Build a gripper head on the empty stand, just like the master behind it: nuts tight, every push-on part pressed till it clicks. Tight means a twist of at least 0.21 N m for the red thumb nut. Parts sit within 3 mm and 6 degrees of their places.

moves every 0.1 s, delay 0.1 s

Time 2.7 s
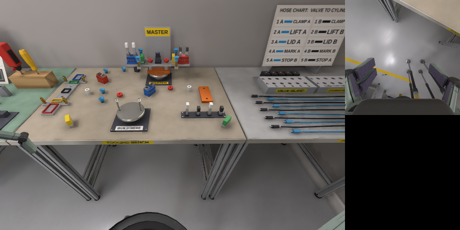C544 R399581293500600500592500539120e418545209

hold
R500497500
R500491500e500491500
R500486500e500485500
R500486500e500484499
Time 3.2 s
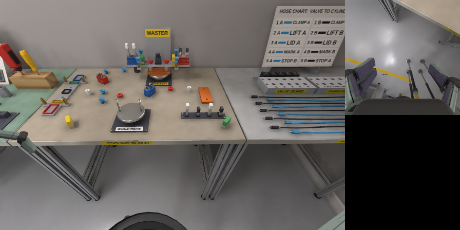C544 R399580293500600500592500539120e418546209

R500493500
hold
R500500500
hold
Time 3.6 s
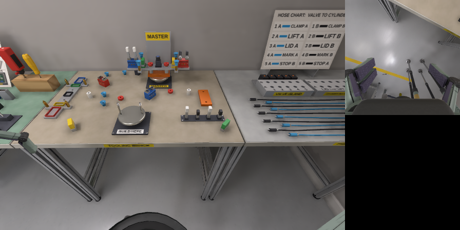C544 R399581293500600500592500539120e418545209

hold
hold
B505502498
B516505495
B530509491
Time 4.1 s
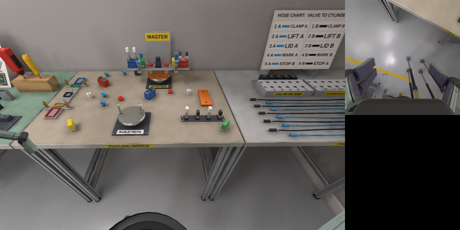C544 R399580294500600500592500539120e418545208

B542512488
B551515485
B558517483
B559517482
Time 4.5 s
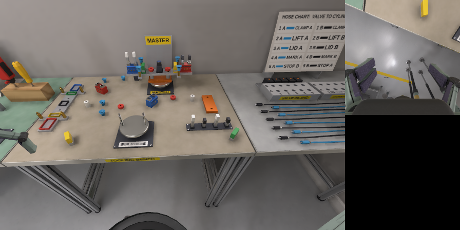C544 R399580293500600500592500539120e420545206

B559516482
B553515484
B545513487
B534510490
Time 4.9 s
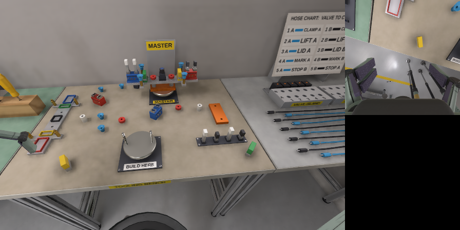C544 R399581293500600500592500539120e420544206

B523507493
hold
hold
hold
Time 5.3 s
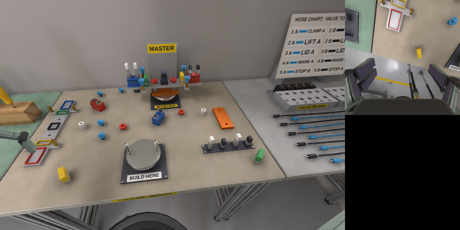C544 R399581293500600499592500539120e418544209

hold
hold
hold
hold
R511497505500500500460
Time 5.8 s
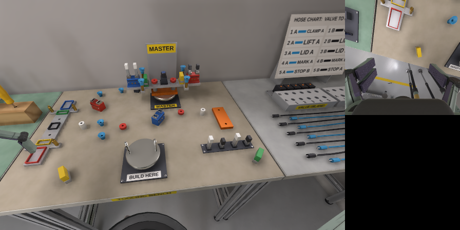C544 R399580293500600500592500539120e418544209

R525495512500500500460
R541498520500501500460e500490511
R553504525500502500460e495495518
R557508527500503500466e489504525
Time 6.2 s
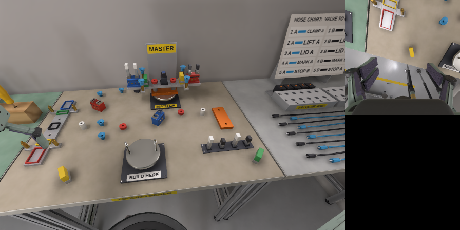C544 R409579298500600500592500539108e418542211

R558509528500503499500
R559509528500503499500
R560508528500504499500e497487537
R559509527501504499500e494497545
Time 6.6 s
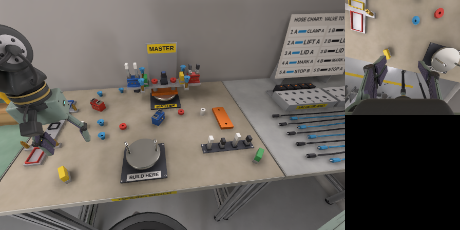C544 R434583310499600499594501535074e414541224

R559509528501503499500e493502552
R560510529501504499500e494509561
R560509529500504499500e501505564
R560510528500504499500e505509568
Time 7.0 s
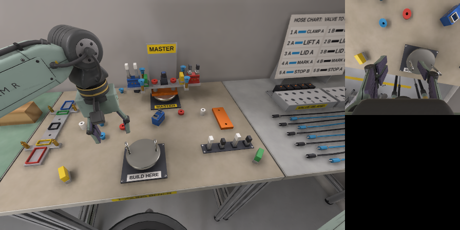C544 R459587321499600500596501530074e412540246

R558509528501503500500e512506566
R559509528501503499500e519505565
R560509528501503499500e524510566
R559509528501504499500e530506561
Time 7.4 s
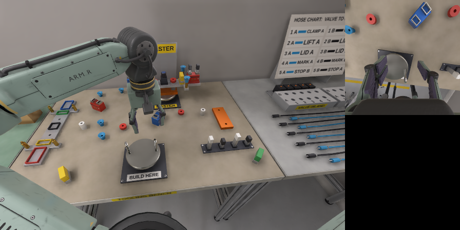C544 R485591333499600499597501525074e418542275

R560510529500504499500e537499556
R559509529501503500500e541503553
R558509528501503500500e542515553
R559509528501504499500e546514548
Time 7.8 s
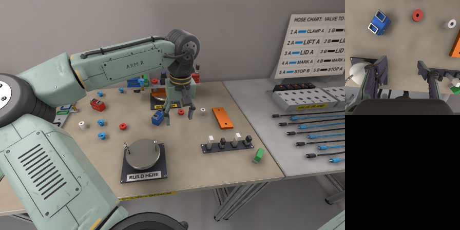C544 R511595345499600499598501520074e433544300

R559510529501504499500e550506540
R560509529501503499500e554504535
R559509529501503499500e555506531
R554512527e552508525
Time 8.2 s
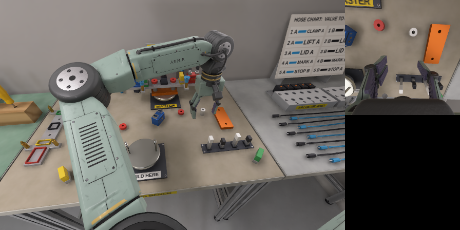C544 R536599356499600499599501515074e455548318

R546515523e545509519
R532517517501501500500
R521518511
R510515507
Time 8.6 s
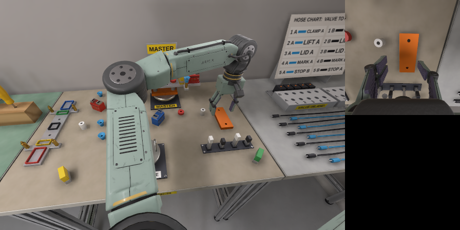C544 R556605365499600499599501512074e475552327

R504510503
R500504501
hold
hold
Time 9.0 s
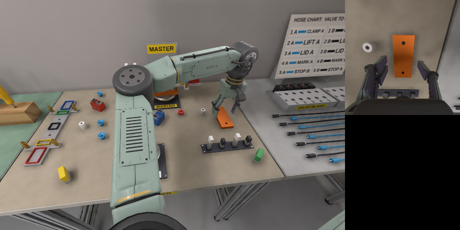C544 R559609367499600499599501512074e477554329

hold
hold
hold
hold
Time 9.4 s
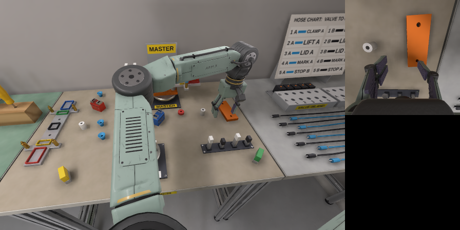C544 R558609367500600500599500512074e477554328

hold
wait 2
R501496501500511500500
R501491502500522500500
R502491503500527500500e503499500
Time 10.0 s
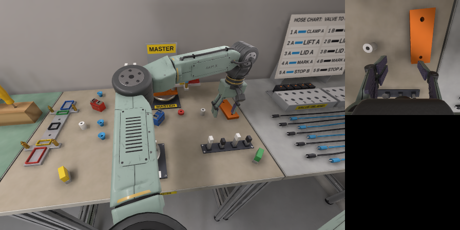C544 R559609367500600500600500506074e477554329

R502494504500529500500e503499500
R503496504500530500500e504502501
R503496504500531500500e505505502
R503497504501531500500e505504502
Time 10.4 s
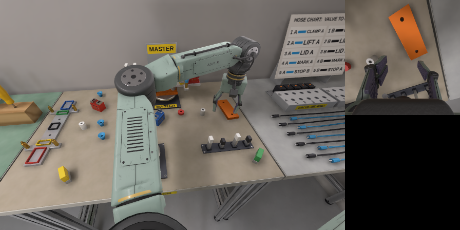C544 R559605369500600500594500465074e479555329

R503498505500531500500e504503501
R503499505500531500500e506503502
R504499505500530500500e504504501
R504499505500530500500e505503501
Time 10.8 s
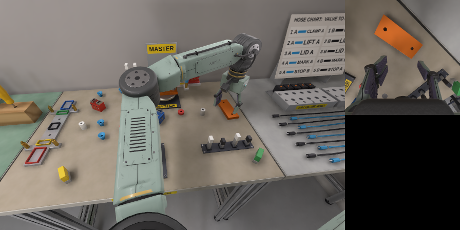C544 R561604371500600500567500426074e481556330

R504499505500531500500
R504500505500531500500
R504501505500531500500
R503501506501531500500e504504501
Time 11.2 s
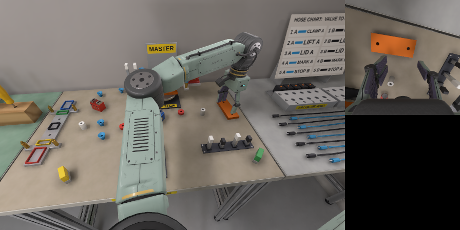C544 R562604373500600500528500404074e484558331

R503500505501530500500e505501501
R503500505500531500500e504501500
R504501505500531500500e506502501
R504501505500530500500e506503501
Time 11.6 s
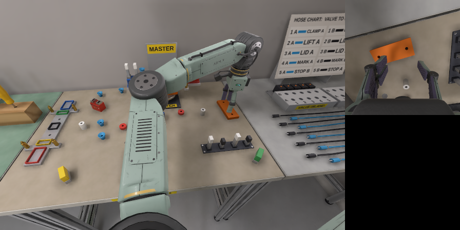C544 R564604375500600500482500402074e486559331

R503501505500531500500e506503501
R503501505500530500500e506503501
R504502505500531500500e507504501
R504502505500531500500e507504501
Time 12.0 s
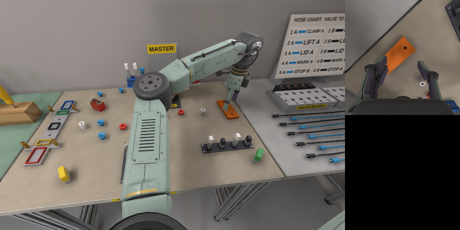C544 R565605377500600500441500419074e489561332

R503502505500530500500e505502500
R503502505501530500500e506501501
R504503506501530500500e505502500
R505506507500526500500
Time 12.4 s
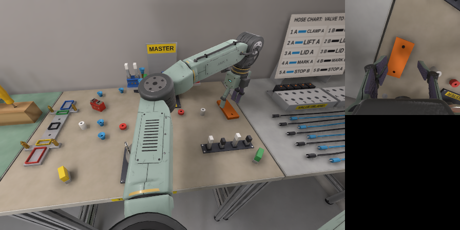C544 R567605379500600500412499453074e492562332

R505508507500520500500
R503508505500511500500
R501506502
R500503501
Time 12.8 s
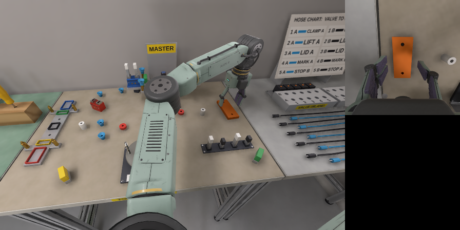C544 R569608382500600499402499481074e495564332

R500501500
hold
hold
hold
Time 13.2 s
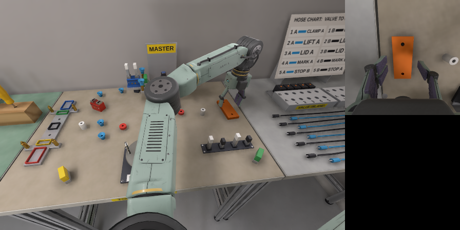C544 R569609382500600500402499481074e495564332

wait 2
R500509500
R500517499
R499517499
R500511500
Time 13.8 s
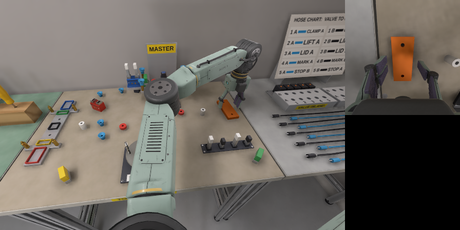C544 R569613382500600500402499481074e495566333

R500505500501500499500
hold
hold
R500500500500500500471
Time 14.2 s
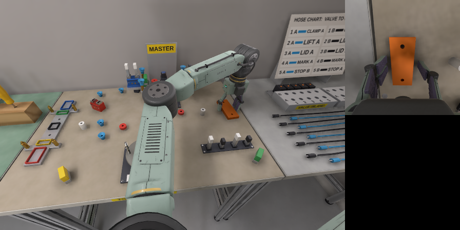C544 R569616382500600500402500481074e493568333

hold
hold
hold
hold
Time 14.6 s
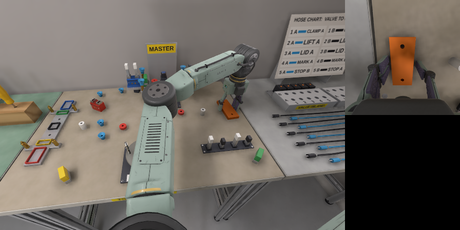C544 R569616382500600500402500481062e493568333

hold
hold
hold
hold
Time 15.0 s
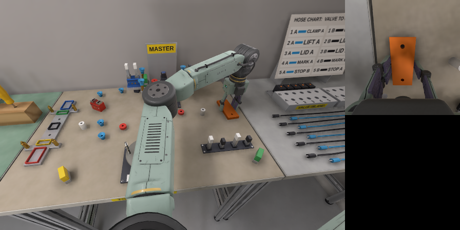C544 R569616382500600500402500481053e493568333

hold
R498487498e499490499
R493473495500498500500e495482498
R479464485500492500500
R464465475499485500500
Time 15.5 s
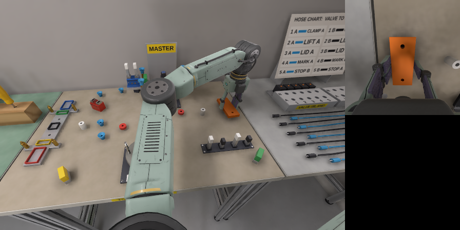C544 R567611381500600500402500480053e492564332

R454473468499479500500e446486489
R449480464499474500500e440475481
R447486461499472500500e439474475
R448487462499472500500e444483473
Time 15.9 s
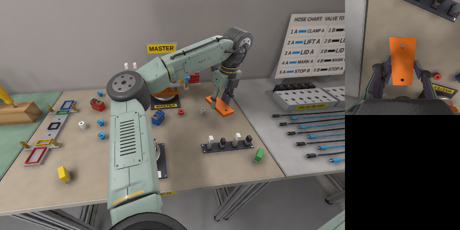C544 R552600370500600501410501457053e470556327

R446488462498471500500e444488469
R447488462498472500500e448489465
R447487462499471500500e450489460
R446487462499471501500e452490455
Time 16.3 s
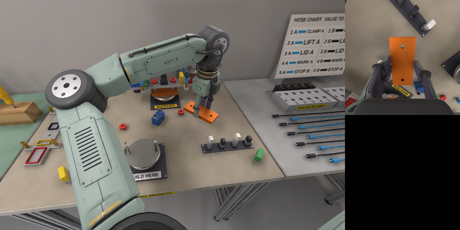C544 R529595354501600501435501424053e446550314

R447487462498472501500e455491451
R446487461498471500500e458493446
R448487462499472500500e462494442
R449488463499473500500e467496439
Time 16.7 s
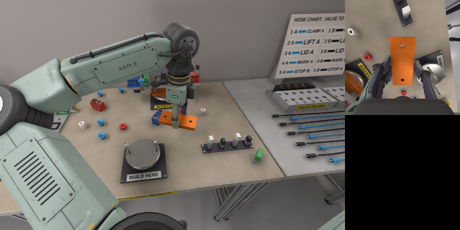C544 R504589336500600501477501403053e426547293

R453490466499479500500e473501443
R457493470499485500500e478505448
R467498477499492501500
R476502484499496501500
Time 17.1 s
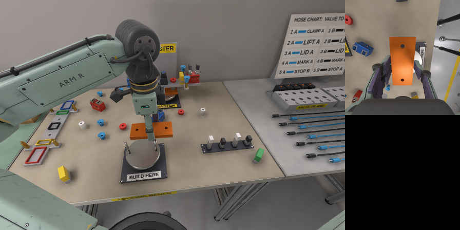C544 R486585323501600501506501400053e413547268

R487504491
R494504496
R498502499500500500500
hold
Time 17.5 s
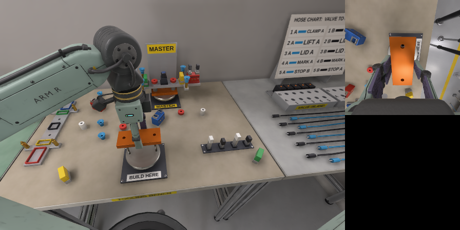C544 R477587317500600500511500401053e410551261

hold
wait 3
R501501500
R501503500
R500503500
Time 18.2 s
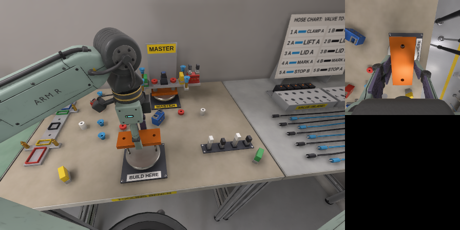C544 R477587317500600500512500401053e410551261

R500502500
R500503500
R500505500
hold
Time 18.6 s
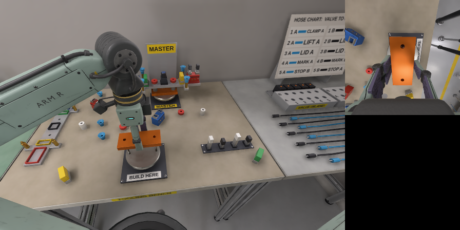C544 R477589317500600500512500401053e410552261

hold
R500499500
hold
R500500500
R500504500
R501508500
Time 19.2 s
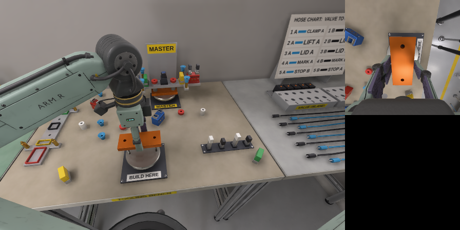C544 R477590317500600500512500401053e410553261

R500510500
R500511500e498504498
R500515500e498505497
R500519500e497508498
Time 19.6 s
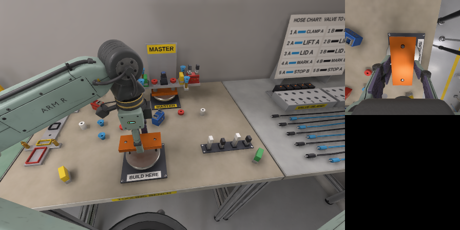C544 R477592317500600501512501401053e409554261

R500520500e497509499
R500513500500500500490e498507500
R500509500e499505500
R500509500e499504499
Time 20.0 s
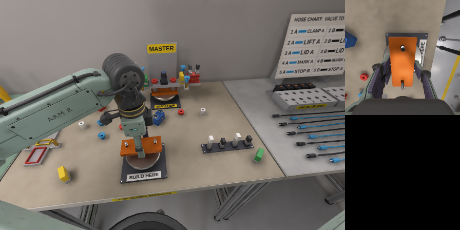C544 R477599317500600500511500401053e408557261

R500510500e499504499
R500510500e499505500
R500507500e499504500
R500503500e500501500
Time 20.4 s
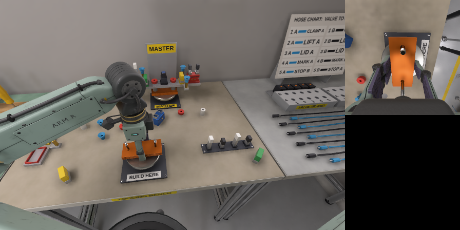C544 R477604317500600500511500401053e408559260

R500501500
hold
hold
hold
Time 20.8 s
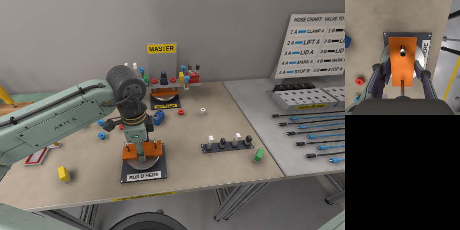C544 R477605317500600500511500401053e408560260

hold
R500500500
hold
hold
hold
R500500500
R500501500
hold
hold
R500499500
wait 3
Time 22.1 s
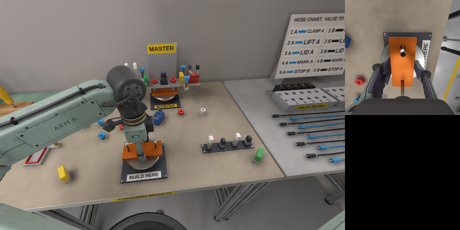C544 R477605317500600500511500401053e408560260

R500500500500500500511
hold
hold
hold
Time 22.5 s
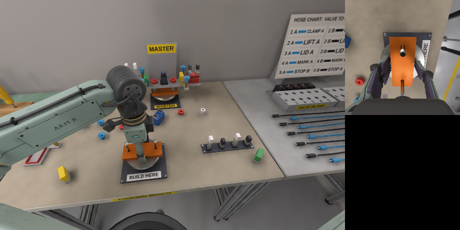C544 R477605317500600500511500401063e407560260

hold
hold
R500488500500500500477
R499475500
R493462503500499500500e506472492
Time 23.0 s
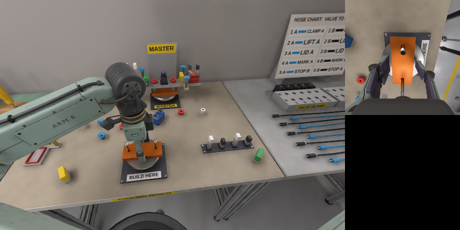C544 R477603317500600500511500401064e408559260

R485457508500498500500e508464485
R472465514500496500500e505477486
R460482520499495500500e500497491
R451499525499495500500e496509494
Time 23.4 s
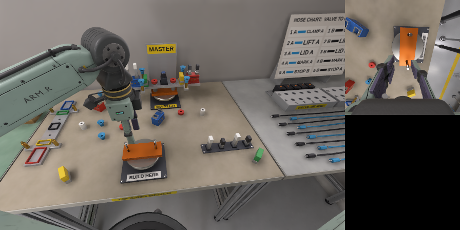C544 R468587321500600500516500401041e410548256

R449510527500495500500e498503492
R447515528501494501500e500497491
R445516528501494501500e499502497
R445516528500494501500e498508505
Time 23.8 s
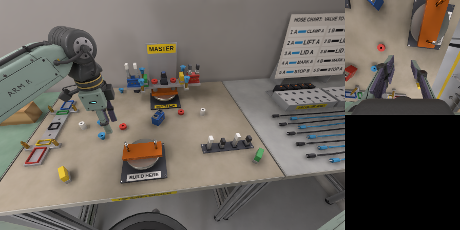C544 R449589331501600500523499403041e409549253

R446516528500494501500e498510510
R447516528501494501500e498512512
R449516527501494501500e499510514
R455516523501495501500
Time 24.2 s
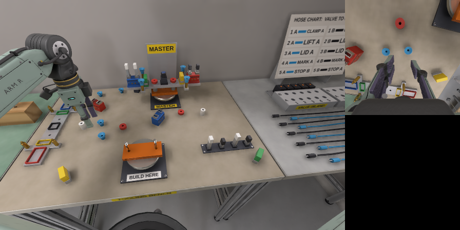C544 R426596343501600499531499405041e408553257

R461516520
R472515515
R481514510500499502500
R491511505
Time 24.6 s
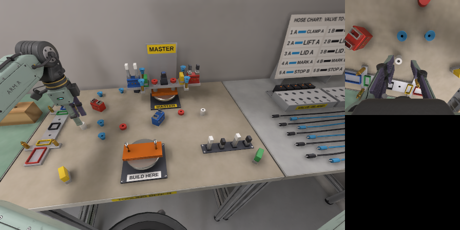C544 R409603352501600500536499407041e409558263

R497507502
R499504501
hold
hold
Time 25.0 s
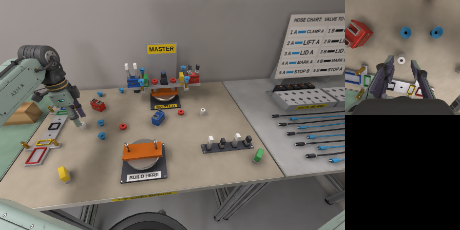C544 R407605353500600500536500407041e408560264

hold
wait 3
R500507501
R500515502e499506500
R500519502e499506499
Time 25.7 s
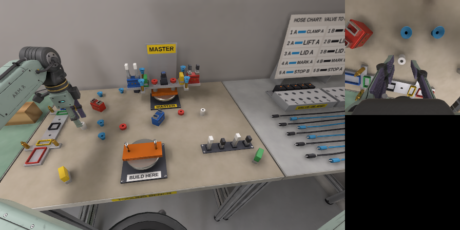C544 R407607353500600500536500407041e408560264

R500516501
R500511500
R500507500
R499504500
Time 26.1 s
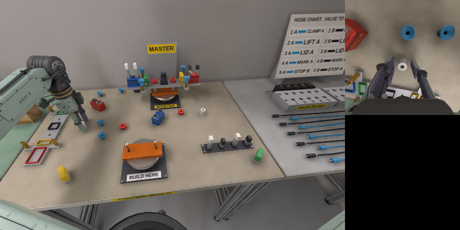C544 R407613354500600500536500407041e408563264

hold
R500500500
R500499500501500499472
hold
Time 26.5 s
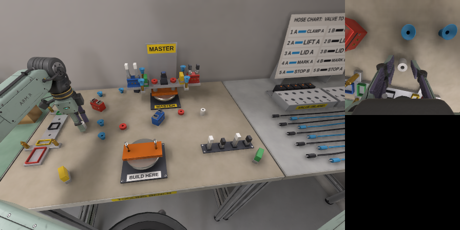C544 R407614354500600500536500407041e408563264

R500500500500500500500
hold
hold
hold
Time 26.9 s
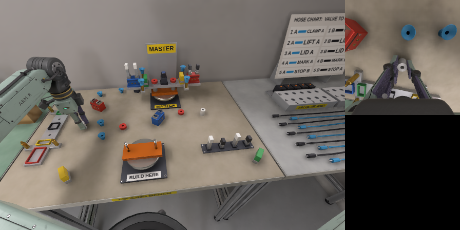C544 R407614354500600500536500407020e408563264

hold
R500500500500500500492
hold
hold
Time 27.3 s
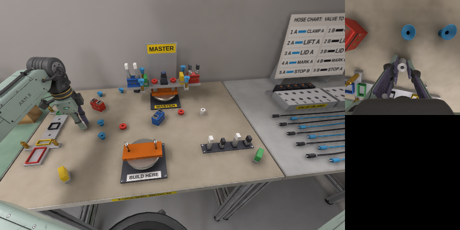C544 R407614354500600500536500407019e408563264

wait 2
R506489496
R514477492500499500500
R528471483500497500500e501481487
R542471474500495500500e501479480
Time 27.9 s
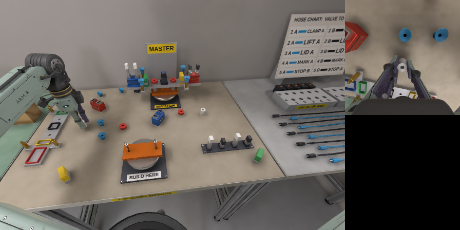C544 R409611353500600500536500407019e408561262

R550473469499493500500e501481477
R552475468499493499500e502483481
R553477468499493498500e503483483
R554477467499492498500e505481485
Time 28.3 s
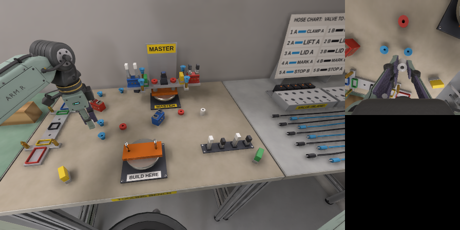C544 R426599342499600501544501410019e408553253

R554476467499492499500e507478487
R552478469499492499500e507479489
R548481472499494499500e507481493
R542485475499495498500e507484496
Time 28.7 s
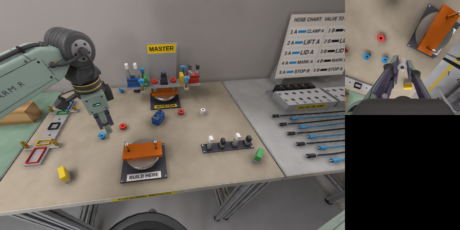C544 R451588326499600501555502416019e411544247

R532491480e506488497
R524497485499498499500
R514502492
R506504497
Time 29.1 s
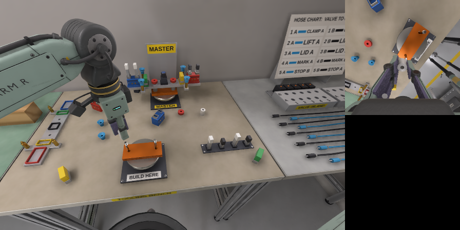C544 R465584318500600501559501419019e413538245

R501503500
hold
hold
hold
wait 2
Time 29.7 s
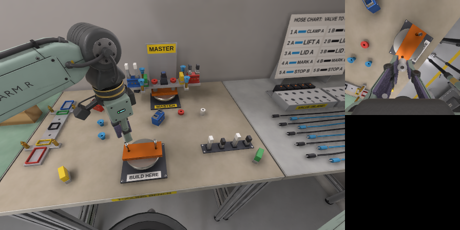C544 R467585317500600500559500420019e413538245

R499502499
R497504497
R497505497
R498504498
R499503499
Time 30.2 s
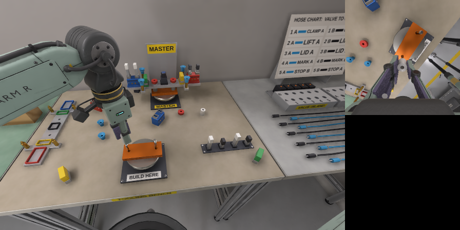C544 R466586316500600500559500420019e413540244

R499502499
R499504499
R500507500
hold
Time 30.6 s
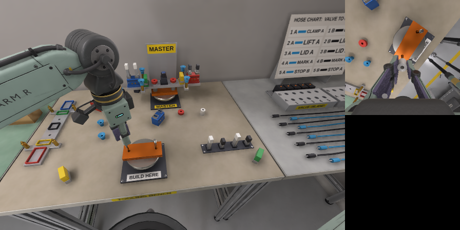C544 R466588315500600500559500419019e412540244

R500501500
hold
hold
R500504500
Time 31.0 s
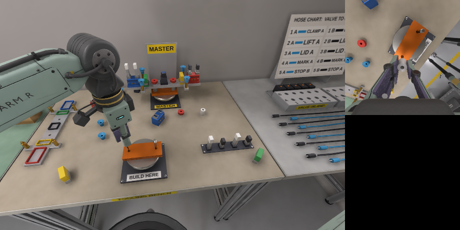C544 R466589315500600500559500420019e412541244

R500508500
R500511500
R500511500
R500516500
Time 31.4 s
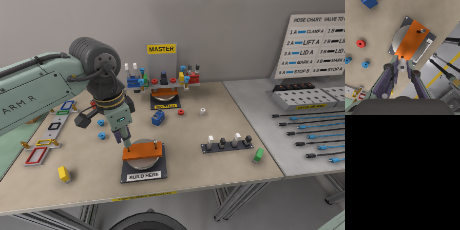C544 R466590316500600501559501420019e411542244

R500517501e498505499
R500510500e499502499
R500509500e499502499
R500511500e499503500
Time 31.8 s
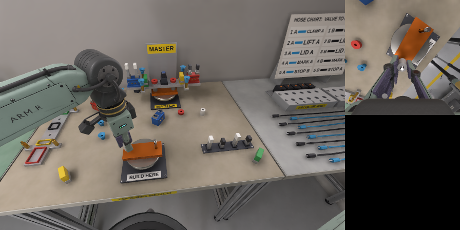C544 R466596315500600500559500419019e411544244

R500510500e499503500
R500506500
R500504500
hold
hold
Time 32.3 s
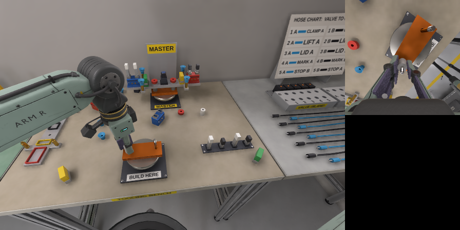C544 R466599316500600500559500420019e410545244

R500499500
R500494500
R500489500
R501488500
R500488501
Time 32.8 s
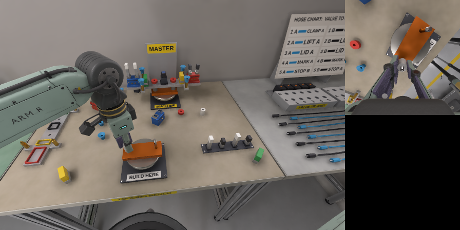C544 R466596315500600500559500420019e411544244

R500488500
R500487500
R500488500e503493499
R500488500e503493499
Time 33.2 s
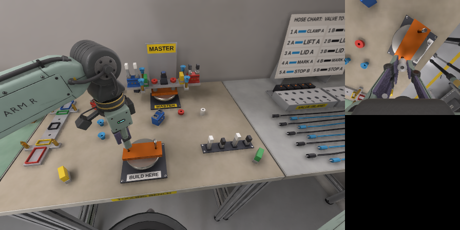C544 R466591315500600500559500420019e411542244

R500488500e502494499
R500488500e502495500
R501489500e502496500
R502494501e502497502
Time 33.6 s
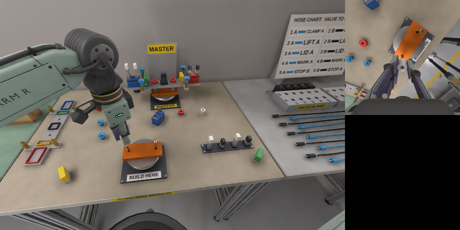C544 R466586315500600500559500420019e412540244

R503498503
R503500503
R503500503
hold
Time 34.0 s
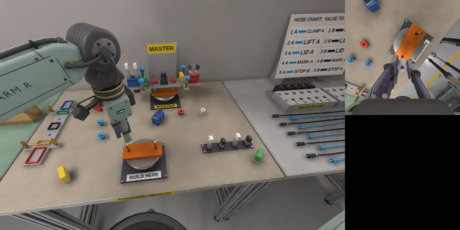C544 R467585316500600500559500420019e413539245

hold
hold
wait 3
R499502498
R497504497
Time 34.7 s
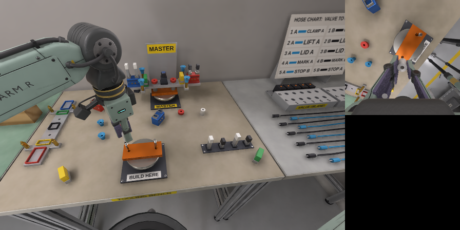C544 R467585317500600500559500420019e413538246

R496505497
R497505498
hold
R499502499
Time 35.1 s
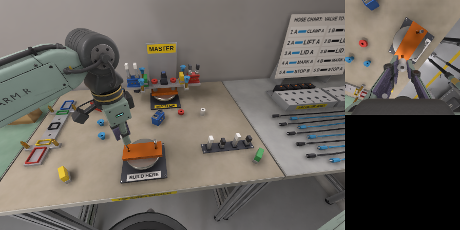C544 R466587316500600500559500420019e412540244

R499505499
R500506500
R500504500
hold
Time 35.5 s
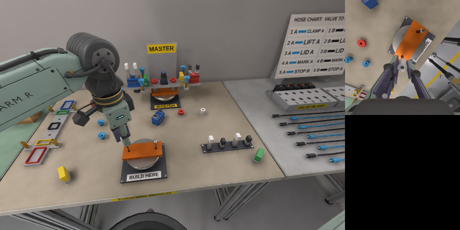C544 R466589315500600500559500420019e412541244

R500500500
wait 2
R500504500
R500508500
R500510500
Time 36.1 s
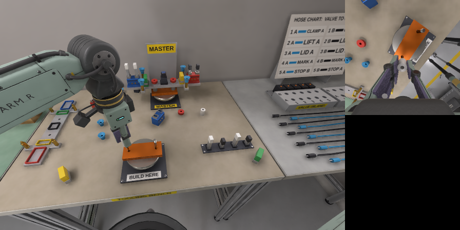C544 R466589315500600500559500420019e412541244

R500510500e499501499
R500511500e499501499
R500510500e499502499
R500510500
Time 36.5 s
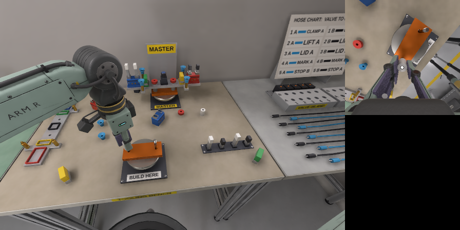C544 R466595315500600500559500420019e411543244

R500510500
R500510500
R500509500
R500507500
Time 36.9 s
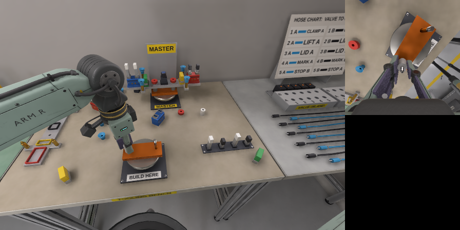C544 R466598315500600500559500419019e411544244

R500504500
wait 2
R500500500
R500495500
R500490500
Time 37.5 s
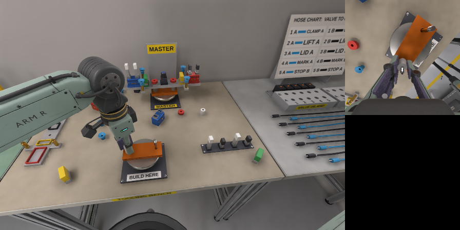C544 R466599315500600500559500420019e410545244

R500487500
R500487500e503493499
R500488500e503492498
R500488500
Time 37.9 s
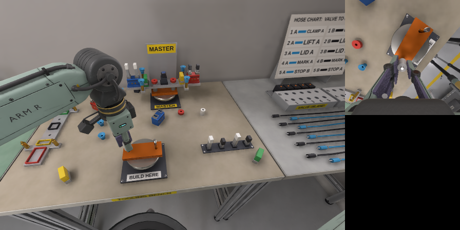C544 R466595315500600500559500420019e411543244

R500488500
R500488500
R500489500
R500489500
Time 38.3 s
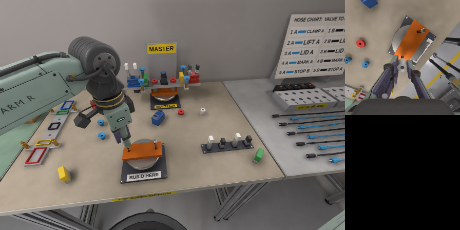C544 R466589315500600500559500420019e412541244

R501489500
R502493501
R503498502
R503500503
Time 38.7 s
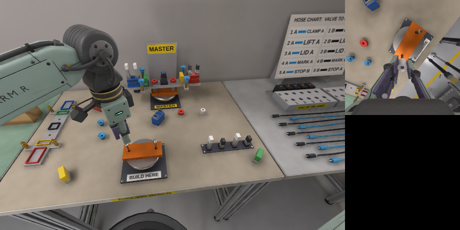C544 R466585315500600500559500420019e413540244

R503500503
R502500502
hold
hold
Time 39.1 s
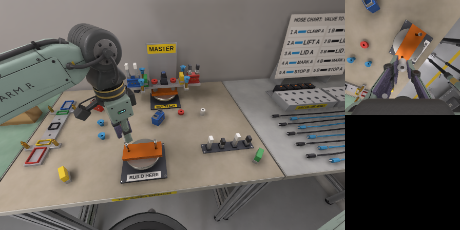C544 R467585316500600500559500419019e413539246

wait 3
R499502498
R497504497e500500494
R496505497
R497504498
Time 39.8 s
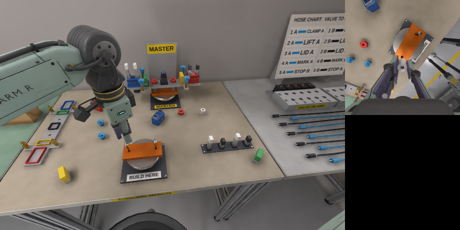C544 R467586316500600500559500420019e413539245

R498503499
R499502500
R500504500
R500505500
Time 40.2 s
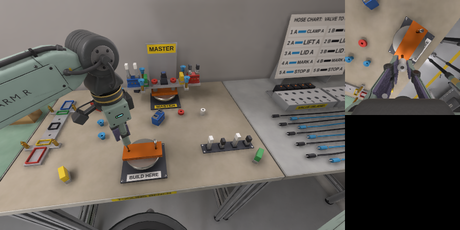C544 R466587315500600500559500420019e412540244

R500504500
hold
hold
hold
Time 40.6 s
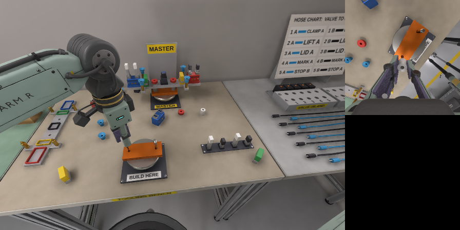C544 R466589315500600500559500420019e412541244

R500504500
R500508500
R500510500
R500512500
R500513500
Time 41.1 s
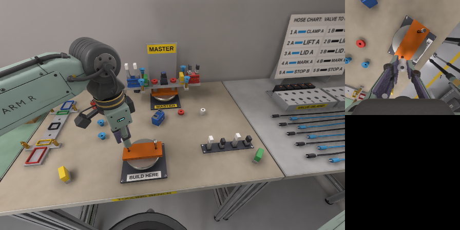C544 R466591315500600500559500420019e412542244

R500510500
R500510500e499502499
R500510500e500500499
R500510500
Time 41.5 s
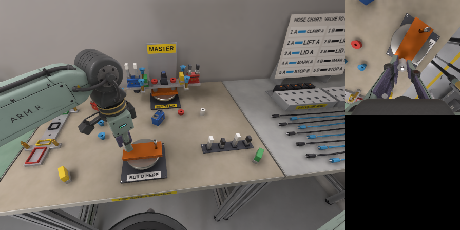C544 R466596315500600500559500419019e411544244

R500509500
R500507500
R500504500
R500505500
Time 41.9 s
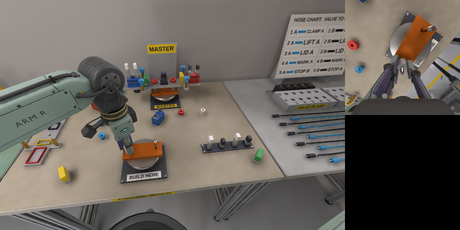C544 R466599315500600500559500420019e410545244

hold
hold
R500503500
R500501500
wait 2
R500501500500500500513
hold
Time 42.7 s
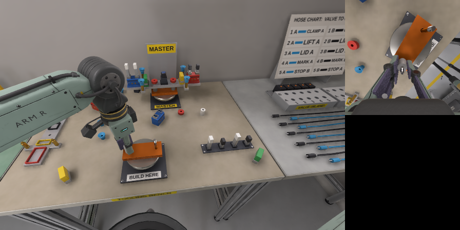C544 R466599315500600500559500420019e410545244

hold
hold
hold
hold
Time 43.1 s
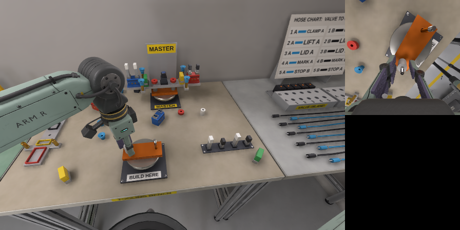C544 R466600315500600500559500420032e410545244

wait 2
R500486500
R502472502500500500510
R511467509500499500500e505490517
R521471517500497500500e506491534
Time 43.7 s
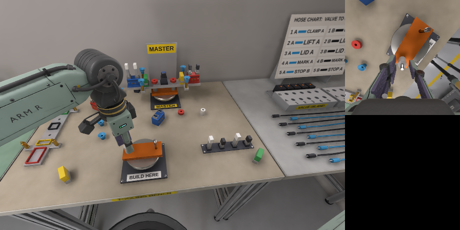C544 R466594316500600500559500420033e411543244

R534484529500494500500e508497555
R545499538500491500500e514499568
R550509542499489500500e520504573
R551512542500488500500e525504568
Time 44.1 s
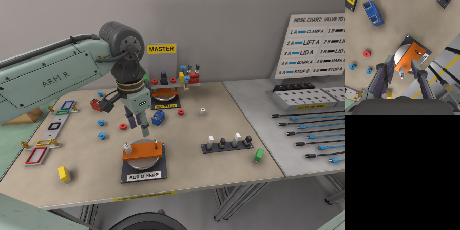C544 R480587327500600500566500425042e415541265

R550513541501488499500e529509564
R550513541501488500500e534506558
R551514543501488500500e540501552
R551514543501488500500e542508550
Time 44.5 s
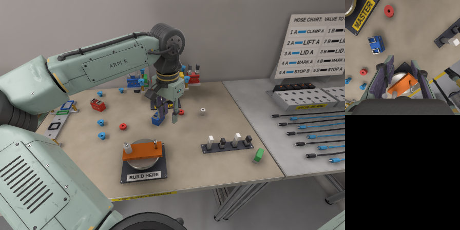C544 R501592345500600499578500438042e428543294

R551513542501488499500e544516549
R549514542501488499500
R545514538502490500500
R539514532502492500500
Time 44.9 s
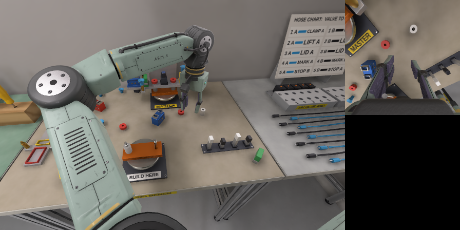C544 R523597362500600499588499452042e448547314

R530514525e531506518
R520514518e521504511
R510511511e510505506
R504508505
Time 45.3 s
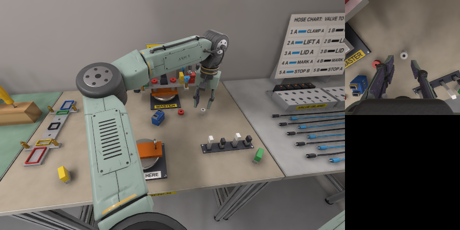C544 R536603373499600499591500459042e462550323

R501505501
hold
R500500500
R500500501500499500500
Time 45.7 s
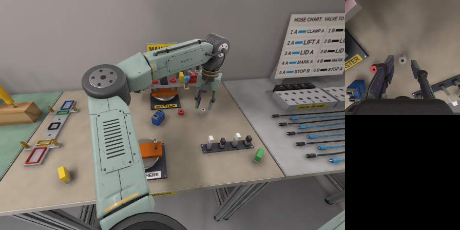C544 R537605374500600500591500459042e463552323

hold
R500500500
hold
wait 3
R500507499
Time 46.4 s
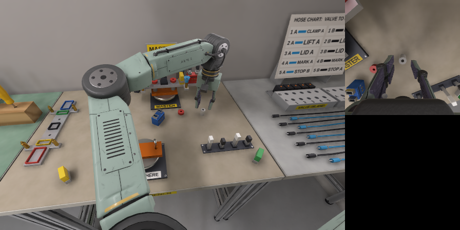C544 R537605374500600500591500460042e463552323

R500515499
R500519500
R500516500
R500512500
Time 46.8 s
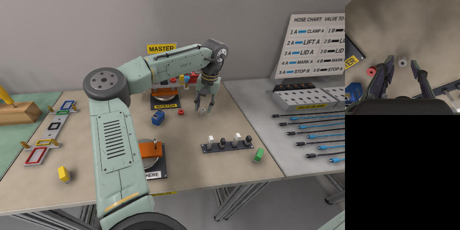C544 R537610374500600500591500460042e462554324

R500508500
hold
hold
R500500500500500500471
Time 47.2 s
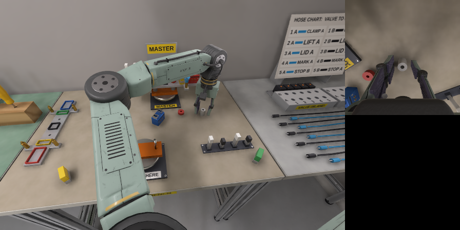C544 R537614374500600500591500460042e462556324

hold
hold
hold
hold
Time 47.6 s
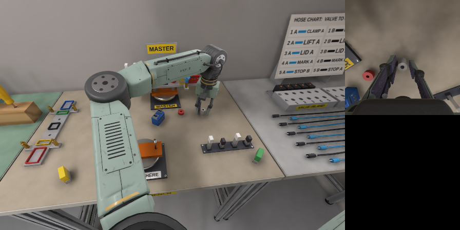C544 R537614374500600500591500460032e462556324

hold
hold
R500500500500500500492
hold
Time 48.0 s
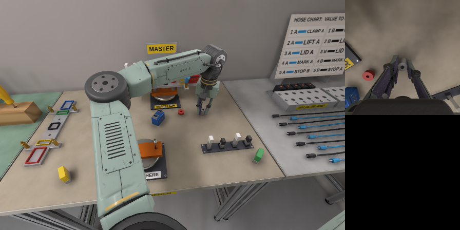C544 R537614374500600500591500460019e462556324

hold
hold
hold
R497490496e496492496
R491479490e490487492
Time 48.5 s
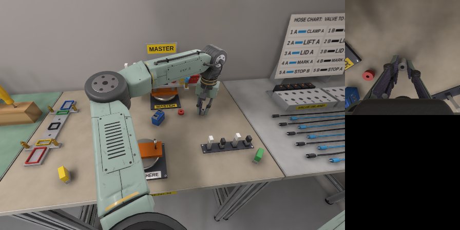C544 R537614374500600500591500460019e462556324

R481473479500498500500e478482484
R472473469500496500500e467482477
R465475462499494500500e461483471
R463477459499494500500e460486467
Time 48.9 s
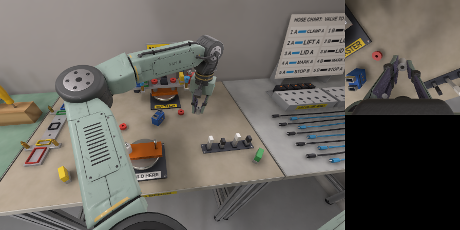C544 R528603364500600501593500463019e453550318

R463479458499493500500e462487464
R463479457498493500500e463489462
R462479457498493500500e465490459
R463479458499493500500e468492457
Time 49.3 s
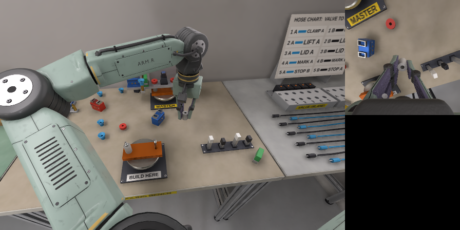C544 R512593346501600501596500472019e436544302

R463480458499493500500e470496456
R465481460498494500500e474497457
R468484464498495500500
R473488470499496501500
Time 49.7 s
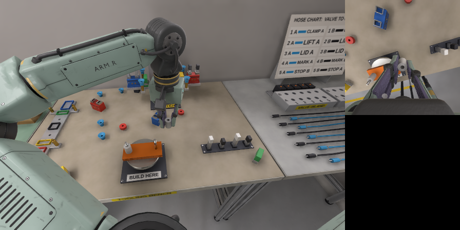C544 R498586331501600501598499481019e422542283

R479495477
R486500484
R492503491499500500500
R496504496
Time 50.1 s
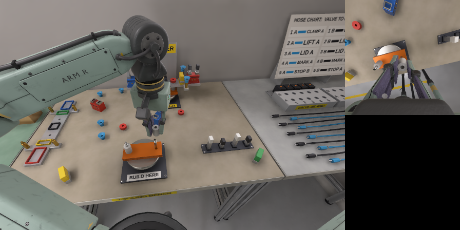C544 R489583320500600501599500484019e416544272

hold
hold
hold
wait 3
R500502498
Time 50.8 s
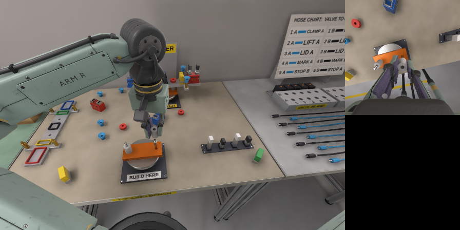C544 R488584320500600500599500484019e415545271

R499504496
R499505496
R499504497
R499503498
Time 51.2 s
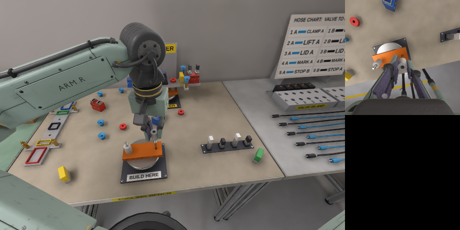C544 R488586318500600500599500484019e414545270

R500503499
R500504500
R500505500
R500504500
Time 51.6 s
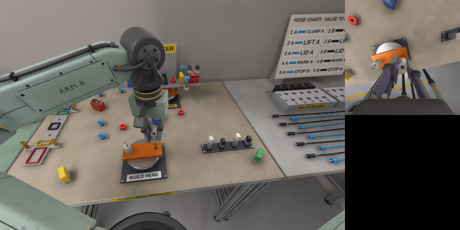C544 R488587318500600500599500484019e414546269

hold
hold
hold
R500504500
R500508500
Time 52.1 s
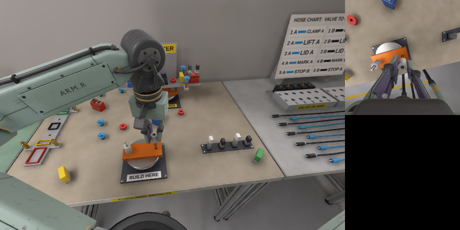C544 R488588318500600500599500484019e414547269

R500510500e499502499
R500510500e500501499
R500510500
R500510500
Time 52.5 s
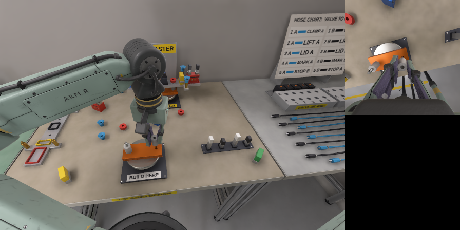C544 R488593318500600500599500484019e413548269

R500510500
R500510500
R500510500
R500509500
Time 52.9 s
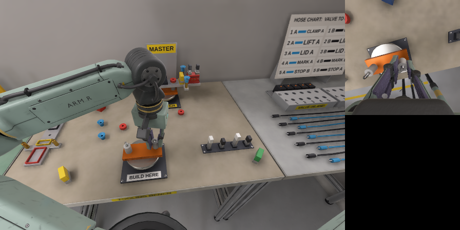C544 R488597318500600500599500484019e413550269

R500507500
R500504500
hold
hold
R500501500499500500513
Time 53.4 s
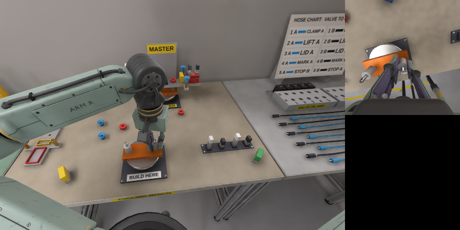C544 R488599318500600500599500484019e412551270

hold
R500501500500500500500
hold
hold
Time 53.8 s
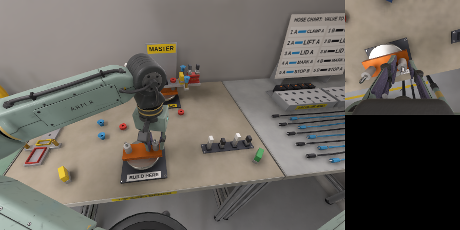C544 R488600318500600500599500484032e412551270

hold
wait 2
R500486500
R497473501500500500540
R487467504500500500540e501489491
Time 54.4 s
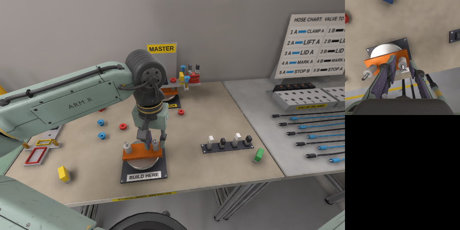C544 R488596318500600500599500484033e413551270

R474469508500499500540
R457482514500498500535
R444496518500497500500e493501469
R438506520500496500500e494500468
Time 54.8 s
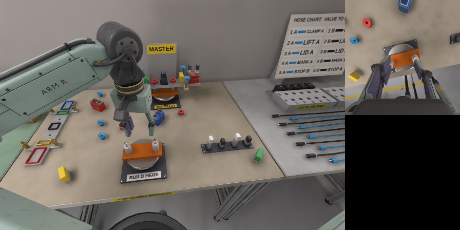C544 R474586322501600500599499486061e411549264

R436509520500495501500e494506476
R437512519500495501500e497502480
R436512520500495501500e499498484
R437511520501495501500e498503492
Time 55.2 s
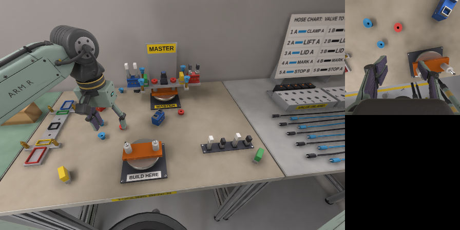C544 R448589331501600499600499493075e409550253

R438511520501495501500e497508499
R437512520501495501500e497511504
R437511519500495501500e498510509
R437511520500495502500e499509513
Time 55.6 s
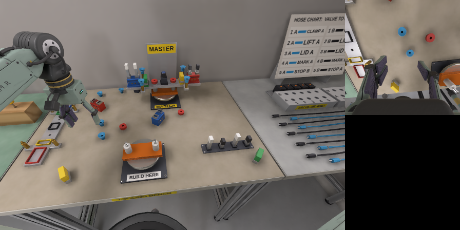C544 R421594340502600500600498500075e408553252

R438512520501495502500e500508517
R439512520501495501500e502507521
R439512519500496501500e504506526
R445514517500497502500
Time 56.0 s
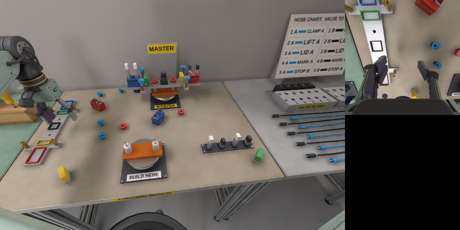C544 R395598348502600500600498507075e408556260

R453517515501497502500
R467519511
R479519507
R490515504500500502500
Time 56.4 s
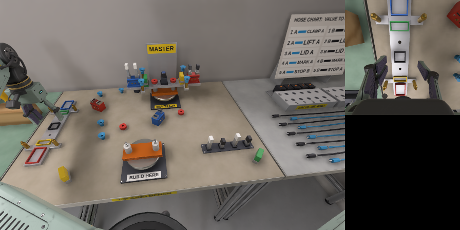C544 R378604353502600500599498511075e410561271

R496510502
hold
hold
hold
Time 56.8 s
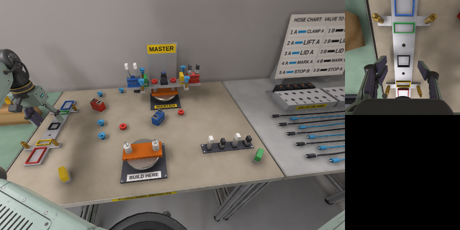C544 R375609354500600500599500511075e410563272

hold
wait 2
R502511499
R504521498e496508493
R503521499e497507495
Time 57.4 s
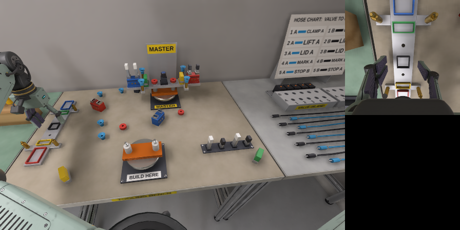C544 R376612354500600500599500511075e410564272

R501512500
R500506500
hold
hold
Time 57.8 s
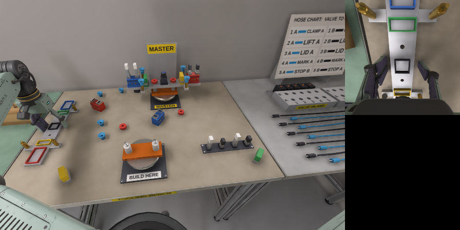C544 R376617354500600500599500511075e409566270

R500500500500500500472
hold
hold
hold
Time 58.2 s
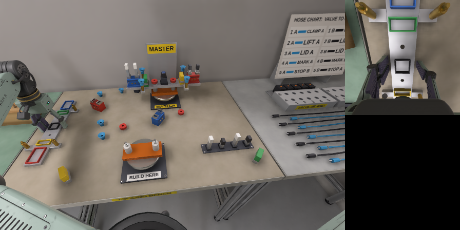C544 R376617354500600500599500511064e409566270

R500500500
hold
hold
hold
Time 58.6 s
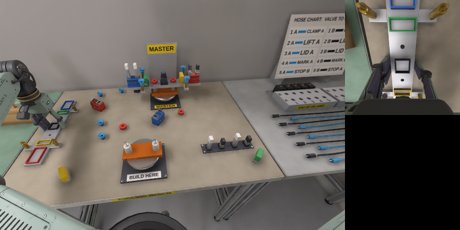C544 R376617354500600500599500511055e409566270

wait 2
R501487500
R502473499500499500500
R505455498500494500500
R509445497500489500500e507472501
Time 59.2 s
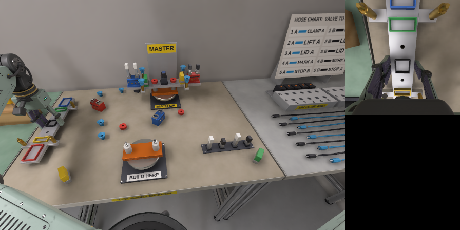C544 R377610353500600500599500512055e409564270

R517445494500484500500e506471495
R526451491500480500500e504474487
R537467486500478500500e500480478
R545481483500478500500e498486472
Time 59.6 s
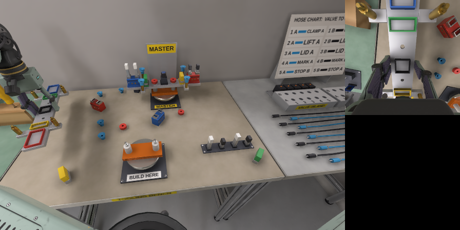C544 R384591351500600500594500534055e411553268

R551490481500478499500e497490471
R553494481500478498500e499489474
R553496481500477498500
R552497481499477499500
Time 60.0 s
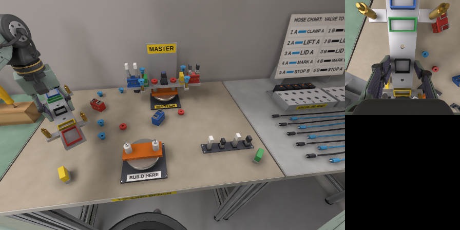C544 R407585343499600501574500567055e410547256

R553496481499478499500
R552496481500478499500e505485484
R554496480500477499500
R553497480500478498500e502495493
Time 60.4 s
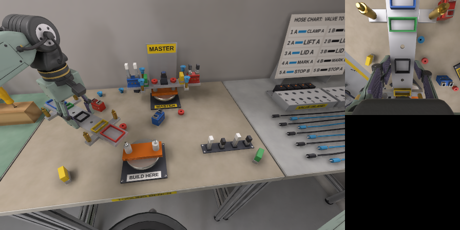C544 R427585335499600500550500587055e412542248

R553497481500478498500e500500497
R552497481500478499500e499502503
R553496481500478499500e501498505
R553497482500479498500e501500510
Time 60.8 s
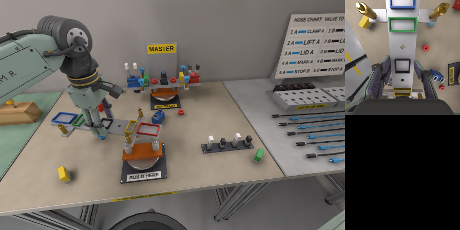C544 R452584326499600501513500599055e413540246

R550498483499483499500e502496511
R545500484499489499500e502498514
R536503487500495499500e498506516
R526505491500498499500e497507513
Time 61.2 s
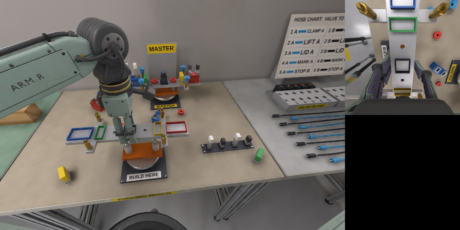C544 R470584319499600500491500600055e414538250

R514505495
R507504498
R502502500
hold
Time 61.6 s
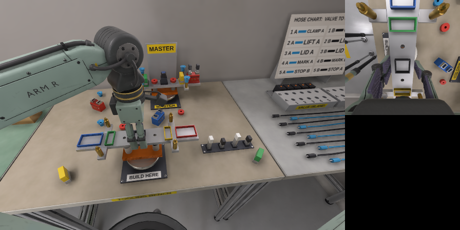C544 R477587317499600500489500599055e413539254

R500498500
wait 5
R499501499
R499503499
R499503499
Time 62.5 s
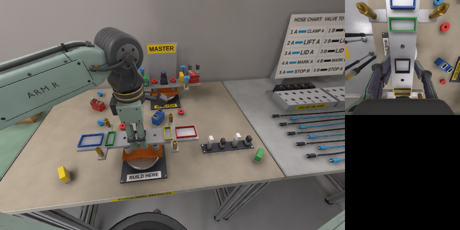C544 R477587317500600500489500599055e413540254

R499502499
R500503500
R500504500
hold
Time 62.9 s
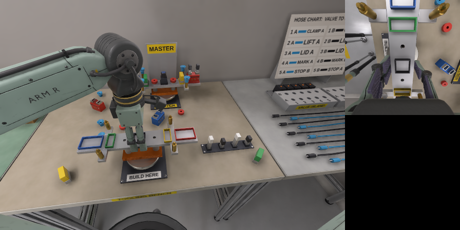C544 R477589316500600500489500599055e413541254

hold
R500498500
hold
R500499500
R500502499
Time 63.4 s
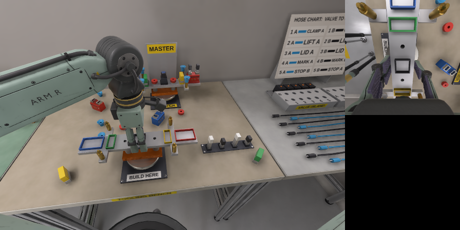C544 R477591316500600500489500599055e413541254

R500505499
R500506500
R500505500
R500504500
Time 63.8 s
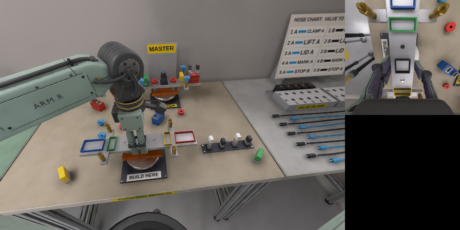C544 R476593316500600500489500599055e412542254

R500502500501499499500
hold
hold
R500498500500500500500
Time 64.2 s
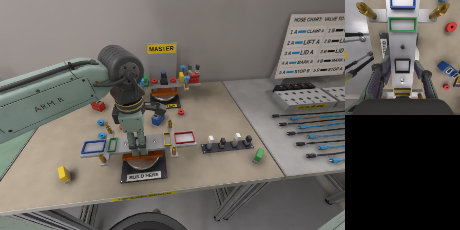C544 R476594316500600501488499599055e412543254

hold
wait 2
R500500500500500500511
hold
hold
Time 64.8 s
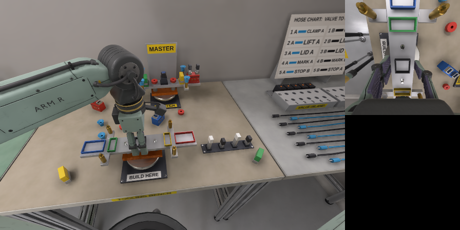C544 R476594316500600500488500599058e412543254

hold
hold
hold
R500488500
R498475503500501500482
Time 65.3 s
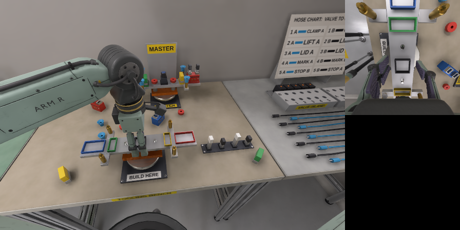C544 R476594316500600500488500599067e412543254

R489470516
R478474530499502500500
R468483542499503500500
R463492549500504500500
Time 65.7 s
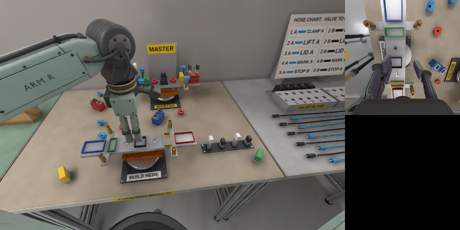C544 R473584321500600500490500599055e413541257

R464500548501504500500e502507523
R467508545501504501500e503507522
R472522538501504501500e500513520
R477536530501503501500e497520516
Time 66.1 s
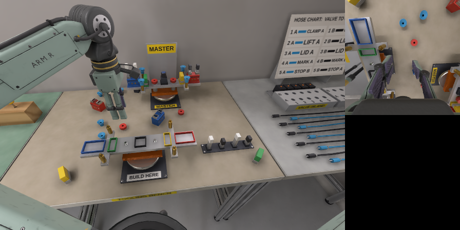C544 R459582341501600500495500600048e414544266

R485545520501503501500e494523509
R492547512501503501500e494524506
R497538505e494519500
R499528501501501500500e496513499
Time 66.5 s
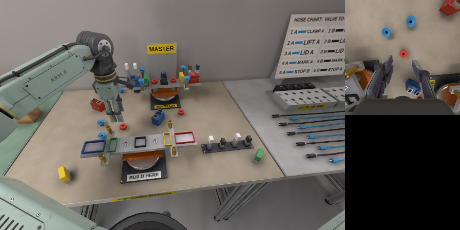C544 R450597352500600499500501600048e412553272

R499517500
R499509500
R500504500
hold
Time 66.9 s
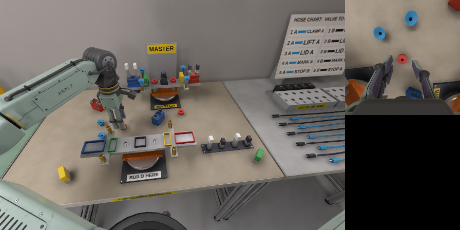C544 R449608353500600500501500600048e411557271

hold
hold
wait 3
R499506500500487500500
R499511500499477500500
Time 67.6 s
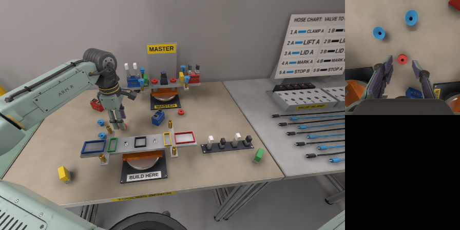C544 R449608353500600500500500600048e411557271

R499513500499482500500
R500511500500493500472
R500507500
hold
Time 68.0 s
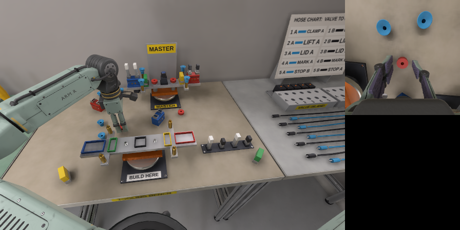C544 R449613353500600500478500598046e411559271

hold
hold
hold
hold
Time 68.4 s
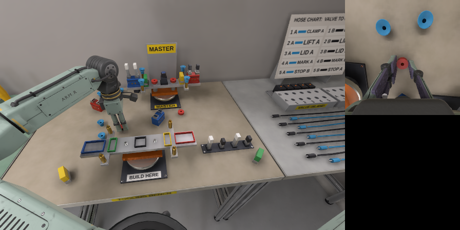C544 R449614353500600500478500598028e411559271

hold
R500500500500500500490
hold
hold
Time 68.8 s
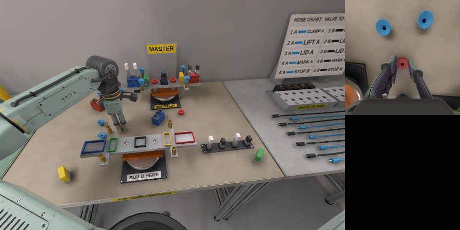C544 R449614353500600500478500598027e411559271

hold
hold
R500487499e502491499
R500473499500501500500e504484499
R501456497500503500500e505479498
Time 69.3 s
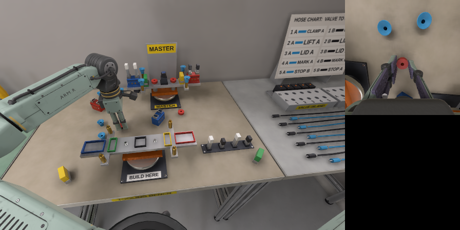C544 R449610353500600500478500598027e411558271

R503446494500504500500e506476496
R505445487500505500500e506476493
R507449481500506500500e506476489
R510460473500506500500
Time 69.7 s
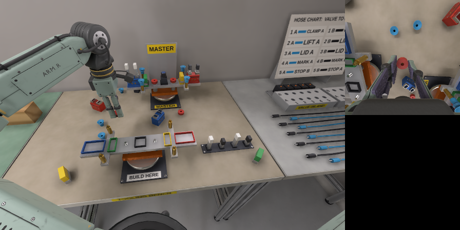C544 R451588349500600501485499599027e413548269

R512474466499505500500
R515488457499505500500
R517498452499505500500
R517504453499505500500
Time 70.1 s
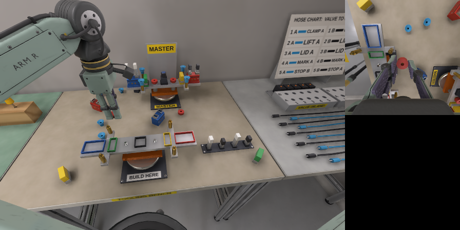C544 R456579333499600501493499600027e413543259

R515507458499504499500e495505472
R511510469499502499500e496505478
R507510479499501499500e497506486
R504509488e498506493
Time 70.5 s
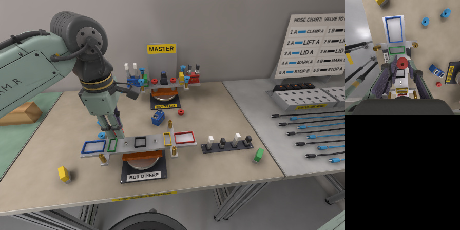C544 R462582317499600501497499600027e410545248

R502506496e499503497
R501504499
hold
hold
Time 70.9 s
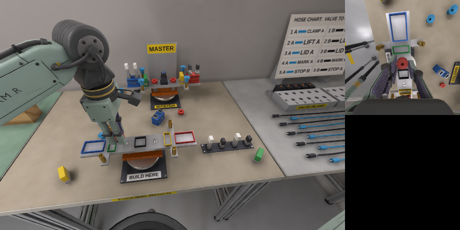C544 R462584315500600500498500600027e410546245

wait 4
R503502500
R507504500
R507505500
R505504500
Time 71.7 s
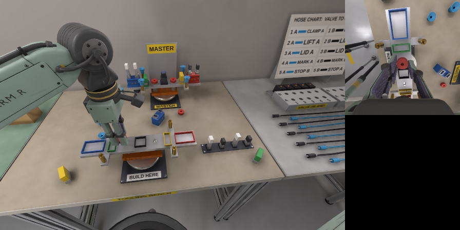C544 R464585315500600500498500600027e410546246

R503503500
R502502500
R501503500
R500504500
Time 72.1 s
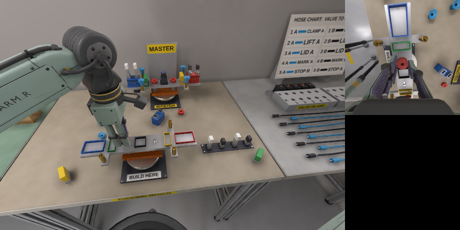C544 R465586315500600500498500600027e410546247

R500504500
R500504500
hold
hold
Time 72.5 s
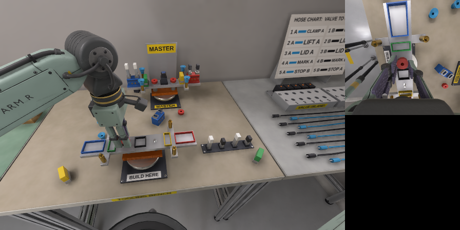C544 R465588315500600500498500600027e410547247

R500500500500513500500
R500501500500528500500e497510507
R500501500500543500500e499505504
R500501499500552500500e500501500
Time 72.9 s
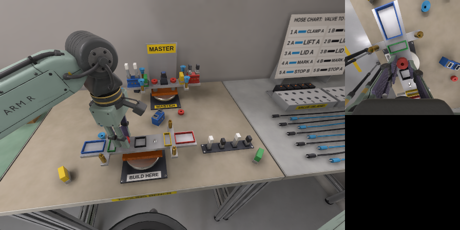C544 R465588315500600500525500597027e409550248

R500501499500557500500e501499499
R500501499500558501500e501497498
R499501499500558501500e500501501
R499501500500558500500e499503501
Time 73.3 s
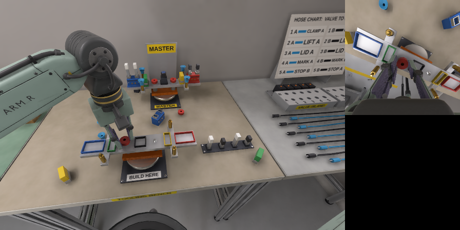C544 R465588315500600500589500545027e409549248

R499501500500558500500e501498499
R499501500500557500500e501497498
R499501500500558500500e500500499
R499501500500558501500e499503501
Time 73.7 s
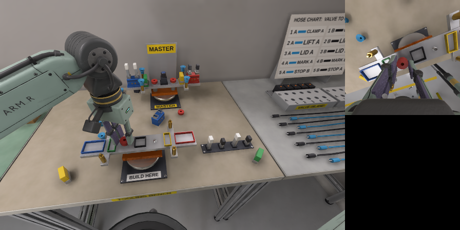C544 R465588315500600500592500462027e409549248

R499501500500558501500e500501501
R499501500500558500500e500501500
R499501500500557500500e500499499
R499501500500559500500e499502501
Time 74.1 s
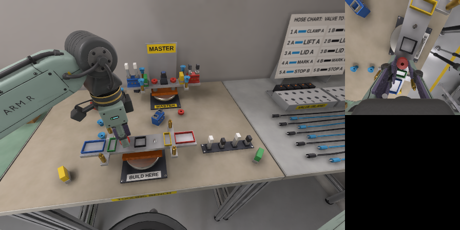C544 R465588315501600500532500405027e409550248

R499501500501559500500e500501500
R499501500501558500500e502497498
R499501501501558501500e501498499
R500501501501558501500e500501501
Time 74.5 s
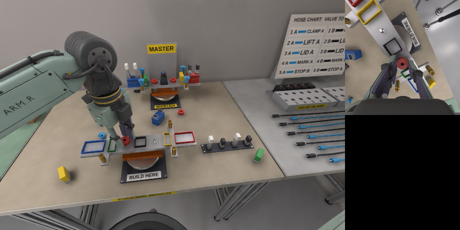C544 R465588315501600500448500415027e409550248

R500501500500558500500e499502501
R500501500500558500500e500500500
R500501500500559500500e499502500
R500501500500557500500e498506503
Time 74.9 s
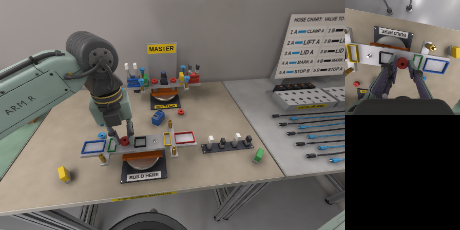C544 R465588315500600500401500484027e409550249

R500501500500548500500e497512507
R500501500500535500500
R500501500500520500500
hold
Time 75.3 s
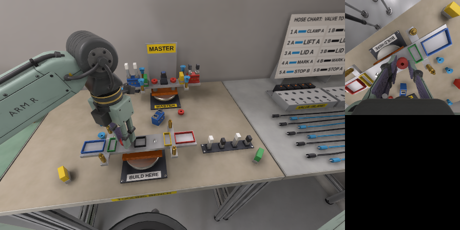C544 R465588315500600500411500545027e408554251

R500501500500501500500
hold
R500501500500500500510
R500501500500499500509
hold
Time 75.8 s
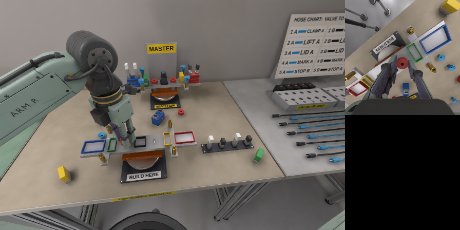C544 R465588315500600500412500548027e407555252

hold
R500499500500498500500
R500499500500487500500e502490494
R500500500500473500500
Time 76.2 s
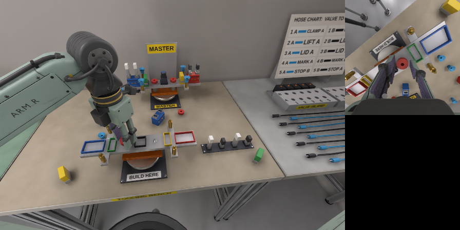C544 R465588315500600500411500546036e407555252

R500500500500459500500e507474484
R500500500500448500500
R499499500500442500500e512468481
R500499500501441499500e508482488
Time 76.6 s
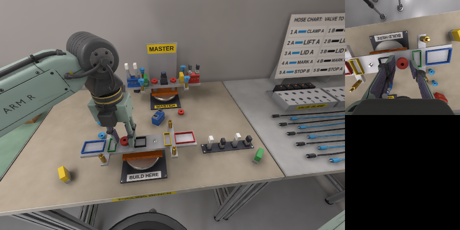C544 R465588315500600500400500492036e410546246

R500500500501442499500e501498496
R500500500500441500500e497505501
R499500500500442500500e500501501
R500500500500442500500e501498499
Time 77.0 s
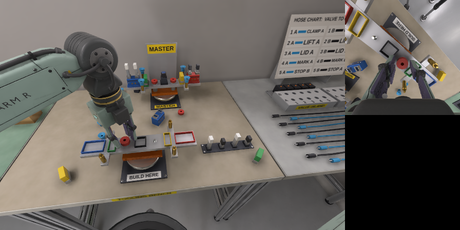C544 R465588315500600500442500418036e412542244

R500500500500442500500e500499500
R500500500500442500500e500501501
R500500500500441499500e500501500
R500500500500443499500e499502500
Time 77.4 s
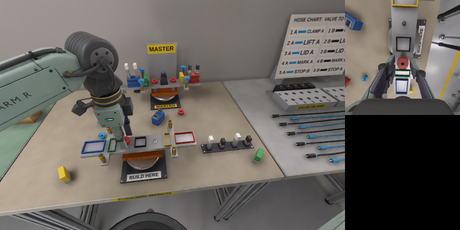C544 R465588315500600500525500403036e412541244

R500500500500441500500e501497499
R500500500500441500500e502496499
R500500499500441500500e500500500
R500500499500441500500e498504502
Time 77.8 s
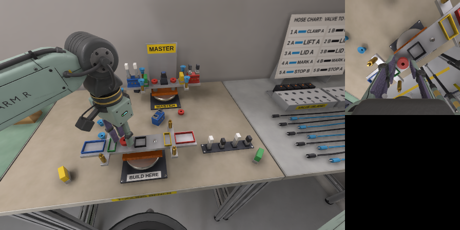C544 R465588315500600500589500455036e412540243

R501500500500443500500e500500501
R501500501500442499500e501498500
R500500500500442499500e500500500
R500500500500441500500e500501501
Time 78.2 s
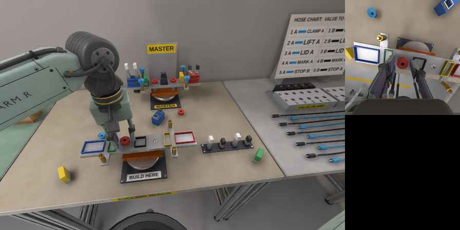C544 R465588315500600500592500539036e412541243

R500500500500442500500e500501501
R500499500500444500500e500501501
R500499500500452500500e500499500
R500500500500465500488e500500501
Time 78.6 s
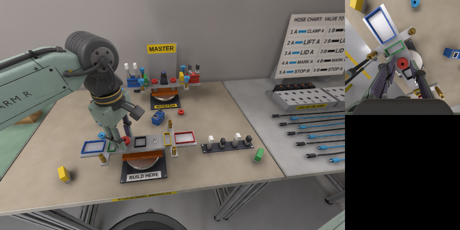C544 R465588315500600500529500596036e412541244

R500500500500481500500
hold
R500500500500499500500
R500500500500502500500
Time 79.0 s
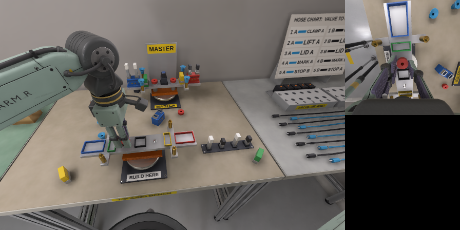C544 R465588315500600500497500600028e412540244

R500500500500513500500
R500500500500527500500
R500500499500543500500
R500500499500554500500e493520511
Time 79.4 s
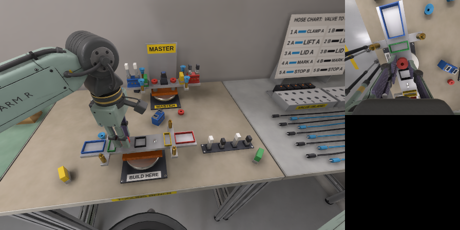C544 R465588315499600500516500599027e411544246

R500500499500558500500e497510505
R500500499499558500500e499502501
R500500499499560500500e500499499
R499500499500559500500e501498498
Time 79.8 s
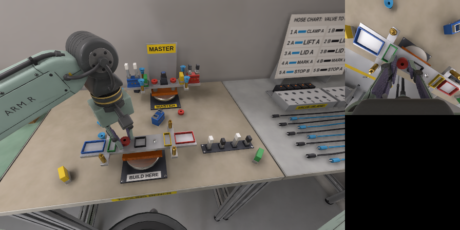C544 R465588315500600500584500555027e409550249

R499500499500560500500e500499498
R499500499500560501500e501497498
R499500499500559501500e500501501
R499500499500558501500e500502501
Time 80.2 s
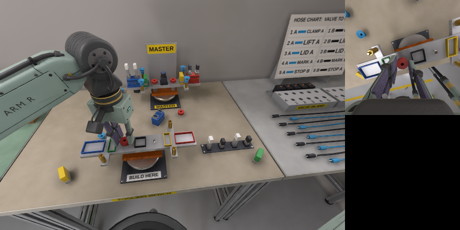C544 R465588315500600500595500470027e409550248

R498500500500559501500e501498499
R498500500500560501500e500498498
R498500500500559501500e500498499
R498500500500559501500e500501501
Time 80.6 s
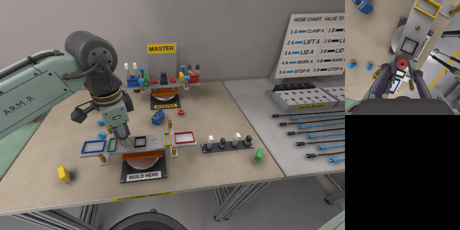C544 R465588315500600500539500408027e408550248

R499500501500559500500e500500500
R499500501500560500500e501496498
R499500501501559500500e500499499
R499500501501559501500e500500500
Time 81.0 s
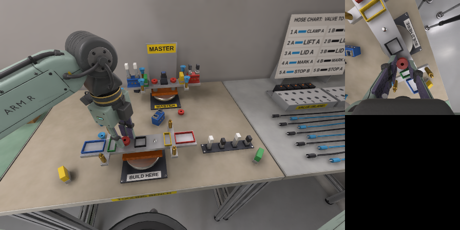C544 R466588315501600499464500407027e409549249

R499500501501560500500e500502501
R499500501501559500500e500501499
R500500501501559500500e500501501
R500500501500556500500e498505503
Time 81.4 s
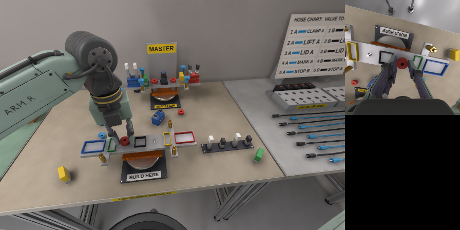C544 R465588315500600500402500479027e409550249

R500500501500548500500e497512509
R500500501500536500500
R500500500501520500500
R500500500501507500500
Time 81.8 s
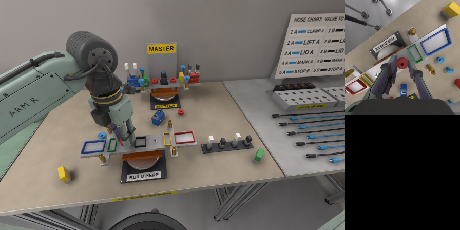C544 R465588315500600499409500542027e407555252

R500500500500501500500
hold
R501500500500500500510
R500500500500500500508e501497499
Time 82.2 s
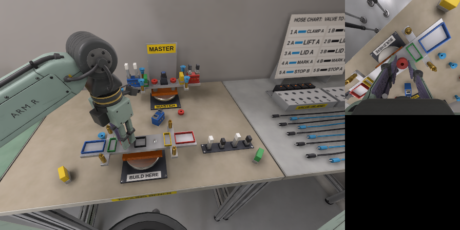C544 R465588315500600500415500552027e407556252

Re501497499
R500500500
R500500500500498500500
R500500500500487500500
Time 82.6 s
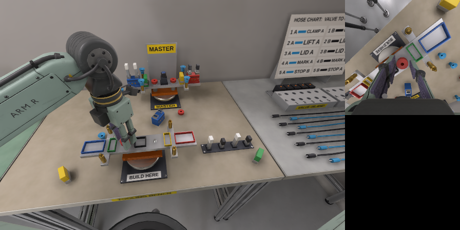C544 R465588315500600500415500553035e407556252

R500500500500473500500e504484490
R500500500500458500500e507474484
R500500500500448500500e510468481
R500500500500442500500
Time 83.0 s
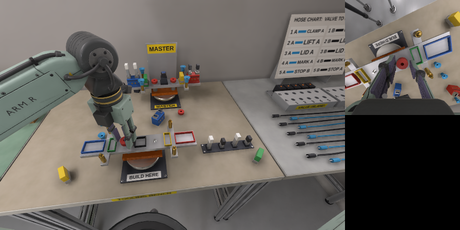C544 R465588315500600500402500518035e409549249

R500500500500442500500e507483489
R499500500500441499500e502497496
R499500500501441499500e500501498
R500499500500442500500e499501500
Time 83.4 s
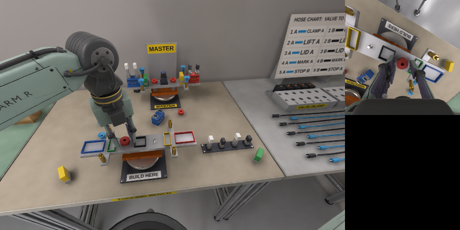C544 R465588315500600500422500437035e412541244

R500500500500442500500e499502501
R500500500500442500500e501499500
R500500500500442500500e501498499
R500500500500442500500e499502501
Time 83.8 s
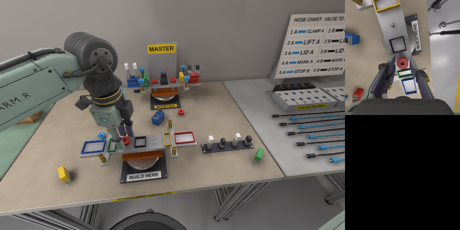C544 R465588315500600500497500400035e412541243

R500500500500441500500e500499500
R500500500500441500500e501497499
R500500499500441500500e501499500
R500500500500442499500e499503501
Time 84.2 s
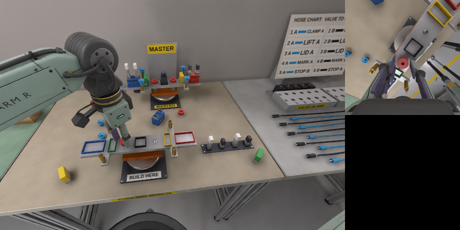C544 R465588315500600500575501434035e412541243

R500500500500442499500e500501501
R500500500500443500500e500500501
R501500500500442500500e500501501
R501500500500441500500e501498500
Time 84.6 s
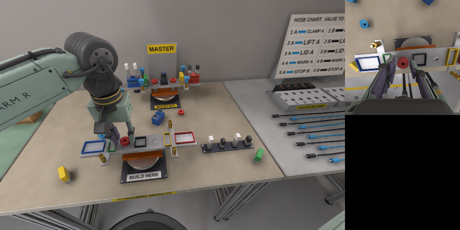C544 R465588315500600500600500502035e412541243

R500500500500441500500e501498500
R500500500500441500500e499502501
R500500500500444499500e498505502
R500500501500453499500e499502501
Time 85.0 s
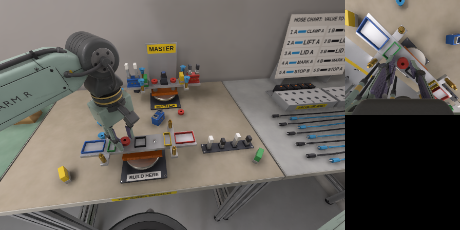C544 R465588315499600500554500584035e412541244

R500500500500465500489
R500500500500480500500
hold
hold
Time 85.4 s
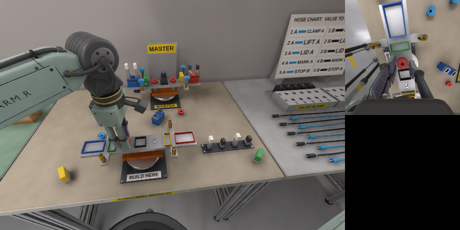C544 R465588315500600500503500600029e413539243

R500500499500503500500
R500500499500513500496
R500500499500527500500
R500500499500543500500
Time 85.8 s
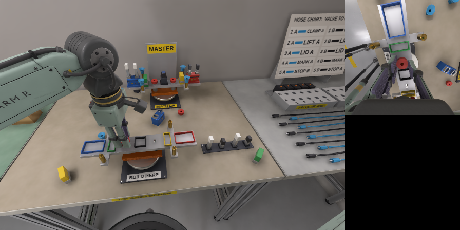C544 R465588315500600500510500599027e412541243

R500500499500553500500e491526515
R499500499500557501500e496513508
R499500499500560501500e499503502
R499500499500559500500e500500499
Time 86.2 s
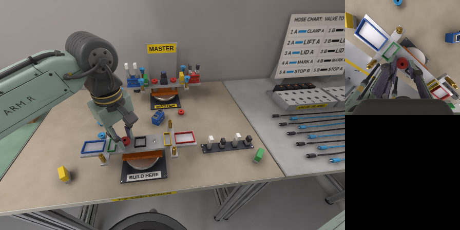C544 R466588315500600500573500568027e409550248

R499500499499560500500e501497499
R499500499500560501500e500501501
R498500499500559501500e500501500
R498500500500558501500e501498500
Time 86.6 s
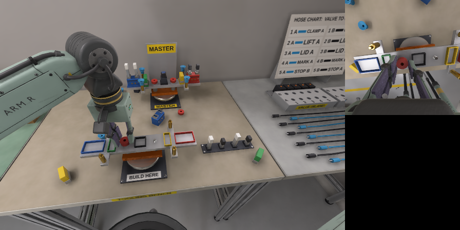C544 R466588315500600500600500499027e409550248

R498500500500559501500e501497499
R498500500500560501500e499502501
R499500500500560501500e499502501
R499500501501558501500e501498499
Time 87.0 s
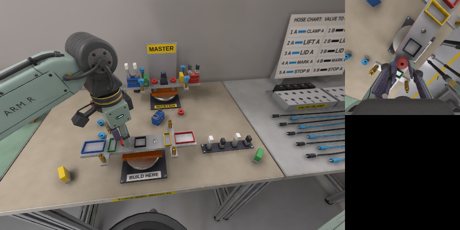C544 R465588315501600500555500416027e408550249

R499500501501559500500e501498499
R499500501501559500500e500499498
R499500501501558500500e500501501
R499500501501559500500e500501500
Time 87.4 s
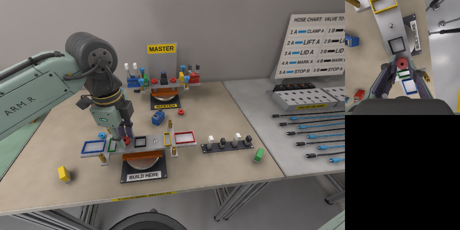C544 R465588315501600500473500404027e409550248

R500500501501559500500e501497498
R500500501501558500500e500499498
R500500501501559500500e500500500
R500500501500559500500e499502501
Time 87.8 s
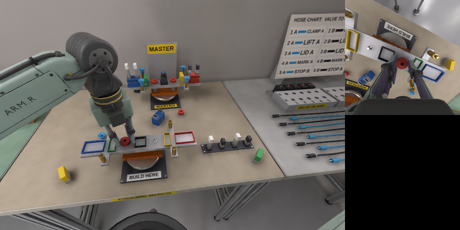C544 R465588315500600500409500459027e409550248

R500500500500556500500e497513508
R500500500500548500500
R500500500500536500500e495520512
R500500500500520500500
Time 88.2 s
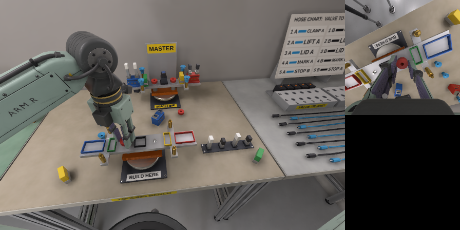C544 R465588315500600500407500537027e408555252

hold
hold
hold
R500500500500500500510
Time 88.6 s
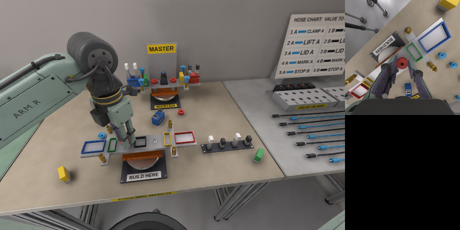C544 R465588315500600500415500553027e407557253

R500500500500500500508
hold
hold
R500500500500492500500
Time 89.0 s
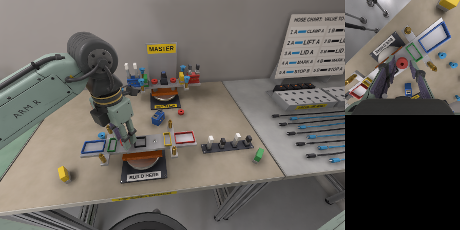C544 R465588315500600500415500553035e407557253

R500500500500480500500e502488492
R500500500500466500500
R500500500500452500500e507472482
R500500500500445500500e510467479
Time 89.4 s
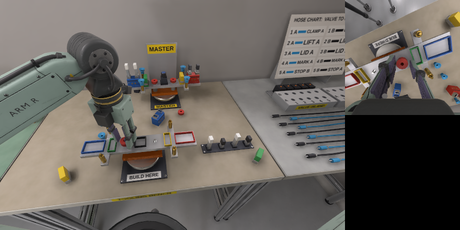C544 R465589315500600500402500519035e408553251

R500499500500442500500
R500499500501443500500e507482488
R500500500501441499500e502496495
R500500500500442499500e499501498
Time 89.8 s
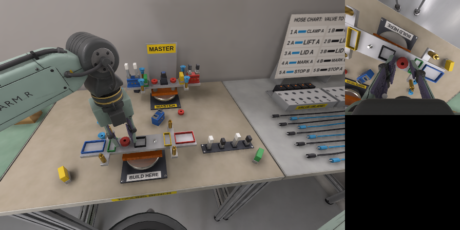C544 R465588315500600500422500437035e412541244

R499500500500443500500e500500500
R500500500500442500500e500500500
R500500500500441500500e500500499
R500500500500441500500e500500500
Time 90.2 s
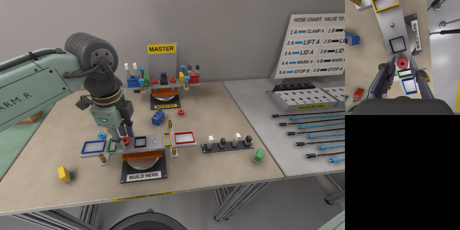C544 R465588315500600500498500400035e412541243

R500500499500442500500e499502501
R500500499500441500500e499503502
R500500500500441500500e501498499
R500500500500442500500e501498499
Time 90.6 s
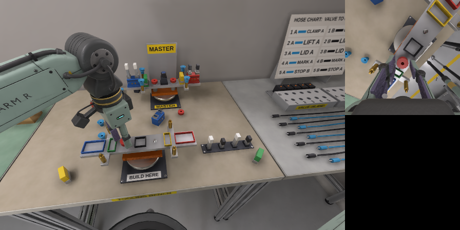C544 R465588315500600500574500433035e412541243

R500500500500442499500e500501501
R500500500500442499500e498504502
R500500500500442500500e500500501
R501500500500442500500e501498500
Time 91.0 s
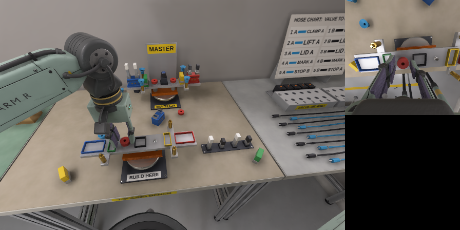C544 R465588315500600500599500513035e412542243

R501500500500442500500e501498499
R500500500500441500500e500499500
R500500500500442500500e499502501
R500500500500447500500e499501500
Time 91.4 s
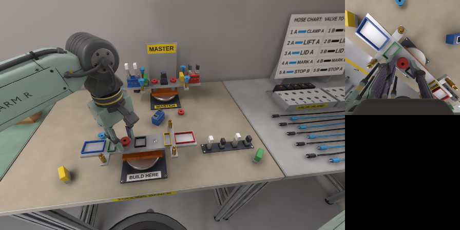C544 R465588315500600500563500577035e412541243

R500500500500458499500e499504502
R500500501500473500489e498503501
R500500501500487500500
R500500500
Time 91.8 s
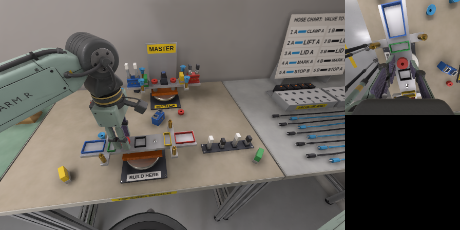C544 R465588315500600500506500600035e412542244

hold
hold
hold
R500500500500508500496
R500500500500520500500
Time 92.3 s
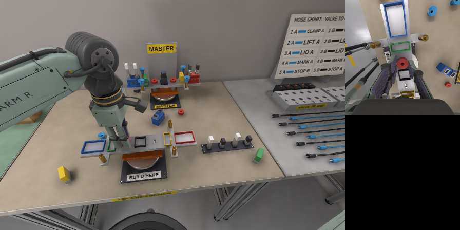C544 R465588315500600500503500600028e412541244

R500500500500535500500
R500500500500548500500e492521512
R500500499500555500500e496511505
R500500499500557500500e499503501
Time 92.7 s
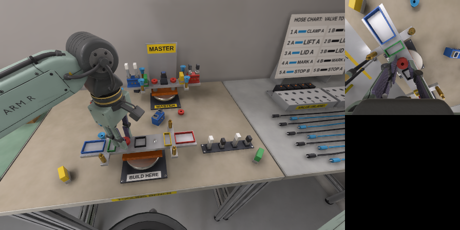C544 R465588315500600500549500587027e409549248

R500500499500558500500e500500499
R499500499500558500500e501497497
R499500499500560500500e500500499
R499500499500560500500e499503500
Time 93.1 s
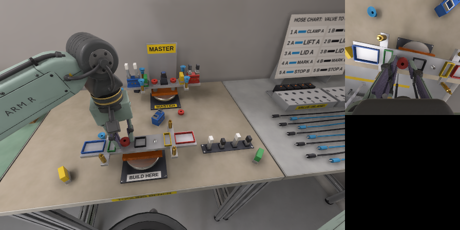C544 R465588315500600500598500521027e409550248

R499500500500558500500e500501500
R499500500500559500500e501498498
R499500500500559501500e499501500
R499501500500558501500e499501500
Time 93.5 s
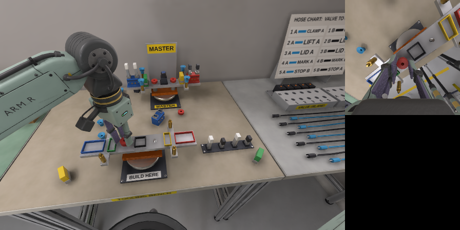C544 R465588315500600500578500438027e409550248

R499501500500558500500e500498498
R499501500500558500500e500498498
R499501500501558500500e501498498
R499501500501559500500e500502500
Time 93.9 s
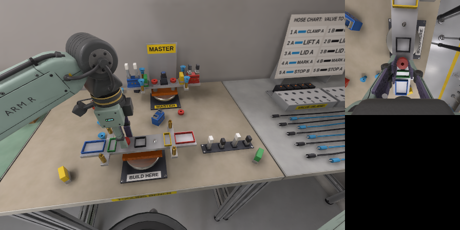C544 R465589315500600500515500401027e408550248

R499501500501558501500e500502500
R499501500500558501500e501497499
R499501500500559500500e501498499
R499501500500558500500e499504502
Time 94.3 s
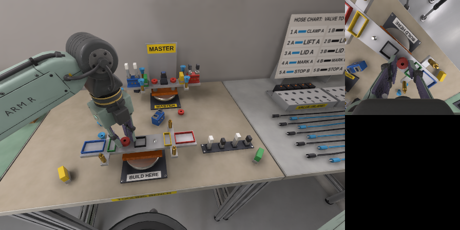C544 R465588315500600500426500433027e409550248

R499501500500559500500e499503502
R500500500500559500500e497512508
R500500500500552500500e497512508
R500500500500541500500e499505504
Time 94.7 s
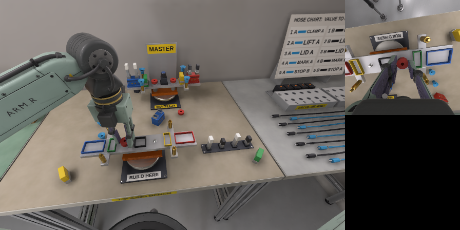C544 R465589315500600500400500503027e408553250

R500500500500527500500
R500500500500512500500e499503501
hold
hold
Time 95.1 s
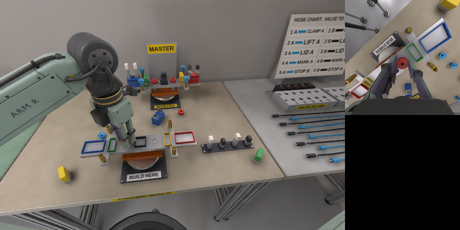C544 R465589315500600500415500553027e408555252

R500500500500500500510
R500500500500500500508
hold
hold
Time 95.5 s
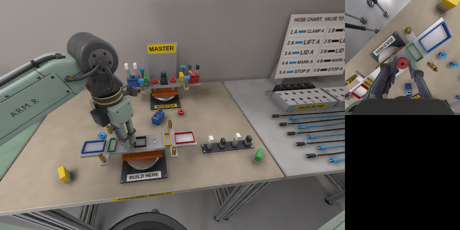C544 R465589315500600500415500553033e408554251

R500500500500498500500
R500500500500487500500
R500500500500473500500e504484490
R500500500500458500500e507474484
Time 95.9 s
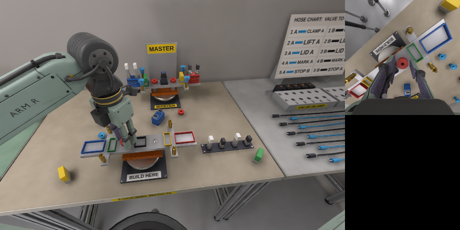C544 R465589315500600500412500547035e408553251

R500500500500447500500e511468481
R499500500500444500500e510475485
R499500500500442500500e505488492
R500500500501441500500e501496496
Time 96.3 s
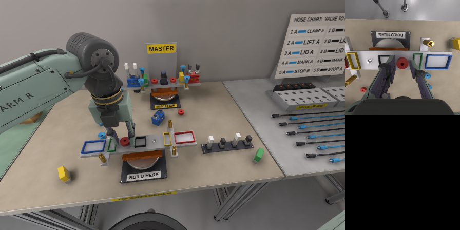C544 R465589315500600499403500478035e411542244

R500500500501441500500e500500498
R500500500500442500500e499503501
R500500500500442499500e499504502
R500500500500443500500e500498499
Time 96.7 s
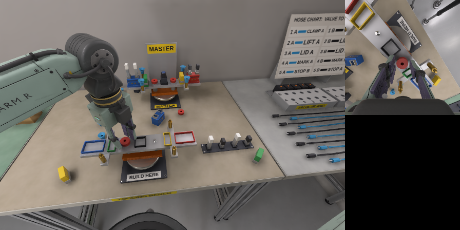C544 R465589315500600500455500410035e412541244

R500500500500441500500e501497499
R500500500500442500500e500500500
R500500500500442500500e500501500
R500500500500443500500e499501500
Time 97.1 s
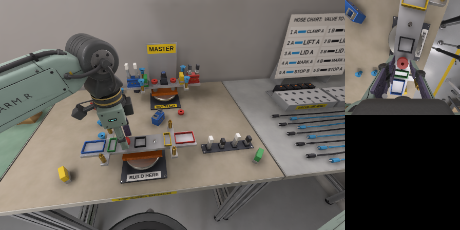C544 R465589315500600500539500408035e412541243

R500500500500443499500e499501500
R500500500500442499500e500499499
R500500499500442500500e500500500
R500500499500443500500e500502501
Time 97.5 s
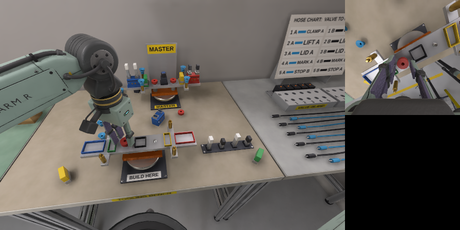C544 R465589315500600500595500470035e412541243

R500500500500442500500e501498500
R500500500500442500500e501498500
R501500500500441500500e500500501
R501500500500442499500e499503502
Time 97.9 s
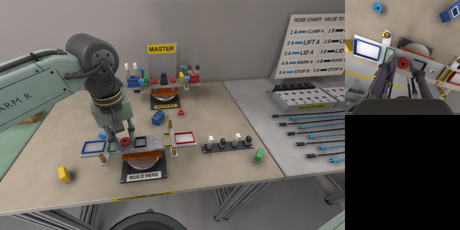C544 R465589315499600500585500553035e412541243

R500500501500443499500e500501501
R500500501500452500500e501498500
R500500500500464500485e500500500
R500500500500480500500
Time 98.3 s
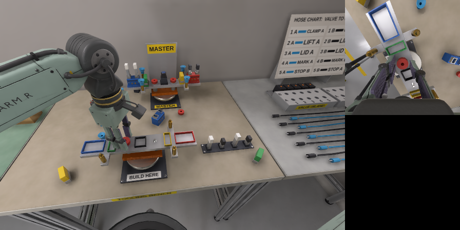C544 R465589315500600500522500598035e412541244

hold
hold
hold
R500500499500500500500
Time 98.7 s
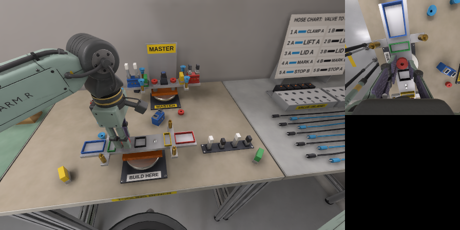C544 R465589315500600500504500600028e412541243

R500500499500502500491
R500500499500513500500
R500500499500526500500
R500500499500540500500
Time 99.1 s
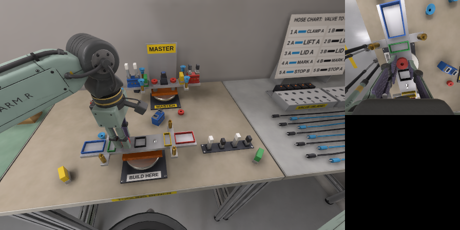C544 R465589315500600500507500600027e411542244

R500500499500551500500e492523512
R499500499500555500500e497511506
R499500499500557500500e499503500
R499500499500558500500e500500499
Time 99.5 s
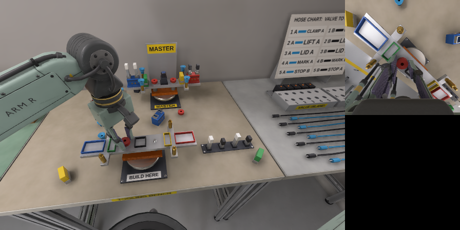C544 R465589315500600500571500570027e409550248

R499500499500557500500e501498498
R499500499500556500500e500500499
R499500499500556501500e500500500
R498500500500557501500e500499499
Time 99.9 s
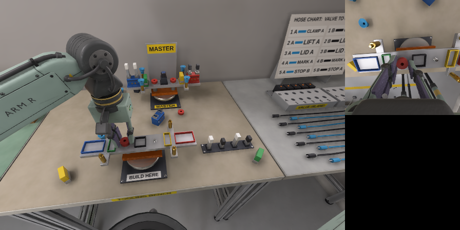C544 R465589315500600500600500494027e409550248

R498500500500557501500e501497498
R498500500500556501500e500499499
R498500500500556501500e499501500
R498500500501558500500e500500498
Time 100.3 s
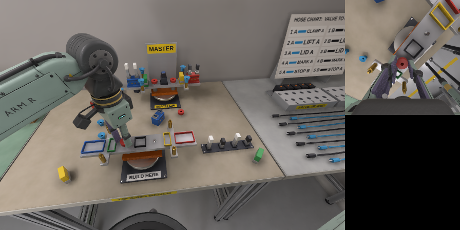C544 R465589315500600500563500423027e409550248

R499500501501557500500e501497497
R499500501501557501500e499503502
R499500501501557501500e499503502
R499500501501556500500e500500499
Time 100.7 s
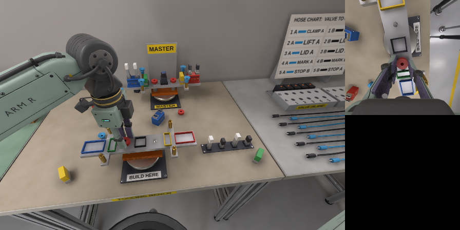C544 R465589315500600500484500401027e408550249

R499500501501556500500e500501499
R499500501501551500500e500500498
R500500501500543500500e499502501
R500500501500532500500e500498498
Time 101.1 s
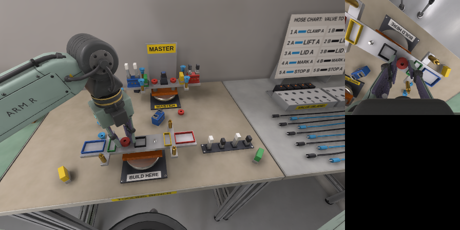C544 R465589315500600500418500442027e409550249

R500500501500526500500e501496498
R500500501500520500500
R500500501500514500500
hold
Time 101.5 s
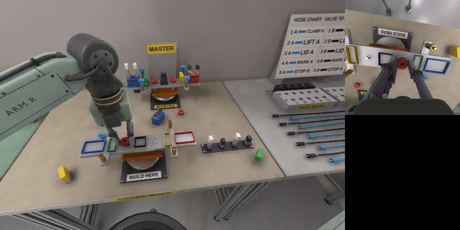C544 R465589315500600500403500475027e409550249

R500500501501503500500
hold
hold
R500500501500508500500e501494496
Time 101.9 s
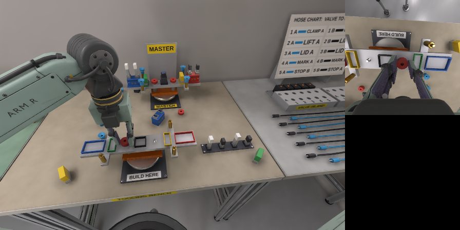C544 R465589315500600500401500484027e408551249

R500500501500515500500e503490495
R500500501500517500500
R500500501500517500500e498506503
R500500501500512500500
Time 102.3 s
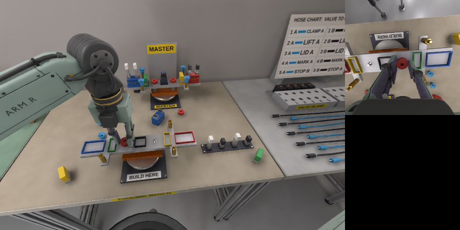C544 R465589315500600500400500497027e409550248

hold
hold
R500500500501501500512
hold
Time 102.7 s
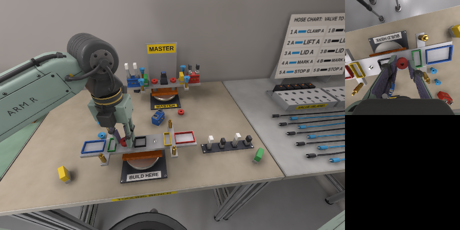C544 R465589315500600499400500509027e408551249

hold
hold
hold
hold
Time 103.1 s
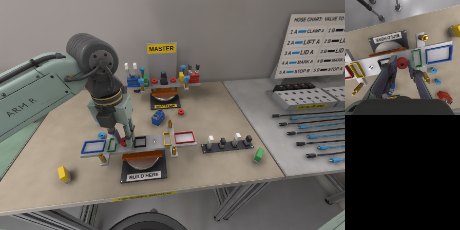C544 R465589315500600500400500510029e408551249

hold
hold
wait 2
R502491503500500500509
R506483507500498500500
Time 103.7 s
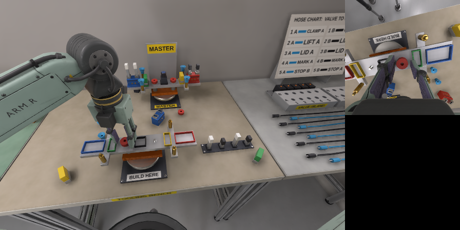C544 R465589315500600500401500510039e408551249

R513486517500490500500e509479517
R519496525500482500500e513474523
R519502524500475500500e514475521
R517504521500470499500e510486521
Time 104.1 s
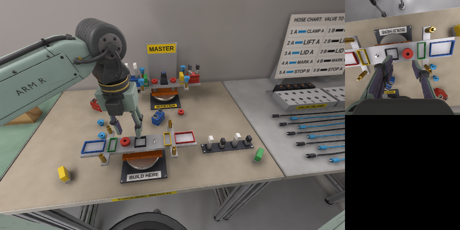C544 R470584322500600500400500496048e412543256

R514505518500469499500e506499523
R513506518501469500500e503507526
R513506518501469500500e505504523
R514505517500469500500e505504523
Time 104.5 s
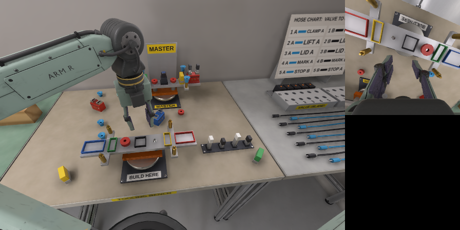C544 R477586330500600500412500453048e415541266

R513505516500469500500e507503522
R513506518501468500500e506506523
R513506517501469500500e508501520
R513506517500469500500e508502520
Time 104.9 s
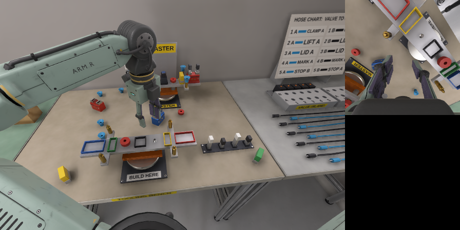C544 R483589338500600500443500418048e418542276

R513505517500469500500e509504521
R514506517500469500500e510502520
R513505517501470500500e509505519
R513505517501469500500e509504518
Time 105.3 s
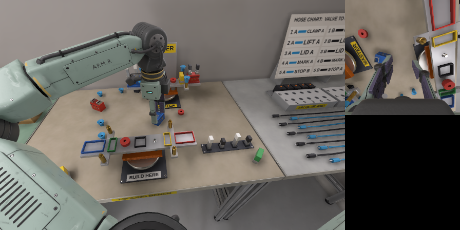C544 R488591345500600499485499401048e423543285

R513506517500469499500e511499516
R513506517500469500500e510505518
R514505517501469500500e511506519
R513506517501469500500e512499515
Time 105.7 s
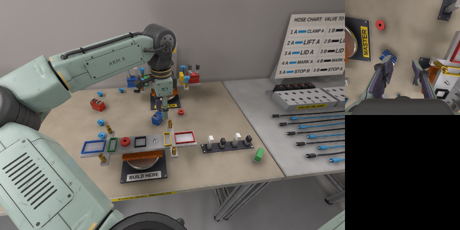C544 R494593353500600500532500405048e427545293

R513505517501469500500e512502516
R513505516500469500500e512507518
R513506517500469500500
R514507518500469500500
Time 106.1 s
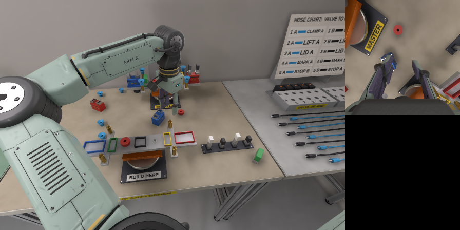C544 R500596360500600500570500429048e432546301

R514507517501469500500
R513507517501469500500e513507515
R515510519501469500500e514511517
R516515520500471499500e516508517
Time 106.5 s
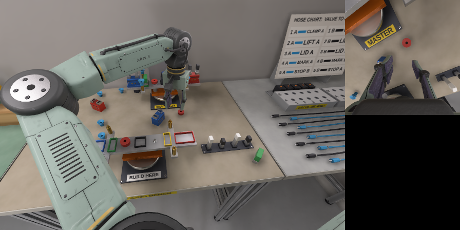C544 R506599367499600500595501468048e439547307

R513518517500480500500
R510517513501490500500
R506514507
R502508503
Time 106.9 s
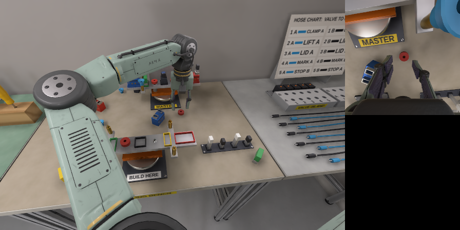C544 R511606374500600500600500498048e445550314

R500504500
hold
hold
hold
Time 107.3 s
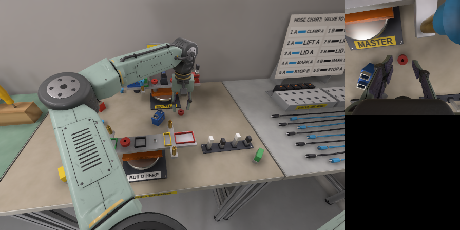C544 R512608375500600500600500499048e445552314

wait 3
R500506500500510500500
R500513500500518500500
R500514501499514500500
R500510500499505500472
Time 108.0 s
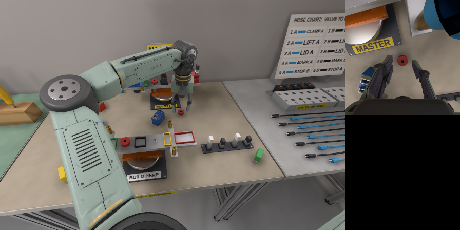C544 R512611375500600500599500485048e445554315

R500505500
R500502500
hold
hold
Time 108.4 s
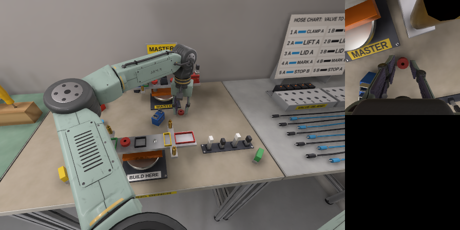C544 R512614375500600499598500481037e445556315

hold
hold
hold
R500500500501500500490
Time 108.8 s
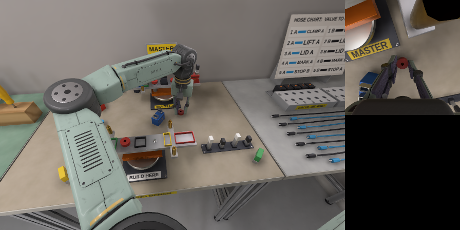C544 R512614375500600499598500481027e445556315

hold
R500500500500500500500
hold
hold
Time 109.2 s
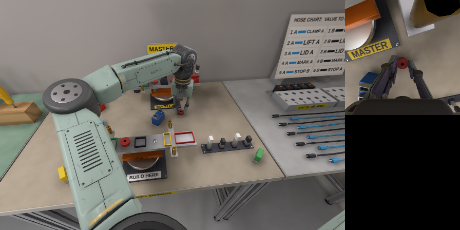C544 R512614375500600500598500481027e444556315

hold
hold
R496489495500499500500e497491495
R491478490500497500500e493484489
R484472481500488500500e485481481
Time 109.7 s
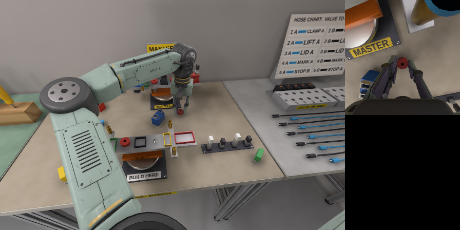C544 R511611374500600500598500482027e444555314

R478475473499479500500e479482475
R476479470499473500500e476484471
R476482470499471500500e475496474
R476484471499470500500e476499474
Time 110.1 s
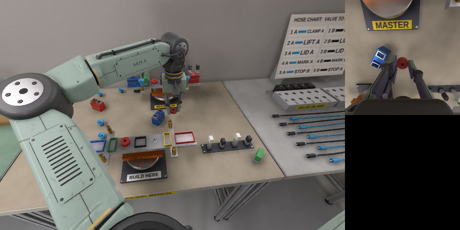C544 R503601364500600500600500508027e436547304

R476485472499469500500e479492470
R476484471499469500500e481488467
R476484471499469500500e480498470
R475484471499469500500e480500469
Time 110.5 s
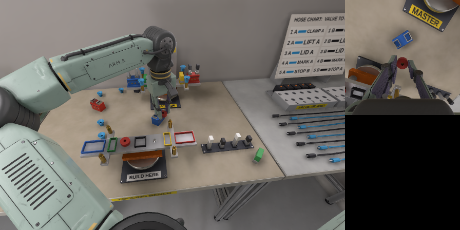C544 R493594352500600500586500550027e426544292

R476485472499470500500e484493466
R477484471499469500500e487486461
R478484470499469500500e489487461
R482484469499470500500e488499467
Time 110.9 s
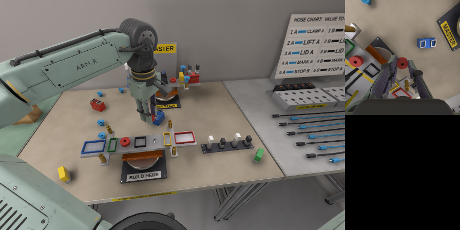C544 R481587338500600500550499586027e419541277

R488485467499471500500e491499470
R502488467499473500500
R515492468499477500500e501490484
R520499475499485500500e499502499
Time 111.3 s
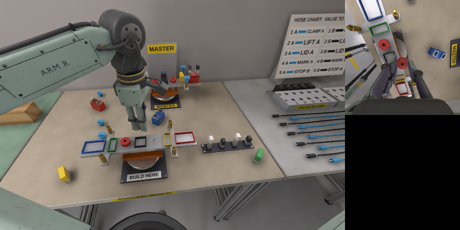C544 R479581324500600500511500599027e416539263

R516505483e498506504
R509507492e498504503
R504506497500499500500
hold
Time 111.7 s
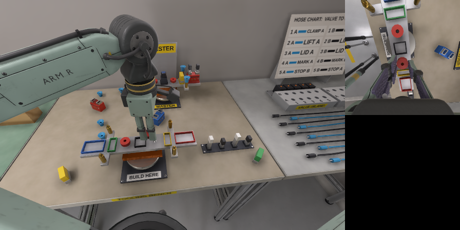C544 R485583318500600500502500600027e415539263

R500501500
hold
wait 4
R504502500
R507504500
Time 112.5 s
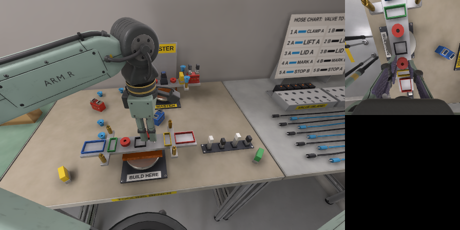C544 R485583318500600500502500600027e415539262

R507505500
R505505500500500499500
R503504500
R502503500
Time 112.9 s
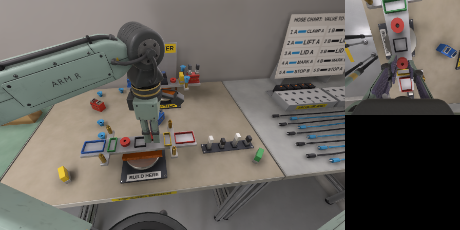C544 R487585318500600500502500600027e416539264

R501503500
R500504500
R500504500
R500503500
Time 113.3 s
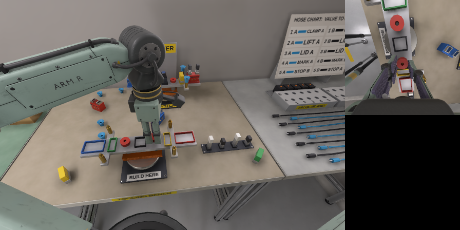C544 R488587318501600500502500600027e416539265

hold
hold
R500501500500513500500
R500501500500529500500
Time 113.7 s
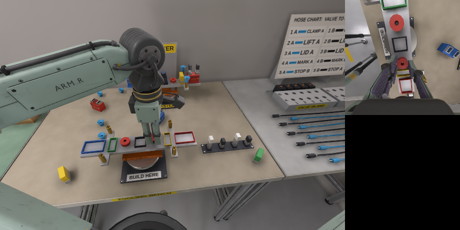C544 R488588318500600500502500600027e415540265

R500501500500544500500
R500501500500553500500e496522515
R500501500500558500500e499508506
R499501500500560500500e499506504
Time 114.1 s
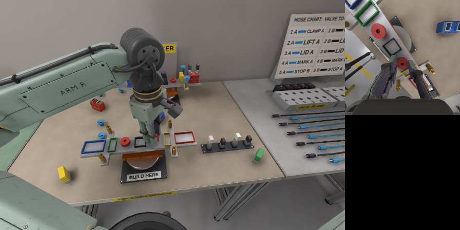C544 R488588318500600500556500583027e414549271

R499501500500559500500e500504503
R499501500500560500500e500500500
R499501500501558500500e500497496
R499501500501560500500e500501500
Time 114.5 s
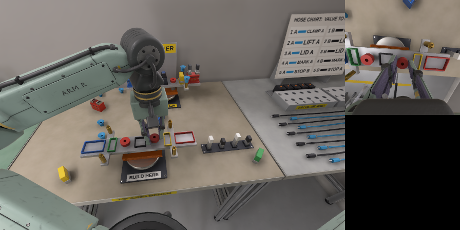C544 R488588318500600499600500509027e413550272

R499501500500559500500e500503502
R499501500500559500500e500502501
R499501500500559500500e500498498
R499501500500559500500e500497497
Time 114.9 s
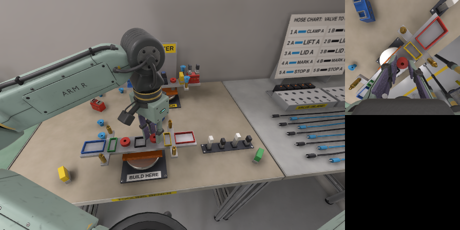C544 R488588318500600500571500429027e413550272

R499501500500559501500e499500499
R499501500500559500500e500502501
R499501501500560500500e500500500
R499501501501560500500e500500499
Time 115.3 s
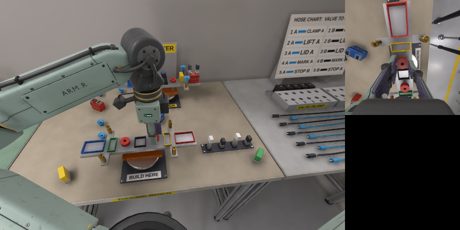C544 R488588318500600500491500400027e413550272

R499501501501559500500e500500499
R500501501501560500500e500499499
R500501500501559500500e500499498
R500501500501559500500e500503501
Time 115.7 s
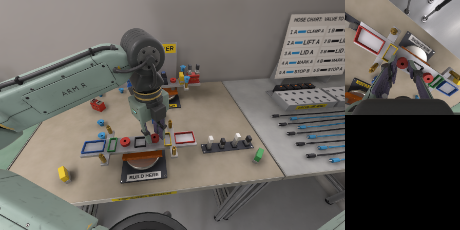C544 R488588318500600500417500444027e413549272

R500501500501560500500e499504501
R500501500500558500500e500499499
R500501500500548500500e499503501
R500501500500536500500e499510506
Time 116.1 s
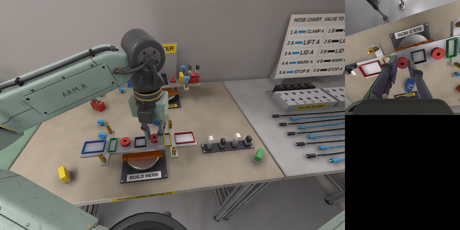C544 R488588318500600500404500527027e413550272

R500501500500521500500
hold
hold
hold
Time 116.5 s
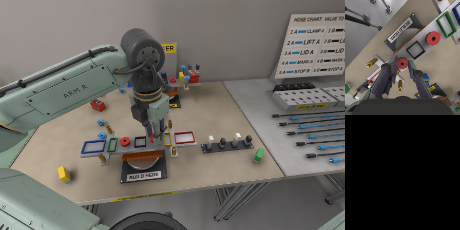C544 R488588318500600501418500558027e413553273

R500501500500500500510
R500501500500500500509
hold
hold
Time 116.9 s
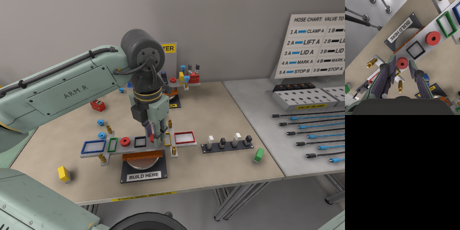C544 R488588318500600501418500558035e413553273

R500500500500492500500
R500500500500480500500e501488492
R500499500500465500500e503477485
R499499500500452500500e505470479
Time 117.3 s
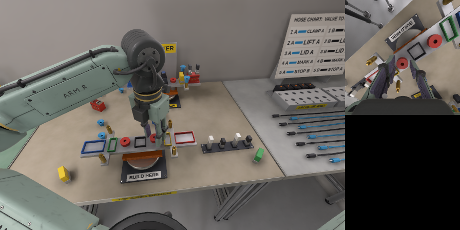C544 R488588318500600500411500546036e413551272

R500500500500444499500e505475482
R500500500500442499500e502490492
R499500500500442500500e500498498
R500500500500443500500e500499499
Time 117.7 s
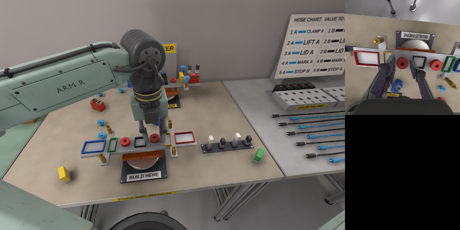C544 R488588318500600500404500470036e415541266

R500500500500442500500e501498499
R500500500500442500500e500500501
R500500500500441500500e499502502
R500500500500443500500e499502501
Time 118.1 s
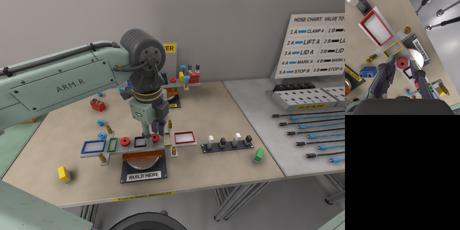C544 R487588318499600500461500408036e415541266

R500500500500441500500e501497498
R500499500500441500500e501497498
R500499500500441500500e499501500
R500500500500442500500e499503502
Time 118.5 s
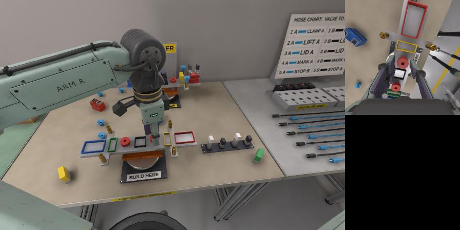C544 R487588318499600500544500410036e415540265

R500500500500443500500e499503502
R501500499500442500500e499502501
R501500500500441499500e500498498
R500500500500442499500e501497497
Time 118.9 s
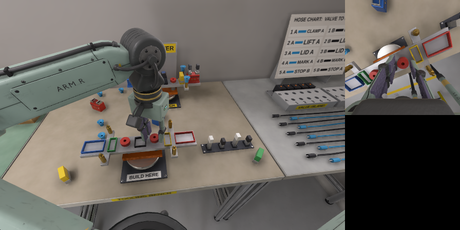C544 R488588318500600500597500475036e415541266

R500500500500442500500e500500500
R500500500500441500500e499503501
R500500500500442500500e499503502
R500500500500441500500e499502501
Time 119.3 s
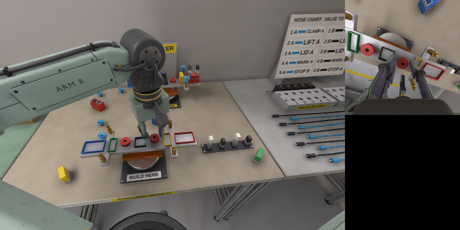C544 R488588318500600500582500557036e415541265

R501500501500449500500e500500501
R500500500500459500500
R500500500500472500489
R500500500500487500500
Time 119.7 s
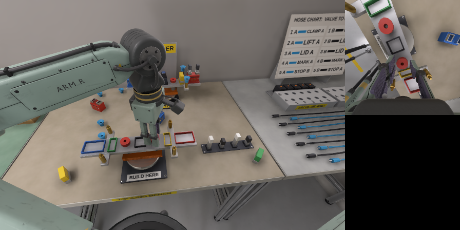C544 R488588318500600500520500598036e416540265

hold
hold
R500500500500508500500
R500500500500520500496
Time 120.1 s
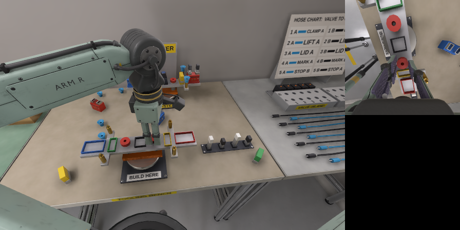C544 R488588318500600500509500600028e416538264

R500500500500535500500
R500500500500548500500
R499500500500556500500e496522514
R499500500500558500500e498512507
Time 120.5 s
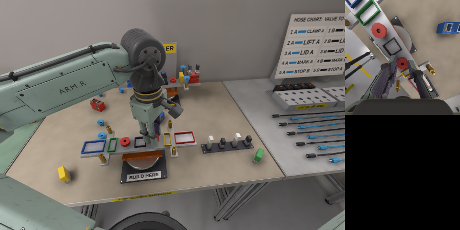C544 R488588318500600500555500584028e414547270

R499500500500558500500e500504503
R499500500500559500500e500500500
R499500500500559500500e500499499
R499500500500560500500e500499499
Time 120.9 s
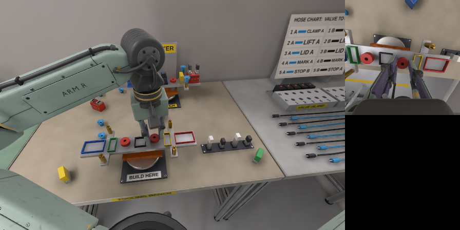C544 R488588318500600500599500513028e413550272

R499500500500559500500e500499499
R499500500500560500500e500499499
R499500500500560500500e500501501
R499500500500559500500e500501501
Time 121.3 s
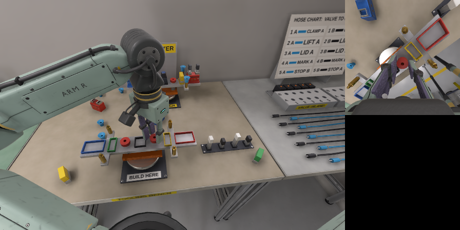C544 R488588318500600500573500432028e413550272

R499500500500560500500e500498498
R499500500500559501500e500496497
R499500500501559501500e501496497
R499500500501560500500e500503501
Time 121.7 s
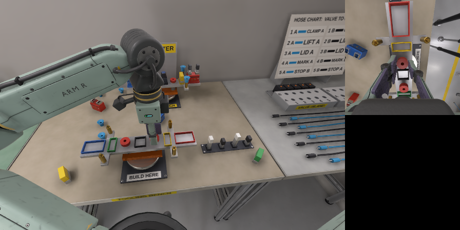C544 R488588318500600500495500400028e413549271

R499500500500559500500e499503501
R499500501500559500500e500499499
R500500500500560500500e500495496
R500500500500560500500e500500500
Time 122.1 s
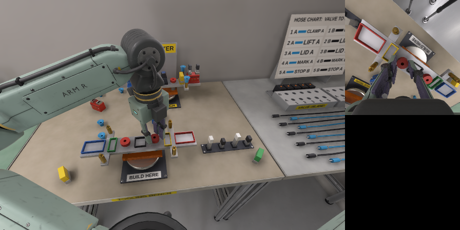C544 R488588318500600500420500440028e413550272

R500500500501560500500e500502501
R500500500500559500500e499503501
R500500500500552500500e499511507
R500500500500543500500
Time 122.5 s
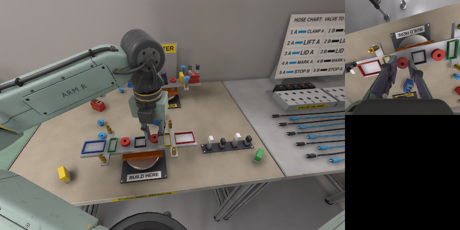C544 R488588318500600500403500524028e413550272

R500500500500528500500e499515510
R500500500500512500500
hold
hold
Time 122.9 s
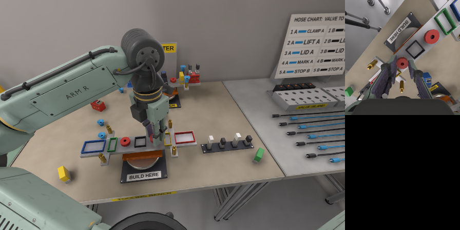C544 R488588318500600500422500563028e413556276

R500500500500500500510
R500500500500500500508
hold
hold
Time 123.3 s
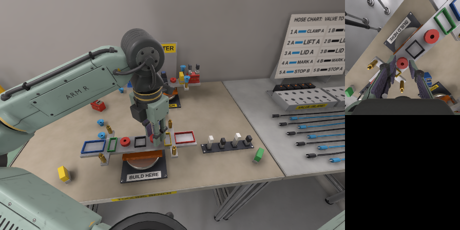C544 R488588318500600500422500563035e413556276

R500500500500498500500
R500500500500487500500
R500500500500473500500e500484489
R500500500500458500500e502474482
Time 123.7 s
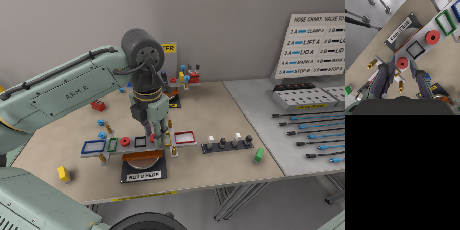C544 R488588318500600500418500557036e413555275

R500500500500447500500e504467477
R499500500500443500500
R499499500500443500500e504482487
R500500500500442500500e500496496
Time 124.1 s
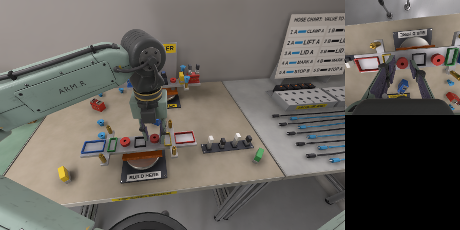C544 R488588318500600500400500499036e415542267

R500500500500443499500e499503501
R500500500500442500500e500500500
R500500500500442500500e501498499
R500500500500442500500e500499500
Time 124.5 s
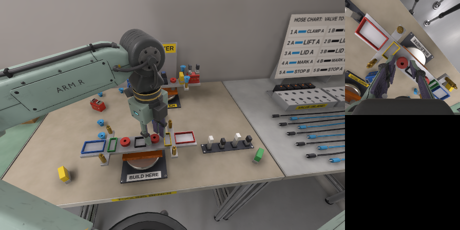C544 R487588318500600500444500417036e415541266

R500500500500443500500e500501501
R500500500500442500500e500502502
R500500500500441500500e500500500
R500499500500442500500e500499500
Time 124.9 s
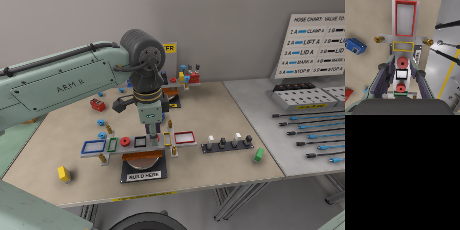C544 R487588318500600500527500404036e415541266

R501500499500442500500e500500500
R501500500500441500500e499501500
R500500500500442500500e500500500
R500500500500441500500e500499499
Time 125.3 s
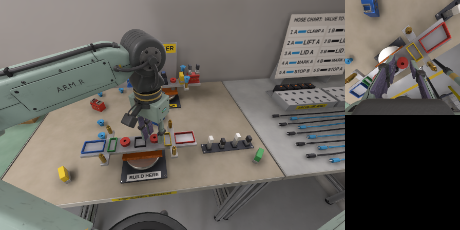C544 R488588318500600500591500458036e415541266

R500500500500442500500e500500500
R500500500500442500500e499502500
R500500500500441499500e499502500
R500500500500442499500e500501500
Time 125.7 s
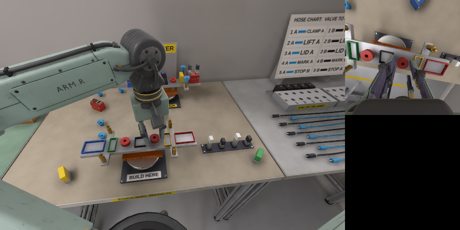C544 R488588318500600500590500543036e415541266

R500500500500444500500e500501501
R501500500500454500500e501497498
R501500501500465500489e500501501
R500500500500480500500
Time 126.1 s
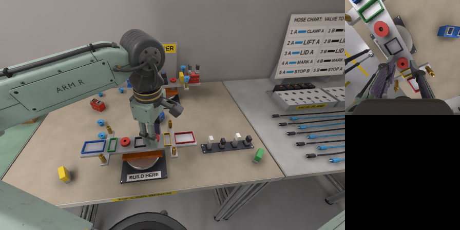C544 R488588318500600500533500595036e415540265

Re498505503
hold
R499500500500503500500
R499500499500514500496
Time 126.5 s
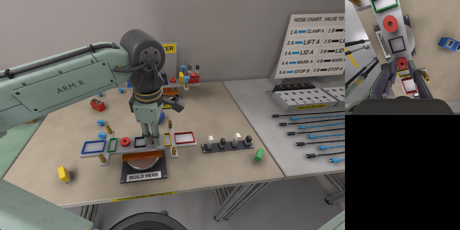C544 R488588318500600500515500599028e415542266

R500500499500527500500
R500500499500542500500e497522515
R499500499500554500500e499515511
R499500499500559500500e499507504
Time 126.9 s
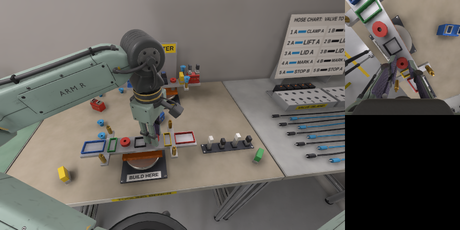C544 R488588318501600500550499587027e414548270

R499500499500559501500e500500501
R499500499500559501500e501497500
R499500500500558501500e500500501
R499500500500559501500e500501501
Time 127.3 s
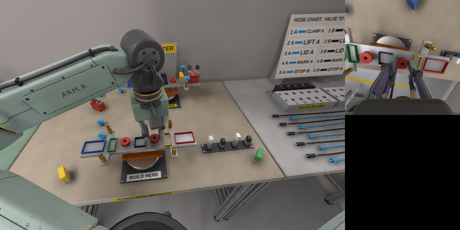C544 R488588318501600500599499516027e413550271

R499500500500560501500e500498499
R499500500500558501500e500495497
R499500500500559501500e499500500
R499500501500559501500e499502502
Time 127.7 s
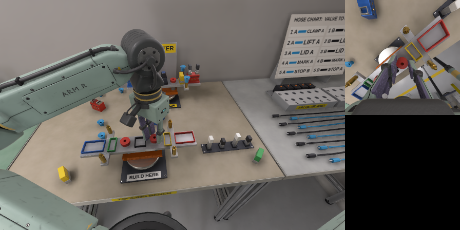C544 R488588318500600500576500435027e413550271

R499500501501560500500e500499499
R499500501501560500500e500496496
R499500501501559500500e500499498
R499500501501559500500e501500500
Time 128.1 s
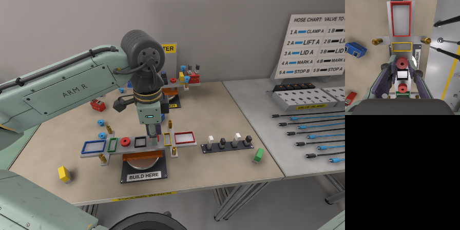C544 R488588318500600500499500400027e413550272

R500500501501559500500e500499499
R500500501501558500500e500501500
R500500501501560500500e500501500
R500500501501560500500e500499498
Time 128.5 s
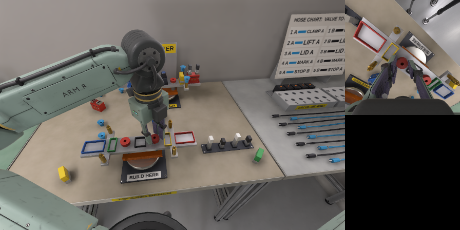C544 R488588318500600500423500437027e413550272

R500500501501560500500e500497497
R500500500500559500500e499503501
R500500500500557500500e499504502
R500500500500548500500e499509506
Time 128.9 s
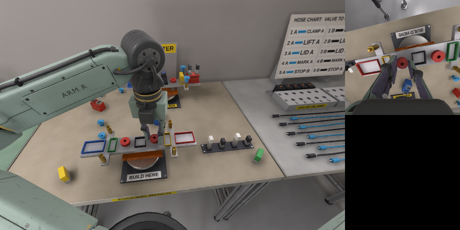C544 R488588318500600501402500520027e413550272

R500500500500537500500
R500500500500520500500
hold
hold
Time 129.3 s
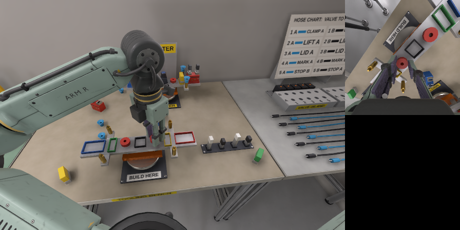C544 R488589318500600501427500568027e413555275

R500500500500500500510
R500500500500500500508
hold
hold
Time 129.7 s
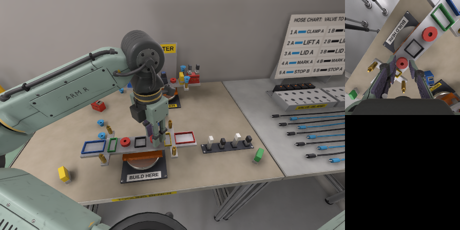C544 R488589318500600501427500568035e413555275

R500500500500498500500
R500500500500487500500e501488492
R500500500500473500500
R500499499500457500500e503474482
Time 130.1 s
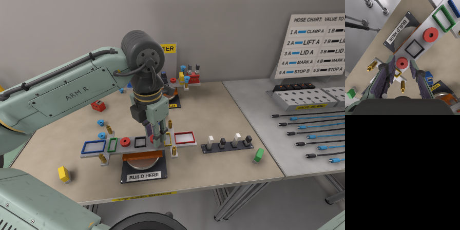C544 R488589318500600501422500563035e413553274

R500500500500448499500e506468478
R500500500500442499500e505477484
R499500500500442500500e503488492
R499500500500443500500e502494496
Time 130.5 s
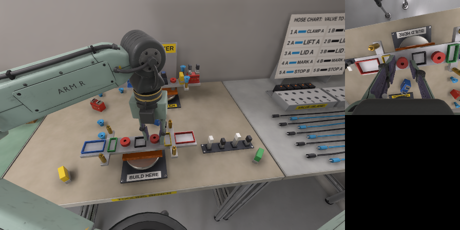C544 R488588318500600501400500495035e415542266

R500500500500441500500e500498499
R500500500500442499500e499503501
R500500500500441499500e499504502
R500500500500441500500e500500500
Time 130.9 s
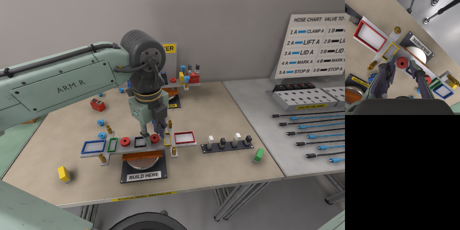C544 R487588318500600500439500421035e415541265

R500499500500441500500e502497500
R500500499500441500500e501499500
R500500499500442500500e500501501
R500500500500441500500e500502502
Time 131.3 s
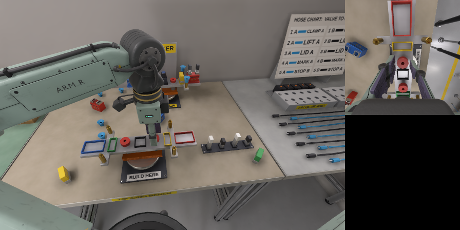C544 R487588318500600500520500402035e415541265

R501500500500443500500e500500501
R501500500500442499500e500500500
R500500500500442499500e500500500
R500500500500442500500e499501500
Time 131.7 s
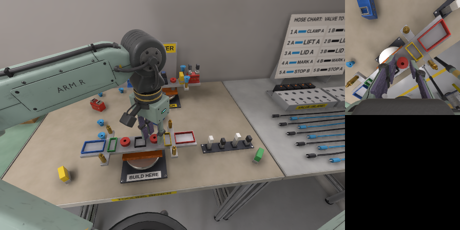C544 R488588318500600500588500452035e415541266

R500500500500442500500e500500500
R500500500500442500500e500500500
R500500500500440499500e501500500
R500500500500441499500e500501500
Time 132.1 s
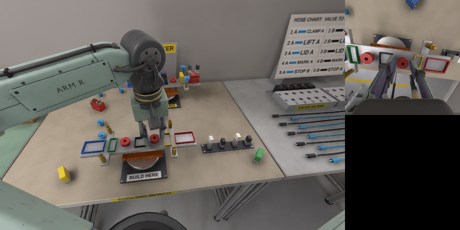C544 R488588318500600500594500535035e415541265

R500500500500443500500e500500500
R500500500500452500500e499504503
R501500500500464500489
R500500500500480500500
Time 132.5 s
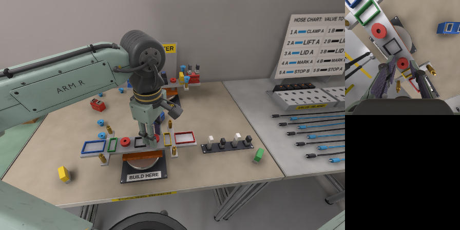C544 R488588318500600500539500592035e415542266

R500500500
hold
R500500500500503500500
R500500500500514500496
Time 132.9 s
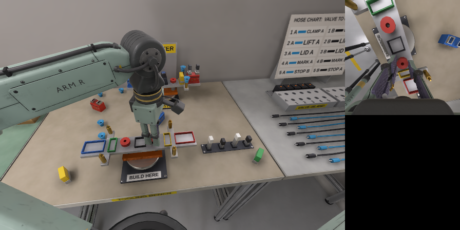C544 R488588318500600500522500597028e416540265

R500500500500527500500
R500500500500542500500
R500500500500553500500e496524516
R500500500499557500500e498511507
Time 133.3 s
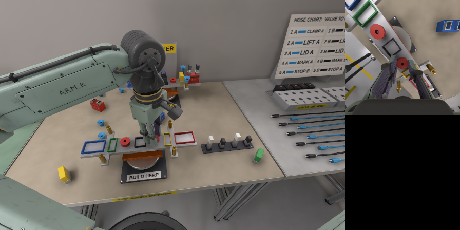C544 R488588318500600500557500582027e414547269

R500500500499560500500e499502501
R500500499500560500500e500501501
R499500499500560500500e500501501
R499500500500560500500e500499499
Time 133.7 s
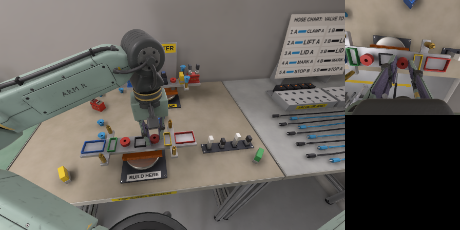C544 R488588318500600500599500510027e413550271

R499500500500559500500e501496498
R499500500500558500500e500502501
R499500500500558500500e500503502
R499500500500559500500e500499499
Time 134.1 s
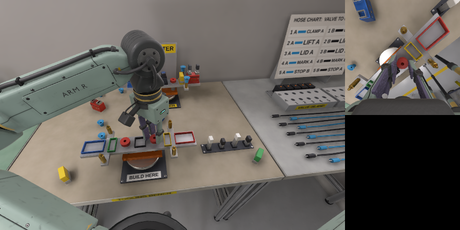C544 R488588318500600500571500430027e413550272

R499500500501559500500e501496497
R499500500501559500500e500500499
R499500500501559501500e500501501
R499500500501559501500e500500500
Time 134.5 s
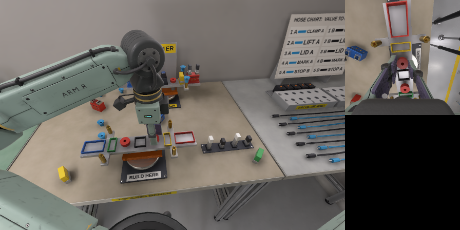C544 R488588318500600500491500400027e413550271

R499500500500558500500e500500499
R499500501500558500500e500499499
R499500501500559500500e500498498
R499500501501560500500e499503500
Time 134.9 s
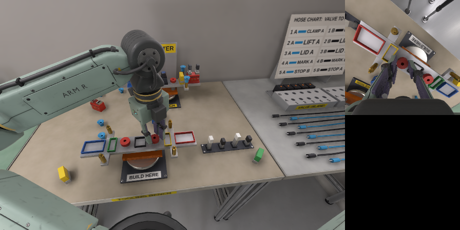C544 R488589318500600500418500442027e413550272

R500500500501560500500e499504501
R500500500501560500500e500501500
R500500500500558500500e499509506
R500500500500549500500e499518512
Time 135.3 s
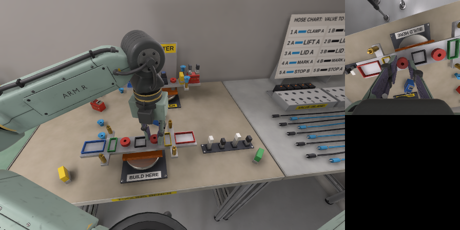C544 R488588318500600500403500526027e413551272

R500500500500536500500
R500500500500520500500
R500500500500507500500
hold
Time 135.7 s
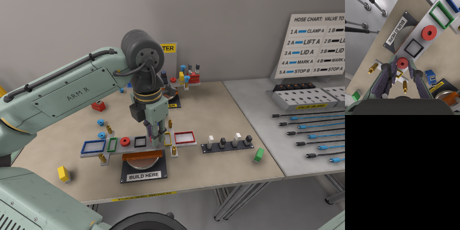C544 R488588318500600500431500573027e413557276

hold
R500500500500500500510
R500500500500500500508
hold
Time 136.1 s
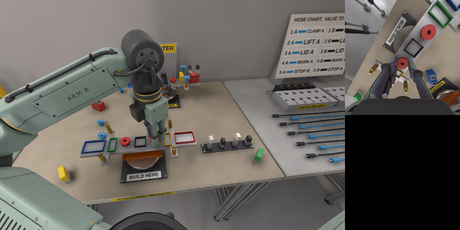C544 R488588318500600500432500573027e413558277

hold
R500500500500497500500
R500500500500487500500e499491493
R500500500500474500500
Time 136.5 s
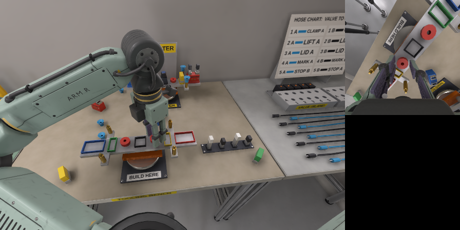C544 R488588318500600500431500572035e413558277

R500500500500459500500e501474482
R500500500500448500500
R499500500500445500500e506466477
R499500500500444500500e505475482
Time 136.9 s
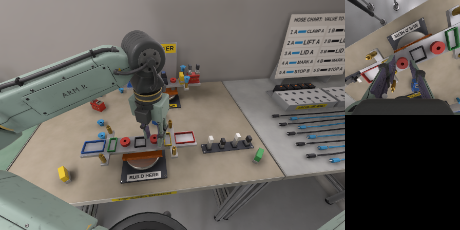C544 R488589318500600500403500524035e414548270

R500500500500443500500e502490493
R500500500500444499500e500500499
R500500500500444499500e500500499
R500499500500444500500e500499499
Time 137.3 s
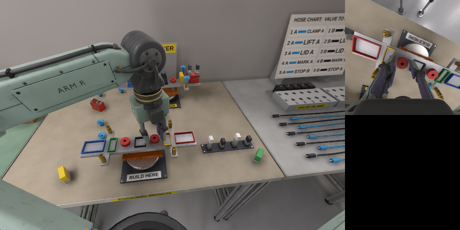C544 R488589318500600500418500443035e415541266

R500499500500443500500e500501501
R500500500500442500500e499503502
R500501500500444500500e501498500
R500500500500443500500e501497499
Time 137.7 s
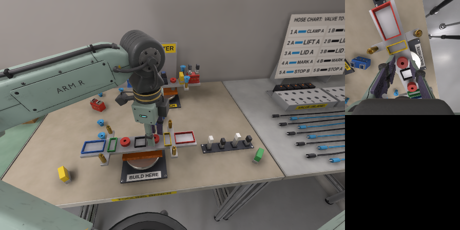C544 R487589318500600500488500401035e415541266

R500500499500443500500e500501501
R500500499500443500500e499505503
R500500500500444500500e501500501
R500500500500443500500e501498499
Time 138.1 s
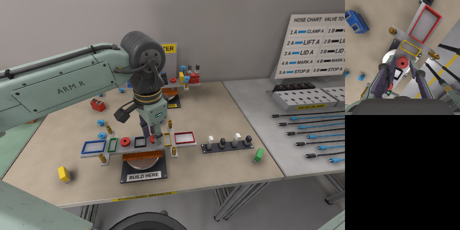C544 R487589318500600500566500425035e415542266

R500500500500443500500e500500500
R501500500500442499500e500501501
R501500501500442499500e500500500
R500500500500444500500e500501500
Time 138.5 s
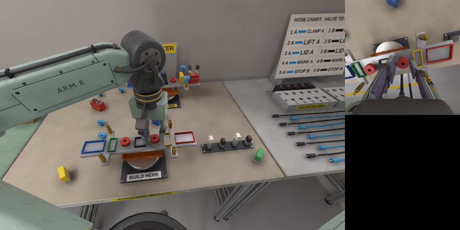C544 R488589318500600500600500500035e415541266

R500500500500454500500e500501500
R500500500500465500485e499501500
R500500500500480500500
hold
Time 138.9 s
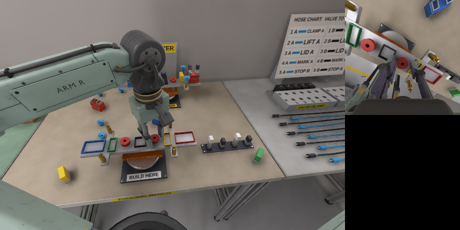C544 R488588318500600500580500559035e415541265

hold
hold
R500500500500500500492
R500500500500502500500
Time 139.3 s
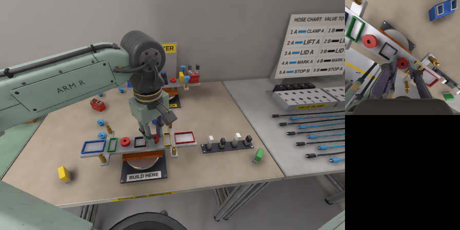C544 R488589318500600500573500568027e415541265

R500500500500514500500
R500500500500528500500
R500500500500542500500
R500500500500553500500e497520514
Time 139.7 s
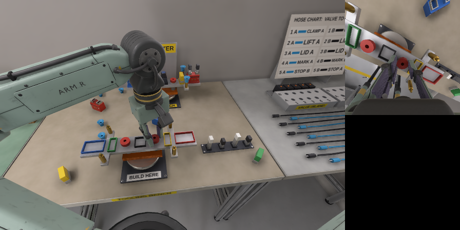C544 R488589318500600500582500557027e414545268

R499500500500558500500e500505504
R499500500500559500500e500502501
R499500500500558500500e500502501
R499500500500559500500e501499500
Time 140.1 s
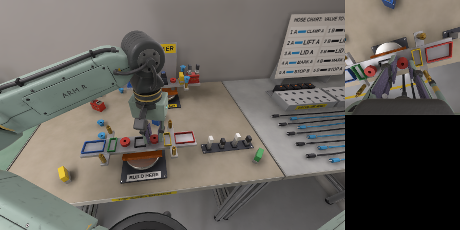C544 R488589318500600500596500473027e413550271

R499500500500558500500e500497498
R499500500500559500500e500499499
R499500500500558501500e500499500
R499500500500558500500e500503502
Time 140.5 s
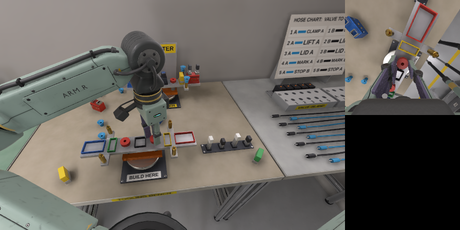C544 R488589318500600500541500409027e413550271

R499500500500558500500e500502501
R499500500501559500500e501498498
R499500500501559500500e501495496
R499500500501559500500e500500499
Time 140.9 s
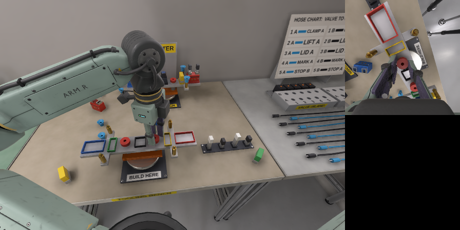C544 R488589318500600500457500410027e413550272

R499500500501558500500e500503501
R499500501501557500500e500501499
R499500501501551500500e499502499
R499500501501544500500e499501499
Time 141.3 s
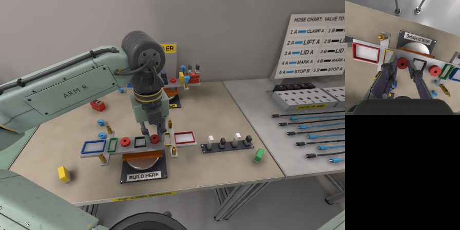C544 R488589318500600500403500474027e413550272

R499500500500534500500e500499499
R500500500500526500500e500494495
R500500500500519500500
R500500501500514500500e499502501
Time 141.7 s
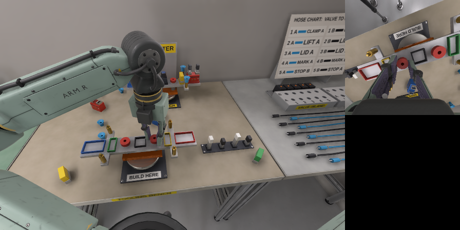C544 R488589318500600500404500527027e413549271

R499500501500508500500
hold
hold
R500500500500509500500
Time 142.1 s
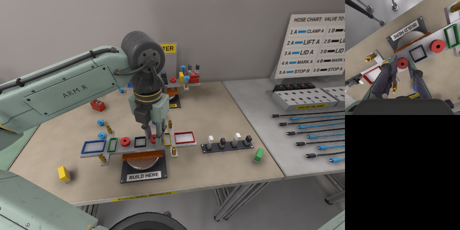C544 R488589318500600500408500539027e413550271

R500500500500517500500
R500500500500520500500e499512508
R500500500500519500500
R500500500500512500500
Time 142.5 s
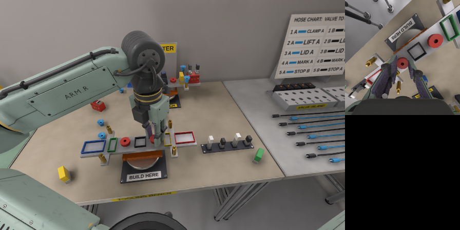C544 R488589318500600500415500552027e413553274

R500500500500505500500
hold
hold
R499500500500502500513
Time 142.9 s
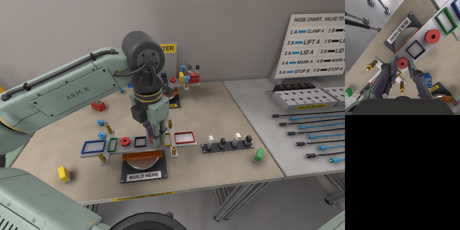C544 R488589318500600500422500563027e413555275

hold
hold
hold
hold
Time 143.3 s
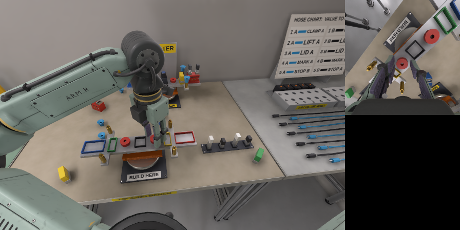C544 R488589318500600500423500564040e413556275

hold
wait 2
R502487500500500500495
R506475500e506483503
R520474500e513474511
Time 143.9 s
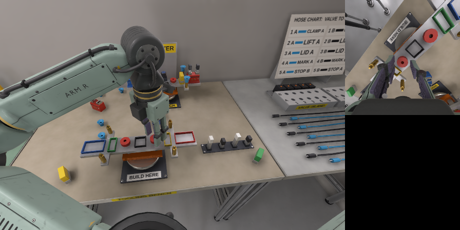C544 R488585318500600500423500564036e413555275

R535482500500499500500e520472521
R549495500e527474531
R558506499500499500500e532476536
R561513499e537490547
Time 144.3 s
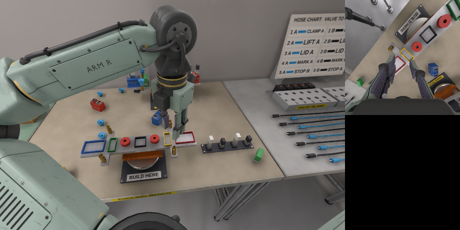C544 R505580318500600500423500563035e422543284

R562515499500499499500e541497550
R563517499e547506553
R561516499501498499500e550505546
R563517499e556511546
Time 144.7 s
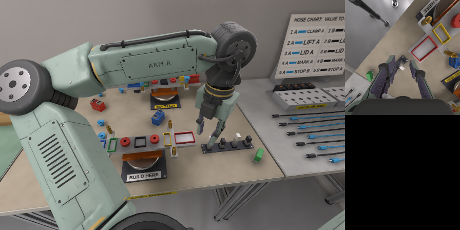C544 R531586317499600500422500562035e440540304

R562516500500499499500e558510539
R562516500500499499500e558505530
R560516499e559509525
R554516499e553517522
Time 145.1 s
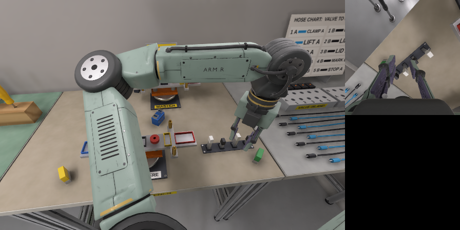C544 R557593317499600500421499561035e465543321

R546517500500499499500
R534516500
R522514500
R512511500
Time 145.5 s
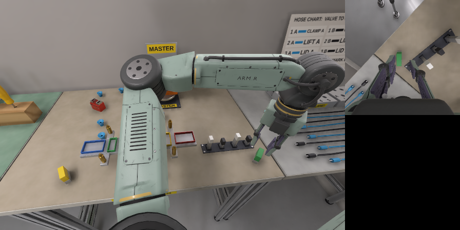C544 R575599316499600500420500560035e485548328

R505507501
R501503501
R500501500
hold
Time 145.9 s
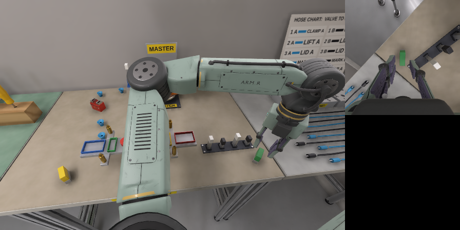C544 R577602316500600500420500560035e488550328

hold
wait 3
R499508499500501500500
R499516498
R499519499e498506502
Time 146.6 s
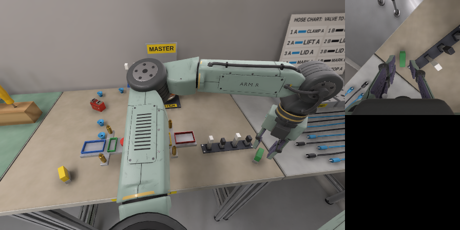C544 R577604316500600500421500561035e488550329

R499517499e499504501
R500513500
R500508500
R500504500
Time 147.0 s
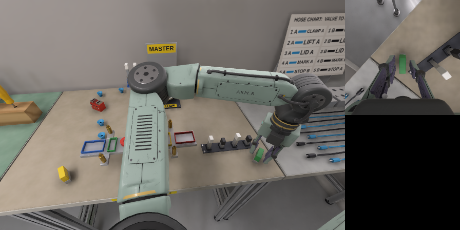C544 R577610316500600500421500561035e487553329

hold
hold
R500500500500500500473
hold
hold
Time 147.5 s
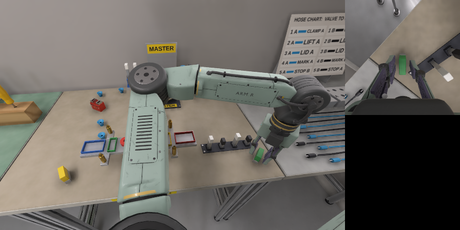C544 R577611316500600500421500561034e487553330

hold
hold
hold
hold
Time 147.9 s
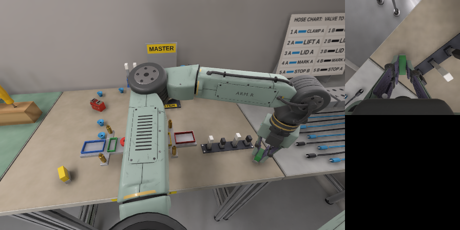C544 R577611316500600500421500561015e487553330

hold
hold
hold
R499486500
R498471500
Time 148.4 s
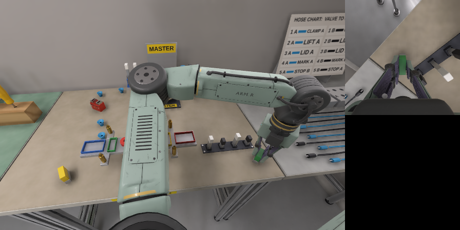C544 R577611316500600500421500561015e487553330

R493455500500498500500e494477492
R485446500500495500500e487472489
R471447499500492500500e474476487
R457458499500490501500e462482485
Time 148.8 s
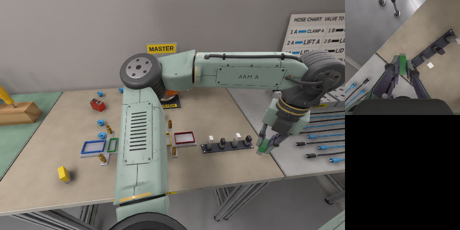C544 R575597316501600500419500559015e484545327

R446473500500489501500e450491483
R438485499499488501500e443499480
R436492499499488501500e441505477
R435493499499488501500e442508473
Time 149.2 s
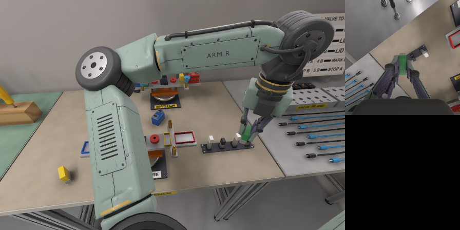C544 R552580316501600501410501544015e463541319

R436493499499488501500e444511470
R435493499499488501500e445513465
R434493499500488501500e446503452
R435493499500489501500e451497443
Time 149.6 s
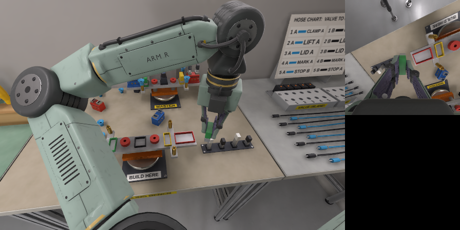C544 R524577315501600501404501528015e438546306

R435492498499488501500e456495436
R436493499499488501500e464500439
R434492499500488501500e470498434
R434492499500488501500e478492430
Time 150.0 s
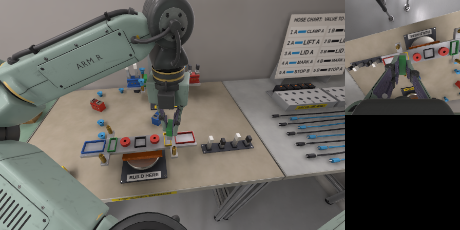C544 R500574315501600500401501513015e419545281

R434493499500489501500e484497437
R438497499500490501500e491498444
R445507500500492501500e494501453
R455516499500494501500e498499459
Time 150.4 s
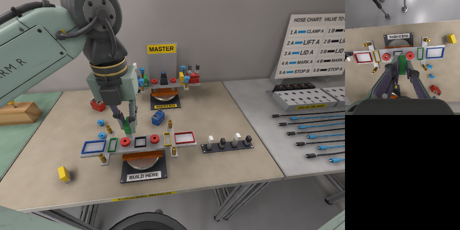C544 R472571315501600501400501496015e411544254

R471521500e498503473
R486522500e497508487
R495517500e497509496
R498511500e498506498
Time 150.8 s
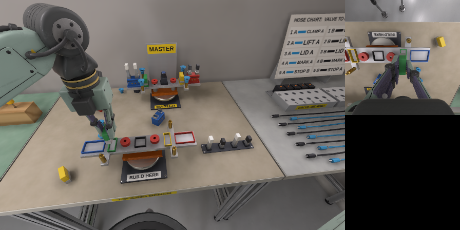C544 R456579314500600500401500489015e410546241

hold
hold
hold
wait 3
R500503500
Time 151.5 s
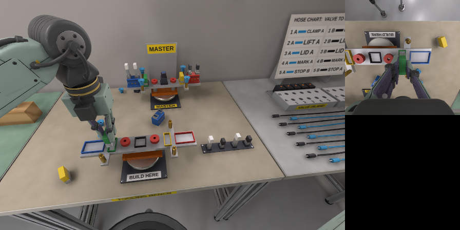C544 R455582314500600501401500489015e409548241

R501506500500499500500
R501506499
R500505499
R500505500
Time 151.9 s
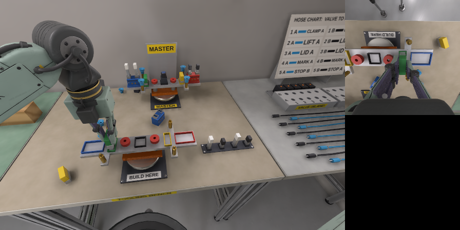C544 R456584314500600501401500488015e409548241

R500505500
R500504500
hold
hold
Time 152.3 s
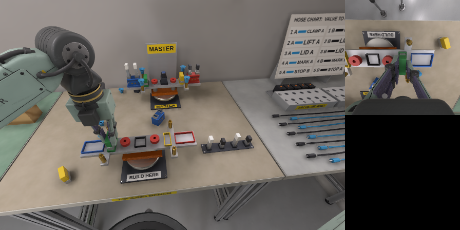C544 R455586314500600501401500488015e408550241

hold
R500503500
R500506500
R500508500e501500500
R500510500499500500500
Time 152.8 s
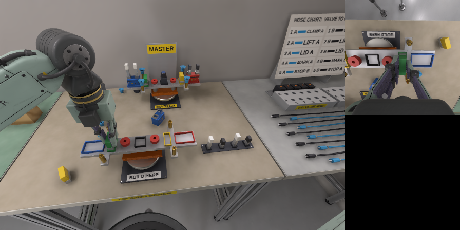C544 R455586314500600501401500488015e408550241

R500510500
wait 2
R500505500
R500501500
R500500500
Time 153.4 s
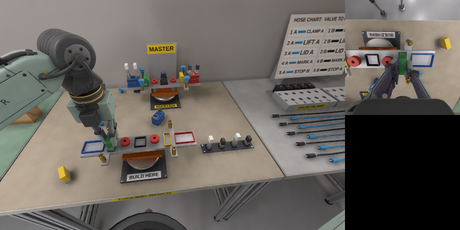C544 R455586314500600500401500488015e409550241

hold
R500499500
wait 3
R500500500500500500510
R500500500500500500508
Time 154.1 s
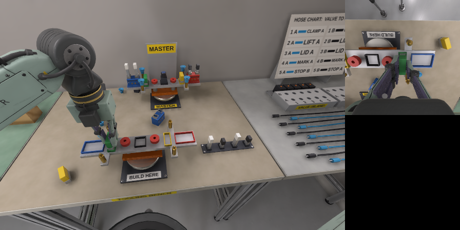C544 R455586314500600500401500488015e409550241

hold
hold
hold
hold
R500489500
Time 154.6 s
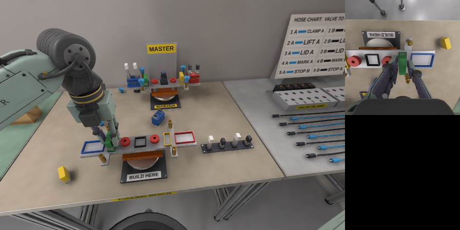C544 R455586314500600500401500488023e408550241

R499479499500500500512e504489500
R491478496500499500500e504490494
R479483493500497500500e502497486
R464493488500491500500e503499471
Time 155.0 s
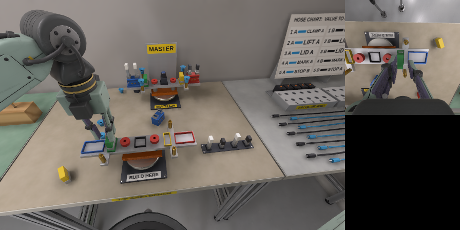C544 R453579313500600500401500487030e409547240

R452502482500485500500e508495457
R446508480500481500500e508500456
R446513480500480500500e506508463
R454522483499481500500e503514472
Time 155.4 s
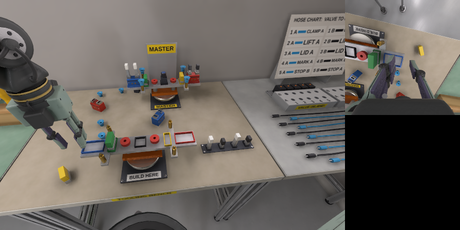C544 R432580306500600500406501465035e412547224

R462529486499482501500e502515478
R474534491500484501500e500517483
R483536494500487501500e499517487
R492530498500493501500e499512493
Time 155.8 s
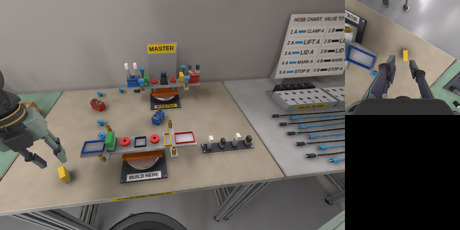C544 R418593300501600500418501442035e413553214

R497524499e499510496
R499514500e499507498
R500507500e499505499
R500503500e500501499
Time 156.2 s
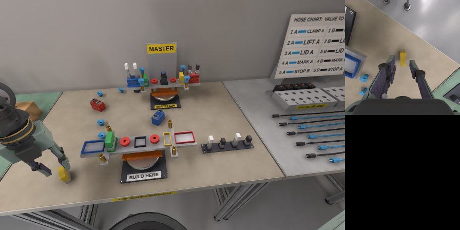C544 R416601300500600500421500439035e412558212

hold
hold
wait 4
R500508500
R500515499
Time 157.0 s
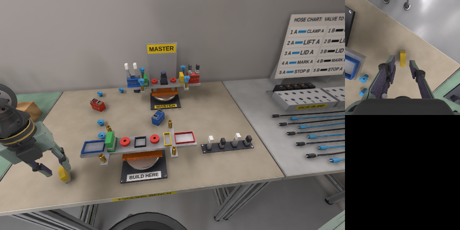C544 R416602300500600500421500439035e412558211

R500519499500501500500
R500517500
R500513500
R500508500e500502498
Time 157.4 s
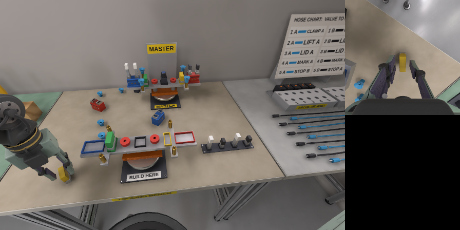C544 R416609300500600500420500440035e411562211

R500504500e501498497
Re500500499
hold
R500500500500500500473
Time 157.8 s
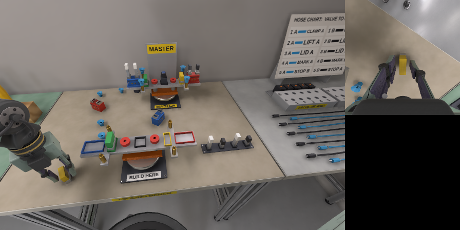C544 R416611300500600500420500440035e411563210

hold
hold
hold
hold
hold
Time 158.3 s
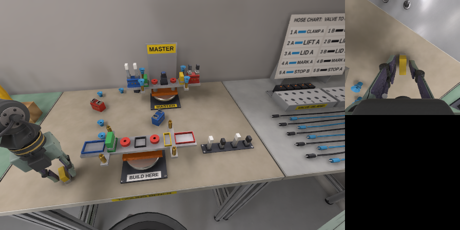C544 R416611300500600500420500440030e411564210

hold
hold
hold
hold
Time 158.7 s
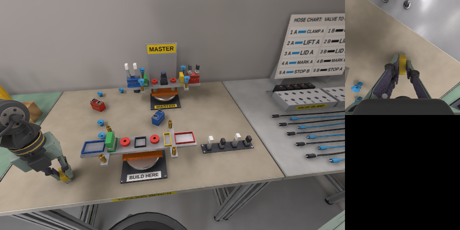C544 R416611300500600500420500440015e411563210

hold
hold
R500486500500499500500
R501471500500497500500e503483501
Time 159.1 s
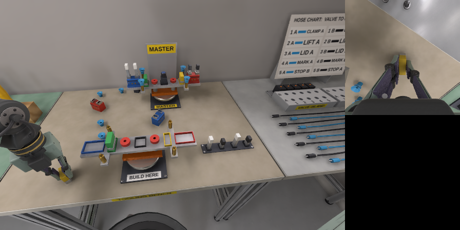C544 R416611300500600500420500440015e411563210

R503459501500490500500e505474503
R504453501500481499500e507469504
R506454502500474499500e509466504
R508459502500471500500e511466504
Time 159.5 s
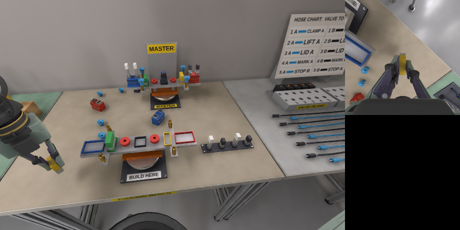C544 R417593300500600500434500425015e413553212

R512463503500470500500e511469505
R517466504500470500500e504483510
R523471505500470499500e499492514
R528478506500470499500e495498517
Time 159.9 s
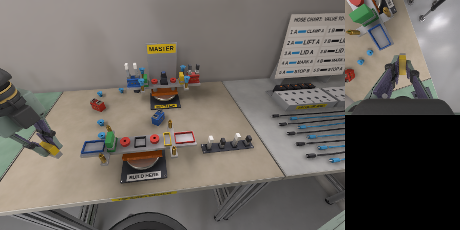C544 R423577302499600501473500404015e417541214

R533486508499469500500e495497518
R536495509499470500500e494500520
R537499509500470499500e496498520
R538499509500469499500e496497520
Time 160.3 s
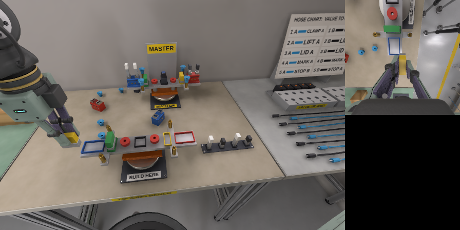C544 R438572305499600500517500401015e415540222

R538500509500469499500e497495522
R538500510500469499500e497496524
R537500509500470499500e499495525
R537500509500470500500e502491525
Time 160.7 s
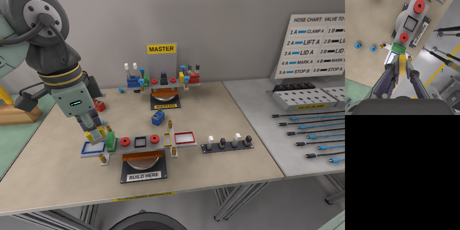C544 R452572308500600500554500416015e414538231

R537500509500470500500e503490526
R538500509500469499500e504490528
R538500510501469499500e503495532
R538500509501469499500e503499537
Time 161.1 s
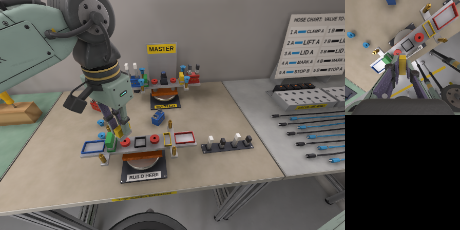C544 R470572312499600500588500453015e416534243

R539501509500469499500e504501541
R538502509500470499500e507501543
R539508510500474500500e508505546
R538514509500479500500e508511548
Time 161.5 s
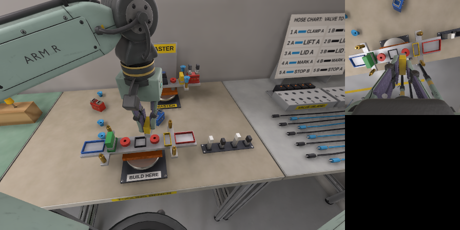C544 R487573316500600500600500496015e418533260

R528519506500488499500e504517539
R516519504501494499500e500514522
R505514502
R502509500
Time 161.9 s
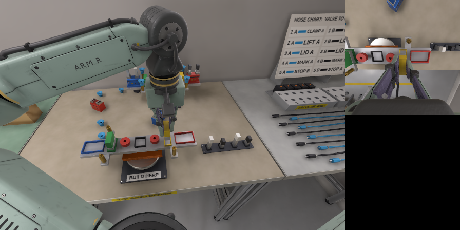C544 R498580319500600500599500512015e420538276

hold
hold
hold
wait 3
R499503501
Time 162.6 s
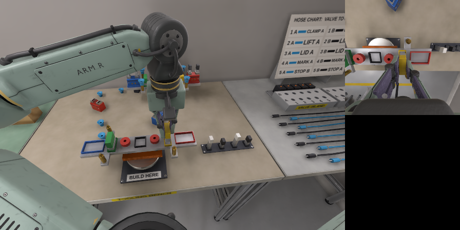C544 R498582319500600500599500512015e420539276

R499505501
R499505501499500500500
R500505500
R500505500
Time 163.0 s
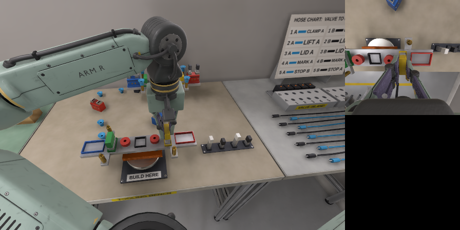C544 R497584319500600500599500512015e420540276

R500505500
R500504500
R500502500
hold
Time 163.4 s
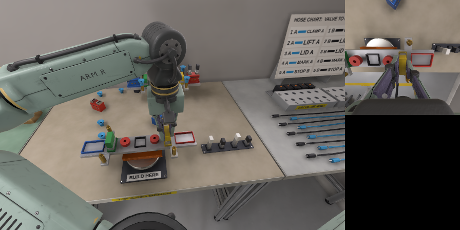C544 R497586319500600500599500512015e419541277

hold
R500503500
R500506500
R500508500
R500510500
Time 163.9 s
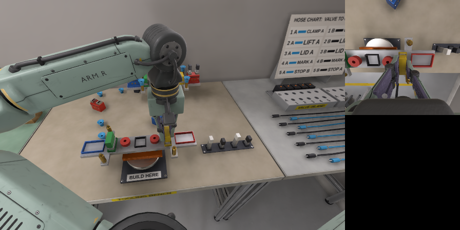C544 R498586319500600500599500512015e419541277

hold
hold
R499505500
R499500500
hold
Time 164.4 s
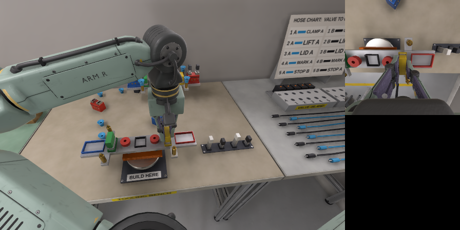C544 R498587319500600500599500512015e419541277

R500499500
hold
hold
R499499500500500500510
R499499500500500500508
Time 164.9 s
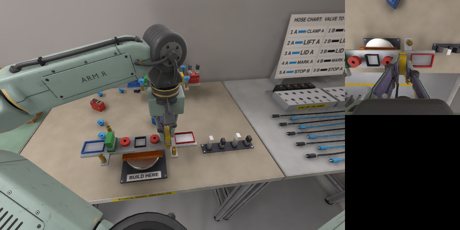C544 R498586319500600500599500512015e419541277

hold
hold
hold
hold
R500490500
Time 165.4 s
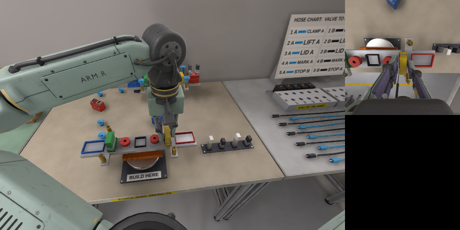C544 R497586319500600500599500512023e419541277

R500479502500500500530
R498477510500501500500e506490502
R495483521500504500500e506495507
R491494537500510500500e506506518
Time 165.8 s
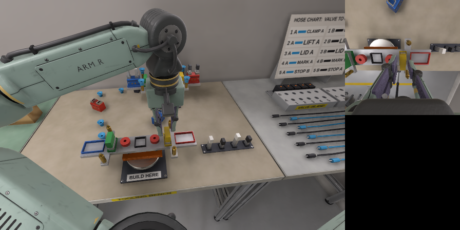C544 R497580321500600500599500511029e421539277

R487503550500517500500e507515527
R485509557500521500500e508519531
R485512559501523500500e510520532
R486518555501523501500e509522529
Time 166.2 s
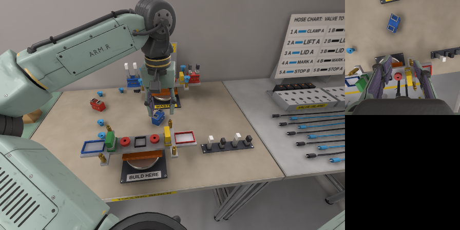C544 R493578337500600499600500494053e424543287

R488525548501521501500e508520523
R491531536501518501500e505510512
R494533523502513500500e501505504
R496529512502508500500e498507501
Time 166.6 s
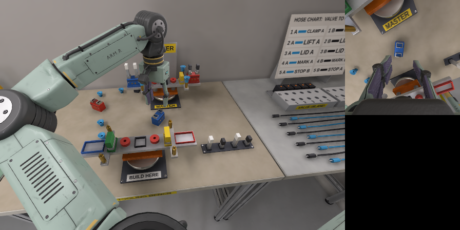C544 R487589360500600498592499460053e428551297

R498523505
R500515502501501500500
R500508501
hold
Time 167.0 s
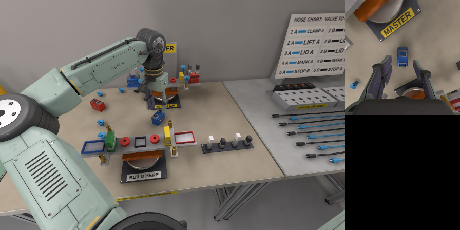C544 R486599364500600500588500453053e427554298

hold
hold
hold
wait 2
R500510499500501500500
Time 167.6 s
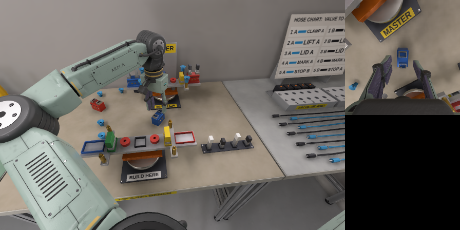C544 R486600364500600500588500453053e426555298

R500519499
R500524500
R500523500
R500518500e498507500
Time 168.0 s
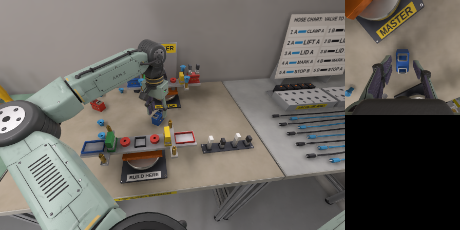C544 R486608364500600500588500452053e425558298

R500511500e499501499
hold
hold
R500500500500501500472
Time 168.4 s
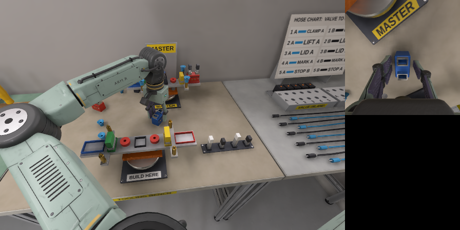C544 R486612364500600500588500452053e425560298

hold
hold
hold
hold
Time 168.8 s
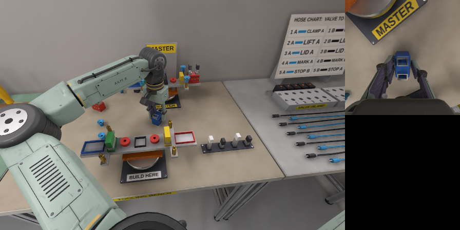C544 R486612364500600500587500452037e425560298

hold
hold
hold
hold
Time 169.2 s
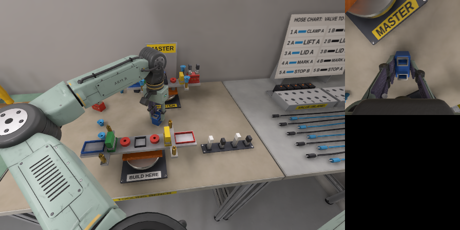C544 R486612364500600500587500452033e425560298

hold
R500488499
R499474498500501500500
R495457495500506500500
R490448490500512501500e500477490
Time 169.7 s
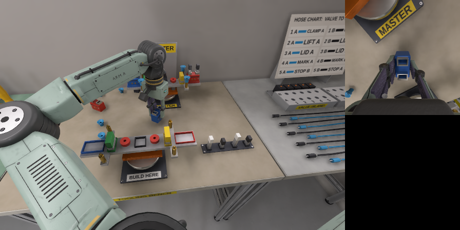C544 R486605363500600500587500450033e425558297

R483448480500517500500e493480481
R476456472500520500500e487484472
R469467464500521500500e483481459
R464475458499522501500e480487453
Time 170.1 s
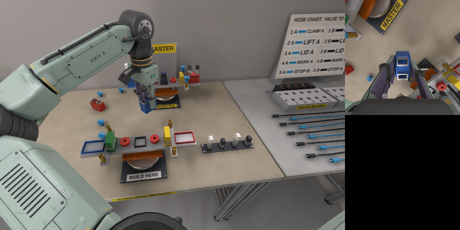C544 R478584354500600501571501429033e422550290

R462480456499521500500e481489448
R462482457499521500500e483494448
R461482455499522500500e487492444
R461483455499522500500e490495444
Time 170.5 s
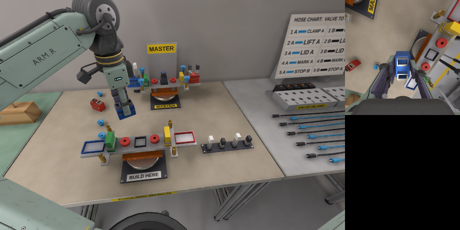C544 R461575335500600501545501411033e414545268

R463488457499520501500e495495444
R464495459499519501500e498497445
R472508468499515500500e499502454
R480520477499510500500e500504462
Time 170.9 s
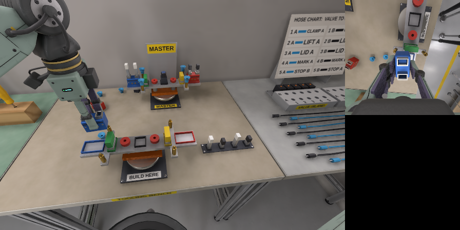C544 R446572318500600501518501402033e411544244

R489525488500505500500e503500474
R495521495500502500500e502500485
R498513498
R500507500
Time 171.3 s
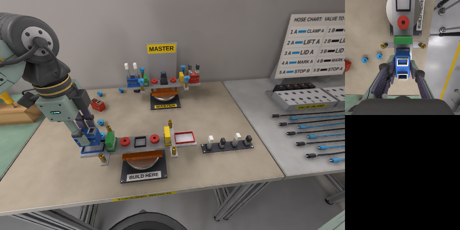C544 R442580313500600500511500401033e411545232

hold
R500500500
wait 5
R501502499
R501505499
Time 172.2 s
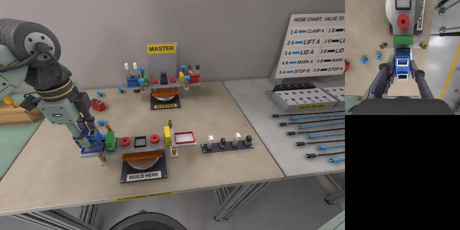C544 R442582313500600500511500401033e411546231

R501505499
R500504500
R500504500
R500505500
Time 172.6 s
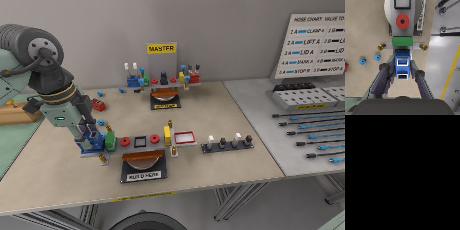C544 R442584313500600500511500401033e410547231

hold
R500501500
hold
hold
R500502500
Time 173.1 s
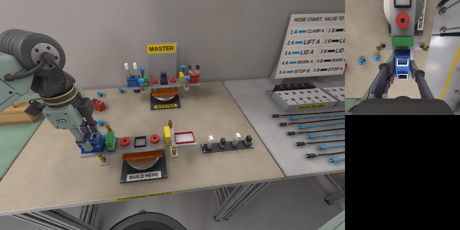C544 R442586313500600500511500401033e410548231

R500506500
R500508500
R500510500e500501498
hold
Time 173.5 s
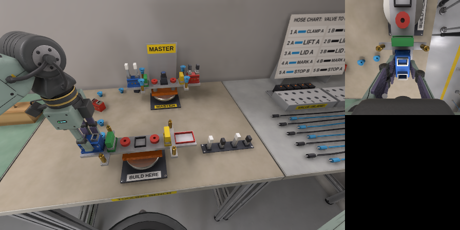C544 R442587313500600501511501401033e410549231

R500509500
hold
hold
R500504500
R500500500
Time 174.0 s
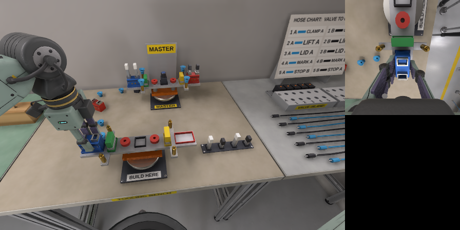C544 R442587313500600501511501401033e410548231

R500499500
hold
hold
hold
hold
R500498500
hold
hold
R500499500
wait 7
R500500500500500500511
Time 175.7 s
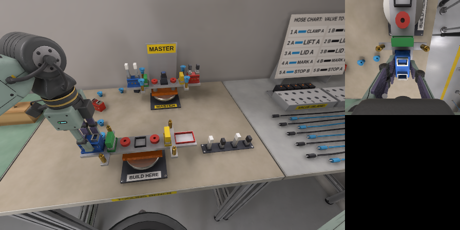C544 R442587312500600501511501401033e410548230

hold
hold
hold
hold
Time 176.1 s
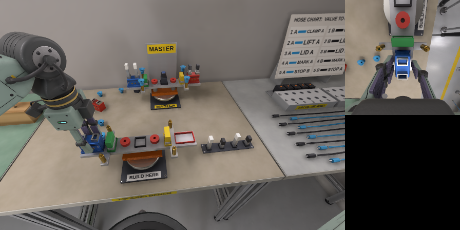C544 R442587313500600501511501401044e410548230

hold
R500487500
R500475501499500500509
R498472505e505485508
R495477513500501500500e504487513
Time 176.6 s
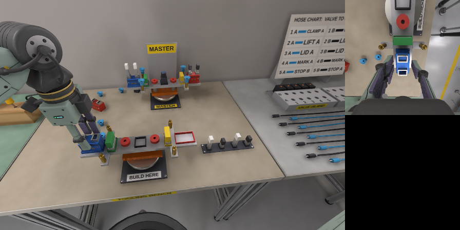C544 R442582313500600500511500401045e411546232

R488488530500504500500e500493527
R481499546500508500500e498499541
R477509554500511500500e498505548
R476513557500513501500e499510549
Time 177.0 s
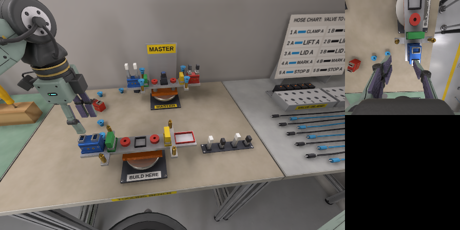C544 R437576325500600500505500400053e411543243

R475514558501514501500e502511550
R475514559501515501500e505512549
R475515559501515501500e509512551
R476515559501515501500e513511551
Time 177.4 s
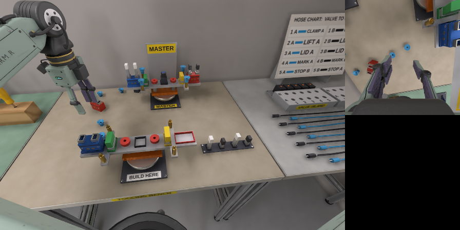C544 R427581349501600499485499401053e412547264

R476516559501515501500e518511552
R477518556501514501500e523509551
R480522547501511502500
R484525537502509502500
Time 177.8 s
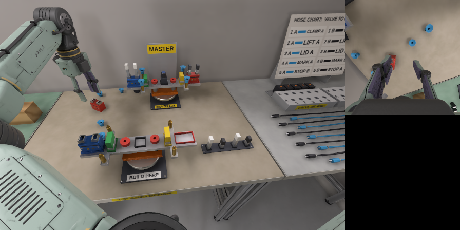C544 R417587373501600499465499407053e420551287

R489525524
R494523513501502501500
R497517506
R499509502
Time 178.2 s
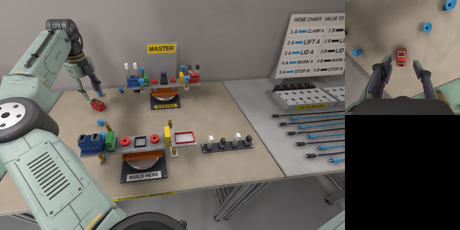C544 R412597384501600499457500410053e426557298

R500503501
R500501500
R500501500
hold
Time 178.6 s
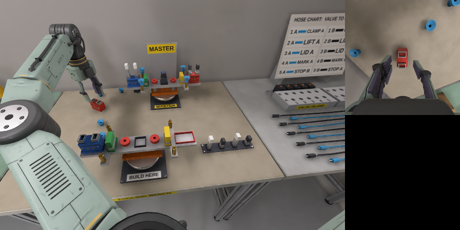C544 R412599385500600500457500410053e426558298

hold
hold
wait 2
R500509501
R499519501
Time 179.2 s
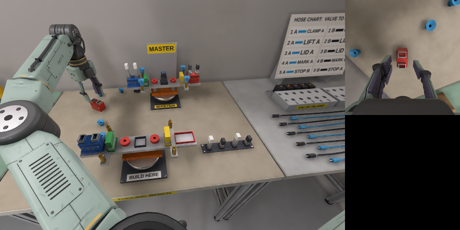C544 R412600385500600500457500410053e425558298

R499525501500501500500
R500523500e494510494
R501517500e496506495
R500511500e498504497
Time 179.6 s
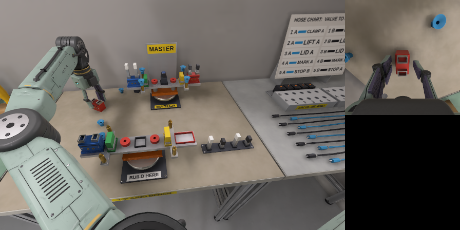C544 R412610385500600500456500410053e423563297

hold
hold
R500499500500500500471
hold
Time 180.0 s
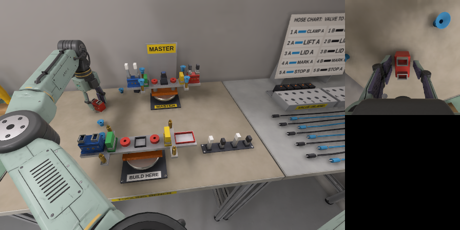C544 R412612385500600500456500410053e423564297

hold
hold
hold
hold
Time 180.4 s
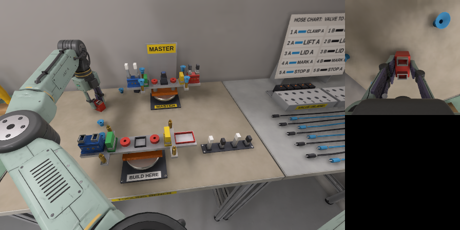C544 R412612385500600500456500410033e423564297

hold
hold
hold
hold
R503488497
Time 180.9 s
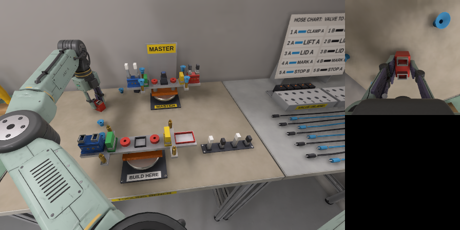C544 R412612385500600500456500410033e423564297

R510475493500499500500
R525466484501497500500
R540466475500495500500e489481475
R549472469499493500500e490480474
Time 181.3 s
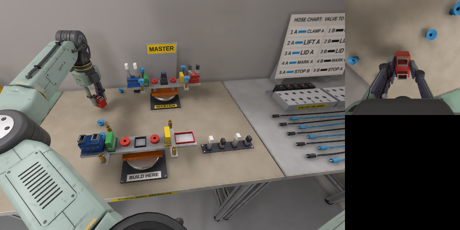C544 R417603382500600501458500409033e421560293

R552477467499492499500e492484478
R554480465499491499500e493487479
R554480465499490499500e496486483
R555480465499490499500e499484486
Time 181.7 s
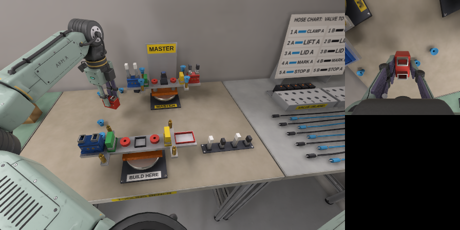C544 R439593368499600501468500405033e417553282

R553480466499490498500e502483490
R553480466499491498500e504481492
R553480466499491499500e506480494
R554481466499490499500e509478497
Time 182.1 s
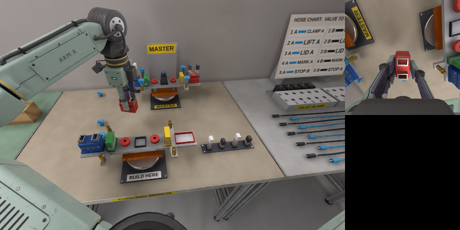C544 R464583351499600501484501401033e417545277

R554481466499490499500e512477499
R555480465499490499500e511486508
R555480465499491499500e512490513
R555482466499491499500e514493520
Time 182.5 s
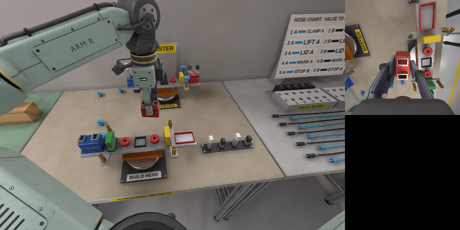C544 R487575336499600501499501400033e421537277

R552487467499491499500e515500527
R545500471499493499500e513506528
R536515478499495499500
R523523486
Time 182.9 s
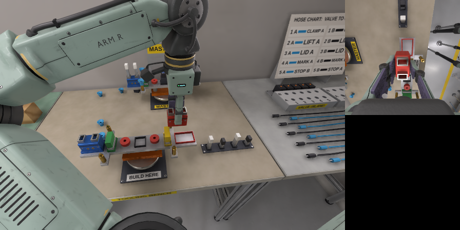C544 R505572324499600500509501400033e427535286

R511524493
R504517498500500499500
R502510500
hold
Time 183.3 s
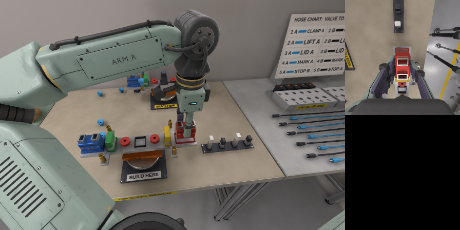C544 R512582320500600500511500401033e428537289

R500501500
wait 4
R500499500
hold
hold
R500502501
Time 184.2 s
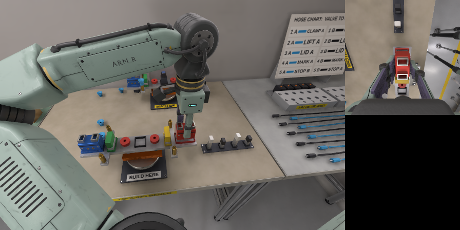C544 R511582320500600500511500401033e428538290

R500504501
R500504501
R500503500
R500504500
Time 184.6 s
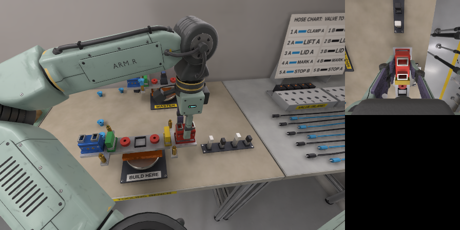C544 R511584321500600500511500401033e428539290

R500506500
hold
hold
hold
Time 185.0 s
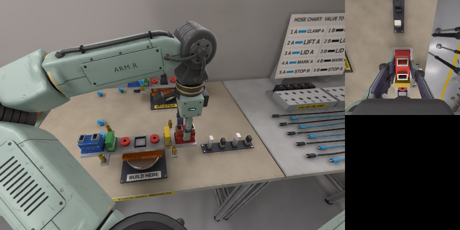C544 R511586321500600500511500401033e428540290

R500503500
R500506500e499500499
R500507500e499500499
R500510500e498502499
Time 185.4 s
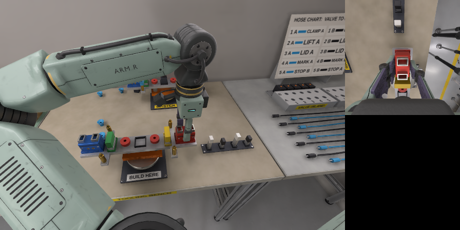C544 R511587321500600500511500401033e428540290

hold
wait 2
R500504500
R500499500
R500498500
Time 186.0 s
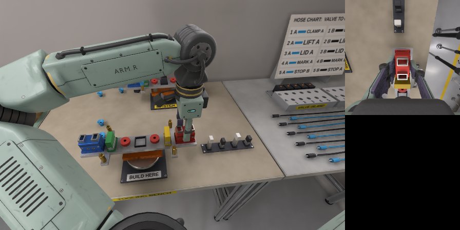C544 R511587321500600500511500401033e428539290

hold
hold
R500499500500500500511
hold
hold
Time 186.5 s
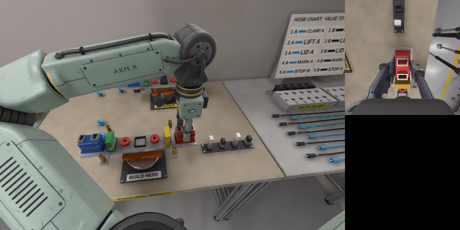C544 R511587321500600500511500401033e427539290

hold
R500500500
hold
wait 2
R500487500
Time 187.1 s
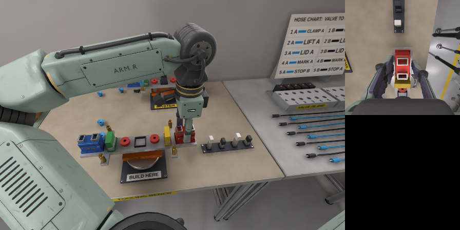C544 R511586321500600500511500401044e428539290

R499474500500500500503
R494469502e502490494
R486472506e498493491
R470486513500498500500e488505487
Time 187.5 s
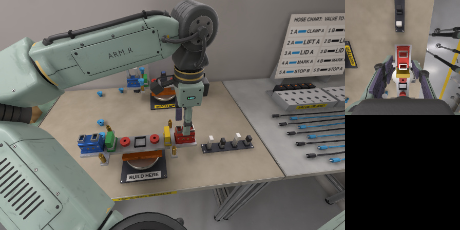C544 R510576321500600501511501401047e428537289

R455502519499497500500e479517483
R446514523499495500500e476524480
R444519524500494500500e477526479
R444522523501494501500e481519476
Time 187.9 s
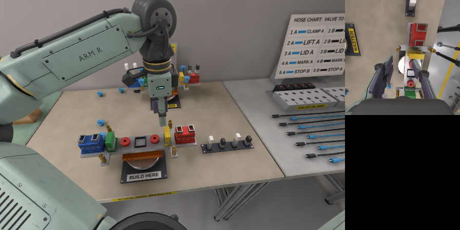C544 R490578330501600499517499401047e421543282

R443522524501495501500e486506472
R443521524500495501500e489506477
R442521524500494501500e490513484
R443522524501494501500e491517489
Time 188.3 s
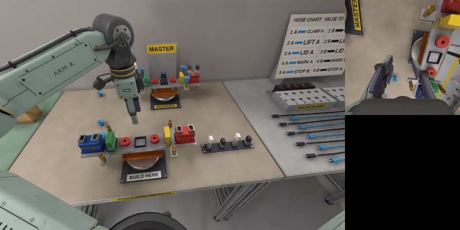C544 R466586340501600499525499403047e414548272

R444522524501494501500e494506488
R445522523501494501500e498497491
R446521522501494501500e498503497
R450521521501495501500e498510503
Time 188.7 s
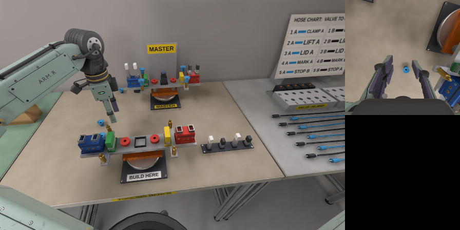C544 R442596350501600499533499406047e411552267

R459520518501497501500e498512505
R469518514e499509506
R480515509e499508504
R490511505
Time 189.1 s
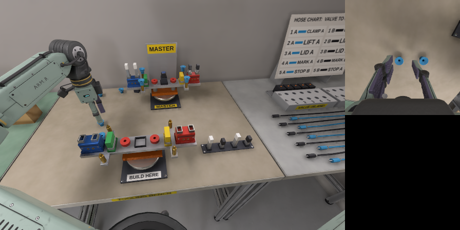C544 R426604357501600499537499407047e410557269

R496508502
hold
R500501501
hold
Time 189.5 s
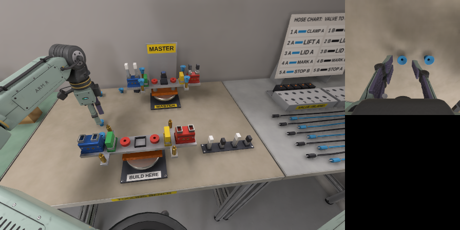C544 R425606358500600500537500407047e410559269

hold
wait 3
R500510500
R500519500
R500519500
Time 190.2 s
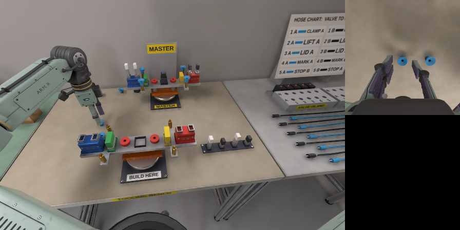C544 R425609358500600500537500407047e410559269

R500512500
hold
hold
R499500500500500500469
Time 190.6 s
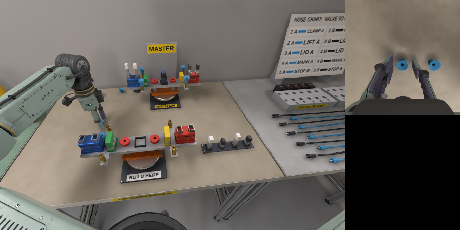C544 R425614358500600500537500407047e409563269

hold
hold
hold
hold
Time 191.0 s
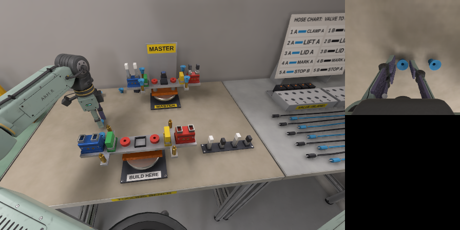C544 R424614358500600500537500407035e409563269

hold
hold
hold
hold
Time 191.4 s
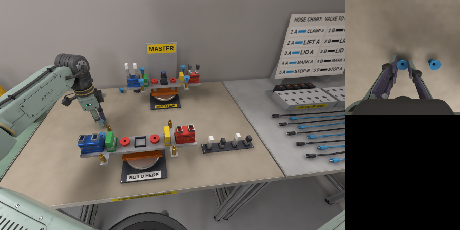C544 R424614358500600500537500407024e409563269

R500500500500500500490
hold
hold
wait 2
R501487500500499500500e502490501
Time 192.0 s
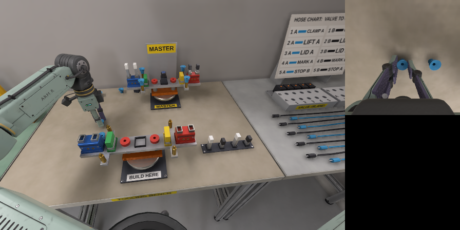C544 R424614358500600500537500407023e409563269

R501472499500498500500e504481501
R503455494500491500500e505475498
R506446488500484500500e506472493
R511444478500478500500e506468485
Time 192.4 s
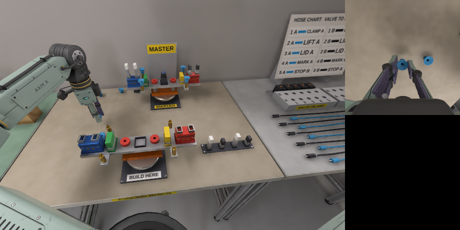C544 R425603357500600500542500409023e410556269

R517452468499476499500e505470477
R522464458499474499500e503474467
R526473451499473499500e503477459
R528478446499473499500e505478454
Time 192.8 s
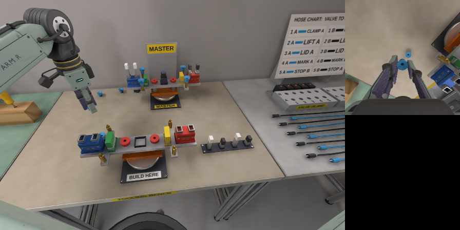C544 R432582344500600501571501429023e412543258

R528481446499474499500e508480454
R529483446499474499500e504492459
R529484447498475498500e499506467
R525491451498479498500e497512472
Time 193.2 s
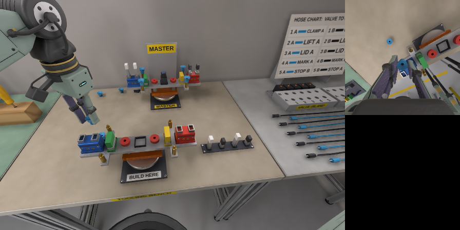C544 R444573321499600501592501462023e414536238

R521500459499485499500e500508473
R514510472499491499500
R509516483
R504514493499499499500
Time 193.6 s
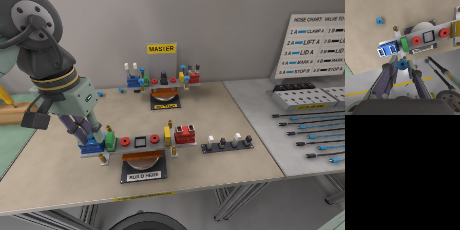C544 R452573304500600501599501485023e414540227

R501509498
hold
hold
hold
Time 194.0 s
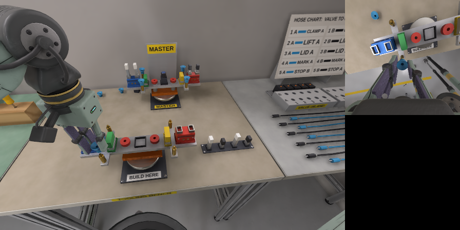C544 R454577302500600500599500486023e414542225

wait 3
R500502499
R499504498
R499505498
R500505498
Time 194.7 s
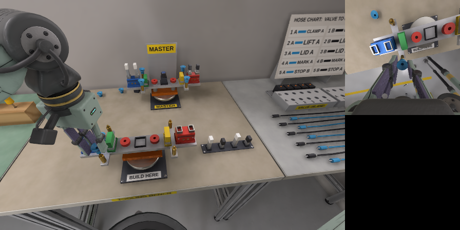C544 R453578301500600500599500486023e413542224

R500503499
R500502499
R500504500
R500506500
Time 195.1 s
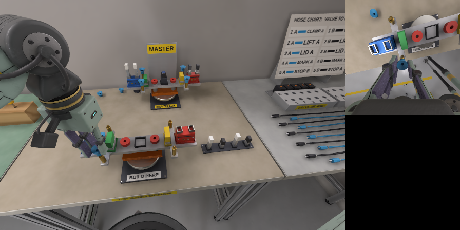C544 R453579301500600500599500486023e413543224

hold
hold
hold
R500504500
R500507500
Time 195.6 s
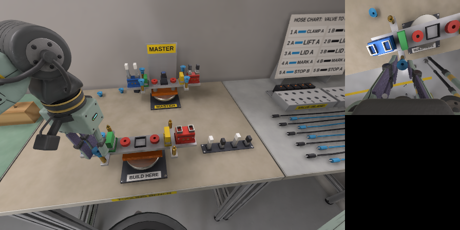C544 R453581301500600500599500486023e413544224

R500508500
R500509501
R500510501
hold
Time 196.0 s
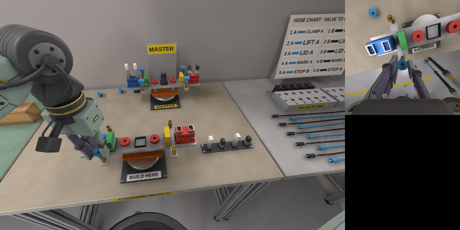C544 R453582301500600500599500486023e412545224

hold
R500505501e501499499
R500500501e502496499
R500499501
hold
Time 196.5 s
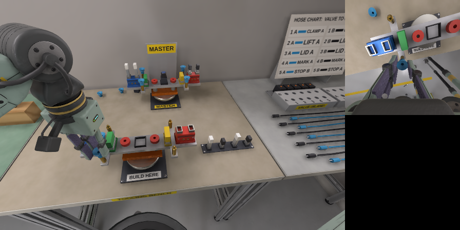C544 R453581301500600500599500486023e413544223

hold
R500500500
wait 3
R500500500500500500515
hold
hold
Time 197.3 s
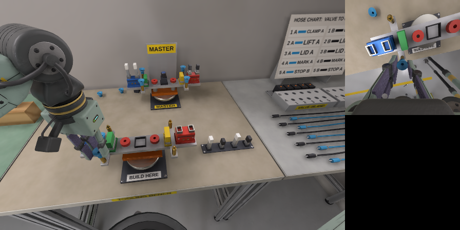C544 R453582301500600500599500486025e413544223

hold
hold
hold
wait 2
R500489501
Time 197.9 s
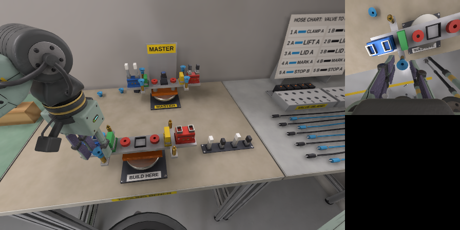C544 R453582301500600500599500486039e413544223

R497479505500500500509
R490480519500501500500
R481489534500503500500e498493528
R474499547500506500500e496497537
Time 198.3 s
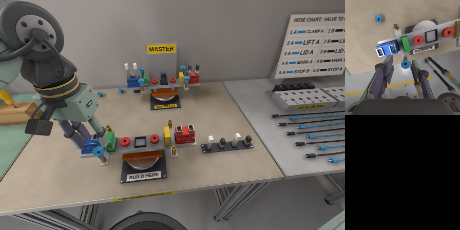C544 R450575306500600500599500485048e413542227

R470506553500508501500e495503543
R471512553500509501500e495508543
R474519548501509501500e495512537
R478531538502508501500e494518527
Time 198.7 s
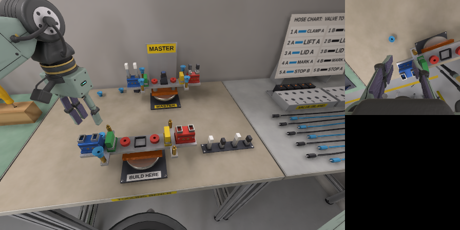C544 R439577327501600499596499473048e412542244

R483543530501508501500e493523521
R488549521501507501500e492526512
R494547512501506501500e493524505
R498538505501504500500e494521500
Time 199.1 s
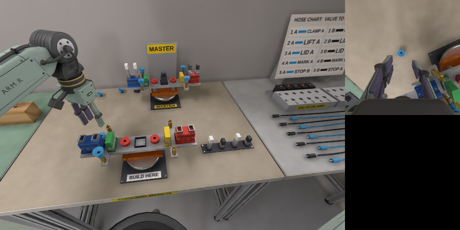C544 R432595339500600499593499463048e409551254

R499528502501502500500e496515498
R499517501
R500509500
R500504500
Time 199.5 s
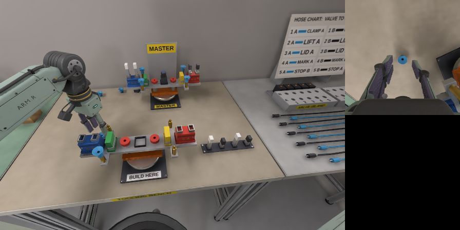C544 R432606340500600500592500460048e407557254

hold
R500500500
hold
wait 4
R500510500
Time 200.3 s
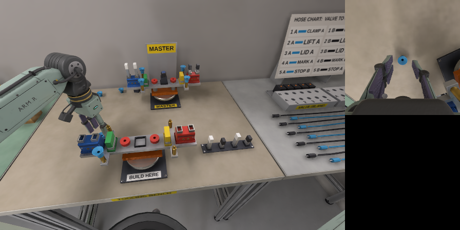C544 R432606340500600500592500460048e407558254

R500519499
R500519499
R500512500
R500506500
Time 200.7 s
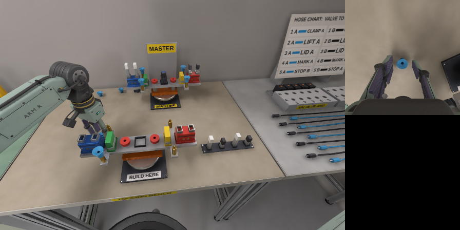C544 R432613340500600500592500460048e406561254

hold
hold
R500499500500500500469
hold
hold
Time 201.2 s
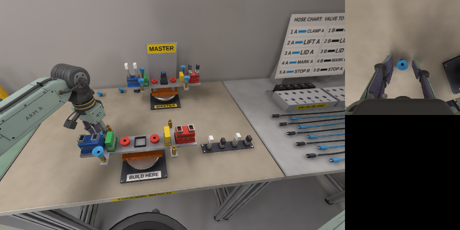C544 R432613340500600500592500460047e406562254

hold
hold
hold
hold
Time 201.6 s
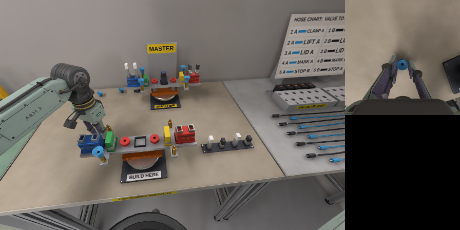C544 R432613340500600500592500460024e406562254

hold
hold
R500500500500500500490
hold
hold
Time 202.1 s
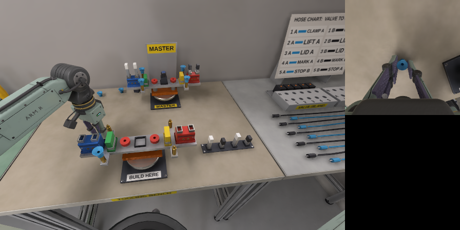C544 R432613340500600500592500460024e406562254

hold
hold
R500487500e501492499
R501471500500499500500e503484500
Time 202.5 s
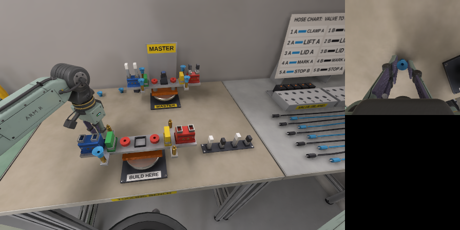C544 R432613340500600500592500460023e406562254

R503454499500496500500e506474501
R507444497500494500500e508470500
R515439493500491500500e511466501
R525444489500490500500e512467500
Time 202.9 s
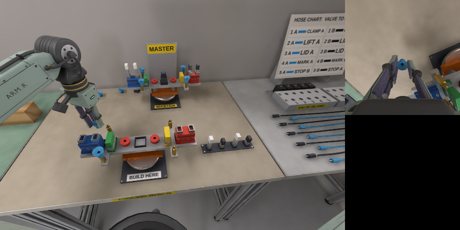C544 R434593339500600501594500466023e408552254

R537457484499489500500e511470497
R546474480499489499500e510476496
R553487477499489499500e510478494
R559494474499489499500e506489501
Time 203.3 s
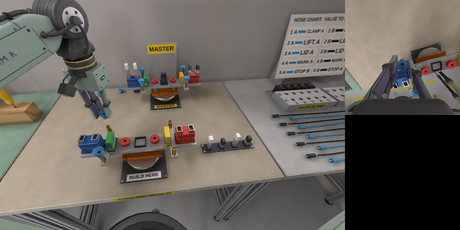C544 R448577333499600501598501480023e413540252

R560496473500488499500e503496508
R560497473500488499500e502501518
R560497473499489499500e504499524
R560498474499489499500e507498529
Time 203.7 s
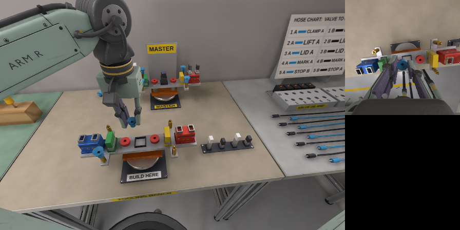C544 R476574320499600501600501499023e415536255

R555499476499491499500e508500534
R547501479499494499500e508503535
R535505484499496498500e508505531
R525507489e505504521
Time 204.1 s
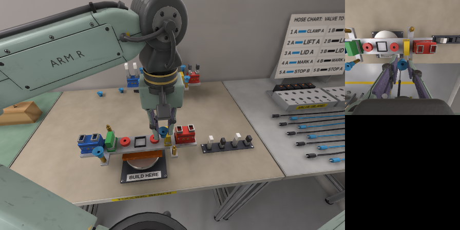C544 R497574310499600501599501510023e419534269

R514507494
R506506497500500500500
R502504499
hold
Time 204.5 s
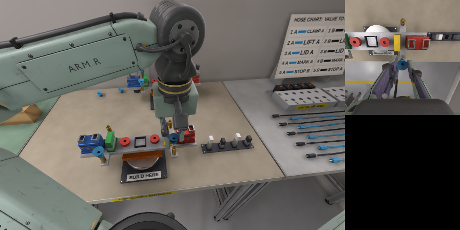C544 R503577308500600500599500511023e421535274

hold
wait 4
R500502499
R500504498
R500505497
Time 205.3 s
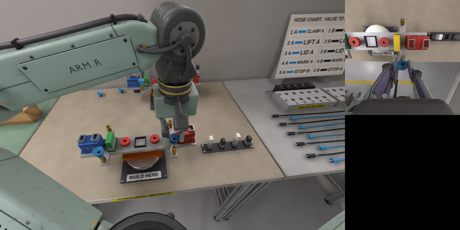C544 R503577308500600500599500511023e421535274

R500504497
R500503499
R500502500
R500504500
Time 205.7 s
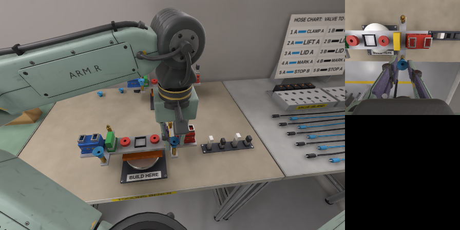C544 R503579307500600500599500512023e421536274

R500505500
R500504500
hold
hold
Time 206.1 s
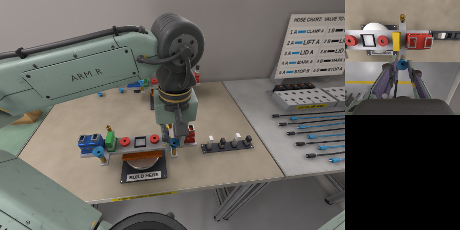C544 R503580307500600500599500512023e420537274

hold
R500503500
R500506500500500500500
R500508500
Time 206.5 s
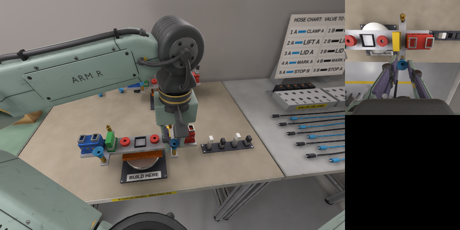C544 R503581307500600500599500512023e420537274

R500510500
R499511500
hold
hold
R499505500
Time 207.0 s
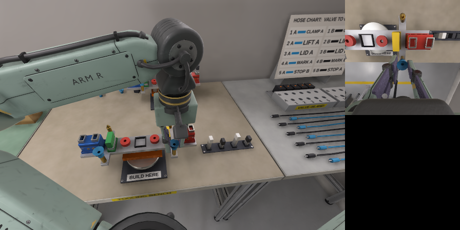C544 R503582307500600500599500512023e420538275

R499500500
hold
R500499500
hold
hold
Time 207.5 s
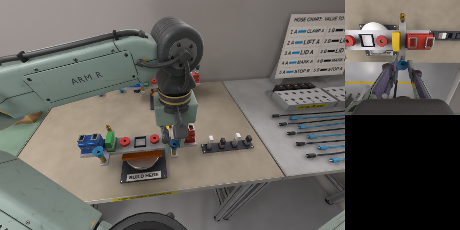C544 R503581307500600500599500512023e420537274

R499499500500500500515
hold
hold
hold
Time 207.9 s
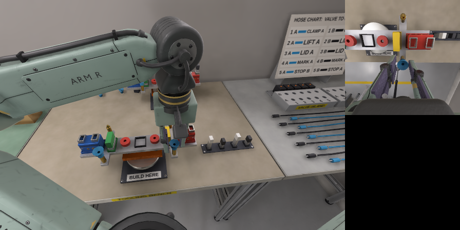C544 R503581307500600500599500512034e420538274

hold
hold
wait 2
R501489502
R501478506500501500500
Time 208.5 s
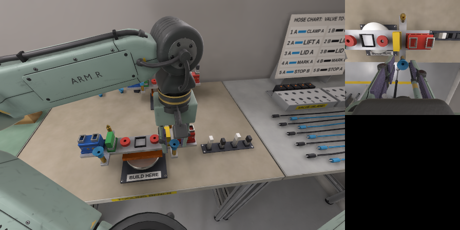C544 R503581307500600500599500512039e420537274

R502474520500507500500
R503477535500514500500
R504483542500522500500e516503533
R504489542500528501500e516508534
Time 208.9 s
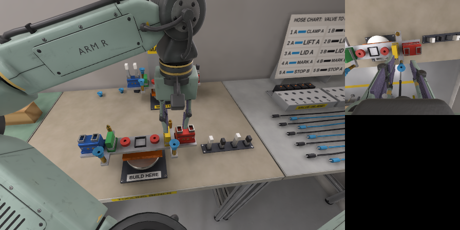C544 R504570317501600500600499497039e424536280

R504492540501531501500e516512535
R504493540501531500500e516514533
R504493541501532500500e518511530
R504494541501532501500e519499521
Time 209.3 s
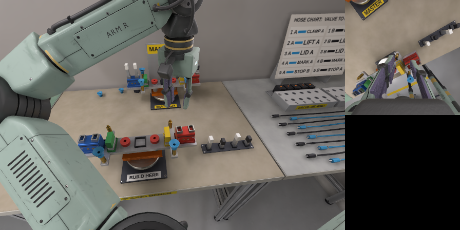C544 R506566334501600499589499454039e431540295

R504493541501532500500e520497519
R504492541501532500500e521502522
R504493540501531500500e522499519
R504493541501531500500e523493515
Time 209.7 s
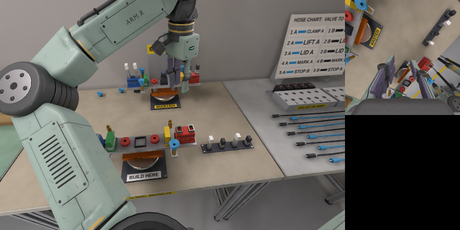C544 R508563352500600499558499418039e440541305

R504493540502531500500e525496517
R504492541502532500500e527499518
R504493542501531500500e529496516
R504493542501530500500e533492515
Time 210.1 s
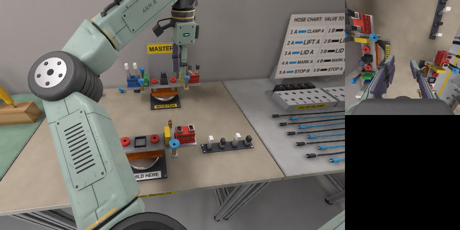C544 R509560369501600499516499401039e450540312

R504493541502525501500e535491513
R504493539502517501500e537491511
R503494531502509500500e531492508
R502496521502504500500e522495505
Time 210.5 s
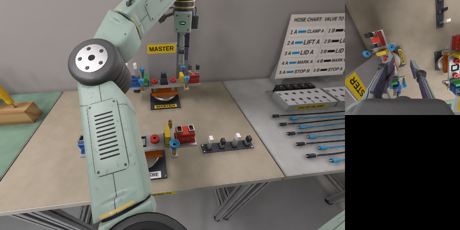C544 R511557386500600499484499401039e466536318

R501498511
hold
hold
hold
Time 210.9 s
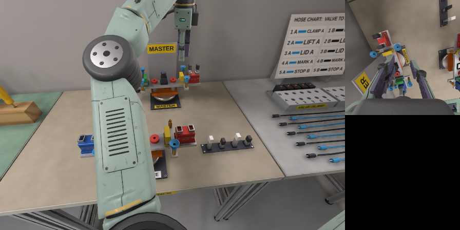C544 R512556390500600500482500402039e473535319

B501502500
B504506500
B508513500
B513520500
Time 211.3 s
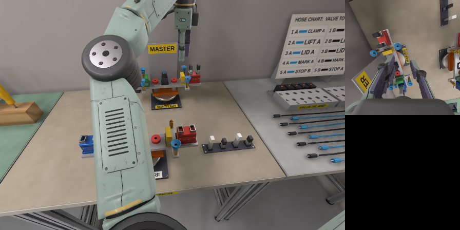C544 R512556390500600500482500402039e473535319

B516525500
B520531500
B523535500
B525538500
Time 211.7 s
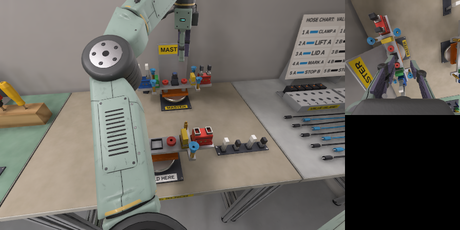C544 R512556390500600500482500402039e474535319

B525540500
B525541500
B526541500
B525539500
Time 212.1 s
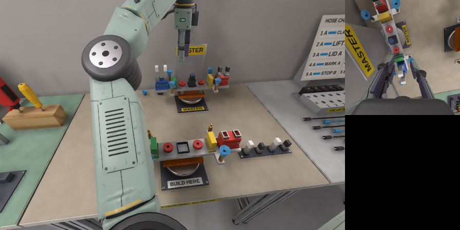C544 R512556390500600500482500402039e475535319

B523537500
B521533500
B518528500
B515522500
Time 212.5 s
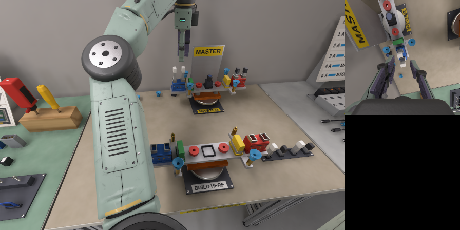C544 R512556390500600500482500402039e474535319

B510515500
B506509500
hold
hold
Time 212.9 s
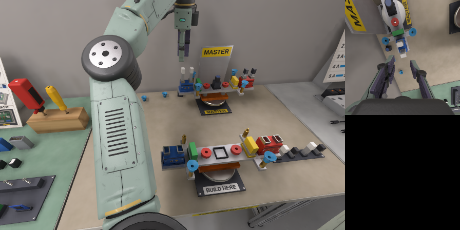C544 R512556390500600500482500402039e473535319

hold
hold
R499500500
hold
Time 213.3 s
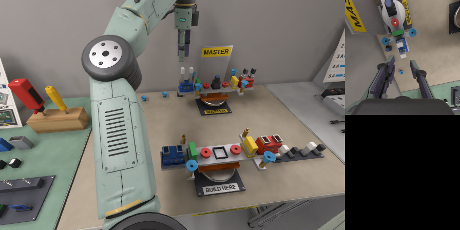C544 R512556390500600500482500402039e472535319

hold
R500502512500500499510
R501505525
R502512532500500497500
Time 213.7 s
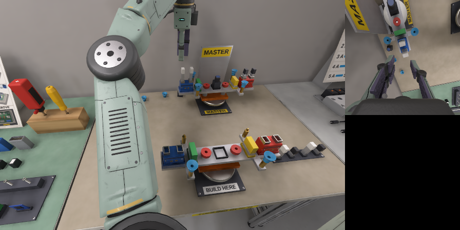C544 R511556392500600500482501402039e474536320

R502520533501500496500
R501529529501500495500
R501536523501500495500
R501540518501500495500
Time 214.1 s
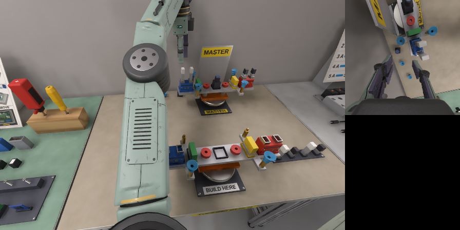C544 R512566406507600500482501402049e488541325

R500538512501499495500
R500535507501499496500e472518502
R500533504501500496500e472516500
R501532502501500496500
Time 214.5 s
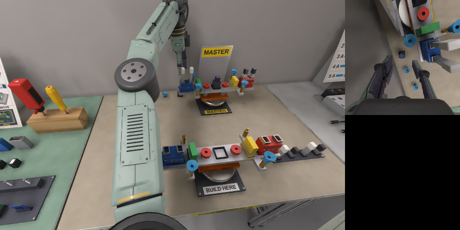C544 R513582410513599501483503401049e481550328

R500531501500500496500
R500526500
R500521500
R500513500
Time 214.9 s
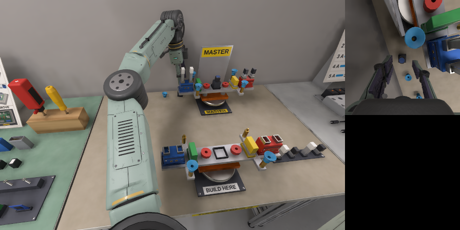C544 R513594411517598501483504402049e472557328

R500508500
hold
hold
hold
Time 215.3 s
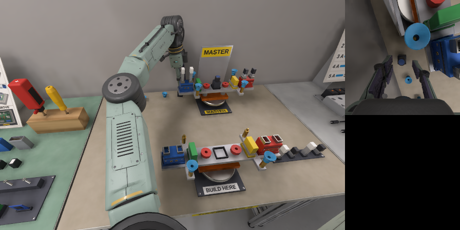C544 R513597411518598501483504402049e470559328

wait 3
R499511502
R499522504
R499528503500500499500e493512500
R500526501e491511499
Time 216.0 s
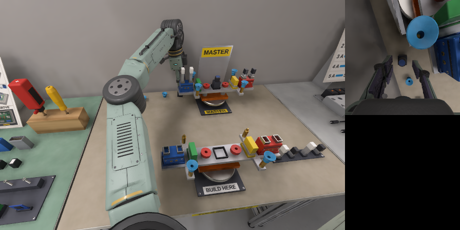C544 R512602411518598501483504402049e470562329

R499521500e493510499
R500514500
R500507500
hold
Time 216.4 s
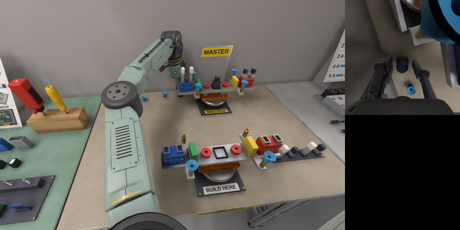C544 R512610412518598501483504402049e467566328

hold
R500500500500501500472
hold
hold
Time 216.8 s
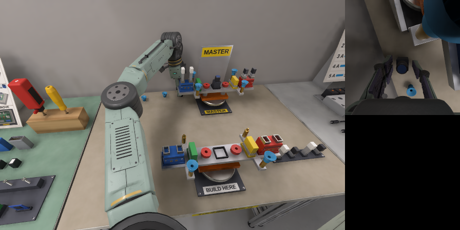C544 R512611412518598501482504402047e467566328

hold
hold
hold
hold
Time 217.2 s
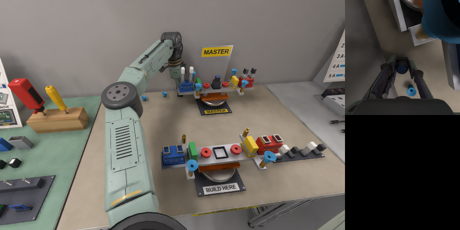C544 R512611412518598501482504402028e467566328

hold
R500500500500500500490
hold
hold
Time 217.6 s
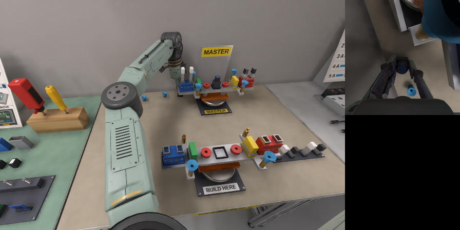C544 R512611412519598501482505402028e467566328

hold
hold
R500491500
R500483500
R500478499
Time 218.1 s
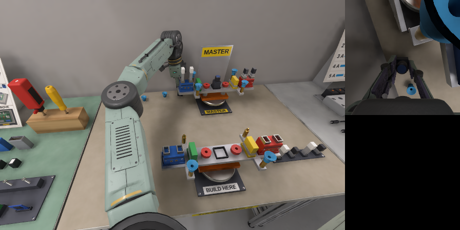C544 R513609412519598501482505402028e468566328

R500477499
R500477500500499500500
R500478499
R501476499
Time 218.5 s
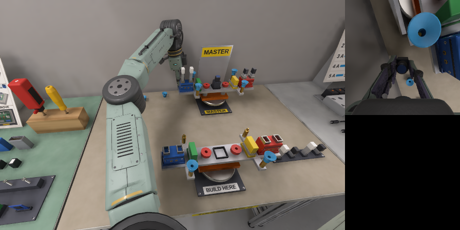C544 R512599411519598501483505402028e470561328

R501475498
R501474498500499501500e509483498
R500473497e509482498
R501470496500498500500e509483498
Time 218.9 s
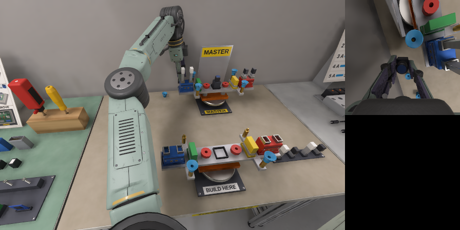C544 R513589411518598501484504401028e473556328

R501468495e510484497
R502463492500498500500e512481497
R503460489499498500500e513479494
R504459484499498500500
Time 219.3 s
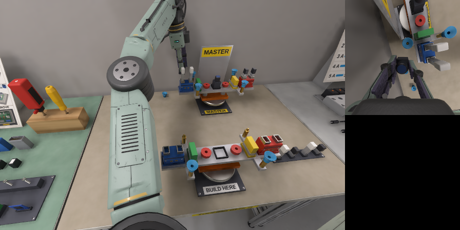C544 R513574408518598502487504401028e477548326

R505461479499498501500
R506469474500498501500
R507477470500498500500
R508486465499497499500
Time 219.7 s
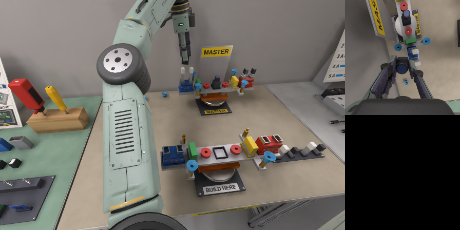C544 R516559398517599503490504401028e476540323

R509490459e467494486
R511492453498498500500e467493482
R513490445498497500500e468492481
R514490442498497499500e472493481
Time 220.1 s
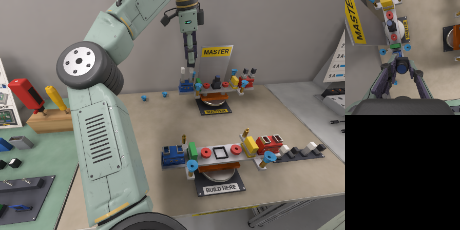C544 R520554380517599503494504400028e462537317

R515489438498497499500e475492480
R515489437498496500500e480490481
R515489437498496500500e484489482
R515489438498497500500e488489483
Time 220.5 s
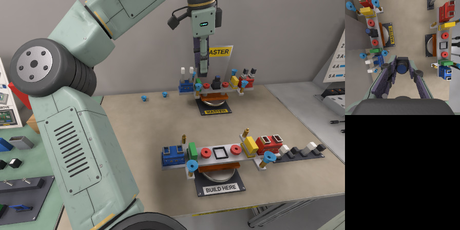C544 R526550353517599503500503400028e451533308

R515489439498497500500e493498493
R514490439498497499500
R514493440498497499500
R513506446498497500500e498505502
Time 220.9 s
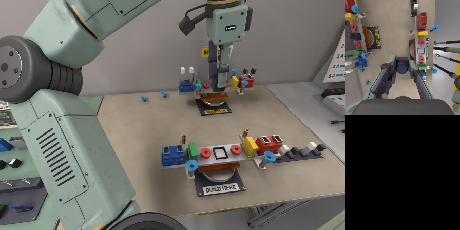C544 R532546327517599503504503400028e447530303

R511523454498497500500e497513507
R508542468498497500500e490517505
R506554477498497499500e487519503
R504556486e487522504
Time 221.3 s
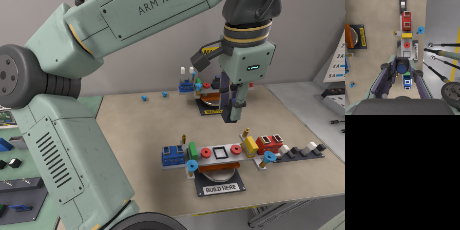C544 R536558310516599503509502400028e444533303

R502551493499499499500e489521504
R501541497e492517503
R500529498
R500519499
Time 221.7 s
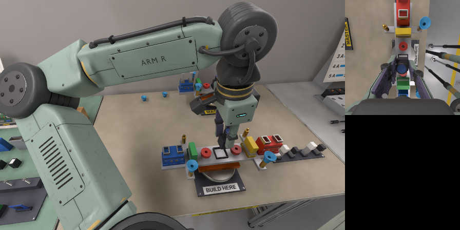C544 R537578307517599502511500401028e440541305

R500510500
R500504500
hold
hold
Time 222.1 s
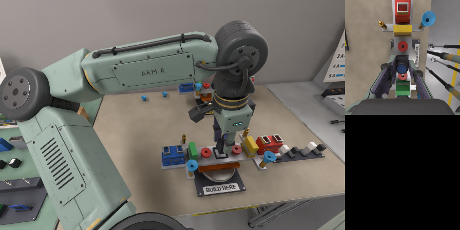C544 R537582307517599502511500401028e439544305

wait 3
R499503500501500500500
R499505499502499501500
R499505499
R499504499501500500500
R499505500
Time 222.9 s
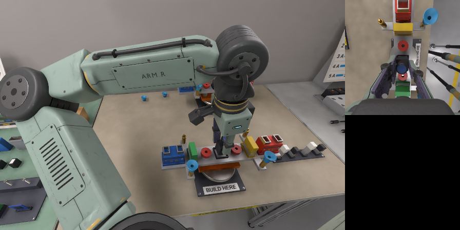C544 R536583306516599504512502401028e439544305

R500506500
hold
hold
hold
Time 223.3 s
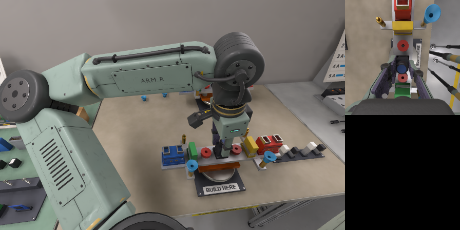C544 R536585306517599505511503401028e438545305

R500504500
R500507500
R500508500
R500509500
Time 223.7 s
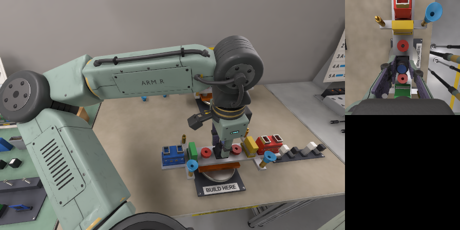C544 R536587306517598505511503401028e438545305

R500510500
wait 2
R500505500500500501500
R500500500e501496499
R500499500e501495498
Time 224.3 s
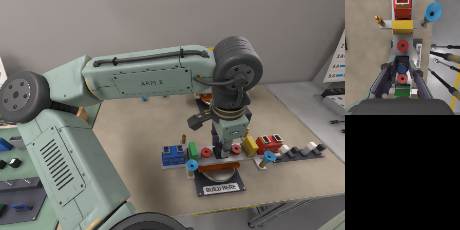C544 R536586306517598505511503401028e438546305

hold
hold
hold
R500499500500500501512
hold
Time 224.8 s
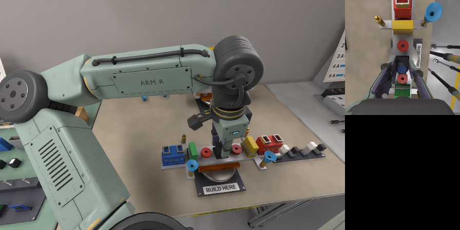C544 R536586306517598505511503401028e437545305

hold
hold
hold
hold
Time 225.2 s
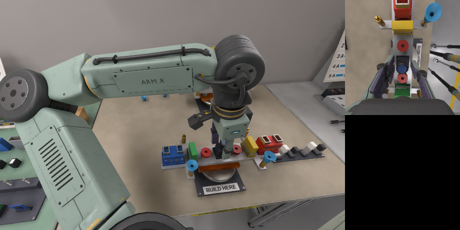C544 R536586306516599505511503401040e438544305

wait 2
R500488500
R499475501500500500507
R498470503
R494475508
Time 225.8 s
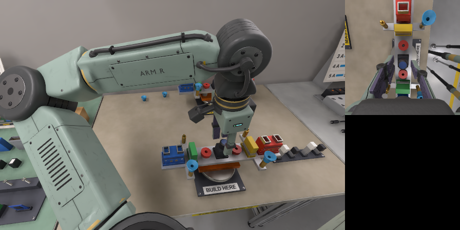C544 R536579307516599505511503401044e438543305

R484487521e492504495
R474498535499501501500e485515495
R467508544499503502500e483523496
R464514547500504502500e485526497
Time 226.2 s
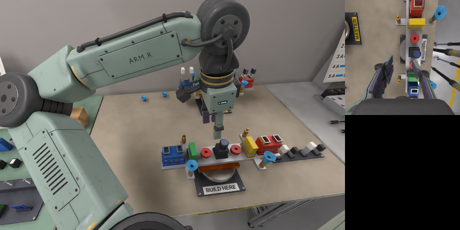C544 R528575317516599504510502401047e435545303

R462516549500504503500e484512489
R462517550500504504500e488503488
R463516548500504504500e493507495
R463517549500505503500e495504496
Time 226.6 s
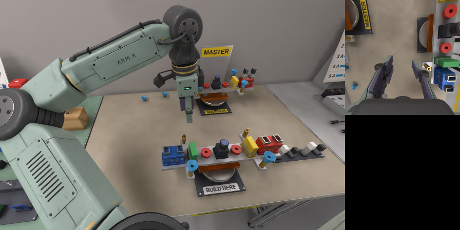C544 R512581338512599502504501400047e429551300

R462517550501505503500e497497495
R462516549501505504500e501500501
R463516549501504504500e504507508
R463517550501504504500e506509511
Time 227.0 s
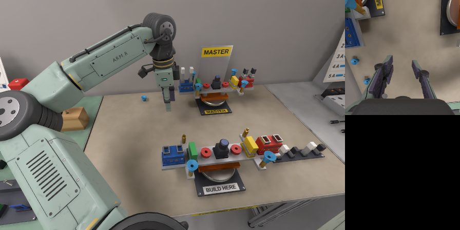C544 R498587357508600500497500400047e428553299

R463517549501505504500e508508512
R463517548501505504500e511507514
R464517549501504503500e514506516
R464517548501504503500
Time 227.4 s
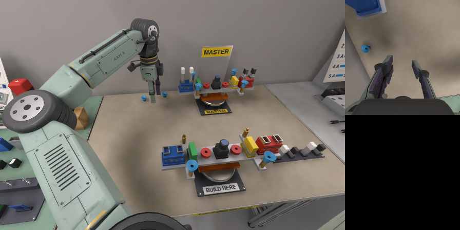C544 R481596380503600499490499401047e432557305

R468516543501503503500
R474515536502502503500
R481515527502501502500
R487514519
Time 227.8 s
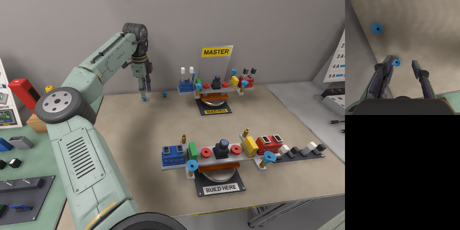C544 R469601395501600499486499401047e440560313

R493511511
R497507505
hold
hold
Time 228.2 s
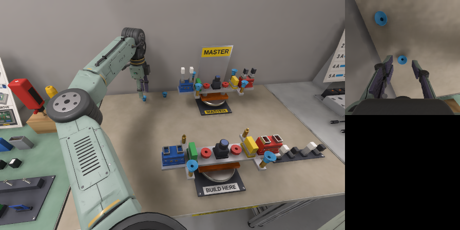C544 R465606401500600500486500401047e442563315

hold
hold
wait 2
R501510501e499501499
R501519501
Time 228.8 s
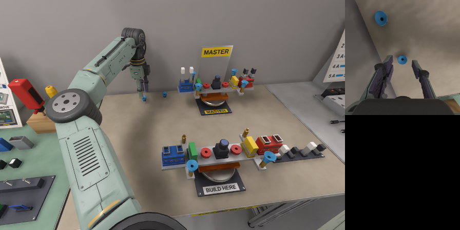C544 R465607401500600500486500401047e442563315

R500519500
R500512500
R500505500
hold
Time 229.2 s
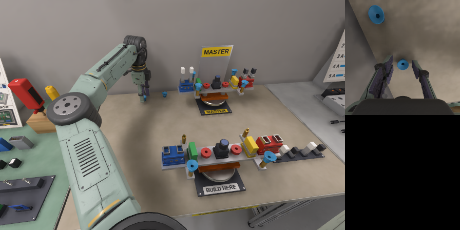C544 R465613401500600500486500401047e441565315

hold
R500500500500500500469
hold
hold
hold
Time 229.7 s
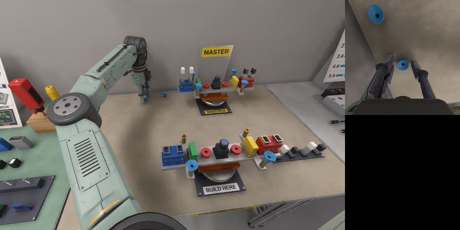C544 R465613401500600500486500401041e441566315

hold
hold
hold
hold
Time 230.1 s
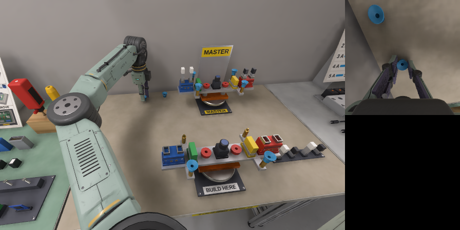C544 R465613401500600500486500401024e441566315

R500500500500500500490
hold
hold
hold
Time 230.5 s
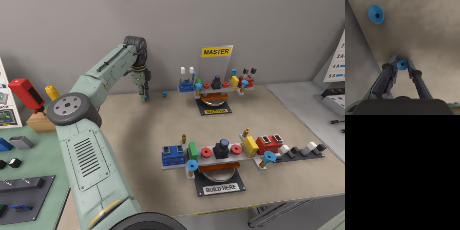C544 R465613401500600500486500401023e441566315

hold
R502488496
R506475490
R514467475e488483487
R521468460e481481480
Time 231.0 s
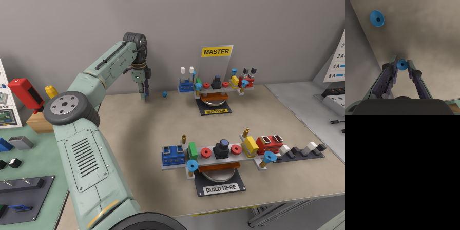C544 R467608399500600500486500401023e440563314

R527471450e478484476
R530476446e481488478
R530479445e483489478
R530480444e487488481
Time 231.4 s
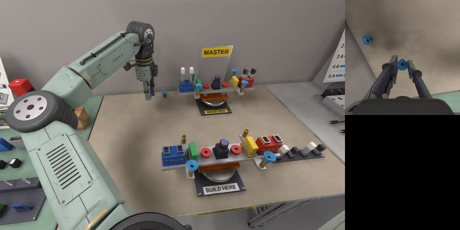C544 R477596380499600502486501401023e431557304

R530480445e490487483
R531479444e493486485
R531480445e496486487
R530480446e499485489
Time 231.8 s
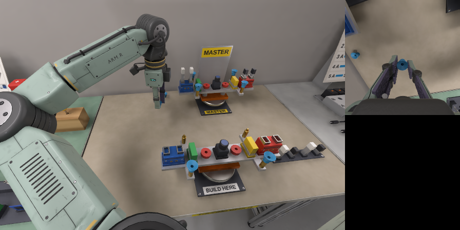C544 R490588356499600501486501401023e426551296

R530480446e501484491
R530479446e503482492
R527483452e504483494
R525487457e505484496
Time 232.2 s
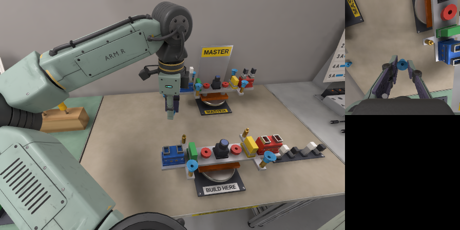C544 R502579333499600501486501401023e426544291

R519493466e504489498
R514499476e503494499
R508503486499501499500
R504504494
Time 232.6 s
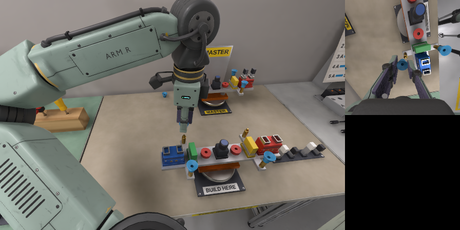C544 R510576318499600501486501401023e428538290

hold
R501501500
hold
hold
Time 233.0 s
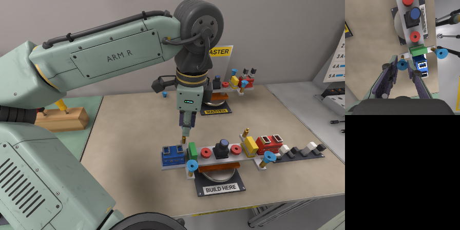C544 R512577316500600500485500401023e428539290

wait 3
R498502500
R497504500
R498505500
R499504500
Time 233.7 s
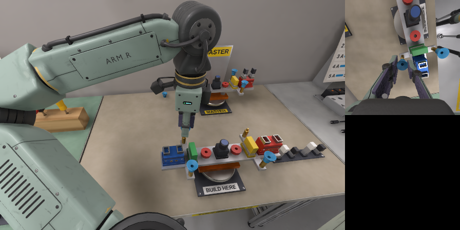C544 R511578316500600500485500401023e427539290

R499503500
R499502500
R499504500
R500506500
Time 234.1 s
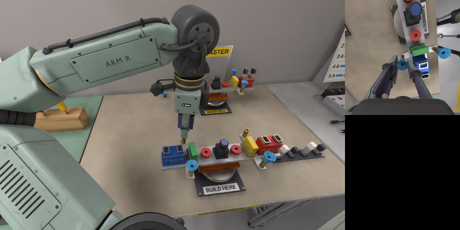C544 R511579316500600500485500401023e427540290

hold
hold
hold
R500503500
R500506500
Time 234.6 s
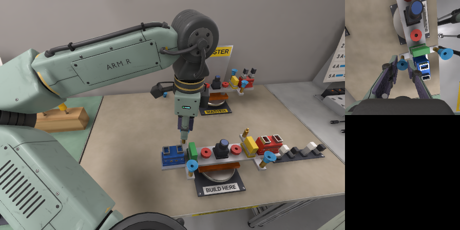C544 R510580316500600500485500401023e427541290

R500508500
R500510500
R500511500
hold
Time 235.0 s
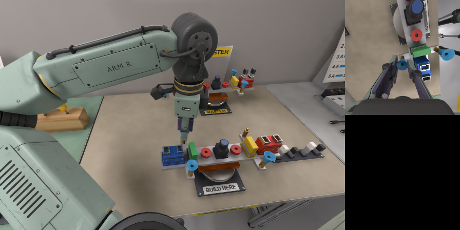C544 R510582317500600501485501401023e426542290

hold
R500505500e500498498
R500500500
R500499500
hold
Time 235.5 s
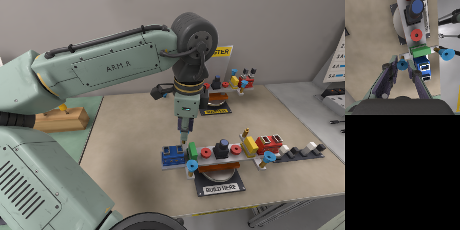C544 R510581316500600500485500401023e426541290

hold
R500499500499500500515
hold
hold
hold
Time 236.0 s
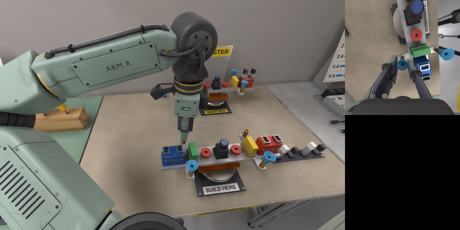C544 R510581316500600500485500401027e426541290

hold
hold
hold
hold
R500490501
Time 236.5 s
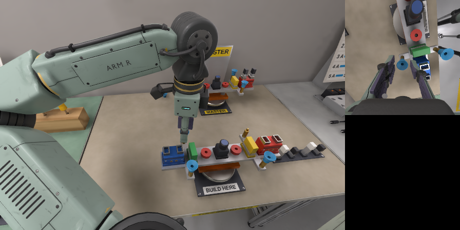C544 R510581316500600500485500401039e426541290

R499481504500500500509
R497483517
R494490532500501500500e506499508
R491500546500503501500e507505513
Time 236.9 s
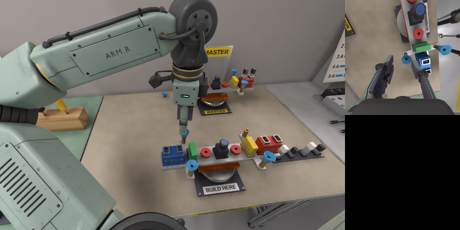C544 R510575321500600500485500401047e428540291

R488508555501504501500e508510517
R488513558501505501500e508513519
R488514558502505500500e510513520
R488514559502505500500e511513520
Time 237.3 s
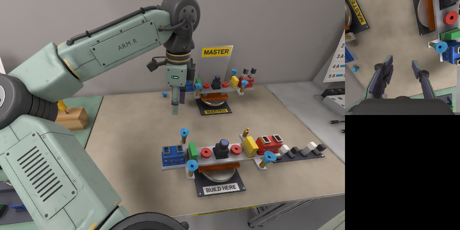C544 R505578345500600499479499402048e431543298

R488514558502505501500e514512521
R488514557502505501500e516511521
R488513555502505501500e517510520
R489512549502505501500e517507517
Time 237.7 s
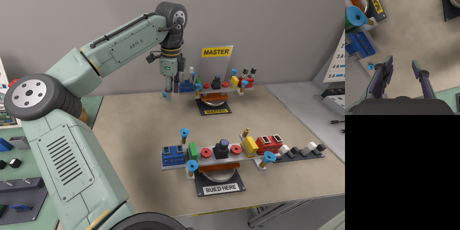C544 R500584369499600500472500404048e438548307

R491511545502504501500
R492510543503504500500
R491511544503504500500
R490515546502504501500e525507518
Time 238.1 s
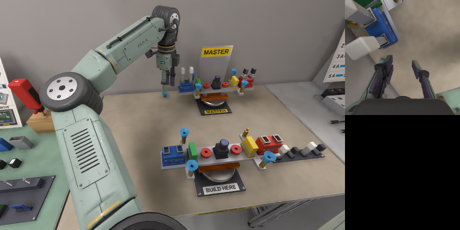C544 R496588388499600501466501406048e446552315

R491519547502504501500e529508519
R493525538502504501500e523512515
R494530529e517515512
R496528518
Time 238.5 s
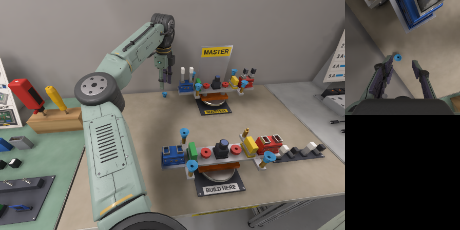C544 R492597405499600502461501408048e457556323

R499522509
R500514504501501500500
R500509501
hold
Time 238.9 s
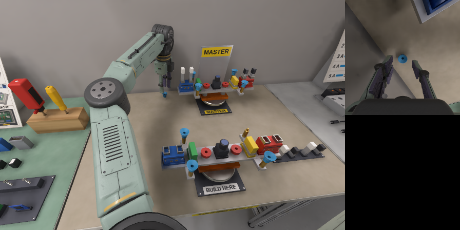C544 R492605409498600503460502408048e460561325

hold
hold
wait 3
R501510500
R502519500
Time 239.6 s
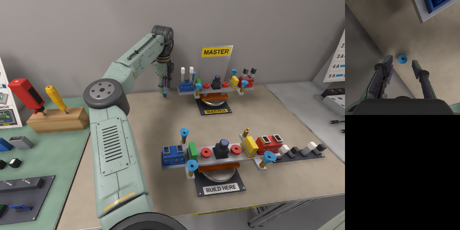C544 R492606409498600503460502408048e459562325

R501520500
R500513500
R500506500
hold
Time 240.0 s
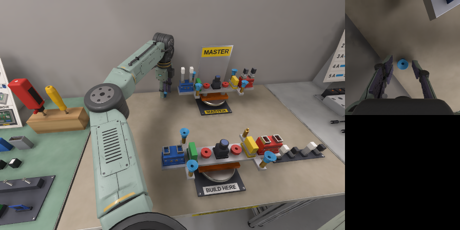C544 R492613409498600503460502408048e458565325

hold
R500500500501500500469
hold
hold
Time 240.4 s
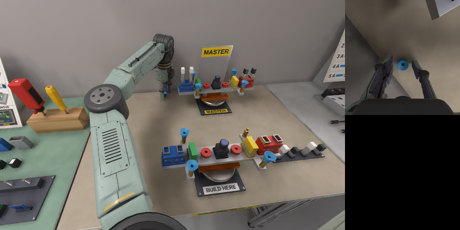C544 R492614409498600504460503409047e458566325

hold
hold
hold
hold
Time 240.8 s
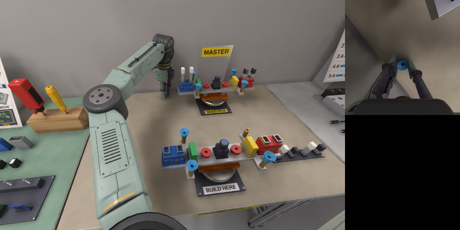C544 R492614409498600504460503409024e457566325

hold
R500500500499500500490
hold
R500500500500500500500
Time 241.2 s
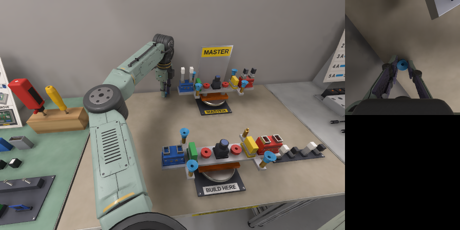C544 R492614409499600503460503408024e458566325

hold
hold
hold
hold
R500488499e501491499
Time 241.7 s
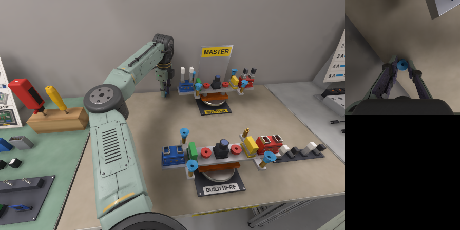C544 R492614409499600503460503408023e458566325

R500476499e503485498
R499467498500501500500e504481497
R497466496500502500500
R494465490500504500500
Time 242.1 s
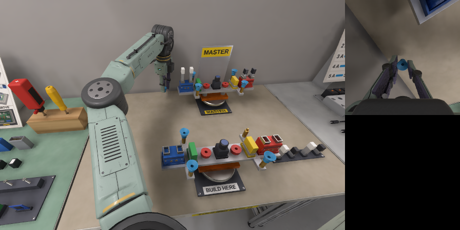C544 R492603408499600504459503409023e459561324

R490468484500506500500
R488477473499508500500
R492487464499508500500
R507492458499509500500e470495480
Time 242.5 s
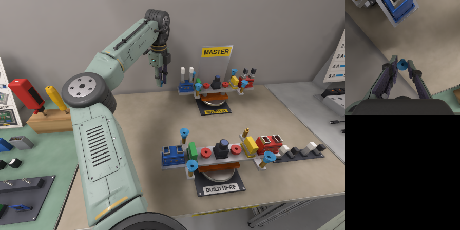C544 R488592399499600504450503413023e453555320

R523492458499510499500e480495485
R531492462499510499500e490495491
R530493469498509500500e498496497
R529494473498508500500e501496499
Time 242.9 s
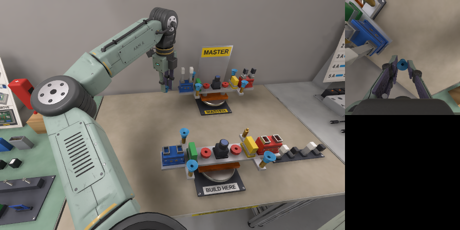C544 R496588383499600505439503421023e443553313

R530494473499508500500e502496500
R532493471499508499500e503496500
R533492469499509499500e505496502
R538491464499510500500e508494503
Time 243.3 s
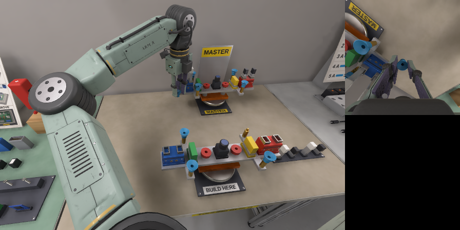C544 R509585371500600504430502429023e443550312

R541490461499511500500e511492505
R544490459499512500500e515491507
R544490459499512499500e518491508
R546490457499513499500e522490509
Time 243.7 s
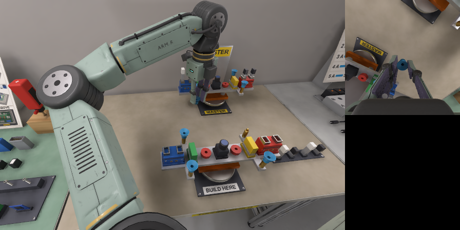C544 R527581354500600503419502442023e448547314

R545489458499512500500e526488509
R544489458499512500500e529489510
R543490459499511499500e530490509
R539492463500508499500e529489507
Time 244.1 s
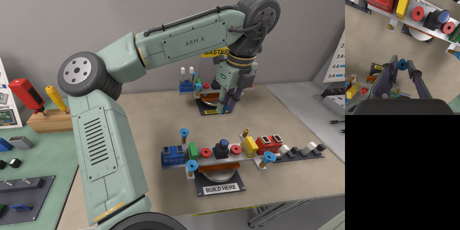C544 R546577335500600503410501457023e459542318

R534495468500505500500e527490506
R526500476e521493504
R519504483499501499500
R511505490
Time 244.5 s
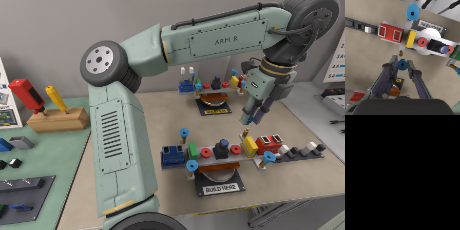C544 R559575323500600503407501463023e470538320

R504505496
hold
R500501500
hold
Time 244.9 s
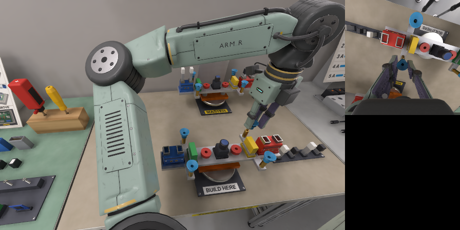C544 R561577321501600502407502463023e472538321

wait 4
R500502502
R499504503
R499505503
R499504502
R499503501
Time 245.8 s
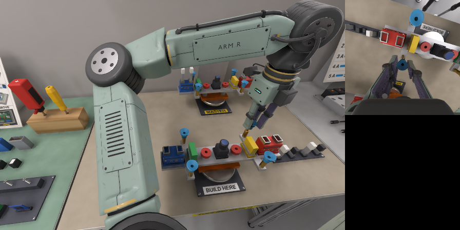C544 R560578322501600502407502464023e472539321

R500502501
R500504501
R500506500
hold
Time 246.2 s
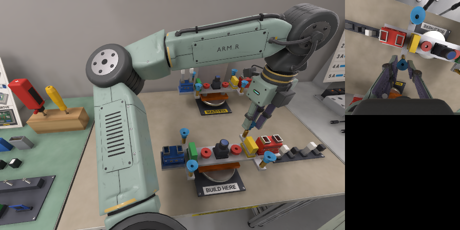C544 R560580322501600502407502463023e472540322

hold
hold
R500503500
R500506500
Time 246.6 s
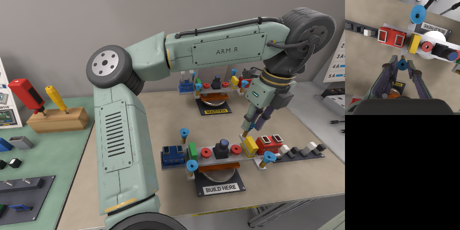C544 R560581322501600502407502463023e471541322

R500508500
R500510500e499501500
R500511500
hold
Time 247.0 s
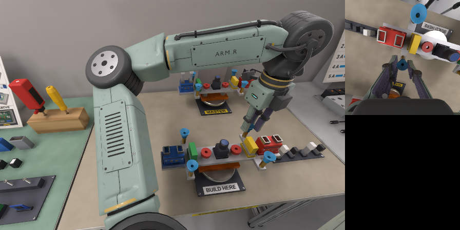C544 R560582322502600503407503463023e471541322

hold
R500505500
R501500500
R501499500
hold
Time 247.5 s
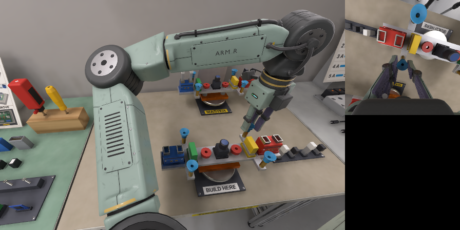C544 R560581322501600503407502463023e471540322

hold
R500499500500500500515
hold
hold
hold
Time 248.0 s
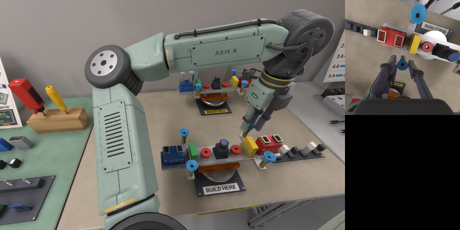C544 R560581322502600503407503463033e471541322

hold
hold
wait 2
R500490500
R497481500
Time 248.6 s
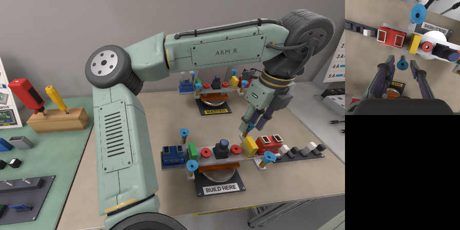C544 R560581322501600503407502463039e471540322

R485479501e490492493
R470482503499500501500e476496490
R455488503499501501500e463504487
R447493504499502501500e456511485
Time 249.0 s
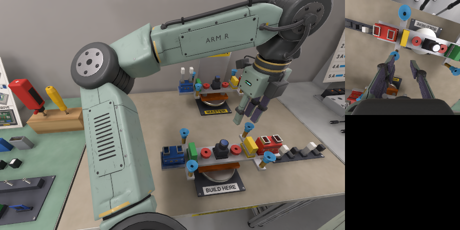C544 R551573323501600502407502464039e466538319

R446497504e457514484
R449498503498501501500e460512482
R457499502e465502477
R465499502499501501500e471496476
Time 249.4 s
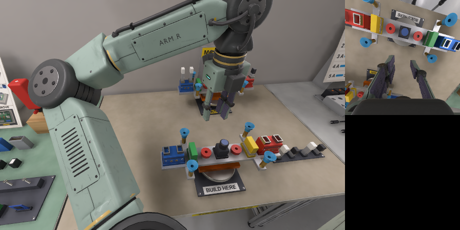C544 R529571324501600501406501465039e448543312

R474500502e481499483
R484500501
R492500501
hold
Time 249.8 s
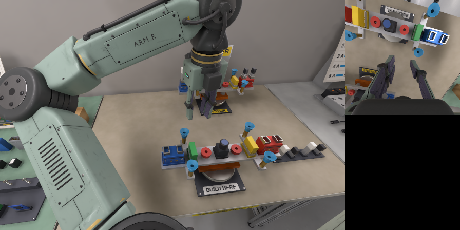C544 R519571325500600500406500466039e438543305

hold
hold
B499498499
B497493496
B494486491
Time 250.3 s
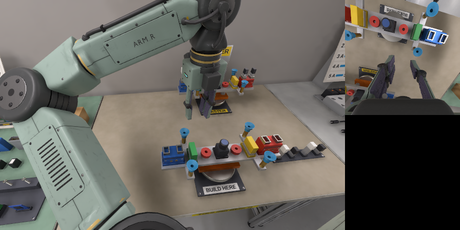C544 R519571325500600500406500466039e438543304

B492479486
B489473482
B486468479
B484464476
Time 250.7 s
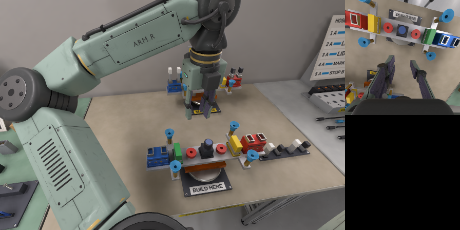C544 R519571325500600500406500466039e438543304

B483461474
B483460473
B483460473
B484462474
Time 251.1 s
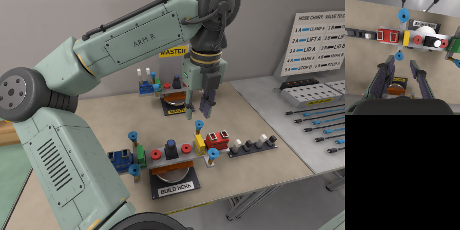C544 R519571325500600500406500466039e438543304

B485465477
B487469479
B490475483
B492481487
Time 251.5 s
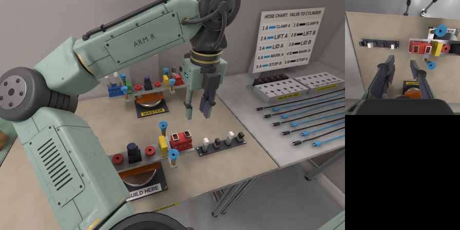C544 R519571325500600500406500466039e440543305

B495488492
B498494496
hold
hold
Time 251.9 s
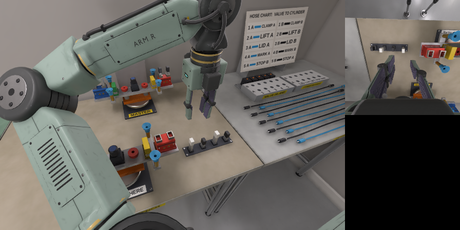C544 R519571325500600500406500466039e438543305

hold
hold
hold
R500514500500500500487
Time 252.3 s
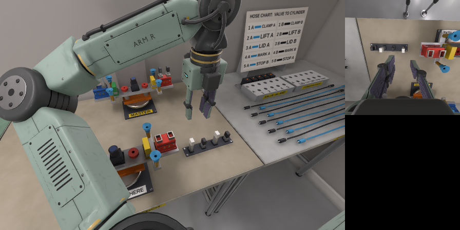C544 R519571325500600500406500466039e438543304

R500530499
R500542499500501500500e490511496
R500545499e489503491
R500539499500501500500e491505494
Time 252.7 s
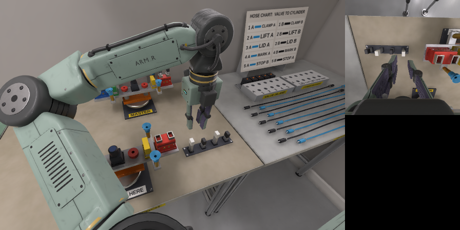C544 R519582325500600500406500467026e436548304

R500528500e494510499
R499517500e496509500
R500509500e497505500
hold
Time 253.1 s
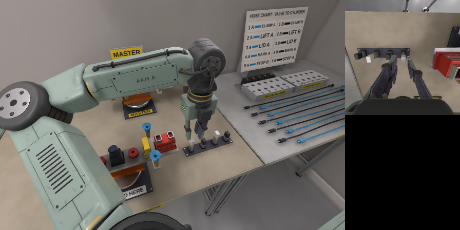C544 R519595325500600500405500468026e433550303

R500501500
hold
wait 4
R499507500
R498514499500501500500
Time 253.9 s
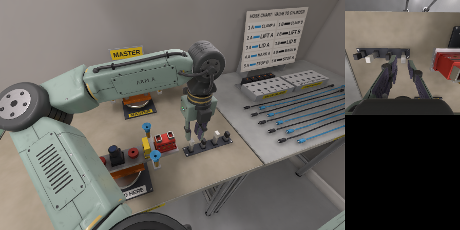C544 R519595325500600500405500468026e433551303

R499517499
R500516499
R500512500
R499507500
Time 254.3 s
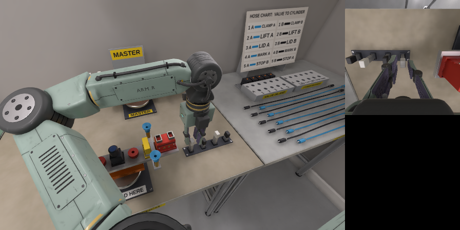C544 R519602324500600500405500468026e432555304

R500503500
hold
hold
R500500500500500500481
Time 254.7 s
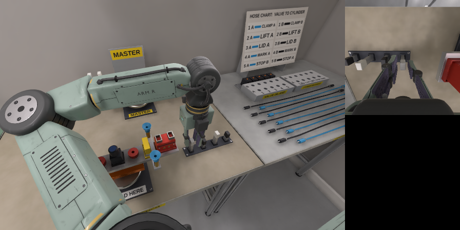C544 R519604324500600500405500468026e431556304

hold
hold
hold
hold
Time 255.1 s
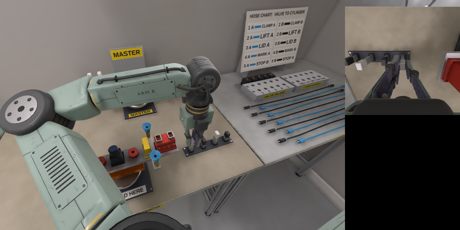C544 R519604324500600500405500468012e431556304

hold
hold
hold
R500487500e501492498
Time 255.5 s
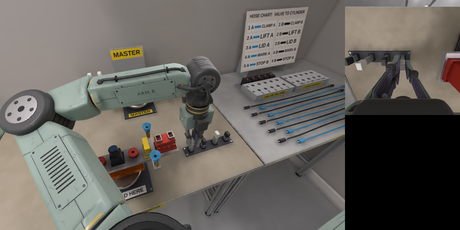C544 R519604324500600500405500468012e431556304

R499472499e502484496
R497456499e503479494
R495446498e504476492
R489441496e501476488
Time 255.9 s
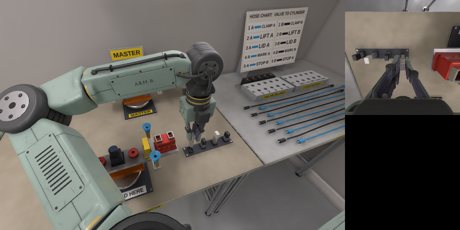C544 R518593324500600500405500468012e432550302

R482441493e497479484
R470452488e488488478
R458465484e478496469
R447480481e469497452
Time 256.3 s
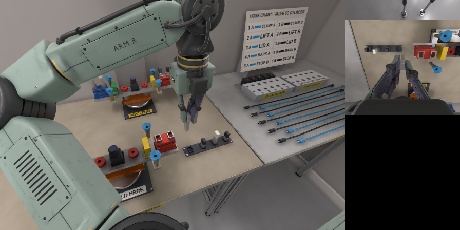C544 R510569321500600500405501468012e430542295

R442492478e465497435
R441497476e469498427
R439498476e475500424
R439498477e484497421
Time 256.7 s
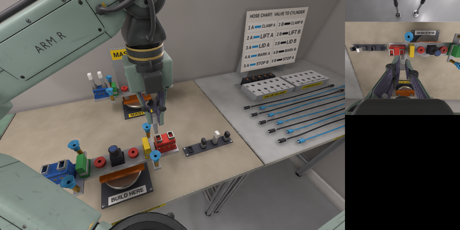C544 R490564314501600501405501468012e416542270

R439498477e492498422
R440498477e501496424
R440498477e507497429
R439497476e511498437
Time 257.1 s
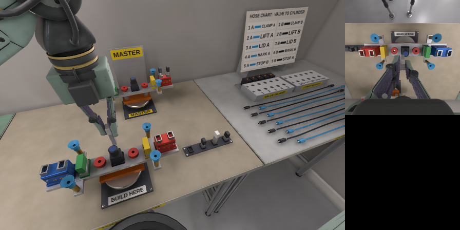C544 R462563303501600500405501468012e412541238

R442498477e511502449
R448500480e512501460
R455502483e511501469
R464505487e506505479
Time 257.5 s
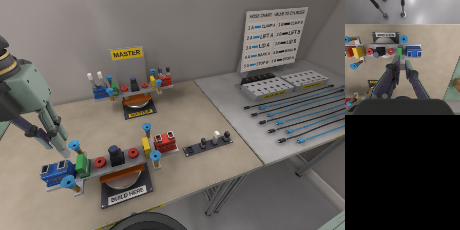C544 R440562294501600500405501468012e416542215

R475507491e501508488
R486508495
R494507498
hold
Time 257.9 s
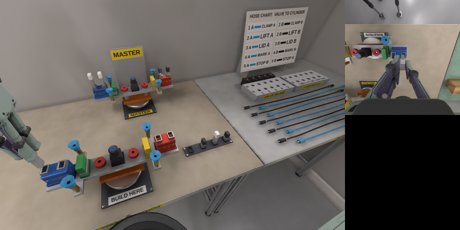C544 R426564289501600500405500468012e418545209

R499501500
hold
hold
hold
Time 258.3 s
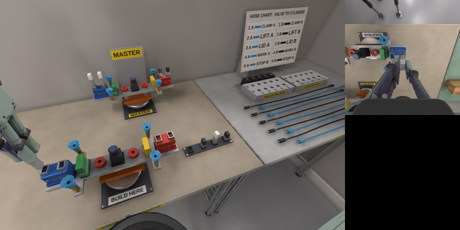C544 R425565289500600500405500468012e417545209

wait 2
R501502500
R501505500
R500506500
R500505500
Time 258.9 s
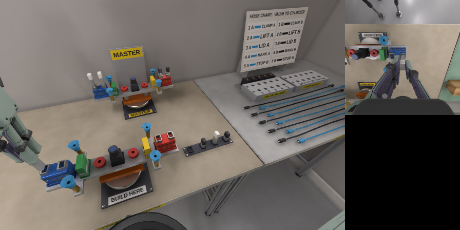C544 R426567289500600500405500468012e417546209

R500505500e503498495
R500505500e506494493
R500503500
hold
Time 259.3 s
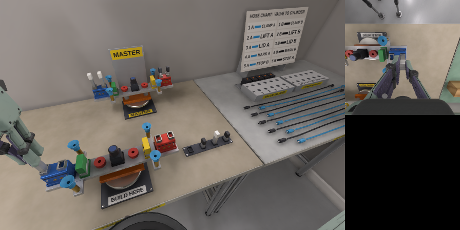C544 R426569289500600500405500468012e418545207

hold
hold
R500504500
R500508500
R500510500
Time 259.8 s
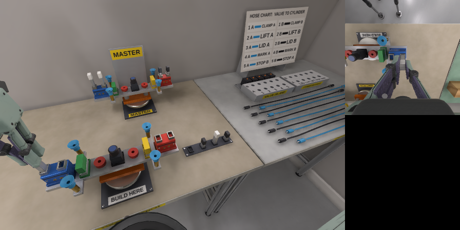C544 R426570289500600500405500468012e418545207

R500510500
R500510500500500500500
hold
hold
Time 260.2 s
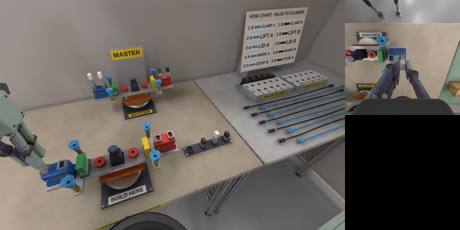C544 R425570289500600500405500468012e418546207

R500505500e501500498
R500500500e502496499
R500499500
hold
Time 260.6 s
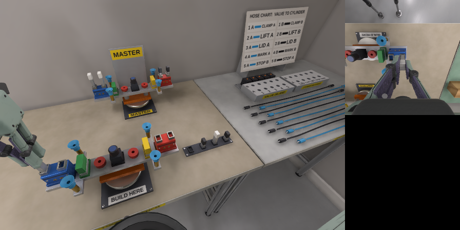C544 R426570289500600500405500468012e418546206

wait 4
R500498500500500500510
R500498500500500500508
hold
hold
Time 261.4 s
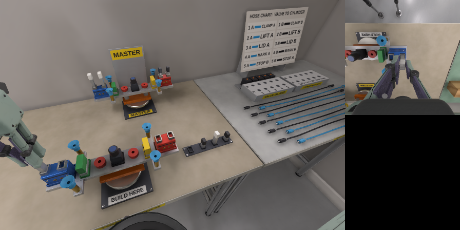C544 R425570289500600501405500468017e418546206

R500501500
hold
hold
hold
R501488500
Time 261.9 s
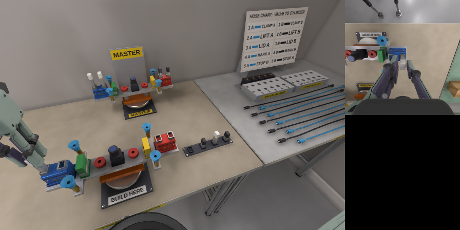C544 R426570289500600500405500468020e418546206

R503478501500500500506
R515478506e504483509
R529486511e501485515
R544496517e493493526
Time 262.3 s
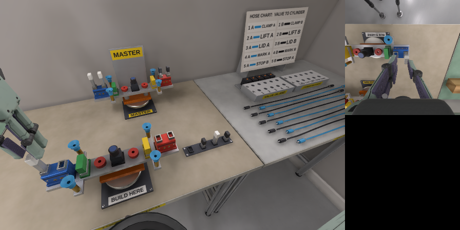C544 R428563290500600501405500468026e419541209

R555504521e488498536
R559509523e488498543
R560510523500499499500e492493546
R561511523e498486547
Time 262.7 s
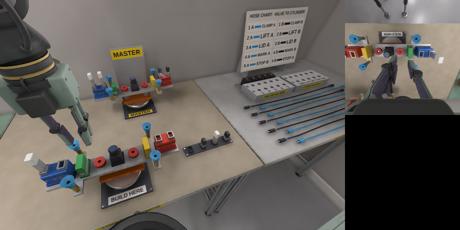C544 R453564299499600500405499468026e416539223

R560511522e504482546
R560511523e503491560
R561511524e504500572
R561511524e508508581
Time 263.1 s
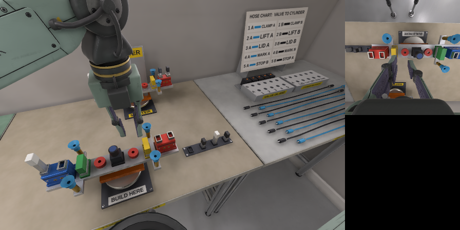C544 R479568309499600500405499468026e416533245

R560511523e516509580
R559510523e525507575
R561510523e533506571
R562511524500499499500e539504564
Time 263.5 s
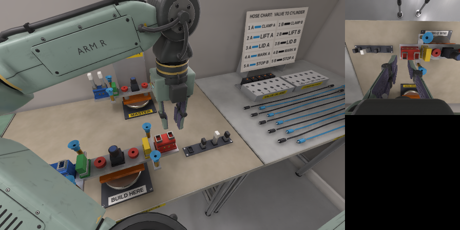C544 R505573318499600500405499468026e424535278

R560512524e543509561
R559515523e545508552
R557520522e545512546
R544527517e535521538
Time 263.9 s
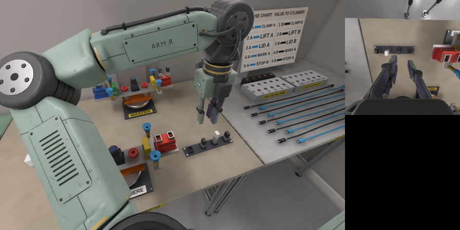C544 R530578328499600499406499467026e442537304

R532534513
R518534508
R508528504
R502518502
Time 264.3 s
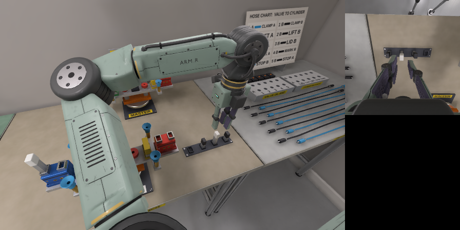C544 R542592332499600499406499467026e454545317

R501510501
R500504500
hold
hold
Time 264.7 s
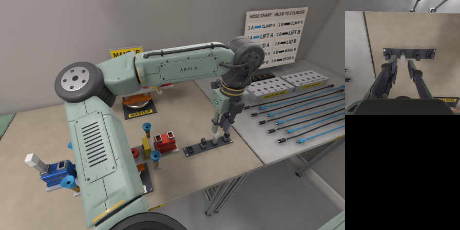C544 R542596332500600500406500467026e454548318

hold
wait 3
R500508500e499500499
R500516500500501500500
R500518500
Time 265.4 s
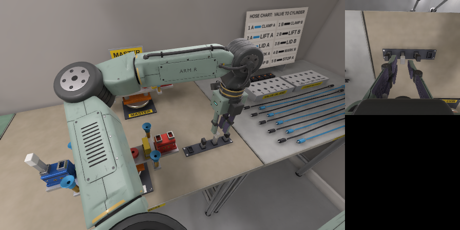C544 R542598332500600500406500467026e454547318

R500516500
R500512500
R500508500
hold
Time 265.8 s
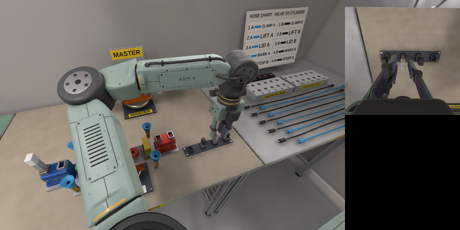C544 R542604332500600500405500468026e453551319

hold
R500500500500500500481
hold
hold
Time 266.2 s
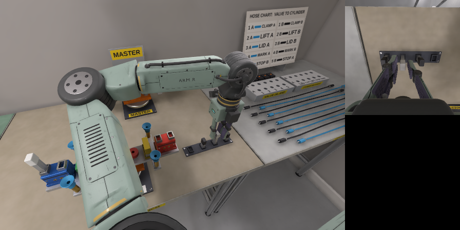C544 R542604332500600500405500468021e453551319

hold
hold
hold
hold
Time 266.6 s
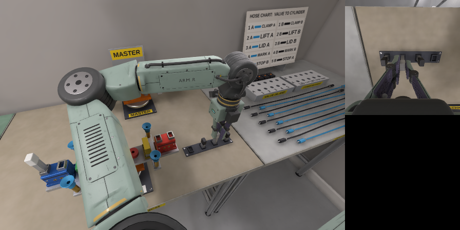C544 R542604332500600500405500468012e453551319

hold
R500486500
R499471500e501485495
R497456499e502477492
R495445498e502475490
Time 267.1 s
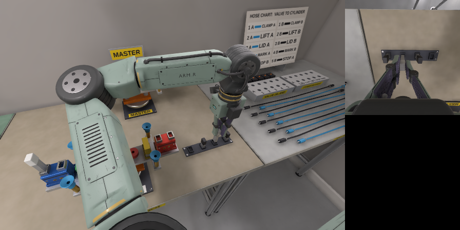C544 R542600332500600500405500468012e453548318

R489440496e499476487
R481442493e493478484
R467452487e480485479
R456466483e469495475
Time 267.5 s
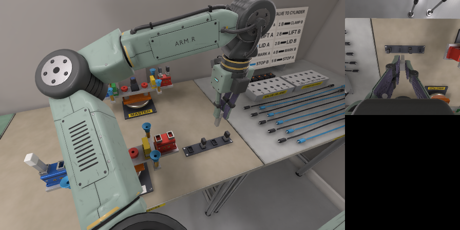C544 R537574331501600500405501468012e452538312

R447482480e460506472
R442493478e456515470
R438498477e452510456
R439499478e455505446
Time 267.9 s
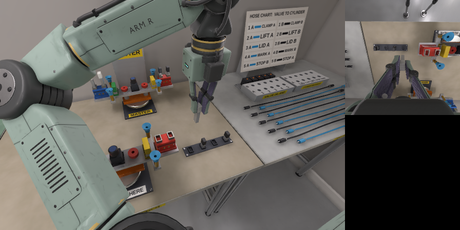C544 R516564322501600501405501468012e436540300

R439498477e459502437
R440499477e465501432
R439499476500500501500e471499424
R439498476e479498420
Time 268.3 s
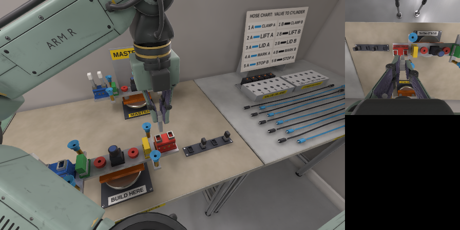C544 R493563314501600500405501468012e418542275

R438498476e488499420
R438499477e496499421
R438499477e504498426
R441498477e511495433
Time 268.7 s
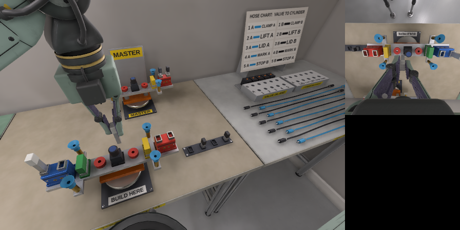C544 R467563304501600501405501468012e412542241

R447500479e514495444
R454502482e512499459
R463505487e506506475
R473508490e501510485
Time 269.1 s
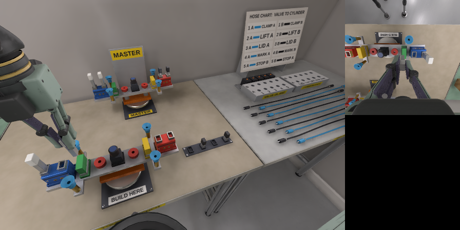C544 R442562295501600501405501468012e416541217

R484508495e501506491
R494506498e504498493
R499504499e503497496
Re501499498
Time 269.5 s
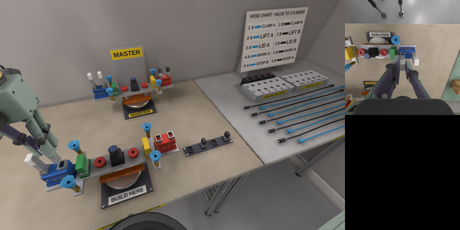C544 R434565292500600500405500468012e417543212

R499500500
hold
hold
hold
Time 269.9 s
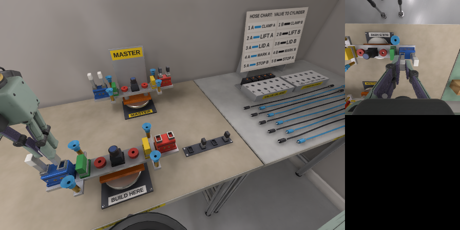C544 R434566292500600500405500468012e417543212

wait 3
R501503500
R501505500
R501505500
R500505500
R500506500
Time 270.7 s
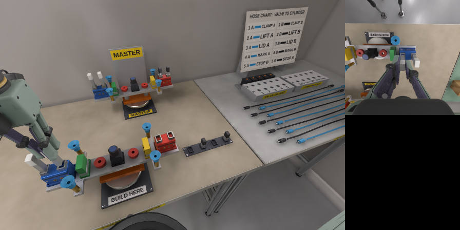C544 R434567292500600500405500468012e417544211

R500506500
hold
R500501500500501500500
hold
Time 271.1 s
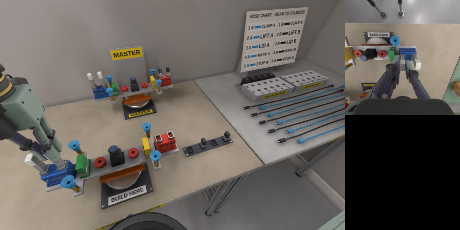C544 R434569292500600500405500468012e416546211

hold
R500504500e501500498
R500508500e501501498
R500510500
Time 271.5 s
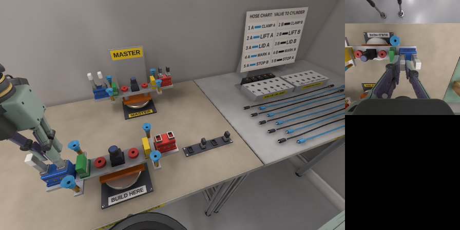C544 R434570292500600500405500469012e416546211

R500510500
R500510501
hold
hold
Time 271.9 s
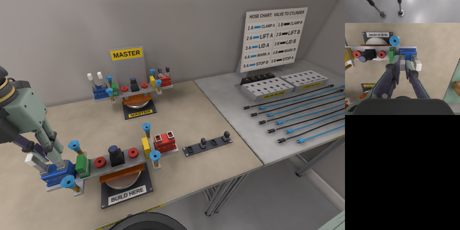C544 R434571292500600501405500469012e416546211

R500504500
R500500500
R500499500
hold
hold
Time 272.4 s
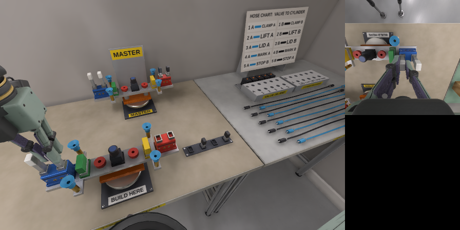C544 R434570292500600500405500469012e416546211

R501499500499500500510
R501499500499500500508
hold
hold
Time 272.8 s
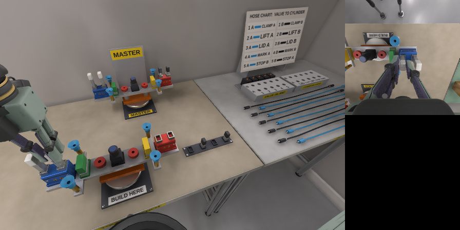C544 R434570292500600500405500469019e416546211

hold
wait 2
R500488500e503492500
R502478501500500500506e505486503
R513478505e505482509
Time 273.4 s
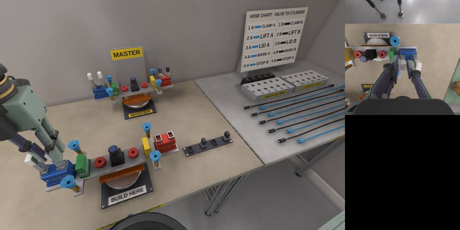C544 R434570292500600500405500469020e417545211

R528486511e497490520
R543496518e493492531
R553505522e491495540
R558510522e495490543
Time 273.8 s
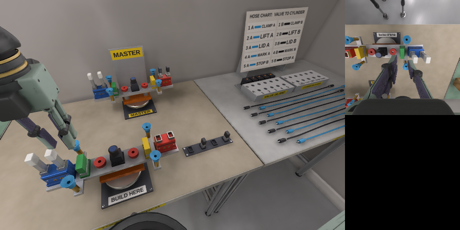C544 R445562296500600500405500469026e416539220

R559512522e497490548
R560512523501499499500e501489553
R559512523e504491558
R560512523e505500570
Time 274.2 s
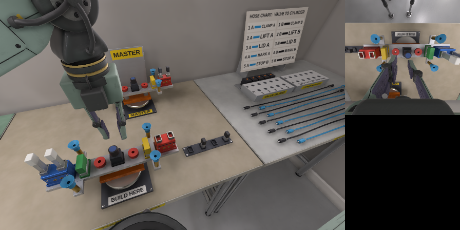C544 R470567306499600500405499468026e415534240

R559512523e511505577
R560513524e518506577
R559512523e526506573
R559512523e532509571
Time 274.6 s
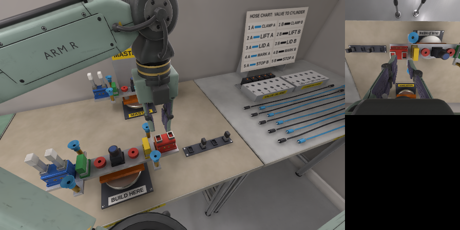C544 R496572315499600500405499468026e421534271

R558514523e537512566
R554524521e536514556
R546534518
R533541513
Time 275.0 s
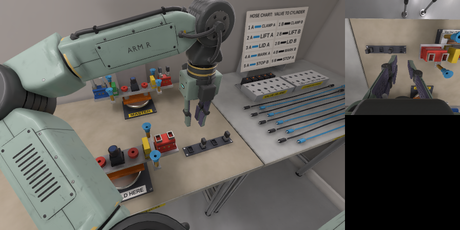C544 R520578324499600500405499468026e436538299

R519543508e510514517
R509536504e502513509
R504528502e499511505
R501518501e498508502
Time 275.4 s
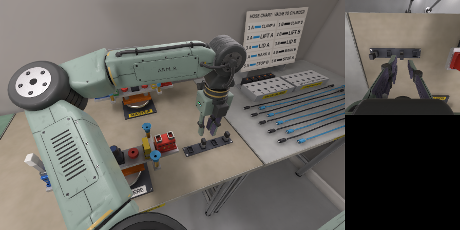C544 R530595328499600500405499468026e443543308

R499510501e498504500
hold
hold
R500500500
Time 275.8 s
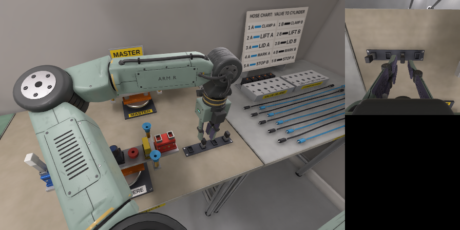C544 R530600328500600500405500468026e442545309

hold
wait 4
R500508500
R500515500
R500518499499500500500
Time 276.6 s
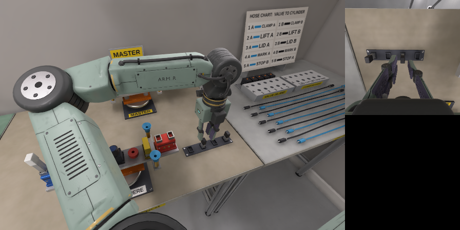C544 R530601328500600501405500468026e442546309

R500516499
R500512500
R500508500
Re500498499
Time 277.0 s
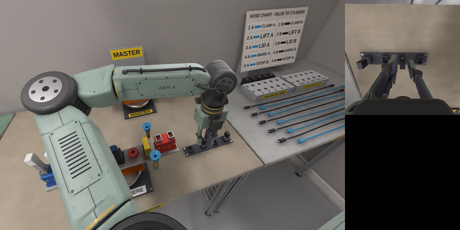C544 R530608328500600500405500468026e442550311

R500501500
hold
R500500500500500500481
hold
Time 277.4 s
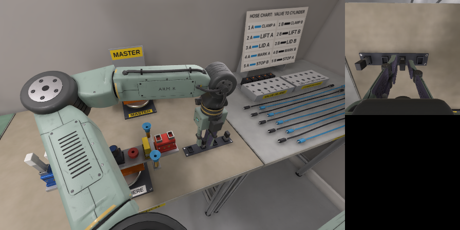C544 R530609328500600500405500468026e442549310

R500500500
hold
hold
hold
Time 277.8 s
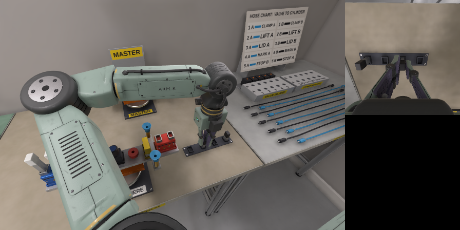C544 R530609328500600500405500468012e442549310

hold
hold
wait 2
R500488500
R499473500
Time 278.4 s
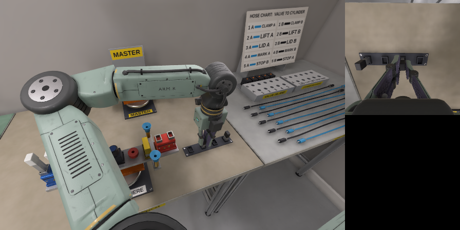C544 R530609328500600500405500468012e442549310

R497457499e500482492
R494447497e499477488
R487445494e495479484
R480448491e490484481
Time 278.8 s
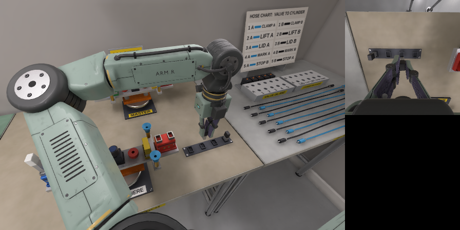C544 R529593328500600500405500468012e441543307

R471458487e483490477
R463468483e476497473
R454477480e469506469
R450485478e467513466
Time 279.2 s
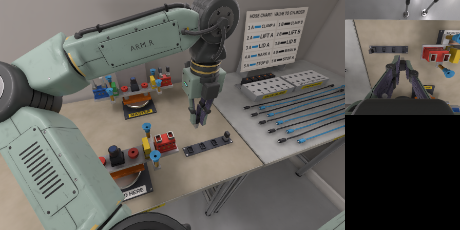C544 R517574322501600501405501468012e434538297

R453491479e470515467
R459494482e475508464
R470499486e482499465
R479503490e487500473
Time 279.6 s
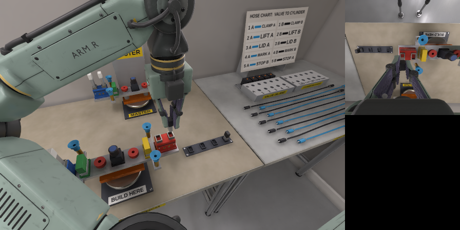C544 R498568314501600500405501468012e421543282

R488505495e493503487
R495505498
hold
hold
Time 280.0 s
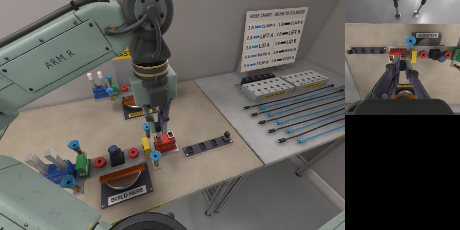C544 R492570311500600500405500468012e417544275

hold
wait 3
R499502500
R499505501
R500505501
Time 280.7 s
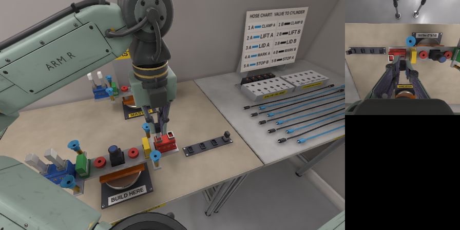C544 R492571311500600500405500468012e417544275

R500504500501501500500
R500505500
R500506500
hold
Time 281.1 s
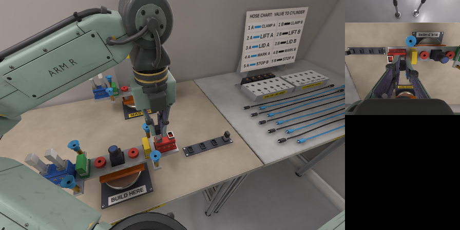C544 R492573311500600500405500469012e416546275

hold
hold
hold
R500504500e500496495
R500508500e499494491
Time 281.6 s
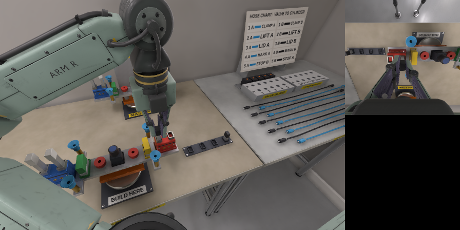C544 R492574311500600500405500469012e416547275

R500510500e499494490
R500509501e499496492
R500509501e499498494
Re499501498
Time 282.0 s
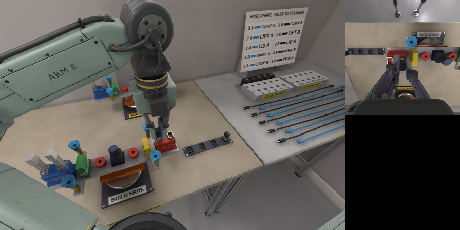C544 R492576312500600501405500469012e416544272

hold
hold
R500504501
R500500500
R500499500
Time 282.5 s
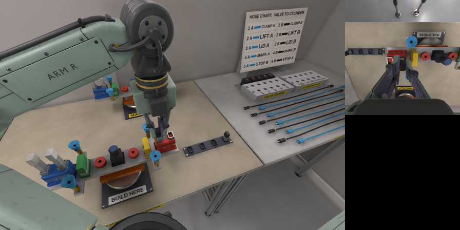C544 R492576312500600501405500469012e416543271

hold
hold
R500499500500500500510
R500499500500500500508
hold
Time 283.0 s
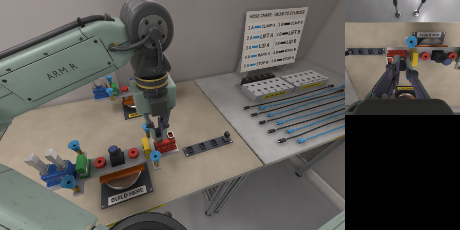C544 R492576311500600501405500469013e416543271

hold
hold
hold
R500488501
R502476501500500500506
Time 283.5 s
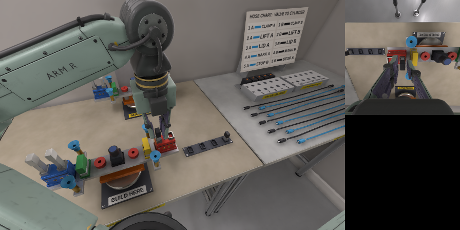C544 R492575311500600501405500469020e416543271

R511477504e512482507
R522486509e517479514
R536502515e523481526
R546517519500499500500e527495545
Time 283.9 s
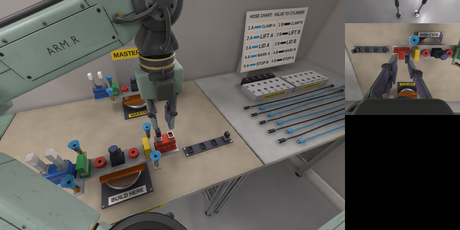C544 R496567313500600501405500469026e421536274

R552526522500499500500e531507557
R553529522e534513558
R553530521e537510550
R555531521501499499500e541517550
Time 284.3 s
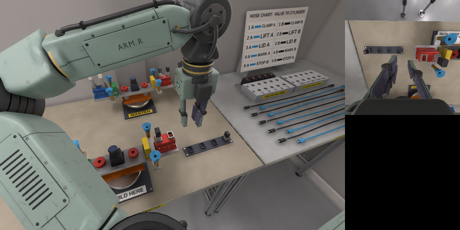C544 R517576322499600500405499468026e434536296

R553530521e542519545
R552531521e543513537
R546529519e539507527
R539526516e533507520
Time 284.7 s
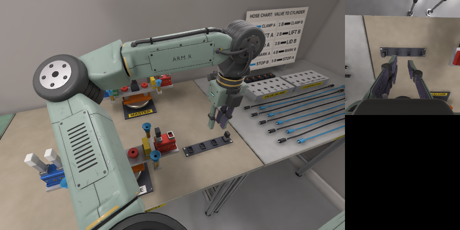C544 R540589331499600500406499467026e453542315

R528523512
R519519508
R510513504500499499500
R504508501
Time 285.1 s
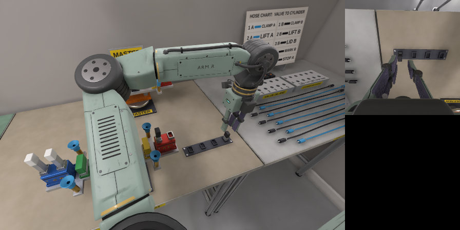C544 R552598336499600500406499467026e464545322

hold
hold
hold
hold
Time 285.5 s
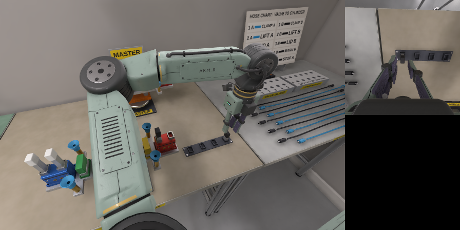C544 R554601336500600500406500466026e465546322

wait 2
R500508500500502500500
R500515500500503500500
R500518500e498506502
R500516500
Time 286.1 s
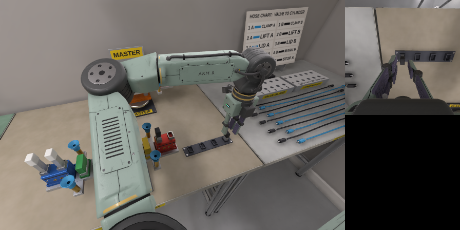C544 R554603336500600500405500468026e465548323

R500512500
R500507500
R500503499
hold
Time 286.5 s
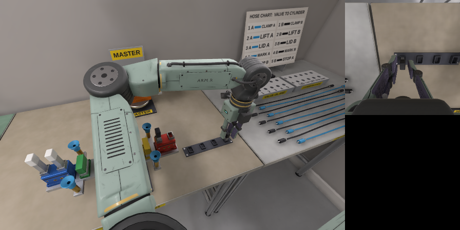C544 R554609336500600500405500469026e465550324

R500500500
R500500501500500500481
hold
hold
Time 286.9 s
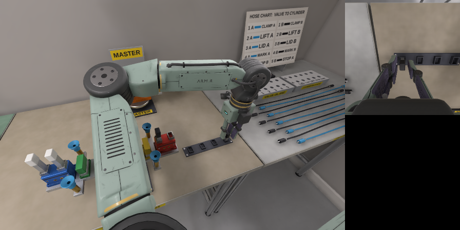C544 R554609336500600500405500469025e464551324

hold
hold
hold
hold
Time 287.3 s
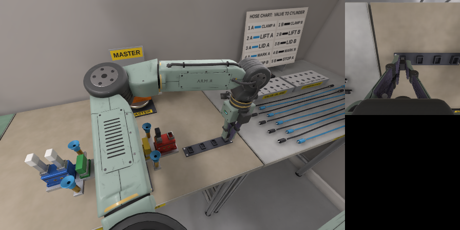C544 R554609336500600500405500469012e464551324

hold
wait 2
R499487499
R496474498
R483462493e485483487
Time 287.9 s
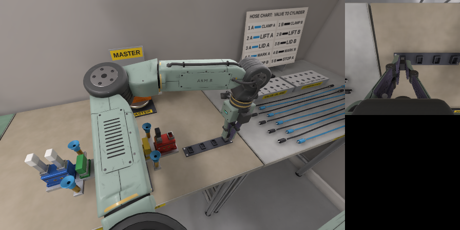C544 R554609336500600500405500469012e464550323

R469459488e474481480
R458461483e464485475
R452466480e459491472
R449470479e457494468
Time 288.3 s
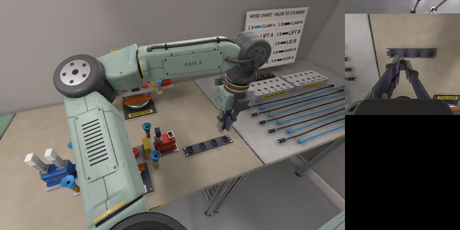C544 R542591332500600501405501469012e454543316

R447471478e458498466
R448471479e462502467
R450472480e465504467
R454476481e470505469
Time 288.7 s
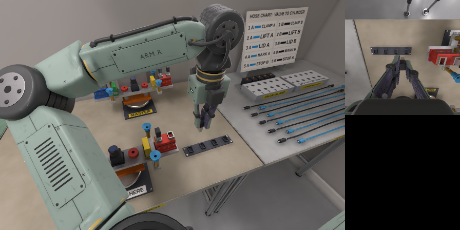C544 R523580324501600501405501469012e436542302

R462482484e476504472
R469489487e480499471
R478496491e485494472
R487500495e491495481
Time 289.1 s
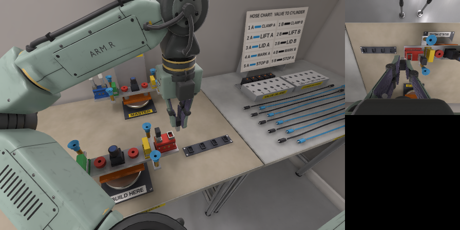C544 R504570316501600500405501469012e425543289

R495503498500499500500
R499503500
R499501500500500500500
hold
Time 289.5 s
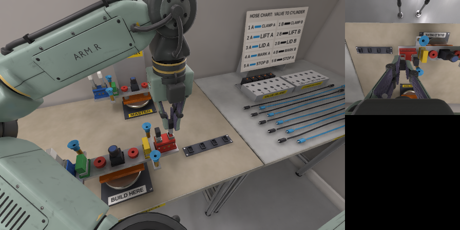C544 R500570315500600500405500468012e422542283

R500500500
hold
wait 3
R500502500
R501505500
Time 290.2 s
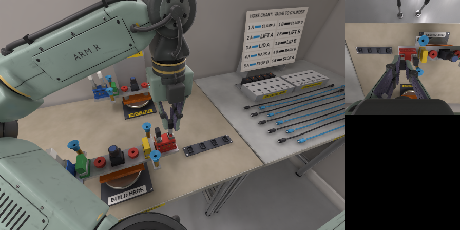C544 R500570315500600500405500468012e422542283

R501505500
R500504500
R500505500
R500506500
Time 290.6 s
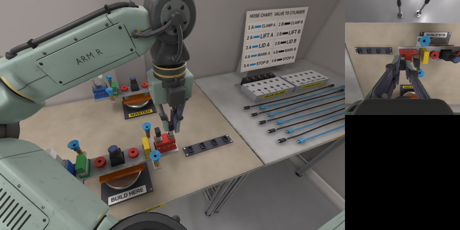C544 R500572314500600500405500468012e422543284

hold
hold
hold
R500504500
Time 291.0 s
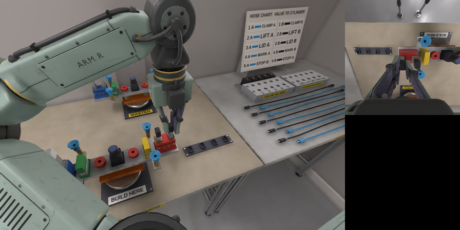C544 R500574314500600500405500468012e421544284

R500508500
R500510500
R500510500
hold
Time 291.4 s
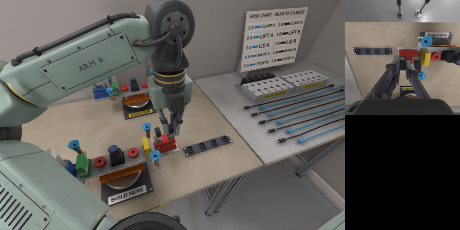C544 R500575315500600500405500468012e421545284

hold
R500504501e499499498
R500500501
R500499500
hold
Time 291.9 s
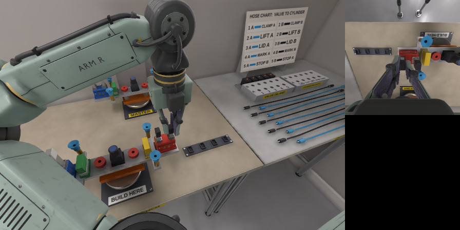C544 R500575315500600500405500468012e421545284

hold
R500499500500500500510
R500499500500500500508
hold
hold
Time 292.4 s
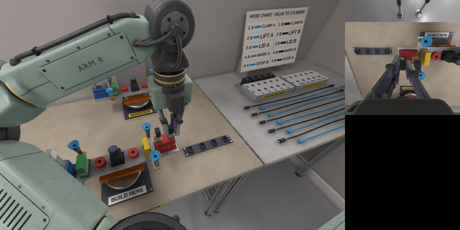C544 R500575314500600500405500468015e421545284

hold
hold
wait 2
R500488501
R497475502500500500540
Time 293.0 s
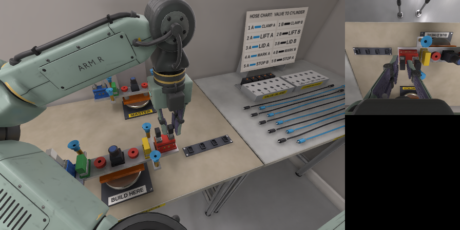C544 R500575314500600500405500468020e421545284

R483467507e501489491
R467467514e495485476
R453470520e492486469
R447474523e493489470
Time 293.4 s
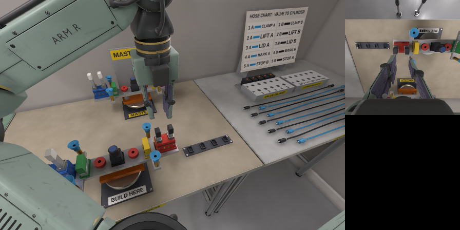C544 R491561319500600500405500468034e421540279

R449479522e496490475
R457484519e500487479
R468488514e502487483
R479492509e503490489
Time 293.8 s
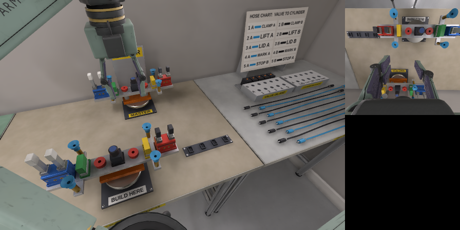C544 R471553328501600500405501468060e419536268

R489496505e502494494
R496499502
hold
hold
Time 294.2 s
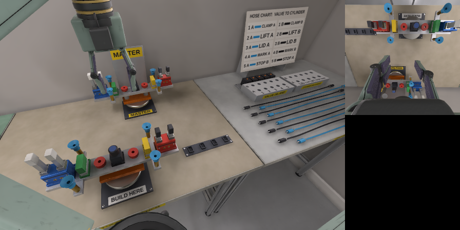C544 R467551329500600500405500468060e419533265

hold
hold
hold
hold
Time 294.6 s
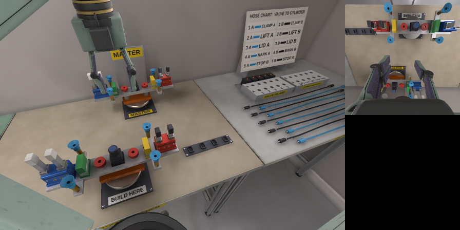C544 R467551329500600500405500468060e419533265

hold
hold
hold
hold
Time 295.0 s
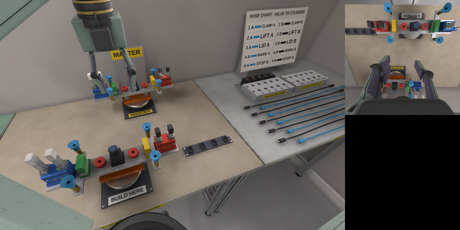C544 R467551329500600500405500468060e419533265

done
